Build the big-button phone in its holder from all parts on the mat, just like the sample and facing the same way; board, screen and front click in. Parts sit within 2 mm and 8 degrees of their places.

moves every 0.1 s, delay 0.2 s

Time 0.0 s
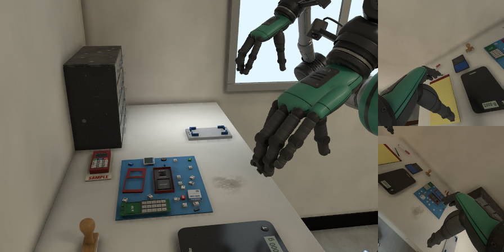C523 R549545458500600499406500465096t515488623i521606624m504606625r487607622l472604602e605558515 L537555355500600501594500535096t515512623i521394624m504394625r487393622l472396602e613540304

hold
B500499498
B501497492
B503493484
B504489475
B505486467
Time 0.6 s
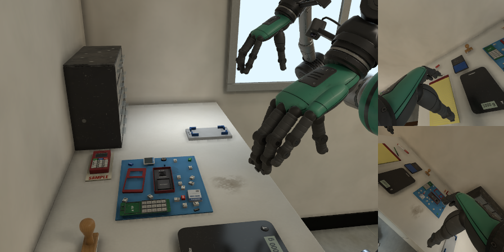C523 R550544459500600500406500466096t515488623i521606624m504606625r487607622l472604602e605558516 L537555356500600501594500535096t515512623i521394624m504394625r487393622l472396602e611540304

B506483459
B507480452
B508477446
R500500501 B508474439
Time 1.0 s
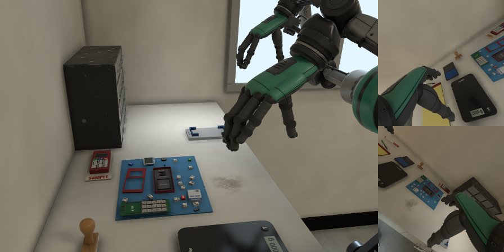C523 R552544477500600500403500476096t515488623i521606624m504606625r487607622l472604602e613558525 L528555376500600501597500524096t515512623i521394624m504394625r487393622l472396602e599540314

B509472433
B510470428
B510468424
L501499500 B510466421
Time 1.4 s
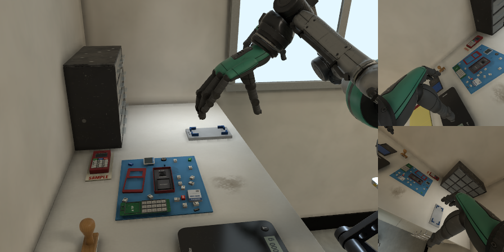C523 R561545505500600500400500494096t515488623i521606624m504606625r487607622l472604602e629558541 L519555410500600501600500506096t515512623i521394624m504394625r487393622l472396602e579540335

B511465418
B511464416
B511463414
B511463414
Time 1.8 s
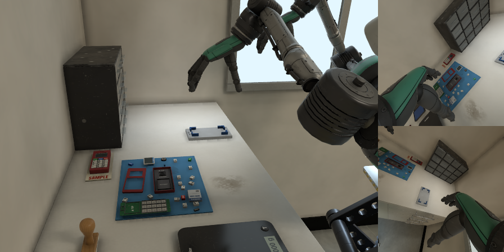C523 R580544538500600500402500518096t515488623i521606624m504606625r487607622l472604602e653558557 L517555455500600501598500483096t515512623i521394624m504394625r487393622l472396602e558540368

B511464415
B511465416
B510465418
B510466421
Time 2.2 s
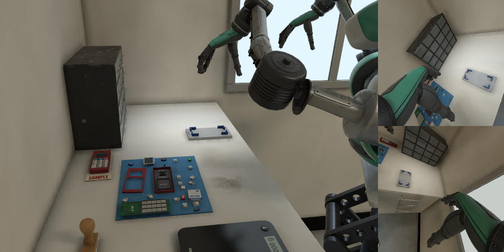C523 R608545568500600500409500542096t515488623i521606624m504606625r487607622l472604602e684558567 L527555503501600500591500459096t515512623i521394624m504394625r487393622l472396602e544540409

B510468426
B510471430
B509473435
B508475441
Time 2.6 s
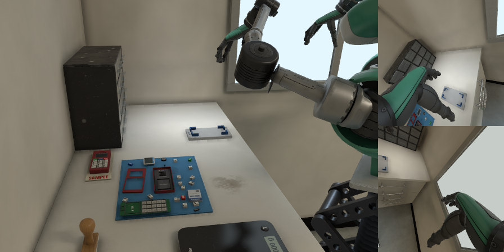C523 R640545588499600500421500561096t515488623i521606624m504606625r487607622l472604602e714558570 L546555543500600500579500439096t515512623i521394624m504394625r487393622l472396602e541540448

B507478447
B507481454
B506484462
B505487470
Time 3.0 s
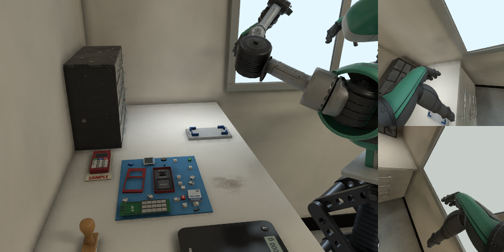C523 R665545597499600500432500574096t515488623i521606624m504606625r487607622l472604602e736558567 L565555569500600500568500427096t515512623i521394624m504394625r487393622l472396602e545540477

B503490478
B502494486
B501498494
hold
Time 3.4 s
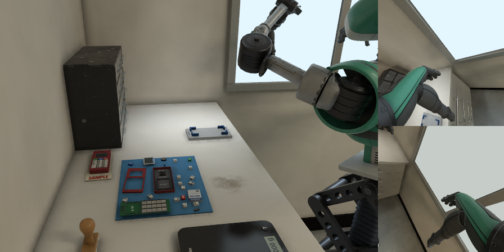C523 R678545600499600500438500579096t515488623i521606624m504606625r487607622l472604602e748558564 L576555581500600500562500421096t515512623i521394624m504394625r487393622l472396602e549540493

hold
hold
hold
hold
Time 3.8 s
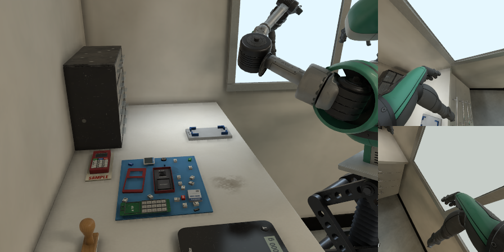C523 R679544600499600500439500579096t515488623i521606624m504606625r487607622l472604602e749558564 L576555581501600500561500421096t515512623i521394624m504394625r487393622l472396602e549540494

R501498500 L501497500
R500492498e500494500 L500491499e502489497
R500484498e501486499 L500484498e503479494
R501477498e501479498 L501476498e505472493
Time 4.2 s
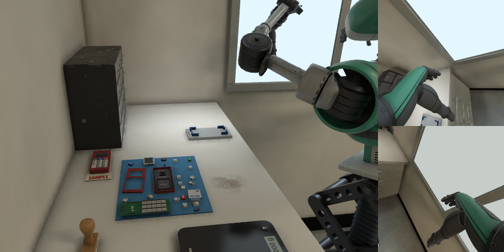C523 R679544600499600500439500579096t515488623i521606624m504606625r487607622l472604602e749558564 L577554581501600500561500421096t515512623i521394624m504394625r487393622l472396602e550540494

R502475498e501476498 L502474498501500501500e506472494
R501477499501500500500e502477497 L501477499e505474495
R499480500e503478497 L500480500500500500500e504477495
R499481501500500500500e502478497 L499481500e504478496
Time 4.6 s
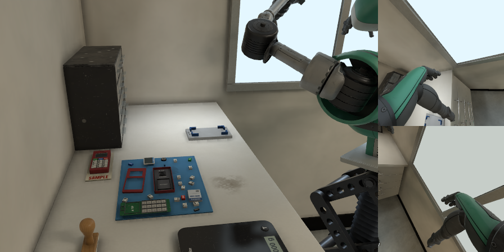C523 R679536599499600500439499579096t515488623i521606624m504606625r487607622l472604602e749550564 L577546581500600501561501421096t515512623i521394624m504394625r487393622l472396602e552530492

R499480501e502478497 L499481501e504477496
R500480500e502477497 L500480501e504476496
R500480500e503477497 L500480500e504477496
R500479500e502477497 L500480499e503477497
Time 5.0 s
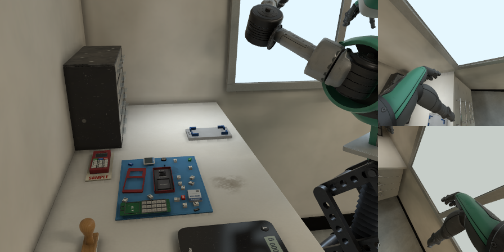C523 R679527600499600500439499579096t515488623i521606624m504606625r487607622l472604602e750540563 L577537581500600501561501421096t515512623i521394624m504394625r487393622l472396602e554520490

R499479500e502476497 L499479500e504476497
R499479501e502475497 L499479501e504475497
R499480501e503476497 L500481501e503475497
R499485501e504479496 L500486500e501479497
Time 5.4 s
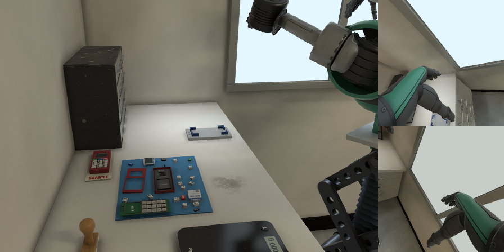C523 R679518600499600500439499579096t515488623i521606624m504606625r487607622l472604602e750531562 L577528581500600501561501421096t515512623i521394624m504394625r487393622l472396602e555510489

R500492500e502487496 L499493500e502487498
R500498500499500500500e501496498 L499498501500500499500
hold
R499499501500500500500 L500499500
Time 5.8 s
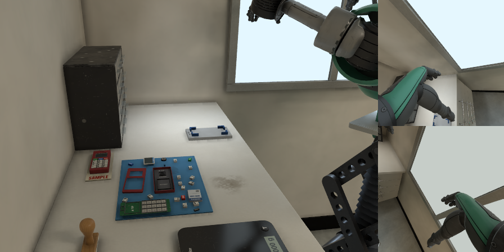C523 R679512600499600500439499579096t515488623i521606624m504606625r487607622l472604602e752522560 L576522581500600501561501421096t515512623i521394624m504394625r487393622l472396602e556501488

hold
hold
Lm500501500
Li498500500m500515500r500508501l500501501
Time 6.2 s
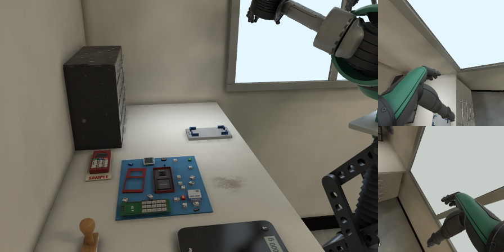C523 R678512600499600500439500579096t515488623i521606624m504606625r487607622l472604602e751522560 L576523581501600501561500421096t515512623i521394624m504394625r487393622l472396602e556501488

Li496500500m500547485r500538496l502520507
Li495500500m501554465r502562471l505552498
Lm502540454r502552451l507562471
L500499500i498500500m502516466r503524452l505539452
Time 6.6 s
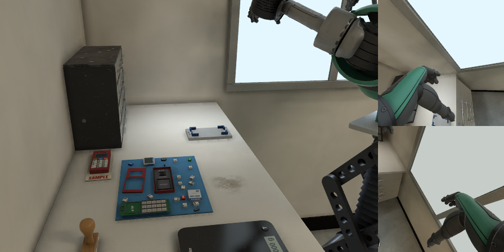C523 R679512600499600500439499579096t515488623i521606624m504606625r487607622l472604602e751522560 L576522581501600501561500421085t515512623i518395624m504429618r487421621l473409608e556501488

Ll502512464
Lm501501494l500499484
hold
L498499497r500500499l500499497
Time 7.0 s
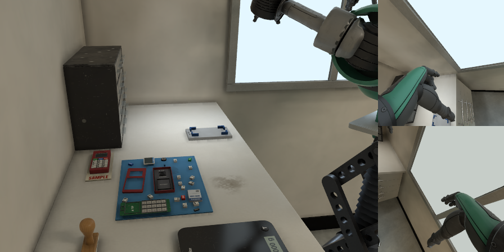C523 R679512600499600500439500579096t515488623i521606624m504606625r487607622l472604602e751522560 L576522581501600501561500421072t515512623i515395624m506456576r490460569l479462565e556501488

L495498492500499500500
L490498484500497500500
L484498475500496500500
L478499466500495500500t500495501i500505501
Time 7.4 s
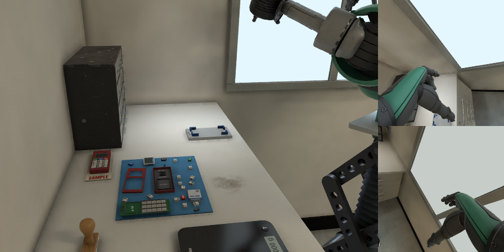C523 R679512600499600500439500579096t515488623i521606624m504606625r487607622l472604602e751522560 L575522579501600501562500422072t515512623i515394624m507456574r490459566l478460560e555501486

L472499458500493499500t500489502i500510502
L467499451500492499500t500488501i500512501
L464499446500492499500t500489499i500513495
L463499443500491500500t500490494i500511491
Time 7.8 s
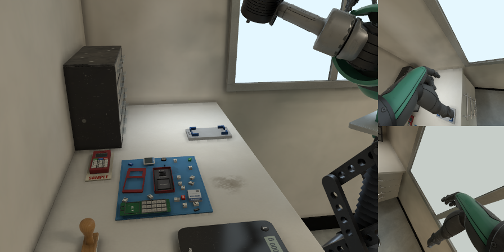C523 R679512600499600500439500579096t515488623i521606624m504606625r487607622l472604602e751522560 L565522564501600502569500427060t515504625i515402625m507456574r490459566l478460560e547502475

L463500442500491500500t500491491i500505494
L463500442500491499500t500496494i500502495
L463500442500491499500t500498495
L463499443500491499500t500497500i500504499r500500499l501500499
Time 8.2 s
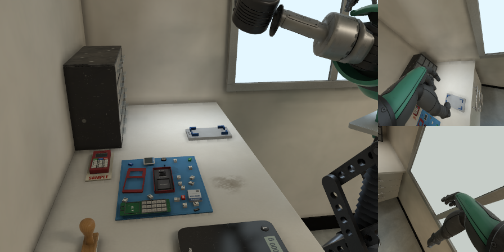C523 R679512600499600500439500579096t515488623i521606624m504606625r487607622l472604602e751522560 L549522541501600503577501437040t516491618i515415618m507456574r490459566l478460560e539507453

L462499443499491499500t497499498i499500499r500501500l501501500
L462500443499491500500t499500498
L463501443500491500500t500501498
L463503443500491500500
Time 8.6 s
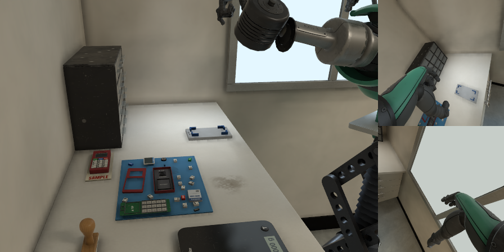C523 R679512600499600500439500579096t515488623i521606624m504606625r487607622l472604602e751522560 L535522520502600504584500446037t515489616i515418616m507456574r490460566l479461559e538513431

L463505443500491500500r500499500
L464510444500491500500
L464514444501491500500
L465520446500491499500
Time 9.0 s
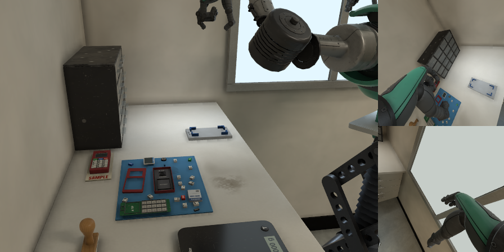C523 R679512600499600500439500579096t515488623i521606624m504606625r487607622l472604602e751522560 L517524494502600505591500459038t515489614i515416615m507456574r490460566l479461560e544521411

Re500500500 L466525447500491499500e524517470
L467531450500490500500
L469536454501490501500
L472543457501491500500
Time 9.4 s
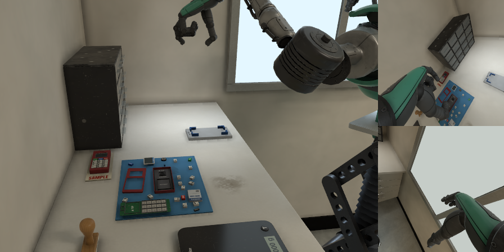C523 R679512600499600500439499579096t515488623i521606624m504606625r487607622l472604602e751522560 L503531474503600506595499469038t515489614i515416615m507456574r490460566l479461560e554527396

L475548461501491500500e525510481
L478553466500491500500e522510485
L481558471500491501500e518508489
L484560476501491501500e517506490
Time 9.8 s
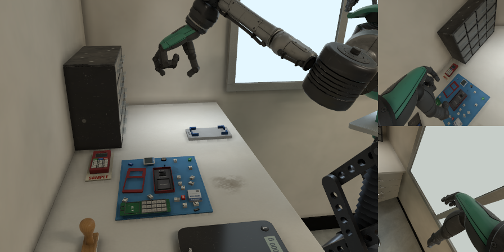C523 R679512600499600500439499579096t515488623i521606624m504606625r487607622l472604602e751522560 L490552454502600508599499484038t515489614i515416615m507456574r490460566l479461560e564533386

L487563481501491501500e511504494
L490563485501491501500e506502497
L493562489501491500500e500499500
L495557493501492500500e497501502
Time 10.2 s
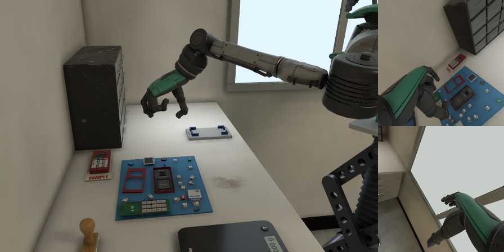C523 R679512600499600500439499579096t515488623i521606624m504606625r487607622l472604602e751522560 L483577444500600509600500497038t515489614i515416615m507456574r490460566l479461560e571535382

L497551496500493501500e494503504
L498542499500494501500
L500535499500495500500
L500527500501496500500
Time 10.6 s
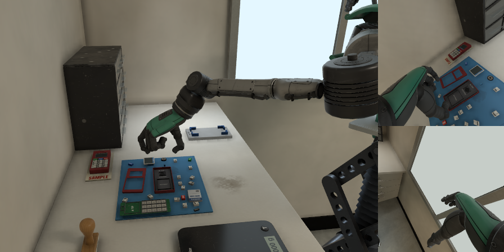C523 R679512600499600500439499579096t515488623i521606624m504606625r487607622l472604602e751522560 L481601441499600509600500508038t515489614i515416615m507456574r490460566l479461560e570536383

L500521500
L500514500500498500500
hold
L500501500
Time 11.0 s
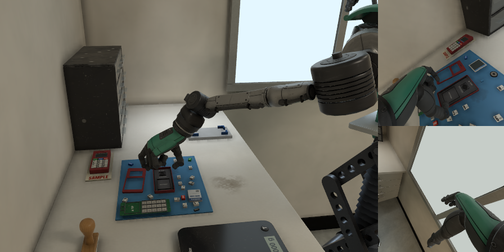C523 R679512600499600500439499579096t515488623i521606624m504606625r487607622l472604602e751522560 L481612441499599510599500513038t515489614i515416615m507456574r490460566l479461560e567535385

hold
hold
L501509505
L501519509
L501524508
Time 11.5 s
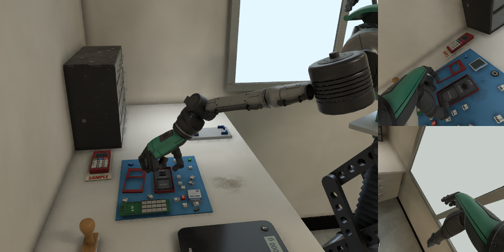C523 R679512600499600500439499579096t515488623i521606624m504606625r487607622l472604602e751522560 L481613441499599510599500514038t515489614i515416615m507456574r490460566l479461560e566535385

L500522505501499500500
L500516502e491496507
L501509500e493494505
L501503500e496496503
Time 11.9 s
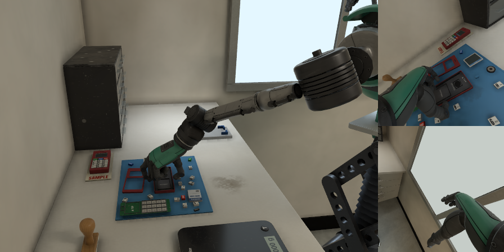C523 R678512600499600500439500579096t515488623i521606624m504606625r487607622l472604602e751522560 L481622444499599511599499515038t515489614i515416615m507456574r490460566l479461560e561535389

Le499500501
L500501500
Li501501500
hold
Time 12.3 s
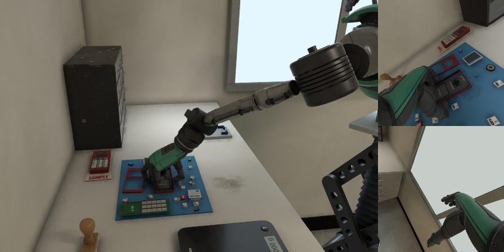C523 R679512600499600500439499579096t515488623i521606624m504606625r487607622l472604602e751522560 L481624444499599511599499515038t515489614i515416615m507456574r490460566l479461560e560533390

L500502500
Lt501501501
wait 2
L500503499
Lt501498497i500503496
Lt501495493i500505492
hold
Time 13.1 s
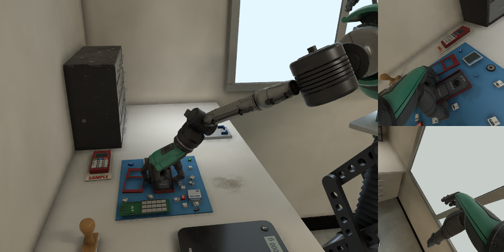C523 R679512600499600500439499579096t515488623i521606624m504606625r487607622l472604602e751522560 L481624444499599511599499515038t515489614i516417615m507456574r490460566l479461560e559533390

Lt500499501i500501501
Lt499498504i500504504m500500499r500500498l500499499
Lt500495503i501508502m500500497r500500497l500500497
L500499500t500493501
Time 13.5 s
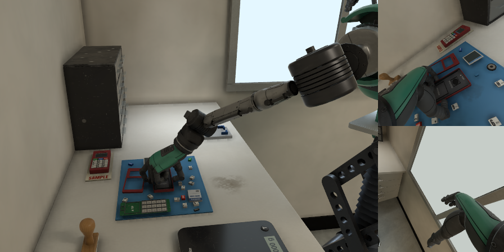C523 R678512600499600500439500579096t515488623i521606624m504606625r487607622l472604602e751522560 L481625444499599511599499515034t516486609i515418609m507456574r490460566l479461560e559533391

L500494500500499500500t500493499i501508498m500500497r500500497l501500497
L500486501500497500500m500500497r500500497
L503477506500492500500m500500497l501499498
L507471513500487500500m500500497r500500497l500500498
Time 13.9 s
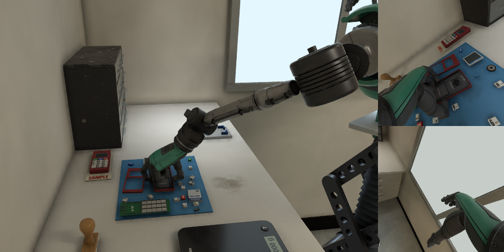C523 R679512600499600500439499579096t515488623i521606624m504606625r487607622l472604602e751522560 L481623444499599511599499515033t515486612i515420612m507456571r490460563l479461557e560533390

L512469527501482501500
L517472540501478501500m500500497r499500497l500500498
L521478552501475500500
L524484558501473500500m500500497r500499498l500499498
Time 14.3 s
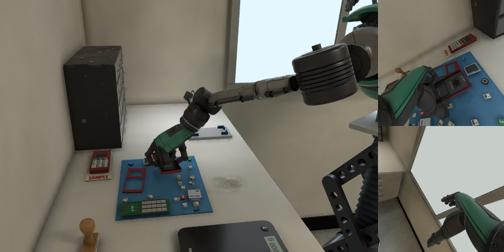C523 R679512600499600500439499579096t515488623i521606624m504606625r487607622l472604602e751522560 L485611452496599511593500536033t515487612i515420612m507456567r491460559l479461554e560533390

L526489562500472500500
L528493563500472500500
L528496564500472501500m500499499r499499499l500499499
L528498564500471501500e476495579
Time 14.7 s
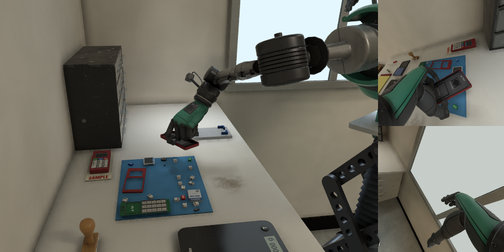C523 R678512600499600500439499579096t515488623i521606624m504606625r487607622l472604602e751522560 L495605475491599510573500569033t515487612i515420612m507456564r490459557l479460552e546530407

L528499564501471500500e485497581
L527500563501472500500r500498499l500499500
L525501559500474501500
L524501556500475501500
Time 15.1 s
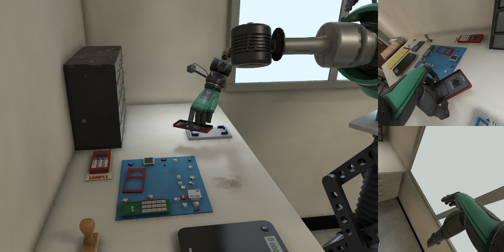C523 R679512600499600500439499579096t515488623i521606624m504606625r487607622l472604602e752522560 L507605501486599506538500592034t515487612i515420612m507455563r490458556l478459551e536528440

L523505549501478501500e515505561
L519508542501481501500e518505553
L514510533501484501500
L510515524500487500500
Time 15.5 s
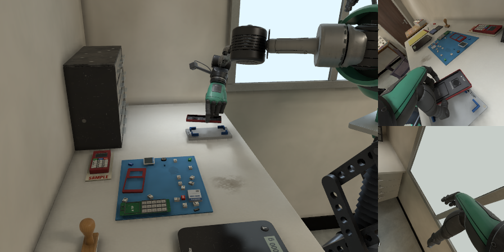C523 R678512600499600500439499579096t515488623i521606624m504606625r487607622l472604602e751522560 L518606523483599500504500600034t515486612i515420612m507455563r490457556l478458551e540531469

L505515515500491500500
L502514507501494500500
L500508501
L500502499
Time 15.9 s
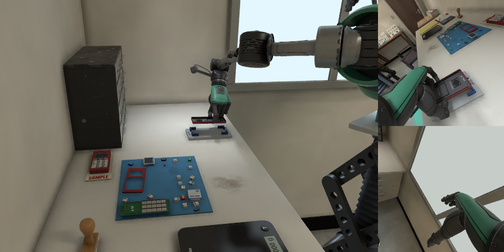C523 R679512600499600500439500579096t515488623i521606624m504606625r487607622l472604602e751522560 L522612532483599497487501599034t515486612i515420612m507455563r490457556l478458551e547537484

L500500499
hold
L500501500
L500509500501499499500
L500517499502499498500
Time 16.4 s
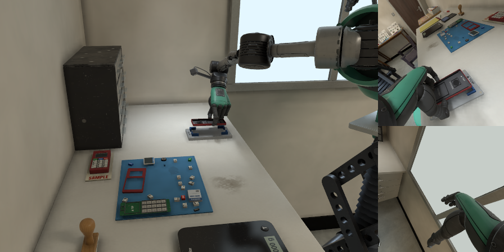C523 R679512600499600500439499579096t515488623i521606624m504606625r487607622l472604602e751522560 L522613532483599498485500599034t515486612i515420612m507455563r490457556l478458551e548538484

L500516499
L500509500
L500506500
L500505500
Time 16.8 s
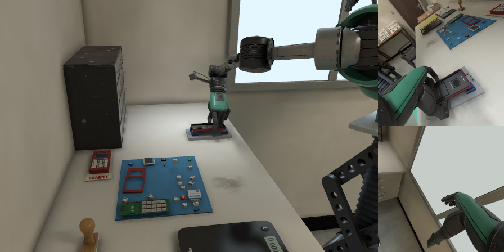C523 R679512600499600500439500579096t515488623i521606624m504606625r487607622l472604602e751522560 L522619532485599499484498599034t515486612i515420612m507455563r490457556l478458551e549541485

L500506500
L500507500t501495499i501505499
Lt500498500i500502500
Lt500501501i500500501
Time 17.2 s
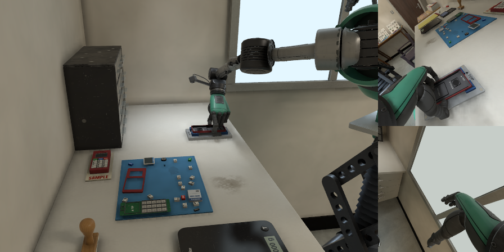C523 R679512600499600500439499579096t515488623i521606624m504606625r487607622l472604602e751522560 L522621532485599499484498599034t515486611i515420612m507455563r490457556l478458551e549542485

L500499500t500501503i500499503
L500495500501500499500t500501502i500500502
L502488500501500496500
L504483501500500493500
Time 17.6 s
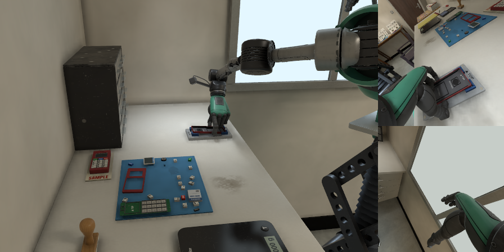C523 R679512600499600500439499579096t515488623i521606624m504606625r487607622l472604602e751522560 L522622532485599499484498599036t515488613i515418613m507455563r490457556l478458551e550542485

L506484501500500490500
L507488501501500489500m500501505r500501502l500500502
L505494500501500492500t500501500i500499500m500502507r500502506l501502505
Lm500502507r500502504l501503505
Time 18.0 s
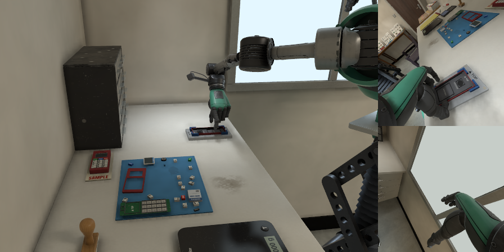C523 R679512600499600500439499579096t515488623i521606624m504606625r487607622l472604602e751522560 L524616532496600500484499599036t515488614i515419614m507455563r490457556l478458551e548540484

L500500500m500500506r500503504l501502505
Li500499500r500502504l500500503
L500498500m500499503l500500502
L499493498499501500500l500500502
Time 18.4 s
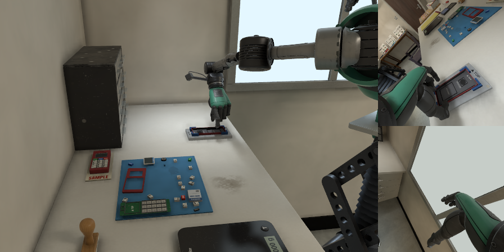C523 R679512600499600500439500579096t515488623i521606624m504606625r487607622l472604602e751522560 L525615533501600501484499599036t515488614i515418614m507457572r490460562l479461557e548540484

L496488495500503500500t500498496i500503496r500499502
L490485487500505500500t501493493i501508494r500499502
L484485479500506500500t502489494i502511495
L478489469500508500500t502490497i502510498
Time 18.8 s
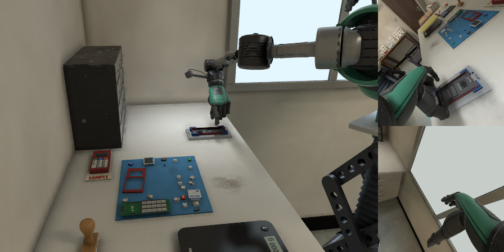C523 R679512600499600500439500579096t515488623i521606624m504606625r487607622l472604602e751522560 L524612531501600501487499599034t515487611i515420611m507456574r490460565l478461559e547538483

L472492461500510500500t502490499i501506499
L466496454500511500500i501506499
L463498450500512500500t499504499i500502499
L462500448500512500500t499502499i500504499m500500497r500500497l501500498
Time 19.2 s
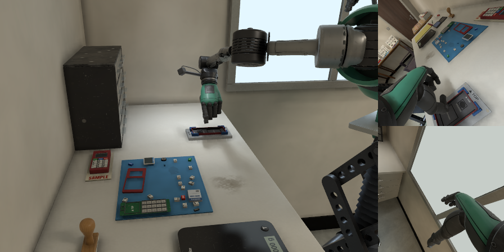C523 R679512600499600500439500579096t515488623i521606624m504606625r487607622l472604602e751522560 L515608520501600501498499600018t517476607i517431608m507456574r490460566l478461559e540534470

L463501448500512500500t499500500i500501501m499500500r500500501l501500500
L464502450500512500500t501497500r500500501
L467504454500512500500t501498500m500500502
L471507461500510501500t500498500i500503499m501500500r500500499e501496472
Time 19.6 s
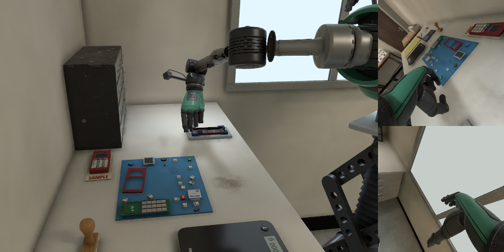C523 R679512600499600500439500579096t515488623i521606624m504606625r487607622l472604602e751522560 L497608496501600501517499598014t516475606i518434608m506456573r490460565l479461559e536531452

L475511466500509501500t500498500i500500499m500500501r499500500
L481515475500507501500r499500500
L487518481499506500500i500499500r500500501
L492517490499504500500
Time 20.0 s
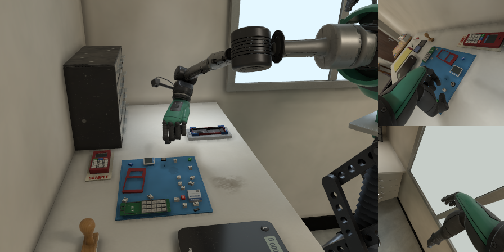C523 R679512600499600500439499579096t515488623i521606624m504606625r487607622l472604602e751522560 L485611480501600501532499595012t517472606i518435607m506456574r490460566l479461559e536530439

L497514496500502500500
L500508500
hold
hold
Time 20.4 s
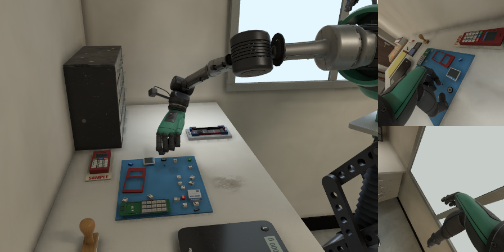C523 R679512600499600500439500579096t515488623i521606624m504606625r487607622l472604602e751522560 L482618477502600500537499593011t517472606i518434607m506456575r490460567l479461560e536532438

L500499500
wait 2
L496506501500501501500
L492512502
L493515502
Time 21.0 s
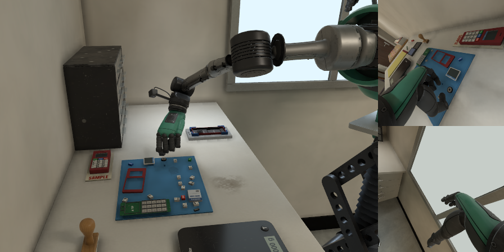C523 R679512600499600500439499579096t515488623i521606624m504606625r487607622l472604602e751522560 L482618477501600501536499593011t517472606i518434607m506456575r490460567l479461560e536532438

L496513502
L499510500
L500507500
hold
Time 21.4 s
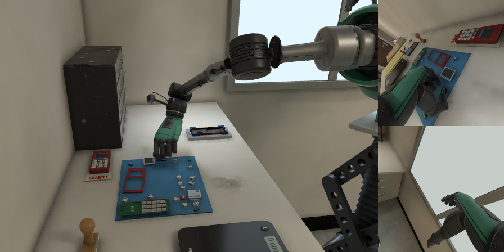C523 R678512600499600500439500579096t515488623i521606624m504606625r487607622l472604602e751522560 L480624478501600500537499593011t517472606i518434607m506456575r490460567l479461560e536535442

hold
hold
Lt500495500i500505500
hold
Li500505500
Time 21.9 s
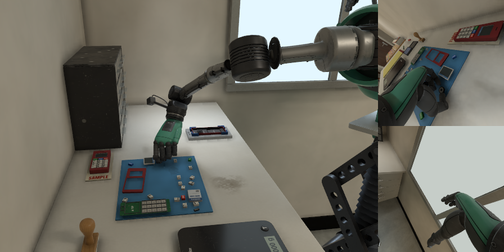C523 R679512600499600500439499579096t515488623i521606624m504606625r487607622l472604602e751522560 L480625478500600501537499593011t517472606i518435607m506456575r490460567l479461560e536536443

Li500505500
Lt500501500i500501500
Lt500501499i500502499m500500499r500500499l500500499
Lt501499498i501503498m500500497r500500497l500500497
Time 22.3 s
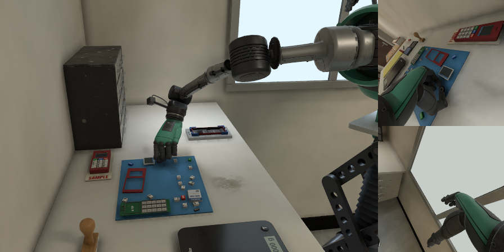C523 R679512600499600500439499579096t515488623i521606624m504606625r487607622l472604602e751522560 L480625478500600501537499593005t517468607i518440608m506456575r490460567l479461560e536536443

Lt501496498i501505498
L500496500m500500497r500500497l501500497
L500490500500501500500t500497499m500500497r500500497
L502481502500505501500m500500497r500500497l501499498
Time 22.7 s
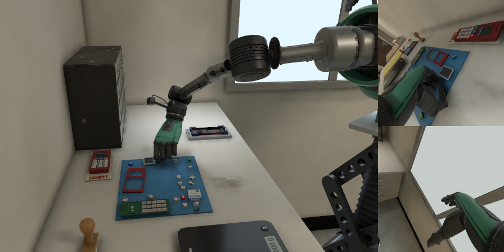C523 R679512600499600500439500579096t515488623i521606624m504606625r487607622l472604602e751522560 L480625478500600501537499593005t518468606i518440608m506456572r490460564l479461557e536536443

L503473505499510501500m500500497r500500497l500500498
L508467513499514501500m500500497l500500498
L514466525499518501500
L521470537499521502500m500500497r500499498l500499499
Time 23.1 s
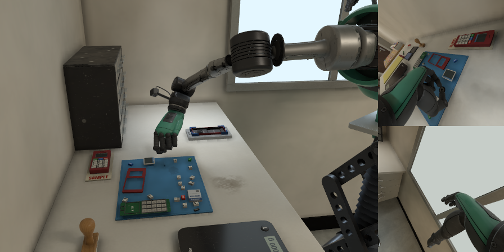C523 R679512600499600500439500579096t515488623i521606624m504606625r487607622l472604602e751522560 L480616479500600500546500589005t518468607i518440608m506456568r490460560l479460554e536532439

L527478548499523502500
L531487555499525502500e498490519
L532495557499525502500m500499499r500499499l500499499e498493526
L531501555499524502500
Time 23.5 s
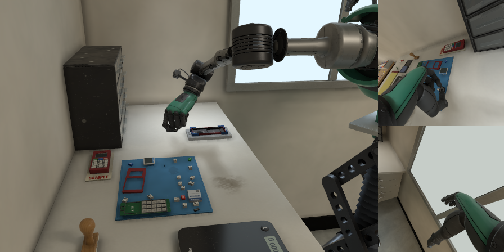C523 R679512600499600500439499579096t515488623i521606624m504606625r487607622l472604602e751522560 L490605496497600499571503570005t518468607i518440608m506456565r490460558l479459553e536528437

L530506552499523502500
L526510546500521502500
L522516539501519501500
L517520529501516501500
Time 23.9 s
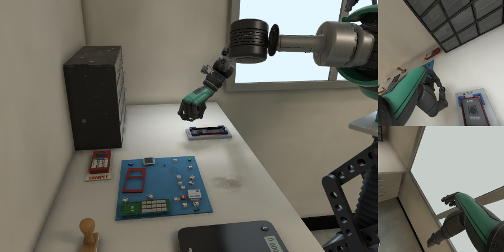C523 R679512600499600500439500579096t515488623i521606624m504606625r487607622l472604602e751522560 L503606518493600499591507541005t518468607i518440608m506455564r490459558l478459552e536526449

L511522519501514501500
L506522511500510501500
L503519504500507500500
L501512501501504500500
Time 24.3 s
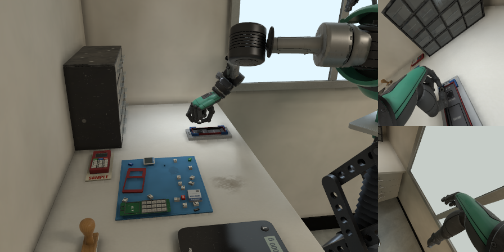C523 R679512600499600500439499579096t515488623i521606624m504606625r487607622l472604602e751522560 L510615529492600501598508520005t518468607i518440608m506455564r490459558l478459552e536529457

hold
L500501500
hold
hold
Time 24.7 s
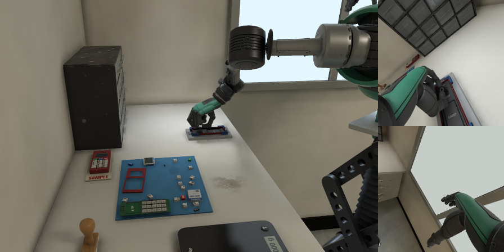C523 R679512600499600500439499579096t515488623i521606624m504606625r487607622l472604602e751522560 L511619530491600502599508515005t518468607i518440608m506455564r490459558l478459552e537532458

L500503500
L500507500
L501507500
L500505500
L500504499
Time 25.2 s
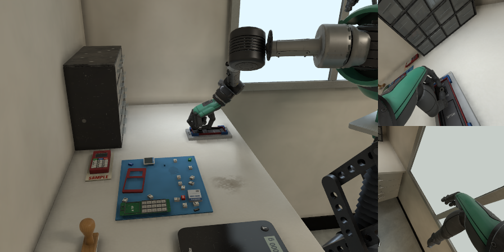C523 R679512600499600500439499579096t515488623i521606624m504606625r487607622l472604602e751522560 L511621530491600502598508515005t518468607i518440608m506455564r490459558l478459552e537532458

L500503499t499497498i500503498r500499500
Lt500499499i500501499
Lt500501500i500499500r500501500
Lt500502500r500501500
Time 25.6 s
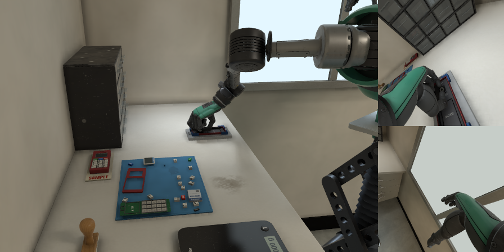C523 R679512600499600500439499579096t515488623i521606624m504606625r487607622l472604602e751522560 L511623530491600502598508515005t518468607i518440608m506455564r490458557l478459552e537533459

Lt500503500i500498500
Lt500501500i500497500m500501504r500500503l500502502
Lm500500506r500500504l500502503
L500497500m500500506r500501503l500501502
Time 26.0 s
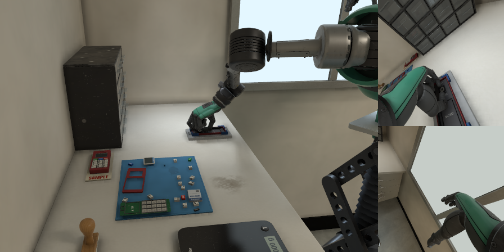C523 R679512600499600500439500579096t515488623i521606624m504606625r487607622l472604602e751522560 L511623530491600502598508515008t518470606i518439608m506455564r491459558l478459552e537533459

L500494500m500500506r500500502l501501505
L500488498500500498500r500500502
L501484494499500496500
L501484492499500494500m500500501r499500502
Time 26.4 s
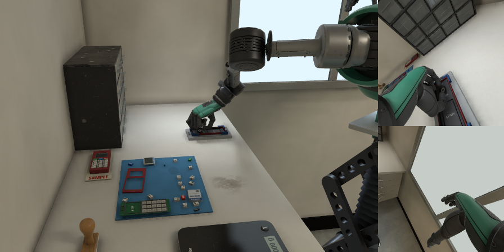C523 R679512600499600500439500579096t515488623i521606624m504606625r487607622l472604602e751522560 L511621530492600502599508515008t518470606i518437608m506456572r491460562l479461557e537533458

L500488491498500493500m500500501r499500502l500500501
L500493494r500500502
Lr500500502
hold
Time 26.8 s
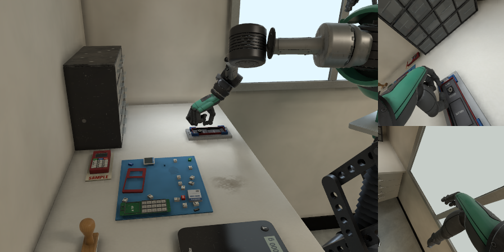C523 R679512600499600500439499579096t515488623i521606624m504606625r487607622l472604602e751522560 L511615527500600500599500515008t518470606i518436608m506456574r490460564l479461559e536530454

hold
L499507506t500502500i500498500
L498513512
L498515511
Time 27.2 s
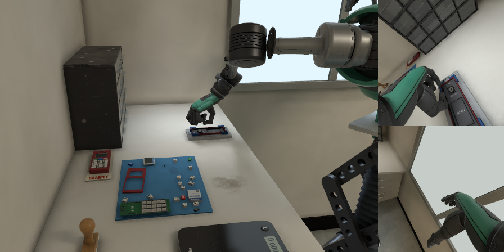C523 R679512600499600500439500579096t515488623i521606624m504606625r487607622l472604602e751522560 L511615527500600500599500515009t518470606i518436608m506456574r490460566l479461559e536529453

L499514507i499499500
L500511503501500500500
L500507501
hold
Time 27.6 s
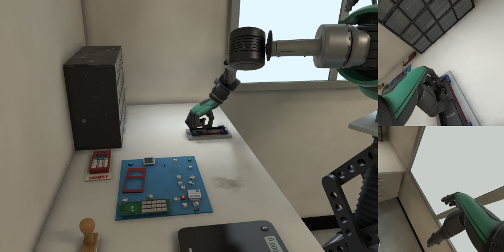C523 R679512600499600500439500579096t515488623i521606624m504606625r487607622l472604602e751522560 L511622531500600500599500515011t518472606i518434608m506456574r490460566l479461559e537532458

hold
hold
hold
L500502499
hold
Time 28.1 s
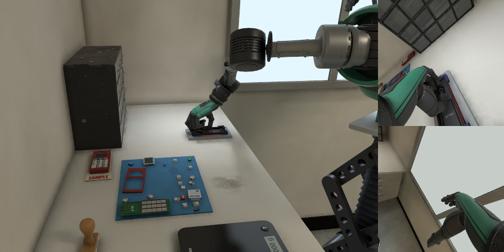C523 R679512600499600500439499579096t515488623i521606624m504606625r487607622l472604602e751522560 L511622531500600501599500515011t518472606i517434608m506456574r490460566l479461559e537533459

hold
L501502499
L501503498t500497500i500502500
Lt500495500i501505500
hold
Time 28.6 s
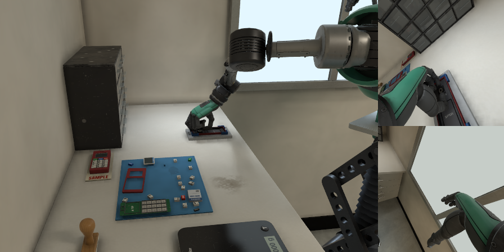C523 R679512600499600500439499579096t515488623i521606624m504606625r487607622l472604602e751522560 L511623531500600501599500515011t518472606i517434607m506456574r490460566l479461559e537533459

Li501504501
Li500504501
Lt500499500i500504501
Lt500498500i500505500
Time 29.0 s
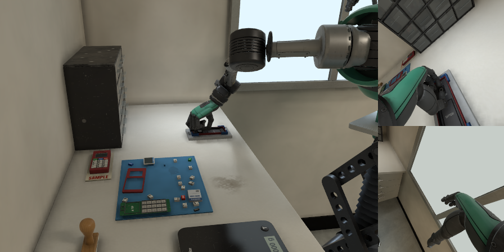C523 R679512600499600500439499579096t515488623i521606624m504606625r487607622l472604602e751522560 L511623530500600501599500515004t518467606i518439608m506456574r490460566l479461559e537533459

Lt500497500i501506499
Lt500497500i501506499
Lt500497500i501506500
Li501505500
Lt500498500i500503500
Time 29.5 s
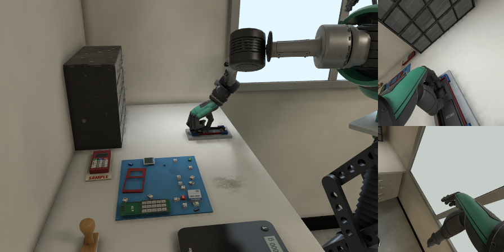C523 R679512600499600500439499579096t515488623i521606624m504606625r487607622l472604602e751522560 L510622530500600501599500515000t518464607i519442608m506456574r490460566l479461559e537533459

Lt500498500
Lt500497500
Lt500496500
hold
Lt500499499i500502500
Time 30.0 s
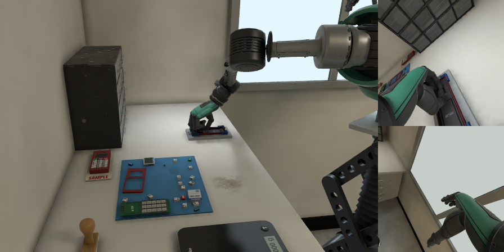C523 R679512600499600500439499579096t515488623i521606624m504606625r487607622l472604602e751522560 L511623530500600501599500515000t518460606i519449607m506456574r490460566l479461559e537533459

Lt501497498i501504498m500500497r500500497l500499498
L499501499l501500497
L500494499m500500497r500500497l501500497e500494501
L500487500500500502500i500503499m500500497r500500497l501499498
L500482499501500504500m500500497r500500497l500500498
L501485498501500506500m500500497r500500497l500500498
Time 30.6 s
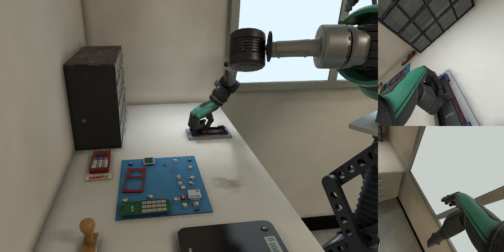C523 R679512600499600500439500579096t515488623i521606624m504606625r487607622l472604602e751522560 L511622530500600500599500515000t518460606i520449607m506456571r490460563l479461557e537532458

L501495499501500506500t500497498m500500497r500499497l500500498
L500508499501500504500m500500497l500499498
L500509499m500500497
L500504500m500499498r500499499l500499499
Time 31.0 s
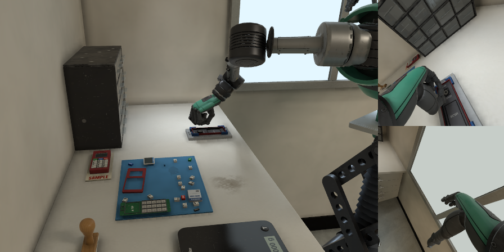C523 R679512600499600500439500579096t515488623i521606624m504606625r487607622l472604602e752522560 L511617530493600502599507515000t518460606i519449607m506456567r490459559l479461554e537530457

Lt500498499i500502499
Lm500500501r500500501l500500501
Lm500500502
Lt500502500i500497500m500501503r500500502
Lt500508501i499490501m500501505r500500502l500500503
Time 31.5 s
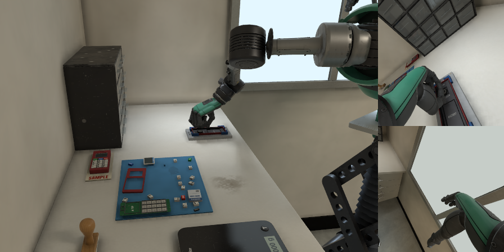C523 R679512600499600500439499579096t515488623i521606624m504606625r487607622l472604602e752522560 L511619530492600503599508515000t517460606i519449607m506456565r490458558l478459553e537531458

Lt500511501i498486500m500499505r500501506l500500504
Lt500510501m500499504
Lt500505500m500500502r500501504
Lm500500502l500500501
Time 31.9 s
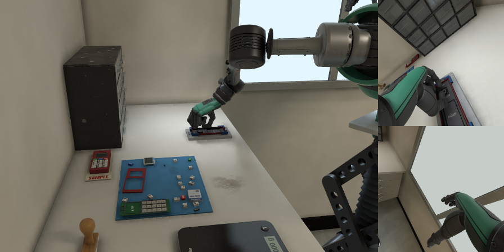C523 R679512600499600500439500579096t515488623i521606624m504606625r487607622l472604602e752522560 L511619530492600503599508515008t517469607i518438608m507456570r490459563l478460557e537531458

Lm500501503
L500498500l501501502
L500492500
L500487500
L500490500
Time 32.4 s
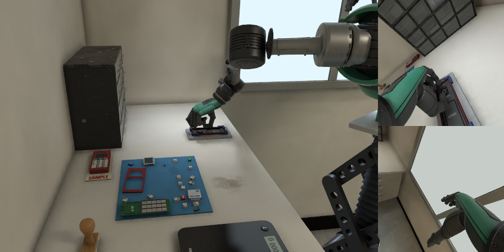C523 R679512600499600500439500579096t515488623i521606624m504606625r487607622l472604602e752522560 L511619530492600503599508515012t517472607i517434608m507457574r490460566l478460559e537531458

hold
hold
hold
L500493497
L500486493500499500500t500503500i500497500
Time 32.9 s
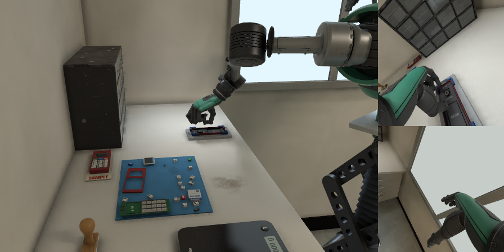C523 R679512600499600500439499579096t515488623i521606624m504606625r487607622l472604602e752522560 L511616530492600503599508515012t517472607i517434608m507457574r490460566l479461560e537530457

L500483482t499508501i499493500
L499485469499498499500t499507500
L498489455499498498500
L498494445500497498500
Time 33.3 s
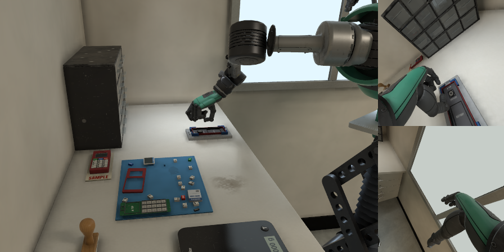C523 R679512600499600500439500579096t515488623i521606624m504606625r487607622l472604602e752522560 L511611527492600503598508516017t517475607i517431608m507457574r490460566l479461560e536528452

L498498437500497499500
L498499433499497499500
L499500432499497498500
L498500431500496498500
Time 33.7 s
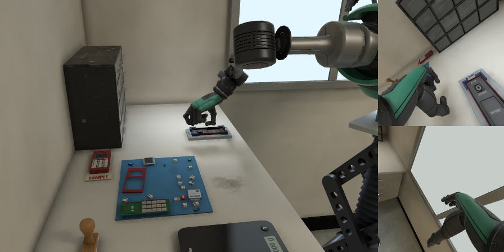C523 R679512600499600500439500579096t515488623i521606624m504606625r487607622l472604602e752522560 L510608508493600502598506519023t516480607i517427608m507457575r490460566l479461560e537527430

L497500431500496498500
L498500430499496498500
L498501430499496498500
L498501431499496499500e554507454
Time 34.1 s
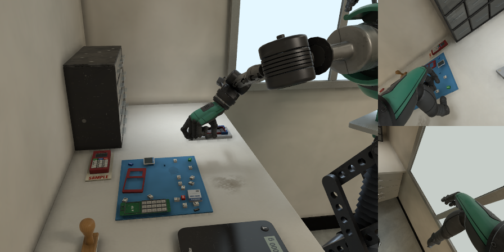C523 R679512600499600500439500579096t515488623i521606624m504606625r487607622l472604602e752522560 L508608476496600502597504524023t516480607i517427608m507457575r490460566l479461560e549531402

L498501433500497499500e555505462
L498502437500497499500e550501471
L498505444500497499500e540497481
L498509452499497499500e529498488
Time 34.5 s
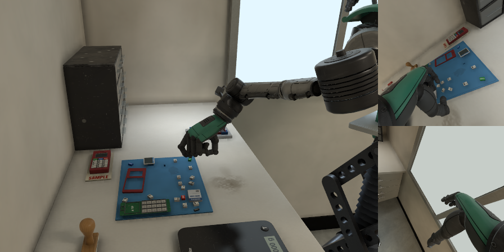C523 R679512600499600500439500579096t515488623i521606624m504606625r487607622l472604602e751522560 L507608451498600501596502529023t516480607i517427608m507457575r490460566l479461560e571534382

L498514462499498499500
L499517472500498499500
L500517484
L500515493
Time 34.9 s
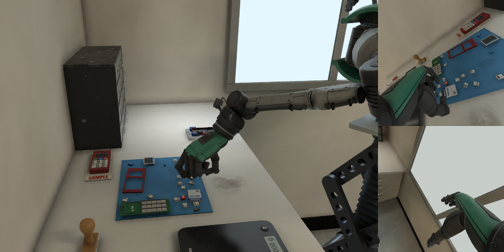C523 R679512600499600500439499579096t515488623i521606624m504606625r487607622l472604602e751522560 L506612426500600500595500533023t516480607i517427608m507457575r490460566l479461560e584533375

L500509498
hold
hold
hold
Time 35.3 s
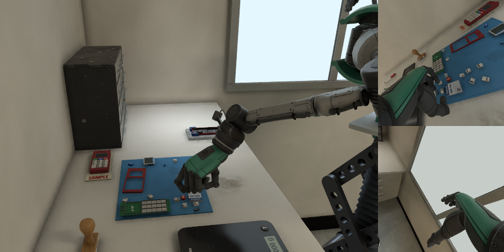C523 R679512600499600500439499579096t515488623i521606624m504606625r487607622l472604602e751522560 L505618422500600501594500534023t516480607i517427608m507457575r490460566l479461560e585533375

L498506505
L497513508499499500500e488508506
L497515507
L498513504
L499509502
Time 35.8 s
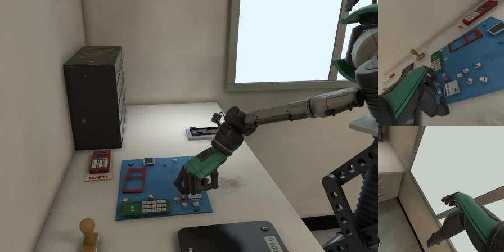C523 R679512600499600500439499579096t515488623i521606624m504606625r487607622l472604602e751522560 L505620424500600500594500534023t516480607i517427608m507457575r490460566l479461560e582534376

L500506500e493497503
L501503499e495495502
Li500499501
L500502500
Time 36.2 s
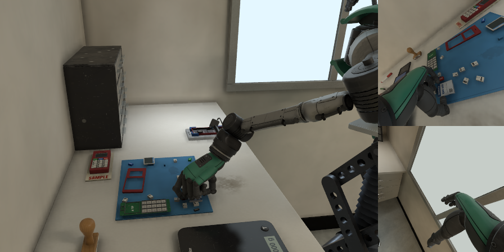C523 R678512600499600500439499579096t515488623i521606624m504606625r487607622l472604602e751522560 L504624425500600500594500535023t516480607i517427607m507457575r490460566l479461560e579535378

hold
hold
hold
L500500500
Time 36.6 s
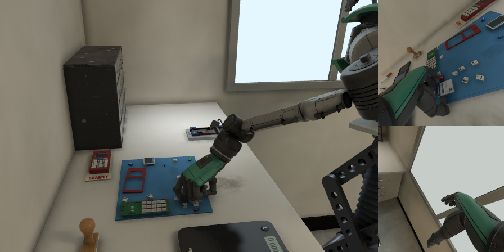C523 R679512600499600500439500579096t515488623i521606624m504606625r487607622l472604602e752522560 L505625424500600500594500535023t516480607i517427608m507457575r490460566l479461560e578534378

hold
hold
hold
L500499500
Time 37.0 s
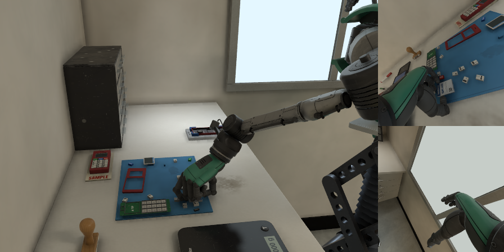C523 R679512600499600500439499579096t515488623i521606624m504606625r487607622l472604602e752522560 L504625424500600500594500535023t516480607i517427608m507457575r490460566l479461560e578534378

Lt500497500i500503500
Lt501495500i501505500
Li501505500
Li501505500
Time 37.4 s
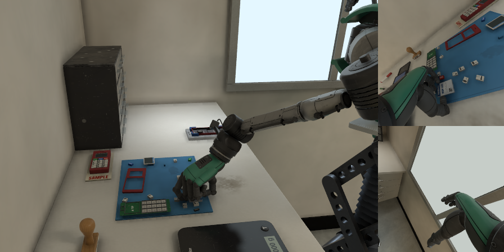C523 R679512600499600500439499579096t515488623i521606624m504606625r487607622l472604602e752522560 L504625424500600500594500535022t516479607i517427608m507457575r490460566l479461560e578534378

Lt500500499i500502499
Lt500497498i501505497m500500497r500499498l500500498
Lt500493497i501507496r500500497
Lm500500497l501500497
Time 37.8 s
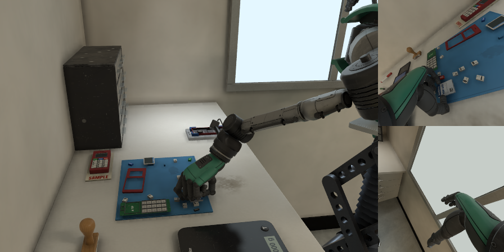C523 R679512600499600500439499579096t515488623i521606624m504606625r487607622l472604602e752522560 L504625424500600500594500534018t517477607i517431608m507457575r490460566l479461560e578534378

L500498500t500492498i501508498m500500497r500500497
L500492501500501500500m500500497r500500497l501500498
L500485502500503500500m500500497r500500497l500500498
L501478506500507500500t500492497i501508497m500500497r500500497l500500498
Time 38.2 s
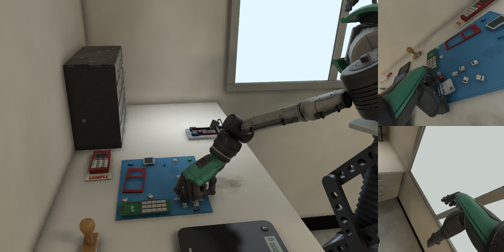C523 R679512600499600500439499579096t515488623i521606624m504606625r487607622l472604602e752522560 L504625424500600500594500534017t517476607i517432607m507456571r490460562l479461557e578534378

L503472513500511500500e511494496
L504470528500515500500m500500497r500499497l500499498e506496498
L506472541500519500500e497495501
L507478554500522500500m500500497l500499498e487499505
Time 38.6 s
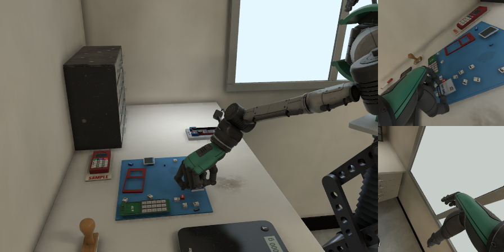C523 R679512600499600500439500579096t515488623i521606624m504606625r487607622l472604602e752522560 L505618426500600500596500528017t517476607i517432608m507456567r491460559l479460554e582531376

L507482561500523501500m500499498r499499499
L509490564500524501500
L509493565500524501500
L509496566500524501500r500498499l500499499
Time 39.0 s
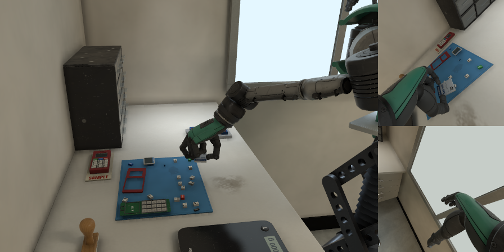C523 R679512600499600500439499579096t515488623i521606624m504606625r487607622l472604602e751522560 L508607445499600500600501500017t517476607i517432608m507456564r491459557l479459552e577530379

L509498566501524501500e462503527
L509499566501524501500e464503531
L509499566501524501500e464502535
L509499566501524501500
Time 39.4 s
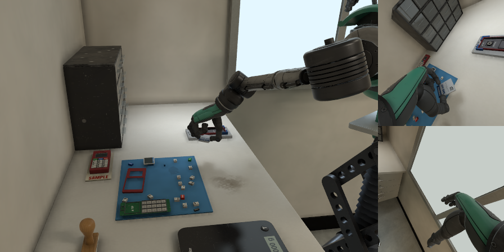C523 R679512600499600500439499579096t515488623i521606624m504606625r487607622l472604602e751522560 L513605476498600500592502461018t517476607i517432608m507455563r490457556l478458551e562530388

L509501565501524501500
L509503562501523501500
L508506557501522500500
L507510550501519500500
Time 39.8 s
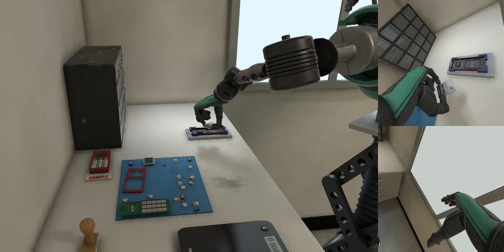C523 R679512600499600500439499579096t515488623i521606624m504606625r487607622l472604602e751522560 L517605504497600501573503432018t517476607i517432608m507455563r490457556l478458551e547531405

L505513543501517501500e485499538
L504517532501514501500
L502518522501511500500
L501519510501508500500
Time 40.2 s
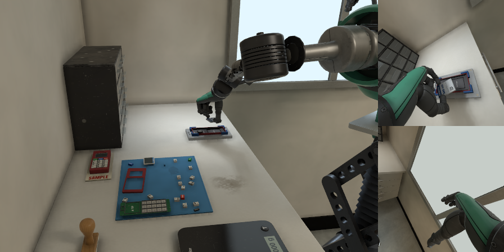C523 R679512600499600500439499579096t515488623i521606624m504606625r487607622l472604602e751522560 L521609525497600503550504414018t517476607i517432608m507455563r490457556l478458551e539531423

L500515503501505500500
L499509500
hold
hold
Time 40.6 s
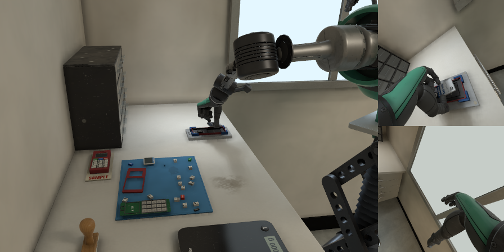C523 R679512600499600500439500579096t515488623i521606624m504606625r487607622l472604602e751522560 L522616532497600504539504408018t517476607i517432608m507455563r490457556l478458551e537532431

hold
L500506500498510501500
L500512501496519502500
L499511502498515501500
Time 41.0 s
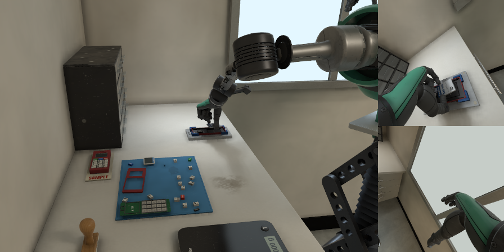C523 R679512600499600500439499579096t515488623i521606624m504606625r487607622l472604602e751522560 L522617532497600504537505407018t517476607i517432608m507455563r490457556l478458551e537533431

L499506502
L501502500500501500500
L503500499
hold
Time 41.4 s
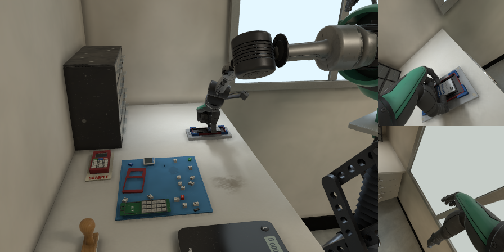C523 R678512600499600500439500579096t515488623i521606624m504606625r487607622l472604602e751522560 L521621532496600502521502402018t517476607i517432608m507455563r490457556l478458551e536532434

L501500499
L500501499
L500501499t500494498i501507497
L500500499t500498499i500502499
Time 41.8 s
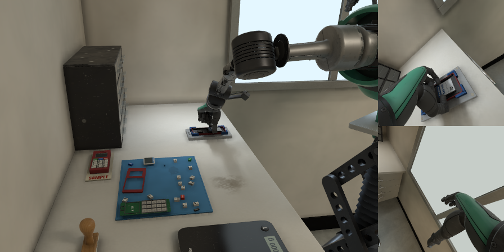C523 R679512600499600500439499579096t515488623i521606624m504606625r487607622l472604602e751522560 L522621532496600502521502402018t517476607i517432608m507455563r490457556l478458551e536532434

Lt500501500i500499500
Lt500502500
Lt500503500i500498500
Lt500503500i500496500m500500501r500501501l500500501
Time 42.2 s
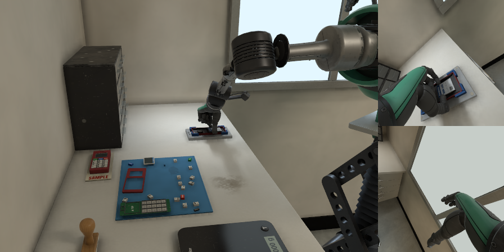C523 R679512600499600500439500579096t515488623i521606624m504606625r487607622l472604602e751522560 L522622532496600501521502402018t517476607i517431608m507455563r490457556l478458551e536532434

hold
Lr500500501
Lt499501500
L500497500
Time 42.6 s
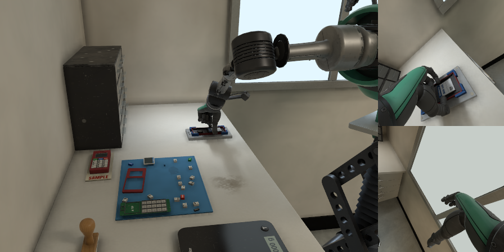C523 R679512600499600500439500579096t515488623i521606624m504606625r487607622l472604602e751522560 L522622532496600501521502402023t517480607i517427608m507455564r490458557l478458552e536532434

L500494500
L498488499500500499500t500499500m500501504r500501502l501502502
L495484498499500498500t500498500m500500506r500502504l500501502
L492484498499500497500i499501500m500500506r500501504l501502505
L491488498499500497500m500500506r500500504
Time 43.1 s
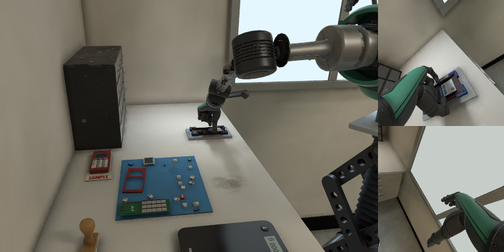C523 R679512600499600500439500579096t515488623i521606624m504606625r487607622l472604602e751522560 L522619532497600501521502402024t516480607i517427608m507456565r490458558l478459552e536532433

L494494499r500500504l500500503
L497498500500500499500r500500502l500500502
Li500500499r500500502l500500502
Lm500500501
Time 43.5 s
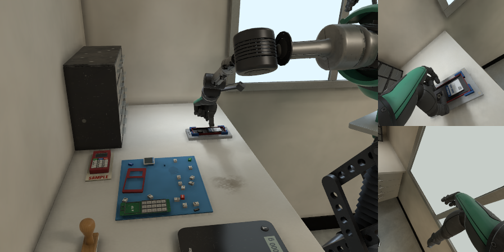C523 R679512600499600500439499579096t515488623i521606624m504606625r487607622l472604602e751522560 L519614531500600500521500402021t516478607i517428608m507456573r490459563l479461557e537530432

L501501500
L506506501500502500500r500501501
L510513502500504500500
L509515502500504500500
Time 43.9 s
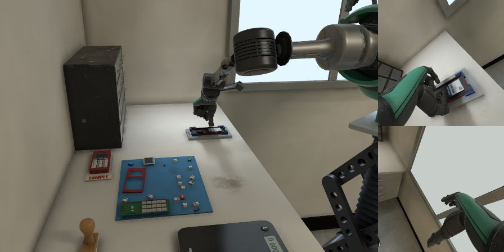C523 R679512600499600500439499579096t515488623i521606624m504606625r487607622l472604602e751522560 L519614531500600500521500402021t516478607i517428607m507456574r490459565l478461559e537530432

L506514501
L503511501500501500500
L501507500
L500503500
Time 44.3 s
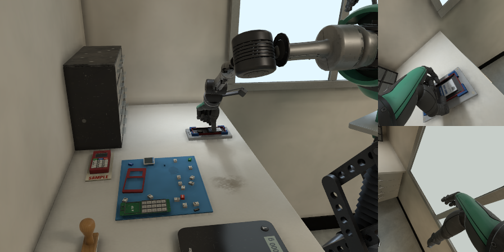C523 R679512600499600500439499579096t515488623i521606624m504606625r487607622l472604602e751522560 L522619532501600500516500401021t516478607i517428607m507456574r490460566l478461559e536532434

hold
Lt500501500
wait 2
L499500500t501500500
Lt501497500i500502500
Lt501495500i501505500
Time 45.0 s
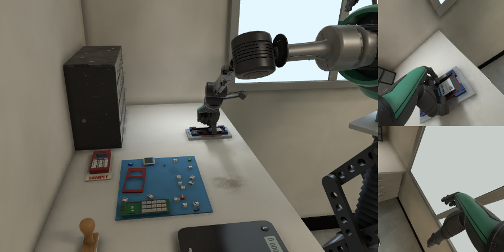C523 R679512600499600500439500579096t515488623i521606624m504606625r487607622l472604602e751522560 L522622532501600500516500401022t516479606i517428607m507456574r490460566l478461559e536533435

hold
Lt500497500i500505500
Lt500498500i500504500
L500500500t500498500i500504500
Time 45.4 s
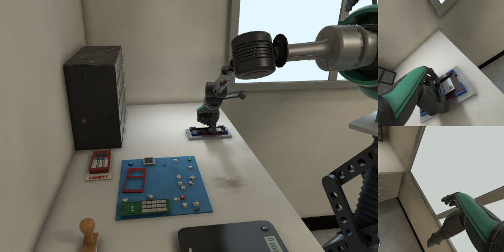C523 R679512600499600500439499579096t515488623i521606624m504606625r487607622l472604602e751522560 L522622532501600500516500401016t517475606i517432607m507456574r490460566l478461559e536533435

Lt500498500i500505500
Lt500497500i500505500
Lt500496500i500505500
Lt500496500i500505500
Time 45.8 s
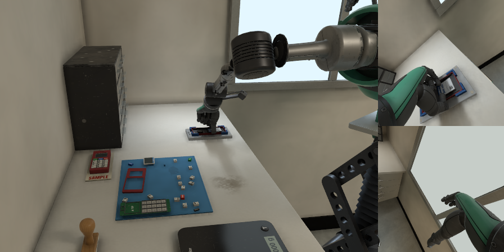C523 R679512600499600500439499579096t515488623i521606624m504606625r487607622l472604602e751522560 L522622532501600500516500401010t517472606i518437607m507456574r490460566l478461559e536533435

Lt500496500i500505500
Lt500497500i500505501
Lt500497500i500505500
Lt500497500i500504500
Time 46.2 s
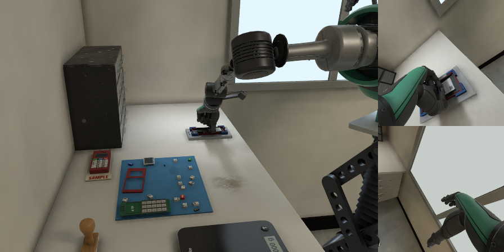C523 R679512600499600500439499579096t515488623i521606624m504606625r487607622l472604602e751522560 L522622532501600500516500401003t517467607i518443608m507456574r490460566l478461559e536533435

Lt500497500
Lt500496500i500502500
L500499500t500496500
L500494500t500495500
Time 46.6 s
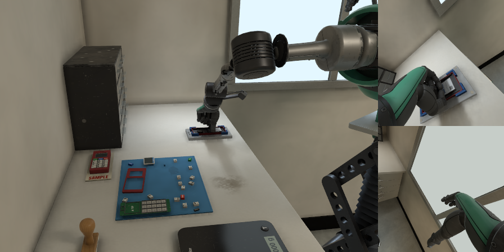C523 R679512600499600500439499579096t515488623i521606624m504606625r487607622l472604602e751522560 L522622532501600500516500401000t517464607i519448608m507456574r490460566l478461559e536533435

L500488500t500500499e500493498
L499482500501501501500t501498498i501503498m500500499r500500499l501500499
L499482501501501502500t501498498m500500497r500500497l501500498
L499493501501501502500t501496498i501504498l500500498
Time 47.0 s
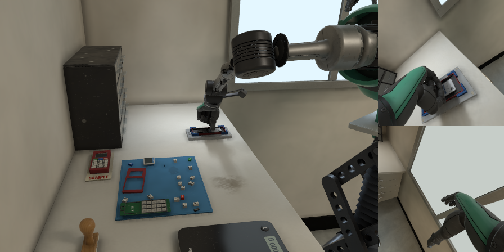C523 R679512600499600500439500579096t515488623i521606624m504606625r487607622l472604602e751522560 L522620532501600500516500401000t517460607i519448609m507456574r490460566l478461559e536531434

L499504501t500497499i500502499m500500497r500500497l500500498
L499507500m500500497r500499498l500499498
hold
Lm500500498r499499499
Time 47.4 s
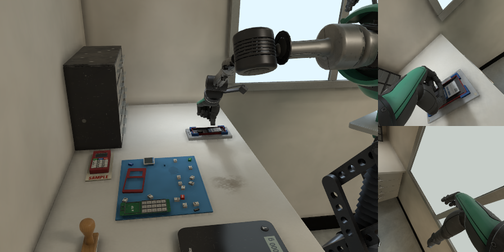C523 R679512600499600500439499579096t515488623i521606624m504606625r487607622l472604602e751522560 L522616532498600502515502401000t518460606i520449608m507456571r490460563l479460557e536530433

hold
Lr500500499
Lt500503500i499496500m500500501r500500501l500501501
Lt499512501i498485501m500500502r500500502l500501503
Lt499516499i497480500m499499504l500502503
Lt500515500i498483500r500500502l501501503
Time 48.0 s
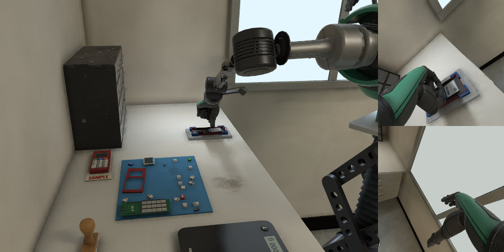C523 R679512600499600500439499579096t515488623i521606624m504606625r487607622l472604602e751522560 L522617532498600502514502401000t517461606i519448608m507456568r490459561l479460556e536530433

Lt500508500i499492499m500500504r500500502
Lr500500502
hold
L500499500r500501501
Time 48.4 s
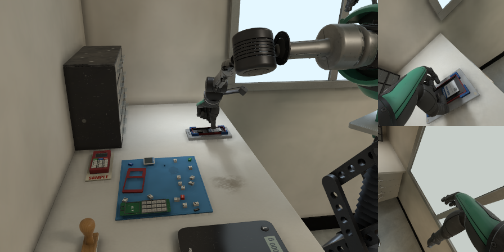C523 R679512600499600500439500579096t515488623i521606624m504606625r487607622l472604602e751522560 L522617532498600502514502401021t517478606i517428608m506455573r490459564l479461559e536530433

L500493500
L500487500
L500489500
hold
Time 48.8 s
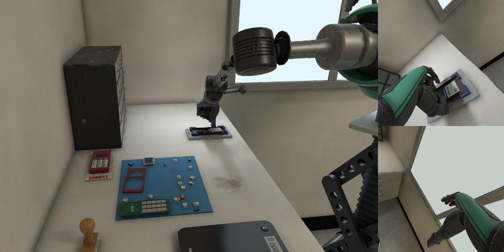C523 R679512600499600500439500579096t515488623i521606624m504606625r487607622l472604602e751522560 L521615532498600502514502401022t517478607i517428607m507456574r490460566l479461560e536530433

hold
hold
L502506501500500499500e498492509
Re499500501 L505513502499501498500e497478521
Re500500500 L502515500e498474527
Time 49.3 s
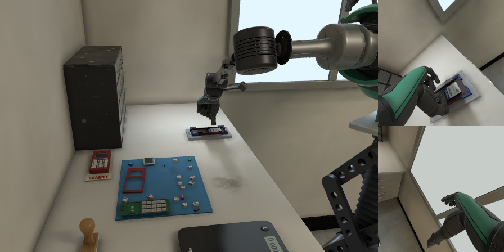C523 R679512600499600500439500579096t515488623i521606624m504606625r487607622l472604602e751522560 L521613532498600502514502401022t517478607i517428607m507456574r490460566l479461560e537530432

L498514499499500499500
L499514498
L500511498
L500506499500500500500
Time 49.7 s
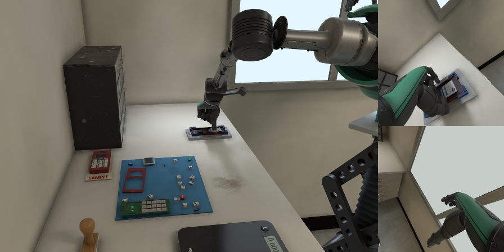C523 R679512600499600500439499579096t515488623i521606624m504606625r487607622l472604602e751522560 L522619532500600501514501401022t517478607i517428607m507456574r490460566l479461560e536522440

hold
hold
hold
hold
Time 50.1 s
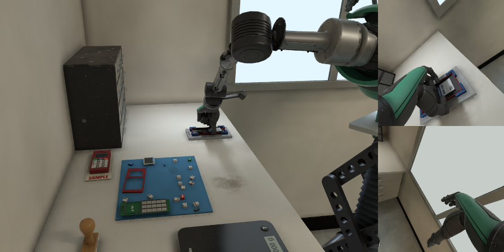C523 R679512600499600500439499579096t515488623i521606624m504606625r487607622l472604602e751522560 L522622532501600500514500401022t517479606i517428607m507456574r490460566l479461560e536523441

L499502500
L498502499i500499501
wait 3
L500503500
L501504500t500497500i500502501
Lt500495500i500504500
Li501505500
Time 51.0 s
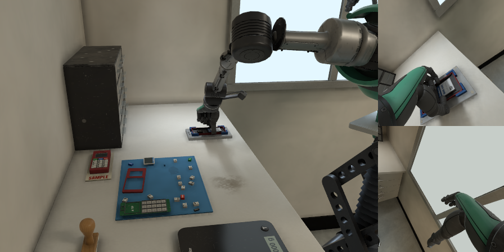C523 R679512600499600500439499579096t515488623i521606624m504606625r487607622l472604602e751522560 L522622532500600500514500401022t517478606i517428607m507456574r490460566l479461560e536523442

hold
Lt500498500i500504501
Li500504501
Lt501498500i500504501
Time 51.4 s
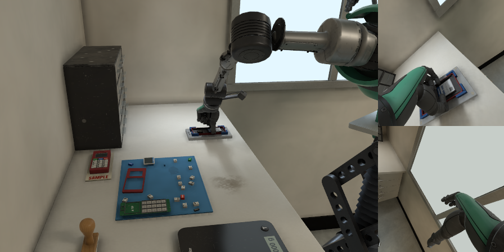C523 R679512600499600500439500579096t515488623i521606624m504606625r487607622l472604602e751522560 L522622533500600501514501401015t517474606i517432607m507456574r490460566l479461560e536523442

Lt501497500i501504501
Li500500501
Lt500497500
Lt500497500i500499500
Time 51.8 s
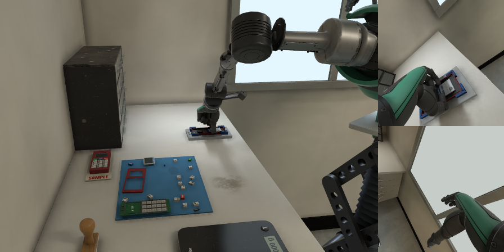C523 R679512600499600500439499579096t515488623i521606624m504606625r487607622l472604602e751522560 L522622533500600501514501401011t517471606i517435608m507456574r490460566l479461560e536523442

hold
Lt500498500
Lt500498500
L500503499
Lt500498500
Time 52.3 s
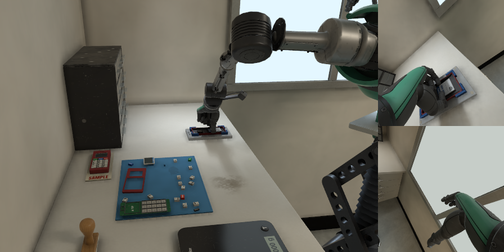C523 R679512600499600500439499579096t515488623i521606624m504606625r487607622l472604602e751522560 L522622532500600501514501401007t517467606i518434607m507456574r490460566l479461560e536523442

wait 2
Lt500501500
Li500503499m500501499
L500502499t500500499m500500497r500499498l500499498
L500496499i500504499r500500497l500500497
L500489498m500500497r500500497
L499480499501500501500t500499500m500500497r500500497l500500498
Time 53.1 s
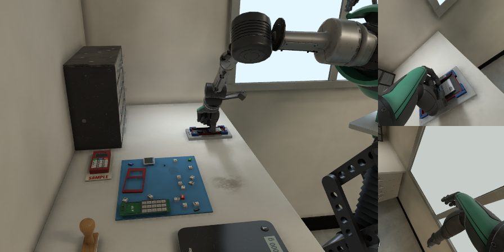C523 R679512600499600500439499579096t515488623i521606624m504606625r487607622l472604602e751522560 L522622533500600501514501401006t517466605i518434607m507456573r490460565l479461559e536523442

L499478500501500502500t500497500i500502500m500500497l500499498e501497486
L498490501501500502500t500501502i500500502m500500504r500500504l500500503e500502491
L499505500501500501500t500499502i500503502e501507497
L499508500t500498501i500504501
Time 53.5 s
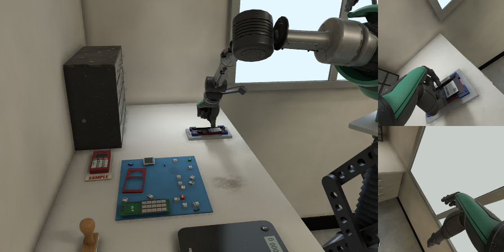C523 R679512600499600500439499579096t515488623i521606624m504606625r487607622l472604602e751522560 L522616532499600501514501401003t517465605i518438606m507456569r490460561l478461556e536522438

Li500505500
Lt500498500i501505500
Lt500498500i501505500
Lt500504500i500496500
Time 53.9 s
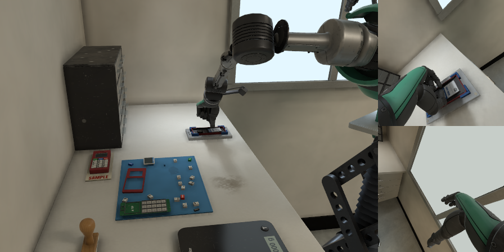C523 R678512600499600500439500579096t515488623i521606624m504606625r487607622l472604602e751522560 L521617532498600502514502401000t517463607i518442608m507456574r490460566l478461559e536524437

Lt500510500i499489499
Lt499515500i497484499
Lt499513501i498488500
hold
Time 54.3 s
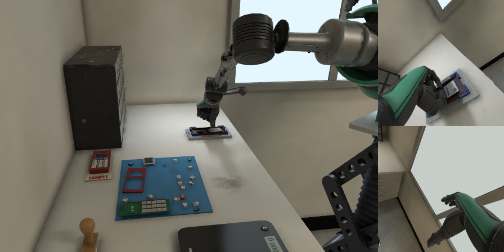C523 R679512600499600500439499579096t515488623i521606624m504606625r487607622l472604602e751522560 L522617532498600502514502401003t517466607i519440608m507456574r490460566l478461560e536524437

Lt500503499
L500499500t500501499
L500493500
L500487500e502502490
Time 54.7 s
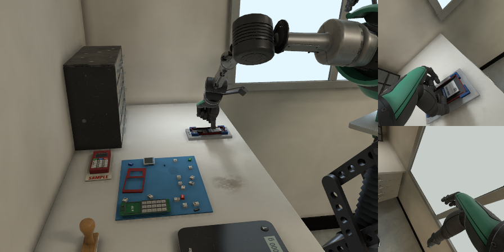C523 R679512600499600500439500579096t515488623i521606624m504606625r487607622l472604602e751522560 L521617532498600502514502401022t517479607i517428608m507456574r490460566l478461560e536524437

L500488500e501504491
hold
hold
hold
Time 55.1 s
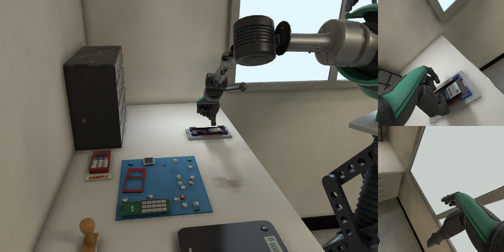C523 R679512600499600500439499579096t515488623i521606624m504606625r487607622l472604602e752522560 L521613532498600502514502401022t517479606i517428608m507456574r490460566l478461560e536524434

L501507500499500499500
L502515499498499498500
L502519499
L501517499499500499500
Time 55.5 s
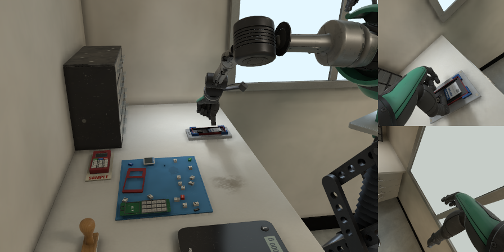C523 R679512600499600500439499579096t515488623i521606624m504606625r487607622l472604602e751522560 L522614532499600502514502401022t517479606i517428608m507456574r490460566l478461560e536525435

L500513500e500507502
L500508500e500508500
hold
hold
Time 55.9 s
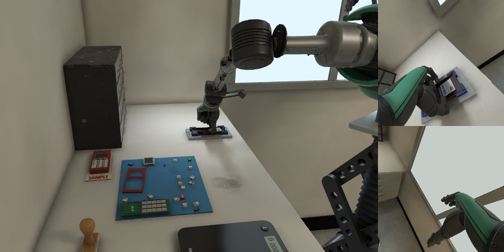C523 R679512600499600500439500579096t515488623i521606624m504606625r487607622l472604602e751522560 L522621532500600500515500401022t517479606i517428608m507456574r490460566l478461560e536528438

hold
hold
L500502499
L500503499i500499500
hold
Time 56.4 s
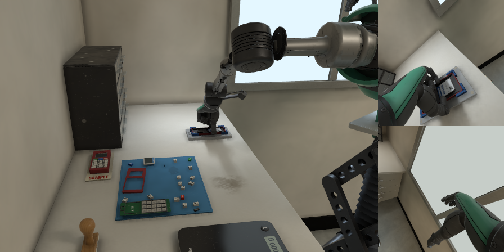C523 R679512600499600500439499579096t515488623i521606624m504606625r487607622l472604602e751522560 L522622532500600500515500401022t517479606i517428607m507456574r490460566l478461560e536529438

hold
Li500499501
L499503500t500498500i500502501
Lt500495501i500504501e500497503
L500504499i500504501
Lt501497500i501504501
Lt501498500i501505501
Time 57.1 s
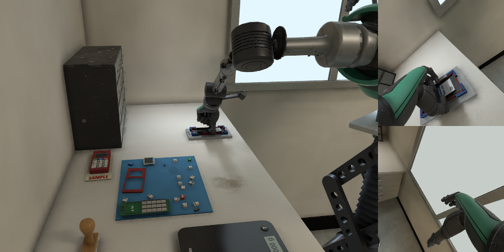C523 R679512600499600500439499579096t515488623i521606624m504606625r487607622l472604602e752522560 L522622532500600501515500401018t517476607i517430607m507456574r490460566l478461560e536528438

hold
Lt500498500i500504501
Lt500498500i500505501
Lt500497500i500501500
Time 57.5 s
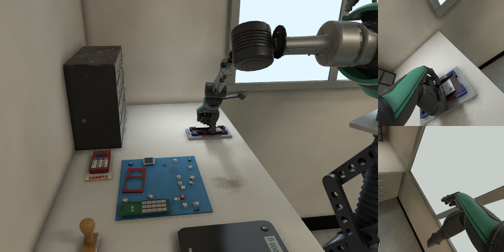C523 R679512600499600500439500579096t515488623i521606624m504606625r487607622l472604602e752522560 L522622532500600501515501401013t518473607i518434608m507456574r490460566l478461560e536528438

Lt500497500
Lt500497500
Lt500497500
hold
Lt500498500i500501500
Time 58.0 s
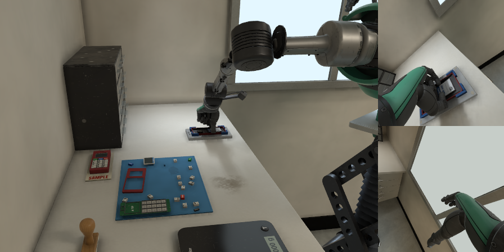C523 R679512600499600500439499579096t515488623i521606624m504606625r487607622l472604602e752522560 L522622532500600501515501401009t517468606i518434608m507456574r490460566l478461560e536528438

Lt500498500
hold
Lt500498500
Li500500501
hold
Lt500501499i500502499
L499502498t501500499i501504499m500500498r500500498l501499498
L499496498m500500497r500500497
L500489498m500500497r500500497l501500497
L500481499501500501500t500499500i500503499m500500497r500500497l500500498
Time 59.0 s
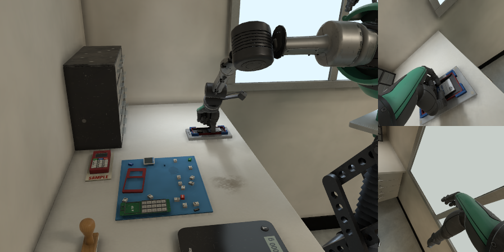C523 R679512600499600500439499579096t515488623i521606624m504606625r487607622l472604602e752522560 L522622532500600501515500401006t518466605i518434607m507456574r490460566l479461559e536528438

L499479500502500502500t500497499i500503499m500500497l500500498e502501486
L498490501t499501501i499501501m500500504r500500504l500500503e501503492
L499504500t499499502i500503502
L499507501500501501500t499499501i500503501
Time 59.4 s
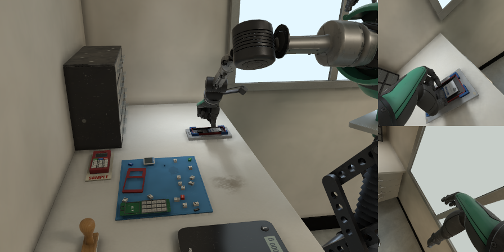C523 R679512600499600500439499579096t515488623i521606624m504606625r487607622l472604602e752522560 L522616532499600502515502401002t518464605i518438606m507456569r490460562l479460556e536527434

Lt500497500i501505500
Li500505500
Lt500498500i500505500
Lt500504500i500497500
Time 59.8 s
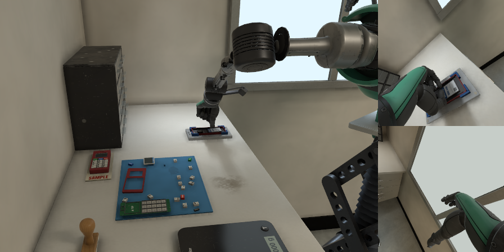C523 R678512600499600500439500579096t515488623i521606624m504606625r487607622l472604602e751522560 L521617532498600502514502401000t517463606i518442608m507456574r490460566l479461559e536528435

Lt500510502i499489500
Lt499515502i498484500
Lt499513500i498487500
hold
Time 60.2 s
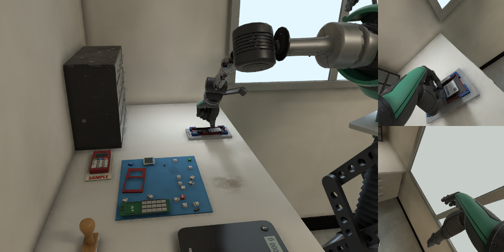C523 R679512600499600500439499579096t515488623i521606624m504606625r487607622l472604602e751522560 L521617532498600502514502401003t517466607i518441608m507456574r490460566l479461559e536528435

hold
L500499500
L500494500
L500487500
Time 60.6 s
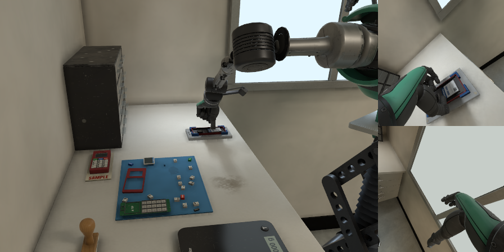C523 R679512600499600500439500579096t515488623i521606624m504606625r487607622l472604602e751522560 L521617532498600502514502401022t516479607i517428608m507456574r490460566l479461559e536528435

L500488500
hold
hold
hold
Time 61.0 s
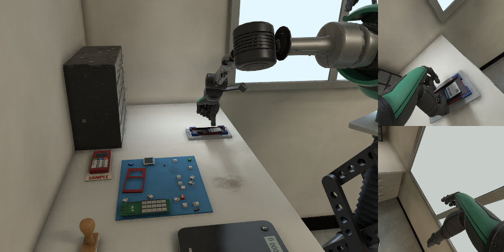C523 R679512600499600500439500579096t515488623i521606624m504606625r487607622l472604602e751522560 L521614532498600502514502401022t516479607i517428608m507456574r490460566l479461559e536527433

L503500499499489500500t500503500i500497500e501503496
L505499499499478500500
L506498500500470500500
L507499500500464499500
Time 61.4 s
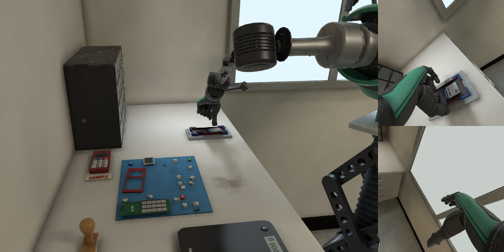C523 R678512600499600500439500579096t515488623i521606624m504606625r487607622l472604602e752522560 L522614532498600501524501403024t516480607i516426608m507456574r490460566l479461559e536528433

L507501501501461500500
L506504502501460500500
L504507501500459499500
L502508500500459499500
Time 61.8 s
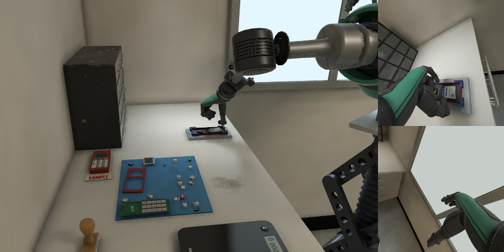C523 R679512600499600500439500579096t515488623i521606624m504606625r487607622l472604602e752522560 L525614532498600500568501427026t517482607i516425608m507456574r490460566l479461559e536531434

L502509500500460499500
L502509500500460499500
L501509500499464500500
L501509500499470500500
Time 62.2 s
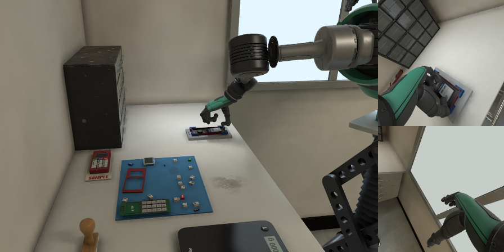C523 R679512600499600500439499579096t515488623i521606624m504606625r487607622l472604602e752522560 L526617532500600501597500477026t517482607i516425608m507456574r490460566l479461559e536535446

L501507500500480500500
L500503500500491500500
hold
hold
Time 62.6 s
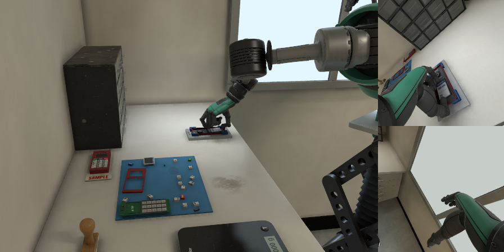C523 R679512600499600500439500579096t515488623i521606624m504606625r487607622l472604602e752522560 L526620532500600500599500513026t517482607i516425608m507456574r490460566l479461559e538539457

L500501500
L500503500500501499500
L500504500
hold
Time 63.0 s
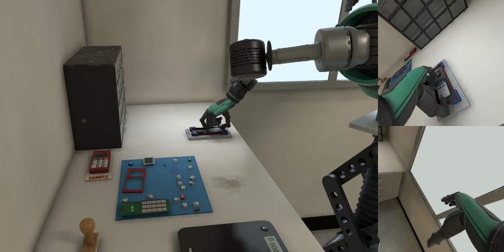C523 R679512600499600500439499579096t515488623i521606624m504606625r487607622l472604602e752522560 L526621532500600500599500515026t517482607i516425608m507456574r490460566l479461559e538539458

L498501500
L497500500
L496500499
hold
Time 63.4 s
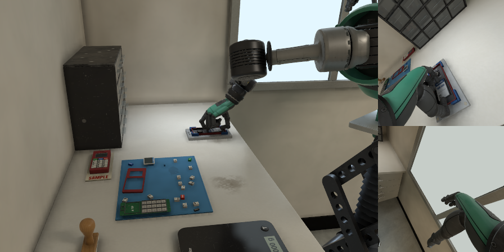C523 R679512600499600500439500579096t515488623i521606624m504606625r487607622l472604602e752522560 L526622532501600500599499514026t517482607i516425608m507456574r490460566l479461559e538540458

L498499500
L499499500
L500497500
L500494499
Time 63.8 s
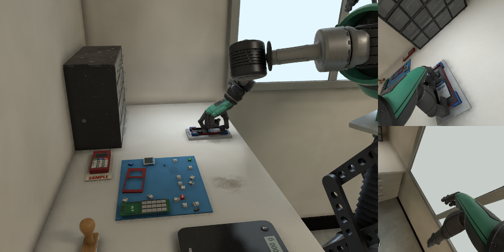C523 R679512600499600500439500579096t515488623i521606624m504606625r487607622l472604602e752522560 L525622532501600500599499514026t517482607i516425608m507456574r490460566l479461559e538540457

L500488496
L501485493
L502485492
L502488492
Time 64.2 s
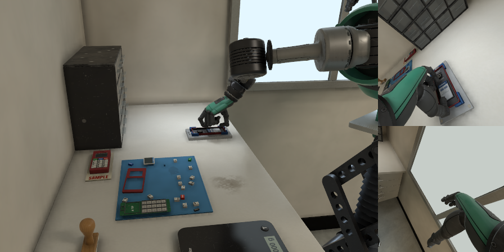C523 R679512600499600500439500579096t515488623i521606624m504606625r487607622l472604602e752522560 L525618531501600500599499514026t517482607i516425608m507456574r490460566l479461559e537538456

L501493495
hold
hold
hold
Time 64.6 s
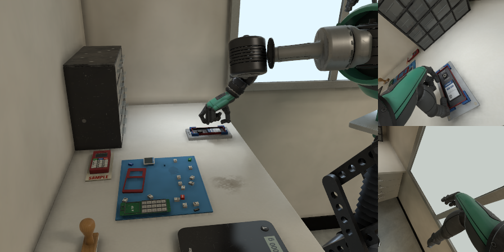C523 R679512600499600500439499579096t515488623i521606624m504606625r487607622l472604602e752522560 L525614528501600500599499514026t517482607i516425608m507456574r490460566l479461559e537536452

L499493497500498500500
L497487492500495500500t499502500i499497499
L493485482501491500500t499504502i499496501
L488487471501488501500
L483491458501484501500
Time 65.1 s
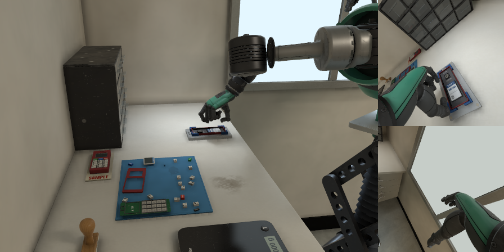C523 R679512600499600500439500579096t515488623i521606624m504606625r487607622l472604602e752522560 L525612527501600500598499517027t516482607i516424608m507456574r490460566l479461559e536535451

L480495448501480500500
L477498441501478500500
L475500437501477501500
L475500435501476501500
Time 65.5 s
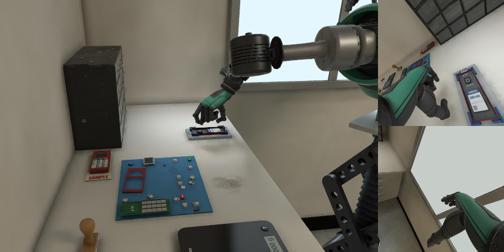C523 R679512600499600500439500579096t515488623i521606624m504606625r487607622l472604602e752522560 L519608514500600502594500535032t516485608i516421609m507456574r490460566l479461559e536534438

L475500435500476501500
L475500436500476501500
L475500436500475501500
L474500436501475501500
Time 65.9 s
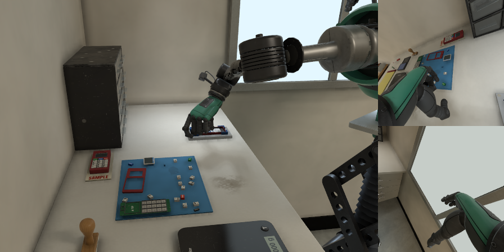C523 R679512600499600500439500579096t515488623i521606624m504606625r487607622l472604602e752522560 L508608488498600504576499564032t516485608i516421609m507456574r490460566l479461559e540532420

L474500435500476502500
L475500435500476502500
L475500437500476502500
L476500439500477501500e509500488
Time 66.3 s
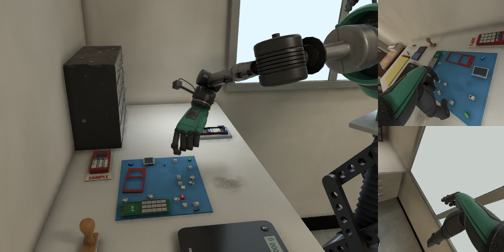C523 R679512600499600500439500579096t515488623i521606624m504606625r487607622l472604602e752522560 L495608457495600503545500589032t516485608i516421609m507456574r490460566l479461559e546530407

L477501441500478501500e506501493
L479504448500480501500e503502497
L482506456500483502500
L486512465499486501500
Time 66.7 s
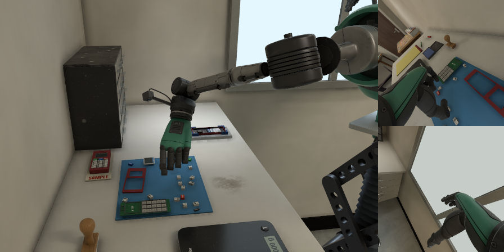C523 R679512600499600500439500579096t515488623i521606624m504606625r487607622l472604602e751522560 L484608431492600501512500599032t516485608i516421609m507456574r490460566l479461559e549530402

L490514473499488501500
L494515485499491501500
L497514493499495501500
L499509498500498501500
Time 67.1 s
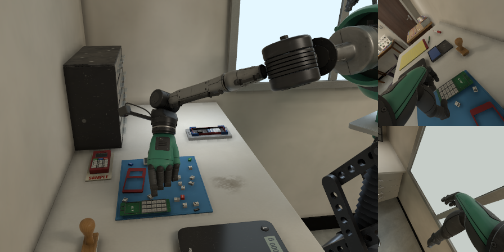C523 R679512600499600500439499579096t515488623i521606624m504606625r487607622l472604602e751522560 L478612417491600500493500600032t516485608i516421609m507456574r490460566l479461559e548531403

L500503500500499500500
hold
hold
L495506499
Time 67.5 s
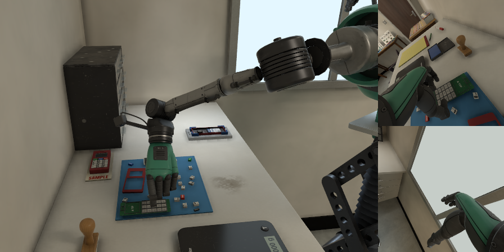C523 R679512600499600500439499579096t515488623i521606624m504606625r487607622l472604602e751522560 L477617414490599498485500599032t516485608i516421609m507456574r490460566l479461559e547532406

L491512499
L492513499
L495510499
L498507500
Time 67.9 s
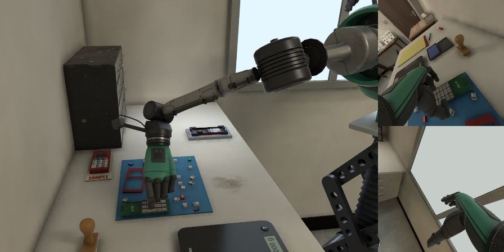C523 R679512600499600500439499579096t515488623i521606624m504606625r487607622l472604602e751522560 L475619413490599498485500599032t516485608i516421609m507456574r490460566l479461559e545533408

L500505500
L501503500
hold
hold
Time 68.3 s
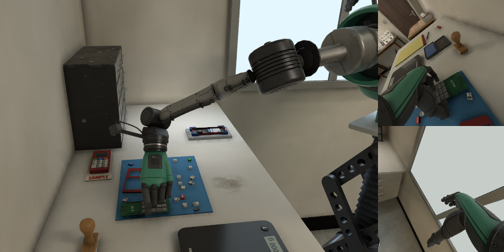C523 R679512600499600500439499579096t515488623i521606624m504606625r487607622l472604602e751522560 L474623413490599498485500599032t516485608i516421609m507456574r490460566l479461559e544534411

hold
L500501500
hold
L500502500
hold
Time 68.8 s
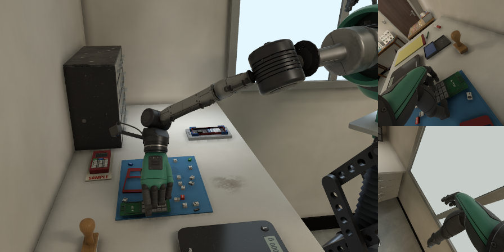C523 R679512600499600500439500579096t515488623i521606624m504606625r487607622l472604602e751522560 L474623413490599498485500599032t516485608i516421609m507456574r490460566l479461559e544534411

hold
L500500500t501498498i501503498
Lt501495498i501505499
hold
Li500501500
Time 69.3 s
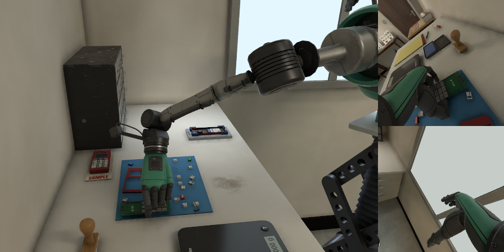C523 R679512600499600500439500579096t515488623i521606624m504606625r487607622l472604602e751522560 L474624413490599498485500599031t516485608i516422608m507456574r490460566l479461559e544535411

Li500503499m500500499r500500499
Lt500495499i501506498m500500497r500500497l500500498
L500499500t500493499i501508498
L500493500m500500497r500500497l501500497
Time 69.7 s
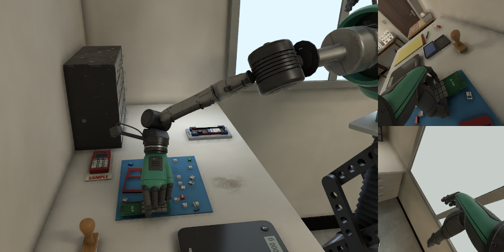C523 R679512600499600500439499579096t515488623i521606624m504606625r487607622l472604602e751522560 L474624413490599498485500599029t517483607i516423608m507456574r490460566l479461559e544535411

L500485501t500493498m500500497r500500497
L503476507500500501500m500500497r500500497l501499498
L506471515m500500497r500500497l500500498
L511471529
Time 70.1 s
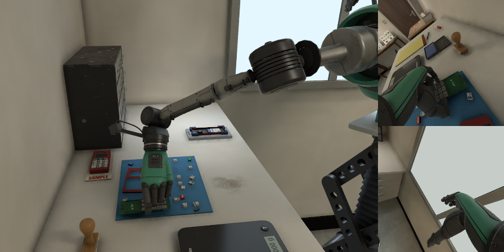C523 R678512600499600500439500579096t515488623i521606624m504606625r487607622l472604602e751522560 L474621413490599498485500599029t517483607i516423608m507456570r490460562l479460556e544534410

L516474542i501508497m500500497r500500497l500500498
L520480554500500500500
L522486561m500500497r500499498l500499498
L523491564500500500500e487498521
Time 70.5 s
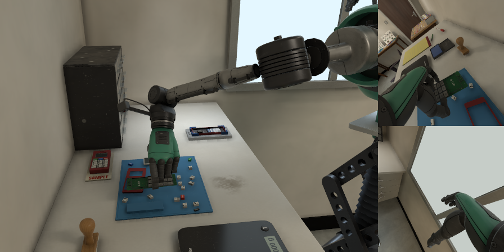C523 R679512600499600500439499579096t515488623i521606624m504606625r487607622l472604602e751522560 L477610422489599498485500599028t517483607i516423608m507456567r490460560l479460554e546531407

L524495564
L523497564501500501500m500499498r499499499l500499499
L525500564
L524500564
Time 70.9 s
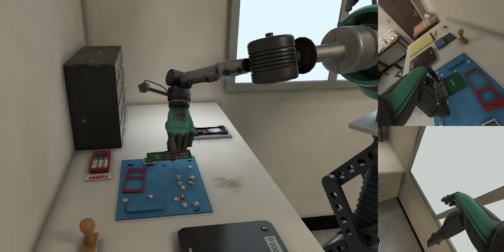C523 R679512600499600500439499579096t515488623i521606624m504606625r487607622l472604602e751522560 L487605447488599498485500599028t517483607i516423608m507456564r491459558l479459552e542531415

L524500564t499493498r500499499
L524500564500500500500e492502547
L524499564e495501550
L524499564501500501500e498500554
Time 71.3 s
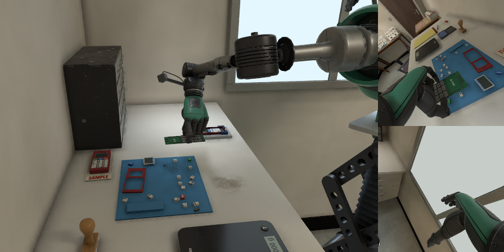C523 R679512600499600500439499579096t515488623i521606624m504606625r487607622l472604602e751522560 L499605477487599499485499599029t517483607i516423608m507455562r490458557l478458551e537533432

L524501563e503494556
L523503561e508493557
L521504557
L519509550
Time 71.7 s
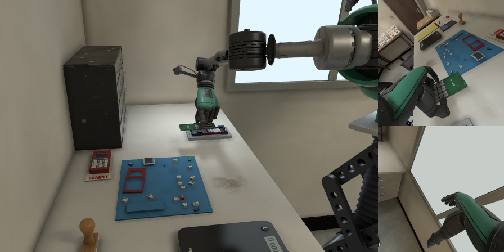C523 R679512600499600500439500579096t515488623i521606624m504606625r487607622l472604602e751522560 L510605504486599499485499599029t516483607i516423608m507455562r490458556l478458551e536532455

L516513542500500501500
L512517532
L508519523
L504519512
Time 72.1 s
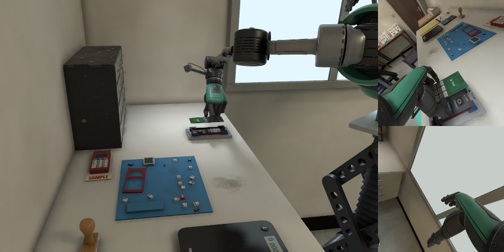C523 R679512600499600500439500579096t515488623i521606624m504606625r487607622l472604602e752522560 L518609525486599499485499599029t516483607i516423608m507455562r490458556l478458551e543535476

L502516505
hold
L500502499
L500500499501500500500
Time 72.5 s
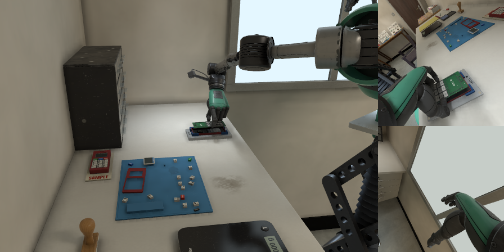C523 R679512600499600500439500579096t515488623i521606624m504606625r487607622l472604602e752522560 L521616532485599499485499599029t516483607i516423608m507455562r490458556l478458551e548540484

hold
hold
L499507501499501500500
L499513502497501501500
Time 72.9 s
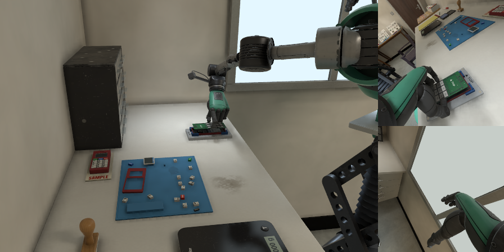C523 R679512600499600500439499579096t515488623i521606624m504606625r487607622l472604602e752522560 L521617532485599499485498599029t516483607i516423608m507455562r490458556l478458551e548540484

L500512501
L500506500
L499502499
R500499499 L498500499
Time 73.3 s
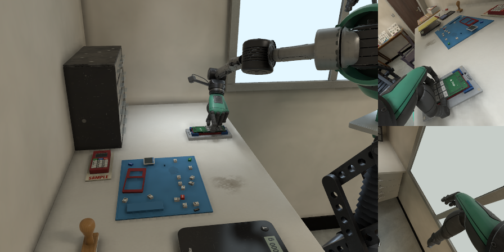C523 R679512600499600500439500579096t515488623i521606624m504606625r487607622l472604602e752522560 L521621532485599497486501599029t516483607i516423608m507455562r490458556l478458551e551543487

L498500499
L499500499
hold
L500501498t500495499i501507498r500499500
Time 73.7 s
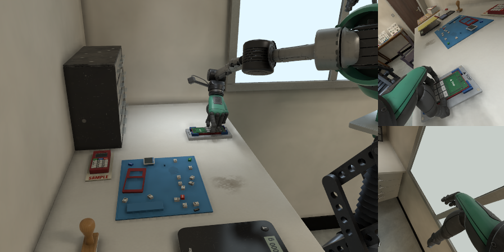C523 R679512600499600500439499579096t515488623i521606624m504606625r487607622l472604602e752522560 L520621532485599497486501599029t516483607i516423608m507455562r490458556l478458551e551543487

Lt500498500i500502500
Lt500501500i500499500r500501500
Li500498500r500501500
Lt500502501i500497502
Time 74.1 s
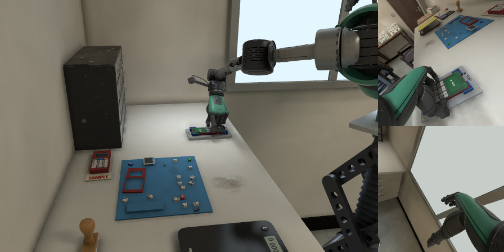C523 R679512600499600500439499579096t515488623i521606624m504606625r487607622l472604602e752522560 L520621532484599497486501599029t516483607i516423608m507455562r490457556l478458551e551543487

hold
hold
hold
L499500500t500502502
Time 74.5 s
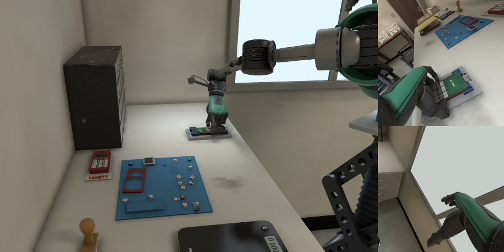C523 R679512600499600500439499579096t515488623i521606624m504606625r487607622l472604602e752522560 L520621531484599497486501599032t516484607i516420610m507455562r490458556l478458551e551543486

L499498500
L500495500
L504489501500500498500
L507484501501500497500t501498498i500503498m499501512r500502510l501503508
L509485501501500497500t501496497i501505497
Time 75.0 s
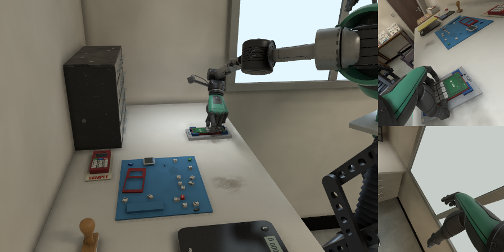C523 R679512600499600500439500579096t515488623i521606624m504606625r487607622l472604602e752522560 L520620531484599497486501599034t515486609i516420610m507455562r490458556l478458551e550542486

L510489501501500497500t500495497i500505498
L507494501t500496499i500504500m500500503
Lt500499500i500501500
Lt500497499i500503499m500500499r500499499l500499499
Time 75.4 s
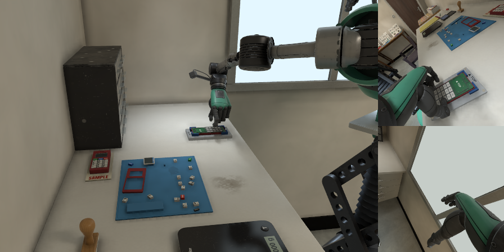C523 R679512600499600500439499579096t515488623i521606624m504606625r487607622l472604602e752522560 L524615532489599498486500599027t516482607i516425607m506456574r490460566l479461559e548539484

Lt500499500i500501500m501500500r500499500l500499500
L499501500t500499500i500503500m500500499
L494505499t500501500i500500501m500500501l500500501
L488509498t500498499i500503499m500500499r500500499l500500499
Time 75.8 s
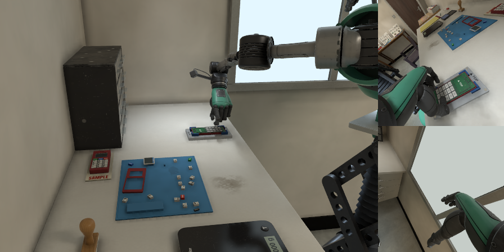C523 R679512600499600500439500579096t515488623i521606624m504606625r487607622l472604602e752522560 L524614532489599499486500599022t516479606i517427607m506456574r490460565l479461559e548539483

L488512497t501499500i500499500m500500501r500501500l500501500
L491513498500499500500
L496513499l500500501
L499513500
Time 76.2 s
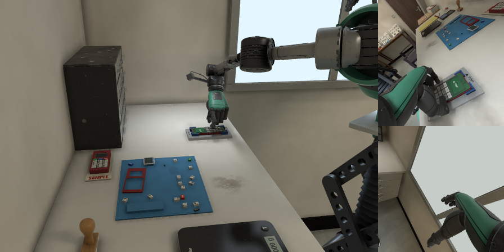C523 R679512600499600500439499579096t515488623i521606624m504606625r487607622l472604602e752522560 L520618531489599498486500599020t516478606i517429607m506456574r490460565l479461559e549541485

L500513500
L500516500
L500518500
L500520499t500500502m500500499
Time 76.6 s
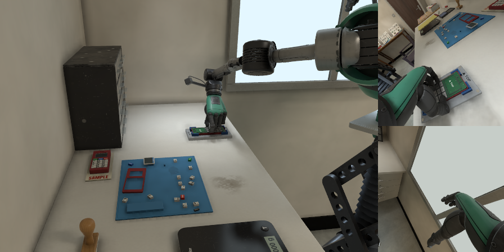C523 R679512600499600500439499579096t515488623i521606624m504606625r487607622l472604602e752522560 L519622531489599498485500599021t517478605i517427606m506456575r490460566l478461560e551543487

L500520499t500497501i500503501m500500497r500500498l501500497
Lr500500497
Lm500500497r500500497
Lm500500497r500500497l500500497
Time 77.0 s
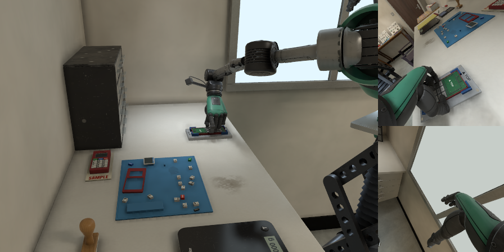C523 R680512600499600500439499579096t515488623i521606624m504606625r487607622l472604602e752522560 L519622532488599499485499599021t517477604i517426605m506456574r490460566l478461560e552544488

hold
Lm500500497r500500497l500500498
Lm500500497l500499498
L500518498
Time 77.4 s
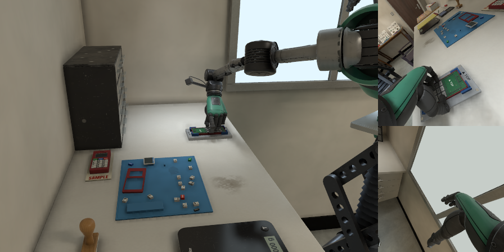C523 R680512600499600500439499579096t515488623i521606624m504606625r487607622l472604602e752522560 L519622532488599499485499599021t517476604i517426605m506456570r490460562l479461555e552544487

L500511498m500500497r500499498
L500504498
L500498498m500499498l500499499
L500492499r499499499
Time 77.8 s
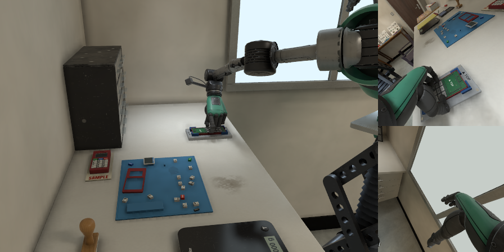C523 R680512600499600500439499579096t515488623i521606624m504606625r487607622l472604602e752522560 L519622532488599499485499599021t517477604i517426605m506456566r490460559l479460553e551544487

L503487499i500502501
L507484500500501500500t499504501i499498501m500501509r500501507l500502506
L511486501
L513489502r500500506
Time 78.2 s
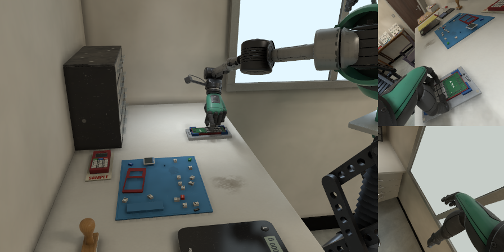C523 R678512600499600500439500579096t515488623i521606624m504606625r487607622l472604602e751522560 L519620531489599499485500599018t517475605i517429606m506455564r490459558l478459552e550542485

L509494501t500501500m500500503r500500502
Lr500500501l501500501
Lr500500501
hold
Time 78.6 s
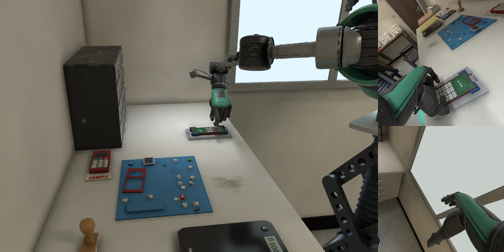C523 R679512600499600500439499579096t515488623i521606624m504606625r487607622l472604602e752522560 L524615532489599499486500599022t516479606i517427607m506457574r490460565l478461558e548539483

L500499500
L499493498
L496487495t500503500i500497500
L488485486500500501500t499505500i499496500
L480487476499500502500
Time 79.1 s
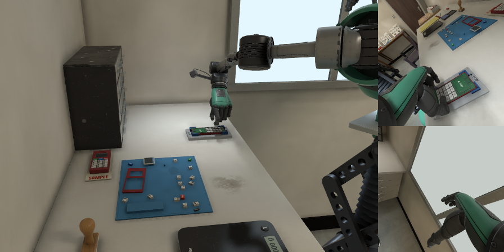C523 R679512600499600500439500579096t515488623i521606624m504606625r487607622l472604602e752522560 L524614532489599499486500599022t517479606i517427607m506457574r490460566l479461559e547538483

L472491465499500503500
L466495459500500503500
L460498453500500503500
L457499449499500503500
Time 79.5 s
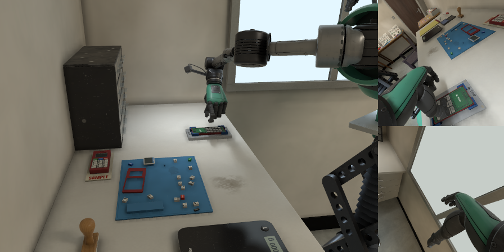C523 R679512600499600500439500579096t515488623i521606624m504606625r487607622l472604602e752522560 L518609525487599498486500599028t516483607i516424607m506457574r490460566l479461559e542535474

L456500447499500504500
L457500448499500504500
L459501450499500504500e496496471
L461502452499500503500e498496476
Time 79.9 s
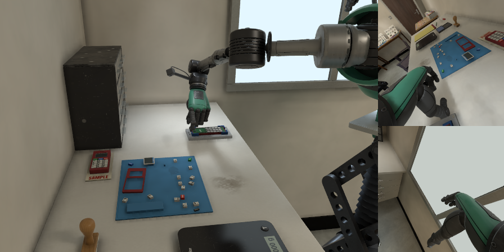C523 R679512600499600500439500579096t515488623i521606624m504606625r487607622l472604602e752522560 L498608502482598498486500599028t516483607i516423607m506457574r490460566l479461559e537532458

L465505458499500503500
L470508464499500503500
L477513471500500503500
L483516479
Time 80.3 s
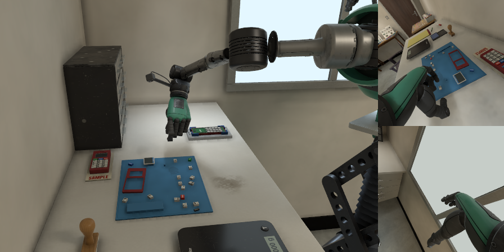C523 R679512600499600500439499579096t515488623i521606624m504606625r487607622l472604602e751522560 L481609483478597497486500599028t516483607i516423607m506457574r490460566l479461559e536531448

L490517488500500502500
L495515495
L499508499
hold
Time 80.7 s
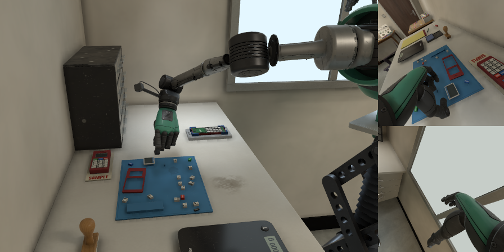C523 R679512600499600500439499579096t515488623i521606624m504606625r487607622l472604602e752522560 L473614473475597497486500599028t516483607i516423607m506457574r490460566l479461559e536534446

hold
L500500500
hold
L499501500
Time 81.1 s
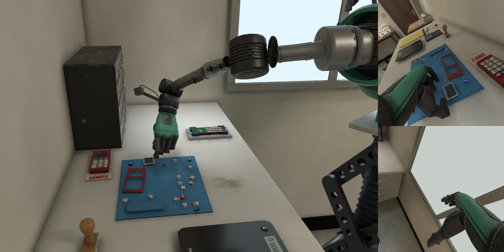C523 R679512600499600500439499579096t515488623i521606624m504606625r487607622l472604602e751522560 L472617473474597497486500599028t516483607i516423607m506457574r490460566l479461559e536535447

L494502500
L489505499
L490508498
L493510499
L497509499
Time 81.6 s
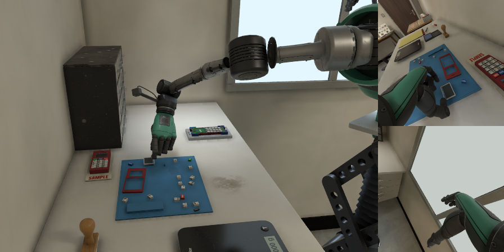C523 R679512600499600500439499579096t515488623i521606624m504606625r487607622l472604602e752522560 L470618473474597497486500599028t516483607i516423607m506457574r490460566l479461559e536537449

L499508500
L500507500
L500506500
L500503500
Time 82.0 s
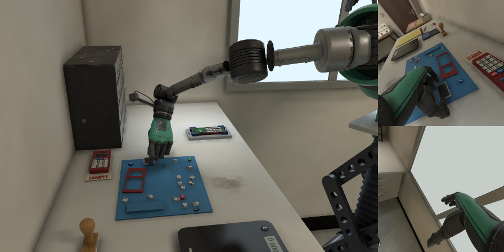C523 R679512600499600500439500579096t515488623i521606624m504606625r487607622l472604602e751522560 L468622472474597497486500599028t516483607i516423607m506457574r490460566l479461559e537540452

hold
hold
Lt501495500i501505501
hold
Li501505500
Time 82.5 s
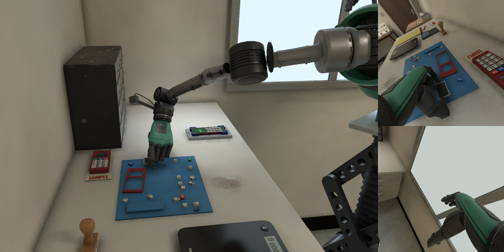C523 R679512600499600500439500579096t515488623i521606624m504606625r487607622l472604602e752522560 L468624472474597497486500599028t516483607i516423607m506457574r490460566l479461559e537541453

Lt500499500
L500500500t500500499i500503499m500500499r500500499
Lt500498499i500504499m500500497r500500497l500500498
L500496500
L500489500t500495499i501505499m500500497r500500497l501500497
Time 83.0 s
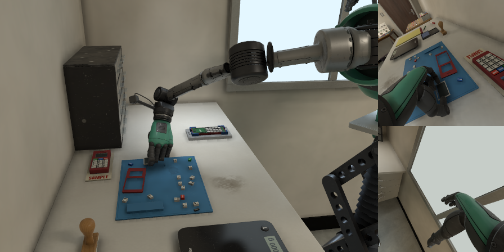C523 R679512600499600500439500579096t515488623i521606624m504606625r487607622l472604602e752522560 L468624472474597497486500599023t517480607i517428608m506457574r490460565l479461559e537541453

L502479503m500500497r500500497
L507471509m500500497r500500497l501499498
L514468519m500500497r500500497l500500498
L523470531
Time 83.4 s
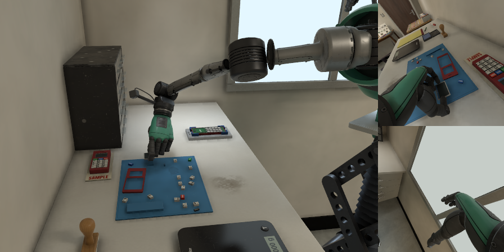C523 R678512600499600500439500579096t515488623i521606624m504606625r487607622l472604602e751522560 L469618473474597497486500599023t517480607i517428608m506457570r490460562l479461556e537538451

L531475543500499501500t500496499m500500497r500499498l500499498
L537483552
L540491556
L541497557501500500500m500499499r499499499l500499499e505498534
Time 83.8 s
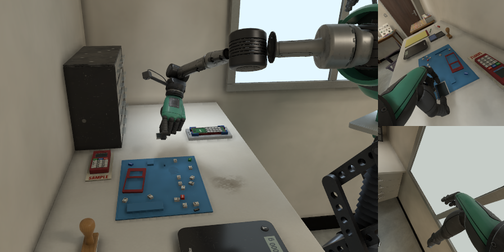C523 R679512600499600500439499579096t515488623i521606624m504606625r487607622l472604602e751522560 L480606487473596497486499599023t517480607i517428608m506457566r490460559l479460553e536532450

L540501556
L538504554
L535508549
L531512542
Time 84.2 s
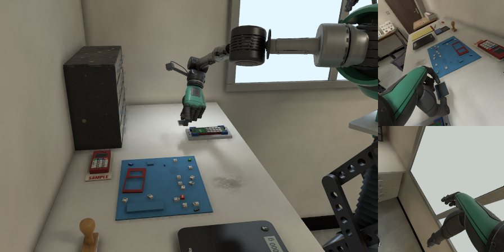C523 R679512600499600500439500579096t515488623i521606624m504606625r487607622l472604602e751522560 L497605511473596498486498599023t517480607i517428608m506456565r490459558l478459552e538531464

L525516534501500500500
L518520525
L511521515
L505519507
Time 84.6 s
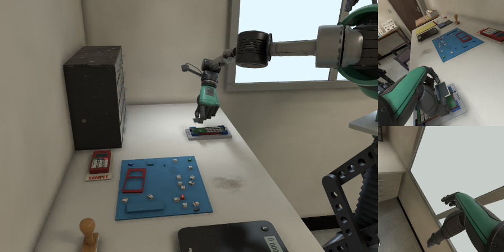C523 R679512600499600500439499579096t515488623i521606624m504606625r487607622l472604602e751522560 L509611527473596498485498599023t517480607i517428608m506456565r490459558l478459552e545536479

L501513502
hold
hold
L500499500
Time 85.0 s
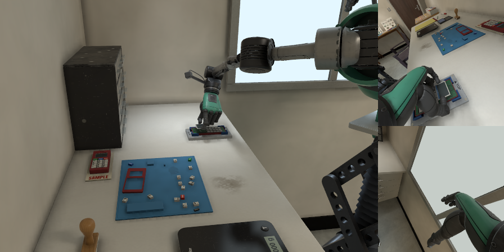C523 R679512600499600500439500579096t515488623i521606624m504606625r487607622l472604602e751522560 L512618530473596498485498599023t517480607i517428608m506456565r490459558l478459552e549541485

hold
L501502500500500501500
L501507500499500502500
L501509500499500502500
L501507500
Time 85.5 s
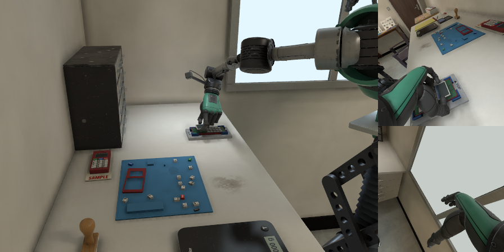C523 R679512600499600500439500579096t515488623i521606624m504606625r487607622l472604602e751522560 L512619530472596498486497599023t517480607i517428608m506456565r490459558l478459552e549541485

L500504499
L498502499
L497501498
hold
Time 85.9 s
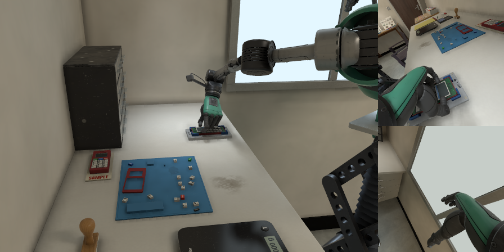C523 R679512600499600500439500579096t515488623i521606624m504606625r487607622l472604602e751522560 L512621530471596498486498599023t517480607i517428608m506456565r490459558l478459552e550543486

L498501498
L499501498
L499501498t500498499i500503499
Lt501500500i500500501
Lt500501500i500499500
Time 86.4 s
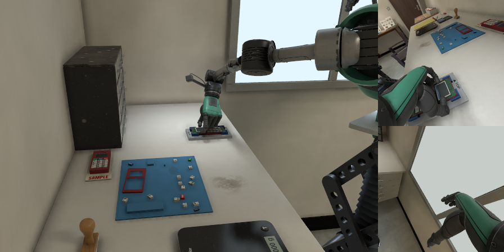C523 R679512600499600500439499579096t515488623i521606624m504606625r487607622l472604602e751522560 L511621530471596498486498599023t516480607i517428608m506456565r490459558l478459552e550543486

Lt500502500i500498500
Lt498503500i500497500
Li500497500
hold
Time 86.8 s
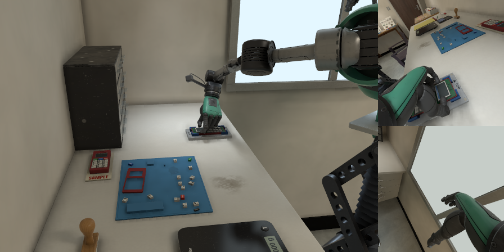C523 R679512600499600500439499579096t515488623i521606624m504606625r487607622l472604602e751522560 L511621530471596498486498599024t516481607i517428608m506456565r490459558l478459552e550543486

Lt499502500
L500500500
L500497500t501502500
L501492501500500498500
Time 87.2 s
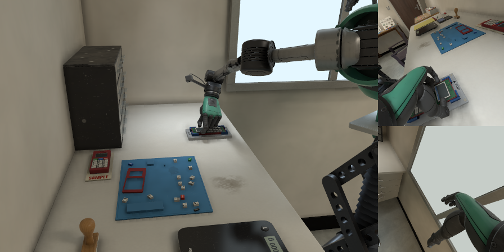C523 R679512600499600500439499579096t515488623i521606624m504606625r487607622l472604602e751522560 L511621529470596498485498599027t515482607i517425608m506456565r490459558l478459552e550543485

L504485501500500494500t501500500i499499500m500500502r500500502l500500502
L507483501501500489500t501495500i500505500m500501510r500501508l500502507
L509486502501500486500m500501509
L507492501501500488500t500495500i500505500
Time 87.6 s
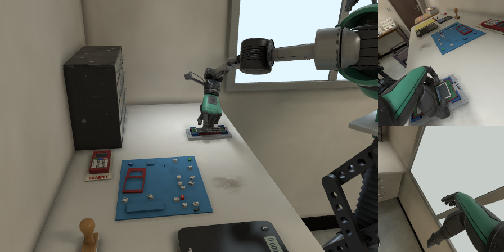C523 R679512600499600500439500579096t515488623i521606624m504606625r487607622l472604602e751522560 L512618530474597498486499599029t516484607i517425608m506456565r490459558l478459553e549541485

L504497501t500497500i500503500
L501499500500500498500
Lt500498500
Lt500500499i500501499
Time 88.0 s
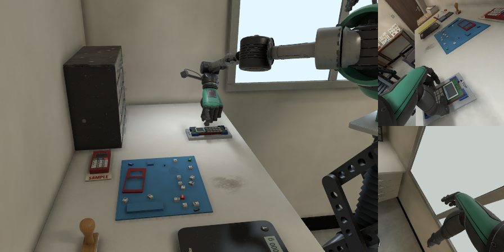C523 R679512600499600500439499579096t515488623i521606624m504606625r487607622l472604602e751522560 L515614530489599499485499599020t516478607i517431608m506457574r490460566l478461559e548540484

L497502499t500499500i500500499
L492507499t500500499i500501499l501500500
L490511499t501497499i501503499m500500498r500500498l501500499
L492513500t501499500i500500501m500500501r500500501l501500500
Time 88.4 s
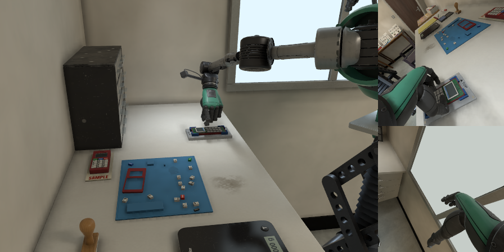C523 R679512600499600500439499579096t515488623i521606624m504606625r487607622l472604602e751522560 L515615530490599499485500599018t516477606i517432607m506457574r490460566l478461559e549540485

L495513500t500497500i500502500m500500499r500500499l500500499
L499513500t500500501i499498501m500500501r500500501l500500501
L500512500
L500513500t500501500
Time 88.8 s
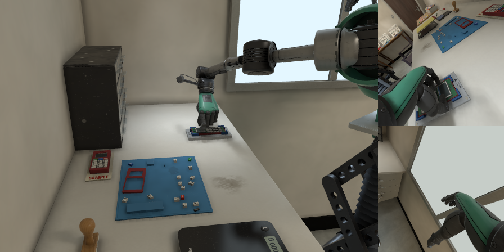C523 R679512600499600500439500579096t515488623i521606624m504606625r487607622l472604602e751522560 L512620530490599499485500599015t517475606i517433607m506457574r490460565l479461559e552544488

L500516500
L500517499
L500518499499500499500t500502503i499497503
Lt500499502i500500502m500500499r500500499l500500499
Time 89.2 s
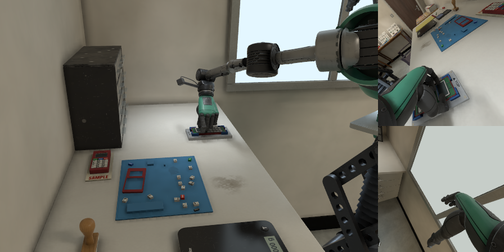C523 R679512600499600500439499579096t515488623i521606624m504606625r487607622l472604602e751522560 L511622530489599499485499599014t517474605i517433606m506457574r490460566l479461560e555546491

Lt500498502i500502502m500500497r500500497l501500497
L501517498500500499500
Lm500500497r500500497l501500497
Lm500500497r500500497
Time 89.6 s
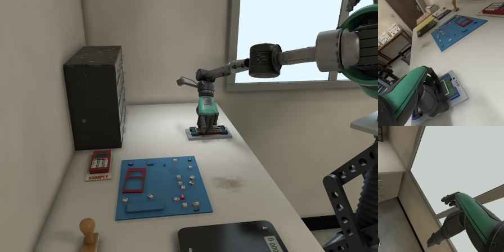C523 R680512600499600500439499579096t515488623i521606624m504606625r487607622l472604602e752522560 L511622531489599498485500599014t517473603i518431604m506457573r490460565l479461558e556547492

Lm500500497l500500498
Lm500500497r500500497l500500498
L500513497
L500506497m500500497r500499498l500499498
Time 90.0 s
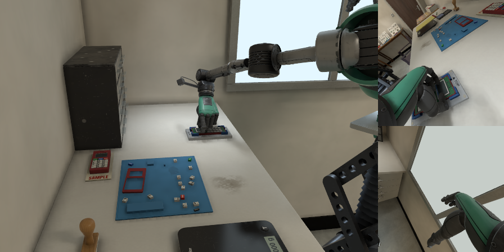C523 R680512600499600500439499579096t515488623i521606624m504606625r487607622l472604602e751522560 L512622531488599499485500599013t517472603i518433604m506457569r490460561l479461555e556546492

L500500497
L500494498i500501502m500499498
L501489499i500500501m500499500r500499500
L504485500t500503501i499497501m500500506r500501505l500501505
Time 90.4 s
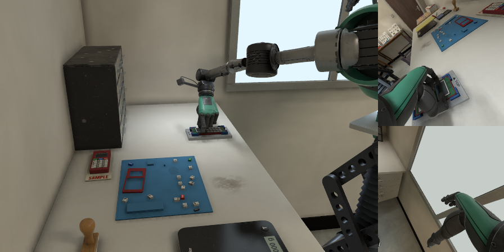C523 R679512600499600500439499579096t515488623i521606624m504606625r487607622l472604602e751522560 L512622530489599498485500599011t517472605i518434606m506457565r490459559l478460553e554545490

L507485500r500501505
L509487500m500500506
L508491500m500500505r500500502
L504495500r500500502l501500502
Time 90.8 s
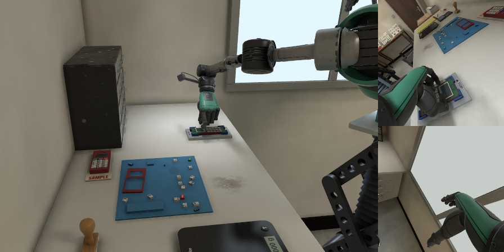C523 R679512600499600500439499579096t515488623i521606624m504606625r487607622l472604602e751522560 L513617530489599498485500599015t517474606i517432607m506456570r490460562l478461557e550542487

Lr500500502
Lr500500502
hold
R500501500
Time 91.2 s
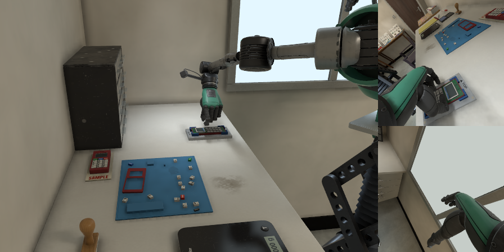C523 R678512600499600500439500579096t515488623i521606624m504606625r487607622l472604602e751522560 L515614530489599498485500599016t517475606i517431608m506456575r490460565l479461559e549540485

R500504500e500504500 Le497500499
R500508500e499509501 L500499499e495502497
R500513500e499514501 Le493505495
R499515500e499517502 Le492507494
R499517500e498519502 Le492509494
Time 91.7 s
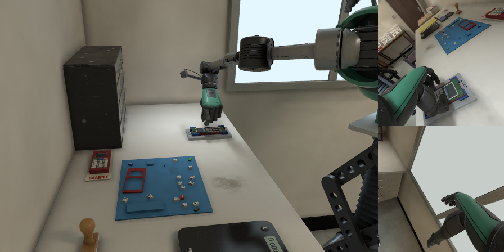C523 R679514600499600500439500579096t515488623i521606624m504606625r487607622l472604602e751524560 L515614530489599498485500599016t517475606i517431608m506456575r490460566l479461559e548540484

R500519500e498521503 Le491509494
R500519500e498522503 Le491510494
R501518500e498521503 L500499500e492510495
R500516500e498519503 Le493510496
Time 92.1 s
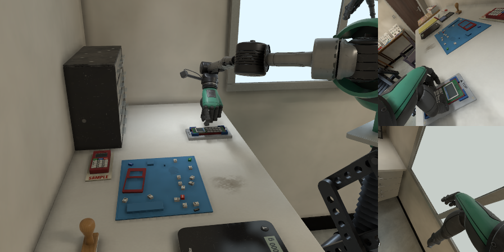C523 R678521600499600500439500579096t515488623i521606624m504606625r487607622l472604602e751532561 L515614530489599498485500599016t517475606i517431608m506456575r490460566l479461559e544544482

R500514500e498517502 L500499500e494509497
R500511499e499513502 L500501500e496507498
R501507499e500509501 Le498505499
Re500504500
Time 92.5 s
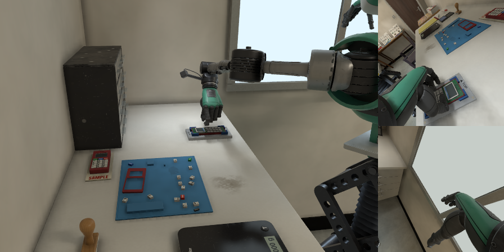C523 R678529601499600500439500579096t515488623i521606624m504606625r487607622l472604602e750540562 L515614530489599498485500599016t517475606i517431608m506456575r490460566l479461559e541548480

Re500501500
Re501500499
Re500500500
Re500500499
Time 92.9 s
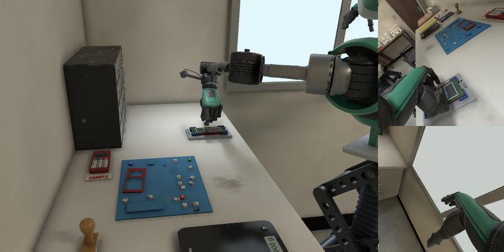C523 R679530600499600500439499579096t515488623i521606624m504606625r487607622l472604602e750542562 L515614530489599498485500599016t517475606i517431608m506456575r490460566l479461559e540549479

hold
hold
L501494497500502500500
L500488492500504500500t500497500i500503500e496485490
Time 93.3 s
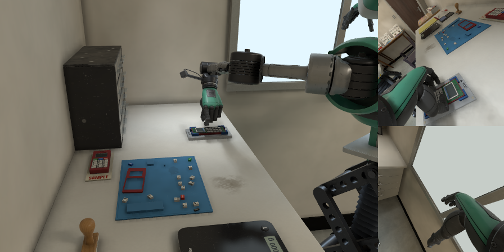C523 R679530600499600500439499579096t515488623i521606624m504606625r487607622l472604602e750542562 L515614530489599498485500599016t517475606i517431608m506456575r490460566l479461559e541549479

R500500499 L499485481500507499500t501495500i501505500e492477479
L498488469500509499500i501505500e490473468
L497492455500512498500t500501500i500501500e489475453
L496495446500515498500t500499499i500502499m500500498r500500498l500500499
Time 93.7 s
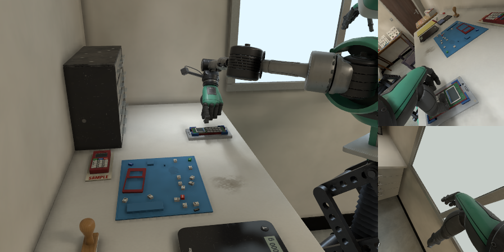C523 R679530600499600500439500579096t515488623i521606624m504606625r487607622l472604602e750542562 L515610527489599499491500600012t517472606i517434608m506456575r490460566l479461559e539544475

L496498438500517498500t500501500i500501500m500500499r499500500l500501500
L497501433499518498500r500500501l500500501
R500500500 L497501432499519498500t500498499i501504499m500500499r500500499l500500499
L496500432499519498500t500499500i500501500m500500501r500499500l501500500
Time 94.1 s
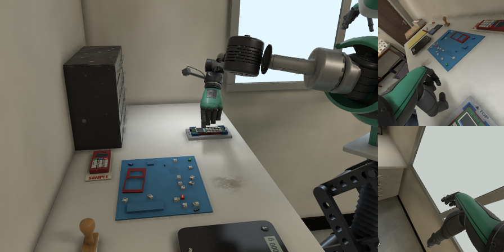C523 R678530600499600500439500579096t515488623i521606624m504606625r487607622l472604602e750542562 L513608505491600501511499599009t518471606i518437607m506456573r490460565l479461559e534537451

L496500432499519499500t500497499i500502499m500500499r500500499l500500499
L496500432499519499500t500500501i500498501m500500501r500500501l500500501
L496501432498519499500i500498501
L496500431498519499500e557528435
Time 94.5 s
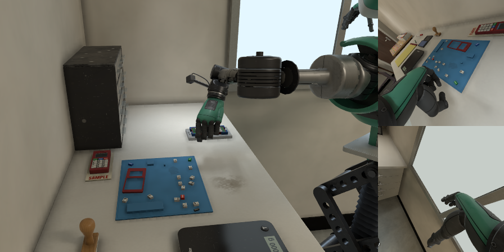C523 R678530600499600500439500579096t515488623i521606624m504606625r487607622l472604602e750542562 L511608477495600503538499592007t518469606i518438607m506457573r490460565l479461559e540544418

L496500430498519499500e565516443
L495499430498518500500e570509452
L495500434498518500500e569506463
L497503437498517499500e565500474
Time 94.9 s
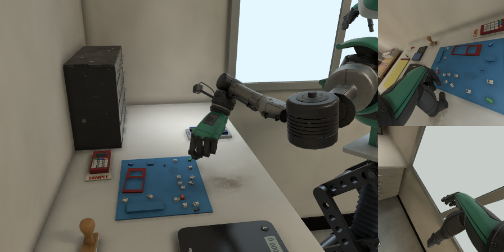C523 R678531600499600500439500579096t515488623i521606624m504606625r487607622l472604602e750542562 L509608448498600503563499578008t518469606i518437608m506457574r490460566l478461560e562556389

L497507444498515499500e554498483
L497510453499514500500e542490490
L497514464499512500500e528478493
L498516473499509500500e516474496
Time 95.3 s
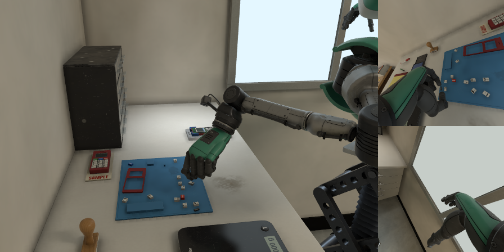C523 R679530600499600500439499579096t515488623i521606624m504606625r487607622l472604602e750542562 L507609422500600502580499560008t518469606i518437608m506457574r490460566l478461560e589557377

L499516485499506500500e503474499
L500515493500504500500e499481500
L500509499e496488501
Le499497500
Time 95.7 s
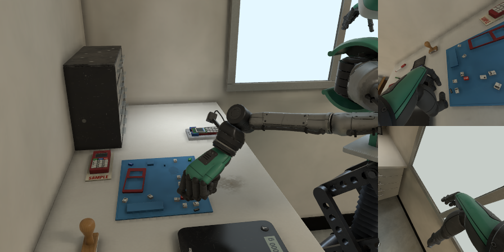C523 R679530600499600500439499579096t515488623i521606624m504606625r487607622l472604602e750542562 L506616410500600500588500548008t518469606i518437608m506457574r490460566l478461560e596547375

hold
hold
L498507503
L495513506
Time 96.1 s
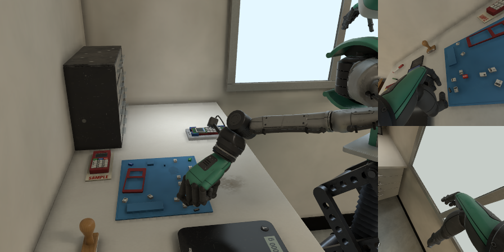C523 R678530600499600500439499579096t515488623i521606624m504606625r487607622l472604602e750542562 L506618410500600501588500547008t518469606i518437608m506457574r490460566l478461560e596544375

L495515506500501500500
L498514504
L499510502
L500506501
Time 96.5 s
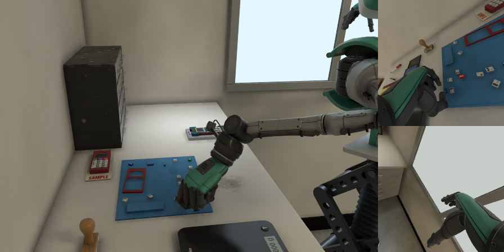C523 R678530600499600500439500579096t515488623i521606624m504606625r487607622l472604602e750542562 L504622412500600500589499546008t518469606i518437608m506457574r490460566l478461560e592545375

L500503500
hold
hold
hold
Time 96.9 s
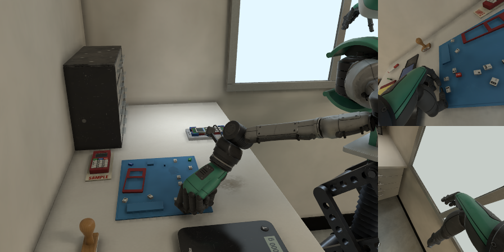C523 R679530600499600500439499579096t515488623i521606624m504606625r487607622l472604602e750542562 L504626412500600500589500546008t518469606i518437608m506457574r490460566l478461560e591546376

hold
L500499501t500497500i500503500
Lt500495500i500505500
Li500505500
Li501505500
Lt500503499i500501499
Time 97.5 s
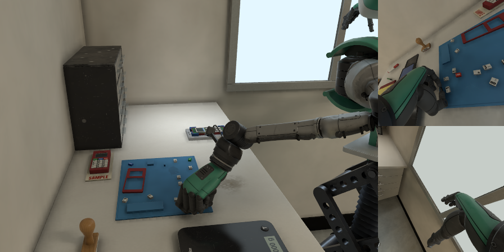C523 R679530600499600500439499579096t515488623i521606624m504606625r487607622l472604602e750542562 L504625412500600500589500546003t518466606i518440608m506457574r490460566l478461560e591546376

Lt500500498i500503498m500500499r500500499l501500499
Lt500498498i500503498m500500497r500500497l501500497e501504500
Lt500496499i501504498e503511500
Lm500500497r500500497l501500497e507517499
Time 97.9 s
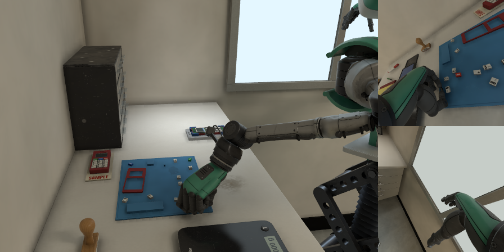C523 R679530600499600500439499579096t515488623i521606624m504606625r487607622l472604602e750542562 L504625412500600500589500546003t518467606i518442608m506457574r490460566l479461560e591546376

Lm500500497r500500497l500500497e508518499
L500496500499499500500m500500497r500500497e507516499
L500490500m500500497r500500497l500500498e506514500
L500481504499496500500
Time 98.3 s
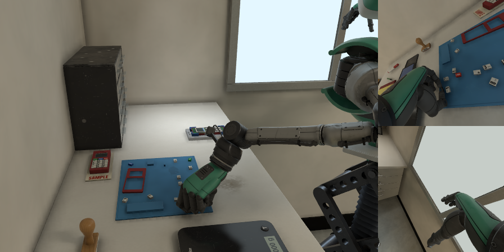C523 R679530600499600500439499579096t515488623i521606624m504606625r487607622l472604602e750542562 L504625412500600500589500546002t518467606i519442608m507456569r490460561l479461555e593551375

L500473511499493500500m500500497r500499498l500499498
L500469524498489499500e477499504
L500470539496486499500e457500511
L499474553496484499500m500499499r500499499l500499499e440500520
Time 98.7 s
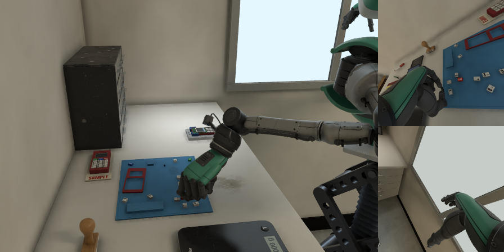C523 R679530600499600500439499579096t515488623i521606624m504606625r487607622l472604602e750542562 L504616415500600499585501553002t518467607i519442608m507456566r490460559l479460553e593554376

L498481563496482498500e425497532
L498486569496481497500e421495547
L499491572496480497500
L499494560496484498500
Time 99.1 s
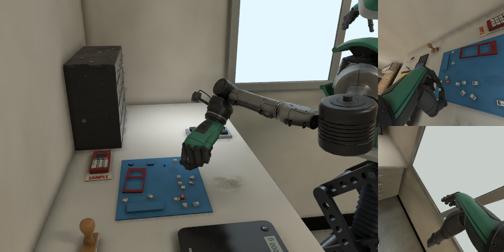C523 R679531600499600500439499579096t515488623i521606624m504606625r487607622l472604602e750543562 L505608434502600495572502569003t518467607i519442608m507456564r490459558l478459552e571554384

L500497536497490499500
L501499516499495499500
L501501509
L501502510501499499500
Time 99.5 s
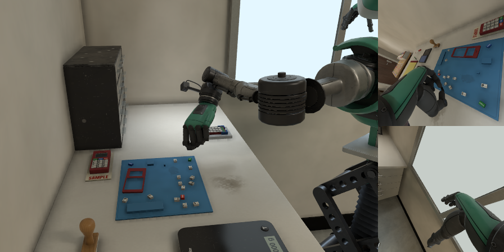C523 R678531601499600500439500579096t515488623i521606624m504606625r487607622l472604602e750542562 L505605458506599490554505584003t518467607i519442608m507455564r490459557l478459552e547549405

L500501511500498499500
L499499508499497499500e493497509
L499498507499497500500t501496498i500504499r499499500e494496508
L500498508500497500500e494495508
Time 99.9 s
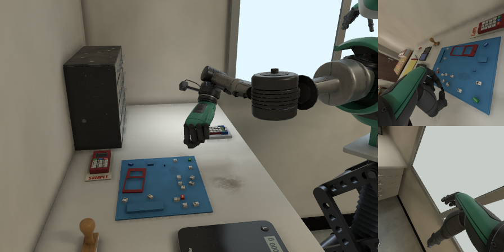C523 R679530600499600500439499579096t515488623i521606624m504606625r487607622l472604602e750542562 L505605462508599490552504585003t518467607i519442608m507455564r490459557l478459552e544548409

Re501500499 L500499509500498500500e494486511
L500500509500498500500
L498499509500497500500
L499500509499497499500
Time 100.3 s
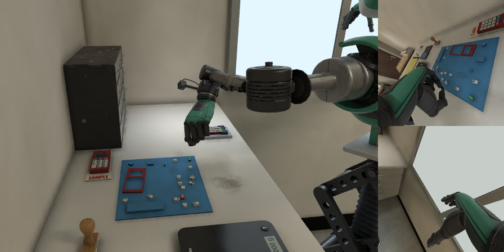C523 R679530600499600500439499579096t515488623i521606624m504606625r487607622l472604602e750542562 L505605466508599490549505587003t518466606i518443608m507455564r490458557l478459552e542546413

L500500509499498499500
L500499509500498500500
L500499511500497500500
L499499531499491499500
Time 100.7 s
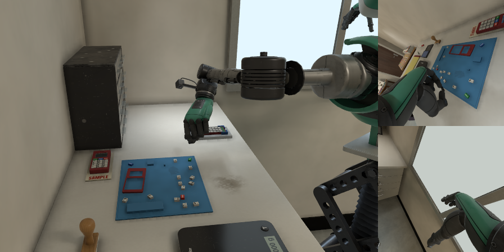C523 R678530600499600500439500579096t515488623i521606624m504606625r487607622l472604602e750542562 L505605470510599489546506589003t518466606i518443608m507455564r490458557l478459552e539541419

L498500554497485497500
L499500570497482496500e488484587
L499501572498481496500e498491587
L499501567498482497500
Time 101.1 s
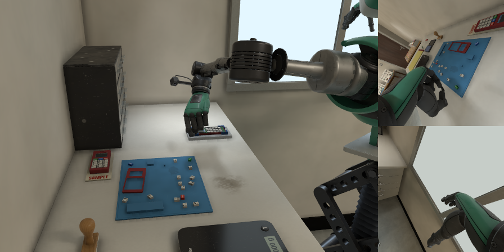C523 R679530600499600500439499579096t515488623i521606624m504606625r487607622l472604602e750542562 L505605481512599488534507594003t518466606i518443608m507455564r490458557l478459552e535536435

L499503561499483497500
L500507547499486497500e519518566
L500508534500490498500e520515552
L499508526500492499500e523516546
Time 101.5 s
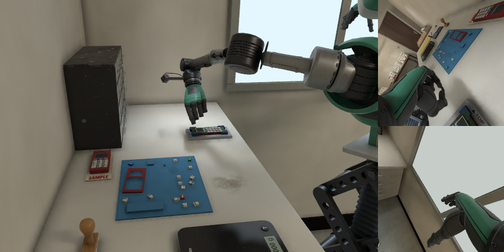C523 R678530600499600500439499579096t515488623i521606624m504606625r487607622l472604602e750542562 L506606513522597489506509599003t518466606i518443608m507455564r490458557l478459552e538537470

L500508521500494499500e526519543
L500504514501497500500e518513527
L500500506501499501500
L499500500
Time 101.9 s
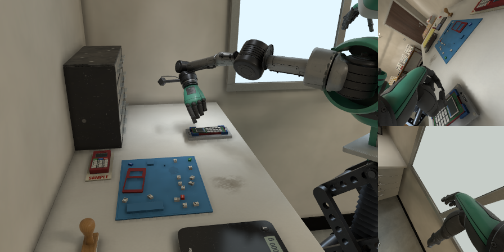C523 R678530600499600500439499579096t515488623i521606624m504606625r487607622l472604602e750542562 L506610523525596491496510599003t518466606i518443608m507455564r490458557l478459552e548545491

hold
hold
hold
L499499506500499508500
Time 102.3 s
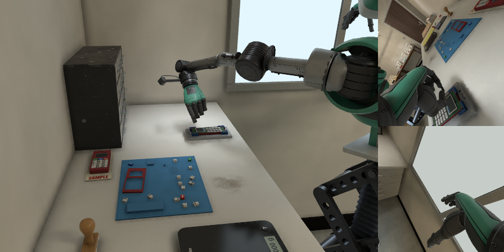C523 R678530600499600500439499579096t515488623i521606624m504606625r487607622l472604602e750542562 L506610524524597492495510599003t518466606i518443608m507455564r490458557l478459552e550547494

L499501511500497516500e496487495
L500508512499496523500e495488492
L500517509498496527500e494495491
L501518506498497523500e496500493
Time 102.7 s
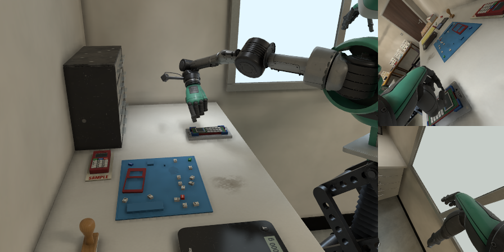C523 R679530600499600500439500579096t515488623i521606624m504606625r487607622l472604602e750542562 L505611527510599492491509599003t518466606i518443608m507455564r490458557l478459552e549544493

L502515503499498516500e496504495
L501508501500499508500
L500503500500499503500
L500500499
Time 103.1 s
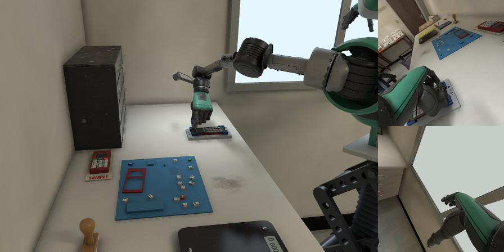C523 R678530600499600500439500579096t515488623i521606624m504606625r487607622l472604602e750543562 L505618529481598490485507599003t518466606i518443608m507455564r490458557l478459552e547543491

hold
hold
L500504499
L501509499500500499500
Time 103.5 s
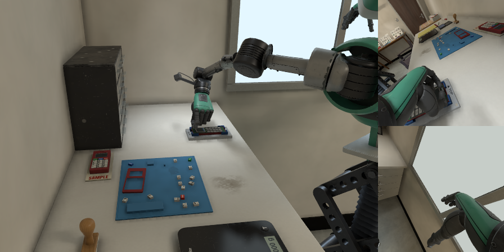C523 R679530600499600500439499579096t515488623i521606624m504606625r487607622l472604602e750543562 L505618529480597490484507599003t518466606i518443608m507455564r490458557l478459552e547544490

L501509499
L501506500
L500502501
L500500502
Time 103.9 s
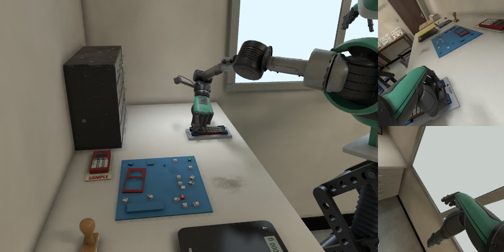C523 R678530600499600500439500579096t515488623i521606624m504606625r487607622l472604602e750543562 L505621529481598490484507599003t518466606i518443608m507455564r490458557l478459552e547545491

L500500501501500500500t499496498i501505498
L500500501503501501500
L500500500505501501500
L500500499505500501500
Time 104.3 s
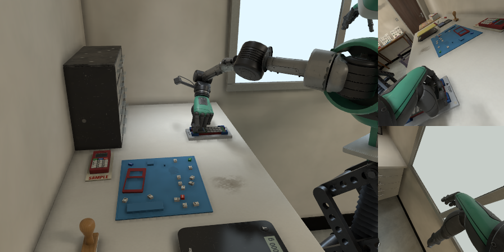C523 R679530600499600500439500579096t515488623i521606624m504606625r487607622l472604602e750543562 L505621529481598491484506599002t518466606i518443608m507455564r490458557l478459552e548546491

L501501499503500500500
L501501500
L501500500
L501500500t501497498i501503498
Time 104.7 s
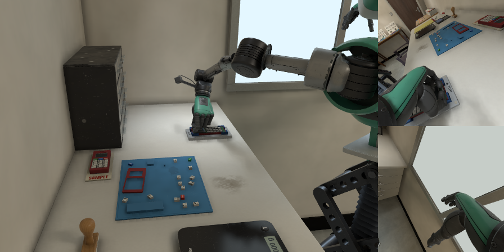C523 R679530600499600500439499579096t515488623i521606624m504606625r487607622l472604602e750543562 L505621529480598496485500599002t517466606i518443608m507455564r490458557l478459552e545543488

Lt500499499i500501499
Lt500501500i500499500
Lt500502500i500498500
Lt500503500i500497500
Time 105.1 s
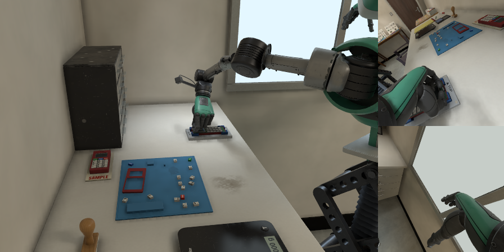C523 R679530600499600500439500579096t515488623i521606624m504606625r487607622l472604602e750543562 L506621529480598497485500599002t517466606i519443608m507455564r490458557l478459552e545543487

Li499496500m500501503r500500502l500500502
Lt500500501m500500506r500500504l500501503
L500497500m500500506
L501494500t500499500m500500505r500500503
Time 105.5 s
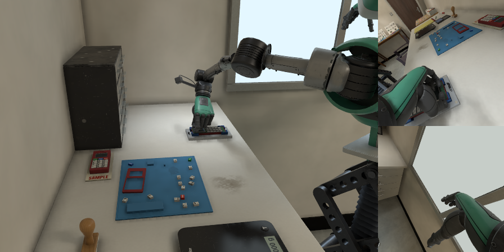C523 R678530600499600500439500579096t515488623i521606624m504606625r487607622l472604602e750543562 L506621529480598497485500599006t517469606i518439608m507456566r490458559l478459553e545543487

L502488500501500496500m500500502l500500502
L504483500502500491500m500500502r500500502
L505483501503500486500m500500502r500500502
L506488501503500485500l501500502
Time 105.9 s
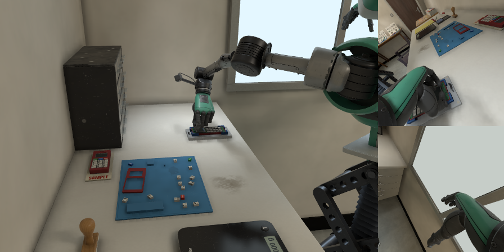C523 R679530600499600500439500579096t515488623i521606624m504606625r487607622l472604602e750543562 L506618530484599497485500599006t517468606i518438608m507456572r490458562l478460556e545542487

L504494500502500490500m500500502
L502498500r500501501
Ll500500501
Lr500501501
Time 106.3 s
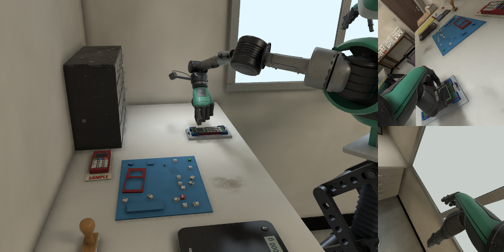C523 R678530600499600500439500579096t515488623i521606624m504606625r487607622l472604602e750543562 L509614530500600500485500599006t517468606i518438608m507456574r490458564l478460558e544541485

L500500500499502500500t501503500i500498499r500501501
L498499499499512500500l501501501
L496498498500524500500t500502500i500498500
L494499498501533500500
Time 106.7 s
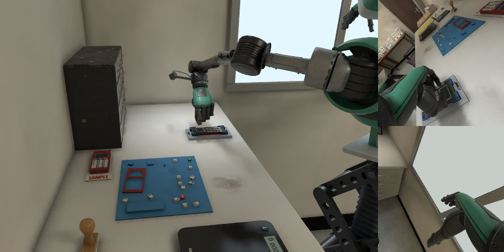C523 R679530600499600500439500579096t515488623i521606624m504606625r487607622l472604602e750543562 L509614530500600500488500599008t518469606i518437608m507456574r490459565l478460559e544541486

L495501498500538500500
L496504498500539500500e491490477
L498505499500539500500e489497471
L498506499500539500500e489500469
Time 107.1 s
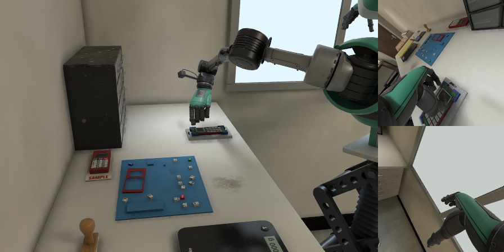C523 R679530600499600500439500579096t515488623i521606624m504606625r487607622l472604602e750543562 L507614529501600500536500593010t517470606i518436608m507456574r490460566l479461559e542536480

L498505500500540500500e489504466
L500506499501540500500e490506465
L500508499501538500500e491510463
L499505500501533500500
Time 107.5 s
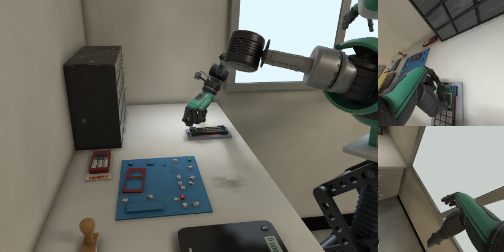C523 R678531600499600500439500579096t515488623i521606624m504606625r487607622l472604602e750542562 L506617529501600499582500558010t517470606i518436608m507456575r490460566l479461559e537535468

L500509499500527500500
L500503501500516501500
L500502500
hold
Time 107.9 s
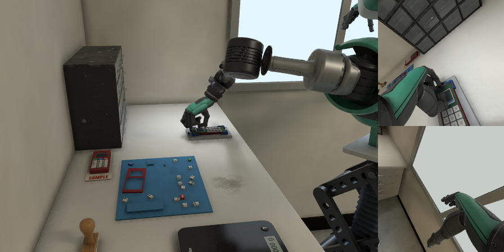C523 R678530600499600500439499579096t515488623i521606624m504606625r487607622l472604602e750543562 L506619529501600499599499516010t517470606i518436608m507456575r490460566l479461559e534538455

hold
L500502499
L500504499501499499500
L499504500
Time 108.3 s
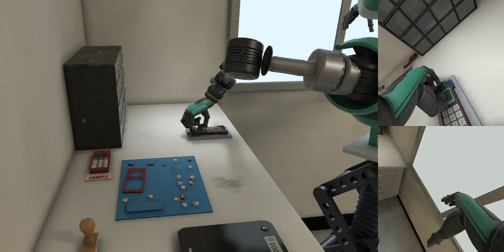C523 R679530600499600500439500579096t515488623i521606624m504606625r487607622l472604602e750543562 L506620529500600499599500515010t517470606i518436608m507456575r490460566l479461559e534538454

L500502500
L502501501
L504500501
L505500501
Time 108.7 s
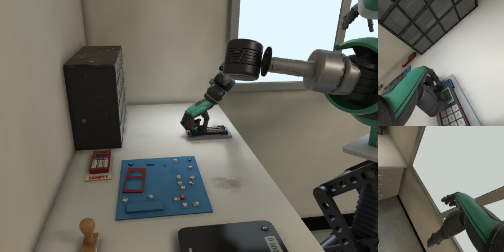C523 R678530600499600500439500579096t515488623i521606624m504606625r487607622l472604602e750543562 L506621529501600500599499516010t517470606i518436608m507456575r490460566l479461559e534539454

L504499500
hold
hold
L500497500
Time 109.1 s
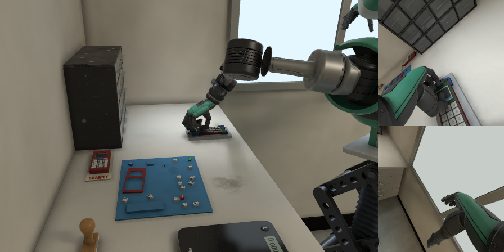C523 R678530600499600500439500579096t515488623i521606624m504606625r487607622l472604602e750543562 L508621529501600500599499516010t517470606i518435608m507456575r490460566l479461559e534539454

L500494500
L498489496
L496485492
L495485491
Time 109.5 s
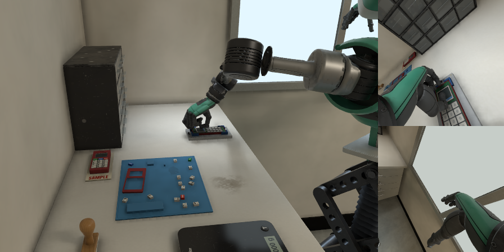C523 R678530600499600500439500579096t515488623i521606624m504606625r487607622l472604602e750543562 L508620529501600500599499516010t517470606i518435608m507456575r490460566l479461559e534538454

L495488491
L497493494
hold
hold
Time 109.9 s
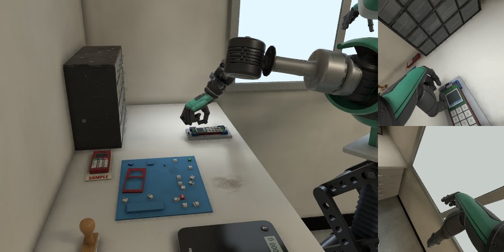C523 R679530600499600500439499579096t515488623i521606624m504606625r487607622l472604602e750543562 L506614526501600500599499516010t517470606i518435608m507456575r490460566l479461559e534537449

hold
L502490500
L505480501
L510471502
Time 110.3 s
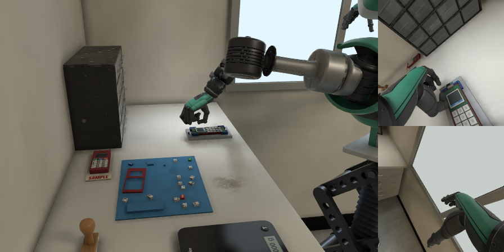C523 R678530600499600500439500579096t515488623i521606624m504606625r487607622l472604602e750543562 L506614526501600500599499516010t517470606i518435608m507456575r490460566l479461559e534537448

L515468502
L518471503
L517479502
L511489502
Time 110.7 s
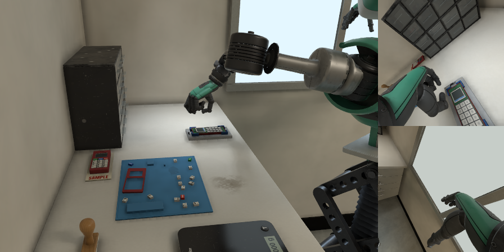C523 R679530600499600500439500579096t515488623i521606624m504606625r487607622l472604602e750543562 L510601526501600501599499516010t517470606i518435608m507456575r490460566l479461559e535533446

hold
hold
hold
hold
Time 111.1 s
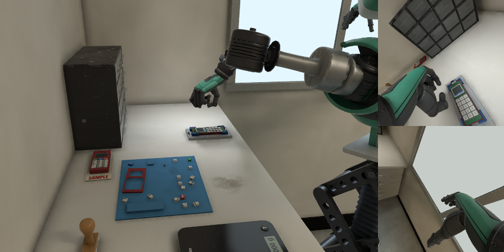C523 R679530600499600500439500579096t515488623i521606624m504606625r487607622l472604602e750543562 L514597527501600500599499516010t517470606i518435608m507456575r490460566l479461559e535532447

L502501500500500499500
L505504501501500496500e500499499
L509508502503499493500e500500499
L513511503505498490500e500501498
L517513504506497487500e499505496
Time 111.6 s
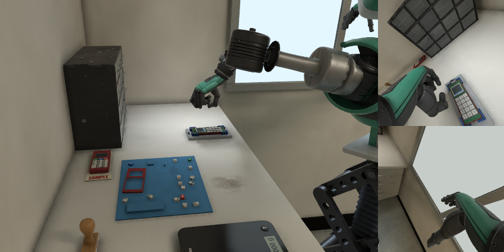C523 R679530600499600500439499579096t515488623i521606624m504606625r487607622l472604602e750542562 L515598527502600500599498516010t517470606i518435608m507456575r490460566l479461559e535532447

L521513506507496484500e499506497
L525514508508495481500e499506497
L529514509509493479500e499507496
L531510512511491476500e499507495
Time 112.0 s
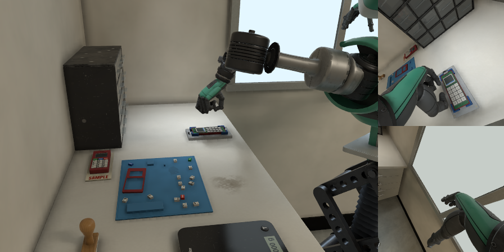C523 R679530600499600500439499579096t515488623i521606624m504606625r487607622l472604602e750542562 L521603529518598507596481518010t517470606i518435608m507456575r490460566l479461559e535533445

L533507514512489474500e499509494
L535502517513487472500e500507493
L534497519514484470500e499509492
L531491522515481468500e499509491
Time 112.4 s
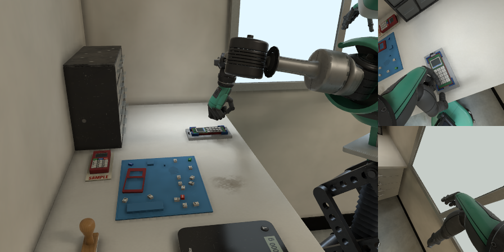C523 R678530600499600500439499579096t515488623i521606624m504606625r487607622l472604602e750542562 L537608534549583527580445525010t517470606i518435608m507456575r490460566l479461559e534536444

L526485524515479466500e500511490
L519478526515476465500e500512490
L509472527514473464500e500512490
L499469527513470463500e501510489
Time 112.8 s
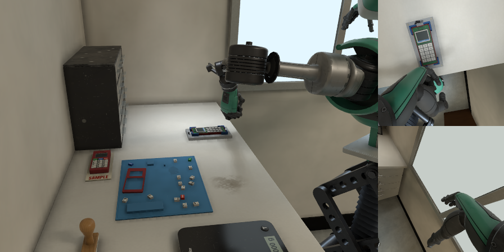C523 R678531600499600500439500579096t515488623i521606624m504606625r487607622l472604602e750543562 L550605543567553552546415526010t517470606i518435608m507456575r490460566l479461559e534540441

L489467527511467462500
L481465526509465459500
L476471523505464456500
L471473520502464453500e501508494
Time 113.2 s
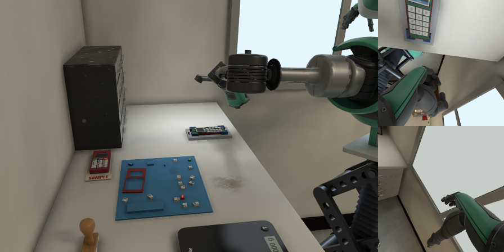C523 R678530600499600500439499579096t515488623i521606624m504606625r487607622l472604602e750542562 L551589558549501587479403513010t517470606i518435608m507456575r490460566l479461559e534544437

L467480516500464450500e501507495
L463489511498465449500e501508495
L462499505496466448500e501509495
L464507499495467447500e501508495
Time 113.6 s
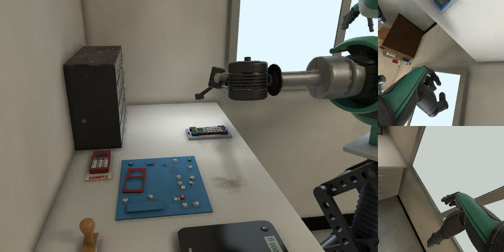C523 R678530600499600500439500579096t515488623i521606624m504606625r487607622l472604602e750542562 L538577567493485599423438485010t517470606i518435608m507456575r490460566l479461559e534547435

L468516494493468447500
L473524490492470448500
L477528487492471450500
L480529483491472453500e501505497
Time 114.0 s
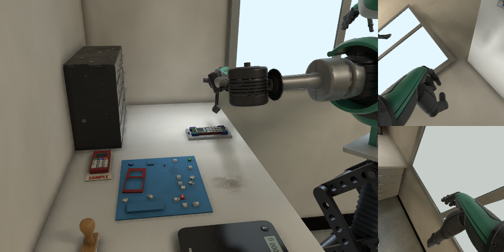C523 R678530600499600500439500579096t515488623i521606624m504606625r487607622l472604602e750542562 L521582567447519583416499446010t517470606i518435608m507456575r490460566l479461559e535550433

L480524479490473459500e501502496
L479518476488475465500e501501496
L480514474487478470500e501501496
L484508473487481474500e501499496
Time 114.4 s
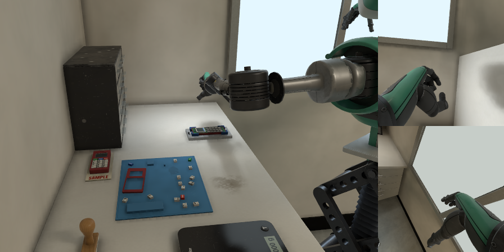C523 R678530600499600500439500579096t515488623i521606624m504606625r487607622l472604602e750542562 L512595559448567553458534416010t517470606i518435608m507456575r490460566l479461559e535552432

L488503472487485477500e501499496
L494499473488489479500e501498496
L501497475489492480500e501498496
L505494477490495482500e501498496
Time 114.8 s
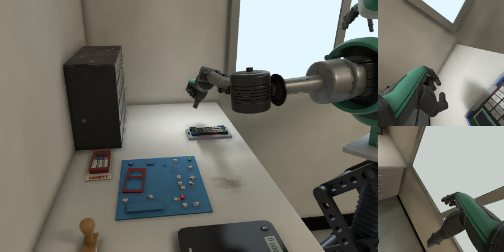C523 R678530600499600500439499579096t515488623i521606624m504606625r487607622l472604602e750542562 L505600547468591525496525403010t517470606i518435608m507456575r490460566l479461559e536552429

L508492480492497483500e501498496
L509491483493499485500e501499497
L510491486495500486500
L510492488496501488500
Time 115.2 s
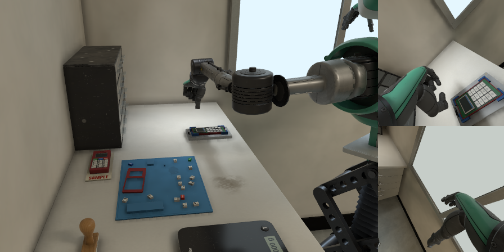C523 R679531600499600500439500579096t515488623i521606624m504606625r487607622l472604602e750543562 L508599536493599509509510401010t517470606i518435608m507456575r490460566l479461559e536551427

L508493490497501491500
L506493493498501494500
L504495496498501496500
L502498498499500498500
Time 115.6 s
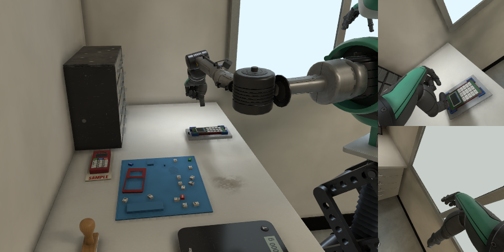C523 R679530600499600500439500579096t515488623i521606624m504606625r487607622l472604602e750542562 L512595531510599503509502400010t517470606i518435608m507456575r490460566l479461559e536551426

L501499500500500499500
hold
hold
hold
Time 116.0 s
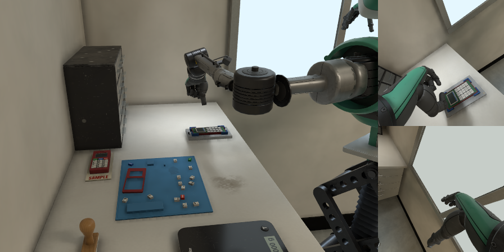C523 R679530600499600500439500579096t515488623i521606624m504606625r487607622l472604602e750542562 L513594529514599501509500400010t517470606i518435608m507456575r490460566l479461559e536550426

L493500499500500498500t500499499i500502499
L486500497500500496500t500496499i500504498m500500497r500500498l500500498
L476501496500500494500t500499500i500501500m499500500r501500500l500500501
L470503495501500493500t500497499i500502499m500500499r500500499l500500499
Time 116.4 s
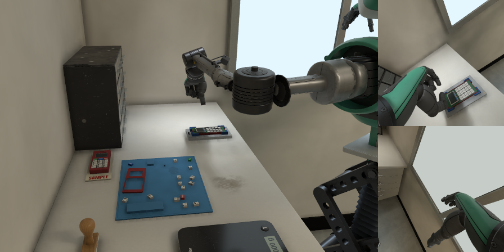C523 R679530600499600500439499579096t515488623i521606624m504606625r487607622l472604602e750542562 L512594529516599501509500400009t517470606i518436608m507456574r490460566l479461559e536551427

L467514495501499491500t500501501i500499501m500500501r500500501l500500501
L468526495501499489500t500501501m500500501
L477536496501500489500
L486538498501500490500
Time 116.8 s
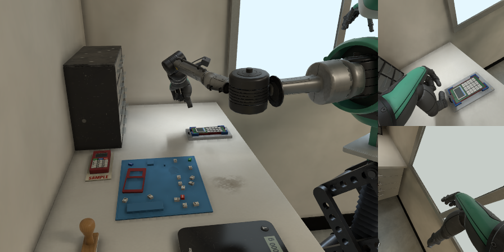C523 R679530600499600500439499579096t515488623i521606624m504606625r487607622l472604602e750542562 L500598528527596502509500400006t517468606i518438607m506456573r490460565l478461559e535553433

L493535499501499492500
L497529500500499493500
L499522500500500495500
L499516500500500497500
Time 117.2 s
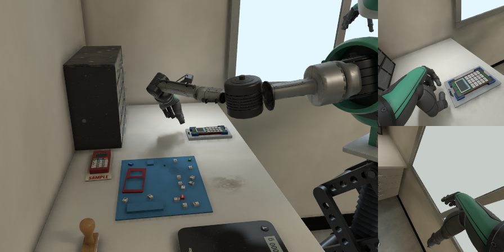C523 R678530600499600500439499579096t515488623i521606624m504606625r487607622l472604602e750542562 L495612527541591504510500400007t517469607i518437608m506456574r490460566l478461559e534559443

L499508499
hold
hold
L500499500
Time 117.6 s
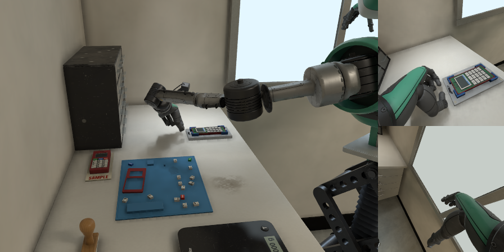C523 R678530600499600500439500579096t515488623i521606624m504606625r487607622l472604602e750542562 L495618527545589503509499400007t517469607i518437608m506456574r490460566l478461559e535563447

hold
hold
hold
L500499501
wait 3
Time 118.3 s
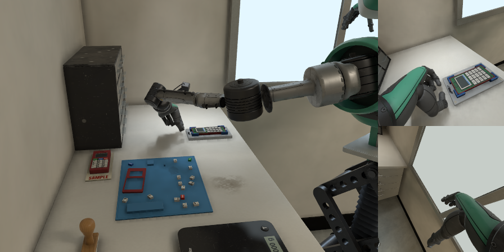C523 R678530600499600500439500579096t515488623i521606624m504606625r487607622l472604602e750542562 L495618527544589503510499400007t517469607i518437608m506456574r490460566l478461559e535563447

L509504500500501500500
L516509501500502500500
L515510501501502500500
L509509501501502500500
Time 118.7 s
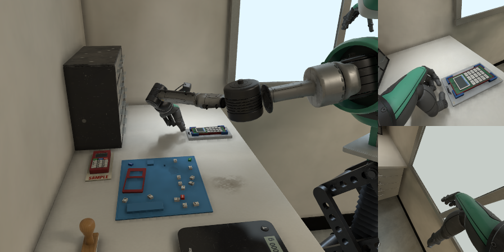C523 R678530600499600500439500579096t515488623i521606624m504606625r487607622l472604602e750542562 L497619527544590503509499400007t517469607i518437608m506456574r490460566l478461559e535563446

L504507500500501500500
L501506500e499499502
L500504500
hold
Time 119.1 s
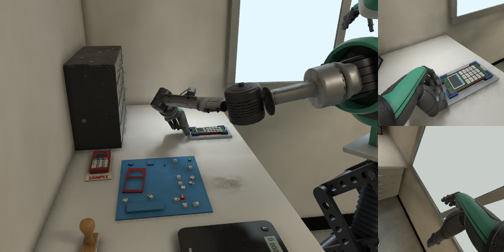C523 R678530600499600500439500579096t515488623i521606624m504606625r487607622l472604602e750542562 L500623527545589502507499400007t517469607i518437608m506456574r490460566l478461559e535564444

hold
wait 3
Lt500497500i500503500
Lt500495500i500505500
Li500505500
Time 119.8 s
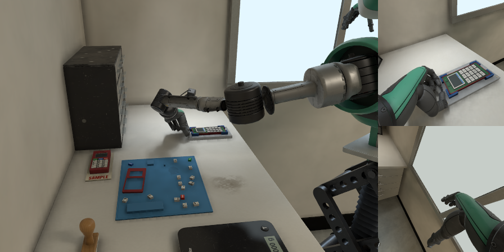C523 R678530600499600500439499579096t515488623i521606624m504606625r487607622l472604602e750542562 L500623527545590502507499400007t517469607i518437608m506456574r490460566l478461559e535564444

Li501505500
Lt500502499i500501499
Lt501499498i501503498m500500498r500500498l501500499
Lt500501500i500503500m500500501r500500501l501500500
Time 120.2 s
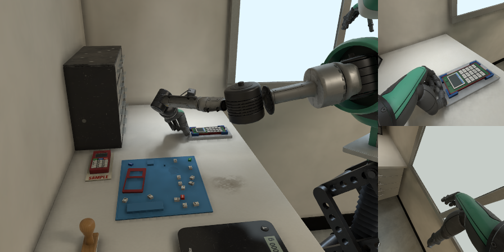C523 R678530600499600500439499579096t515488623i521606624m504606625r487607622l472604602e750542562 L500623527545590502507499400000t517464607i518442608m506456574r490460566l478461559e535564444

Lt500497501i500504501m500500501r500500501
Lt499497501i500504501m500500501
Lt500496500i501504500
L501499500t500496500
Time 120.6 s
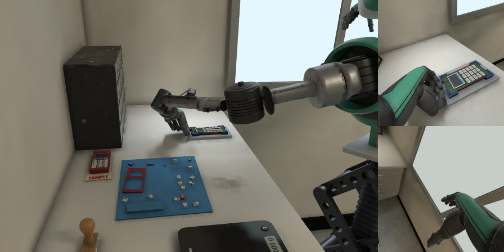C523 R678530600499600500439500579096t515488623i521606624m504606625r487607622l472604602e750542562 L500623527545590502507499400000t518464606i519446608m506457574r490460566l479461559e535564444

L501493500500500502500t500496500
L501486499500500505500t500496500
L504478495498499516500t500498498i500503498m500500499r500500499
L508475489497498526500t501497497i501505497m500500497r500500497l500500498
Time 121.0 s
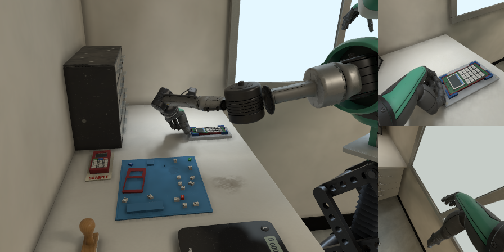C523 R678530600499600500439500579096t515488623i521606624m504606625r487607622l472604602e750542562 L500622527543590502507500400000t517460607i520448609m506457574r490460566l479461559e535563443

L514477481497498533500t501497497i501505497l500500497
L518484474497499535500m500500497r500500497
L520492471496499536500t500498499i499502498m500500497r500500497l501500497
L520499471496499535500m500500497l500499498
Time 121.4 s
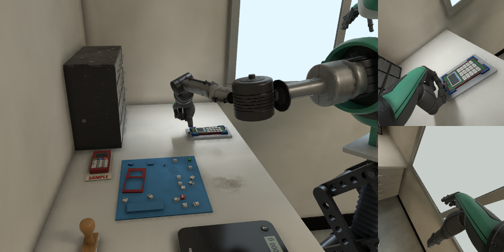C523 R678530600499600500439500579096t515488623i521606624m504606625r487607622l472604602e750542562 L502613521505600500510499400000t517460606i520449608m506457572r490460563l479461557e537555426

L519505473496499533500i500502499m500500497r500499498
L517510476495499532500m500500499
L514516480495499531500t501498499
L510522485496499530500
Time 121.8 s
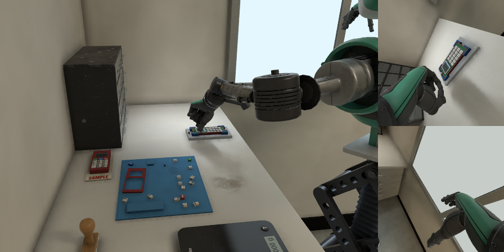C523 R679530600499600500439500579096t515488623i521606624m504606625r487607622l472604602e750542562 L508613509457590495512500401000t517460606i519449608m506456568r490459561l479460555e545549408

L507523491497499525500
L504519497498500517500t500499499
L501512500499500510500
hold
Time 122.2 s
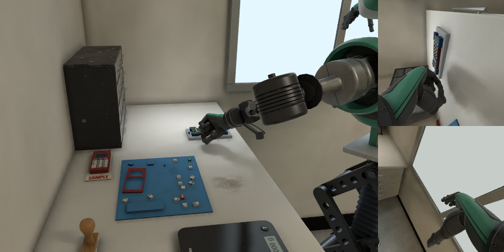C523 R679530600499600500439500579096t515488623i521606624m504606625r487607622l472604602e750542562 L511621503426567490513500401000t518460606i519449608m506456568r490459560l479460555e546550406

hold
L499499500
hold
L499497500500500499500
L499491500500500496500
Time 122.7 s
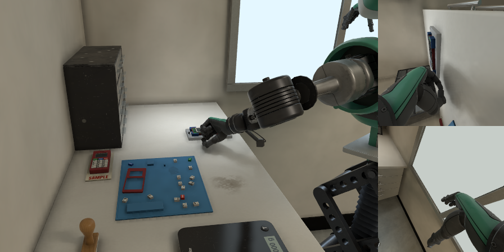C523 R679530600499600500439499579096t515488623i521606624m504606625r487607622l472604602e750542562 L511623503422562490513501401000t517461606i519449608m506456568r490459560l479460555e545552408

L497483501501501489500t500499499i500500499
L494477505502501480500t500503500i500495500m500500502r500500502l500500502
L490475509504501474500t500507500i499490500r500501505l500500503
L486479515504501472500t500508501i498489500m500500502
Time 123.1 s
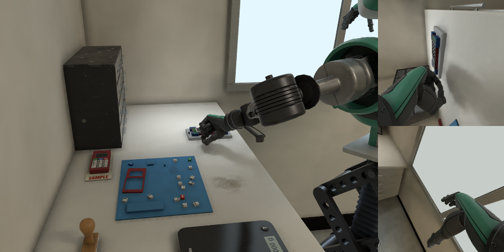C523 R678530600499600500439500579096t515488623i521606624m504606625r487607622l472604602e750542562 L511620503427568490513500401000t517461606i519449608m506456568r490459560l479460555e546550406

L483483520504501470500i499492500m500500502r500500502l500500502
L480489524504502468500m500500502r500500502
L478494526505502467500m500500502
L477499528505501466500m500500503l500501501e479511542
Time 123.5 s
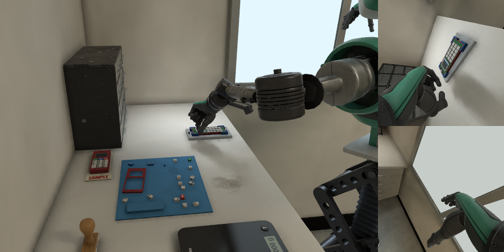C523 R679530600499600500439499579096t515488623i521606624m504606625r487607622l472604602e750542562 L507612508453588494512499401005t517468606i518439608m506457570r490460565l478460558e545548407

L477503528504501465500i500501500l501501501e480514551
L479506525504502468500
L483514520503502471500
L488515513503501478500
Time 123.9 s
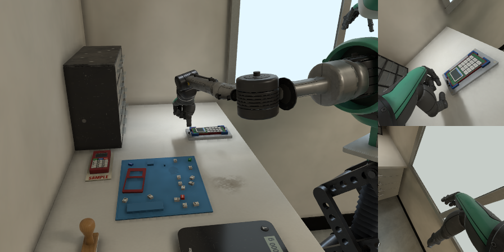C523 R678530600499600500439499579096t515488623i521606624m504606625r487607622l472604602e750542562 L498611521506600499509499400008t517469607i518436608m506457574r490460566l478461559e537553425

L494515505502500485500
L497510500501499492500
hold
hold
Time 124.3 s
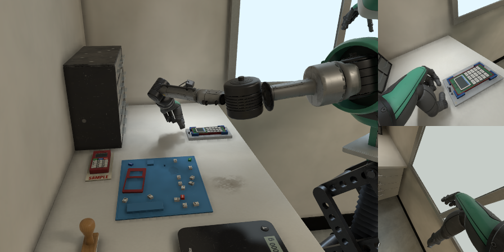C523 R678531600499600500439500579096t515488623i521606624m504606625r487607622l472604602e750542562 L495617527539592502506500400008t517469607i518437608m506457574r490460567l479461559e534561445

hold
hold
hold
hold
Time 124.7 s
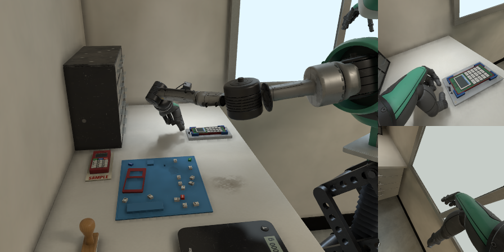C523 R679530600499600500439499579096t515488623i521606624m504606625r487607622l472604602e750542562 L495618527542591503507500400008t517469607i518437608m506457574r490460567l479461559e535562446

L499500499
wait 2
L506504501499497500500
L512508503499495500500
L514508503499495500500
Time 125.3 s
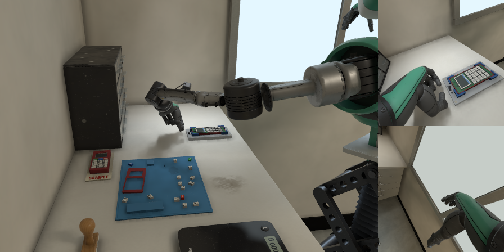C523 R678530600499600500439500579096t515488623i521606624m504606625r487607622l472604602e750542562 L495618527541591503507500400008t517469607i518437608m506457574r490460567l479461559e535562446

L512507503499495500500
L507507502
L504508501
L501506500
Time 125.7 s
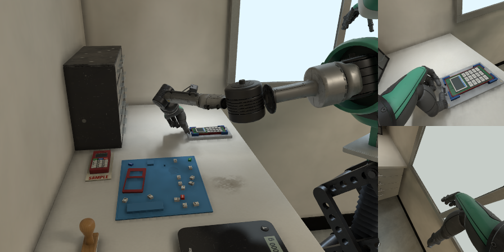C523 R679530600499600500439500579096t515488623i521606624m504606625r487607622l472604602e750542562 L500621528541591504514498401008t517469607i518437608m506457574r490460567l479461559e535562441

L500504500
L500502500
hold
hold
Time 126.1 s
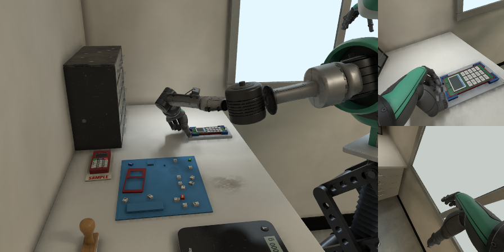C523 R678530600499600500439500579096t515488623i521606624m504606625r487607622l472604602e750542562 L501623528541591504515498401008t517469607i518437608m506457574r490460567l479461559e535563440

hold
hold
L500500500
L501501500
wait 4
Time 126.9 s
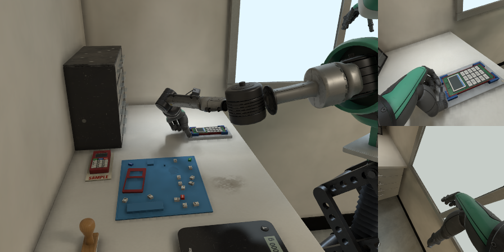C523 R679530600499600500439499579096t515488623i521606624m504606625r487607622l472604602e750542562 L501624528541591504515498401008t517469606i518437608m506457574r490460567l479461559e535563440

Lt500497500i500503500
Lt500495500i500505500
hold
Li500505500
Lt500502500i500501500
Lt500500498i500503498m500500499r500500498l500500499
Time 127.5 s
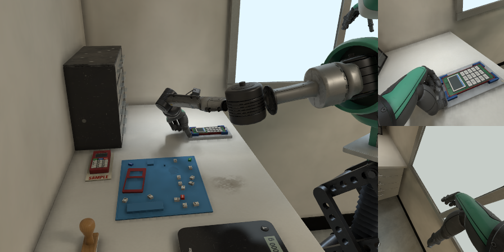C523 R679530600499600500439499579096t515488623i521606624m504606625r487607622l472604602e750542562 L501624528541591504515498401002t517466607i518441608m507457574r490460567l479461559e535563440

L500501500t501498498i501503498m500500497r500500497l500500497
Li501504498
Lt500497499i500503499m500500497r500500497l501500497
Lt500498499m500500497r500500497
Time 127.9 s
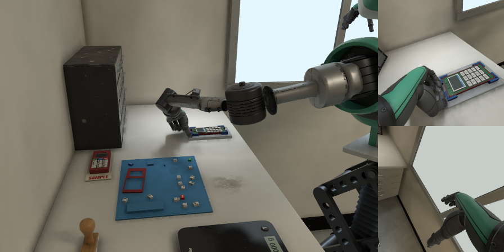C523 R679530600499600500439500579096t515488623i521606624m504606625r487607622l472604602e750542562 L501624529541591504515498401002t518467606i519442607m507457572r491460564l479461557e535563440

Li500502499m500500497l500499498
L500500500r499499498
L499499500
L499497500
L499495500
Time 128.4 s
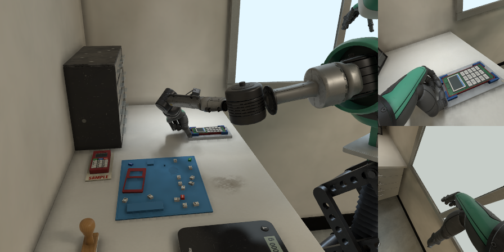C523 R679530600499600500439499579096t515488623i521606624m504606625r487607622l472604602e750542562 L501624528541591504515498401002t518466606i518442607m507457569r491460561l479460555e535563440

L499493500
L499489499499500503500
L501485498498500508500
L505479494497500517500
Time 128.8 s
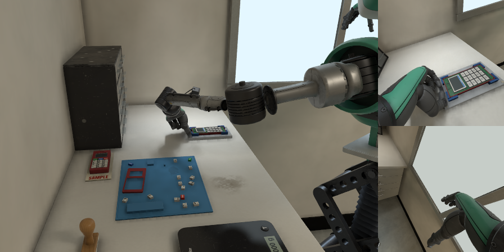C523 R678530600499600500439500579096t515488623i521606624m504606625r487607622l472604602e750542562 L500623529541591504515498401002t518466606i518442607m507457568r490460560l479460554e535563440

L510476487496501526500
L515479478495501532500
L519486471495501535500
L521495468495502536500r500499500
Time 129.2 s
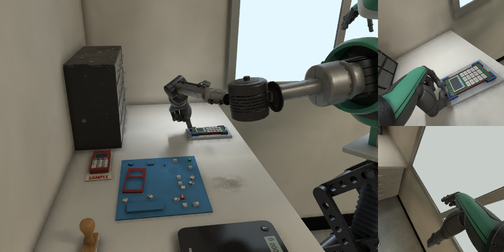C523 R678530600499600500439500579096t515488623i521606624m504606625r487607622l472604602e750542562 L501616527524597501515497401002t518466606i518442607m507457568r490460560l479460554e536556430

L520502468494502536500t500497499i501503499m500499499r500499499
L518509471494501534500i501504499
L516514474495501532500m500499498r500499498l500499499
L513520481496501530500t500496498m500500498l500499498
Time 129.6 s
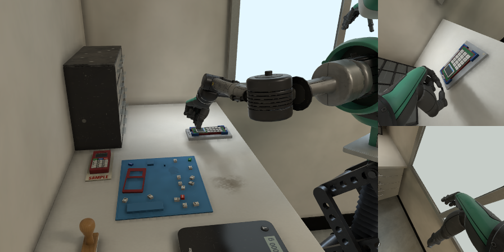C523 R679530600499600500439500579096t515488623i521606624m504606625r487607622l472604602e750542562 L507612512467594494514498401002t518466606i518442607m507456568r490459560l479460554e543550410

L509523488496501528500i501504498m500500498r500499498
L505522495497501521500
L501517499499501513500
L500510500499501507500i500504498
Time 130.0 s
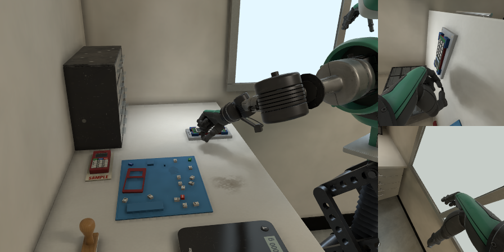C523 R679530600499600500439500579096t515488623i521606624m504606625r487607622l472604602e750542562 L511618504434575490514499401003t518466606i519442608m507456566r490458559l478459553e546549406

Lt500497499i500503499
Lm500500501r500500501l501500501
Lm500500502r500501502l501501502
Li500503498
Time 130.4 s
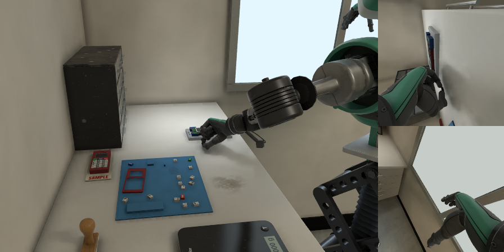C523 R678530600499600500439500579096t515488623i521606624m504606625r487607622l472604602e750542562 L511623503422562490513500401003t518466606i519442608m507456565r490458558l478459552e544552409

L499501500m500501502
L499503500
L500504500
L501503500t500498499
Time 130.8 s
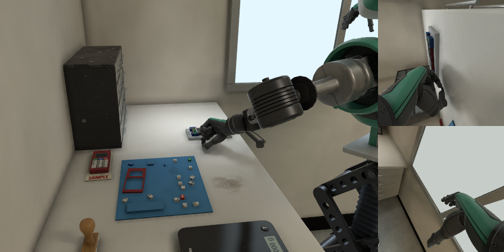C523 R679530600499600500439499579096t515488623i521606624m504606625r487607622l472604602e750542562 L511623503422562490513500401002t517466607i518442608m507456567r490459560l479460554e544552409

Lt500499499i500501499
Lt500501500i500499500
L500500500
Lt500502500i500498500
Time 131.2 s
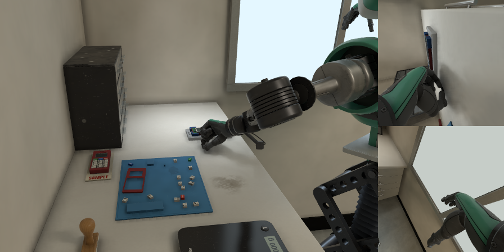C523 R679530600499600500439500579096t515488623i521606624m504606625r487607622l472604602e750542562 L511625503422562490513500401002t517467607i518442608m507457568r490459560l479460554e544553409

Lt500504500i499494500m500500502r500500502l500500502
Lt500502500i499495500m500500504r500502503
Lm500500505r500502503
Lr500501503l500500502
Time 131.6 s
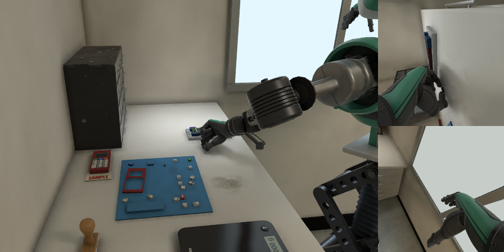C523 R679530600499600500439500579096t515488623i521606624m504606625r487607622l472604602e750542562 L511625503422562490513500401006t517469606i518439608m507457568r490459560l479460555e544553409

L500498500m500500502
L500495500r500500502l500500502
L499490500501500496500m500500501r500500502
L499487500502499490500r500499501
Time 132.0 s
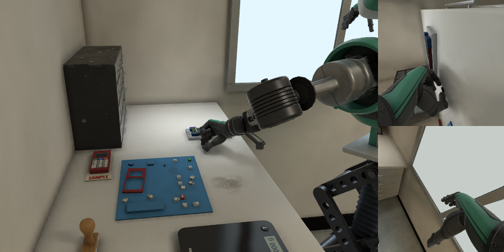C523 R678530600499600500439500579096t515488623i521606624m504606625r487607622l472604602e750542562 L511625503422562490513500401008t517470607i518436608m507457573r490460564l478460557e544553409

L497487499503499481500l500501501
L496489499503500474500
L495489499504500470500
L494491499505500469500
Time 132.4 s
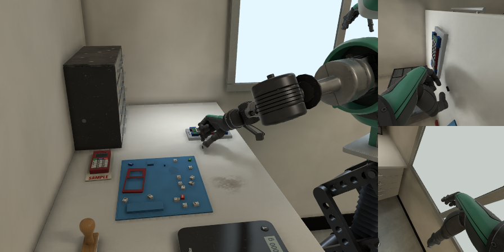C523 R679530600499600500439500579096t515488623i521606624m504606625r487607622l472604602e750542562 L511621503432573490514500401008t517470607i518436608m507457574r490460566l478460559e546549406

L493492498506500470500l501500500
L492495499505500470500
L493501499505499471500
L495505500504500476500
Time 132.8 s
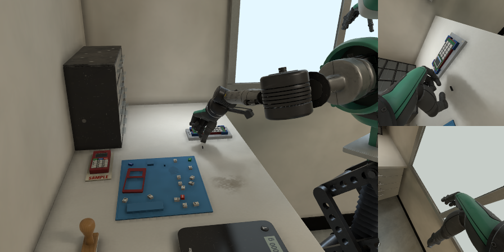C523 R679530600499600500439499579096t515488623i521606624m504606625r487607622l472604602e750542562 L510618502468595495513499401008t517470607i518436608m507457574r490460566l478461559e548546403

L498504500502500486500
hold
hold
hold
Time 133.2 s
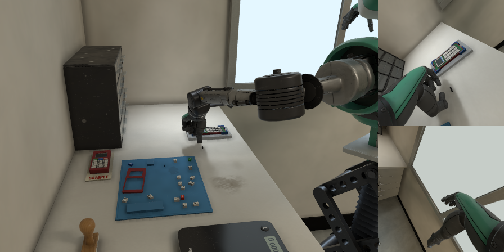C523 R678530600499600500439500579096t515488623i521606624m504606625r487607622l472604602e750542562 L508619502500600499513499401008t517470607i518436608m507457574r490460566l479461559e546548406

hold
hold
L501500500
hold
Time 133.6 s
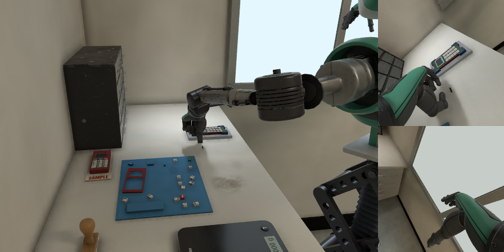C523 R679530600499600500439499579096t515488623i521606624m504606625r487607622l472604602e750542562 L509619502501600499513499401008t517470607i518436608m507457574r490460566l479461559e546548406

hold
hold
L505506500501501500500t500499499i500501499
L509512501t500497499i500503499m500500498r500500498l500500499
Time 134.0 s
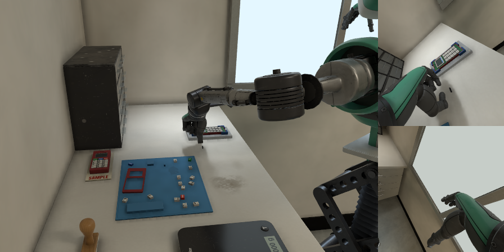C523 R679530600499600500439500579096t515488623i521606624m504606625r487607622l472604602e750542562 L509619502501600499513499401008t517470607i518436608m507457574r490460566l479461559e546548406

L509514501500501500500t500499500i500501500m499500500r499500500l500500501
L505512500500501500500t500497499i500503499m500500498r500500499l500500499
L502510500m500500497r500500497l500500497
L501507500t500501500i500500501m500500501r500500501l500500501
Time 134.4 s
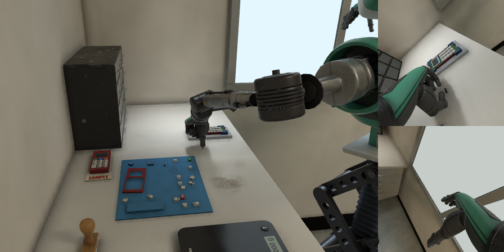C523 R678530600499600500439500579096t515488623i521606624m504606625r487607622l472604602e750542562 L511622503501600500512500401006t517468606i518438607m507457573r490460565l479461559e546548406

Lt500502501i500499501l500500502
Lr500500502l500500502
Lr500500501
hold
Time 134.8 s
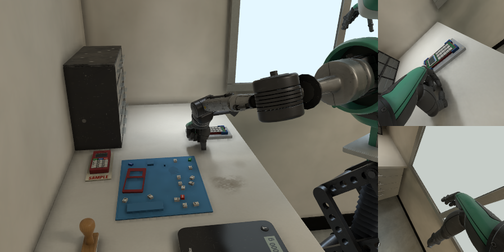C523 R678530600499600500439500579096t515488623i521606624m504606625r487607622l472604602e750542562 L512626502501600500512500401005t517468606i518438608m506457573r490460565l479461559e545549407

hold
L499500500
Lt500497500i500503500
Lt500495500i500505500
L500499500i500505500
Li501505500
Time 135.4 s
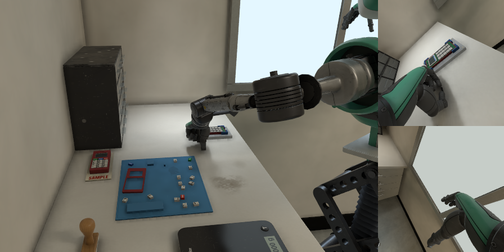C523 R678530600499600500439500579096t515488623i521606624m504606625r487607622l472604602e750542562 L512626502501600500512500401004t517467606i518440608m506457574r490460566l478461560e545549407

Lt500500499i500502499r500500499
Lt501498497i501504497m500500498r500500497l501500498
Lm500500497
L500499500t501495498i501504498m500500497r500500497l501500497
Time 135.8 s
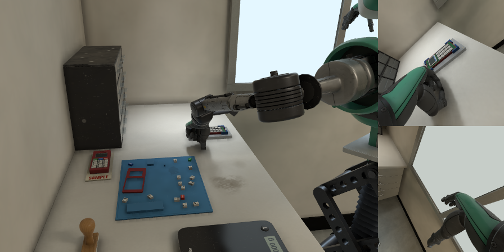C523 R679530600499600500439499579096t515488623i521606624m504606625r487607622l472604602e750542562 L512626503501600500512500401002t517466607i518442609m506457574r490460566l478461560e545549407

L501498500500500502500m500500497r500500497
L502498500498500511500m500500497r500500497l500500497
L503499500497500520500m500500497r500500497
L504498500497500525500
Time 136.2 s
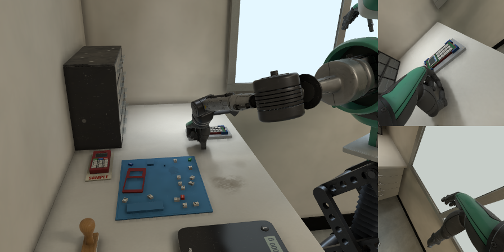C523 R678530600499600500439500579096t515488623i521606624m504606625r487607622l472604602e750542562 L512626502498600500512500401002t518466606i519442608m506457570r490460562l479461556e546549407

L505499500496500527500t500496498m500500497r500499498l500499498
L504500501496500528500
L503501501496500529500
L503501501496500530500m500499499r500499499l500499499
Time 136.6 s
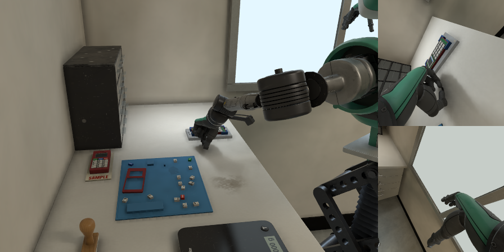C523 R679530600499600500439499579096t515488623i521606624m504606625r487607622l472604602e750542562 L512625502463593495512499401002t518466606i519442608m506457566r490460559l479460553e547547404

L503501501497500528500
L502501501498501522500
L501502501498500513500
L500502500499500506500
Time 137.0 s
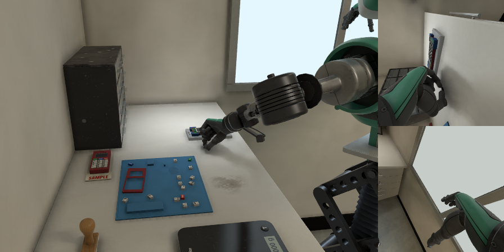C523 R679530600499600500439500579096t515488623i521606624m504606625r487607622l472604602e750542562 L512625502433574492512500401002t518466606i519442608m506456565r490459558l478459552e546550406

L500502500
hold
hold
Lt500497499i500503499
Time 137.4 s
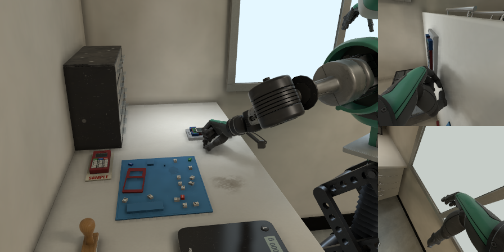C523 R679530600499600500439499579096t515488623i521606624m504606625r487607622l472604602e750542562 L513625503424565491512500401002t518466606i519443608m506456565r490458558l478459552e545552408

Lt500499500i500501500
Lt500501500i500499500
Lt500502500i500498500
Lt500503500i500497500
Lt500503500i500496500
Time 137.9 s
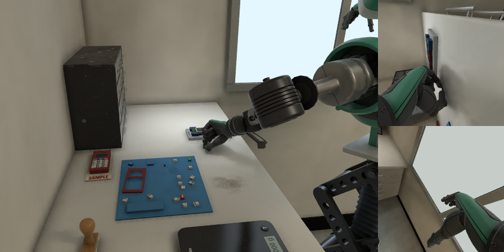C523 R679530600499600500439500579096t515488623i521606624m504606625r487607622l472604602e750542562 L512625503424565491512500401002t517466607i518442608m506456565r490458558l478459552e545552408

hold
hold
L499499500t500499500i499498500
L500497500t500499500
L499493500500500498500m500500502r500500501l500500501
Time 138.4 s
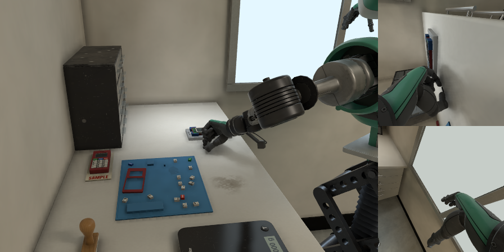C523 R679530600499600500439499579096t515488623i521606624m504606625r487607622l472604602e750542562 L512625503424565491512500401008t517470606i519439608m506456565r490458558l478459552e545552408

L499489500501500493500m500501505r500500503l500500503
L498488499502500487500m500500506r500500504
L497488499503500479500m500500506r500501502l500500503
L496490499503500473500m500500504r500500502l501502504
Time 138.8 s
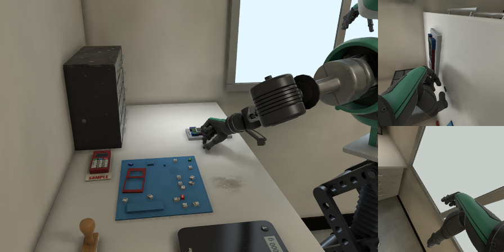C523 R678530600499600500439500579096t515488623i521606624m504606625r487607622l472604602e750542562 L512623503427568492512500401007t517469606i518437608m506456567r490459559l478459554e546550407

L495490500504500471500i500501500m500500502r500500502
L495491500504500471500m500500502r499500503l501501503
L495492500504500472500
L495497500504500472500r500500502
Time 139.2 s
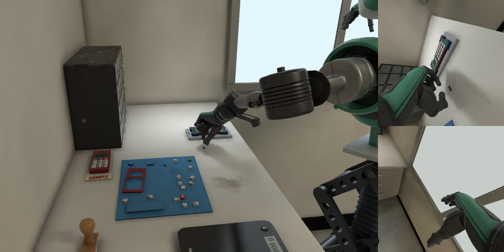C523 R679530600499600500439499579096t515488623i521606624m504606625r487607622l472604602e750542562 L512620502455589494512499401007t517469606i518437608m506457573r490459563l479461558e548546403

L494502499504500473500
L496503500503500481500r500501501
L499502500502500491500
hold
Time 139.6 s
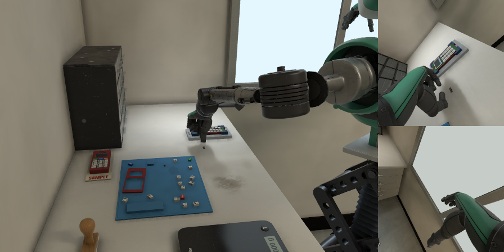C523 R679530600499600500439499579096t515488623i521606624m504606625r487607622l472604602e750542562 L511618502488599498511499401007t517469606i518437608m506457574r490459565l479461560e547547405

hold
hold
L500500500
L501502500
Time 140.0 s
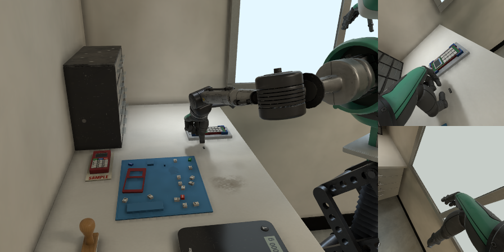C523 R679530600499600500439499579096t515488623i521606624m504606625r487607622l472604602e750542562 L511619502501600500511500401007t517469606i518437608m506457574r490460566l479461560e546547406

L504508500500499500500
L507513500
L506514501500499500500
L504513500
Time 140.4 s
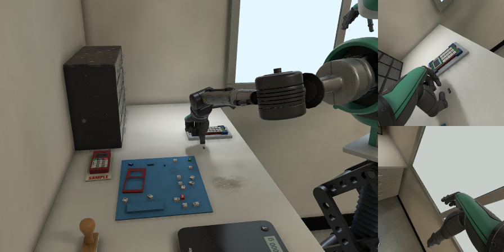C523 R678530600499600500439500579096t515488623i521606624m504606625r487607622l472604602e750542562 L511621502501600500512500401007t517469606i518437608m506457574r490460566l479461560e546547406

L502510500
L500506500
L500503500
L500501500
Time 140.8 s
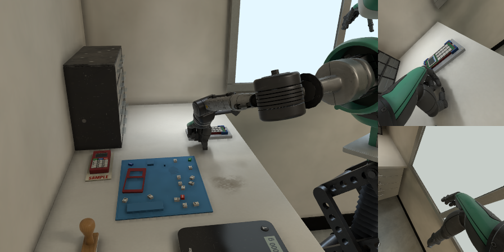C523 R679530600499600500439499579096t515488623i521606624m504606625r487607622l472604602e750542562 L513626502501600500513500401007t517469606i518437608m506457574r490460566l479461560e546548406

hold
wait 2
Lt500497500i500503500
Lt500495500i501505500
Li501505500
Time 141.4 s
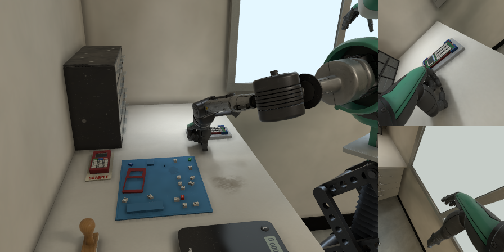C523 R678530600499600500439499579096t515488623i521606624m504606625r487607622l472604602e750542562 L513627502501600500513500401007t517469606i518437608m506457574r490460566l479461560e546549407

Li501505500
Lt500501499i500502499
Lt500499497i500503497m500500498r500499498l500500498
L500500500t501498497m500500497r500500497
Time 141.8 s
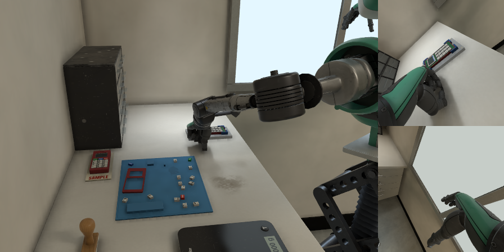C523 R679530600499600500439499579096t515488623i521606624m504606625r487607622l472604602e750542562 L513627503500600500513500401002t517466607i519442609m506457574r490460566l479461560e546549407

L500497500t501496498i501504498m500500497r500500497l501500497
L501494500m500500497r500500497
L500492500m500500497r500500497l501500498
L500492500m500500497r500500497l500500498
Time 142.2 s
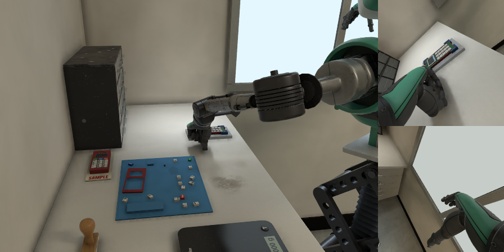C523 R678530600499600500439500579096t515488623i521606624m504606625r487607622l472604602e750542562 L513626502501600500513500401002t518466606i518442608m507457571r490460563l479461557e546548407

Lm500500497l500500498
hold
Lm500500497r500499498l500499498
hold
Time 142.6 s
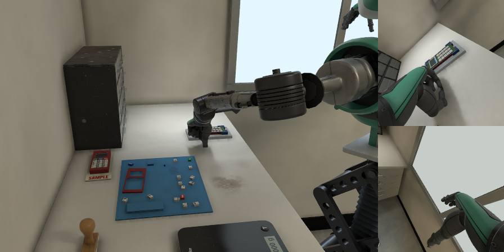C523 R679530600499600500439499579096t515488623i521606624m504606625r487607622l472604602e750542562 L513624502500600500513500401002t518466606i519442608m507457567r490460559l479461554e546548406

L500498500
L500492500
L500484501500500502500m500499500r500498499l500499499
L499474505501499504500
L497467512501499506500
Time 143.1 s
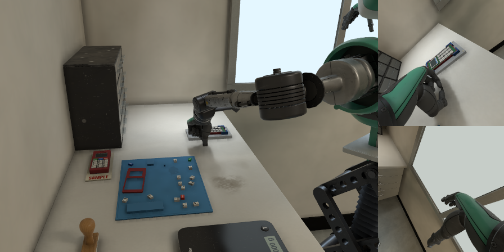C523 R678530600499600500439500579096t515488623i521606624m504606625r487607622l472604602e750542562 L513623502501600500513500401002t518466606i519442608m507457565r490459558l478460553e546547406

L492470526502500509500
L488478541502500510500
L485491547502499510500
L485502545502499509500e482516534
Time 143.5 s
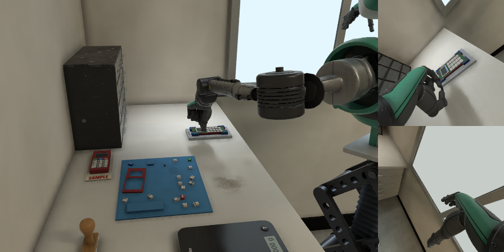C523 R679530600499600500439499579096t515488623i521606624m504606625r487607622l472604602e750542562 L511611508492600502513503401003t518466606i519442608m507456565r490457557l478459552e546547406

L489513535502499508500
L493519524502500507500
L497522512502500506500
L499518504
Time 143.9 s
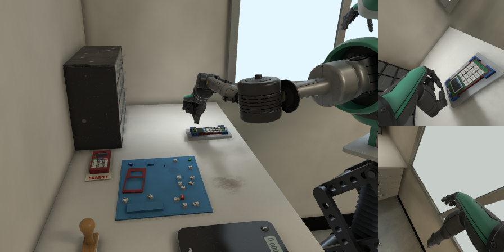C523 R678531600499600500439500579096t515488623i521606624m504606625r487607622l472604602e750542562 L505612528478597505514508401003t518466606i519442608m507456565r490457557l478459552e539554419

L500510501501500502500
hold
hold
L500500499
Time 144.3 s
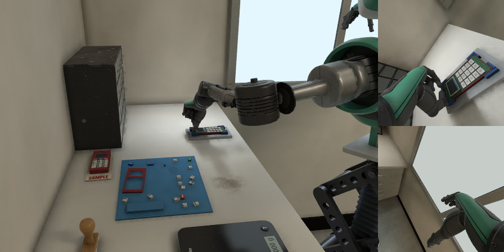C523 R678530600499600500439499579096t515488623i521606624m504606625r487607622l472604602e750542562 L504618530474596506514510401003t518466606i519442608m507456565r490457557l478459552e538557422

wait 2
L500505500
L500509500
L500509500
L500505499500499500500
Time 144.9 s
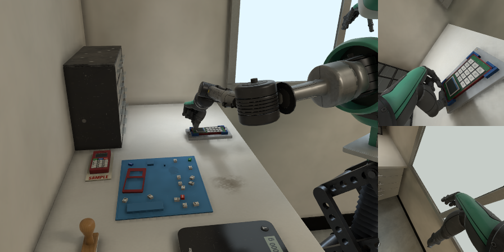C523 R679530600499600500439499579096t515488623i521606624m504606625r487607622l472604602e750542562 L504618530474596506513510401003t518466606i519442608m507456565r490457557l478459552e538557422

L500502498
L500501498
L500500498497500500500
L500500499495500499500
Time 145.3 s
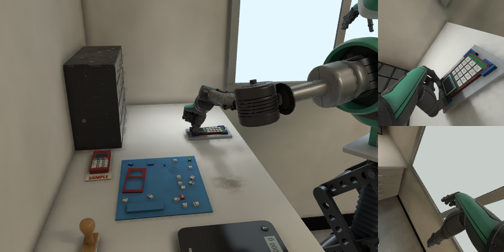C523 R678530600499600500439500579096t515488623i521606624m504606625r487607622l472604602e750542562 L504621530474596506514510402003t518466606i519442608m507456565r490457557l478459552e538557422

L500501500493499499500
L501501500493499499500
L502501500495499499500
L502501500
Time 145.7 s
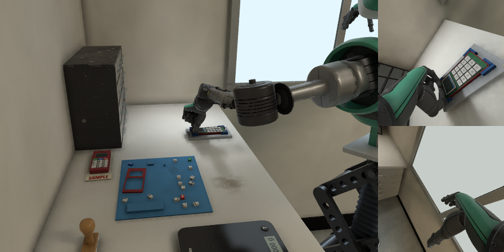C523 R679530600499600500439500579096t515488623i521606624m504606625r487607622l472604602e750542562 L504621529474597500515504401002t518466606i519442608m507456565r490457557l478459552e538558424

L502501500
Lt500498499i500504498
Lt500499500i500501500
Lt500501500i500499500
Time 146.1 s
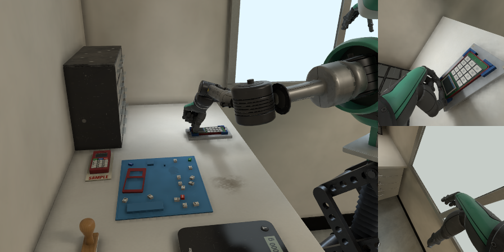C523 R678530600499600500439500579096t515488623i521606624m504606625r487607622l472604602e750542562 L504621529475597496516500401002t518466606i519442608m507456565r490457557l478459552e537558426

Lt500502500
Li500498500
Lt500501500
L501500500
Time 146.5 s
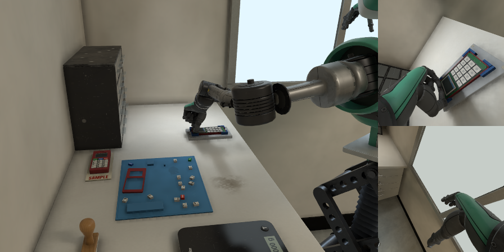C523 R679530600499600500439500579096t515488623i521606624m504606625r487607622l472604602e750542562 L505621529475597496516500401004t518467606i518441608m507456565r490457557l478459552e537558426

L501498500
L499494500500500499500i500499501
L496487500501500494500
L492482499502500489500i500499500m500501504r500501502l500500502
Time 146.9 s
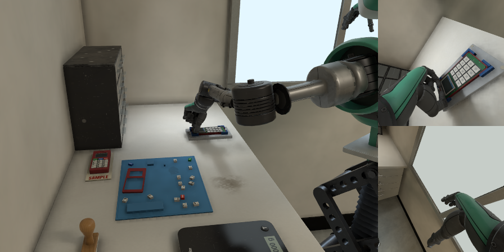C523 R679530600499600500439500579096t515488623i521606624m504606625r487607622l472604602e750542562 L505621529475597495516499401005t518468606i518440608m507456565r490457557l478459552e537558426

L489483498503500484500m500500506r500500504l500500503
L488489498503500482500m500500506r500501504l501502505
L492493499503500488500m500500505l501502504
Lr500500502l500501502
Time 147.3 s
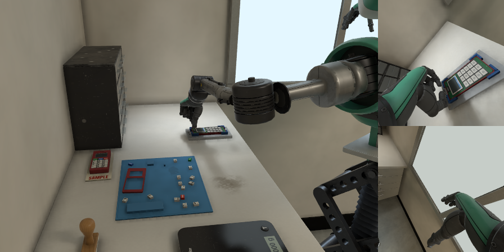C523 R679530600499600500439499579096t515488623i521606624m504606625r487607622l472604602e750542562 L503616528489599497516499401005t518468606i518439608m507456568r490458559l478459554e537557427

L500499500500500499500m500500502r500500502l500500502
hold
Lr499500502
L503501501t500503501i499497500l500500501
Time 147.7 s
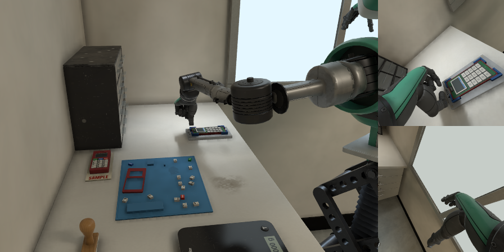C523 R678530600499600500439500579096t515488623i521606624m504606625r487607622l472604602e750542562 L501614528500600500515500401005t518468606i518438608m507456573r490458562l478461558e536557428

L517505503t500507501i499493500m500500501r500500502
L530510506t499506500r500501501
L526513505r500501501
L513515502r500501501
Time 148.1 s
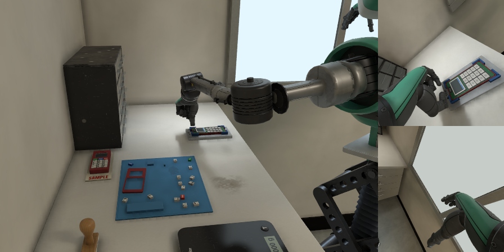C523 R678530600499600500439500579096t515488623i521606624m504606625r487607622l472604602e750542562 L504615529501600499515499401010t518471607i518435608m507456574r490459565l478461559e537557428

L503514500
L501514500
L500514500
L500516499
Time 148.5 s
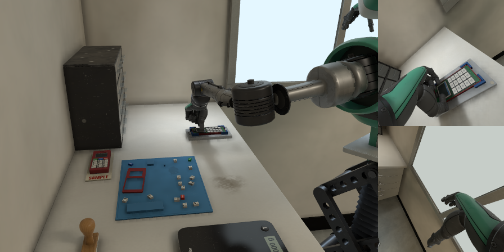C523 R679530600499600500439499579096t515488623i521606624m504606625r487607622l472604602e750542562 L511620530500600499516499401015t517474606i517431608m507456574r490460566l478461559e537559427

L500519499
L500521499i499499502
L500521499i499499502
L500521499t501499502i500501502m500500498r500500499l501500499
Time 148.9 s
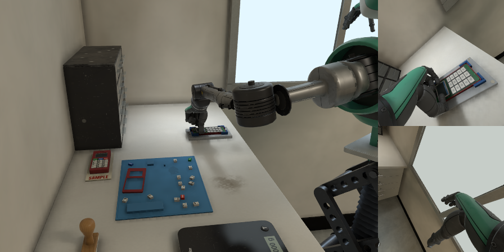C523 R680530600499600500439499579096t515488623i521606624m504606625r487607622l472604602e750542562 L511622530500600501516501401015t516474604i518432606m507456574r490460566l478461559e537559427

Lt501498501i500502501m500500497r500500497l501500497
Lt501498502m500500497
Lm500500497r500500497l501500497
Lm500500497r500500497
Lm500500497l500500498
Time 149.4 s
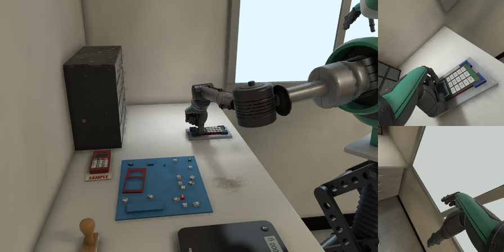C523 R679530600499600500439499579096t515488623i521606624m504606625r487607622l472604602e750543562 L511622531499600501516501401012t516472602i518433604m507456572r490460563l479461557e537560427

Lt501500504i500500503m500500497r500500497l500500498
hold
Lt501501503i500501503m500500497r500499498l500499498
Lt501502503
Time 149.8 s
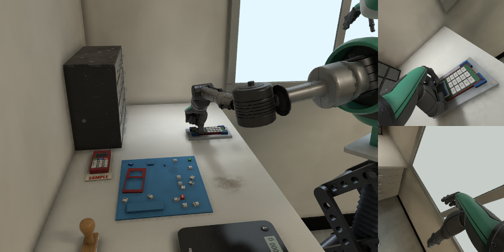C523 R679530600499600500439499579096t515488623i521606624m504606625r487607622l472604602e750542562 L511622531499600501516501401010t516470602i518434604m507456568r490460560l479460554e537560428

L501518498t501503503i500500503m500500499r500498500l500499500
L501511498i499500503m500500502l500500501
L501503497i499499503m500500503r500500502l501500502
L501497497t501503503m500500503r500501502l501501502
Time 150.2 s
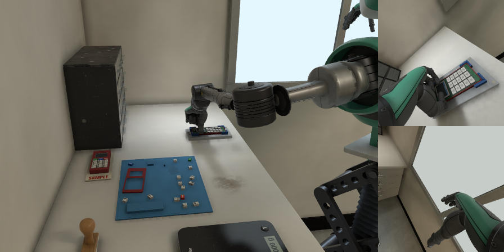C523 R679530600499600500439499579096t515488623i521606624m504606625r487607622l472604602e750542562 L511622531499600501516501401010t516470602i518434604m507456565r490459558l478460553e537560428

L501491498m500500503r500501502l500501502
L499486498t500502501r500500502l500501502
L497483499t500502501i500499501m500500505r500501505l500501504
L493484498t500502501
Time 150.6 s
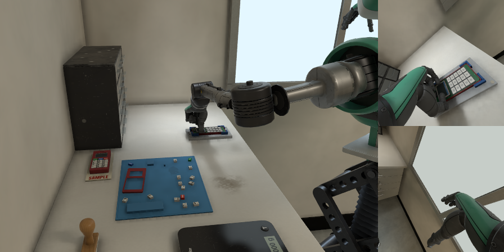C523 R678530600499600500439500579096t515488623i521606624m504606625r487607622l472604602e750542562 L511621530501600499516499401013t517472605i517433607m507456569r490459561l479460555e537559427

L491487498r500500502
L494493499500501500500r500500501l500500501
L498497500
hold
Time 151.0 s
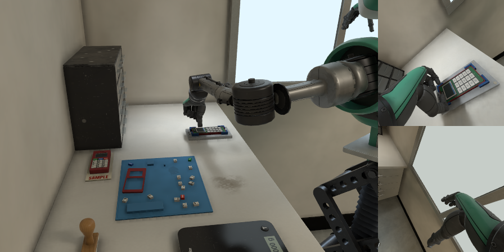C523 R679530600499600500439499579096t515488623i521606624m504606625r487607622l472604602e750542562 L509614529500600499515499401015t517474606i517432608m507456574r490460565l479461559e537558426

hold
L500494497500496500500
L499489493500492500500t500497500i500503500
L498488484500487500500t500495500i500505500
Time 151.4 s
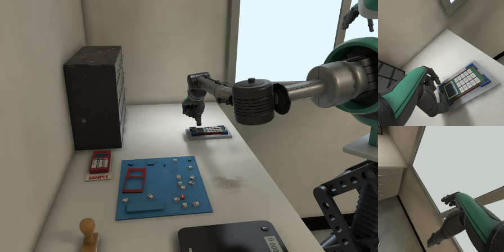C523 R679530600499600500439499579096t515488623i521606624m504606625r487607622l472604602e750542562 L508614529500600500515500401016t517475607i517432608m507456574r491460566l478461559e537557426

L497490473500482500500i500505500
L496493461500475500500i500504500
L495496453500470500500t500498500i500502500
L494499446500467499500t500498500
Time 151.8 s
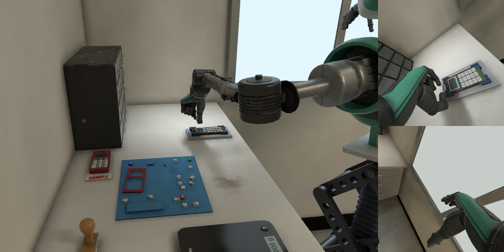C523 R678530600499600500439500579096t515488623i521606624m504606625r487607622l472604602e750542562 L507609521500600500537500407009t517470607i518437608m507456574r491460566l478461559e539554420

L493500442500464499500t500501499i500503499
L493501443500464499500t500500499i500501500e524482469
L494503446500466500500t500499500e522487476
L494506453500469500500i500499500e517491483
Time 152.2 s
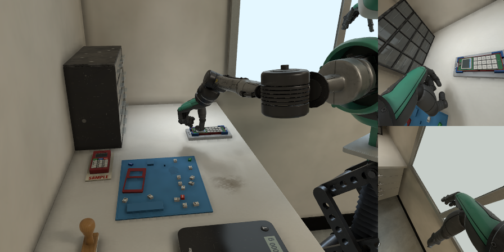C523 R679530600499600500439500579096t515488623i521606624m504606625r487607622l472604602e750542562 L504608498500600500576500435006t517469606i518439608m507456574r491460566l478461559e548545404

L495510459499473499500e512493489
L495513468499478499500e506496495
L497516477499482499500e502500498
L498515487500487500500
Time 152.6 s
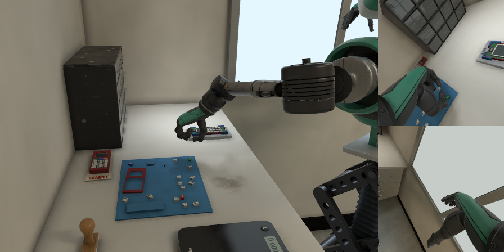C523 R679530600499600500439499579096t515488623i521606624m504606625r487607622l472604602e750542562 L501611479500600501596500473005t517468606i518438608m507456574r491460566l478461559e555540395

L500514495500491500500
L500508499
L500503500
hold
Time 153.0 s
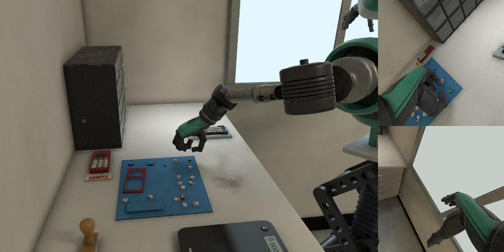C523 R678530600499600500439499579096t515488623i521606624m504606625r487607622l472604602e750543562 L500616474500600501599500489005t517468606i518438608m507456574r491460566l478461559e555541395

hold
L500506504499500500500
L501513507
L501516507
L500514504
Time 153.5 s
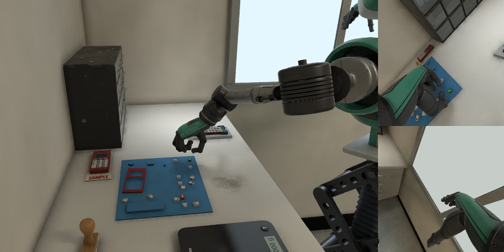C523 R679530600499600500439499579096t515488623i521606624m504606625r487607622l472604602e750543562 L500618475500600500599500490005t517468606i518438608m507456574r491460566l478461559e554541396

L500510502
L500506500
L500503500
hold
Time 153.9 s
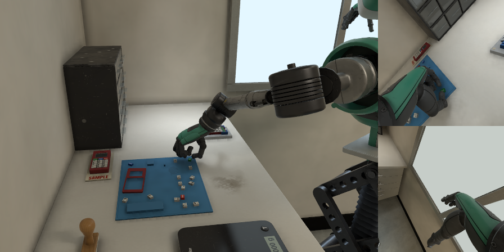C523 R678530600499600500439500579096t515488623i521606624m504606625r487607622l472604602e750543562 L500624477500600500599500490005t517468606i518438608m507456574r491460566l478461559e552544399

hold
hold
Lt500495500i500505500
hold
Li500505500
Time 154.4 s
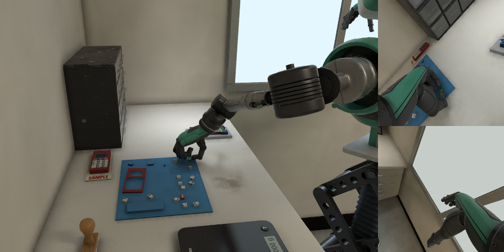C523 R678530600499600500439500579096t515488623i521606624m504606625r487607622l472604602e750543562 L500625477500600500599500490005t517468606i518438608m507456574r491460566l478461559e551544399

Li501505500
Lt500502499i500502499
Lt501499497i501503497m500500498r500499498l501499498
L500496500m500500497r500500497
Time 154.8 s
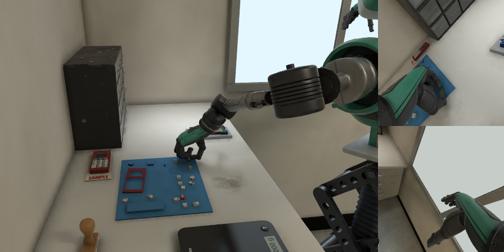C523 R679530600499600500439499579096t515488623i521606624m504606625r487607622l472604602e750543562 L500625477500600500599500490000t517464607i518443608m507456574r491460566l478461559e551544399

L501489500t501496498i501503499m500500497l501500497
L501480502499498499500m500500497r500500497l500500498
L502471507499496499500m500500497r500500497l500500498
L506466517499494498500i500504498m500500497l500500498
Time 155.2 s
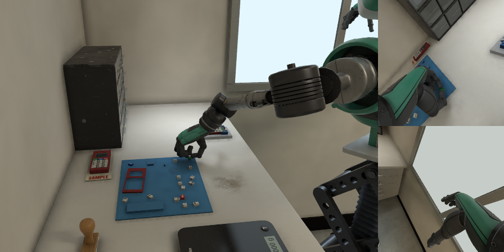C523 R678530600499600500439500579096t515488623i521606624m504606625r487607622l472604602e750543562 L500623477500600500600500490000t518465605i519444607m507456571r491460563l479461557e552543399

L511466531498493498500t500496499m500500497r499500497l500499498
L515472546498492498500
L518482557498492497500m500500497r500499498l500499498
L520492562498491497500
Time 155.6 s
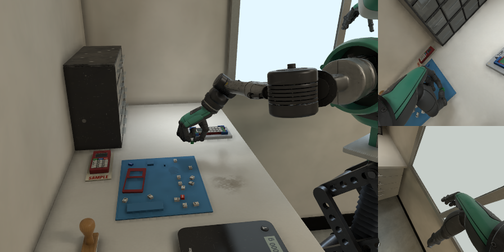C523 R679530600499600500439499579096t515488623i521606624m504606625r487607622l472604602e750543562 L503610484502600498600498498000t518465606i519444608m507456567r490460560l479460554e549545402

L521499561498491497500e474522567
L520505555498492497500m500499500r499499499l500499499e482516563
L517510548499493498500
L513517538499494498500
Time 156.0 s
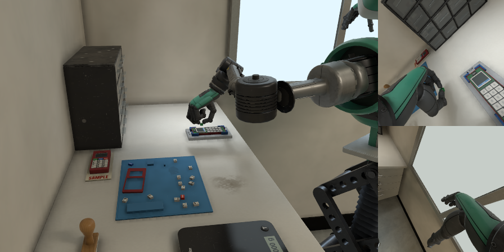C523 R678530600499600500439500579096t515488623i521606624m504606625r487607622l472604602e750542562 L512605508507600496599494511000t517465606i519444608m507456564r490459558l479459553e537555426

L509520527500495499500
L506521516500496499500
L503519507500497499500
L501513502
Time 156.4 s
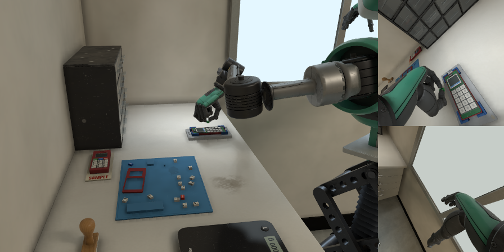C523 R679530600499600500439499579096t515488623i521606624m504606625r487607622l472604602e750543562 L518611524510599495598491520000t517465606i519444608m507455565r490458558l478458552e534561446

L500506500
hold
hold
hold
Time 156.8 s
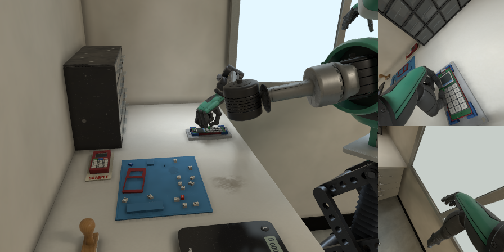C523 R678530600499600500439499579096t515488623i521606624m504606625r487607622l472604602e750543562 L519617526511599495597490523000t517465606i519444608m507455565r490458558l478458552e535563449

L500502500
L500504500
L500506500
L500505500
L501504500
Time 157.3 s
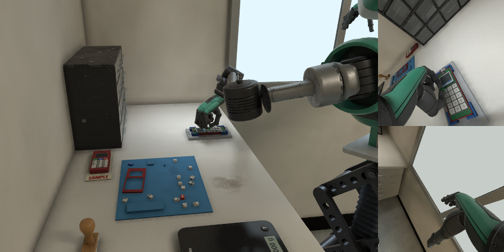C523 R679530600499600500439500579096t515488623i521606624m504606625r487607622l472604602e750543562 L519618526511599495597490523000t517465606i519444608m507455565r490458558l478458552e535564449

L501502500
L501502500
L501502500
L500501502
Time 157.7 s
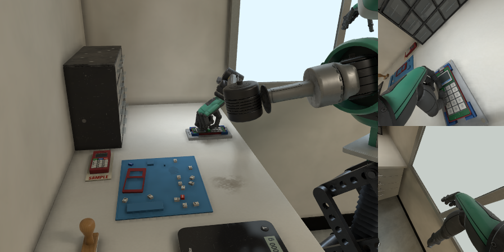C523 R678530600499600500439500579096t515488623i521606624m504606625r487607622l472604602e750543562 L519620526511599495597490523000t517465606i519444608m507455565r490458558l478458552e535564449

L499501504
L498500504
hold
L499500500
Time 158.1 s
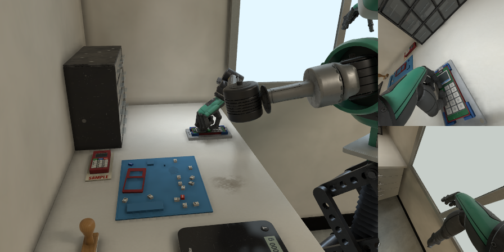C523 R678530600499600500439499579096t515488623i521606624m504606625r487607622l472604602e750543562 L519621527511599495597490523000t517465607i519444608m507455565r490458558l478458552e535565450

Lt501497498i501503499r500499500
L499500499t500499500i500501500r500499500
Lt500501500i500499500r500501500
Li500498500r500501500
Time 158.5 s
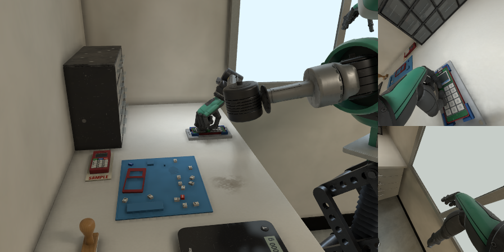C523 R679530600499600500439499579096t515488623i521606624m504606625r487607622l472604602e750543562 L519621528511599495597490523000t517465607i519444608m507455565r490458557l478458552e535565450

Lt500502500i500497500
L500500500
Lt500501500
L500498500i499499500
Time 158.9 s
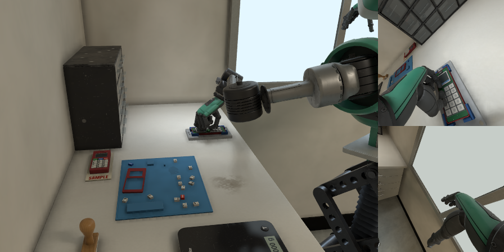C523 R679530600499600500439500579096t515488623i521606624m504606625r487607622l472604602e750543562 L518621527511599495597490523002t517466607i519443608m507455565r490459558l478458552e535565450

L500494500
L501487497501500503500t500499500i499498500m500501502r500500502l500500501
L502483494502500505500m500501505r500501504l501502503
L503484491503500507500i500499500m500501507l500501503
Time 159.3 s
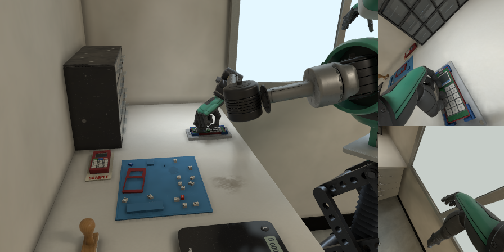C523 R678530600499600500439500579096t515488623i521606624m504606625r487607622l472604602e750543562 L518619527511599495597491523004t517467607i518441608m507455565r490459558l478458552e535565450

L504489491503500508500m499500506l501502503
L503494494m500501503r500500502l501502503
L501498498501500502500m500500502r500500502l501501503
Lm500500502r500500502
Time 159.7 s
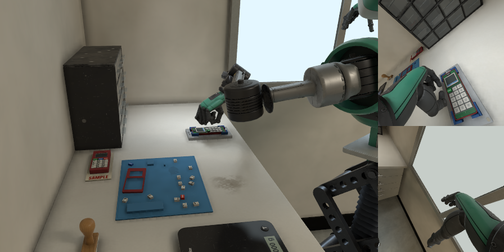C523 R679530600499600500439500579096t515488623i521606624m504606625r487607622l472604602e750543562 L519614524501600499597499522003t517466607i518440608m507456572r490460561l478460555e535563445

Lr500500502l500500502
L500499499r500500502
L499494496r500500502l500500501
L498488492t500502500i499498500
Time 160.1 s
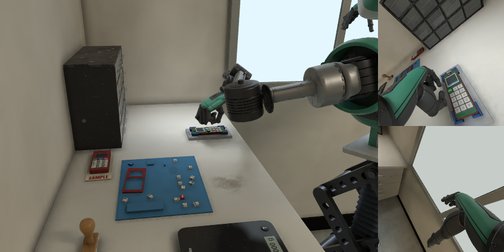C523 R678530600499600500439500579096t515488623i521606624m504606625r487607622l472604602e750543562 L519613524500600500597500522003t517466607i518440608m506457574r490460564l479461559e535563444

L495487481
L492490468i500499500
L488494456
L486497447
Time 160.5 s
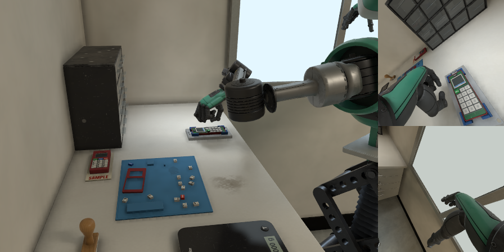C523 R679531600499600500439500579096t515488623i521606624m504606625r487607622l472604602e750543562 L517609518500600500597500522005t517468607i518438608m506457574r490460566l479461559e535561440

L484499439
L483500435
L483500436500501500500
L484501439
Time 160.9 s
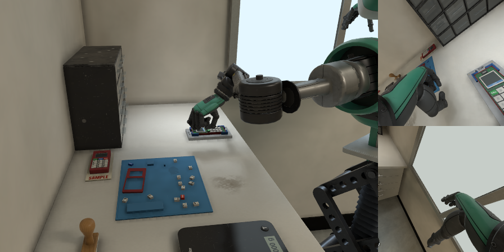C523 R678530600499600500439500579096t515488623i521606624m504606625r487607622l472604602e750543562 L512608499500600500597500522006t517468607i518438608m506457574r490460566l479461559e539554419

L486505445e533478462
L488508453
L490512464
L493516472
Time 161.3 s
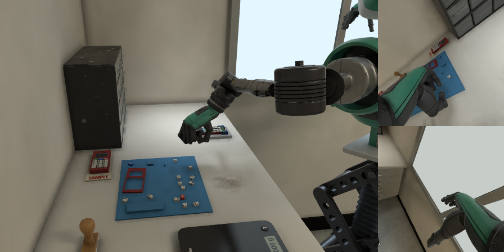C523 R679530600499600500439499579096t515488623i521606624m504606625r487607622l472604602e750543562 L504609471500600500598500521006t517468607i518438608m506457574r490460566l479461559e553542398

L495516484
L497514493
L499509498
L500503500
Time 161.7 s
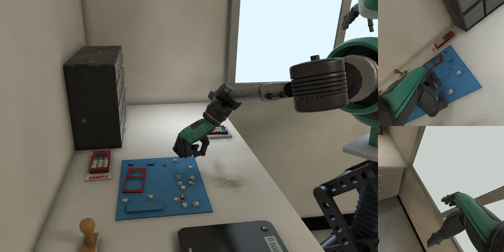C523 R679530600499600500439500579096t515488623i521606624m504606625r487607622l472604602e750542562 L501616461500600500598500521006t517468607i518438608m506457574r490460566l479461559e559538392

hold
hold
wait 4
L499506504500501500500
L499512507
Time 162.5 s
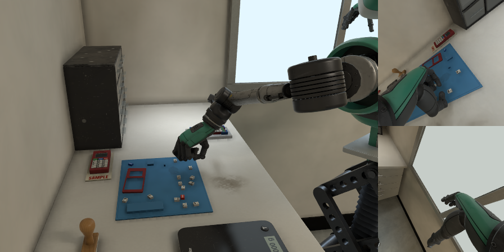C523 R678530600499600500439500579096t515488623i521606624m504606625r487607622l472604602e750542562 L501617461500600500598500521006t517468607i518438608m506457574r490460566l479461559e559539393

L499515507500501499500
L499514504
L500510502
L500506500
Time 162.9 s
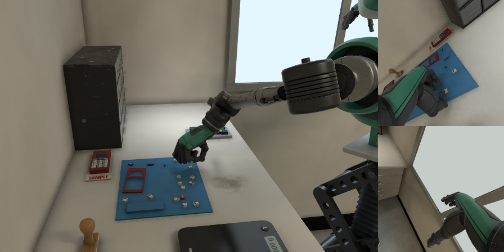C523 R679530600499600500439499579096t515488623i521606624m504606625r487607622l472604602e750542562 L501621463500600500598500520006t517468607i518438608m506457574r490460566l479461559e556540395

L500503500
hold
hold
hold
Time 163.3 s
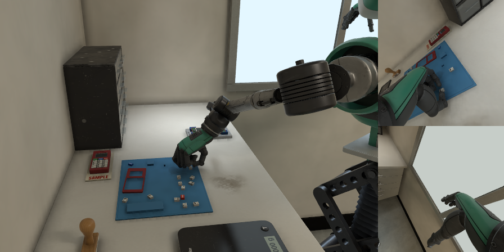C523 R679530600499600500439499579096t515488623i521606624m504606625r487607622l472604602e750542562 L501625464501600500598499520006t517468607i518438608m506457574r490460566l479461559e555541396

L500500499
Lt500497500i500503500
Lt500495500i500505500
Li500505500
Li500505500
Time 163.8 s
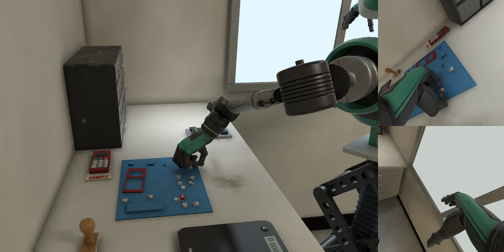C523 R679530600499600500439499579096t515488623i521606624m504606625r487607622l472604602e750542562 L501625464501600500598499520004t517467607i518440608m506457574r490460566l479461559e555541396

Li500505500
Lt500502499i500502499
Lt501499497i501503497m500500497r500500498l500499498
Lt501498497r500500497l501500497
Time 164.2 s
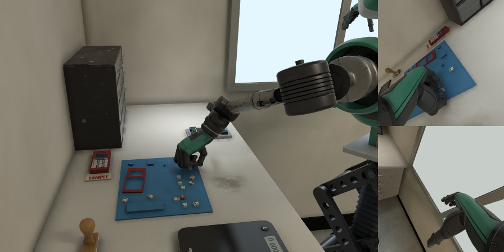C523 R678530600499600500439500579096t515488623i521606624m504606625r487607622l472604602e750542562 L501625464501600500598499520000t517464607i518444609m506457574r490460566l479461559e555541396

L500499500t501495498i501504498m500500497r500500497l501499497
L500493500m500500497r500500497l501499497
L500486501m500500497r500500497
L501477505499500500500m500500497r500500497l500500498
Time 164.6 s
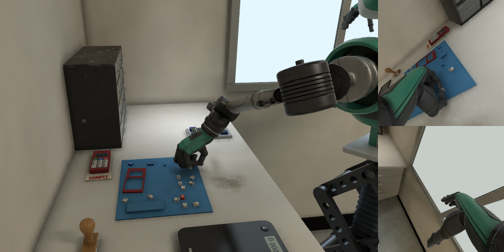C523 R678530600499600500439500579096t515488623i521606624m504606625r487607622l472604602e750542562 L501624464501600500598499520000t518465606i519444608m506457571r490460563l479461556e555541396

L503471511499500499500
L507469522m500500497r500499498l500499498
L510471535499500498500
L514477548499499497500
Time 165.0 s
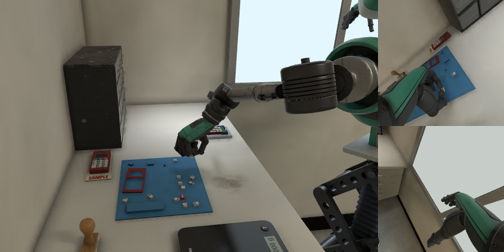C523 R679530600499600500439499579096t515488623i521606624m504606625r487607622l472604602e750542562 L502614467501600499598499520000t518465606i519444608m506457567r490460560l479460554e556540395

L516483557499499497500m500499498r500499499
L517490561499500498500
L517495562499500498500
L518499562499499498500e475523560
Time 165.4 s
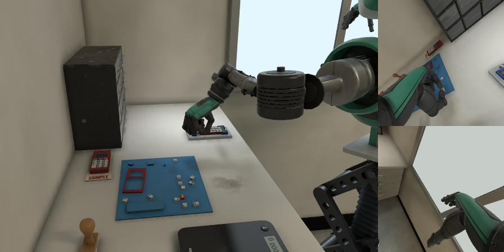C523 R678530600499600500439499579096t515488623i521606624m504606625r487607622l472604602e750542562 L508605487504600498598496521000t518465606i519444608m506456565r490459558l479459553e546547406

L518500561499499498500e481519563
L517503558499500498500e487514561
L516507554499500498500
L514510547500500498500
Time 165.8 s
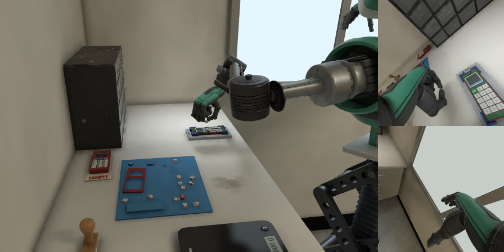C523 R678530600499600500439499579096t515488623i521606624m504606625r487607622l472604602e750542562 L516605513507600496597494522000t518465606i519444608m506456564r490458558l479459553e536556431

L512513539500500498500
L509517529
L506519520
L503518510500500500500
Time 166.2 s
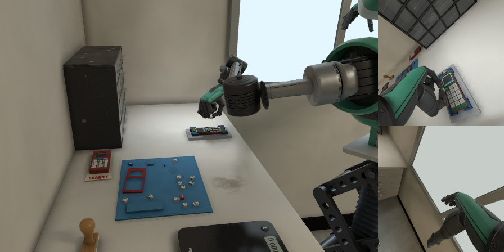C523 R678530600499600500439499579096t515488623i521606624m504606625r487607622l472604602e750543562 L521609530510599495597491522000t518465606i519444608m506456564r490458558l479459552e535562452

L501515504
L500508501
hold
hold
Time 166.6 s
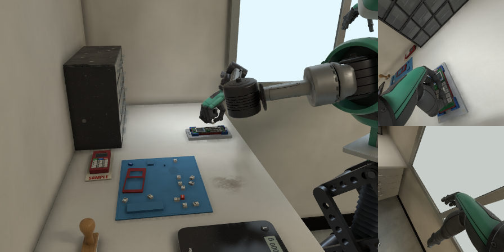C523 R678530600499600500439499579096t515488623i521606624m504606625r487607622l472604602e750543562 L523617535511599494597491523000t518465606i519444608m506456564r490458558l479459552e536565458

L500502499
L500506500
L500507500
L500505500
L501503500
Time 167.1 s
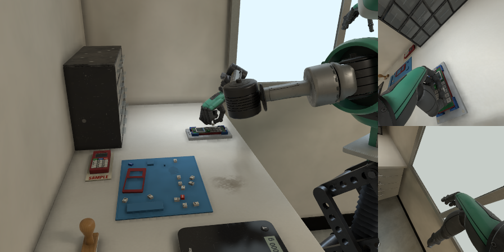C523 R679530600499600500439499579096t515488623i521606624m504606625r487607622l472604602e750543562 L523618535511599495597491522000t518465606i519444608m506456564r490458558l479459552e536566458

L502503500
hold
L501502500
L500501502
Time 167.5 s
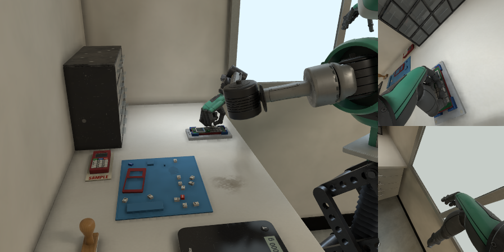C523 R679530600499600500439500579096t515488623i521606624m504606625r487607622l472604602e750543562 L524620536511599495597491522000t518465606i519444608m506456564r490458558l479459552e536566458

L499501504
L498500504
L498500503
L498500501
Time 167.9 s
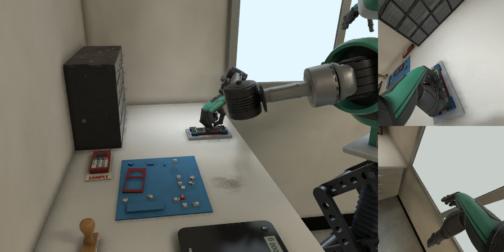C523 R679530600499600500439499579096t515488623i521606624m504606625r487607622l472604602e750543562 L524620536511599495597491522000t517465606i519444608m506456564r490458558l479459552e537567459

L498500499t500497499i500503499
Lt500499500i500501500
Lt500500499i500499500
Lt500501500i500498500
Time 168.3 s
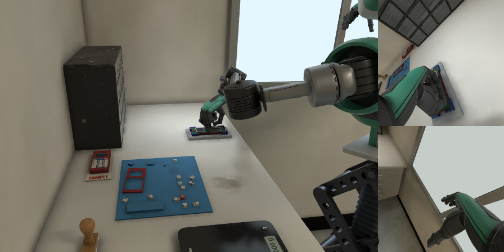C523 R679530600499600500439500579096t515488623i521606624m504606625r487607622l472604602e750543562 L523620537511599495597491522000t517465606i519445608m506456564r490458558l479459552e537567459

Lt500502500i500497500
Lt500502500
hold
Lt500499500i499498500m500501503r500500502l500500502
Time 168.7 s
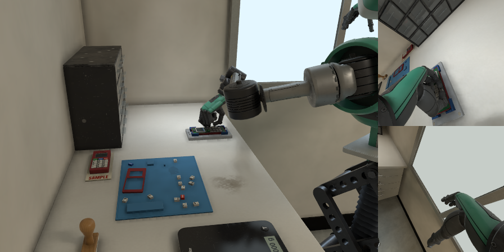C523 R679530600499600500439499579096t515488623i521606624m504606625r487607622l472604602e750543562 L523620537511599495597491522002t517466607i519444608m506456564r490458558l479459552e537567459

Lm500500506l500502503
L501497500m500500506
L501494499m500500504r500500502l501501503
L501488497501499502500m500501503r500500503l500500503
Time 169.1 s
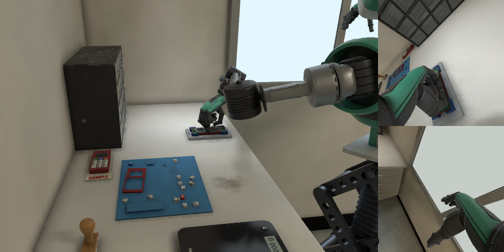C523 R678530600499600500439500579096t515488623i521606624m504606625r487607622l472604602e750543562 L523621537511599495597491522004t517467607i518441608m506456567r490458560l478460554e537567459

L502483494502499505500m500500502r500500503
L503484492503500507500m500500502l500500502e497492489
L503488491504500508500m500500502r500500502
L503494494l501500501
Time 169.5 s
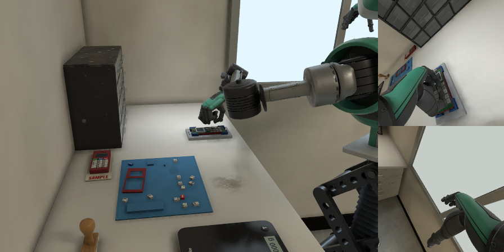C523 R678530600499600500439500579096t515488623i521606624m504606625r487607622l472604602e750543562 L523616536507600496597494523003t517467607i518440608m507457572r490458563l478461558e536566458

L501499497
Lr500501501
hold
L500498500
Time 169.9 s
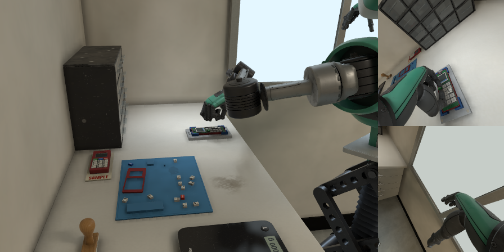C523 R679530600499600500439499579096t515488623i521606624m504606625r487607622l472604602e750542562 L524613533500600500597500523003t517467607i518440608m507457573r490458565l479461559e535564454

L499493497r500501501
L498489492t500501500i500498500
L494488481
L490490470
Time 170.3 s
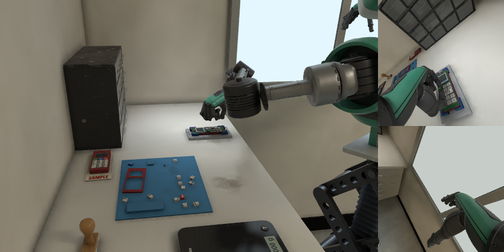C523 R678530600499600500439500579096t515488623i521606624m504606625r487607622l472604602e750542562 L524612533500600500597500523003t517467607i518440608m507457573r490460566l479461559e535563454

L486493459m500500501
L483497450500501500500
L480499442
L479499438
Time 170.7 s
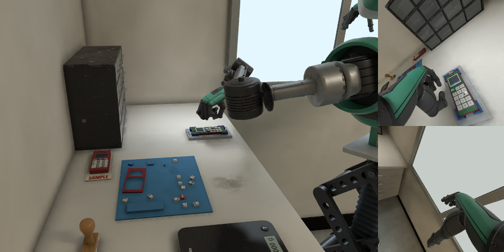C523 R679531600499600500439500579096t515488623i521606624m504606625r487607622l472604602e750542562 L520608524500600500597500523005t517467607i518438608m507457574r490460566l479461559e535560442

L479499436
L478499436499501500500
L478500436
L479500436e536474453
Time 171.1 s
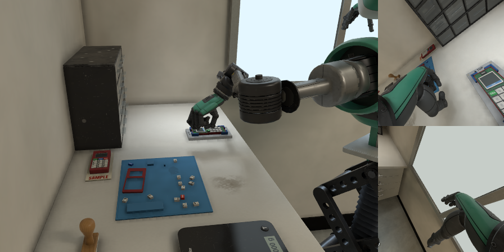C523 R678530600499600500439500579096t515488623i521606624m504606625r487607622l472604602e750542562 L510608496500600500598500522005t517468607i518438608m507457574r490460566l479461559e540552416

L479500438500500500500
L480501442
L483505448
L485508456
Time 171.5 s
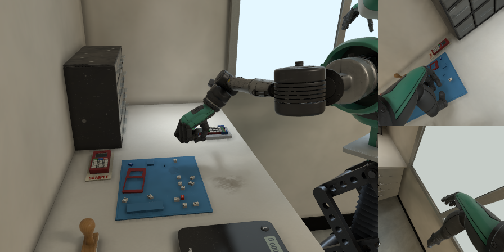C523 R679530600499600500439500579096t515488623i521606624m504606625r487607622l472604602e750542562 L501608470500600500598500521005t517468607i518438608m507457574r490460566l479461559e554541396

L488513466500501500500
L491516475
L495516485
L497514493
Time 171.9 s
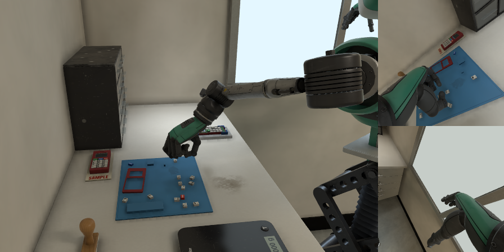C523 R679530600499600500439499579096t515488623i521606624m504606625r487607622l472604602e750542562 L494611451501600500598499520005t517468607i518438608m507457574r490460566l479461559e564535389

L499508498
L500503500
hold
hold
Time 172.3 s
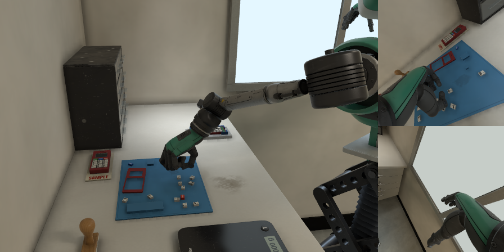C523 R678530600499600500439499579096t515488623i521606624m504606625r487607622l472604602e750542562 L492617447501600500598499520005t517468607i518438608m507457574r490460566l479461559e565535389

L499506504
L499513508
L499515507
L499514504
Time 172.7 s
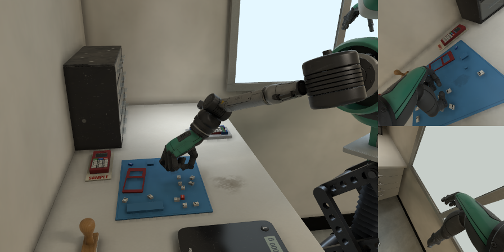C523 R679530600499600500439499579096t515488623i521606624m504606625r487607622l472604602e750542562 L492619448501600500598500520005t517468607i518438608m507457574r490460566l479461559e564535389

L500510502500500501500
L500506501
L500503500
hold
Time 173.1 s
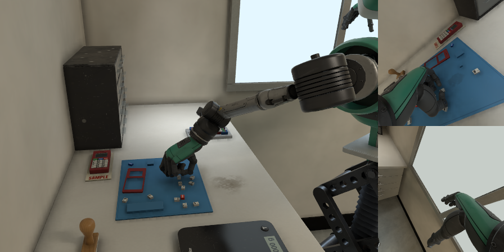C523 R678530600499600500439500579096t515488623i521606624m504606625r487607622l472604602e750542562 L492624450500600500598500520005t517468607i518438608m507457574r490460566l479461559e560537391

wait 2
Lt500495500i500506500
hold
Li501506500
Li501506499
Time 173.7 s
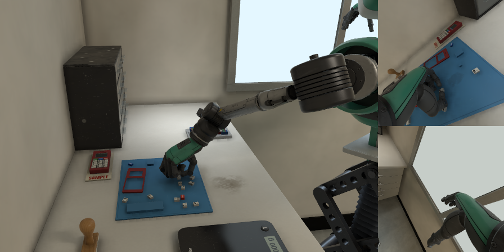C523 R678530600499600500439500579096t515488623i521606624m504606625r487607622l472604602e750542562 L492625450500600500598500520004t517467607i518439608m507457574r490460566l479461559e560537391

Lt501502499i501503498m500500499r500500499
Lt501499497i501504497m500500497r500500497l500500498
L500496500t501497497
L501489500t500495498i500503499m500500497r500500497l500500497
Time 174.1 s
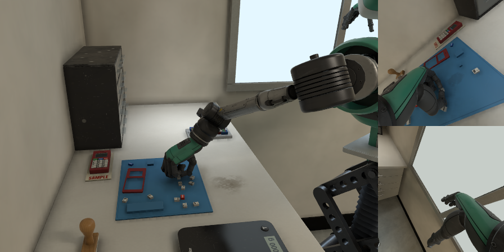C523 R679530600499600500439499579096t515488623i521606624m504606625r487607622l472604602e750542562 L492625450500600500598500520000t517465607i519444609m507457574r490460566l479461559e560537391

L502481503m500500497r500500497e505500497
L504474509m500500497r500500497l501499498e505501496
L507471519499500501500i501504498m500500497r500500497l501499498
L512471531
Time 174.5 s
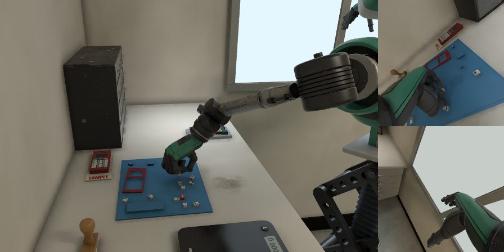C523 R678530600499600500439500579096t515488623i521606624m504606625r487607622l472604602e750543562 L492622450500600500598500520000t518465606i519445608m507457571r490460563l479461556e562537390

L517476544498500501500m500500497r500499498l500500498
L520481555498500502500
L522487560
L523492562499499501500m500499499r499499499l500499499
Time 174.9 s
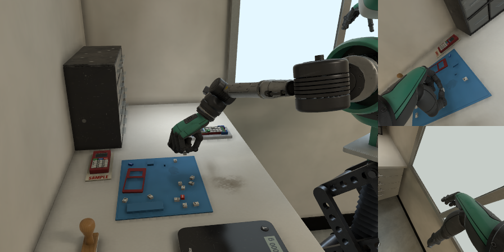C523 R679530600499600500439499579096t515488623i521606624m504606625r487607622l472604602e750542562 L497609462498600498598502520000t517465606i519445608m507457567r491460559l479460554e558539393

L523495562498499501500
L523498562498499502500
L524500562
L524501562499500502500e479523565
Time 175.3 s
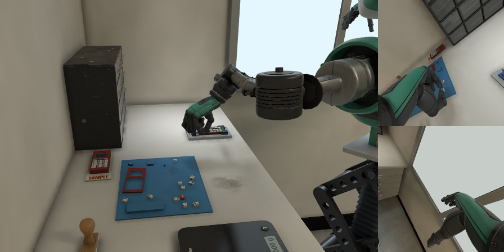C523 R678530600499600500439499579096t515488623i521606624m504606625r487607622l472604602e750542562 L507605487496600496598505521000t517465606i519445608m507456565r490459558l479459552e544549410

L523502560499500502500e485517564
L522504557499500502500
L520507551499500501500
L518511544499500501500
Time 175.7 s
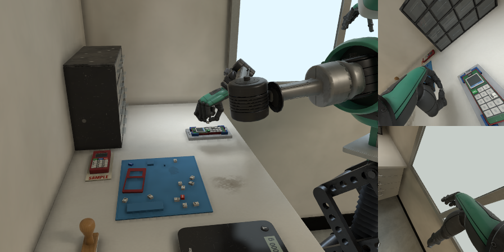C523 R678530600499600500439499579096t515488623i521606624m504606625r487607622l472604602e750542562 L517605513493600494597508521000t517465606i519445608m507456565r490459558l479459552e535558436

L514515535
L510519526500500501500
L506519516500500501500
L503517507
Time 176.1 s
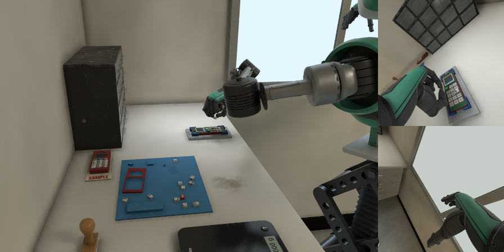C523 R679530600499600500439499579096t515488623i521606624m504606625r487607622l472604602e750542562 L525609532491599492597510522000t517465606i519445608m507456565r490459558l479459552e536564457

L501512502
L500505500500500500500
hold
hold
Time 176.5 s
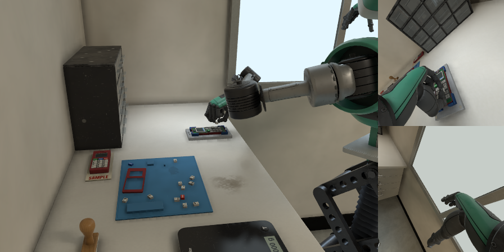C523 R678530600499600500439500579096t515488623i521606624m504606625r487607622l472604602e750543562 L527617536490599492597511522000t517465606i519445608m507456565r490459558l479459552e538568462

L500500500
L500502500
L500504499
L500506499
L500506500
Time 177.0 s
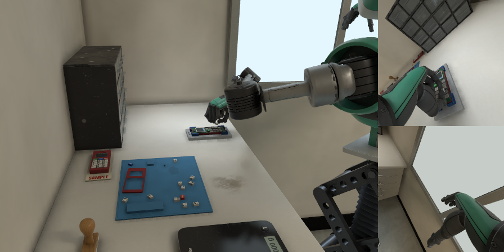C523 R679530600499600500439500579096t515488623i521606624m504606625r487607622l472604602e750543562 L527617536491599492597511522000t517465606i519445608m507456565r490459558l479459552e538568462

L499504500
L499503500
L499502499
L499502500
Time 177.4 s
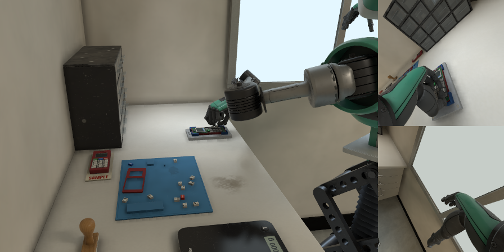C523 R679530600499600500439500579096t515488623i521606624m504606625r487607622l472604602e750543562 L527619536491599492597511522000t517465606i519445608m507456565r490459558l479459552e538569462

L499501501
L499501504
L500501505
hold
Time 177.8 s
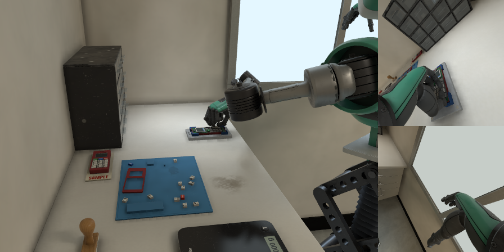C523 R679530600499600500439499579096t515488623i521606624m504606625r487607622l472604602e750543562 L526620536490599492597511522000t517465606i519445608m507456565r490459558l479459552e538569462

L501501501t502495497r500499499
L502501500
Lt501498499i500502499
Lt499500500i500501500r500501501
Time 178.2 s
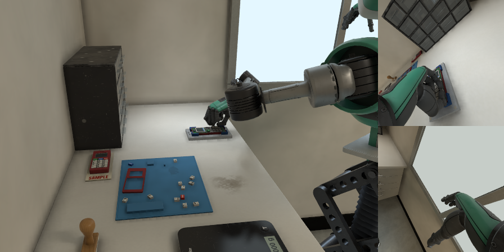C523 R679530600499600500439499579096t515488623i521606624m504606625r487607622l472604602e750543562 L526620537490599492597511522000t517465606i519445608m507456565r490458558l479459552e538569463

Lt499501500i500499500
Lt499502500i500498500
Lt500503500i500497500
Lt500501500
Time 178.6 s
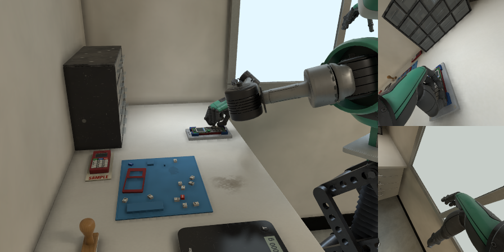C523 R679530600499600500439499579096t515488623i521606624m504606625r487607622l472604602e750543562 L527620537490599492597511522000t517465606i519445608m507456565r490459558l479459552e538569463

L500499500
L500496500t500499500i500498501
L500491498501501499500e497493497
L500485495503501497500i499498500m500501504r500500502l500501502
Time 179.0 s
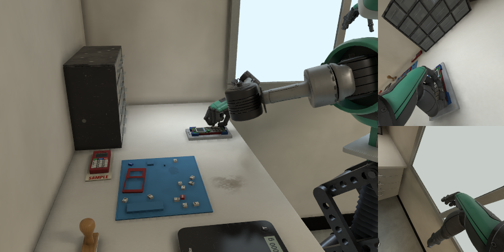C523 R679530600499600500439499579096t515488623i521606624m504606625r487607622l472604602e750543562 L527620537490599492597511522004t517467606i519442608m507456565r490459558l479459552e538570463

L501482492505500495500m500500506l500501504
L501485490506500493500m500500506r500499504l500501503
L501491492505500494500m499500505r500500504
L500496496m499500502r500500503l500500502
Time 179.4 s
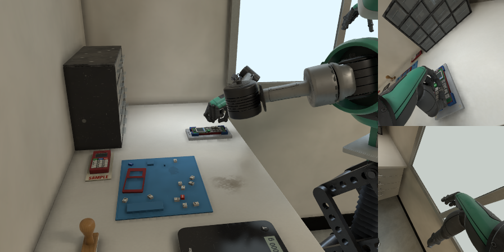C523 R678530600499600500439500579096t515488623i521606624m504606625r487607622l472604602e750543562 L527615536494600496597506521004t517467606i518440608m507457568r490459560l478460554e537567460

L500499499m500500502r500500502
Lr500500502
Lm500500502l500500502
Lt501499500
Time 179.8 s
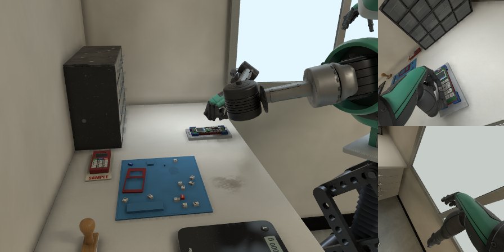C523 R678530600499600500439499579096t515488623i521606624m504606625r487607622l472604602e750543562 L527613534500600500598500522004t517467606i518439608m506457572r490459563l478460557e536566455

Lr500501501l501500501
L500500499
Ll501501501
hold
L500500500
hold
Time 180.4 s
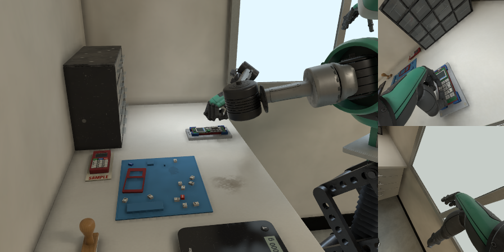C523 R678530600499600500439500579096t515488623i521606624m504606625r487607622l472604602e750543562 L527613534500600500598500522003t518466606i518439608m506457574r490460566l479461560e536566455

L500499500
L498494498
L496489494t500502500i500499500
L491488484
L486490475
L479494465
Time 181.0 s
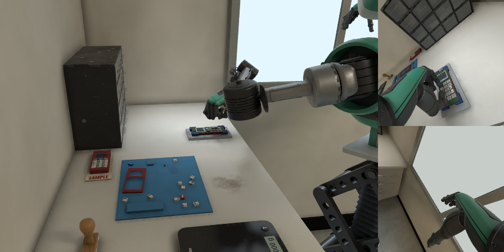C523 R678530600499600500439500579096t515488623i521606624m504606625r487607622l472604602e750543562 L527611533500600500598500522003t518466606i518439608m506457574r490460566l479461560e536565454

L475497457
L471498450
L468499446
L467499445
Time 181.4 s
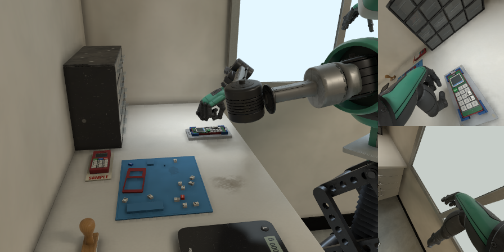C523 R678530600499600500439500579096t515488623i521606624m504606625r487607622l472604602e750543562 L518608519500600500598500522005t518468606i518438608m506457574r490460566l479461560e535561439

L467500445
L469501447
L471502451
L474505457
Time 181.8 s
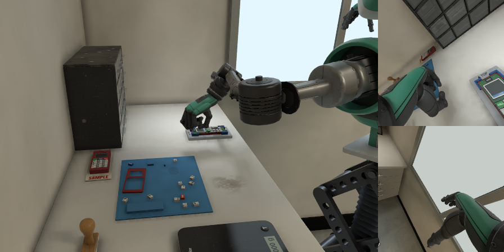C523 R678530600499600500439500579096t515488623i521606624m504606625r487607622l472604602e750543562 L504608497500600500598500521005t518468606i518438608m506457574r490460566l479461560e540553417

L478509463
L483513471
L487515479
L493516488
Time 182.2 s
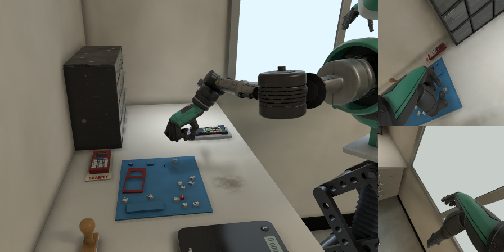C523 R679530600499600500439499579096t515488623i521606624m504606625r487607622l472604602e750543562 L493610478500600500598500521005t518468606i518438608m506457574r490460566l479461560e547546404

L497514495
L500508499
L500503500
hold
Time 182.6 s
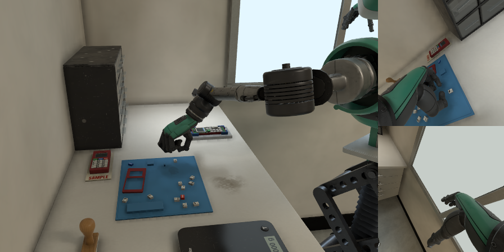C523 R678530600499600500439499579096t515488623i521606624m504606625r487607622l472604602e750543562 L489617472500600500598500522005t518468606i518438608m506457574r490460566l479461560e549544402

hold
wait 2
L500499501
hold
L500499501
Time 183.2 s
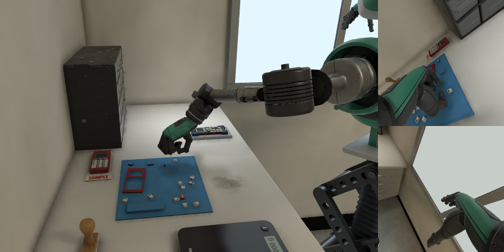C523 R678530600499600500439499579096t515488623i521606624m504606625r487607622l472604602e750543562 L489618472500600500598500522005t518468606i518438608m506457574r490460566l479461560e549545403

hold
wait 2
L500506504
L499512507
L498515506
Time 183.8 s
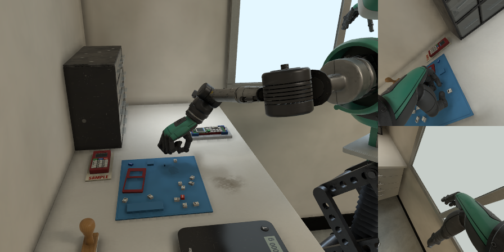C523 R678530600499600500439499579096t515488623i521606624m504606625r487607622l472604602e750543562 L489618473500600500598500522005t518468606i518438608m506457574r490460566l479461560e548545403

L499514503
L500511501
L500507500
L500503500500499500500
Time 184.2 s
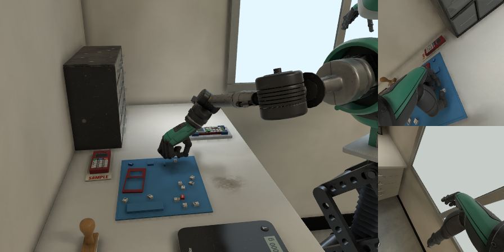C523 R678530600499600500439500579096t515488623i521606624m504606625r487607622l472604602e750543562 L489624475500600500598500522005t518468606i518438608m506457574r490460566l479461560e546547405

hold
hold
hold
Lt500495500i501505500
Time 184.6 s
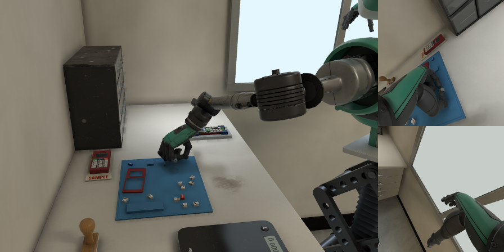C523 R678530600499600500439500579096t515488623i521606624m504606625r487607622l472604602e750543562 L489625475500600500597500522005t518468606i518438608m506457574r490460566l479461560e546548406

hold
Li501506500
Li500506500
Lt500502499i500502498
Lt500499498i500503497m500500497r500499498l500500498
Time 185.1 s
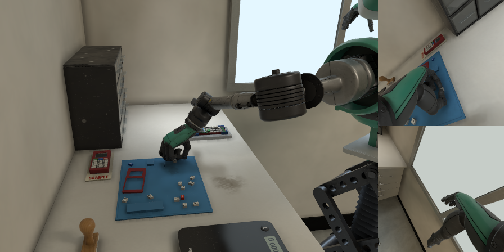C523 R679530600499600500439499579096t515488623i521606624m504606625r487607622l472604602e750543562 L489625475500600500597500522000t518464607i519443609m506457574r490460566l479461560e546548406

L500496500t501497497r500500497
L500488500t501495498i501503499m500500497r500500497l501500497
L503478503m500500497r500500497
L506470509499500501500m500500497r500500497l501499497
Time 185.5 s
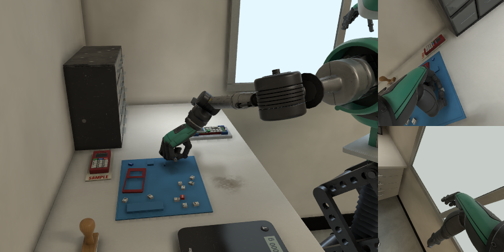C523 R678530600499600500439500579096t515488623i521606624m504606625r487607622l472604602e750543562 L489624475500600500597500522000t518465606i519444607m506456572r490460564l479461558e546548406

L513467520t500496498i500504498m500500497r500500497
L522469534498500501500m500500497r500500497l500500498
L530475546498501502500m500500497r500499498l500500498
L534483555498501502500e479520539
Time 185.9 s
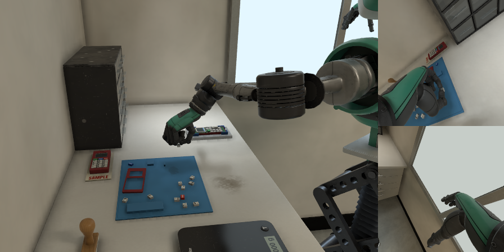C523 R679530600499600500439499579096t515488623i521606624m504606625r487607622l472604602e750543562 L493611480499600499597501522000t518465606i519444608m506456568r490460560l479460555e546547406

L537491559498500502500m500499498r499499499l500499499e477519552
L538495561498500502500e480521559
L538500559498500502500r500499499l500499499e485521562
L537503557498500502500
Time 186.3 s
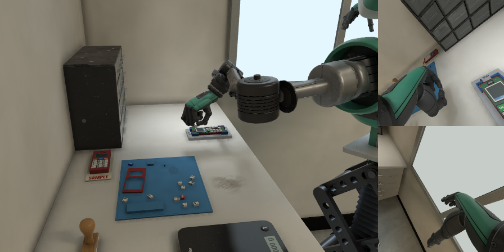C523 R678531600499600500439500579096t515488623i521606624m504606625r487607622l472604602e750542562 L507605503495600496597506522000t518465606i519444608m506456565r490459558l479460553e538554421

L534507552498500502500
L531511546498500502500e502513554
L525515537e505507544
L518519528e506506532
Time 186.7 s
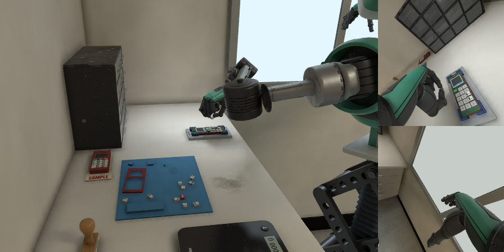C523 R678530600499600500439499579096t515488623i521606624m504606625r487607622l472604602e750543562 L523607526492599493597509522000t518465606i519444608m506455565r490458558l479459552e535563448

L511520518500500501500
L506519508
L502513503
L500506500
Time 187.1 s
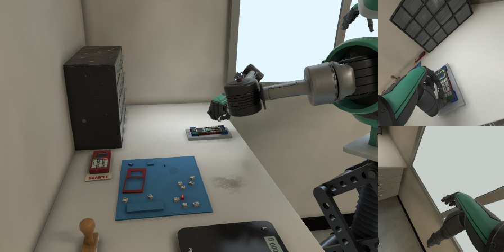C523 R679531600499600500439500579096t515488623i521606624m504606625r487607622l472604602e750542562 L530614536490599492597511522000t518465606i519444608m506455565r490458558l479459552e537566462

hold
hold
hold
L500503500
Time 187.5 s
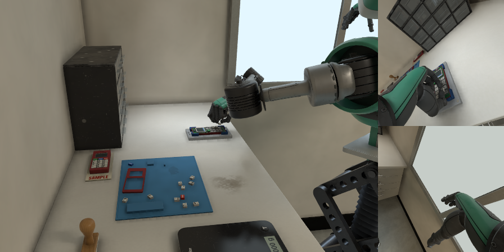C523 R679530600499600500439500579096t515488623i521606624m504606625r487607622l472604602e750542562 L530617536490599492597511522000t518465606i519444608m506455565r490458558l479459552e538568463

L500506500499501500500
L500507500
L500505500500500500500
L500503499
L499502499
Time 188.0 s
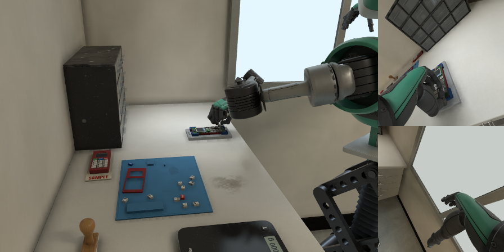C523 R678530600499600500439500579096t515488623i521606624m504606625r487607622l472604602e750542562 L530619536490599491597512521000t518465606i519444608m506455565r490458558l479459552e538568463

L498502499
L499502500
L499501503
L499501505
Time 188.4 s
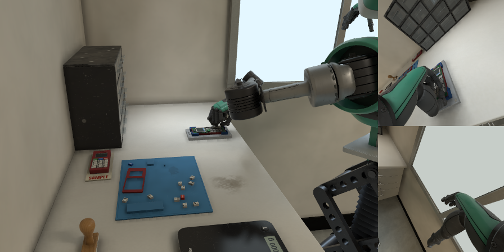C523 R679530600499600500439499579096t515488623i521606624m504606625r487607622l472604602e750542562 L530620536490599492597511521000t518465606i519444608m506455565r490458558l479459552e538569463

L500501505
L501501503
L502501500
Lt500497499i500503499
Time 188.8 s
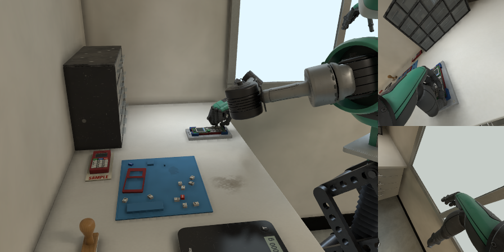C523 R679530600499600500439499579096t515488623i521606624m504606625r487607622l472604602e750542562 L529620538490599492597511521000t517465606i519444608m506455565r490458558l479459552e539569464

L501501499t500499500i500501500
Lt500501500i500499500
Lt500502500
Lt500503500i500497500
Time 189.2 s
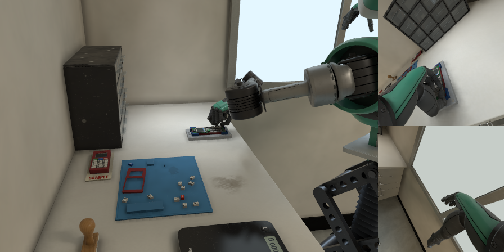C523 R678530600499600500439500579096t515488623i521606624m504606625r487607622l472604602e750542562 L530620538490599492597512521000t517465606i519444608m506455565r490458558l479459552e539569464

Lt500501500
hold
L500498500t500499500i499499501
L500494499
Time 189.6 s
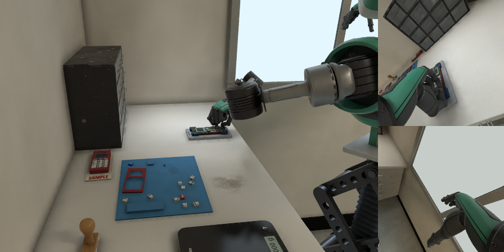C523 R679530600499600500439500579096t515488623i521606624m504606625r487607622l472604602e750542562 L530621538490599492597511521003t517467606i519443607m506455565r490458558l479459552e539569464

L500488497502500498500i499499501
L500483494504500496500i500498500m500501505r500501504l500501502
L501484491505500494500i500499500m500501507l500502505
L501488490506500493500m500501507
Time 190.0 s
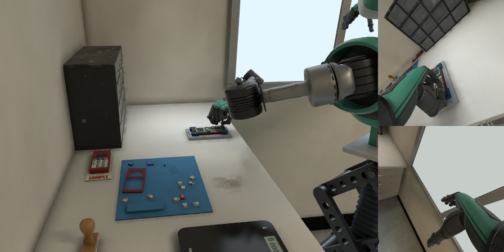C523 R678530600499600500439500579096t515488623i521606624m504606625r487607622l472604602e750542562 L530619537490599492597511521003t517466606i518441608m506455565r490458558l479459552e538568463

L501493494504501495500m500500504r500500502l500500503
L500497498m500500502r500500502l501500502
Lm500500502
Lr500500502l500500502
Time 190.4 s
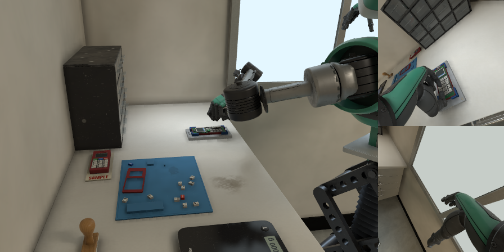C523 R679530600499600500439499579096t515488623i521606624m504606625r487607622l472604602e750542562 L531613534499600499598501522003t517466606i518440608m506457572r490459562l478461557e536567456

Lr500500502
Ll500500501
L500501499r500501501
hold
hold
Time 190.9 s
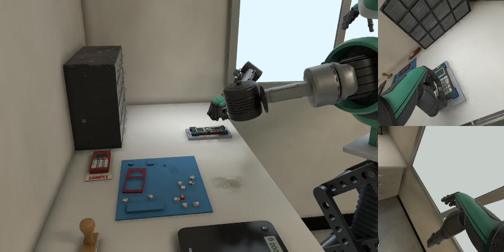C523 R679530600499600500439500579096t515488623i521606624m504606625r487607622l472604602e750542562 L531613534500600500598500521003t517466606i518440608m506457574r490459565l478461559e536567456

hold
L500494497500503500500
L498488492500508500500t500502500i500498499
L494487482500515500500e495485468
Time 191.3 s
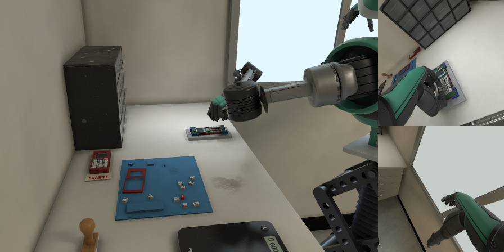C523 R678530600499600500439500579096t515488623i521606624m504606625r487607622l472604602e750542562 L531613534500600500598500521003t517466606i518440608m506457574r491460566l479461559e536567456

L491490472501521500500t500501500i500499500
L487493461501527500500
L485496452500533500500
L483498446500537499500
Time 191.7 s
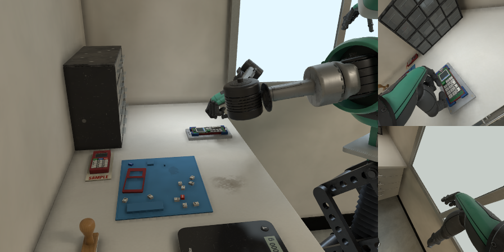C523 R679531600499600500439500579096t515488623i521606624m504606625r487607622l472604602e750542562 L528609527499600500600501501006t517468606i518438607m506457574r491460566l479461559e535562444

L483499444500538499500
L483499444500538500500
L484500446500538500500
L484499452501533500500
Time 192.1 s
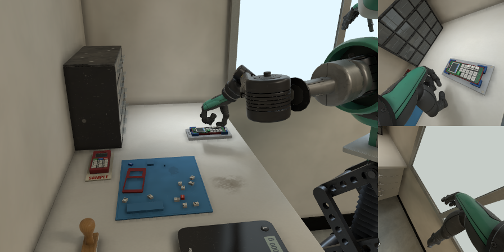C523 R678530600499600500439500579096t515488623i521606624m504606625r487607622l472604602e750542562 L521608506500600500588499452005t517468606i518438608m506457574r491460566l479461559e544549409

L484499459501528500500
L485500463501526499500
L485499463500525500500e516502488
L486499462500526500500e513517488
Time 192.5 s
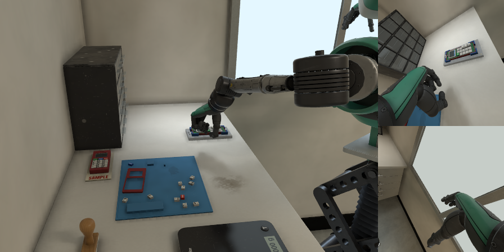C523 R679530600499600500439499579096t515488623i521606624m504606625r487607622l472604602e750542562 L516608488500600500559500419005t517468606i518438608m506457574r491460566l479461559e561535392

L488500462500527500500e508524491
L487502458500531500500
L485502452500535500500
L485505453499535499500
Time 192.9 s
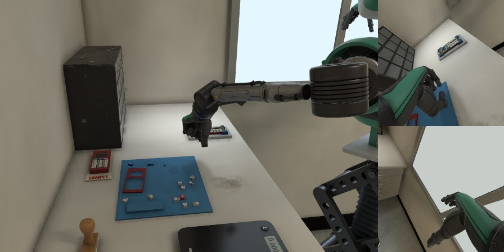C523 R679530600499600500439500579096t515488623i521606624m504606625r487607622l472604602e750542562 L509608470501600500521500402005t517468606i518438608m506457574r491460566l479461559e566540387

L486508458499532500500
L489512466499527500500
L492515474499522500500
L496516484499516500500
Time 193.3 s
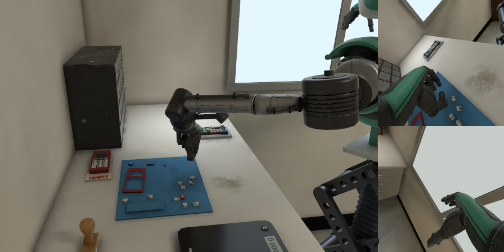C523 R679530600499600500439499579096t515488623i521606624m504606625r487607622l472604602e750542562 L503609453501600500479500402005t517468606i518438608m506457574r491460566l479461559e563545389

L498515492499511500500
L499510498499506500500
hold
hold
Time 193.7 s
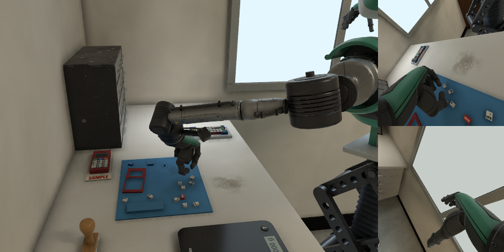C523 R678530600499600500439499579096t515488623i521606624m504606625r487607622l472604602e750542562 L500616444501600500451500413005t517468606i518438608m506457574r491460566l479461559e557546393

hold
L504506498
L506513496
L506515497
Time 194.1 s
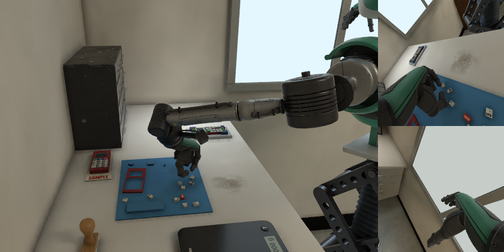C523 R679530600499600500439499579096t515488623i521606624m504606625r487607622l472604602e750542562 L500617444501600499449500414005t517468606i518438608m506457574r491460566l479461559e557546394

L504513498
L502510499
L500507500
hold
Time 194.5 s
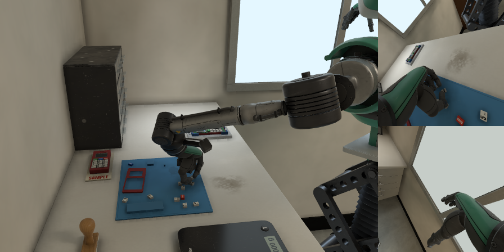C523 R678530600499600500439499579096t515488623i521606624m504606625r487607622l472604602e750542562 L502623442501600499449500414005t517468606i518438608m506457574r491460566l479461559e557546393

L500501500
hold
hold
hold
L500499501t500497500i500503500
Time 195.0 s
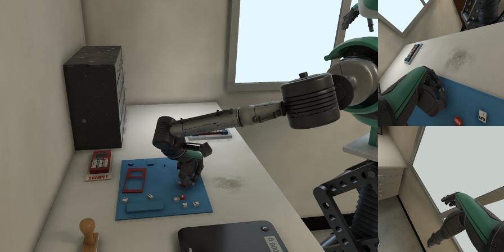C523 R679530600499600500439499579096t515488623i521606624m504606625r487607622l472604602e750542562 L502625442501600499449500414005t517468606i518438608m506457574r491460566l479461559e557546394

Lt500495500i500505500
Li500505500
Li500505500
Lt500502500i500501500
Lt501501499i501503498m500500499
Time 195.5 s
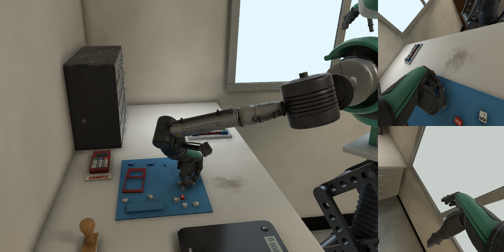C523 R678530600499600500439500579096t515488623i521606624m504606625r487607622l472604602e750542562 L502625442501600499449500414000t517464606i518443608m506457574r491460566l479461559e557546394

L500499500t501499498i501503497m500500497r500500497l501500497
L500493500500501500500t501497498i501505498
L500485501500502500500i500504499m500500497r500500497
L502477506499504500500m500500497r500500497l500500498
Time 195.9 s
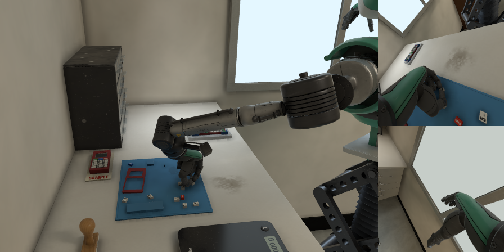C523 R678530600499600500439500579096t515488623i521606624m504606625r487607622l472604602e750542562 L502624443501600499449500414000t518465606i519444607m506457572r491460564l479461558e557546394

L504472513498507499500t500496498m500500497l500500498
L507471527498509499500m500500497r500500497l500500498
L510473540498511499500m500500497r499499498l500499498
L514478552497513499500
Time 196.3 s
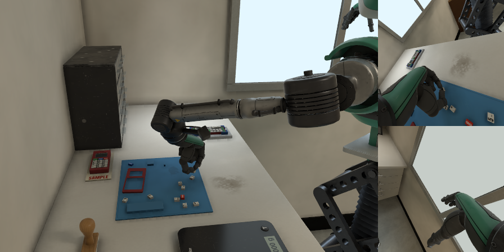C523 R679530600499600500439499579096t515488623i521606624m504606625r487607622l472604602e750542562 L503614446501600498443499418000t518465606i519445608m507457569r491460561l479461555e557546393

L516484560497514499500m500499498r500499499l500499499
L517490564497514499500
L518494564497515500500m500499499r500499499l500499499
L518497564497515500500
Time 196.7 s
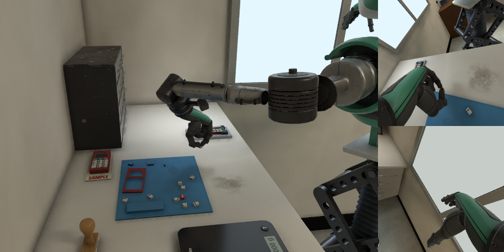C523 R679530600499600500439499579096t515488623i521606624m504606625r487607622l472604602e750542562 L510606468501600493428496430000t518465606i519445608m507456565r490459559l478460553e550546400

L518498564497515500500
L518500564497514500500e477505553
L518500564498514501500e480503558
L517503561498514501500e486503558
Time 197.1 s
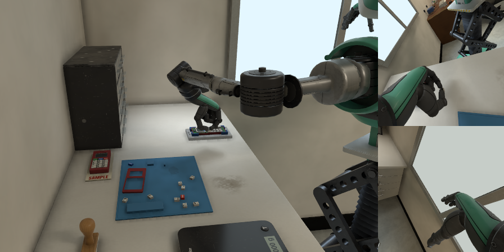C523 R678530600499600500439499579096t515488623i521606624m504606625r487607622l472604602e750542562 L518605495499599488415493448000t518465606i519445608m507455565r490459558l478459553e539550418

L516506556498513501500e491504557
L514509549498511501500
L512513541498510501500
L509517531499508501500
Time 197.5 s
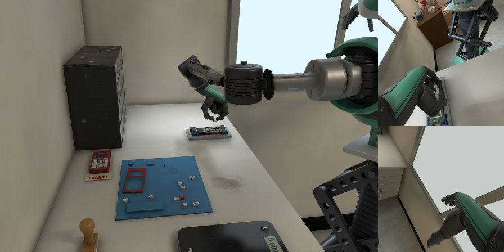C523 R678530600499600500439499579096t515488623i521606624m504606625r487607622l472604602e750542562 L524606517496599485407491464000t518465606i519445608m507455565r490459558l478459553e533551443

L506519521500507501500
L503518511500505501500
L501515505500503501500
L500509501
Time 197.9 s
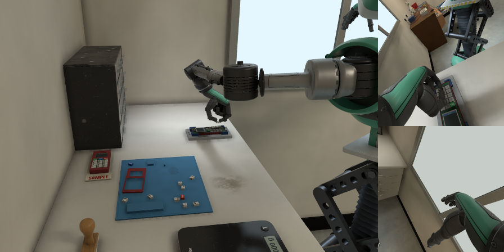C523 R679530600499600500439499579096t515488623i521606624m504606625r487607622l472604602e750543562 L528613531493598483404489476000t518465606i519445608m507455565r490459558l478459553e534554459

L500503500500501500500
hold
hold
L500502500
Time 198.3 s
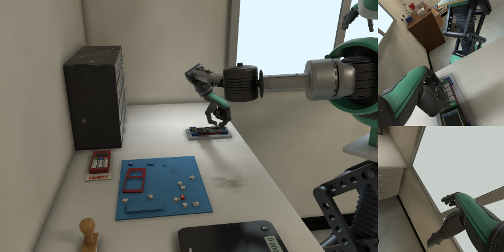C523 R678530600499600500439499579096t515488623i521606624m504606625r487607622l472604602e750543562 L528617532492598483403489479000t518465606i519445608m507455565r490459558l478459553e535556462

L500504500500499500500
L500505500
L500505500
L500504500
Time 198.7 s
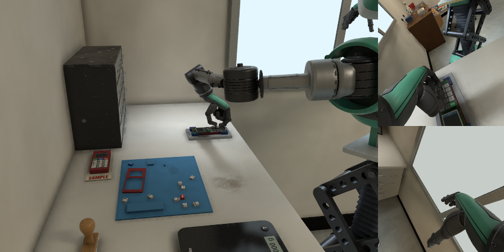C523 R679530600499600500439500579096t515488623i521606624m504606625r487607622l472604602e750543562 L528618532492598483403489479000t518465606i519445608m507455565r490459558l478459553e535556462

L499503500t499496499i501504497r500499499
L499502499
L499502500
L499501502
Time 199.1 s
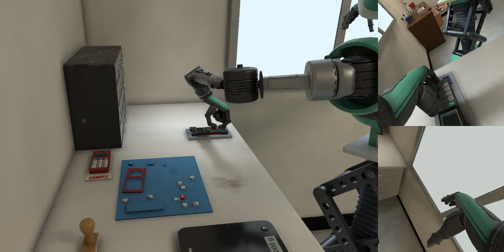C523 R679530600499600500439500579096t515488623i521606624m504606625r487607622l472604602e750543562 L528620532492598483403489479000t517466606i519445608m507455565r490458557l478459552e535557463

L499501504
L500501504
L501501503
L502501501
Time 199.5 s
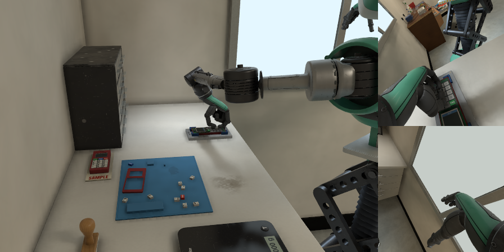C523 R679530600499600500439499579096t515488623i521606624m504606625r487607622l472604602e750543562 L528620533492598483403489479000t517466607i519445607m507455565r490458557l478459552e536557464

L502501500t500497499i500502499
Lt500499500i500501500
Lt500501500i500499500
Lt500502500
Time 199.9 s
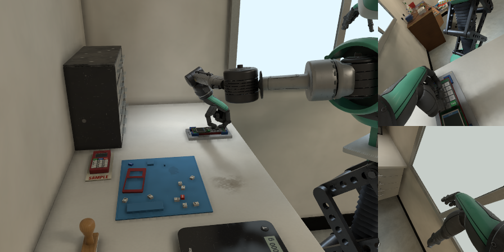C523 R679530600499600500439499579096t515488623i521606624m504606625r487607622l472604602e750543562 L528621533492598483403489479001t517466607i519445607m507455565r490458557l478459552e536557464

Lt500503500i500497500
Lt500502500i500498500
Lt500499500i499497500m500501504r500501502l500500502
L500497500i499497500m500500506r500503504
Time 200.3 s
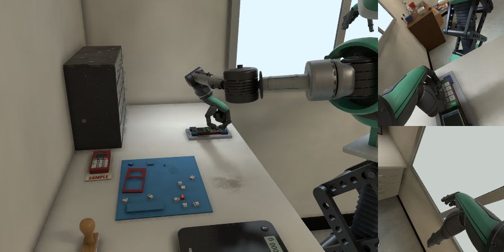C523 R678530600499600500439500579096t515488623i521606624m504606625r487607622l472604602e750543562 L528621534492598483403489479004t517468607i519443607m507455565r490458557l478459552e536557464

L500494500501500500500m500500506r500501506l501502504
L499487502504500498500m500500505r500500505l500501503
L498483504507501497500t501499500l500500503e498493495
L497484506510501495500r500500502l500500502
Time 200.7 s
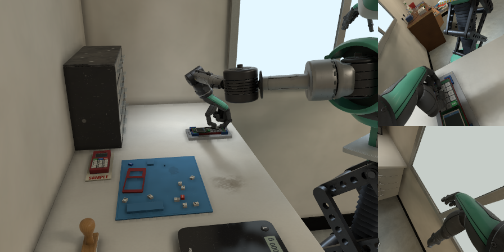C523 R678530600499600500439500579096t515488623i521606624m504606625r487607622l472604602e750543562 L528619534493598484403489479004t517467607i518440607m507456571r490460562l479460556e536557464

L497488506511500494500m500500501r500500502
L498494504508500496500
Ll500501501
hold
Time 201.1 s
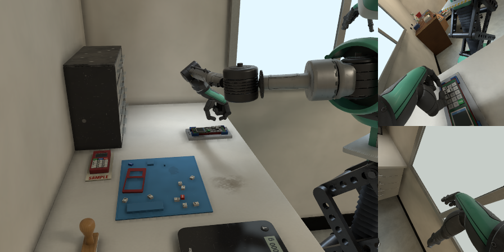C523 R679530600499600500439500579096t515488623i521606624m504606625r487607622l472604602e750543562 L528614536499600496402498479003t518466607i518440607m507456573r490459565l478460558e535556461

hold
L500499497500488500500t500505499i500496500l501500501
L500498495500476500500
L500498492500467500500t500504500
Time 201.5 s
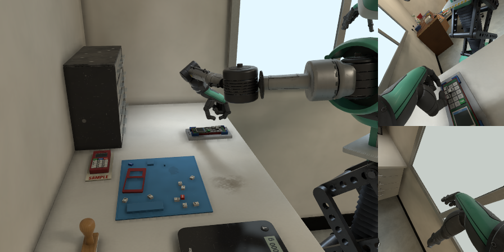C523 R679530600499600500439500579096t515488623i521606624m504606625r487607622l472604602e750543562 L528613537500600499403500477003t518466607i518439607m507456574r490459566l478461559e535556461

L500499492500464500500e500495456
L500502493500462500500e502493458
L500504495501462500500e504495461
L500506496501462500500e505494465
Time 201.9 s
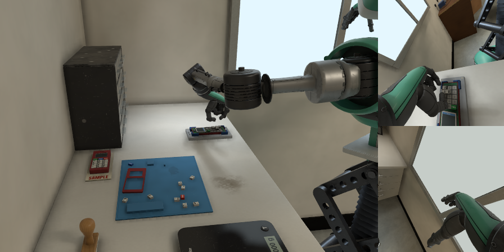C523 R678530600499600500439499579096t515488623i521606624m504606625r487607622l472604602e750543562 L527613534500600499424499435010t518471606i518436607m507456574r490459566l479461560e534555446

L500507497500462500500
L500507498500461500500
L501507499500462499500
L501507500501467499500
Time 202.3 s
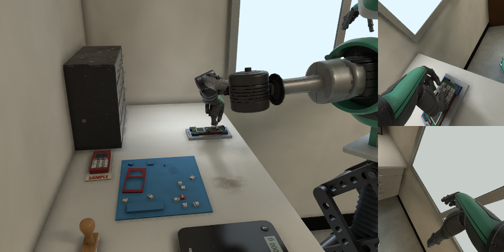C523 R679531600499600500439500579096t515488623i521606624m504606625r487607622l472604602e750543562 L527615533500600499464499407010t518471606i518436607m507456574r490459566l479461560e535553432

L500506500501474500500
L500505500500485500500
L500501500500494500500
L500500500
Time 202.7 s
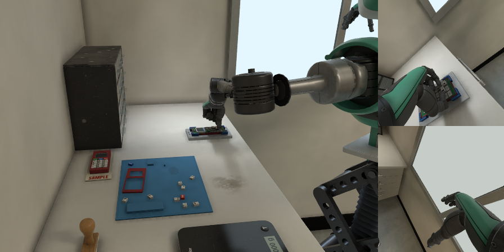C523 R679530600499600500439499579096t515488623i521606624m504606625r487607622l472604602e750542562 L528619532501600500513499401010t518471606i518436607m507456574r490459566l479461560e536552426

hold
L500500500
L500502500
L500504500
L500504500
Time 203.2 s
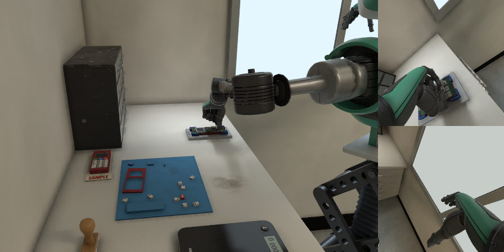C523 R678530600499600500439499579096t515488623i521606624m504606625r487607622l472604602e750542562 L528619532501600499515499401010t518471606i518436607m507456574r490459566l479461560e536552426

L500503500
L500501498
L501500496
L501500496
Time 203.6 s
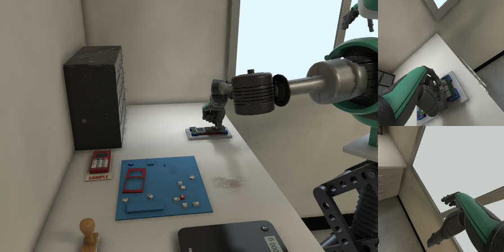C523 R678530600499600500439500579096t515488623i521606624m504606625r487607622l472604602e750542562 L527620533501600499515499401010t518471606i518436607m507456574r490459566l479461560e536553427

L501500497
hold
L500499499
L500497500i499500500
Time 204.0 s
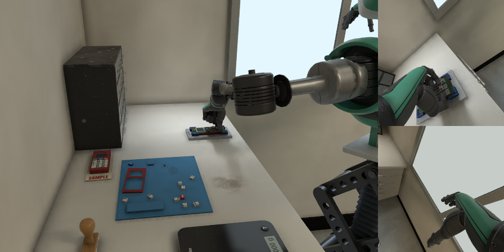C523 R679530600499600500439499579096t515488623i521606624m504606625r487607622l472604602e750542562 L528620531501600500515499401010t518471606i518436607m507456574r490459566l479461560e537552425

L499493500
L496489501
L493485502
L491485503
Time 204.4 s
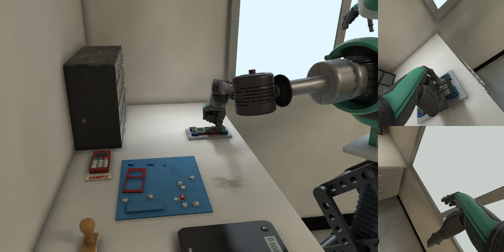C523 R678530600499600500439500579096t515488623i521606624m504606625r487607622l472604602e750542562 L528619531501600499515499401010t518471606i518436607m507456574r490459566l479461560e537552425

L492488503
L495493502
L498497501
hold
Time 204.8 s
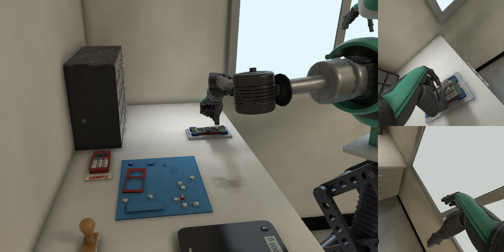C523 R679530600499600500439499579096t515488623i521606624m504606625r487607622l472604602e750542562 L525614532501600499515499401010t518471606i518436607m507456574r490459566l479461560e537551426

hold
L499494496500497500500
L497489490500494500500t500497500i500502500
L494488479500489500500t500498500l500500499
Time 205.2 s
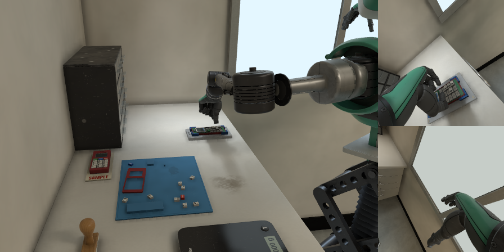C523 R679530600499600500439500579096t515488623i521606624m504606625r487607622l472604602e750542562 L524613532501600499516499401010t518471606i518436607m507456574r490459566l479461560e537551426

L491491466500483500500t500496499i501503499m500500497r500500497l500500498
L486495454500478500500t500501500i500501500m500500501r500501500l499500500
L484498445500474500500t500499499i500502499m499500500r500500499l500500499
L482499438500471500500t500500501i500500501m499500502r500500502l500500501
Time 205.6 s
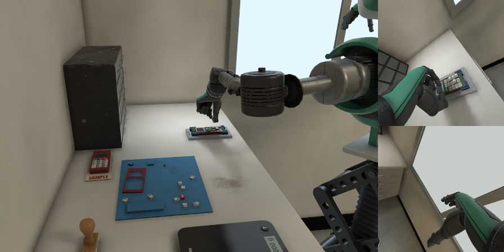C523 R678530600499600500439500579096t515488623i521606624m504606625r487607622l472604602e750542562 L521609522501600500535500406006t518468606i518438607m507456572r490459564l479461558e540550418

L481500434499469500500t500499500i500501500r500500501e533496457
L480500432499468500500i500500501m500500501e535497463
L480500432500468500500e536496467
L479500432500468500500e535496472
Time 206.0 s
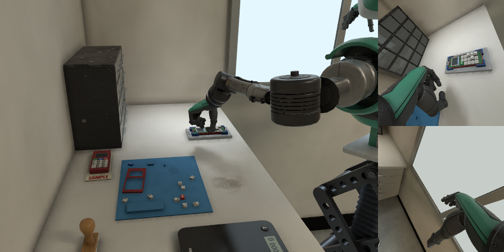C523 R679531600499600500439500579096t515488623i521606624m504606625r487607622l472604602e750543562 L512608496500600500571500429005t518468606i518438607m506457574r490460566l478461559e551547399

L479501432499468499500e532499477
L480502434499469499500
L481501438499470500500
L483505444499473500500
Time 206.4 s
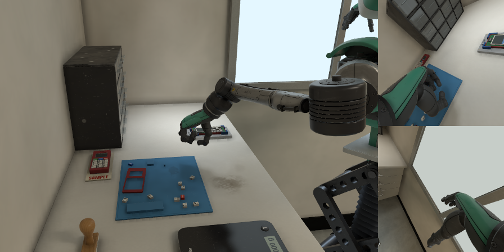C523 R679531600499600500439500579096t515488623i521606624m504606625r487607622l472604602e750543562 L503608467501600501595500469005t518467606i518438608m506457574r490460566l478461559e566546386

L485508452499476500500
L489512462499480500500
L491515472499484500500
L495517483499489500500e497503501
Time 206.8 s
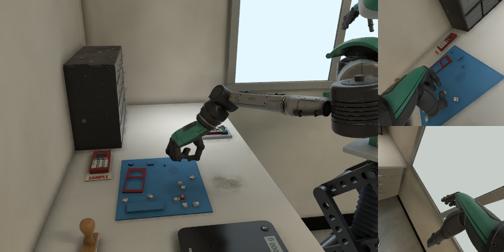C523 R679530600499600500439499579096t515488623i521606624m504606625r487607622l472604602e750542562 L496611445500600500600500506005t518467606i518438608m506457574r490460566l478461559e574545382

L497515493500493500500e496505502
L499509498500496500500
hold
hold
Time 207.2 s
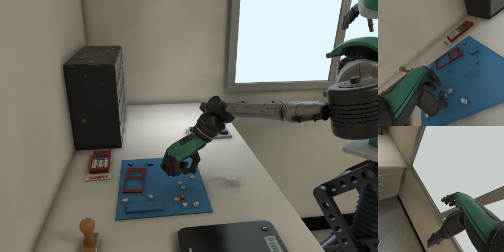C523 R678531600499600500439500579096t515488623i521606624m504606625r487607622l472604602e750542562 L494617439500600500598500521005t518467606i518438608m506457574r490460566l478461559e574546382

hold
L499506504500501500500
L498513507
L498515507
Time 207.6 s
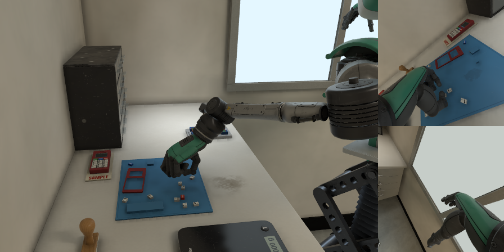C523 R679530600499600500439499579096t515488623i521606624m504606625r487607622l472604602e750543562 L494618439500600500598500522005t518467606i518438608m506457574r490460566l478461559e573546382

L499513504
L500510502
L500507500
hold
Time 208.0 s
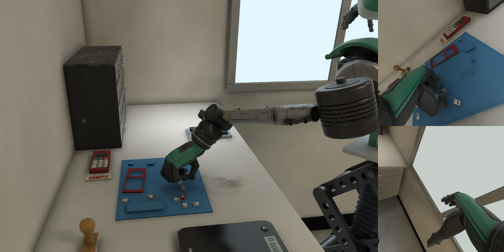C523 R678530600499600500439500579096t515488623i521606624m504606625r487607622l472604602e750543562 L493624441500600500598500521005t518467606i518438608m506457574r490460566l478461559e570546384

L500500500
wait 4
Lt500496501i501505500
hold
Lt500496500i501505500
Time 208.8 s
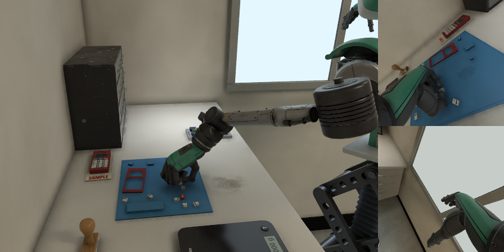C523 R679530600499600500439499579096t515488623i521606624m504606625r487607622l472604602e750543562 L493625441500600500598500521005t518467606i518438608m506457574r490460566l478461559e569546384

Li500505500
Lt500502499i500501499
Lt500500498i500503498m500500499r500500499
Lt500498498i500503497m500500497r500500497l501500497
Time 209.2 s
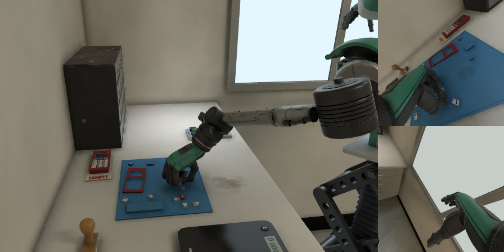C523 R678530600499600500439499579096t515488623i521606624m504606625r487607622l472604602e750543562 L493625441500600500598500521000t518464607i519443609m506457574r490460566l478461559e569546384

hold
L500496500t501496499i501504499m500500497r500500497
L500489500m500500497r500500497l500500498
L501481504t500496498m500500497l500500498
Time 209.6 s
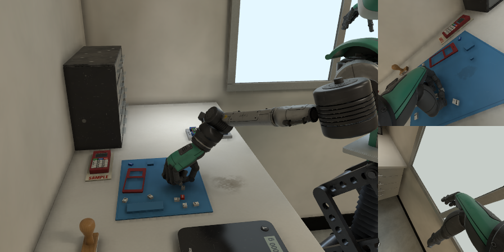C523 R678530600499600500439499579096t515488623i521606624m504606625r487607622l472604602e750543562 L493625441500600500598500521000t518465606i519444607m506457572r491460563l479461557e569546384

L503473510499500499500i500504498m500500497r500500497l500499498
L506470522
L510471536499500498500m500500497r499499498l500499498
L513476549
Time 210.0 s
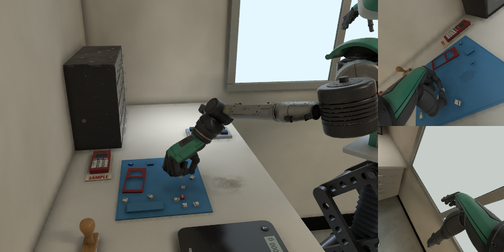C523 R679530600499600500439499579096t515488623i521606624m504606625r487607622l472604602e750543562 L494617443501600500598500521000t518465606i519445608m506456568r491460560l479461555e570546384

L515482559499500498500
L516488564499500498500m500499499r500499499l500499499
L517492565499500497500
L517495565
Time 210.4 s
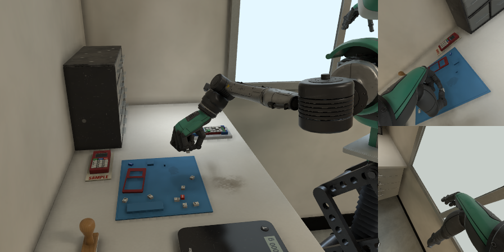C523 R679530600499600500439499579096t515488623i521606624m504606625r487607622l472604602e750543562 L499608458502600499598498521000t517465606i519445608m506456565r490459558l478460553e560547391

L517498566499500498500
L517500566499500498500e466502559
L518500566499500498500e472499563
L517500565500500498500e479498564
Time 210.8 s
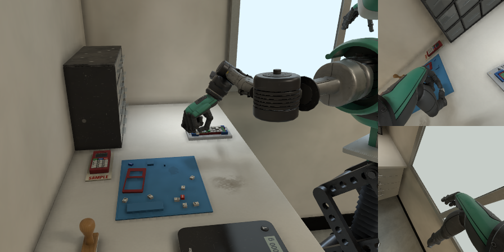C523 R678530600499600500439499579096t515488623i521606624m504606625r487607622l472604602e750543562 L506605486505600497598496522000t517465606i519445608m506456565r490459558l478459552e543549411

L517505561500499498500
L515507556500500498500
L513511548
L510515538500500499500
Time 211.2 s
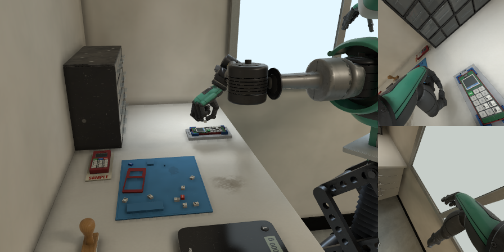C523 R679530600499600500439500579096t515488623i521606624m504606625r487607622l472604602e750542562 L515606516508600496597493523000t517465606i519445608m506456565r490459558l478459552e534549438

L508518528
L505519518500500499500
L502518508
L501512502
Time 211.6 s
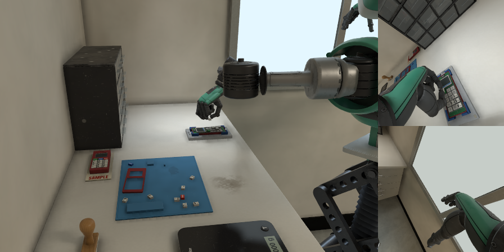C523 R679530600499600500439500579096t515488623i521606624m504606625r487607622l472604602e750542562 L520611531510599495597491523000t517465606i519445608m506456565r490459558l478459552e534552456

L500505500
hold
hold
hold
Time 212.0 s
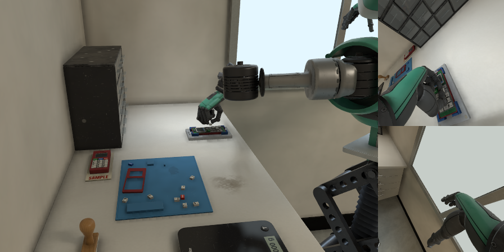C523 R678530600499600500439500579096t515488623i521606624m504606625r487607622l472604602e750542562 L521617535511599494597490523000t517465606i519445608m506456565r490459558l478459552e534554459

hold
L500503500
L500505500e500498501
L500506500
L500505500
L501504500
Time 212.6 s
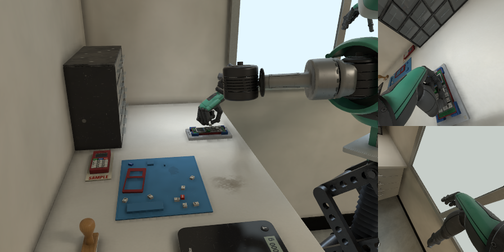C523 R678530600499600500439500579096t515488623i521606624m504606625r487607622l472604602e750542562 L521618535511599495597490523000t517465606i519445608m506456565r490459558l478459552e534554459

L502503500
hold
L501502500
L500501502
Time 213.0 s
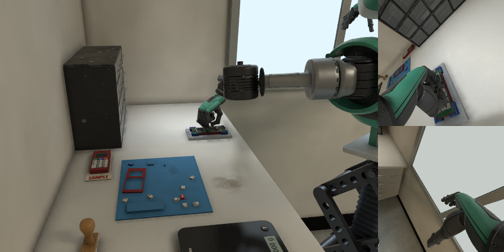C523 R678530600499600500439500579096t515488623i521606624m504606625r487607622l472604602e750542562 L521620535511599495597490523000t517465606i519445608m506456565r490459558l478459552e534554459

L499501504
L498501504
L498501502
L498501500
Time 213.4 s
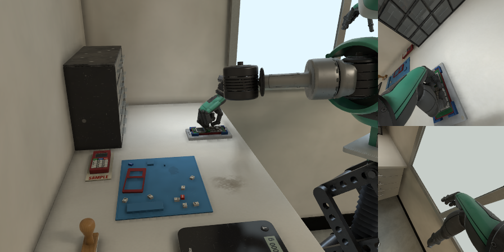C523 R679530600499600500439499579096t515488623i521606624m504606625r487607622l472604602e750542562 L521620536511599495597490523000t517465606i519445608m506456565r490459558l478459552e535555460

L499500499t501497499i501503498r500499500
L499500498t500499500i500501500
Lt500501500i500499500r500501500
Lt500502500i500498500r500501500
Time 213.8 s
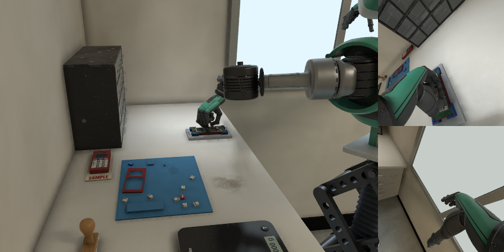C523 R679530600499600500439500579096t515488623i521606624m504606625r487607622l472604602e750542562 L520621536511599495597490522000t517465606i519445608m506456565r490458558l478459552e535555460

Lt500502500i500497500
Lt500502500
Lt500502500i499498500
L500498500i499498501
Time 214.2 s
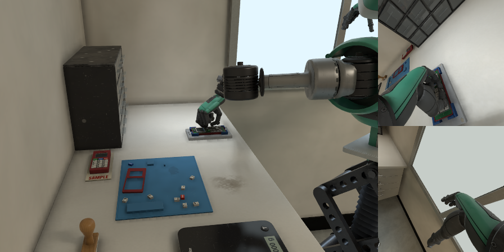C523 R679530600499600500439500579096t515488623i521606624m504606625r487607622l472604602e750542562 L520621536511599495597490523003t517467606i519443608m506456565r490459558l478459552e535555460

L500494500t500499500
L501487497501500503500t500498500i500498500m500500501r500500501l500500501
L502483494502499505500t500498500m500501505r500500502
L504484492503499507500m500500506r500499504l501503503
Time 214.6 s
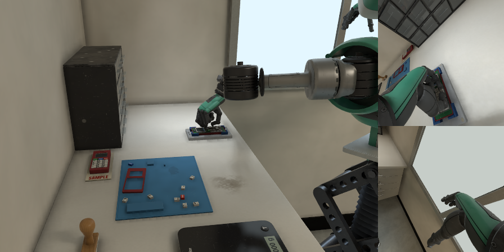C523 R678530600499600500439500579096t515488623i521606624m504606625r487607622l472604602e750542562 L520620536511599495597490523005t517469606i518441609m506456565r490459558l478459552e535554460

L504489491503500508500m500500506r500501505l501502504
L503494494m500500502r500501505l500501502
L500498498501500502500m500500502l500500502
Lm500500502r500500502l500500502
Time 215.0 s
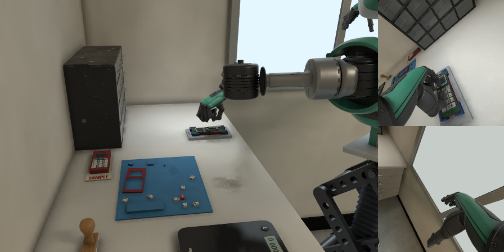C523 R679530600499600500439500579096t515488623i521606624m504606625r487607622l472604602e750542562 L521614533502600499597499523004t517467606i518440608m506456571r490459562l479461555e534553456

L500500500r500500502l501501502
L500499499m500500502l500500502
L499494497
L497489493500501500500t500501500i499498499
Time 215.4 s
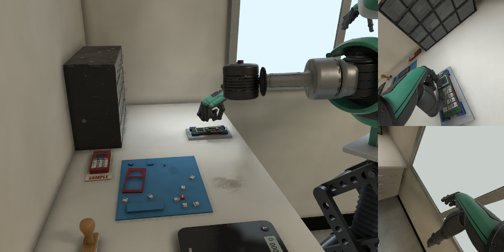C523 R678530600499600500439500579096t515488623i521606624m504606625r487607622l472604602e750542562 L521613533500600500597500523004t517467606i518440608m506456573r490460565l479461558e534553455

L492487484500502500500
L486489474500503500500i500499500
L480494463500504500500
L476497454500504500500e505493450
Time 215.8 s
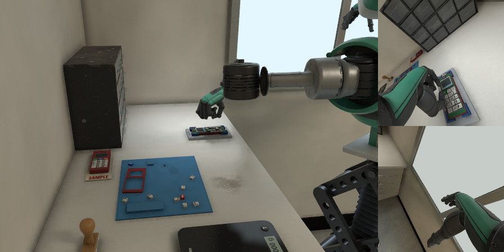C523 R679530600499600500439500579096t515488623i521606624m504606625r487607622l472604602e750542562 L519610530500600500598500521005t517467606i518438607m506456574r490460566l478461559e533551451

L472499447500505500500e511495442
L470499444500505499500e516497442
L469499442500506500500e522496442
L470501441500506500500
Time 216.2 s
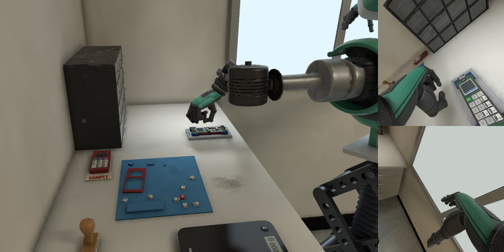C523 R678531600499600500439500579096t515488623i521606624m504606625r487607622l472604602e750543562 L511608515500600500599500517006t517468606i518438608m506456574r490460566l478461559e535549430

L469499441500505500500
L469499441500505500500
L469500441500506500500
L469500441500506500500
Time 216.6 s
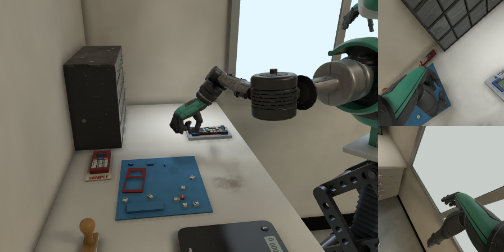C523 R679530600499600500439499579096t515488623i521606624m504606625r487607622l472604602e750542562 L496608487501600500600499507006t517468606i518438608m506456574r490460566l478461559e545548407

L469499442500505500500
L469499442500505501500
L469500442500505501500e518502485
L469500442500506500500
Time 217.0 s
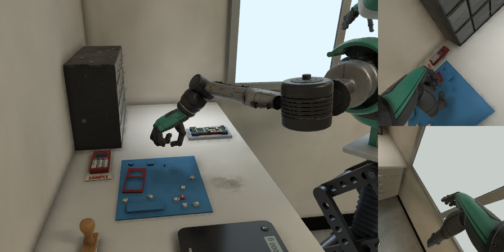C523 R679530600499600500439500579096t515488623i521606624m504606625r487607622l472604602e750543562 L482608463501600500600499499006t517468606i518438608m506456574r490460566l478461559e557548394

L470501444500506500500
L473503447499505501500
L476505454499504501500
L479508462500504501500
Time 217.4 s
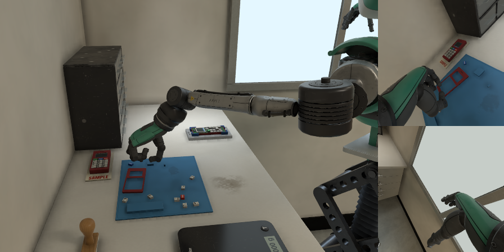C523 R679530600499600500439499579096t515488623i521606624m504606625r487607622l472604602e750542562 L469608439501600500600499491006t517468606i518438608m506456574r490460566l478461559e563548389

L484513470500503500500
L488516477500502500500
L493516487499502501500
L497513495
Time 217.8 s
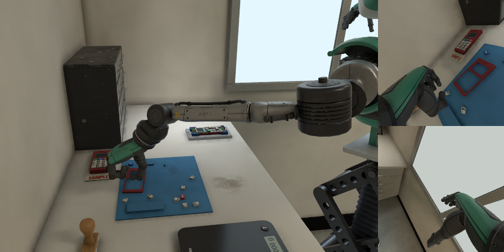C523 R679530600499600500439499579096t515488623i521606624m504606625r487607622l472604602e750542562 L460612422501600500599499485006t517468606i518438608m506456574r490460566l478461559e561548390

L499508499
L500503500500500500500
hold
hold
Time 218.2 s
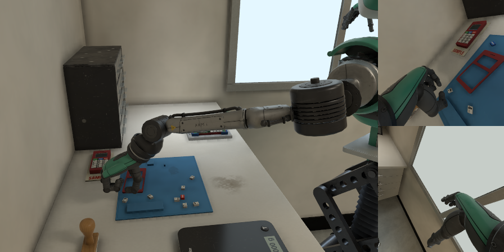C523 R678530600499600500439499579096t515488623i521606624m504606625r487607622l472604602e750542562 L457617419500600500599500483006t517468606i518438608m506456574r490460566l478461559e560548391

hold
hold
hold
L500499501
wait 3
L501507504
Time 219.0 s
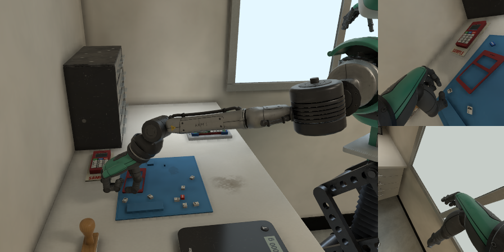C523 R678530600499600500439500579096t515488623i521606624m504606625r487607622l472604602e750542562 L458617419500600500599499483006t517468606i518438608m506456574r490460566l478461559e560548391

L502513507500501500500e497503502
L501515507e498505502
L500513504
L500510501
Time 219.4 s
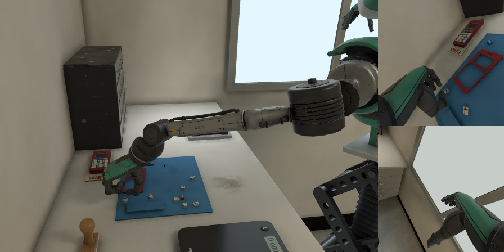C523 R679530600499600500439500579096t515488623i521606624m504606625r487607622l472604602e750542562 L458621421501600500598499482006t517468606i518438608m506456574r490460566l478461559e559549391

L501507500
L501504500
L500501500
hold
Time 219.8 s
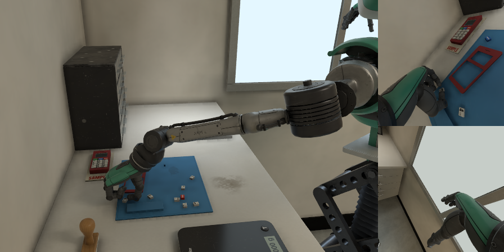C523 R678530600499600500439499579096t515488623i521606624m504606625r487607622l472604602e750542562 L458625422501600500598499482006t517468606i518438608m506456574r490460566l478461559e558550392

hold
Lt500498500i500503500
Lt500495500i500505500
Li500505500
Li500505500
Li500505500
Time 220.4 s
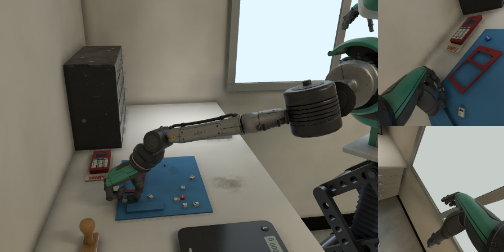C523 R678530600499600500439499579096t515488623i521606624m504606625r487607622l472604602e750542562 L458625421500600500598499482002t517466606i518441608m506456574r490460566l478461559e558550392

Lt501501499i501502498r500500499
Lt501499498i501503497m500500497r500500497l501499498
hold
L500499500500501500500t500495498i500504499m500500497r500500497l501500497
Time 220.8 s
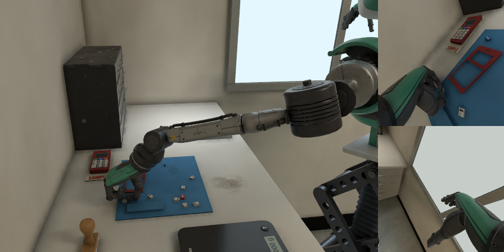C523 R679530600499600500439499579096t515488623i521606624m504606625r487607622l472604602e750542562 L458625422500600500598499482000t517464607i518444609m506456574r490460566l478461559e558550392

L500492500500502499500m500500497r500500497l500500498
L501484501500505499500m500500497r500500497l500500498
L505475507501512500500m500500497r500500497l500500498
L510470515501519499500m500500497r500500497l500499498
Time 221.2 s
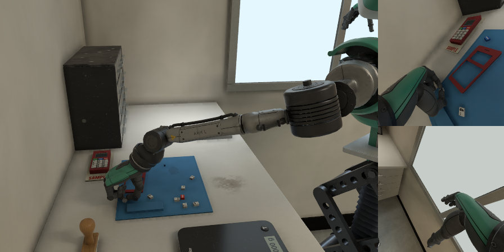C523 R678530600499600500439500579096t515488623i521606624m504606625r487607622l472604602e750542562 L458624422501600500598499481000t517465606i519444608m506456570r490460562l479460556e558550392

L518469528501525498500
L525473540501530498500t501496498m500500497r499499498l500499498
L531479551501535498500
L535485557501537497500
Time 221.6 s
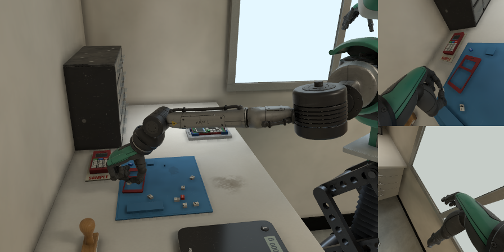C523 R679530600499600500439499579096t515488623i521606624m504606625r487607622l472604602e750542562 L462613428502600500590498457000t517465606i518444609m507456567r491460559l479459554e561550390

L536490560501538497500m500499500r500498499e489504507
L537495561500539497500e485503512
L538498561500539497500e480500517
L538500561499539497500e476497523
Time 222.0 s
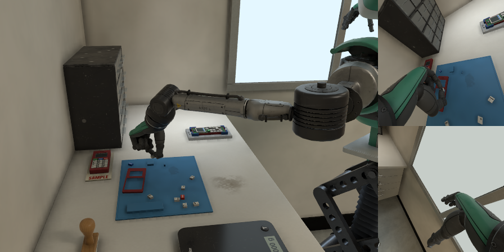C523 R679530600499600500439500579096t515488623i521606624m504606625r487607622l472604602e750542562 L477605450505600499557496418000t518465606i518444609m507456564r490459557l478459552e560551391

L538500562499538497500
L538500562499538497500
L539501561498538497500
L538501561498538498500
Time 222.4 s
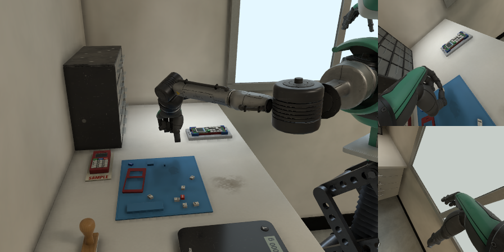C523 R678530600499600500439499579096t515488623i521606624m504606625r487607622l472604602e750542562 L493605475507600494504494400000t518465606i518444609m507455565r490457557l478459552e551550400

L538500561498538498500
L538500560498538499500e475492558
L538502558498537499500e480491563
L535504555498535500500
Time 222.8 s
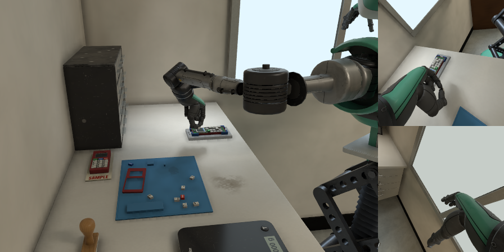C523 R678530600499600500439499579096t515488623i521606624m504606625r487607622l472604602e750542562 L509605500505599487450491414000t518465606i518444609m507455565r490457557l478459552e539547419

L532508549498531500500
L528512542498527500500
L521516532499522500500
L514520522499518500500
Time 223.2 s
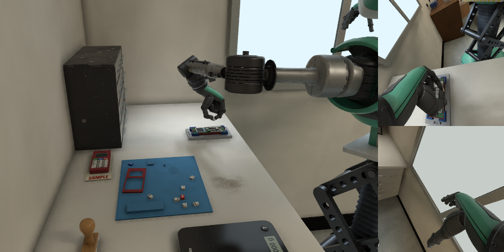C523 R679530600499600500439500579096t515488623i521606624m504606625r487607622l472604602e750542562 L524607522498599483414489449000t518465606i518444609m507455565r490457557l478459552e533545445

L508520512500513500500
L503516505500509500500
L500509501
hold
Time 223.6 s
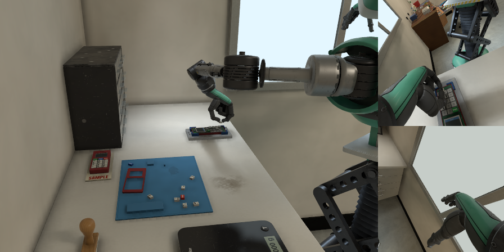C523 R679531600499600500439500579096t515488623i521606624m504606625r487607622l472604602e750542562 L531615533494598483404489475000t518465606i518444609m507455565r490457557l478459552e535548461

L500500499500500501500
hold
hold
hold
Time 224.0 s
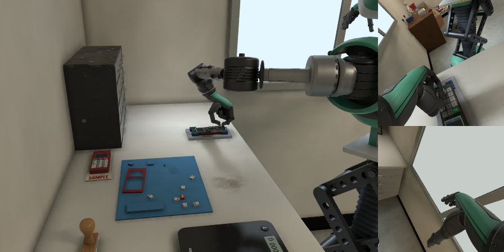C523 R678530600499600500439499579096t515488623i521606624m504606625r487607622l472604602e750542562 L531617533493598483403489479000t518465606i518444609m507455565r490457557l478459552e535550463

hold
L500502500e500497501
L500505500
L500506500
L500505500
L499504499
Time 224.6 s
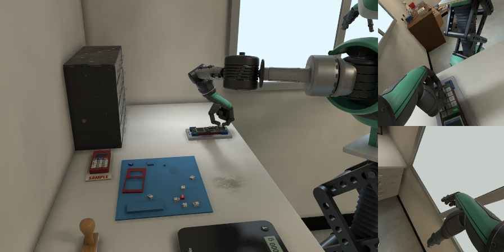C523 R679531600499600500439500579096t515488623i521606624m504606625r487607622l472604602e750543562 L531618533492598483403488479000t518465606i518444609m507455565r490457557l478459552e535549463

hold
L499502499
L499502500
L499501503
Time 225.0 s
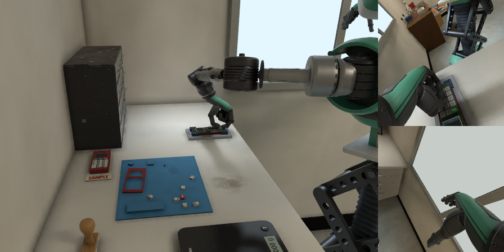C523 R678530600499600500439499579096t515488623i521606624m504606625r487607622l472604602e750543562 L531620533492598483403488479000t518465606i518444609m507455565r490457557l478459552e535550463

L499500505
L501500504
L502501502
hold
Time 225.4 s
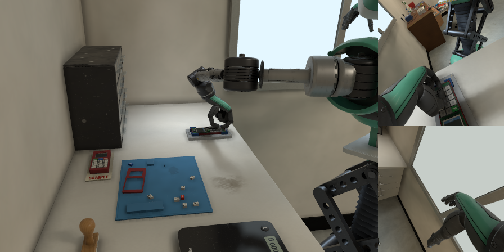C523 R678530600499600500439499579096t515488623i521606624m504606625r487607622l472604602e750543562 L531620534492598483403488479000t518465606i518444609m507455565r490457557l478459552e535550465

L501500500t500497499i501503498
Lt500499499i500501499
Lt500501500i500499500
Lt500502500i500498500
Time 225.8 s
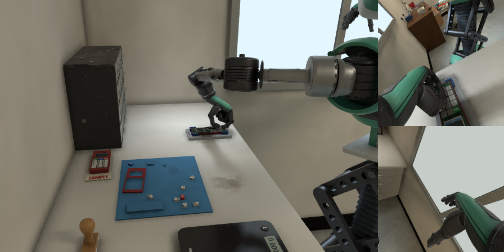C523 R678530600499600500439499579096t515488623i521606624m504606625r487607622l472604602e750543562 L531621534492598483403488479000t518465606i518444608m507455565r490457557l478459552e535550465

Lt500502500i500497500
Lt500503500
Lt500502500i499498500
L500497500t500499500i500498500m500501504r500502503l500501502
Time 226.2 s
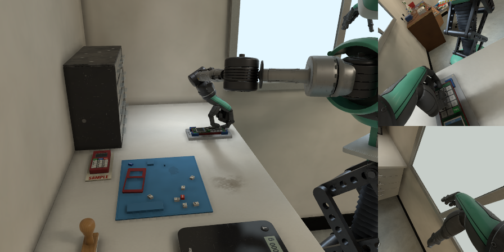C523 R679530600499600500439500579096t515488623i521606624m504606625r487607622l472604602e750543562 L531621534492598483403488479002t518466606i519443608m507455565r490457557l478459552e535550465

L500494500501500499500m500500506r500503504l501503503
L499488502504500498500m500500506r500501507l500501505
L498483504507500496500m500501505r500500505l500500504
L498483506510501495500
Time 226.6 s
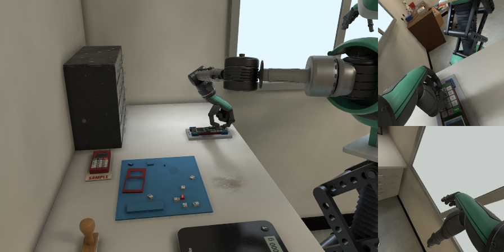C523 R678530600499600500439500579096t515488623i521606624m504606625r487607622l472604602e750543562 L531620534492598483403489479004t518467606i518440608m507456568r490459560l478460554e535550464

L497489506511501495500m500500502r500500502l501500502
L498494504508500496500
hold
Ll500500501
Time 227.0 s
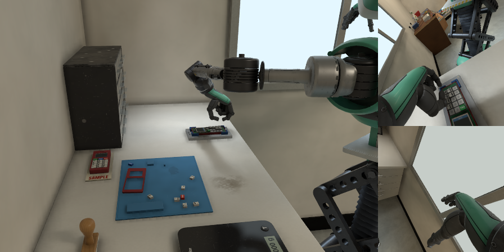C523 R679530600499600500439499579096t515488623i521606624m504606625r487607622l472604602e750543562 L531614537499600496402498479003t518466606i519440608m507457573r490459565l478461558e534550461

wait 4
L500500499
hold
hold
hold
L500494497500498500500
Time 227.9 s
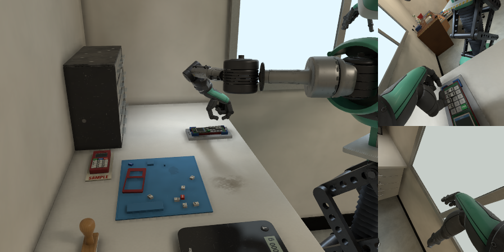C523 R678530600499600500439500579096t515488623i521606624m504606625r487607622l472604602e750543562 L530613537501600499402500478004t518466606i519440608m507456574r490460566l479461560e534550460

L499489491500495500500t499502500i499499499
L496487480500491500500e497492472
L493489468500487500500e498491458
L490493455500483500500i500499500
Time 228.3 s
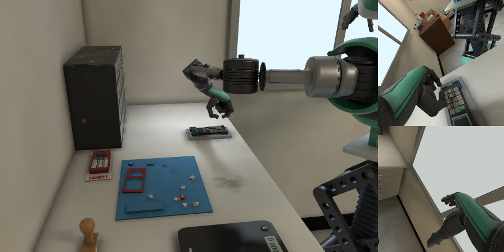C523 R678531600499600500439500579096t515488623i521606624m504606625r487607622l472604602e750543562 L530610535500600499404500473005t518467606i518439608m507456574r490460566l479461560e534549457

L488497446500479500500
L487499439500477500500
L486499435500475499500
L485500433500474499500
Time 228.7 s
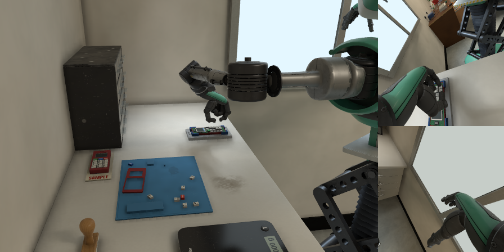C523 R678530600499600500439500579096t515488623i521606624m504606625r487607622l472604602e750543562 L525608515500600499414500449006t517468606i518438607m507456574r490460566l479461560e534547435

L485500432500474500500
L485500432500474500500
L485500432499475500500e543504450
L485500432499475499500e544506459
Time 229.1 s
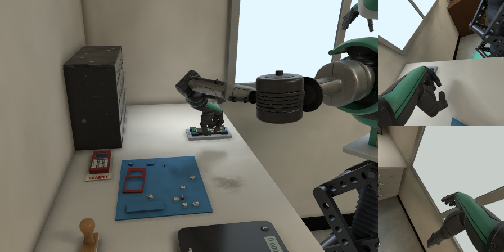C523 R678530600499600500439500579096t515488623i521606624m504606625r487607622l472604602e750543562 L519608488500600500439500421006t517468606i518438608m507456574r490460566l479461560e546549406

L486500433499474499500e543505466
L485500432499474500500e542503472
L485500433500475500500
L486501435500475500500
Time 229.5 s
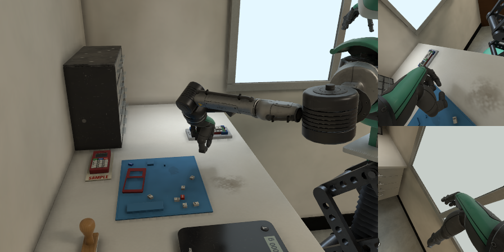C523 R679530600499600500439500579096t515488623i521606624m504606625r487607622l472604602e750542562 L513608463501600500468500405006t517468606i518438608m507456574r490460566l479461560e564551388

L487502439499477500500
L488505445499479500500
L489508453499482500500
L492513464499485500500
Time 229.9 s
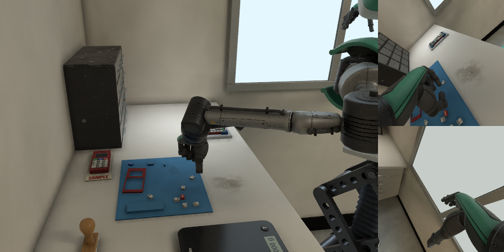C523 R679530600499600500439499579096t515488623i521606624m504606625r487607622l472604602e750543562 L506608435501600500504500400006t517468606i518438608m507456574r490460566l479461560e579551379

L494516474499488500500
L496516485500491500500
L498514493500494500500
L500509498
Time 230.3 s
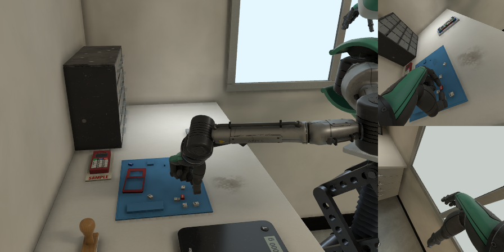C523 R679530600499600500439499579096t515488623i521606624m504606625r487607622l472604602e750543562 L502614418501600500528499404006t517468606i518438608m507456574r490460566l479461560e585551377

hold
hold
hold
hold
L503506502
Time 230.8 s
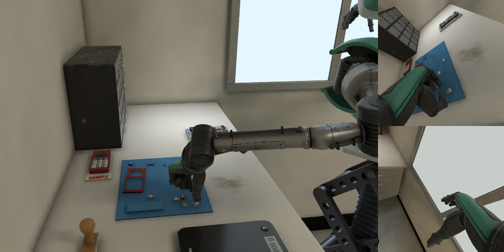C523 R679530600499600500439499579096t515488623i521606624m504606625r487607622l472604602e750543562 L502617417501600500531499405006t517468606i518438608m507456574r490460566l479461560e586552377

L506512503
L506515502
L504513501500499501500
L502510500
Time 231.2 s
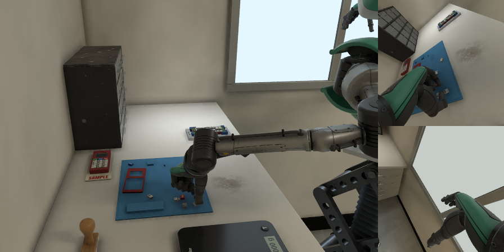C523 R678530600499600500439500579096t515488623i521606624m504606625r487607622l472604602e750543562 L504621418501600500531499405006t517468606i518438608m507456574r490460566l479461560e586552377

L500507500500500500500
hold
hold
hold
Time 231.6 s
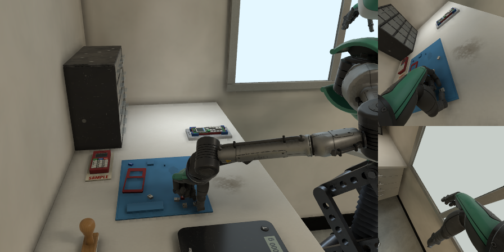C523 R679530600499600500439499579096t515488623i521606624m504606625r487607622l472604602e750543562 L504625418501600500532499405006t517468606i518438608m507456574r490460566l479461560e587554377

hold
L501500500
Lt500498500i500502500
Lt500495500i500505500
L500499500
Li500505500
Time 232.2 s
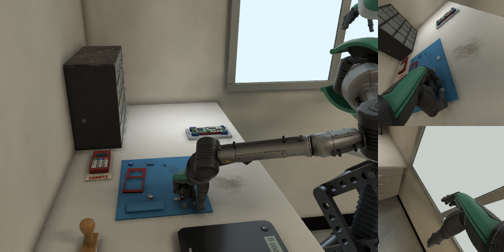C523 R679530600499600500439499579096t515488623i521606624m504606625r487607622l472604602e750543562 L504625418501600500532499405006t517468606i518438608m507456574r490460566l479461560e587554377

Li500505500
Lt500503500i500501500
Lt501500498i501502498m500500499r500500499l500500499
Lt501498498i501502497m500500497r500500497l501500497
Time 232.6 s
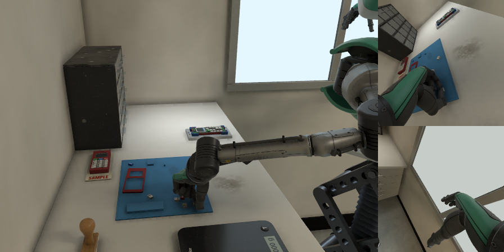C523 R679530600499600500439499579096t515488623i521606624m504606625r487607622l472604602e750543562 L504625418501600500532499405000t517464606i518443608m507456574r490460566l479461560e587554377

L500499500t501496498i501504498m500500497
L500493500500499500500t500496499m500500497r500500497l501500497
L501484502500497500500m500500497r500500497
L502476508499493500500m500500497l500500498
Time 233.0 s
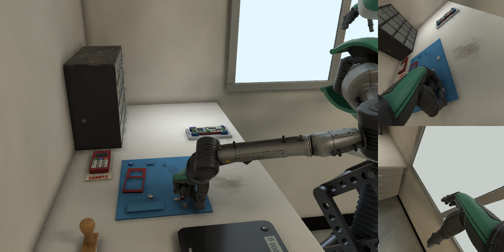C523 R678530600499600500439499579096t515488623i521606624m504606625r487607622l472604602e750543562 L504625418501600500532499405000t518465606i519444607m507456572r490460564l479461558e587554377

L503470517499489500500m500500497r500500497l500500498e511488497
L505470532499485500500m500500497l500499498
L507473545499482501500
L508479555498480500500m500500498r500499499l500499499
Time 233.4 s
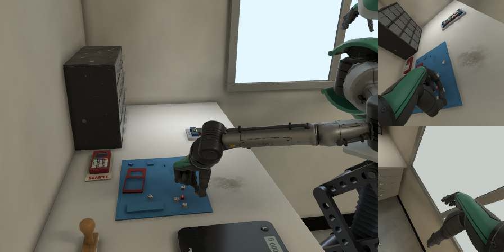C523 R678530600499600500439499579096t515488623i521606624m504606625r487607622l472604602e750543562 L505616422501600499541498409000t518465606i519445608m507456568r490460560l479461555e590550376

L509484561499479500500e484468507
L510490564499479500500e475474510
L511495562499479499500r499499499l500499499e466486513
L510498563499478499500e457501515
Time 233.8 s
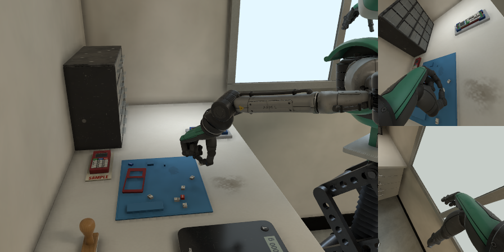C523 R679530600499600500439499579096t515488623i521606624m504606625r487607622l472604602e750542562 L508607439501600496561496421000t518465606i519445608m507456565r490459559l479459553e588537377

L509498565499477500500
L509499567499476500500
L509499568499476500500
L509500569499476500500
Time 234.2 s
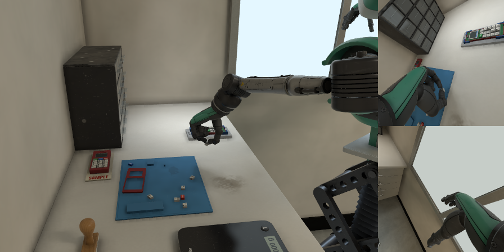C523 R679530600499600500439499579096t515488623i521606624m504606625r487607622l472604602e750542562 L514605469503600494584494447000t518465606i519445608m507456565r490458558l478458552e570536385

L510500569499476499500
L510502567499477499500
L511504565498479499500
L510507558498481499500e479521578
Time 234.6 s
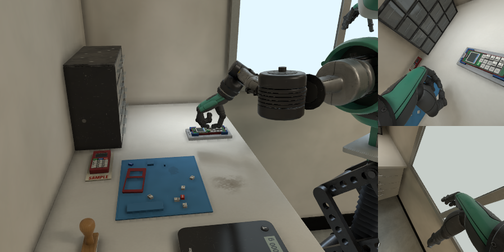C523 R678530600499600500439499579096t515488623i521606624m504606625r487607622l472604602e750542562 L518605498506600494597493479000t518465606i519445608m507456565r490458558l478458552e544548410

L509511551499483499500e489514567
L507515540500485499500
L505519529500488499500
L503519517500491500500
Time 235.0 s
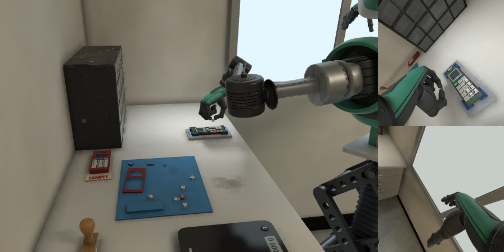C523 R678530600499600500439499579096t515488623i521606624m504606625r487607622l472604602e750542562 L522607520509599493600491504000t518465606i519445608m507456565r490458558l478458552e534558442

L502518508500494500500
L501512502500497500500
L500505500500499500500
hold
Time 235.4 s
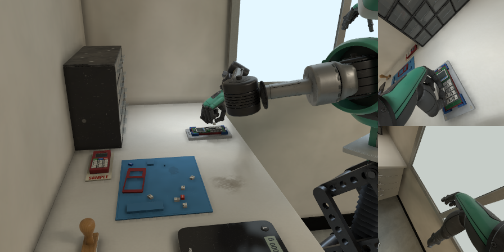C523 R678530600499600500439499579096t515488623i521606624m504606625r487607622l472604602e750543562 L524616531511599495597491522000t518465606i519445608m507456565r490458558l478458552e535563454

hold
L500500500
L500503499
L500505499
L500506499
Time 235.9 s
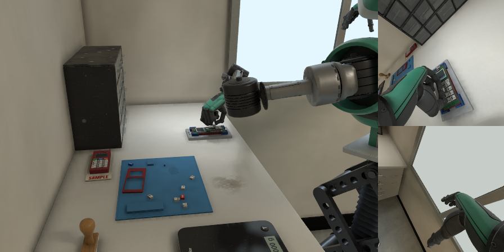C523 R679530600499600500439500579096t515488623i521606624m504606625r487607622l472604602e750543562 L524617531511599495597491523000t518465606i519445608m507456565r490458558l478458552e535563454

L500505500
L501504500
L502503501
hold
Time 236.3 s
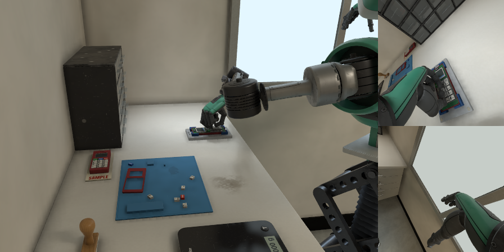C523 R678530600499600500439500579096t515488623i521606624m504606625r487607622l472604602e750543562 L524619531511599495597491523000t518465606i519445608m507456565r490458558l478458552e535564454

L500502500
L500501502
L499501504
L499500505
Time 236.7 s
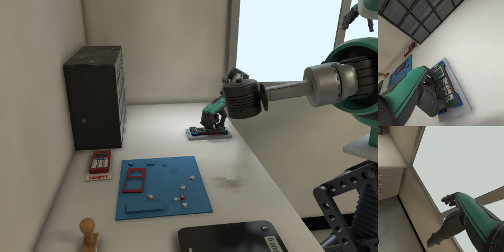C523 R679530600499600500439499579096t515488623i521606624m504606625r487607622l472604602e750543562 L524621531511599495597491523000t517465606i519445608m507456565r490458558l478458552e535564454

L498500502
Lt501495497i500503499
L498501499t501496498i500502500
Lt500499499i500501500
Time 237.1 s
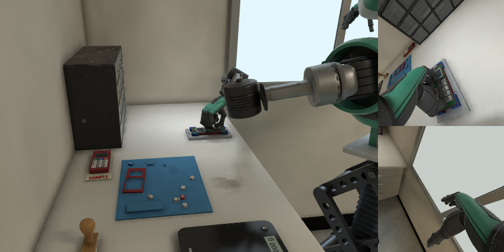C523 R679530600499600500439499579096t515488623i521606624m504606625r487607622l472604602e750543562 L524620533511599495597491523000t517465606i519445607m507456565r490458558l478458552e536565456

Lt500501500i500499500
hold
Lt500502500i500497500
Lt500502500
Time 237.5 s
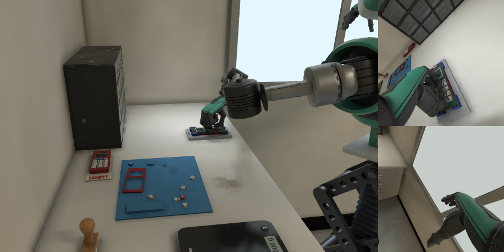C523 R679530600499600500439499579096t515488623i521606624m504606625r487607622l472604602e750543562 L524621532511599495597491523000t517466606i519445607m507456565r490458558l478458552e536565455

hold
L500498500
L500495500
L501488498501500502500t500499500i500498500m500500501r500500501l500500501
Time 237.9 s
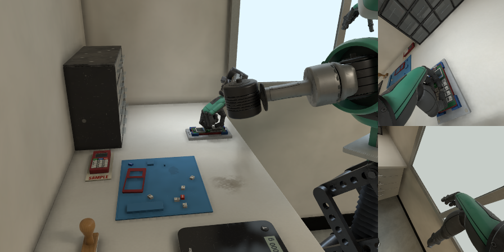C523 R679530600499600500439499579096t515488623i521606624m504606625r487607622l472604602e750543562 L524621532511599495597491523004t517468606i519443607m507456565r490458558l478458552e536565455

L502483494502500505500t500498500m500501505r500500503
L504484491503500507500i499498500m500500506r500500504l501503503
L504488490503500508500m500500506r500500504l500501503
L503494494502500505500m500500505r500500503
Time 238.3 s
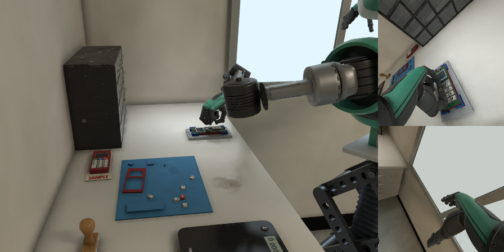C523 R678530600499600500439500579096t515488623i521606624m504606625r487607622l472604602e750543562 L524615531506600497597495522003t517467606i519441607m507457568r490458559l478459553e535563454

L500498498501500502500m499500502l500500502
Lm499500502r500500502
Ll501500502
L500499499m500500501r500500502
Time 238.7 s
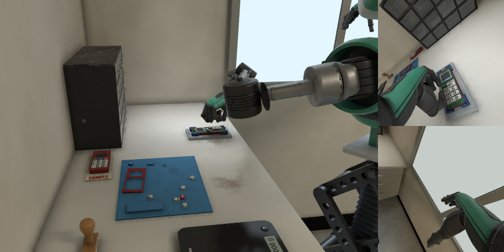C523 R679530600499600500439499579096t515488623i521606624m504606625r487607622l472604602e750543562 L525613529500600500597500522003t517466606i518439607m506457573r490458563l478460556e535563450

L499494496500503500500r500501501l500500502
L498488491500506500500t500502500i500499500r500501501
L494487480500510500500l500501501
L490489468500514500500r500501501
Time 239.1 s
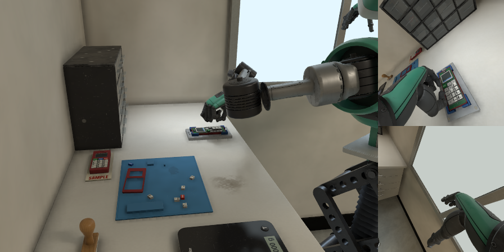C523 R679530600499600500439500579096t515488623i521606624m504606625r487607622l472604602e750543562 L524612528500600500598500520003t517466606i518439607m506457574r490459565l478460559e535562449

L486494455500519500500
L483497445500523500500l501500500
L481499438500527500500
L481499434501528500500
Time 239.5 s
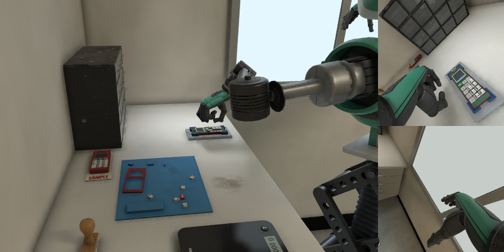C523 R678531600499600500439500579096t515488623i521606624m504606625r487607622l472604602e750543562 L520608516500600500600500501006t517468606i518438607m506457574r490460566l478461559e536557431

L480499432501529499500e557464428
L480499433500529499500e558469444
L480499439500526500500
L482499444501523500500
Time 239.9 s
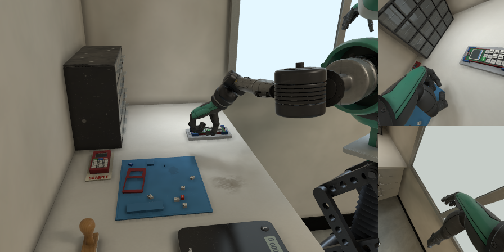C523 R679530600499600500439500579096t515488623i521606624m504606625r487607622l472604602e750543562 L511608486501600500590499457006t517468606i518438607m506457574r490460566l479461559e553543398

L482500448501522500500
L482499450500521501500
L483499451500521501500e519512488
L484500448500522500500e515528488
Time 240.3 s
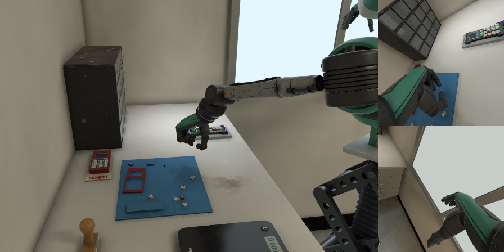C523 R679530600499600500439500579096t515488623i521606624m504606625r487607622l472604602e750542562 L503608463501600500571499429006t517468606i518438607m506457574r490460566l479461559e570533385

L483502443500525500500e506532493
L483504444500526500500
L485507450500524500500
L487510460499520500500
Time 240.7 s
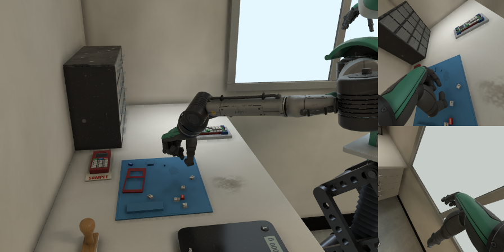C523 R679530600499600500439499579096t515488623i521606624m504606625r487607622l472604602e750542562 L495608440501600500544500410006t517468606i518438607m506457574r490460566l479461559e576542381

L490514469499516500500e484513508
L493516480499512500500e485511508
L496517489499508500500
L499512496499505500500
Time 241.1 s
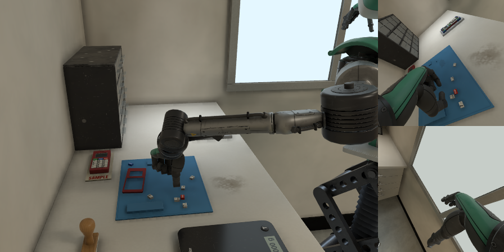C523 R678531600499600500439500579096t515488623i521606624m504606625r487607622l472604602e750542562 L490613424501600500519500402006t517468606i518438607m506457574r490460566l479461559e571549383

L500505499
hold
hold
L501501500
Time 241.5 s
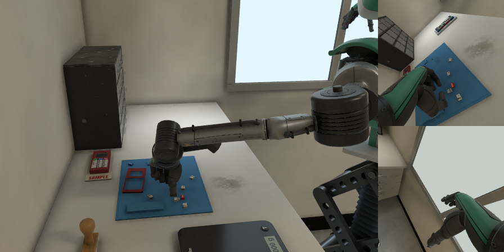C523 R678530600499600500439499579096t515488623i521606624m504606625r487607622l472604602e750543562 L489617423501600500512499401006t517468606i518438607m506457574r490460566l479461559e568551385

L504506500
L507512501
L507514501
L504513500500500501500
L502510500
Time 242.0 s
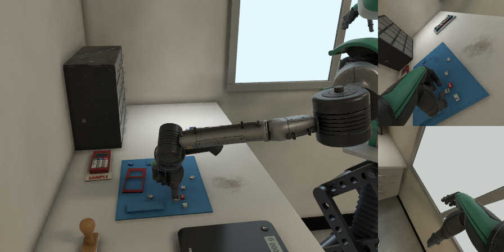C523 R678530600499600500439500579096t515488623i521606624m504606625r487607622l472604602e750543562 L491620423502600499513499401006t517468606i518438607m506457574r490460566l479461559e569551385

L500507500
hold
L500501500
hold
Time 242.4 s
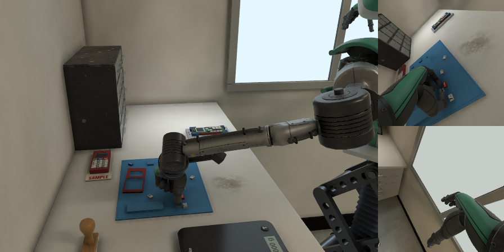C523 R679530600499600500439499579096t515488623i521606624m504606625r487607622l472604602e750543562 L492624423501600499513499401006t517468606i518438607m506457574r490460566l479461559e569551384

hold
Lt500497500i500502500
Lt500495500i500505500
hold
Li500505500
Li500505500
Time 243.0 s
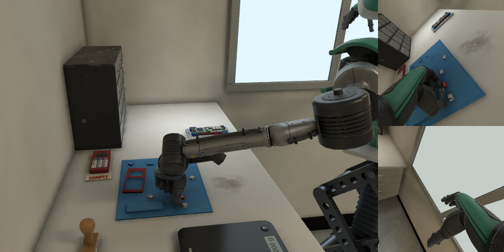C523 R679530600499600500439499579096t515488623i521606624m504606625r487607622l472604602e750543562 L492625423501600499513499401002t517466606i518440608m506457574r490460566l479461559e569552384

Lt500502499i500501499
Lt501499498i501503498m500500498r500499498l500500498
Lt501498498m500500497r500500497
L500499500t501497499i501504499m500500497r500500497l501500497
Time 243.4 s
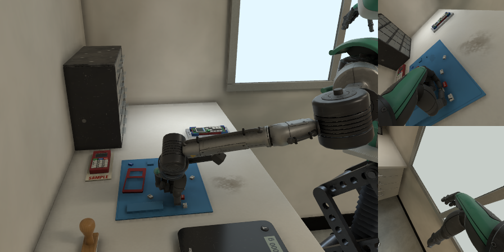C523 R679530600499600500439499579096t515488623i521606624m504606625r487607622l472604602e750543562 L492625423501600499513499401000t517465607i518444608m506457574r490460566l479461559e569552384

L500493501500501500500t500496499m500500497r500500497
L500485502501503500500i500504498m500500497r500500497l501499498
L502476507501507499500t500495498m500500497r500500497l500500498
L504471515501511498500m500500497r500500497l500500498
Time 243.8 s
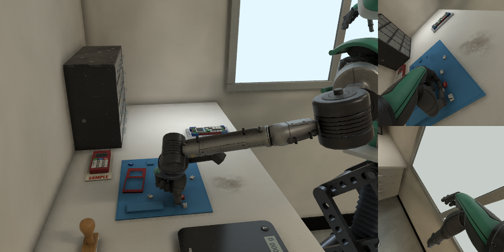C523 R678530600499600500439499579096t515488623i521606624m504606625r487607622l472604602e750543562 L492624423501600499512499401000t518465606i519445608m506457570r490460563l479461556e569551384

L507470530501515498500i501504498m500500497l500500498
L510473543501518498500
L513479554501521498500m500499498r500499499l500499499
L515484562501522497500
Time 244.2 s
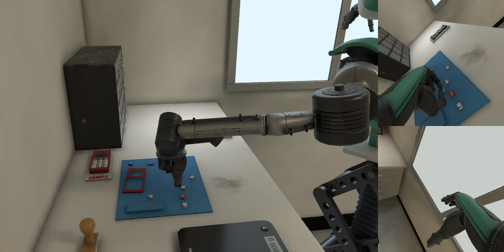C523 R679530600499600500439499579096t515488623i521606624m504606625r487607622l472604602e750543562 L493614427502600501501501400000t517465607i519445608m506457567r490460560l479460554e567550385

L516489566501523497500
L516494566501523497500r500499499l500499499
L516497566501523497500
L516498566500523497500
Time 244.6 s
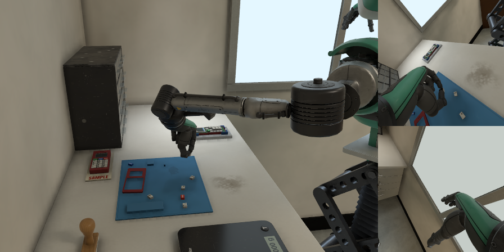C523 R679530600499600500439499579096t515488623i521606624m504606625r487607622l472604602e750543562 L501606454506600500466502406000t517465607i519444608m506456565r490459559l478459553e558549393

L517499567500523497500
L517500567500523497500
L517500566500523497500e471497559
L516500566500523497500
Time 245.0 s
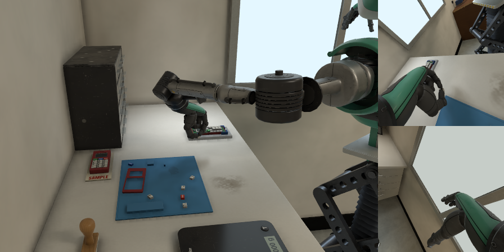C523 R678530600499600500439499579096t515488623i521606624m504606625r487607622l472604602e750543562 L508605482510599498437505423000t517465607i519444608m506456564r490459558l478459552e544549409

L515502564500522498500
L516507560499521498500
L514509553499519498500
L512512545499517499500
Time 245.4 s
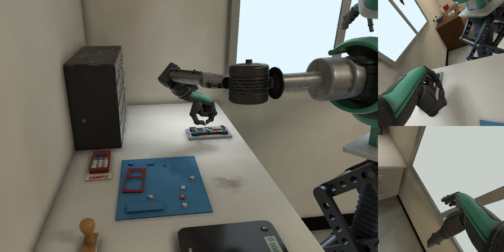C523 R678530600499600500439500579096t515488623i521606624m504606625r487607622l472604602e750542562 L515605509513599493415508448000t517465607i519444608m506456564r490459558l478459552e534548437

L509517534499513499500e507507552
L506519524500511499500
L503518513500508500500
L502516505500505500500
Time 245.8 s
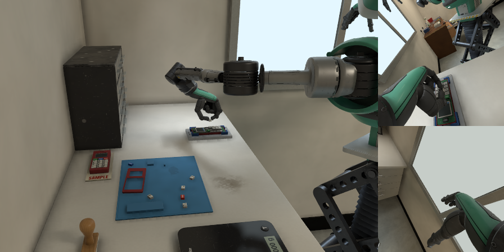C523 R678531600499600500439500579096t515488623i521606624m504606625r487607622l472604602e750542562 L520610527514598488406509468000t517465606i519444608m506456564r490459558l478459552e535552463

L500509501
L500503500500501500500
hold
hold
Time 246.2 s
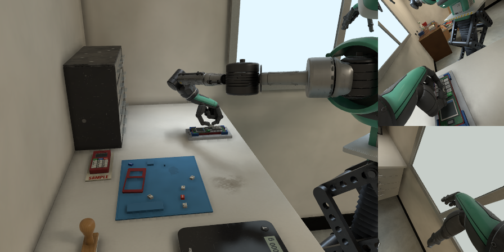C523 R678530600499600500439499579096t515488623i521606624m504606625r487607622l472604602e750542562 L522617532514598486403510478000t517465606i519444608m506456564r490459558l478459552e538555471

L500502499
L500505499500499501500
L500506500
L500505500
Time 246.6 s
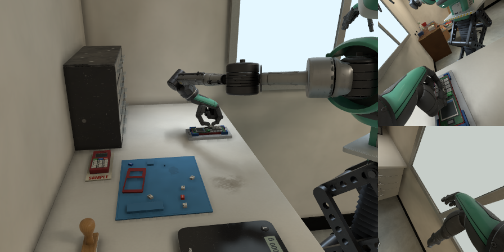C523 R679530600499600500439500579096t515488623i521606624m504606625r487607622l472604602e750542562 L522617531513598486403510478000t517465606i519444608m506456564r490459558l478459552e538555472

L501504500
L501503500
L501502500
L501501500
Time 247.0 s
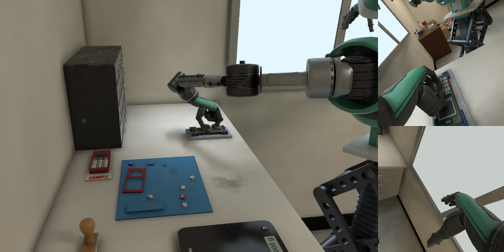C523 R678530600499600500439500579096t515488623i521606624m504606625r487607622l472604602e750542562 L522620531513598486403509477000t517465606i519444608m506456564r490459558l478459552e538556471

L500501502
L499501504
L499501504
L499501503
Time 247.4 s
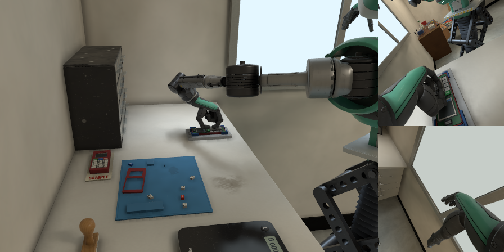C523 R678530600499600500439499579096t515488623i521606624m504606625r487607622l472604602e750542562 L522620532513598487403509477000t517465606i519444608m506456564r490459558l478459552e538557472

L498501500
L498501499t501497498i501503498r500499500
Lt500499500i500501500
Lt500501500i500499500r500501500
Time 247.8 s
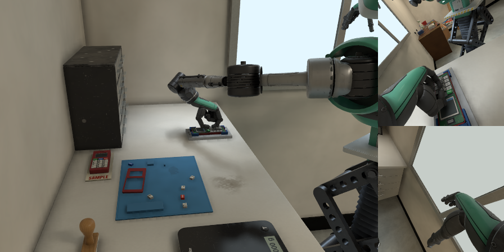C523 R679530600499600500439499579096t515488623i521606624m504606625r487607622l472604602e750542562 L522620533513598486403509477000t517465606i519444608m506456564r490459558l478459552e539557474

Lt500502500r500501500
Lt500503500i500498500
Lt500502500i500498500
Lt500500501
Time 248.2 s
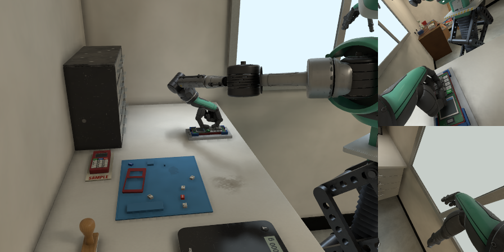C523 R679530600499600500439499579096t515488623i521606624m504606625r487607622l472604602e750542562 L522621533513598487403509477001t517465606i519443608m506456564r490459558l478459552e539557474

L500498499t500499500i499498501
L500494500
L500487502503500503500m500500501
L500483505505500506500i500499500m500501505r500501503l501502503
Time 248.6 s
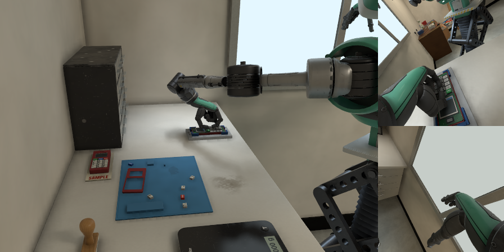C523 R678530600499600500439500579096t515488623i521606624m504606625r487607622l472604602e750542562 L521621532513598486403509477003t517467607i519442608m506456564r490459558l478459552e539557474

L499483506508500508500m500500506r500501506l500501503
L500488507509500509500m500500506l501502503e493486480
L500493505506499506500m500500502r500500504l500501505
Lm500500502
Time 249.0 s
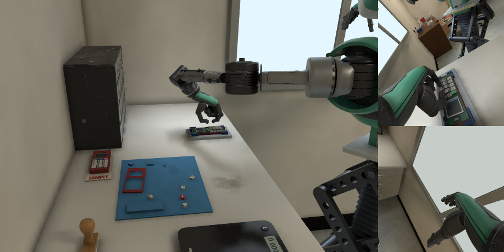C523 R678530600499600500439500579096t515488623i521606624m504606625r487607622l472604602e750542562 L521615535505600493403504478003t517466606i518440608m506456569r490460561l479460554e536553468

L499500500501500500500m500500502r500500502
L500500500
Lm500500502
L500498499500499500500
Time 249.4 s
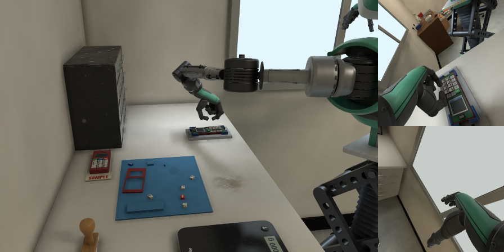C523 R679530600499600500439499579096t515488623i521606624m504606625r487607622l472604602e750543562 L521613536500600499403500477003t517466606i518440608m506456572r490460565l478461559e535551464

L500494497500496500500
L499489492500491500500t500502500i499498499
L496488481500483500500
L493490470500476500500
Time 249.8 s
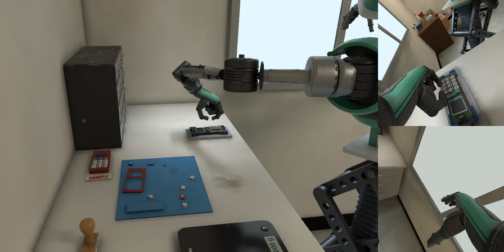C523 R678530600499600500439500579096t515488623i521606624m504606625r487607622l472604602e750543562 L521612536500600499403500475003t517466606i518440608m506456574r490460566l478461559e535550463

L491493459500469500500
L490496452500464500500
L490498448501462499500
L490499447501461499500
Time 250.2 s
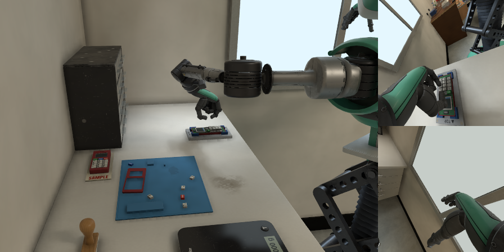C523 R678530600499600500439500579096t515488623i521606624m504606625r487607622l472604602e750543562 L518608524500600499416499445006t517468606i518438607m506456574r490460566l478461559e533548442

L490500446500460500500
L490500447500460500500
L490500447500460499500
L489500446500460499500e543503452
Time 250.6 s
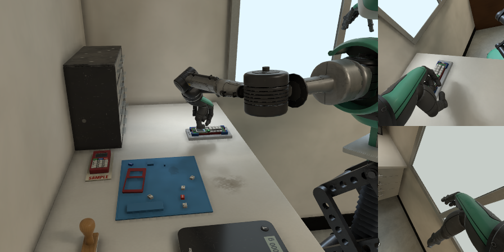C523 R678530600499600500439500579096t515488623i521606624m504606625r487607622l472604602e750543562 L513608502500600499459499409006t517468606i518438607m506456574r490460566l478461559e543549411

L489500446500460500500e545504459
L490500447500461500500
L490501447500461500500
L489503448499461499500
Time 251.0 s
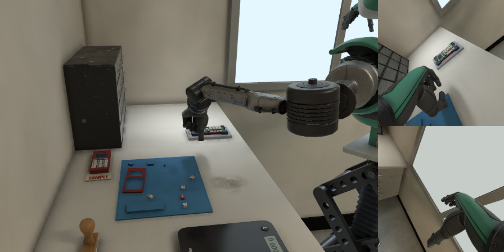C523 R678530600499600500439500579096t515488623i521606624m504606625r487607622l472604602e750542562 L508608480500600500516500401006t517468606i518438607m506456574r490460566l478461559e560549390

L490505452499463499500e531492485
L491508458500467500500e526496489
L493513467500472500500e518498493
L495516475500477500500
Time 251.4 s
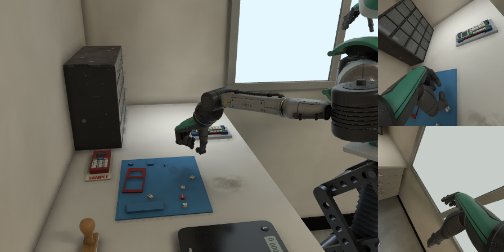C523 R679530600499600500439500579096t515488623i521606624m504606625r487607622l472604602e750542562 L504609461501600500561499421006t517468606i518438607m506456574r490460566l478461559e576546381

L497516485499483500500
L498514494499489500500
L500509499500494500500
L500503500500498500500
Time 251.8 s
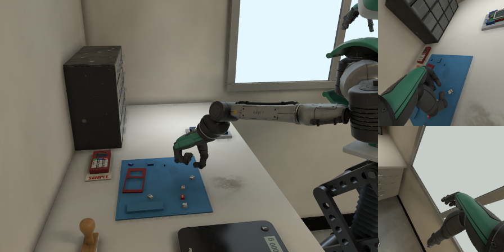C523 R679530600499600500439499579096t515488623i521606624m504606625r487607622l472604602e750543562 L501615447500600500588500452006t517468606i518438607m506456574r490460566l478461559e582546379

hold
hold
L502506504
L503513507
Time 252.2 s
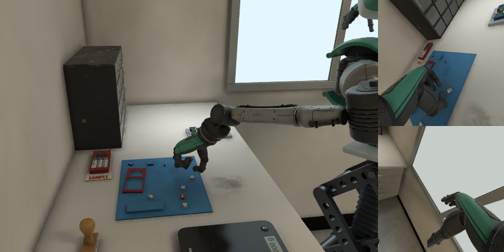C523 R679530600499600500439499579096t515488623i521606624m504606625r487607622l472604602e750542562 L501617447500600500590499457006t517468606i518438607m506456574r490460566l478461559e581546379

L503515507
L502513504
L501510501
L500507500
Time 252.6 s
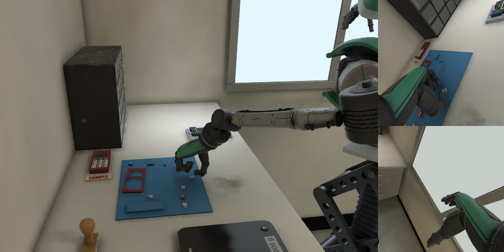C523 R679530600499600500439500579096t515488623i521606624m504606625r487607622l472604602e750543562 L502622449501600500590499456006t517468606i518438607m506456574r490460566l478461559e579547379

hold
hold
L500500500
hold
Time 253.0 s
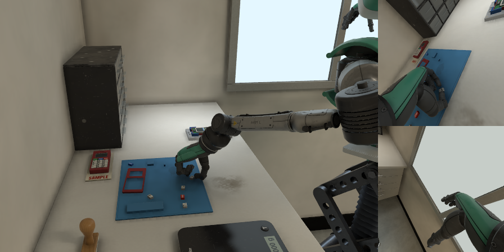C523 R679530600499600500439499579096t515488623i521606624m504606625r487607622l472604602e750543562 L502625450500600500590499456006t517468606i518438607m506456574r490460566l478461559e578547380

Lt500497500i500502500
Lt500495500i500505500
hold
Li500505500
Li500505500
Lt500503500i500501500
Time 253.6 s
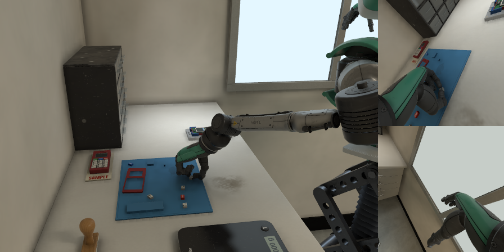C523 R679530600499600500439499579096t515488623i521606624m504606625r487607622l472604602e750543562 L502625450500600500590499456000t517464606i518442608m506456574r490460566l478461559e578547380

Lt501500498i501502498m500500498r500500499l501500499
Lt501497498i501504498m500500497r500500497l501500497
L500499500i501504498m500500497
L500492500500503500500t500496499m500500497r500500497l501500497e503501499
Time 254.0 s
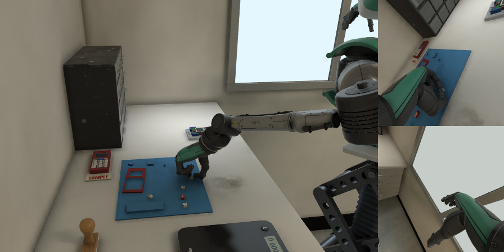C523 R679530600499600500439499579096t515488623i521606624m504606625r487607622l472604602e750543562 L502625450500600500590499456000t518465606i519444607m506456573r490460565l479461559e578547380

L500484501500507499500m500500497r500500497
L501475506500516499500m500500497l500500498
L503470513500525498500m500500497r500500497l500499498e499492500
L506469526501532498500e489501505
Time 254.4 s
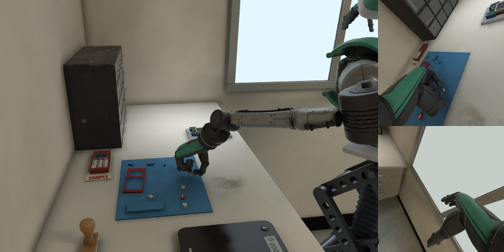C523 R678530600499600500439499579096t515488623i521606624m504606625r487607622l472604602e750542562 L502621450501600500587499450000t517465607i519445608m506456569r491460561l479461555e579547380

L509473538501536497500m500500497r499499498l500499499e479507509
L510480545500539497500e470509514
L511486548500540497500
L511491550500539497500t501495498m500499499r500499499l500499499
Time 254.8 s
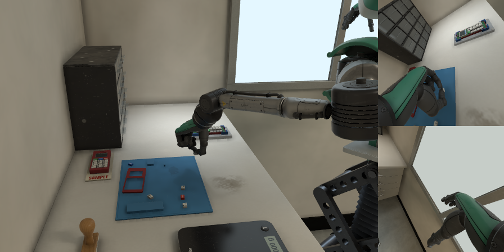C523 R679530600499600500439499579096t515488623i521606624m504606625r487607622l472604602e750542562 L505609462504600499554497416000t517465607i519445608m506456565r490460559l479460553e575546381

L511493550499539498500
L512497550498539498500
L513499550498539498500
L513500551498538498500
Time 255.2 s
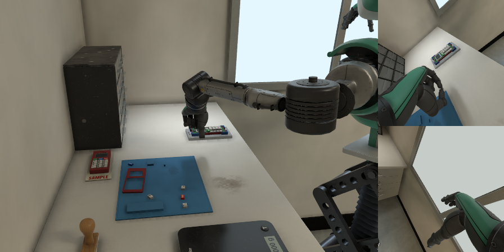C523 R678530600499600500439499579096t515488623i521606624m504606625r487607622l472604602e750543562 L511605482506600494500494400000t518465607i519445608m506455564r490459558l478459552e558548393

L513501551498538498500
L513503550498539499500e468496565
L513505549498539500500
L512507548497537501500
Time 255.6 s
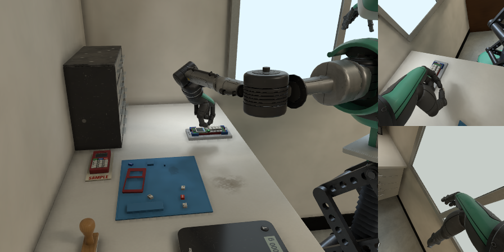C523 R678530600499600500439499579096t515488623i521606624m504606625r487607622l472604602e750543562 L516605503505599488446492416000t518465607i519445608m506455564r490459558l478459552e541549415

L513513544497535500500
L510517535498531500500
L507519525499526501500
L504519514499518501500
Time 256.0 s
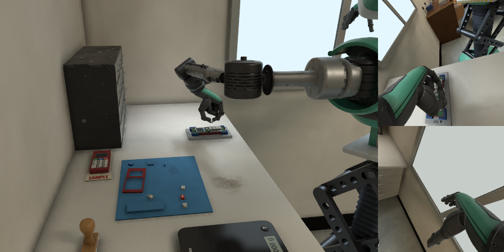C523 R679531600499600500439500579096t515488623i521606624m504606625r487607622l472604602e750543562 L521609522498599483411490455000t518465607i519445608m506455564r490459558l478459552e533549445

L502515506499511501500
L501509501500506501500
hold
L500500499500500500500
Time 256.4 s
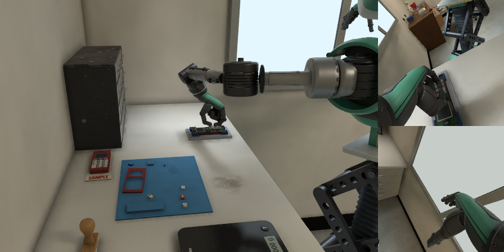C523 R678530600499600500439500579096t515488623i521606624m504606625r487607622l472604602e750543562 L523617527493598483403489478000t518465607i519445608m506455564r490459558l478459552e534552459

hold
L500500500
L500503500
L500505500
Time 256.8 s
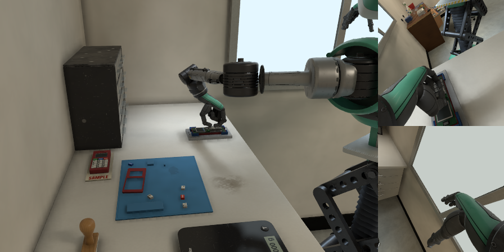C523 R679530600499600500439499579096t515488623i521606624m504606625r487607622l472604602e750543562 L523617527492598483403489479000t518465607i519445608m506455564r490459558l478459552e534552460

L500506500
L500505500
L499503500
L498502500t501495497i500503499r500499500
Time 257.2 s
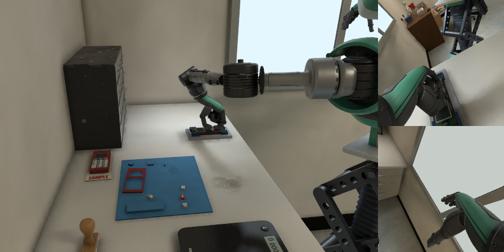C523 R678530600499600500439500579096t515488623i521606624m504606625r487607622l472604602e750543562 L523619527492598483403489479000t518465607i519445608m506455564r490459558l478459552e534553460

L499502499
L500502500
L499501502
L499501504
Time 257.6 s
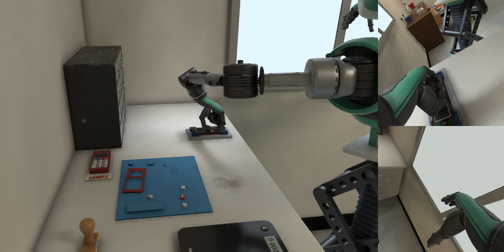C523 R678530600499600500439500579096t515488623i521606624m504606625r487607622l472604602e750543562 L522620527492598483403489479000t518465606i519444608m506455564r490458558l478459552e535554460

L500500504
L502500503
L502500501
Lt500497498
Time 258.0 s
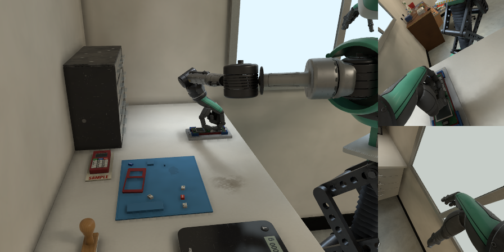C523 R679530600499600500439499579096t515488623i521606624m504606625r487607622l472604602e750543562 L522620528492598483403489479000t518465606i519444609m506455564r490458558l478459552e535554462

L501501499t500499499i500501499
Lt500501500i500499500
Lt500501500i500498500
Lt500502500i500497500
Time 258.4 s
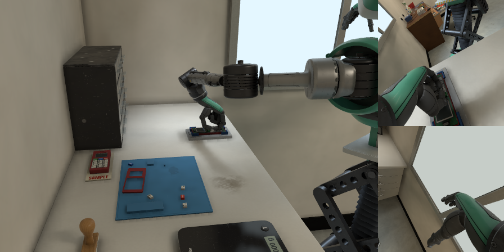C523 R678530600499600500439500579096t515488623i521606624m504606625r487607622l472604602e750543562 L523621528492598483403489479000t518465606i519444608m506455564r490458558l478459552e535554462

hold
L500499500t500500501
L500497500t500499500i499498501e500495500
L500494501501500500500
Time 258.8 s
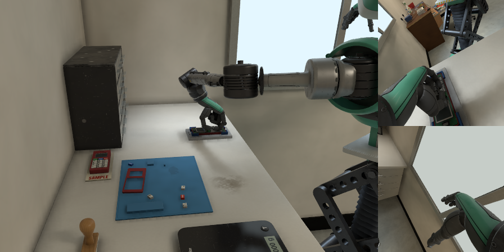C523 R679530600499600500439499579096t515488623i521606624m504606625r487607622l472604602e750543562 L523621528492598483403489479003t518467606i519442608m506455564r490458558l478459552e535554461

L499488502504501498500i500498500m500501504r500501502l500501502
L498483504507501496500i500499499m500501507r500503503
L497484506510500495500i500500499m500501507r500501506l501503503
L497488506511500495500m500500505r500500505l501502503
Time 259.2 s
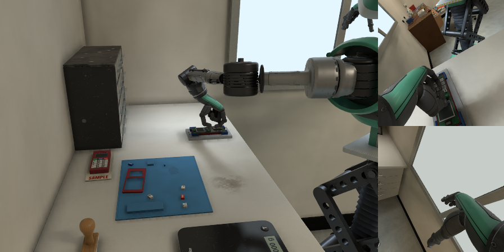C523 R679530600499600500439500579096t515488623i521606624m504606625r487607622l472604602e750542562 L523617529494599487403491479003t518466606i518440608m506456566r490459559l478459553e535552461

L498494504507500496500t499500500l501502503
Lm500500502r500500502l500500502
L500500501501500500500r500500502
L500500500l500500501
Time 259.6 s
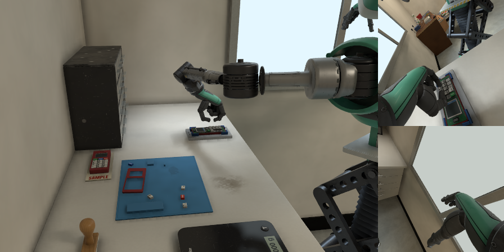C523 R678530600499600500439500579096t515488623i521606624m504606625r487607622l472604602e750542562 L522613532501600499402500479003t518466606i518439608m506457573r490460564l479462557e534553459

Lm500500501l500500501
L500499499500499500500
L499494496500494500500l500499501
L497488491500488500500t500502501i500499500
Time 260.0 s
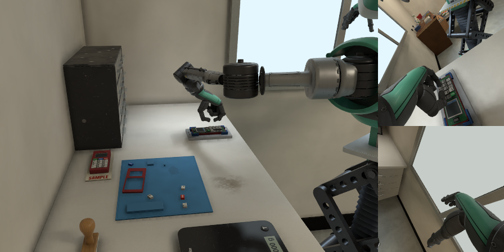C523 R679530600499600500439500579096t515488623i521606624m504606625r487607622l472604602e750542562 L522613532500600499402500479003t517466606i518439608m507457574r490460566l479462558e534553458

L492487480500478500500
L487489469500469500500t500502500
L484494460500463499500e506493436
L483497456501460499500e514493431
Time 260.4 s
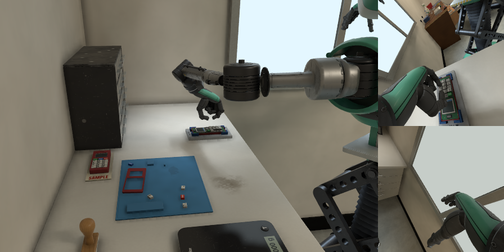C523 R679531601499600500439500579096t515488623i521606624m504606625r487607622l472604602e750542562 L520610528500600499408500462004t517467607i518439608m507457574r490460566l478461559e533551449

L483499454501458499500
L482499454500457500500
L482500454500458500500
L482500455500458500500
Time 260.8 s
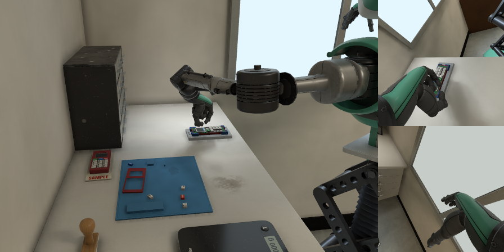C523 R678530600499600500439500579096t515488623i521606624m504606625r487607622l472604602e750542562 L512608508501600500450500413005t517468606i518438608m507457574r490460566l478461559e538549422

L482500455500458500500
L482500455500458500500
L483499455500458500500e533498467
L483500455500457500500e532497472
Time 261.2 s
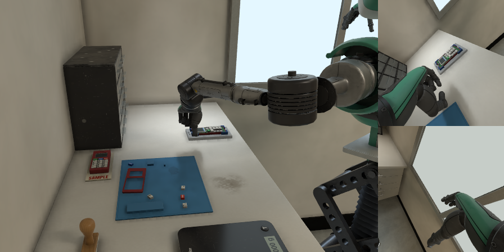C523 R679530600499600500439500579096t515488623i521606624m504606625r487607622l472604602e750542562 L505608492500600500502500400005t517468606i518438608m507457574r490460566l478461559e550548400

L482499456500457500500
L482501455500458499500
L482500456500458500500
L482500455500457500500
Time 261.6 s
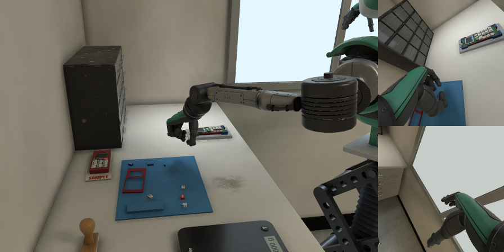C523 R679530600499600500439500579096t515488623i521606624m504606625r487607622l472604602e750542562 L496608470500600500565500424005t517468606i518438608m507457574r490460566l478461559e563545388

L482499455500457500500e508500496
L482500455499457499500e505503497
L482501455499457499500e498504501
L481503455499457500500
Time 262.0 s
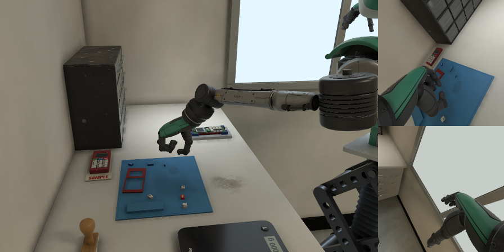C523 R679530600499600500439499579096t515488623i521606624m504606625r487607622l472604602e750542562 L488608452500600501597500476005t517468606i518438608m507457574r490460566l478461559e570543384

L481504457499457500500
L483509458499459499500
L486513465499464499500
L489516473499469499500
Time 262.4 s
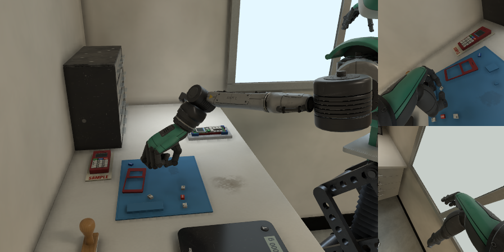C523 R679530600499600500439499579096t515488623i521606624m504606625r487607622l472604602e750542562 L481609435499600501596500529005t517468606i518438608m507457574r490460566l478461559e568544385

L493517484499477499500
L497516493499485500500
L500510498500493500500
L500503500500498500500
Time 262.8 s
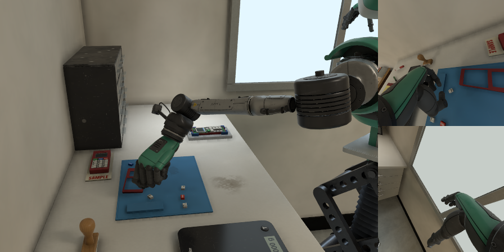C523 R678530600499600500439499579096t515488623i521606624m504606625r487607622l472604602e750542562 L476616423500600500572500570005t517468606i518438608m507457574r490460566l478461559e561545390

hold
hold
L497506503
L495513506
L495515505
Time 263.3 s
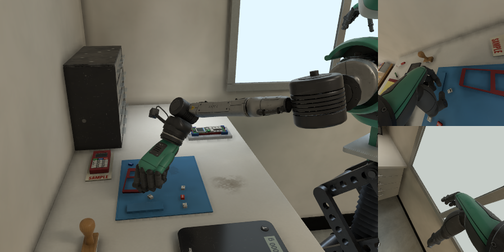C523 R679530600499600500439499579096t515488623i521606624m504606625r487607622l472604602e750542562 L476617423500600500569500573005t517468606i518438608m507457574r490460566l478461559e559545391

L498514503
L499510501
L500507500500501500500
hold
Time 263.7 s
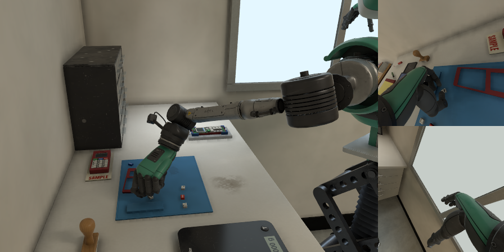C523 R678530600499600500439500579096t515488623i521606624m504606625r487607622l472604602e750542562 L474622425500600500569500572005t517468606i518438608m507457574r490460566l478461559e556546394

hold
hold
L500500501
L499500501t500498500i500503500
Lt500495500i500505500
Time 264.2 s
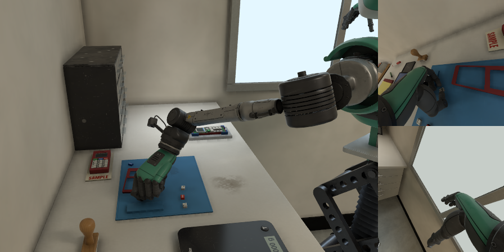C523 R679530600499600500439499579096t515488623i521606624m504606625r487607622l472604602e750542562 L474625425500600500570500572005t517468606i518438608m507457574r490460566l478461559e556546394

L500499500
Li501505500
Li501505500
Lt500502499i500502498
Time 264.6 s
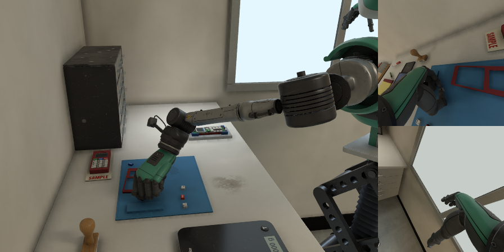C523 R678530600499600500439500579096t515488623i521606624m504606625r487607622l472604602e750542562 L474625425500600500570500572000t517464606i518442608m507457574r490460566l478461559e556546395

Lt501498498i501503497m500500497r500500497l501499498
hold
L500499500t501495498i501503499m500500497r500500497l501500497
L500493500500503500500i500503499m500500497r500500497l500500498
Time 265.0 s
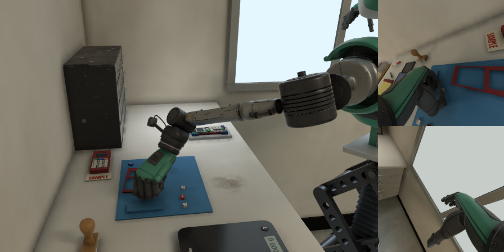C523 R679530600499600500439499579096t515488623i521606624m504606625r487607622l472604602e750542562 L474625425500600500570500572000t517466606i519445607m507457573r490460565l479461559e556546395

L501484501500507500500m500500497l500500498e509501492
L504475507501517500500t500496498i500504498m500500497r500500497l500500498
L507471514502527500500
L512471523502534500500m500500497r500499497l500499498
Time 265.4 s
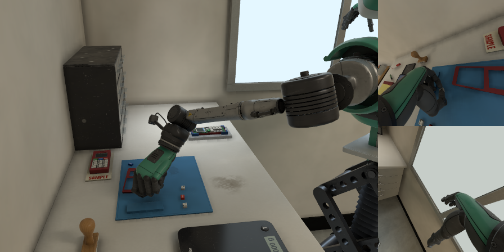C523 R678530600499600500439500579096t515488623i521606624m504606625r487607622l472604602e750542562 L474622425500600500573500568000t518465606i519444608m507457569r490460561l479460556e557546393

L516475532502538500500
L518481538502540500500e516499490
L518486540502540499500m500499499r499499499l500499499e513501492
L519491541502539499500e507501496
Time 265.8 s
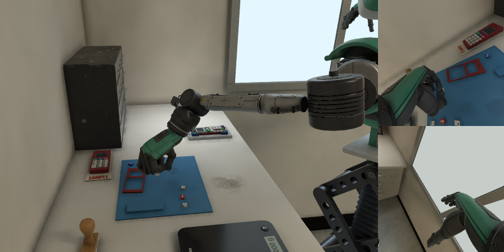C523 R679530600499600500439499579096t515488623i521606624m504606625r487607622l472604602e750543562 L479610435501600502596499529000t518465606i519444608m507457566r490459558l479459553e566544386

L520494542502539498500e500501500
L519495542502540498500e496501502
L519496542502540498500e491503505
L520499543501540498500
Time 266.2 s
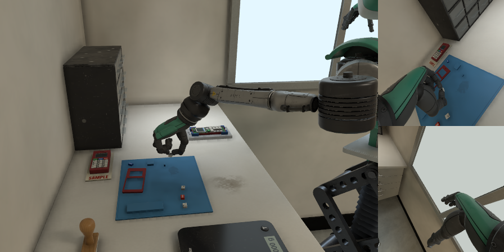C523 R679530600499600500439499579096t515488623i521606624m504606625r487607622l472604602e750542562 L488606452504600502596497473000t518465606i519444608m507456565r490458558l478458552e569544384

L519498544501540498500
L520500544500540498500
L520500543500539498500
L520500543500539498500
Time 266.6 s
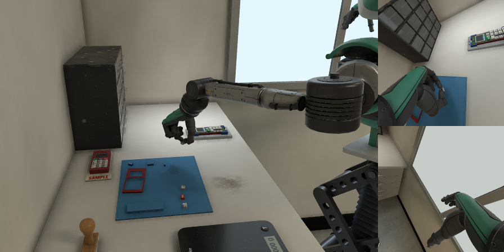C523 R679530600499600500439499579096t515488623i521606624m504606625r487607622l472604602e750543562 L495605467507600500570495429000t518465606i519444608m507456565r490458557l478458552e564546388

L520500543500540498500
L520500544499540498500
L521500544498540498500
L521501543498539499500
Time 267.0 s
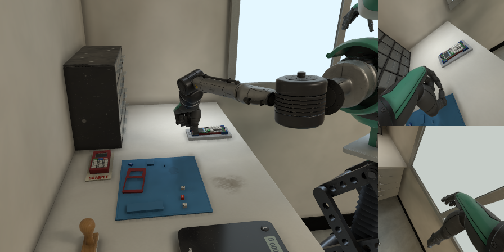C523 R678530600499600500439499579096t515488623i521606624m504606625r487607622l472604602e750543562 L504605485509599495520494402000t518465606i519444608m507456565r490458557l478458552e552547399

L521502543499539499500e473500550
L521503543499539499500
L520504542498539500500
L521509541498539500500
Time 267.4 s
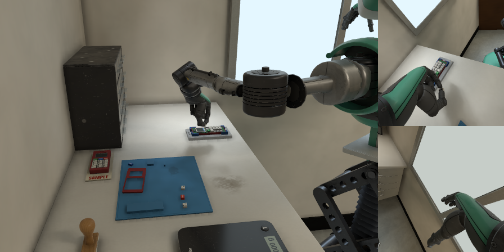C523 R678530600499600500439499579096t515488623i521606624m504606625r487607622l472604602e750543562 L514605505506599487457491410000t518465606i519444608m507456565r490458557l478458552e539549419

L520512539498538500500
L516517531498533500500
L512519522499527501500
L507519512499520501500
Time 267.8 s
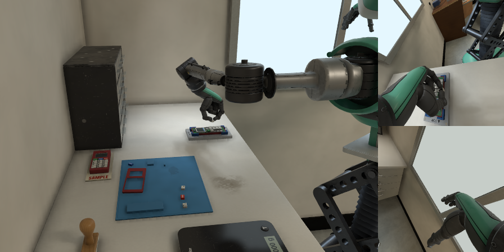C523 R678530600499600500439500579096t515488623i521606624m504606625r487607622l472604602e750542562 L523609522499599483415490448000t518465606i519444608m507456565r490458557l478458552e533550445

L503516505500513501500e502502517
L500509501500506500500
L500502500500502500500
hold
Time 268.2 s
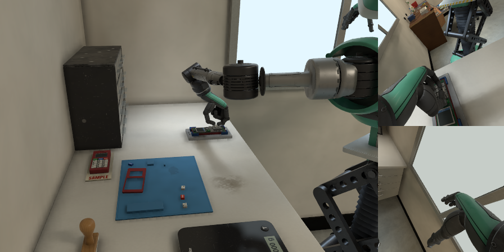C523 R679530600499600500439499579096t515488623i521606624m504606625r487607622l472604602e750542562 L526616528493598483403489477000t518465606i519444608m507456565r490458557l478458552e534553458

hold
L500503500
L500506499
L500506499
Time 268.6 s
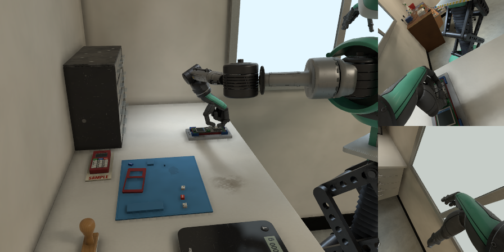C523 R679530600499600500439500579096t515488623i521606624m504606625r487607622l472604602e750542562 L526617528493598483403489479000t518465606i519444608m507456565r490458557l478458552e534553459

L499505500
L499504500
L499503500
L499502500
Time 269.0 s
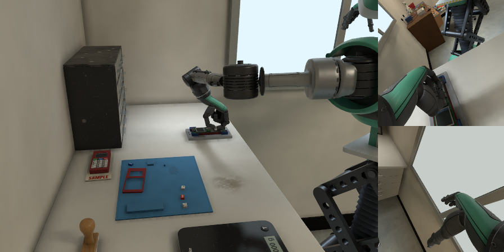C523 R678530600499600500439500579096t515488623i521606624m504606625r487607622l472604602e750542562 L526619528493598483403489478000t518465606i519444608m507456565r490458557l478458552e534554459

L499501500
L499500502
L499500504
L500500504
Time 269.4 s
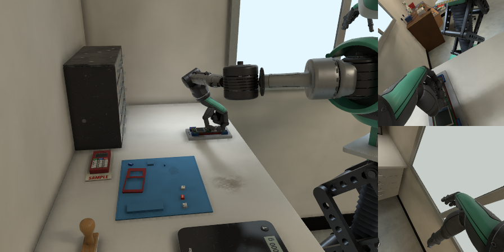C523 R679530600499600500439500579096t515488623i521606624m504606625r487607622l472604602e750542562 L526621528493598483403489478000t518465606i519444608m507456565r490458557l478458552e535554460

L501500503
L502501501
Lt500497498i500503499
L501501500t500499500i500501500
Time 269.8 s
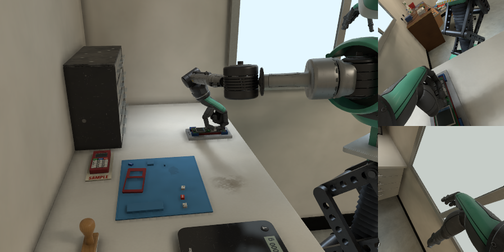C523 R679530600499600500439499579096t515488623i521606624m504606625r487607622l472604602e750542562 L526620529493598483403489478000t518465606i519444608m507456565r490458557l478458552e535554461

Lt500501500i500499500
Li500498500
Lt500502500i500497500
hold
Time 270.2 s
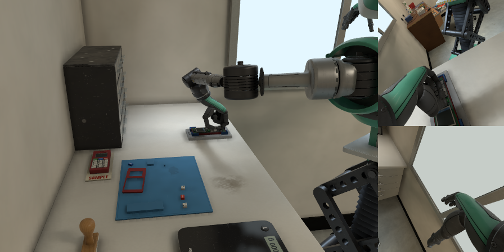C523 R679530600499600500439499579096t515488623i521606624m504606625r487607622l472604602e750542562 L526621529493598483403489478001t518466607i519445608m507456565r490458557l478458552e535554461

Li499497501
L500498500
L500495500501501500500i499497501
L499488503504501499500
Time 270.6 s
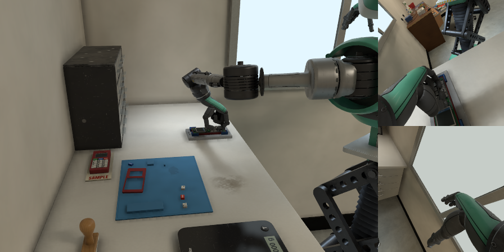C523 R679530600499600500439499579096t515488623i521606624m504606625r487607622l472604602e750542562 L526621529493598483403489478003t518468606i519443607m507456565r490458557l478458552e535554461

L498483504507500497500t500498500i500498500m500501504r500501504l500501502
L497483506510500495500m500500506l500502505
L497488506511500494500m500500506l500501503
L498494504507500496500m500500505r500500502l500500503
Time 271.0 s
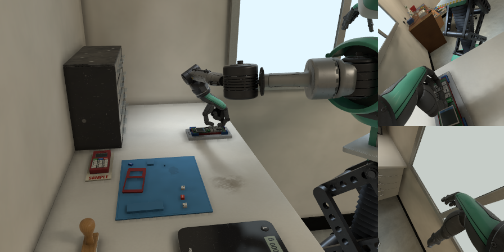C523 R678530600499600500439500579096t515488623i521606624m504606625r487607622l472604602e750542562 L526617530494599487403491479005t517468607i518440608m507456565r490458558l478458552e534554459

Li500501500r500500502
Lr500500502
Lm499500501r500500502l501500501
L500499499r500500502
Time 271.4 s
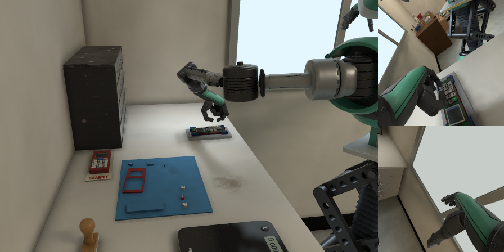C523 R678530600499600500439500579096t515488623i521606624m504606625r487607622l472604602e750542562 L525613533500600499402500478003t518466607i518440608m507457573r490459563l478460557e534554457

L499494497m500500501r500500502l500500501
L498489492t500502500i500498500l500501501
L496488482r500501501
L494489471
L491493459l501500501e499493465
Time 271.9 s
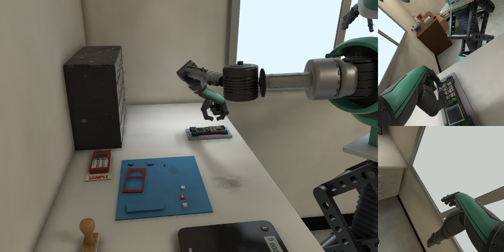C523 R678530600499600500439500579096t515488623i521606624m504606625r487607622l472604602e750542562 L525611531500600499402500479003t518466606i518440608m506457574r490459565l478460559e534553456

L488497450
L487499442
L486499437
L486500435
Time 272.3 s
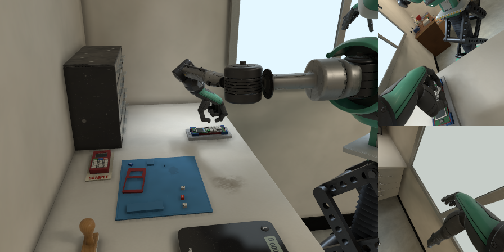C523 R679531600499600500439500579096t515488623i521606624m504606625r487607622l472604602e750542562 L522608518500600499402500478006t518468606i518438608m506457574r490460566l479461559e534551442

L486500435
L485500435
L485500435
L485500435
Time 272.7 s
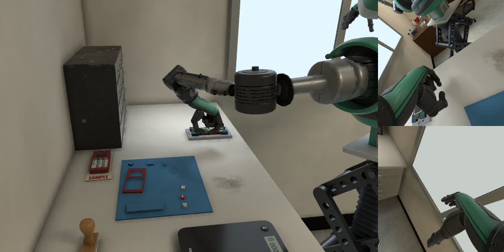C523 R678530600499600500439500579096t515488623i521606624m504606625r487607622l472604602e750542562 L515608492500600499402500478006t518468606i518438608m506457574r490460566l479461560e538550422

L485500436
L485500436
L485500436
L486501438
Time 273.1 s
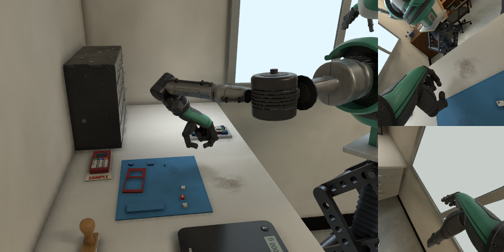C523 R678530600499600500439500579096t515488623i521606624m504606625r487607622l472604602e750542562 L508608461500600499402500478006t518468606i518438608m506457574r490460566l479461560e545548408

L487503442
L489506450e505502493
L490508457
L492512466
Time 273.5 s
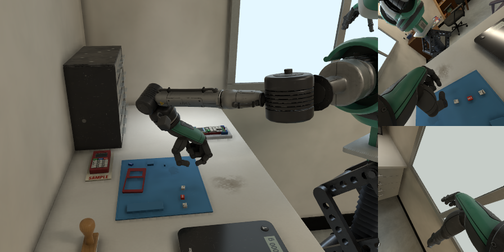C523 R679530600499600500439499579096t515488623i521606624m504606625r487607622l472604602e750542562 L501608435501600499402501478006t518468606i518438608m506457574r490460566l479461560e549547401

L494515475
L497516486
L498514494
L499509499500501500500
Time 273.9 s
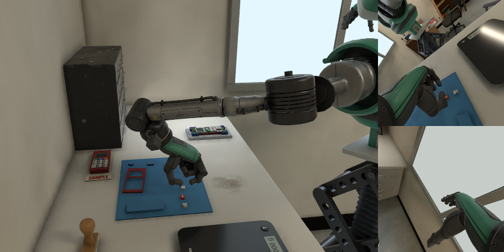C523 R678530600499600500439499579096t515488623i521606624m504606625r487607622l472604602e750543562 L498613420501600499402501478006t518468606i518438608m506457574r490460566l479461560e550548401

hold
hold
hold
hold
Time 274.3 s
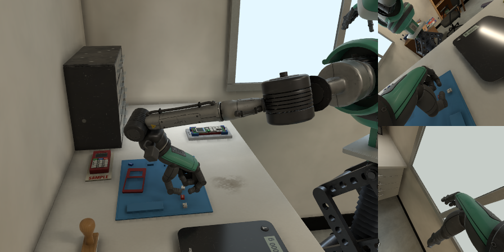C523 R678530600499600500439499579096t515488623i521606624m504606625r487607622l472604602e750543562 L497617419501600499402501479006t518468606i518438608m506457574r490460566l479461560e549548402

hold
L501506496
L502512493
L502515493
L501513496
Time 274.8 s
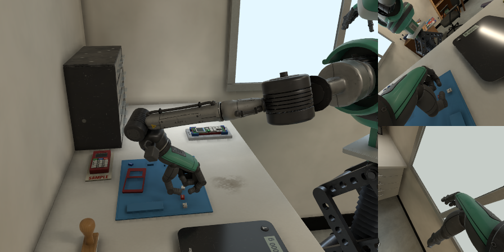C523 R679530600499600500439500579096t515488623i521606624m504606625r487607622l472604602e750543562 L497618418501600499402501479006t518468606i518438608m506457574r490460566l479461560e549548402

L501510498
L500507500
hold
hold
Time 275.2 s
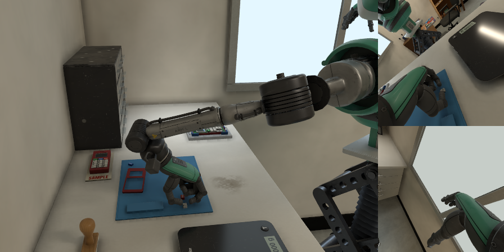C523 R678530600499600500439499579096t515488623i521606624m504606625r487607622l472604602e750543562 L498624416501600499402501479006t518468606i518438608m506457574r490460566l479461560e548549403

hold
Lt500495500i500505500
hold
Li501506500
Li501506500
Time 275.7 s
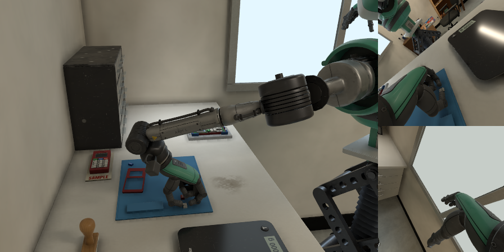C523 R678530600499600500439499579096t515488623i521606624m504606625r487607622l472604602e750543562 L498625416501600499402501479004t518467606i518439608m506457574r490460566l479461560e548549403

Lt500503499i500501499
Lt500500498i500503497m500500498r500499498l500500498
Lt501497497m500500497r500500497
Li501504498m500500497r500500497l500500497
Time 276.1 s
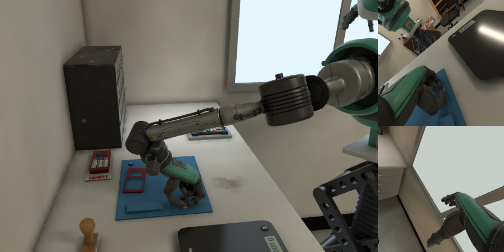C523 R679530600499600500439499579096t515488623i521606624m504606625r487607622l472604602e750543562 L498624416501600499402501479000t517465607i519444609m507457574r490460566l479461560e548549403

L500496500m500500497r500500497
L501489500t500496499m500500497r500500497l501499498
L502480504499500501500m500500497r500500497l501499498
L503472511m500500497r500500497l500499498
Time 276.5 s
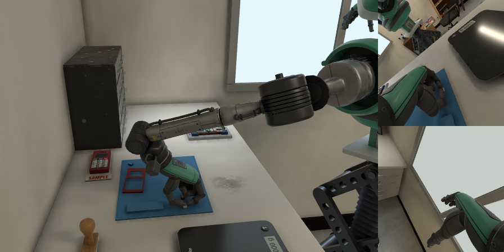C523 R678530600499600500439500579096t515488623i521606624m504606625r487607622l472604602e750543562 L498624416501600499402501479000t518465606i519444608m507456571r490460563l479460557e548549403

L506469524499500501500
L510471539498500500500m500500497r500499498l500500498
L514476553498499500500
L516482561498499501500
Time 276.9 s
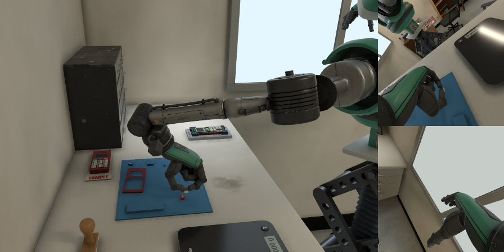C523 R678530600499600500439499579096t515488623i521606624m504606625r487607622l472604602e750543562 L499615419500600498402499479000t518465607i519445608m507456567r490460560l479459554e551547400

L517488566498500501500
L517493568498500501500m500499499r500499499l500499499
L517496568498500501500
L518498568498499501500
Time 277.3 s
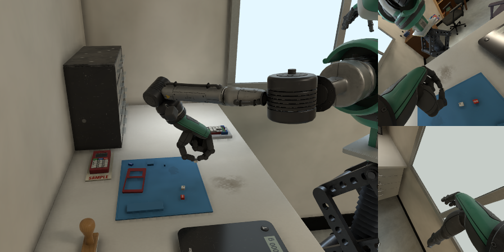C523 R679530600499600500439500579096t515488623i521606624m504606625r487607622l472604602e750543562 L505606442498600495402497479000t518465607i519445608m507456565r490459558l478459553e549547402

L518500568e479503532
L518500568499500501500e480500536
L517499568498500501500
L517501567498499501500
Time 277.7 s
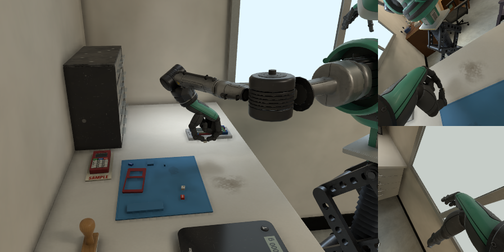C523 R678530600499600500439500579096t515488623i521606624m504606625r487607622l472604602e750543562 L513605470496599491403494479000t518465607i519445608m507455564r490458557l478458552e542549413

L517502567498499501500
L516504564498500501500
L515507558499500501500e493502549
L513511550499500502500e497502544
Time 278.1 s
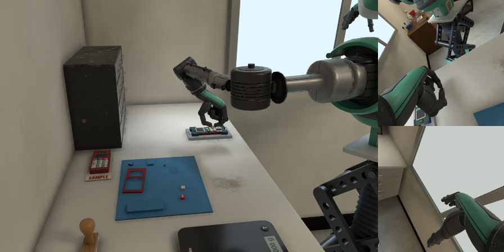C523 R678530600499600500439500579096t515488623i521606624m504606625r487607622l472604602e750542562 L522605502495599487403492478000t518465607i519445608m507455564r490458557l478458552e535550432

L510515540e500504537
L507520530500500501500
L504520519
L502519508500500501500
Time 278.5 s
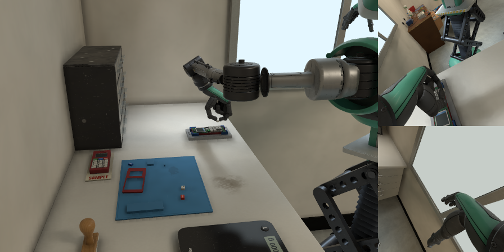C523 R679530600499600500439499579096t515488623i521606624m504606625r487607622l472604602e750542562 L528609523493598484403489479000t518465607i519445608m507455564r490458557l478458552e533552452

L500513502
L500506500500500500500
hold
hold
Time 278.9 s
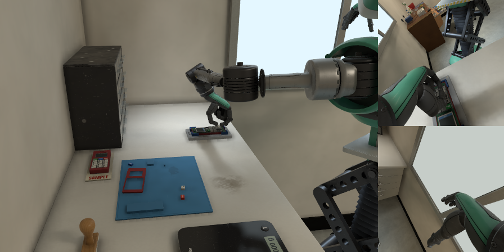C523 R678530600499600500439500579096t515488623i521606624m504606625r487607622l472604602e750542562 L529617528492598484403488479000t518465607i519445608m507455564r490458557l478458552e534555458

Lt500495497i500503499r500499500
L500501500
L500504500
L500506499
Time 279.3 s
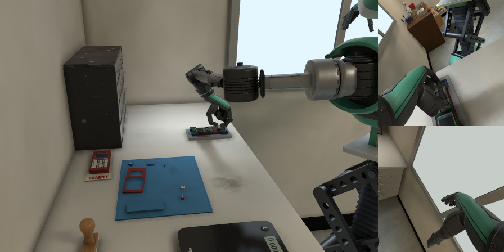C523 R679530600499600500439500579096t515488623i521606624m504606625r487607622l472604602e750542562 L529617528492598484403489479000t518465607i519445608m507455564r490458557l478458552e534555458

L500505499
L499504500
L499503500
L499503500
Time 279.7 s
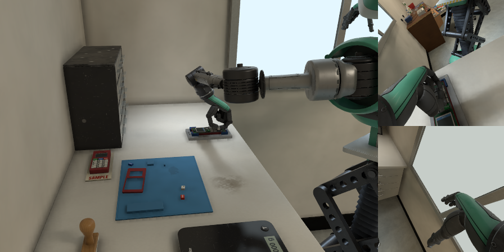C523 R678530600499600500439500579096t515488623i521606624m504606625r487607622l472604602e750542562 L529619528492598484403489479000t517465606i518444609m507455564r490457557l478458552e534556458

L499502499
L499501501
L499501503
L500501505t501497499
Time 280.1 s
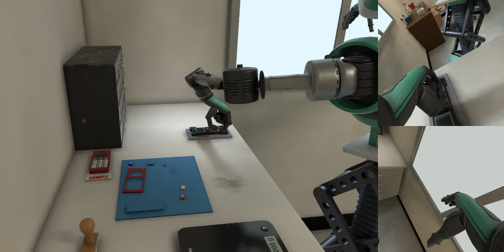C523 R679530600499600500439500579096t515488623i521606624m504606625r487607622l472604602e750542562 L529620528492598484403489479000t517465606i518444609m507455564r490457557l478458552e535556458

hold
L501500502
L502500500
Lt500498499i500502499
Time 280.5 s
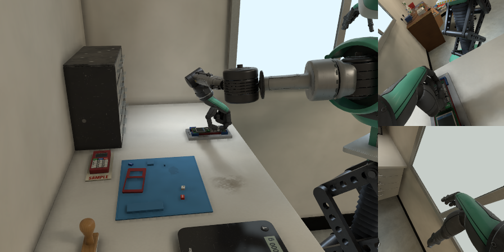C523 R679530600499600500439499579096t515488623i521606624m504606625r487607622l472604602e750542562 L528621530492598484403489479000t518465606i519444608m507455564r490457557l478458552e535556460

Lt500499500i500499500
Lt500501500
Lt500502500i500498500
Lt500503500i500497500
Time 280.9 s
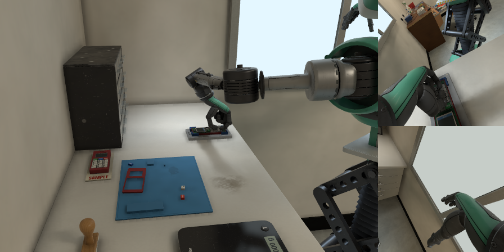C523 R678530600499600500439500579096t515488623i521606624m504606625r487607622l472604602e750542562 L529621530492598484403489479000t518465606i519444608m507455564r490457557l478458552e535556459

hold
hold
hold
L500499499
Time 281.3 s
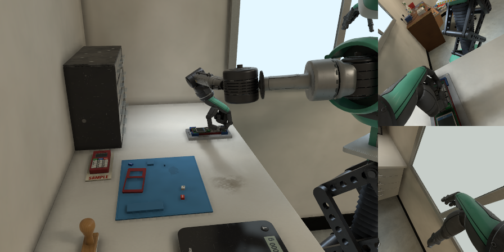C523 R679530600499600500439500579096t515488623i521606624m504606625r487607622l472604602e750542562 L529621530492598484403489479004t518468606i519442608m507455564r490457557l478458552e535556460

L500496499
L499491501502500499500i499498500m500500502r500501502l500501501
L499485503505500497500t500498500m500501505r500502503
L498483505508500496500m500500506r500503504l501502503
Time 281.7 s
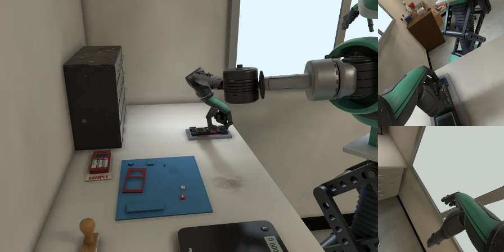C523 R678530600499600500439500579096t515488623i521606624m504606625r487607622l472604602e750542562 L529620530492598484403489479005t518468606i519441608m507455564r490457557l478458552e535556459

L497485507511501495500i500500499m500500506r500502504l501502504
L497491506510501495500m500500505l501501505
Li500501500r500500502l500500504
Lr500500502
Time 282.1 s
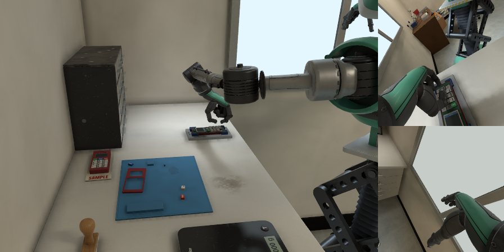C523 R679530600499600500439499579096t515488623i521606624m504606625r487607622l472604602e750542562 L528614532498600494402497478004t518466606i518439608m507456570r490461562l479461555e534556457

Lm499500501
Lr500500502l500500501
L500496498500497500500m500500501r500499501
L499490495500492500500r500499501e498493486
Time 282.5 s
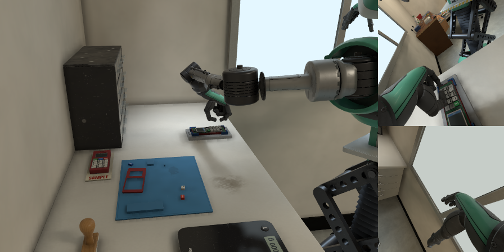C523 R678530600499600500439500579096t515488623i521606624m504606625r487607622l472604602e750542562 L528613533500600499402500479003t518466606i518440608m506456574r490461565l479461559e534556456

L496487486501485500500t500502500i500498499e498492470
L492489474501477500500e500493453
L488492462500469500500i500499500e504492441
L486496454500463499500
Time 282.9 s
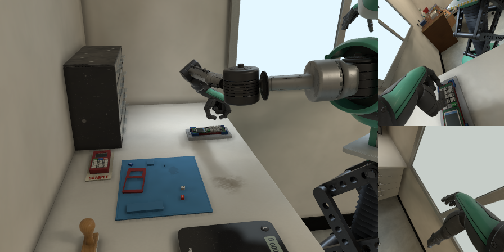C523 R678531600499600500439500579096t515488623i521606624m504606625r487607622l472604602e750543562 L527610531500600499405500468004t518466606i518439608m506456574r490460566l478461560e533554450

L485497450501460500500
L485499448500459500500
L485499448500458499500
L484500448500458499500
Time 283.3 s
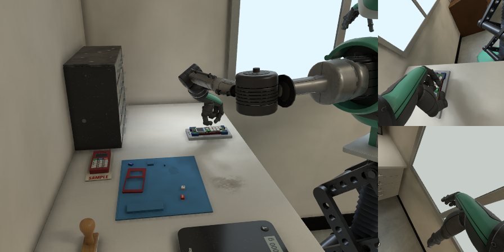C523 R678530600499600500439500579096t515488623i521606624m504606625r487607622l472604602e750542562 L521608510500600500439500421006t518468606i518438608m506456574r490460566l478461560e538551423

L484500448500458500500
L484500448500458500500e542489457
L484500448500459500500e542489464
L485500449500459500500e541486470
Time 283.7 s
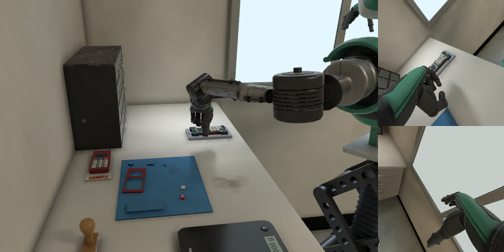C523 R678530600499600500439500579096t515488623i521606624m504606625r487607622l472604602e750542562 L514608489500600500496500400006t518468606i518438608m506456574r490460566l478461560e552545398

L485500449500458500500e538482477
L485499449500458500500e534482483
L485500449500458499500
L484501449500458499500
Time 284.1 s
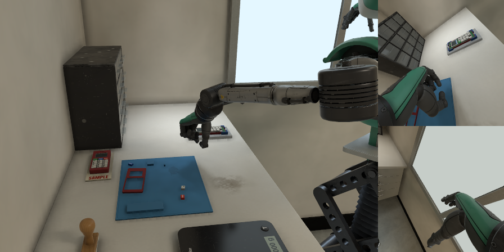C523 R679530600499600500439499579096t515488623i521606624m504606625r487607622l472604602e750542562 L507608467500600500554500416006t518468606i518438608m506456574r490460566l478461560e569539385

L484504451499459500500e517492495
L485506454499461500500e512500496
L487510459500465500500e506505497
L489514467500470500500
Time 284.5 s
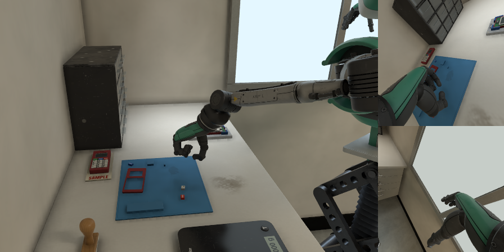C523 R679531600499600500439500579096t515488623i521606624m504606625r487607622l472604602e750542562 L500609446500600500592500460006t518468606i518438608m506456574r490460566l478461560e580534381

L493517478499477500500
L497518489499484499500
L498513496499490500500
hold
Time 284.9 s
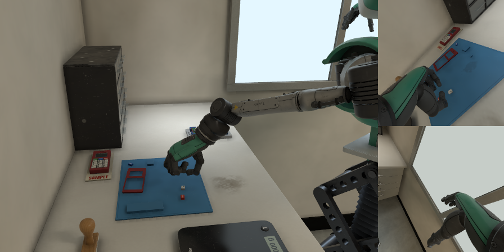C523 R679530600499600500439499579096t515488623i521606624m504606625r487607622l472604602e750542562 L496614435500600500600500496006t518468606i518438608m506456574r490460566l478461560e581536380

L500501500500499500500
hold
hold
L500506505
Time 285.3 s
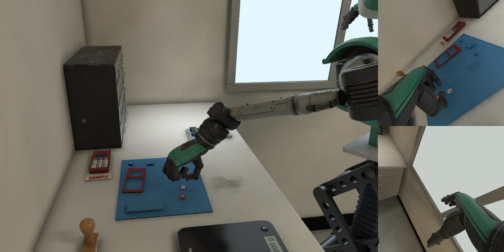C523 R678530600499600500439500579096t515488623i521606624m504606625r487607622l472604602e750542562 L495617433500600500600500505006t518468606i518438608m506456574r490460566l478461560e579537380

L500513508
L500515507
L500513504500501500500
L500510502
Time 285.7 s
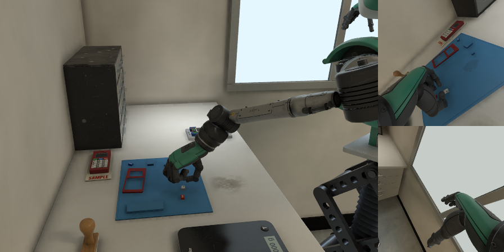C523 R679530600499600500439499579096t515488623i521606624m504606625r487607622l472604602e750542562 L496620435500600500600500505006t518468606i518438608m506456574r490460566l478461560e577538381

L500507500
L500503500
L500501500
hold
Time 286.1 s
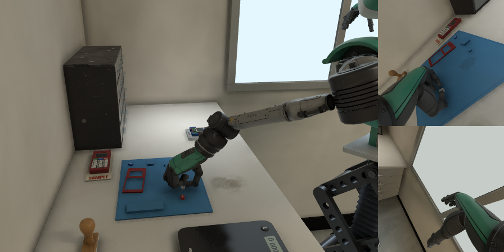C523 R679530600499600500439499579096t515488623i521606624m504606625r487607622l472604602e750542562 L495625436500600500600500504006t518468606i518438608m506456574r490460566l478461560e574539382

hold
Lt500498500i500503500
Lt500495500i501505500
Li501505500
Li501505500
Li500505500
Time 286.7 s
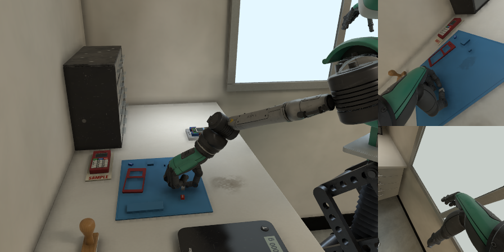C523 R679530600499600500439499579096t515488623i521606624m504606625r487607622l472604602e750542562 L495625436500600500600500504004t518467606i518440608m506456574r490460566l478461560e574539382

Lt500501499i500502498m500500499
Lt501498498i501503497m500500497r500500497l501500497
Li501502497
L500499500t500495498i500504499m500500497r500500497
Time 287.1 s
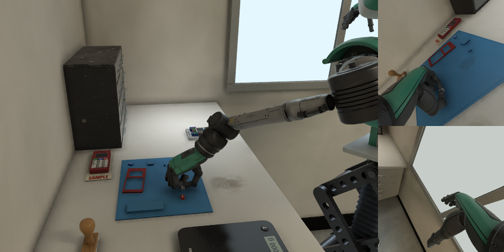C523 R679530600499600500439499579096t515488623i521606624m504606625r487607622l472604602e750542562 L495625436500600500600500504000t517465607i519444609m506456574r490460566l478461560e574539382

L500493500500502500500m500500497r500500497l500500498
L501485501500506500500m500500497l500500498
L503476507501515499500m500500497r500500497l500500498e512492496
L506471514501524498500m500500497l500499498e513489497
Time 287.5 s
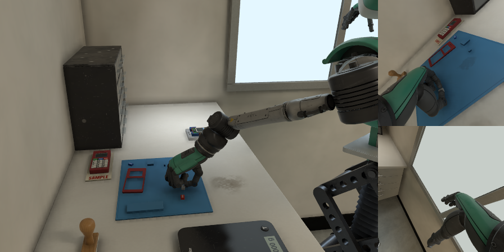C523 R678530600499600500439500579096t515488623i521606624m504606625r487607622l472604602e750542562 L495624436500600500600500503000t517465606i519444608m507456570r491460562l479461556e575538382

L509471525501531499500e509486499
L512474535501535499500m500500497r499499498l500499498e501490502
L514480541501538498500e493498503
L516486545501539498500e487506504
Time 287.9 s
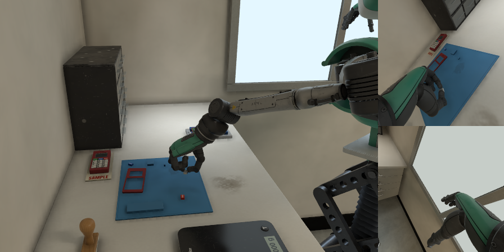C523 R679531600499600500439499579096t515488623i521606624m504606625r487607622l472604602e750543562 L497615440502600501598498478000t517465606i518444609m507456567r491460559l479460554e579534381

L516490546501539498500t501496498m500499500r500498499l500499499e479514507
L517493547501538497500
L517495548500538497500
L517498548500539497500
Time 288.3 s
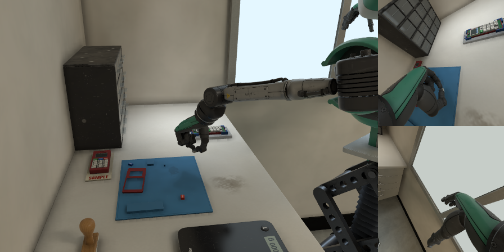C523 R679530600499600500439499579096t515488623i521606624m504606625r487607622l472604602e750542562 L505606460505600500567496426000t517465606i518444609m507456564r490459557l478459552e574535383

L517498548499539498500
L517499548499538498500
L518500548499538498500
L518500548499538498500
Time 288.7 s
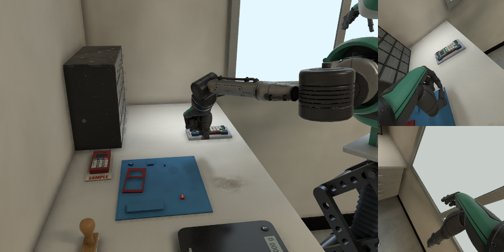C523 R678530600499600500439499579096t515488623i521606624m504606625r487607622l472604602e750542562 L513605480508600495517494402000t517465606i519444609m507455565r490457557l478458552e560542391

L518500548498538499500
L518501547498538499500
L518503547498538499500
L518506547498538500500e477511565
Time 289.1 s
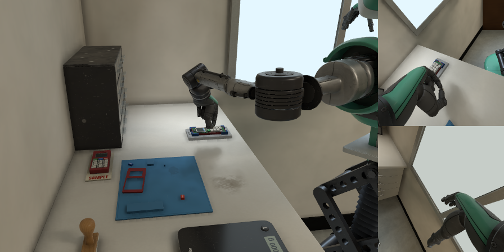C523 R678530600499600500439499579096t515488623i521606624m504606625r487607622l472604602e750542562 L519605497507599490469493405000t517465606i519444609m507455565r490457557l478458552e544548410

L517509545498536501500
L516512541498534501500
L513517532498529500500
L510520522498524500500
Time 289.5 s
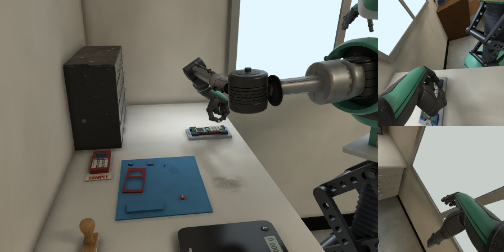C523 R678531600499600500439499579096t515488623i521606624m504606625r487607622l472604602e750543562 L528607518499599484420490441000t518465606i519444609m507455565r490457557l478458552e534553437

L505519511499517501500
L502515505500511501500
L500508501500506501500
L501503500
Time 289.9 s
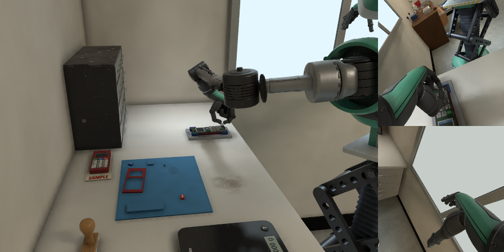C523 R679530600499600500439499579096t515488623i521606624m504606625r487607622l472604602e750543562 L532615529494598483404489474000t518465606i519444609m507455565r490457557l478458552e534557455

hold
hold
L499502499
L499505499
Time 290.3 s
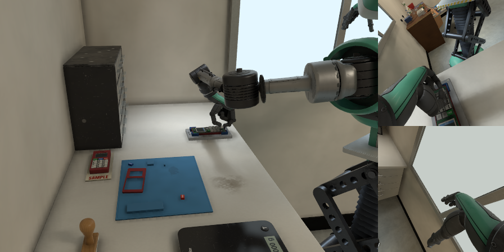C523 R678530600499600500439499579096t515488623i521606624m504606625r487607622l472604602e750543562 L532617529492598483403488479000t518465606i519444609m507455565r490457557l478458552e535558457

L500506499
L500505500
L499504500
L498503500
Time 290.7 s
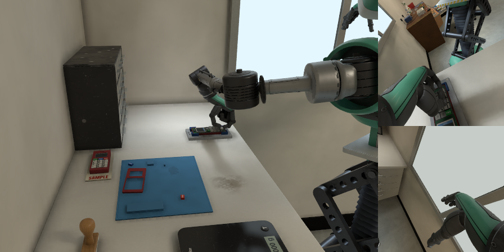C523 R679530600499600500439500579096t515488623i521606624m504606625r487607622l472604602e750543562 L532619529492598483403488479000t518465606i519444609m507455565r490457557l478458552e535559457

L499502499
L500501500
L499501502
L499501504
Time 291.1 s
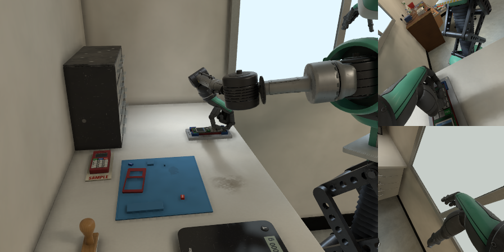C523 R679530600499600500439500579096t515488623i521606624m504606625r487607622l472604602e750543562 L532620529492598483403488479000t518465606i518444609m507455565r490457557l478458552e535559457

L500500504
L501500503
L502500501
Lt500497499i501503498
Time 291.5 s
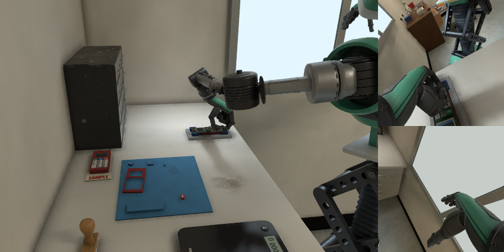C523 R679530600499600500439499579096t515488623i521606624m504606625r487607622l472604602e750543562 L531621530492598483403488479000t518465606i518444609m507455565r490457557l478458552e535560458

L501500499t500499499i500501499
Lt500501500i500499500
Lt500501500i500498500
Lt500502500i500497500
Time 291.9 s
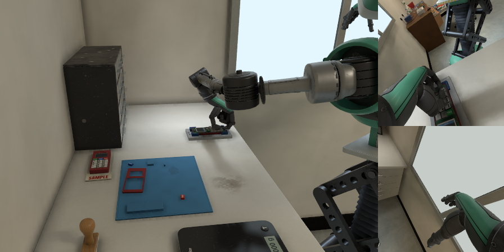C523 R678530600499600500439500579096t515488623i521606624m504606625r487607622l472604602e750543562 L532621530492598483403488479000t518465606i519444608m507455565r490457557l478458552e535560458

Lt500503500
hold
hold
hold
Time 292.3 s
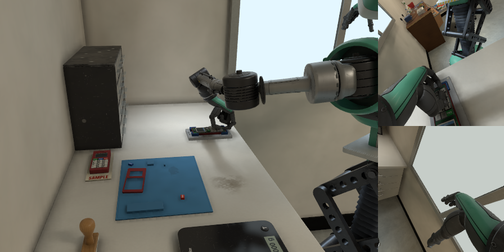C523 R679530600499600500439500579096t515488623i521606624m504606625r487607622l472604602e750543562 L532621530492598483403488479004t518467606i519442608m507455565r490457557l478458552e535560458

L500498500
L500494500501500499500e499495499
L499487502504500498500t500499500i499498500m500501503r500500502l500501502
L498483504507500497500t500498500m500501505r500500504l500500503
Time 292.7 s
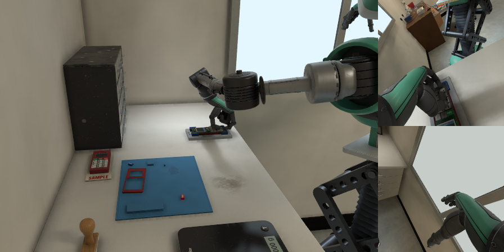C523 R678530600499600500439500579096t515488623i521606624m504606625r487607622l472604602e750543562 L532621530492598483403488479005t518469606i519441608m507455565r490457557l478458552e535560458

L497484506510500495500m500501507l501502505
L497488507511501494500m500500506r500500504l500500503
L498494504508501496500t500499500m500500502r500503504l500500502
Lm499500502r500502504l500500502
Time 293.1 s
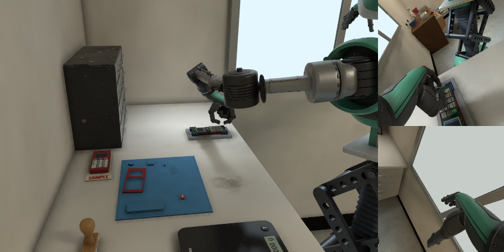C523 R679530600499600500439499579096t515488623i521606624m504606625r487607622l472604602e750543562 L532615532497600492403495478004t518467606i518439608m507456570r490458560l478459555e534558456

Lr500501503
Lm500500502
L500499500500498500500l500501501
L497494498499492500500i500501499
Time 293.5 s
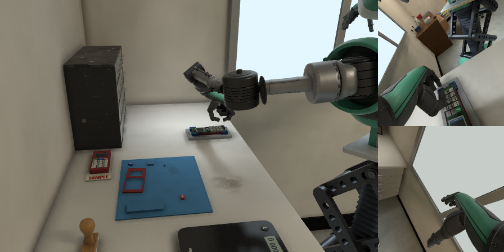C523 R678530600499600500439500579096t515488623i521606624m504606625r487607622l472604602e750543562 L531613533500600499402500479003t518466606i518439608m506457573r490460565l478460558e534558455

L494489494499485500500t500502500i500499499
L486487487500475499500l501500501
L479490480499466499500
L474494475499461499500e504491452
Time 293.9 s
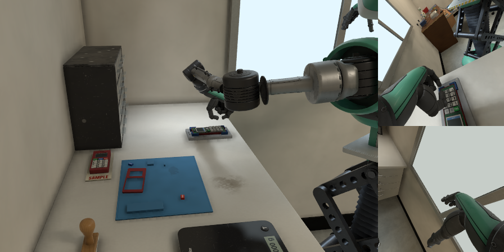C523 R678531600499600500439500579096t515488623i521606624m504606625r487607622l472604602e750543562 L529610532500600498407500464004t518467606i518439608m507457574r490460566l478461559e534558451

L473497474499460499500e507489452
L473498475500459499500e510490454
L473499475500459499500e512491458
L473499475500460499500
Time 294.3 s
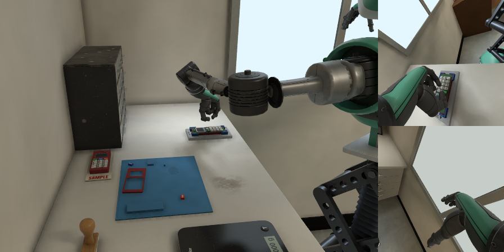C523 R678530600499600500439500579096t515488623i521606624m504606625r487607622l472604602e750542562 L518608522503600498441500420006t518468606i518438608m506457574r490460566l479461560e535554433

L473501474500460498500
L473500475500459498500
L473500475500459499500
L474499475501460499500
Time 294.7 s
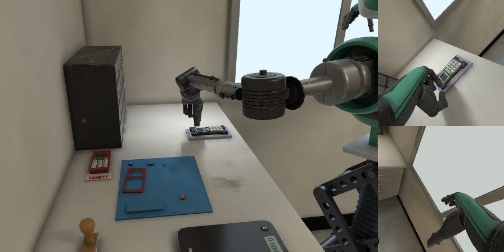C523 R679530600499600500439500579096t515488623i521606624m504606625r487607622l472604602e750542562 L507608512505600500496500400006t518468606i518438608m506457574r490460566l479461560e540551417

L474499475501460499500
L474499475501459499500
L473500475501459498500
L473500475501459498500
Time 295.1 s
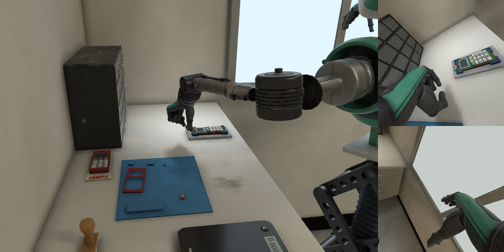C523 R679530600499600500439500579096t515488623i521606624m504606625r487607622l472604602e750542562 L495608501506600504552500415006t518468606i518438608m506457574r490460566l479461560e546548407

L474500475501459499500
L474500475501459500500
L473500475501458500500
L473501475501458499500
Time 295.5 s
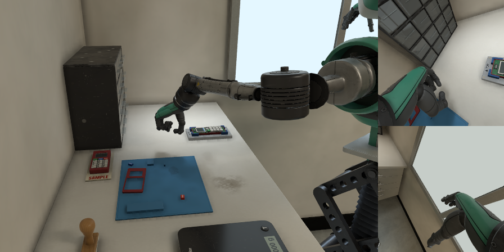C523 R678530600499600500439499579096t515488623i521606624m504606625r487607622l472604602e750542562 L484608491504600509591500458006t518468606i518438608m506457574r490460566l479461560e548546404

L474501475500459499500
L474502475500459500500
L474504476501459500500
L475507476501458500500
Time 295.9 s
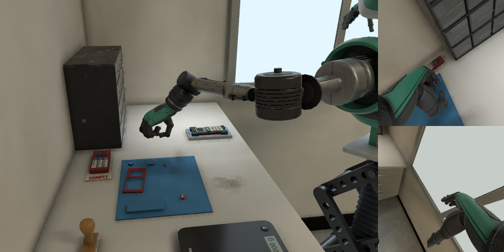C523 R679530600499600500439499579096t515488623i521606624m504606625r487607622l472604602e750542562 L472608481498599511599500516006t518468606i518438608m506457574r490460566l479461560e545548407

L476509477500459500500e485508529
L478513480500461500500
L481515484500464500500
L490518490500473500500
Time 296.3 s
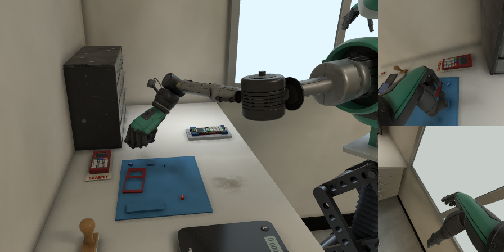C523 R679530600499600500439499579096t515488623i521606624m504606625r487607622l472604602e750542562 L463611472492599510577500563006t518468606i518438608m506457574r490460566l479461560e540551417

L496515496500482501500
L499509498500491500500
hold
hold
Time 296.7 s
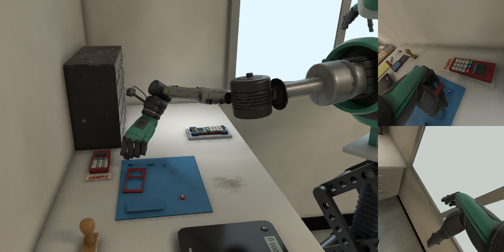C523 R678530600499600500439499579096t515488623i521606624m504606625r487607622l472604602e750542562 L457618467487599506545500590006t518468606i518438608m506457574r490460566l479461560e536555428

hold
L496506503
L491512505
L492514505499499500500
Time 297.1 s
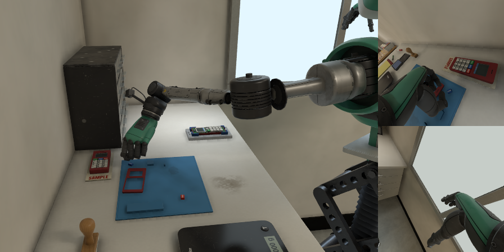C523 R679530600499600500439499579096t515488623i521606624m504606625r487607622l472604602e750542562 L457618467488599506544500590006t518468606i518438608m506457574r490460566l479461560e536555429

L495512503
L499510501500500501500
L500507499
hold
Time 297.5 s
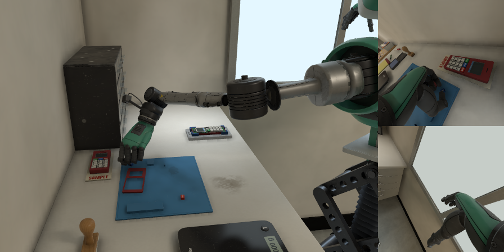C523 R678530600499600500439500579096t515488623i521606624m504606625r487607622l472604602e750542562 L454623469488599505543500590006t518468606i518438608m506457574r490460566l479461560e535558435

hold
L500500501
hold
Lt500497500i500502500
Lt500495500i501505500
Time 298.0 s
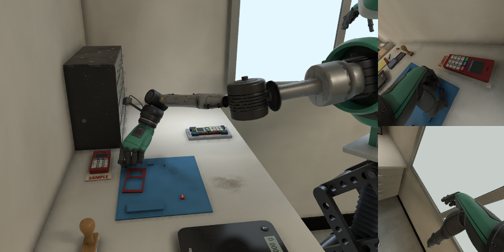C523 R679530600499600500439499579096t515488623i521606624m504606625r487607622l472604602e750542562 L454625469487599506543500590006t518468606i518438608m506457574r490460566l479461560e535558435

hold
Li501505500
Li500505500
Lt500502499i500501499
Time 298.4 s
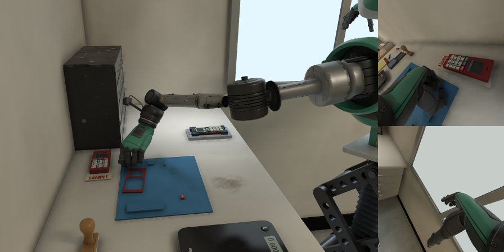C523 R679530600499600500439499579096t515488623i521606624m504606625r487607622l472604602e750542562 L454625469487599506543500590000t518464606i519442608m506457574r490460566l479461560e535559435

Lt500499498i500502498m500500497r500500498l500500498
Lr500500497
L500498500t501496499i501503499m500500497r500500497l501500497
L501492500500504500500m500500497r500500497
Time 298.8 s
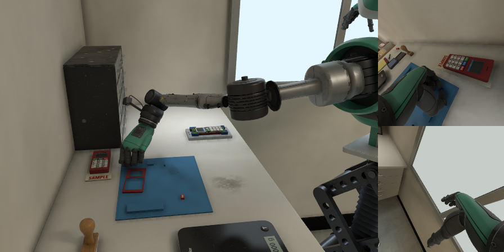C523 R678530600499600500439500579096t515488623i521606624m504606625r487607622l472604602e750542562 L454625469487599506543500590000t517465606i519444607m507457574r490460566l479461559e535558435

L501484500499510500500m500500497r500500497l501500498
L504476503499522500500t500496498i500504498m500500497r500500497l500500498
L509472509499533500500m500500497r500500497l500500498
L515473514499539501500m500500497l500500498
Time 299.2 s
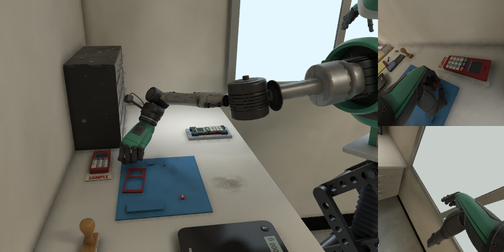C523 R678530600499600500439500579096t515488623i521606624m504606625r487607622l472604602e750542562 L454622469487599506549501587000t518465606i519444608m507456569r490460562l479461556e535557432

L519477518499541501500
L522483522500542500500m500499498r500499499l500499499
L524487524500542500500
L524490524500541501500
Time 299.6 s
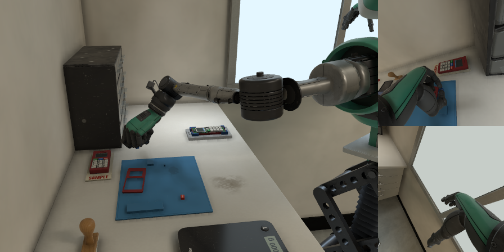C523 R679530600499600500439500579096t515488623i521606624m504606625r487607622l472604602e750542562 L460611474491599510586503551000t518465606i519444608m507456566r490460559l479461554e540551417

L524492525500541501500r499499499l500499499
L525494525500541501500
L525496526500541501500
L524497526501541501500
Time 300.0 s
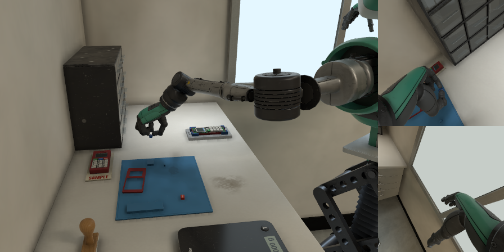C523 R679530600499600500439500579096t515488623i521606624m504606625r487607622l472604602e750542562 L470606485497599512600504493000t518465606i519444608m507455565r490459558l479459553e545548407

L524498526501542501500
L524499526501542501500
L524499527501541500500
L524500527501541500500
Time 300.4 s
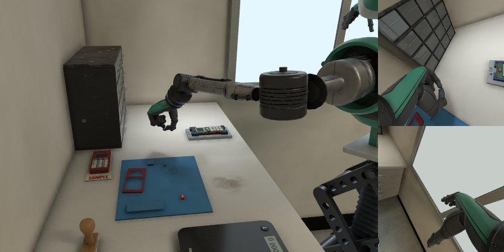C523 R679530600499600500439500579096t515488623i521606624m504606625r487607622l472604602e750542562 L480605494502599512582505444000t518465606i519444608m507455565r490458558l478459552e547547405

L525500527501541500500
L525500527501542500500
L525500527502542500500e484507531
L525502527502542501500
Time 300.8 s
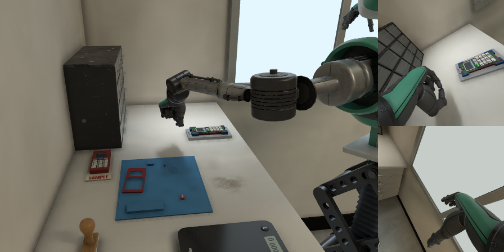C523 R679530600499600500439499579096t515488623i521606624m504606625r487607622l472604602e750542562 L491605504508599509536506407000t518465606i519444608m507455565r490458558l478459552e543549411

L524501527501541501500
L526504527501541500500
L525505527501541500500
L525509526501541500500
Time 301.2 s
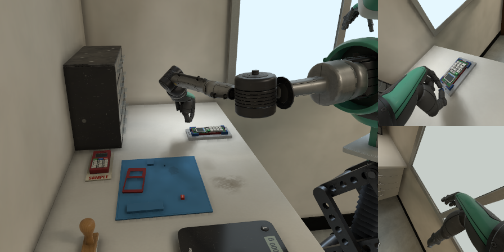C523 R678530600499600500439499579096t515488623i521606624m504606625r487607622l472604602e750543562 L503605516512599504469508405000t518465606i519444608m507455565r490458558l478459552e537553426

L524511525501541500500e497507560
L521516521500540500500e503507560
L517518518500536500500e508507557
L511519511500527500500e509507544
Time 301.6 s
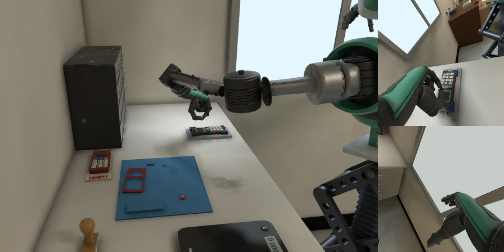C523 R678530600499600500439499579096t515488623i521606624m504606625r487607622l472604602e750542562 L514609527514599499421510439000t518465606i519444608m507455565r490458558l478459552e534557449

L505515505500518500500e508504530
L501510500500509500500
hold
L500500499
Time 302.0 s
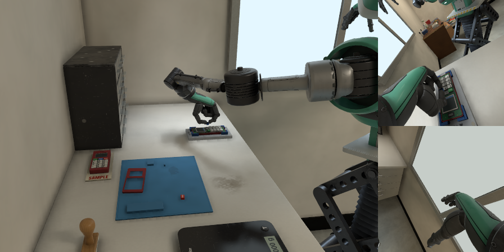C523 R679531600499600500439500579096t515488623i521606624m504606625r487607622l472604602e750542562 L519616532513599493404511476000t518465606i519444608m507455565r490458558l478459552e537560468

L500499500500500500500
hold
hold
L500503500
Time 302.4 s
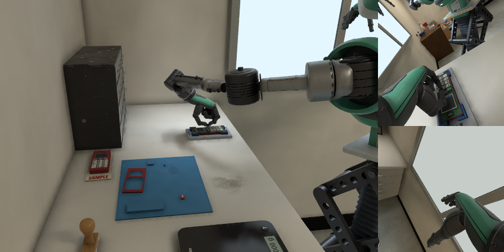C523 R678530600499600500439499579096t515488623i521606624m504606625r487607622l472604602e750542562 L519617532513599493403511478000t518465606i519444608m507455565r490458558l478459552e538560470

L500506500
L501507500
L501505500
L501503500
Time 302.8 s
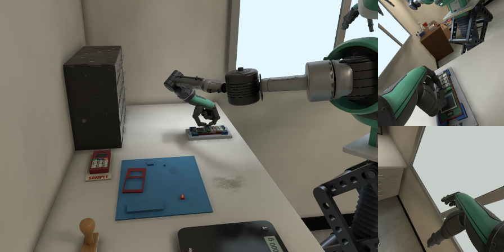C523 R679530600499600500439500579096t515488623i521606624m504606625r487607622l472604602e750542562 L519618532513599493403511479000t518465606i519444608m507455565r490458558l478459552e538560470

L501502500
L501502500
L501502499
L501501497
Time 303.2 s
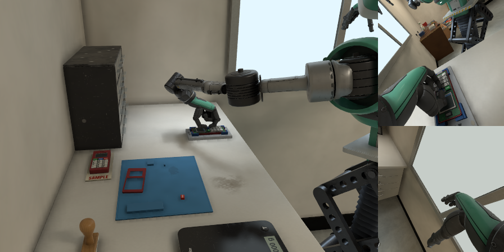C523 R678530600499600500439500579096t515488623i521606624m504606625r487607622l472604602e750542562 L519620532513599493403511478000t518465606i519444608m507455565r490458558l478459552e538561470

L501501495
L500500496
L498500497
L498501499
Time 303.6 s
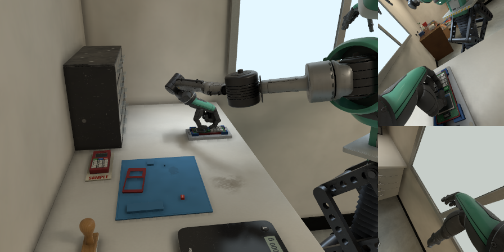C523 R679530600499600500439500579096t515488623i521606624m504606625r487607622l472604602e750542562 L520620531513599493403511479000t518465606i519444608m507455565r490458558l478459552e538562468

Lt501497499i501503499
L499500500t500499500i500501500
Lt500501500i500499500
Lt500502500i500498500
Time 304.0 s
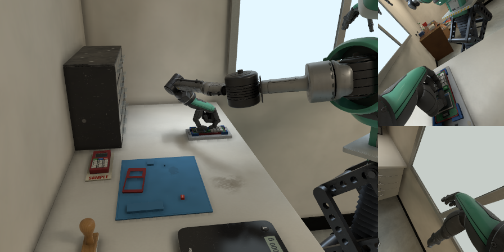C523 R679530600499600500439499579096t515488623i521606624m504606625r487607622l472604602e750542562 L519621530513599493403511478000t517465606i519444608m507455565r490458558l478459552e538562468

Lt500503500i500497500
Lt500501500
Li499499500
L500498500t500499500
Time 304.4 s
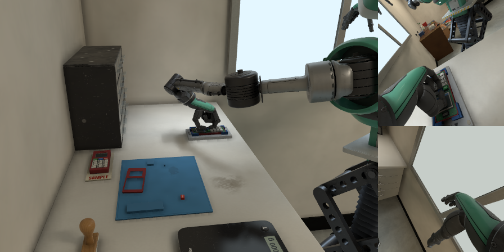C523 R678530600499600500439500579096t515488623i521606624m504606625r487607622l472604602e750542562 L519621530513599493403511478003t517466606i519442608m507455565r490458558l478459552e538562469

L500494501
L500487503502500503500i500498500m500501504r500500502l500501502
L500483505503500506500m500500506r500500504l501502503
L500484507503500508500i500499500m500501507r500501503l501502503
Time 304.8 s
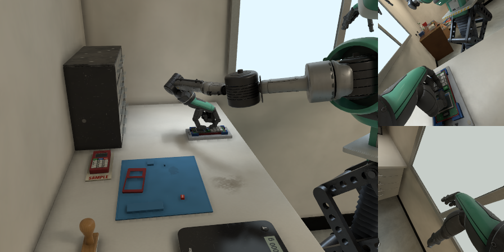C523 R678530600499600500439500579096t515488623i521606624m504606625r487607622l472604602e750542562 L519620531513599493403511478003t517466606i518441608m507455565r490458558l478459552e538561469

L500488507503500509500m500500505r500500502l501502503
L500494505503500506500r500500502
L499497502m500500502r500500502l500500502
Lr500500502
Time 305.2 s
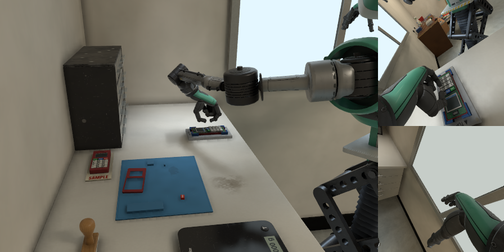C523 R679530600499600500439499579096t515488623i521606624m504606625r487607622l472604602e750542562 L519614533502600498402502479003t517466606i518440608m507457572r490459561l479461556e536558464

Lr500500502l500500501
L500499500500499500500r500500502l500500502
L500494497500495500500
L499489492500490500500t500502500i499499500r500500501
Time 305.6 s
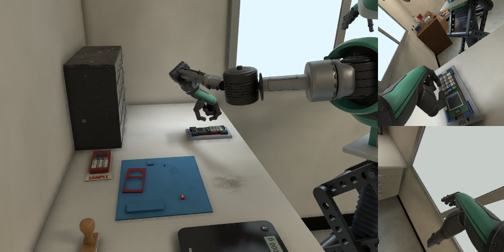C523 R678530600499600500439500579096t515488623i521606624m504606625r487607622l472604602e750542562 L518613534500600499402500479003t517466606i518440608m507457574r490459564l479461558e536558463

L496488481500483500500r500501501e495492463
L494490470500477500500i500499500
L492494458500469500500
L492497451501464500500
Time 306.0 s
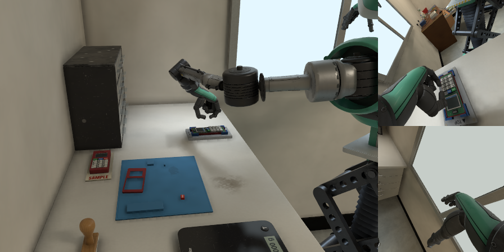C523 R679531600499600500439500579096t515488623i521606624m504606625r487607622l472604602e750542562 L517610531500600499406500465005t517467606i518439608m507457574r490459565l478462560e534556455

L491498447501461500500
L491499447501461499500
L490500447500460499500
L490500447500460499500
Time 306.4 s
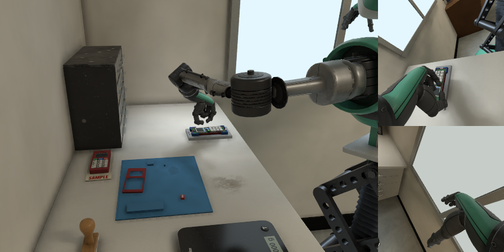C523 R678530600499600500439500579096t515488623i521606624m504606625r487607622l472604602e750542562 L513608511500600499434499425005t517468606i518439608m507457574r490460566l478462560e537553425

L490499446500460500500
L490500446500461500500e542483455
L490500446500461500500
L491500447500460500500
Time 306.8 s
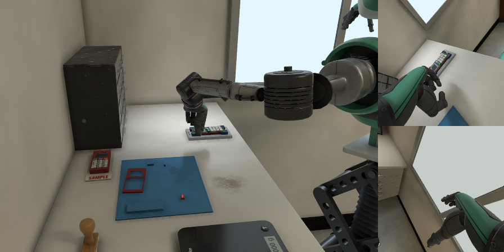C523 R678530600499600500439500579096t515488623i521606624m504606625r487607622l472604602e750542562 L509608489500600500487500401005t517468606i518439608m507457574r490460566l478462560e551545400

L491500447500460500500
L490499447500460500500
L490499447500460499500e531474490
L490500448500460499500e527474494
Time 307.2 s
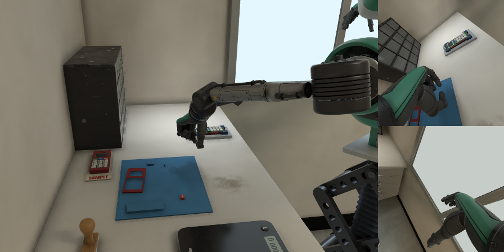C523 R678530600499600500439499579096t515488623i521606624m504606625r487607622l472604602e750543562 L505608470500600500537500407005t517468606i518439608m507457574r490460566l478462560e568536386

L491501448500460500500e522478498
L491503448500461500500e518485498
L491505452500463500500e512496497
L491508457499466500500e507504496
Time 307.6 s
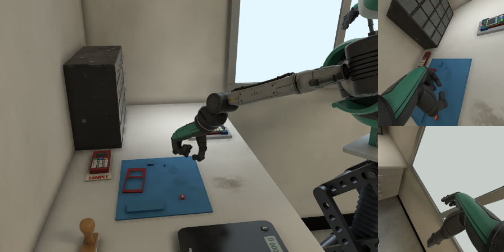C523 R679530600499600500439499579096t515488623i521606624m504606625r487607622l472604602e750542562 L500608445500600500586500448005t517468606i518439608m507457574r490460566l478462560e580525383

L493513466499471500500
L495516475500476499500
L497517486500483499500
L498515494499489500500
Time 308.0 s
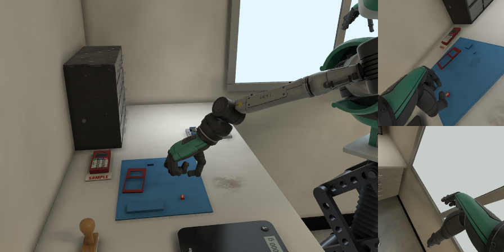C523 R679531600499600500439500579096t515488623i521606624m504606625r487607622l472604602e750543562 L496611427500600500600500494005t517468606i518439608m507457574r490460566l478462560e584526381

L499509498
L500503499500498500500
hold
hold
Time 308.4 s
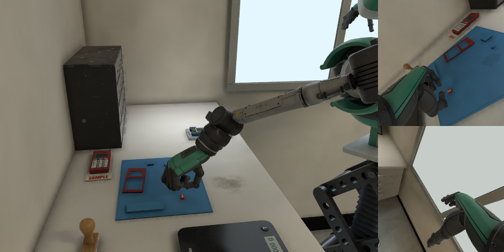C523 R678530600499600500439499579096t515488623i521606624m504606625r487607622l472604602e750543562 L495617423500600500599500512005t517468606i518439608m507457574r490460566l478462560e581529381

L500506504
L499513508
L499515508
L500513504
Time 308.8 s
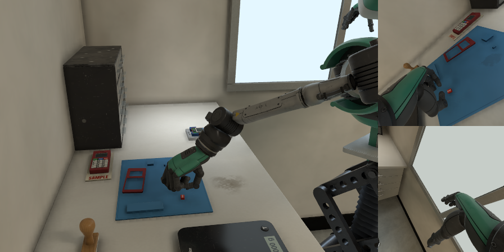C523 R679530600499600500439499579096t515488623i521606624m504606625r487607622l472604602e750542562 L496618423500600500599500513005t517468606i518439608m507457574r490460566l478462560e581529381

L500510502
L500507500
hold
hold
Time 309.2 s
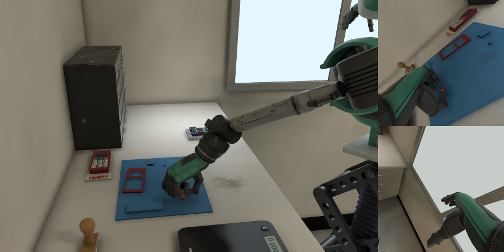C523 R678530600499600500439500579096t515488623i521606624m504606625r487607622l472604602e750543562 L495624425500600500599500513005t517468606i518439608m507457574r490460566l478462560e577532382

L500500500
hold
Lt500497500i500503500
Lt500495500i500505500
hold
Li500505500
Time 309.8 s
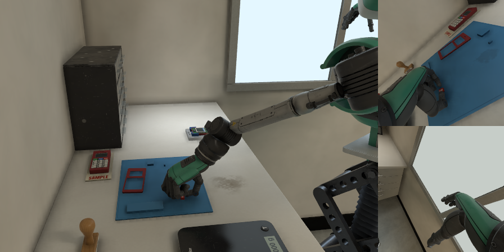C523 R679530600499600500439499579096t515488623i521606624m504606625r487607622l472604602e750543562 L495625425500600500599500513005t517467606i518439608m507457574r490460566l478462560e577532382

Lt500502500i500501500
Lt501501498i501502498m500500499r500500499l501499499
L500499500t501498498i501503498m500500497r500500497l501499497
L500493500t501496498i501504498
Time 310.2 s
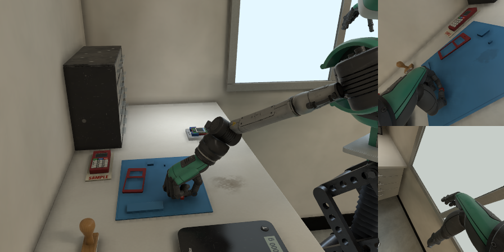C523 R679530600499600500439499579096t515488623i521606624m504606625r487607622l472604602e750542562 L495625425500600500599500513000t517464607i518443609m507457574r490460566l478462560e577532382

L500485501t500496499m500500497r500500497l501500497
L502476507500499499500m500500497r500500497
L503470516501499499500m500500497l500500498
L505470530502499499500m500500497r500500497l500500498e500500500
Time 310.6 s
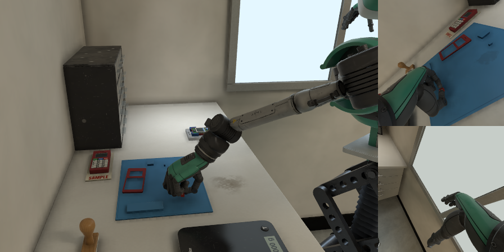C523 R678530600499600500439500579096t515488623i521606624m504606625r487607622l472604602e750543562 L495622425500600500599500513000t518465606i519444608m507456571r490460563l479461557e578531382

L508473543502499499500m500500497l500499498e491506502
L510479555502499498500
L511485563502499498500m500499498r500499499l500499499
L511491566502498498500
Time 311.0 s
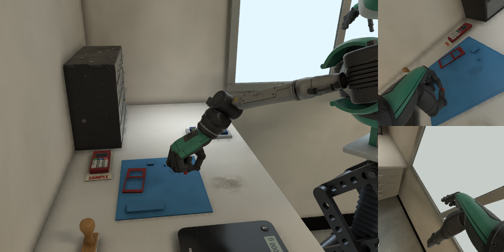C523 R679530600499600500439499579096t515488623i521606624m504606625r487607622l472604602e750542562 L497611434501600502599498514000t518465606i519444607m507456567r490460560l479461554e578530382

L511494567503498499500
L512497567503499499500r500499499l500499499
L512499567503499499500
L512500566502498499500
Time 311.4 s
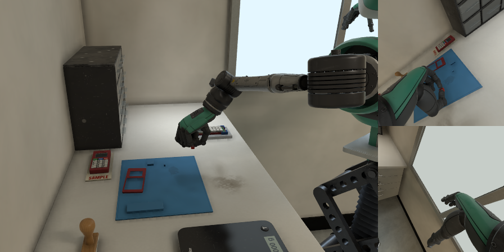C523 R678530600499600500439500579096t515488623i521606624m504606625r487607622l472604602e750542562 L503605464504600505598496517000t518465606i519444607m507455565r490459559l479459553e563536390

L512500567502498498500
L512500567503499498500
L511501567503499499500
L511503564503499499500e478521558
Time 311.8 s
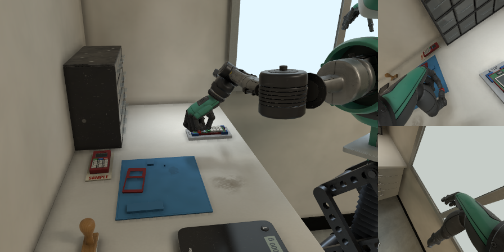C523 R679530600499600500439499579096t515488623i521606624m504606625r487607622l472604602e750542562 L508605488505600508598494519000t518465606i519444607m507455565r490459558l478458552e545547408

L512505560503499499500
L510508553502499500500
L508513545502499500500
L506517534502499500500
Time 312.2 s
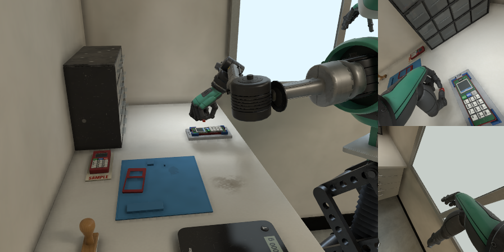C523 R678530600499600500439499579096t515488623i521606624m504606625r487607622l472604602e750542562 L513606516507599512597490520000t518465606i519444607m507455565r490459558l478458552e535557432

L505520523
L503519512501500500500
L501515505501500499500
L500508501
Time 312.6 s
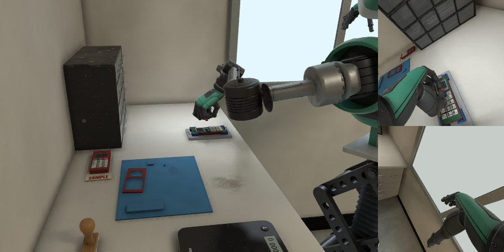C523 R678530600499600500439499579096t515488623i521606624m504606625r487607622l472604602e750542562 L517613534507599514597490522000t518465606i519444607m507455565r490459558l478458552e535563447

hold
hold
L500500500
hold
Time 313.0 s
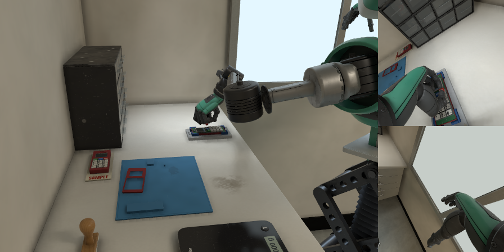C523 R678530600499600500439499579096t515488623i521606624m504606625r487607622l472604602e750542562 L517617536508599515597489522000t518465606i519444607m507455565r490459558l478458552e535564448

L500503500
L500505499
L500506499500500501500
L500505500
L501504501
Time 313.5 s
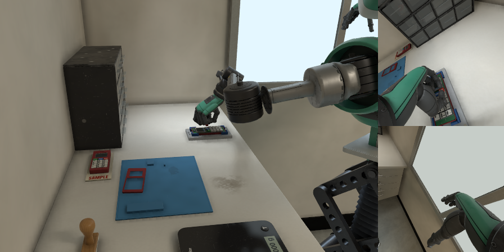C523 R679530600499600500439500579096t515488623i521606624m504606625r487607622l472604602e750542562 L517618536508599515597489522000t518465606i519444607m507455565r490459558l478458552e535565448

L502502500
L502502500
L501502499
L500501497
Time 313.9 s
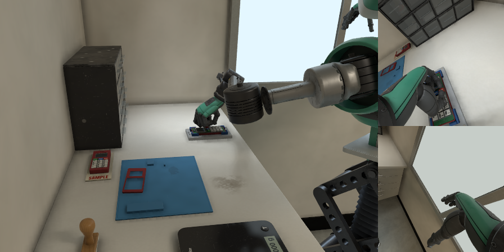C523 R678530600499600500439500579096t515488623i521606624m504606625r487607622l472604602e750542562 L518620536507599515597489522000t518465606i519444607m507455565r490459558l478458552e535565448

L500501495
L500501496
L499501497
L498501499
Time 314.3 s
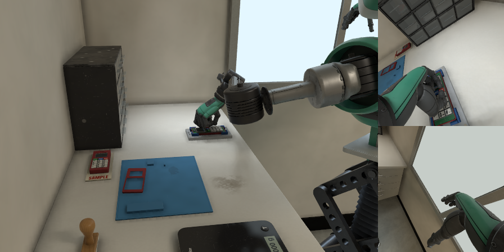C523 R679530600499600500439500579096t515488623i521606624m504606625r487607622l472604602e750542562 L518620535507599515597490522000t518465606i519444607m507455565r490459558l478458552e535565447

Lt501497498i500502499r500499500
L499501500t500499500i500501500
Lt500501500i500499500r500501500
Li500498500r500501500
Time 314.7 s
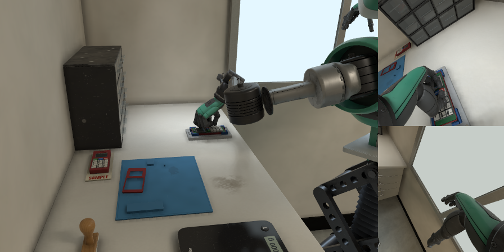C523 R679530600499600500439499579096t515488623i521606624m504606625r487607622l472604602e750542562 L517621534507599515597489522000t518465606i519444607m507455565r490459558l478458552e535565447

Lt500502500i500497500
Li500498500
L500500500
L500497500t500502501
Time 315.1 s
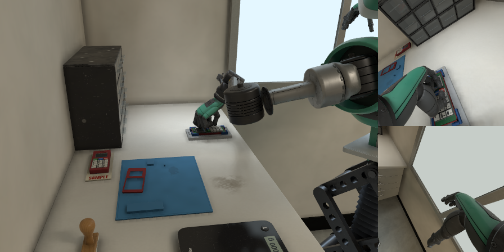C523 R679530600499600500439499579096t515488623i521606624m504606625r487607622l472604602e750542562 L517621534507599515597489522002t518466606i519443607m507455565r490459558l478458552e535565447

L500494500
L501488498497500501500t500500501i500499500m500500502r500500502l500501501e498493503
L502483496493500503500t500498500i499498500m500501505r500501504
L503483494490501505500m500501507l501502503
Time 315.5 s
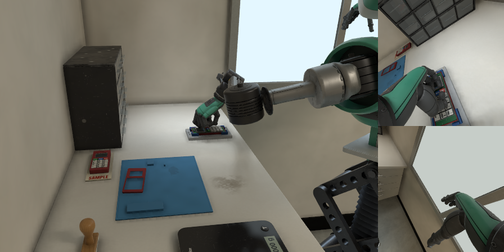C523 R678530600499600500439500579096t515488623i521606624m504606625r487607622l472604602e750542562 L517620534507599515597489522005t518468606i519442607m507455565r490459558l478458552e535565447

L503488494489501506500r500502503l501502504
L502494496492500504500m499500504r500500502l501501505
Lr500500502l500500504
Lr500500502l500500502
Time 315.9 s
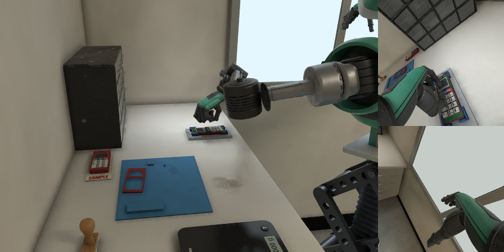C523 R679530600499600500439499579096t515488623i521606624m504606625r487607622l472604602e750542562 L518614531501600503598498522004t518467607i518440608m507457572r491460562l479461555e535563450

Lm500500501r500500502l500500501
L500499500500502500500t500503500i500497500l500500501
L500499502500513500500t500504500i500496500r499499501
L499498504500526500500
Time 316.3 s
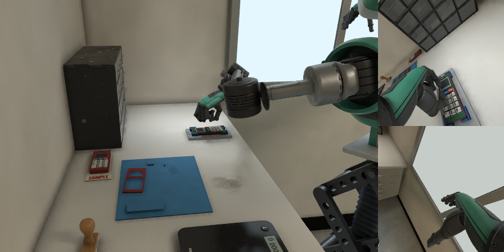C523 R678530600499600500439500579096t515488623i521606624m504606625r487607622l472604602e750542562 L518613531500600500598500522004t518467606i518439608m506457574r491461565l479461559e535563451

L499499506500535500500
L499500506501539500500r500500501
L500502505501541499500e502491469
L500504504501541500500e503490471
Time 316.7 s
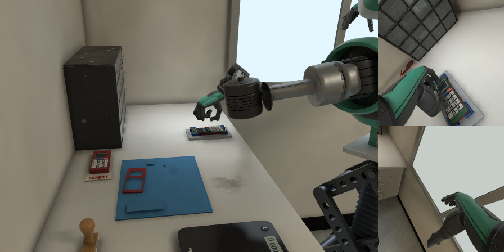C523 R679530600499600500439500579096t515488623i521606624m504606625r487607622l472604602e750542562 L518613533500600499600500490009t518470606i518436608m506457574r490460565l479461560e535561445

L500505503501542500500
L499506502500542500500
L499506501500541500500
L499506501501540499500
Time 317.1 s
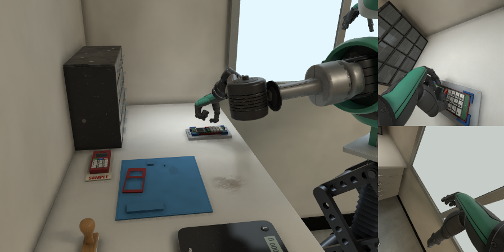C523 R679530600499600500439500579096t515488623i521606624m504606625r487607622l472604602e750542562 L518615535500600499577499436009t518470606i518436608m506457574r490460566l479461560e535558433

L499507501501536499500
L498507501501529500500
L499504501501517500500
L500501500
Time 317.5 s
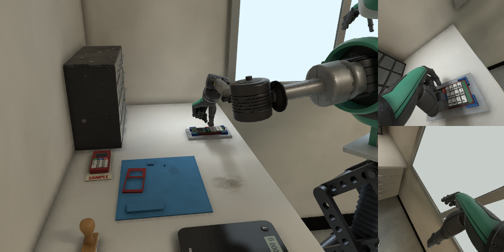C523 R679530600499600500439500579096t515488623i521606624m504606625r487607622l472604602e750542562 L518618535500600499530499405009t518470606i518436608m506457574r490460566l479461560e536557429

hold
hold
L500502499
L500505499
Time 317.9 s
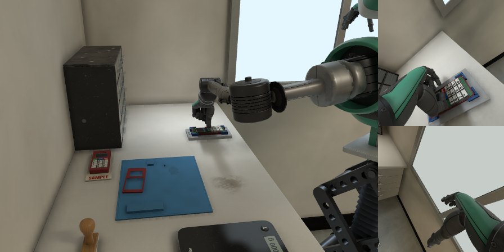C523 R678530600499600500439500579096t515488623i521606624m504606625r487607622l472604602e750542562 L518619535500600500515499401009t518470606i518436608m506457574r490460566l479461560e536558430

hold
L500502500
L500501502
L500501505
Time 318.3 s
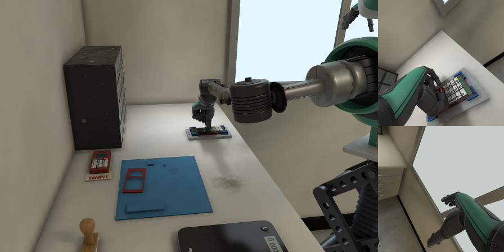C523 R678530600499600500439500579096t515488623i521606624m504606625r487607622l472604602e750542562 L518620535501600500515499401009t518470606i518436608m506457574r490460566l479461560e536558430

L499500505
L499500504
hold
L500499501
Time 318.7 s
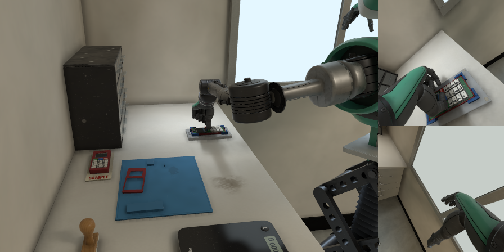C523 R679530600499600500439499579096t515488623i521606624m504606625r487607622l472604602e750542562 L518621536501600500516499401009t518470606i518436608m506457574r490460566l479461560e536558431

L500497501
L500493501
L497489498i499500500
L494485495
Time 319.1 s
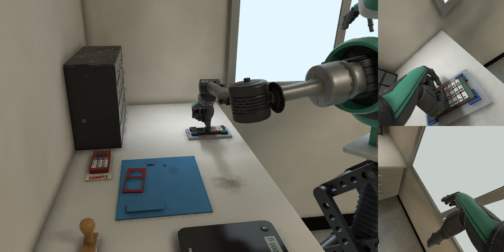C523 R678530600499600500439499579096t515488623i521606624m504606625r487607622l472604602e750542562 L517620537501600499516499401010t518471607i518436608m506457574r490460566l479461560e536558431

L493485494
L494487495
L495493496
hold
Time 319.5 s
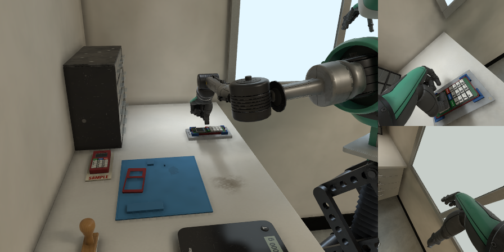C523 R679530600499600500439500579096t515488623i521606624m504606625r487607622l472604602e750542562 L515615536500600500516500401010t518471606i518436608m506457574r490460566l479461560e536557430

hold
hold
L500493498500499500500
L500487494500498500500t500503500i500497500
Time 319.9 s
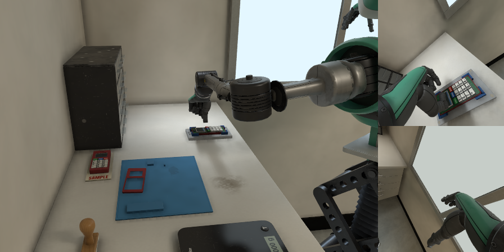C523 R678530600499600500439500579096t515488623i521606624m504606625r487607622l472604602e750542562 L514613535501600500515499401010t518471606i518436608m506457574r490460566l479461560e536556429

L498485484500496500500t499508500i499492500
L496487472500494500500t497513501i498487500
L494490460500491500500t497515507i498485507
L493494451500490499500
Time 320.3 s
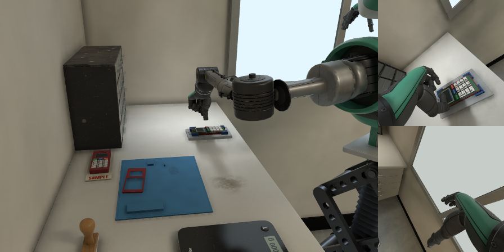C523 R678530600499600500439500579096t515488623i521606624m504606625r487607622l472604602e750542562 L514609532500600500518499402015t517474606i517432608m506457574r490460566l479461560e537555426

L492497443499489499500
L491499438499488500500i500499500
L491500436500488500500e533482457
L491500435500488500500e537484460
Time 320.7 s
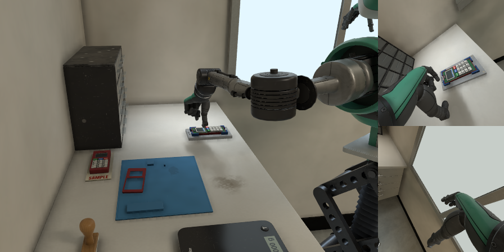C523 R678530600499600500439500579096t515488623i521606624m504606625r487607622l472604602e750542562 L510606512501600500532499405037t515489613i515417615m506457574r490460566l479461560e544548410

L490499435500487499500e538485465
L490500435499487499500e538485471
L491500439500488500500e536486477
L492501443499489500500e533490481
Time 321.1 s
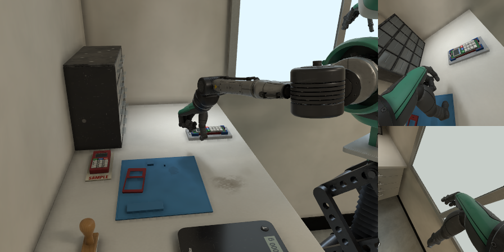C523 R679530600499600500439500579096t515488623i521606624m504606625r487607622l472604602e750542562 L505606482501600500551500414037t515489613i515417614m506457574r490460566l479461560e559541392

L492499450499490500500
L493500456500491500500
L495500463500493500500
L495500470500494500500
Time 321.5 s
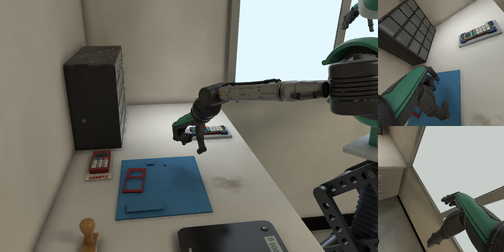C523 R679530600499600500439499579096t515488623i521606624m504606625r487607622l472604602e750542562 L502606459501600500564499423037t515489613i515417614m506457574r490460566l479461560e573536383

L497502479499496499500
L498502486499497499500
L499502493
hold
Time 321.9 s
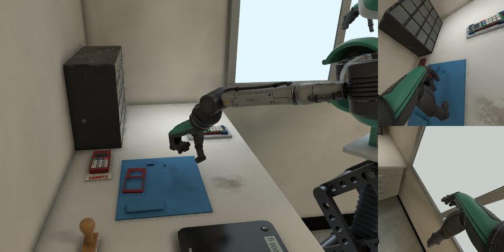C523 R679530600499600500439499579096t515488623i521606624m504606625r487607622l472604602e750542562 L500606448501600500570500428037t515489613i515417614m506457574r490460566l479461560e580535380

L500500500
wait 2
L499500500500501501500
L497500500499501503500
L494499499498502505500
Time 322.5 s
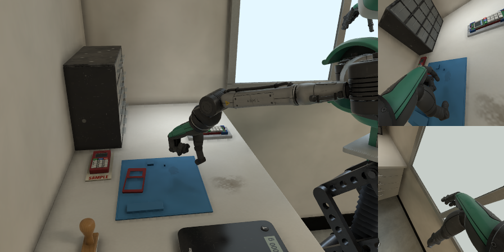C523 R679530600499600500439499579096t515488623i521606624m504606625r487607622l472604602e750542562 L500607446501600499570499429037t515489613i515417614m506457574r490460566l479461560e580535380

L490498498497504508500e500504499
L486497497496505511500e500506499
L484496497495506513500e500505499
L482494497494508516500e501504499
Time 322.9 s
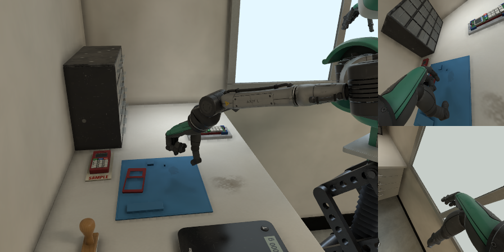C523 R679530600499600500439499579096t515488623i521606624m504606625r487607622l472604602e750542562 L496606445492600496567503426037t515489613i515417614m506457574r490460566l479461560e580536380

L479491498492509519500e499504500
L477489499491510521500e499504500
L476486501490512523500e498506500
L476483503489514526500e500506499
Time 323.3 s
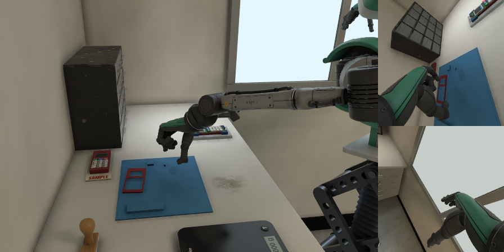C523 R678530600499600500439500579096t515488623i521606624m504606625r487607622l472604602e750543562 L488604444471595491558510419037t515489613i515417614m506457574r490460566l479461560e580538380

L477479506488516528500e500505499
L480478509486518529500e500506499
L482474512485519530500
L486473517484521532500
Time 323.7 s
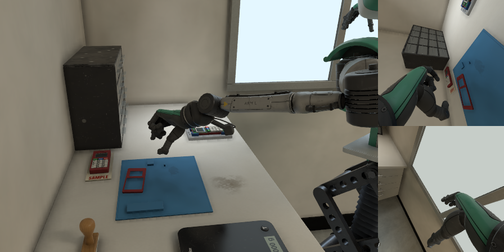C523 R678530600499600500439499579096t515488623i521606624m504606625r487607622l472604602e750542562 L475595446432573487532513406037t514489613i515417614m506457574r490460566l479461560e579540380

L492473521482523533500
L498473525481524534500
L504476529481525534500
L511479532480527534500e498508500
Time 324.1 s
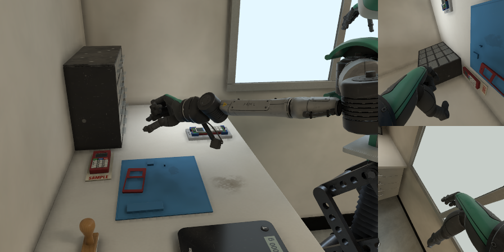C523 R678530600499600500439500579096t515488623i521606624m504606625r487607622l472604602e750543562 L470584453407537498502500400037t514489613i515417614m506457574r490460566l479461560e578543380

L518485533478528534500e497508501
L523491532476529534500e497508501
L527497530474529536500e497508501
L528501525472528539500e496508502
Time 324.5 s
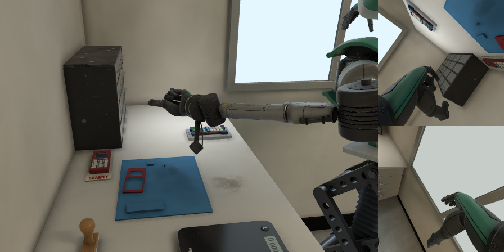C523 R678530600499600500439500579096t515488623i521606624m504606625r487607622l472604602e750542562 L474573467405493532472465410037t514489613i515417614m506457574r490460566l479461560e577546380

L527505520470527543500e498508501
L525509515469527546500e497509502
L523513511469526548500e499511501
L520516507469526548500e499511501
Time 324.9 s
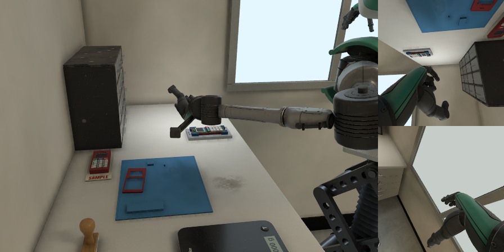C523 R679531600499600500439500579096t515488623i521606624m504606625r487607622l472604602e750542562 L489573481446468578481415451037t514489613i515417614m506457574r490460566l479461560e576550381

L518520502468526547500e499509501
L514525497468526545500e498508501
L510527492469526542500e498507501
Re499500501 L505528487469525539500e498508502
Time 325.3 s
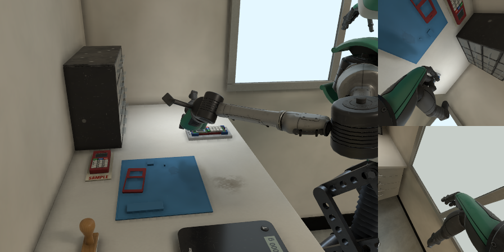C523 R678530600499600500439500579096t515488623i521606624m504606625r487607622l472604602e750543562 L499581484500489599536407490037t514489613i515417614m506457574r490460566l479461560e576554381

Re499499501 L500528483468524536500e499509502
L496526480469523533500e499509502
L493524477470522530500e498506502
L490520475470520527500e498506502
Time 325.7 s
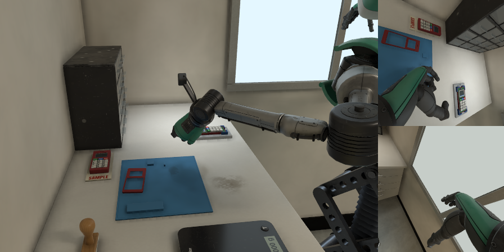C523 R678530600499600500439500579096t515488623i521606624m504606625r487607622l472604602e750543562 L502593478526534590576435503037t514489613i515417614m506457574r490460566l479461560e576558382

L488517474471518524500e498506502
L486512474473516521500e499507502
L486510474475514518500e499506502
L486506475477513516500e499503501
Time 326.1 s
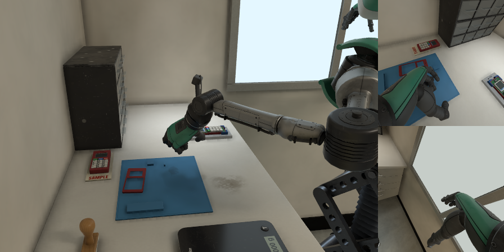C523 R679530600499600500439499579096t515488623i521606624m504606625r487607622l472604602e750543562 L497605465524581553597475495037t514489613i515417614m506457574r490460566l479461560e575561383

L487505476478511514500e499503501
L488502479481509511500e499503501
L490500483484507509500e498503502
L492499486487505507500e499502501
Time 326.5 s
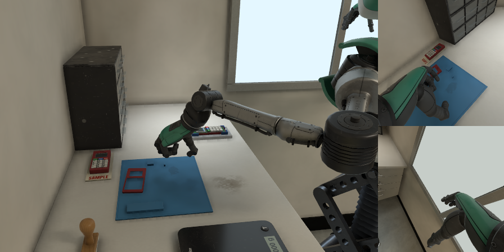C523 R679530600499600500439499579096t515488623i521606624m504606625r487607622l472604602e750543562 L490608454510597520598494482037t514489613i515417614m506457574r490460566l479461560e574563383

L494498489490504506500e500503501
L496499492492503504500e499501501
L498499495e499501501
L499500498
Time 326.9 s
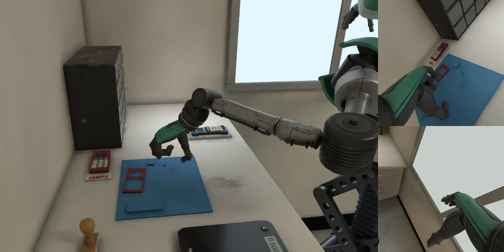C523 R678530600499600500439499579096t515488623i521606624m504606625r487607622l472604602e750542562 L487608447501600503597500475037t514489613i515417614m506457574r490460566l479461560e574564384

hold
hold
hold
L494498500500498500500
L485497500500496500500
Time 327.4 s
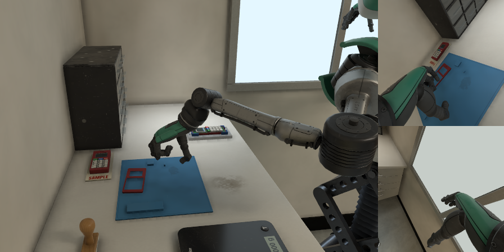C523 R678530600499600500439500579096t515488623i521606624m504606625r487607622l472604602e750542562 L486608447500600500597500474037t514489613i515417614m506457574r490460566l479461560e574564384

L474498499500493500500
L465500499500490500500
L459503498500488501500e468490519
L457507498499487501500e469490521
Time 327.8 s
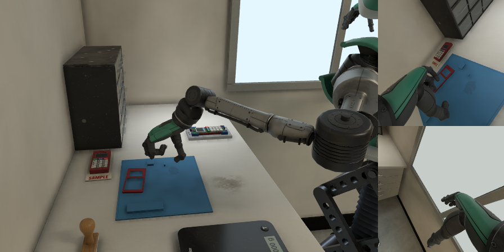C523 R679530600499600500439499579096t515488623i521606624m504606625r487607622l472604602e750542562 L481607446500600500598500480037t514489613i515417614m506457574r490460566l479461560e569562386

L465514499499488501500
L475519499500490501500
L487520499500493501500
L495516499500495501500
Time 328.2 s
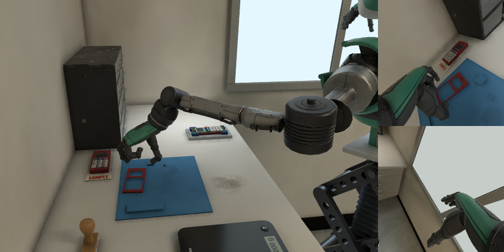C523 R678530600499600500439499579096t515488623i521606624m504606625r487607622l472604602e750542562 L464610446500600500600500497037t514489613i515417614m506457574r490460566l479461560e557558394

L500509500
hold
L500501500500500500500
hold
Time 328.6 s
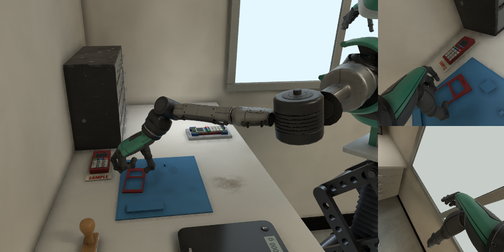C523 R678530600499600500439500579096t515488623i521606624m504606625r487607622l472604602e750542562 L460617446500600500600500505037t514489613i515417614m506457574r490460566l479461560e554555397

L500500500
L500500501
L500506504
L500512507
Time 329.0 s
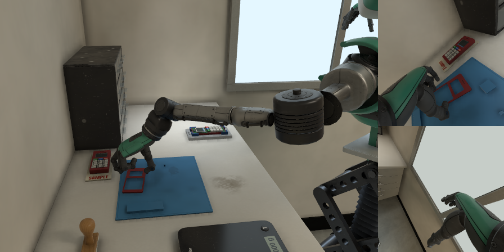C523 R678530600499600500439500579096t515488623i521606624m504606625r487607622l472604602e750542562 L460617446500600500600500505037t514489613i515417614m506457574r490460566l479461560e554555397

L500513506
L500511504
L500510502
L500508500
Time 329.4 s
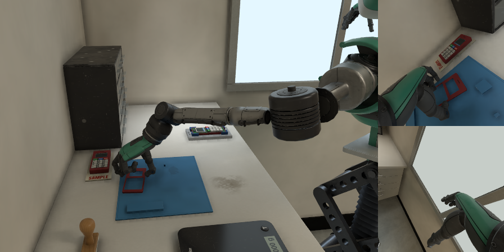C523 R678530600499600500439500579096t515488623i521606624m504606625r487607622l472604602e750542562 L460622448500600500600500505037t514489613i515417614m506457574r490460566l479461560e552554399

L500505499
Lt501500500
hold
hold
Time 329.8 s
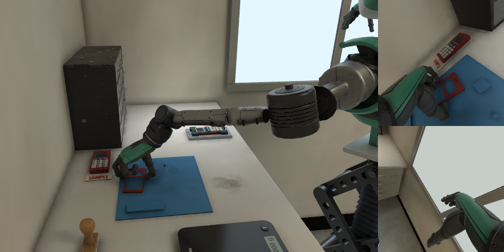C523 R679530600499600500439499579096t515488623i521606624m504606625r487607622l472604602e750542562 L460624449500600500600500505037t514489613i515417614m506457574r490460566l479461560e551554400

Lt502495494i501506494
hold
Lt501495495
Lt499500502i499500501
Lt499498503i500504501m500500498r500500498l500500499
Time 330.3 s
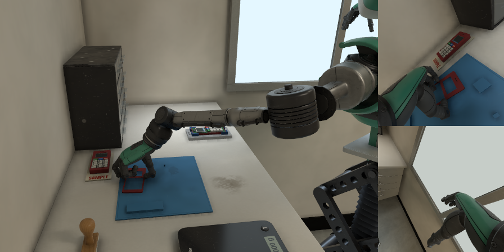C523 R678530600499600500439500579096t515488623i521606624m504606625r487607622l472604602e750542562 L460625448500600500600500505031t516485608i516421608m506457574r490460566l479461560e551554400

Li500505501m500500497r500500497l501500497
L501497500500499500500m500500497r500500497
L500490500500498500500t500498500i501505499m500500497r500500497l501500497
L502481504501494500500t500497499m500500497r500500497
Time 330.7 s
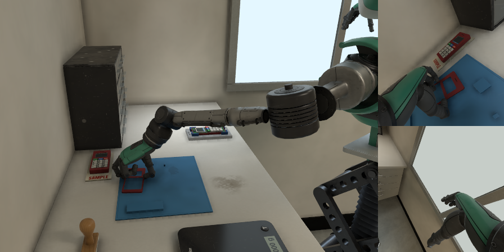C523 R679530600499600500439499579096t515488623i521606624m504606625r487607622l472604602e750542562 L460624449500600500600500505031t516485610i515421610m506457572r490460564l479461558e551554400

L507472509501488500500t500495498m500500497l500499498
L514469520500483500500i500504499m500500497r500499498l500499498
L521470532500479500500t500494499i500505499m500500497r500499498l500499498
L528475544500475500500t500494499i501506498m500500497r500499497l500499498
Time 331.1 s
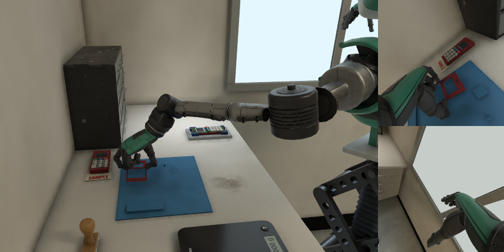C523 R678530600499600500439499579096t515488623i521606624m504606625r487607622l472604602e750542562 L462616451499600501598500517031t516485610i516422610m506457568r490460561l479460555e552554399

L534482552501472500500l500499498
L537488557501471500500m500499498r500499498l500499498
L538492559500470500500
L539495559500470499500
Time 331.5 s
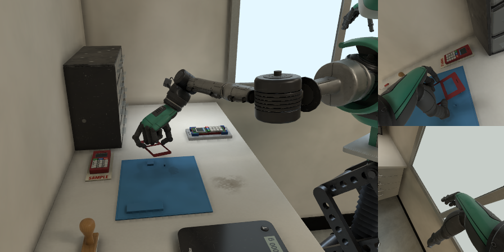C523 R678530600499600500439499579096t515488623i521606624m504606625r487607622l472604602e750542562 L475606469498600502586500552031t515485610i516422610m506456565r490459558l478459552e545549407

L539498559500470499500m500499499r499499499l500500499e479481565
L539499559501470500500e486485568
L539499559500470501500e492492570
L539502558500471500500e498497570
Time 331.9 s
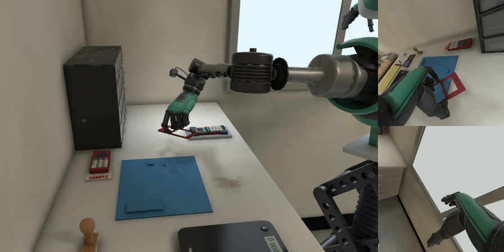C523 R678530600499600500439500579096t515488623i521606624m504606625r487607622l472604602e750542562 L491605493497600502556500583032t515485610i516422610m506455563r490458557l478458551e535541431

L538504556500472500500e505496569
L534506550500475500500e511493563
L529508544501478500500e514497552
L523513535501481500500
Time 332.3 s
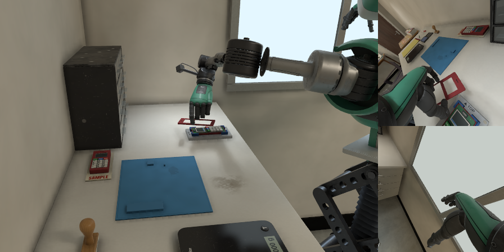C523 R678530600499600500439500579096t515488623i521606624m504606625r487607622l472604602e750543562 L507606517494600500518501598032t515485610i516422610m506455563r489458556l478458551e535539460

L517518526501484500500
L511520516501488500500
L505518508501492500500
L501512503500495500500
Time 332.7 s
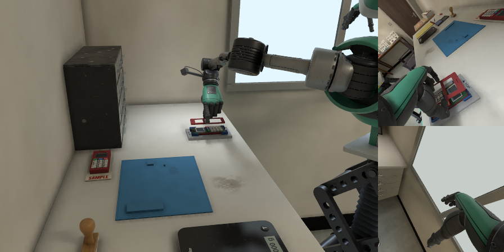C523 R679531600499600500439500579096t515488623i521606624m504606625r487607622l472604602e750542562 L517612530494600499491500600032t515485610i516422610m506455563r489458556l478458551e541541479

L500505500
hold
hold
hold
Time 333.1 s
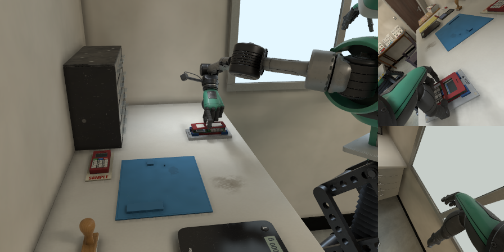C523 R678530600499600500439500579096t515488623i521606624m504606625r487607622l472604602e750542562 L517616531494600499485501599032t515485610i516422610m506455563r489458556l478458551e542545482

hold
L501505500501500502500
L501509500502500503500
L501509500
L500505500
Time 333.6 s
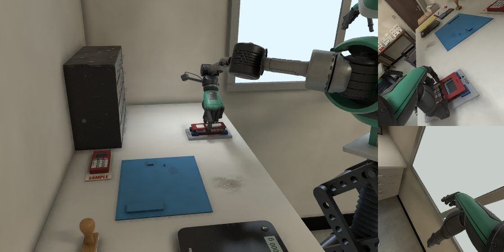C523 R678530600499600500439500579096t515488623i521606624m504606625r487607622l472604602e750542562 L518618531492600500485499599032t515485610i516422610m506455563r489458556l478458551e542545482

L500503500
L500502500t500495499i500504499
Lt500498500i500501500
Lt500501501i500500501
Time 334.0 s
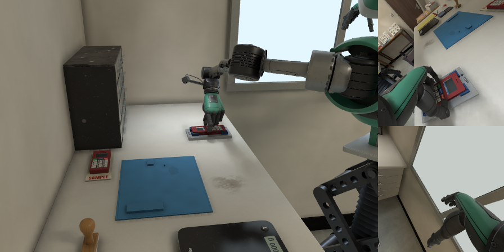C523 R678530600499600500439500579096t515488623i521606624m504606625r487607622l472604602e750542562 L518620531491600500485498599032t515485610i516422610m506455563r489458556l478458551e542546482

Lt500502503i500499503
Lt500502504i500498504
hold
Li500499501
L500498500
L501494500t499500500
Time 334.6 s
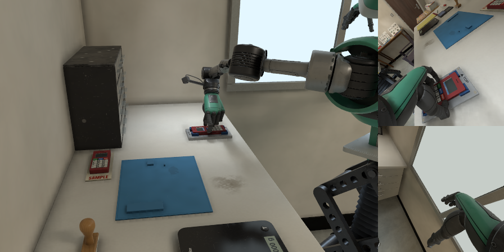C523 R679530600499600500439500579096t515488623i521606624m504606625r487607622l472604602e750542562 L518620531491600501485498599036t515488614i516419614m506455563r489458556l478458551e542546482

L503488500500500498500
L505483501500500496500t500499495i500501496m500502511r501502510l501503509
L507484501500500495500t501496493i500503494
L508489501500500494500i500503495
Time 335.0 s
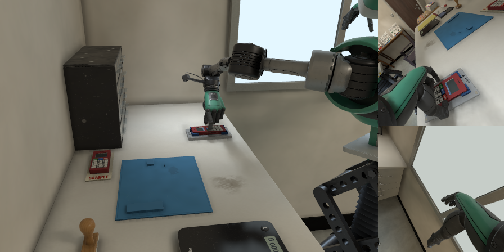C523 R678530600499600500439500579096t515488623i521606624m504606625r487607622l472604602e750542562 L518618531492600501485498599036t515488614i516419614m506455563r489458556l478458551e541545481

L505494501t501497497i501504498
Lt500499500i500501500
Lt500496499i500504499m500500499r500500498l500499499
Lt500499500i500501500m500500501r499500500l500499500
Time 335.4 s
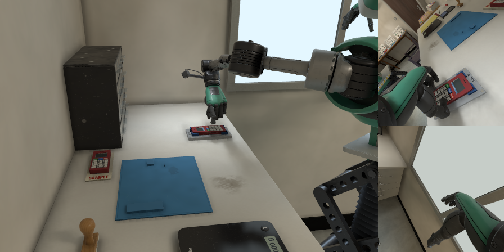C523 R679530600499600500439499579096t515488623i521606624m504606625r487607622l472604602e750542562 L521613532499600501485499599029t516483607i516423608m506457574r490460566l479461560e541543481

L500501499t501497499i501504499m500500499r500500499l500500499
L495506498t501500500i500499501m500500501r500500501l500500501
L490512497
L489515498t500501500i500498500
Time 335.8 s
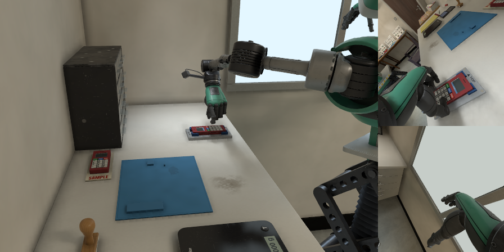C523 R679530600499600500439500579096t515488623i521606624m504606625r487607622l472604602e750542562 L521613532499600500485499599024t516481607i517427607m506457574r490460565l478461559e541543481

L492516499
L496515499
L499514499
L500513500
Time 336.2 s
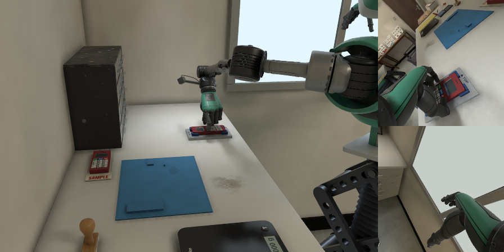C523 R678530600499600500439500579096t515488623i521606624m504606625r487607622l472604602e750542562 L517619531500600500485500599025t516481607i517425607m506457574r490460566l478461560e542546482

L500518500
L500521500i499501502
L500523499t500501501i499500502
L500524499t500498500i500502501m500500498r500500499l501500498
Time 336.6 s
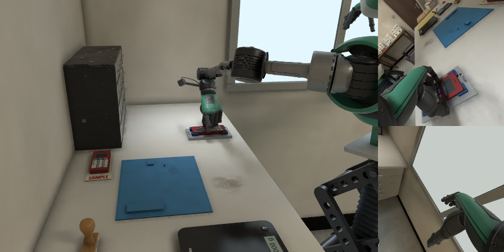C523 R680530600499600500439499579096t515488623i521606624m504606625r487607622l472604602e750542562 L517621531498600502485498599025t516480605i517424606m506457574r490460566l478461560e542548483

Lt500497500i500504501m500500497r500500497
Lm500500497l501500497
Lm500500497r500500497
Lm500500497r500500497l500500497
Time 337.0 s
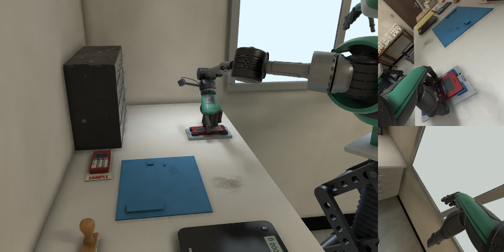C523 R680531600499600500439499579096t515488623i521606624m504606625r487607622l472604602e750542562 L517621532498600502485497599023t516478605i517424605m506457572r490460564l479461558e542548483

hold
Lm500500497r500500497l500500498
L500521497m500500497l500499498
L500514497
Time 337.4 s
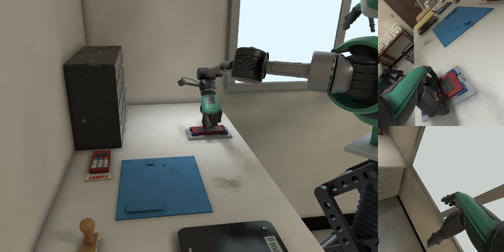C523 R680530600499600500439499579096t515488623i521606624m504606625r487607622l472604602e750542562 L517621532498600502484497599023t516478605i517424605m506457569r490460561l479461555e542548483

L500506498m500499498r500499498l500499498
L500499499t501501502l500499499
L500493500m500499500r499498500
L502487501t501502501m500500502r499499502l500500502
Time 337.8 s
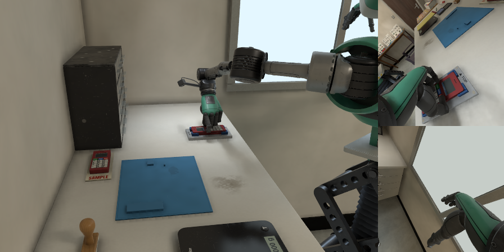C523 R679530600499600500439499579096t515488623i521606624m504606625r487607622l472604602e750542562 L517621531499600501485499599021t516477605i517427605m506456566r490459558l479459553e542548482

L506483501499500500500t500504500i500498501m500501508r500501508l501502507
L510483501t500503500m500501508
L512485501l500501504
L508491501
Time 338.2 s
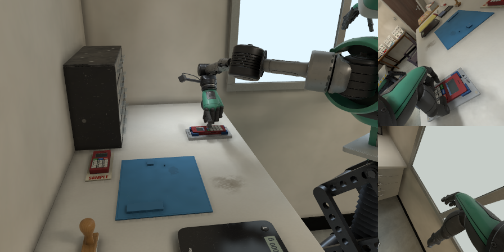C523 R678530600499600500439499579096t515488623i521606624m504606625r487607622l472604602e750542562 L518617531499600500485500599023t517479606i517427607m506456568r490459561l479460555e542546482

L503497501
hold
hold
L495507498
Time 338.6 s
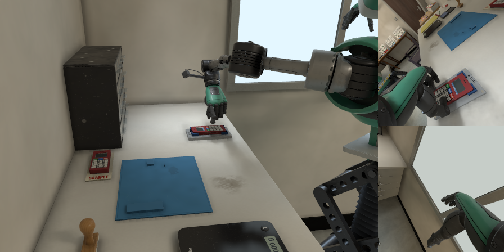C523 R679530600499600500439499579096t515488623i521606624m504606625r487607622l472604602e750542562 L521613532499600500485500599025t517481606i517426607m506457574r490460566l478461559e541544481

L490513497
L489516498
L492516499
L496516499
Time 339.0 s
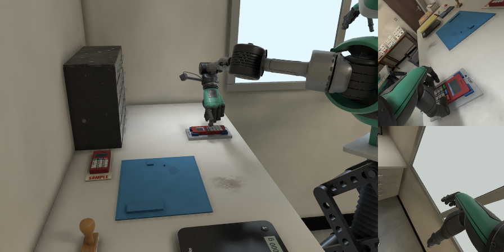C523 R679530600499600500439499579096t515488623i521606624m504606625r487607622l472604602e750542562 L519616531500600500485500599025t517481606i517426607m506457574r490460566l478461559e542545481

L499514499
L500514500
L500519500
L500523499i499500502
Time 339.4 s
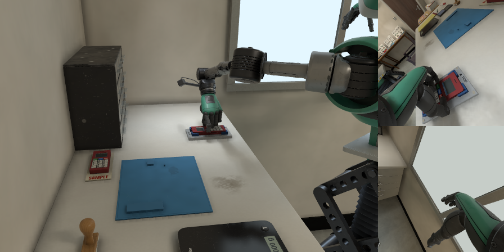C523 R679530600499600500439499579096t515488623i521606624m504606625r487607622l472604602e750542562 L517621531499600500485500599025t517481606i517425607m506457574r490460566l478461559e542548483

L500525499t501502501
Lt501503502
L496503502500500499500
Li499502504
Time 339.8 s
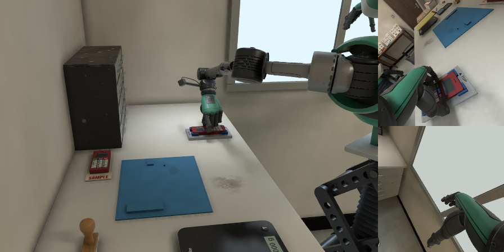C523 R680530600499600500439499579096t515488623i521606624m504606625r487607622l472604602e750542562 L517621531498600502485498599024t517479605i516424606m506457574r490460566l478461559e543549483

Lt499503502
Lt499501501
R500500500
Lt499500500
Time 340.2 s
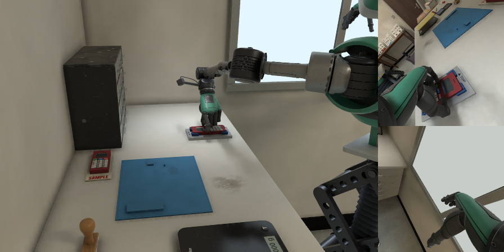C523 R679530600499600500439499579096t515488623i521606624m504606625r487607622l472604602e750542562 L516620532499600501484498599026t517482607i516425608m506457574r490460566l478461559e542548483

L499505500
L500503500
hold
L500502500
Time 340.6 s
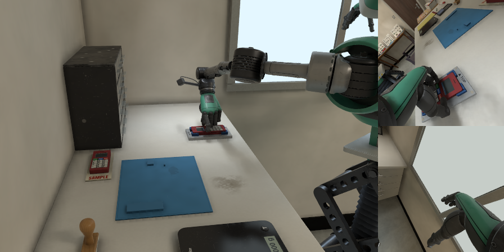C523 R679530600499600500439499579096t515488623i521606624m504606625r487607622l472604602e750542562 L516620532499600501484499599026t516482607i516426608m506457574r490460566l478461559e543548483

L500501500t500499500
Li500499501
L501500500500500500500
L502499499
L504494499i499499500
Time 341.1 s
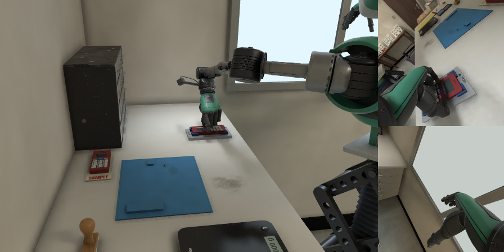C523 R679530600499600500439499579096t515488623i521606624m504606625r487607622l472604602e750542562 L516620531499600501484499599025t516481607i516426609m506457574r490460566l478461559e542548483

L506488500500501499500
L509484501i500500499
L512484502500500500500e500485499
L510488502i500500499e501485501
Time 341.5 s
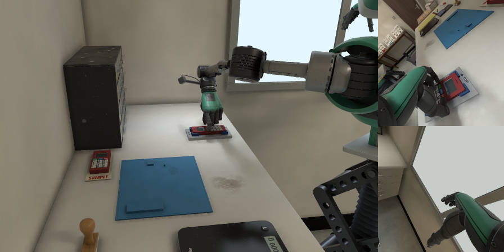C523 R678530600499600500439500579096t515488623i521606624m504606625r487607622l472604602e750542562 L518618531499600501485499599025t516481607i516425609m506457574r490460566l478461559e542546481

Le501492502
hold
hold
L499501499
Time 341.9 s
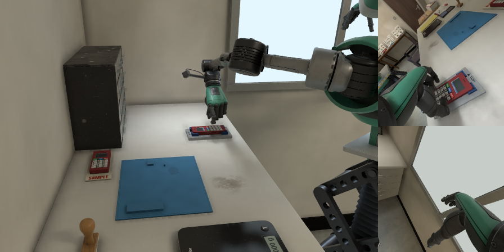C523 R679531600499600500439499579096t515488623i521606624m504606625r487607622l472604602e750542562 L521613532499600501485499599025t516481607i516425608m506457574r490460566l478461559e542542481

L494505498499500500500
L488511497
L488515498
L491515498
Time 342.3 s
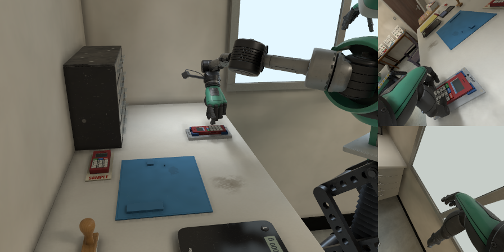C523 R678530600499600500439499579096t515488623i521606624m504606625r487607622l472604602e750542562 L520614532499600501485499599025t516481607i516425608m506457574r490460566l478461559e542542481

L496512499
L499509500
L501507500
L501508500
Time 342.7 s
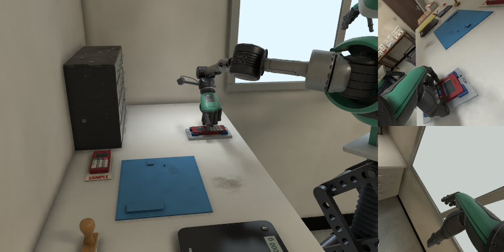C523 R678531600499600500439500579096t515488623i521606624m504606625r487607622l472604602e750542562 L516619531499600500485500599025t516481607i516425608m506457574r490460566l478461559e543546483

L500508500500500499500
hold
hold
L500510500t500501501i500500502
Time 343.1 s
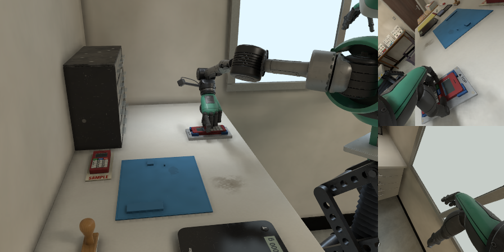C523 R679530600499600500439499579096t515488623i521606624m504606625r487607622l472604602e750542562 L516621531499600500485500599025t516481606i516425606m506457574r490460566l478461559e543547484

L500513500
L500515499
L500516499
L500516500i499501503
hold
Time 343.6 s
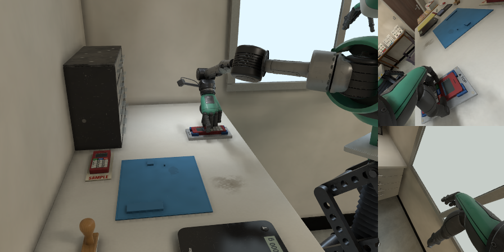C523 R679530600499600500439499579096t515488623i521606624m504606625r487607622l472604602e750542562 L516621531499600500485499599025t516481606i517425606m506457574r490460566l478461559e543547484

Lt500502501i499501504
hold
hold
L500518500
L500521500t500502501i499500504
Lt501502502i499500505
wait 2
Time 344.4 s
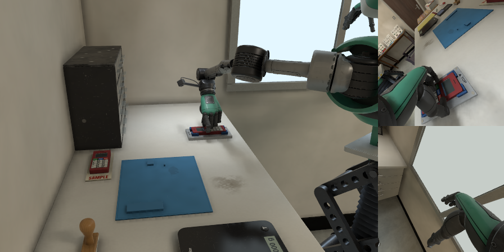C523 R680530600499600500439499579096t515488623i521606624m504606625r487607622l472604602e750542562 L516621531498600501485499599025t516481606i516425606m506457574r490460566l478461559e543547484

L500520501
L500514501
L500507500
L500501501i499499505
L501495501t501501501
L504489501t500499500i499498503
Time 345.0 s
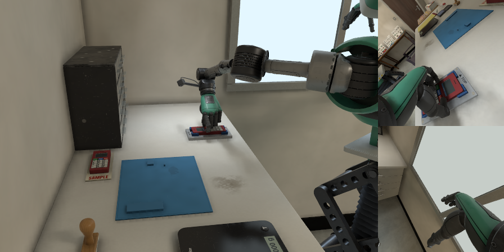C523 R679531600499600500439499579096t515488623i521606624m504606625r487607622l472604602e750542562 L516621531499600500485500599026t516482607i516426608m506457574r490460566l478461559e543547484

L507485501t500499499i499497502
L510483502i500500498
L512485502i501500497
L508491502i501501496
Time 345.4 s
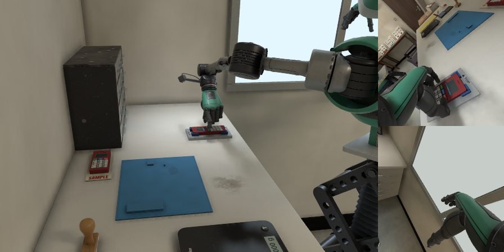C523 R678530600499600500439500579096t515488623i521606624m504606625r487607622l472604602e750542562 L518617531500600500485500599027t517482608i515424612m506457574r490460566l478461559e542544482

L503497501
Lt499499500i500501499
hold
L500499499t499502500i499497500
L503495498t499508507i499491507
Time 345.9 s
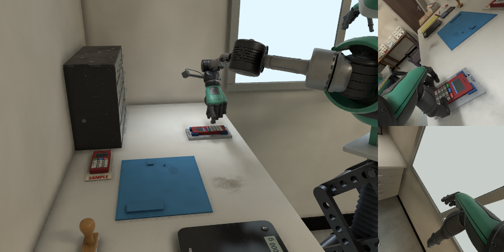C523 R678530600499600500439500579096t515488623i521606624m504606625r487607622l472604602e750542562 L521613532500600500485500599026t516481607i516425608m506457574r490460566l478461559e542542481

L506490498t499512514i499486516
L509484496t500515515i500487515
L512478495t502517510i500485508e498482491
L515474494t501516504i500485501e499478490
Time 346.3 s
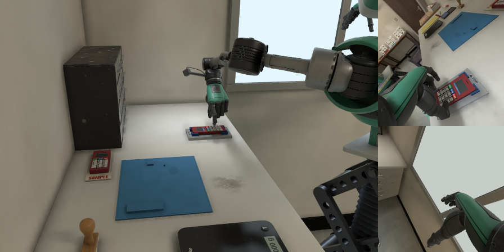C523 R678530600499600500439500579096t515488623i521606624m504606625r487607622l472604602e750542562 L523610531500600500485500599042t515491618i515412621m506457574r490460566l478461559e541541480

L516471494t500511500e499479489
L516470493t498507499e500480488
L516472493e502478491
L514475494e503479491
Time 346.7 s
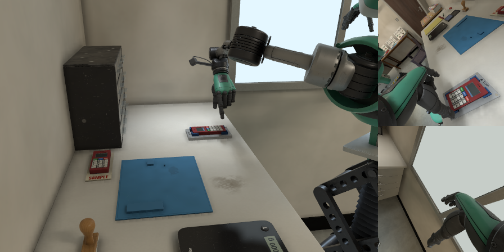C523 R679531600499600500439500579096t515488623i521606624m504606625r487607622l472604602e750542562 L529599529499600500485500599069t516510624i515395624m506457574r490460566l478461559e540533476

L511481495t500501500
L507486497
L504493498
hold
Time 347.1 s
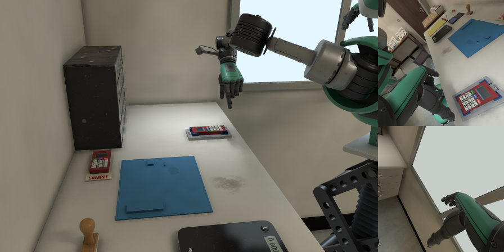C523 R679530600499600500439499579096t515488623i521606624m504606625r487607622l472604602e750542562 L534589526499600500485500599072t515512623i515395624m506457574r490460566l478461559e541525472

L500499500
hold
hold
hold
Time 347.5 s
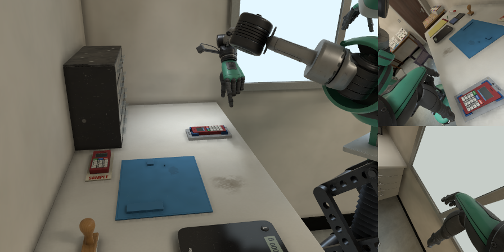C523 R678531600499600500439500579096t515488623i521606624m504606625r487607622l472604602e750542562 L535588526500600500485500599072t515512623i515395624m506457574r490460566l478461559e541524471

hold
hold
hold
hold
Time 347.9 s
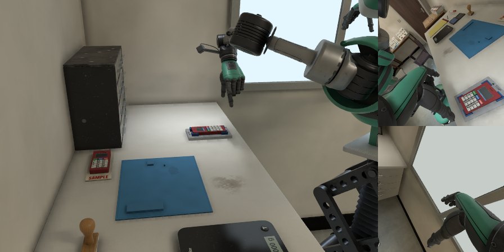C523 R679531600499600500439499579096t515488623i521606624m504606625r487607622l472604602e750542562 L535588526500600500485500599072t515512623i515395624m506457574r490460566l478461559e541524471

hold
hold
hold
hold
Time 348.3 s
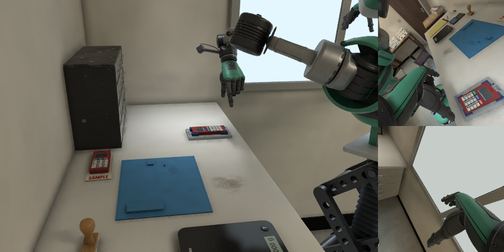C523 R679531600499600500439500579096t515488623i521606624m504606625r487607622l472604602e750542562 L535588526500600500485500599072t515512623i515395624m506457574r490460566l478461559e541524471

done
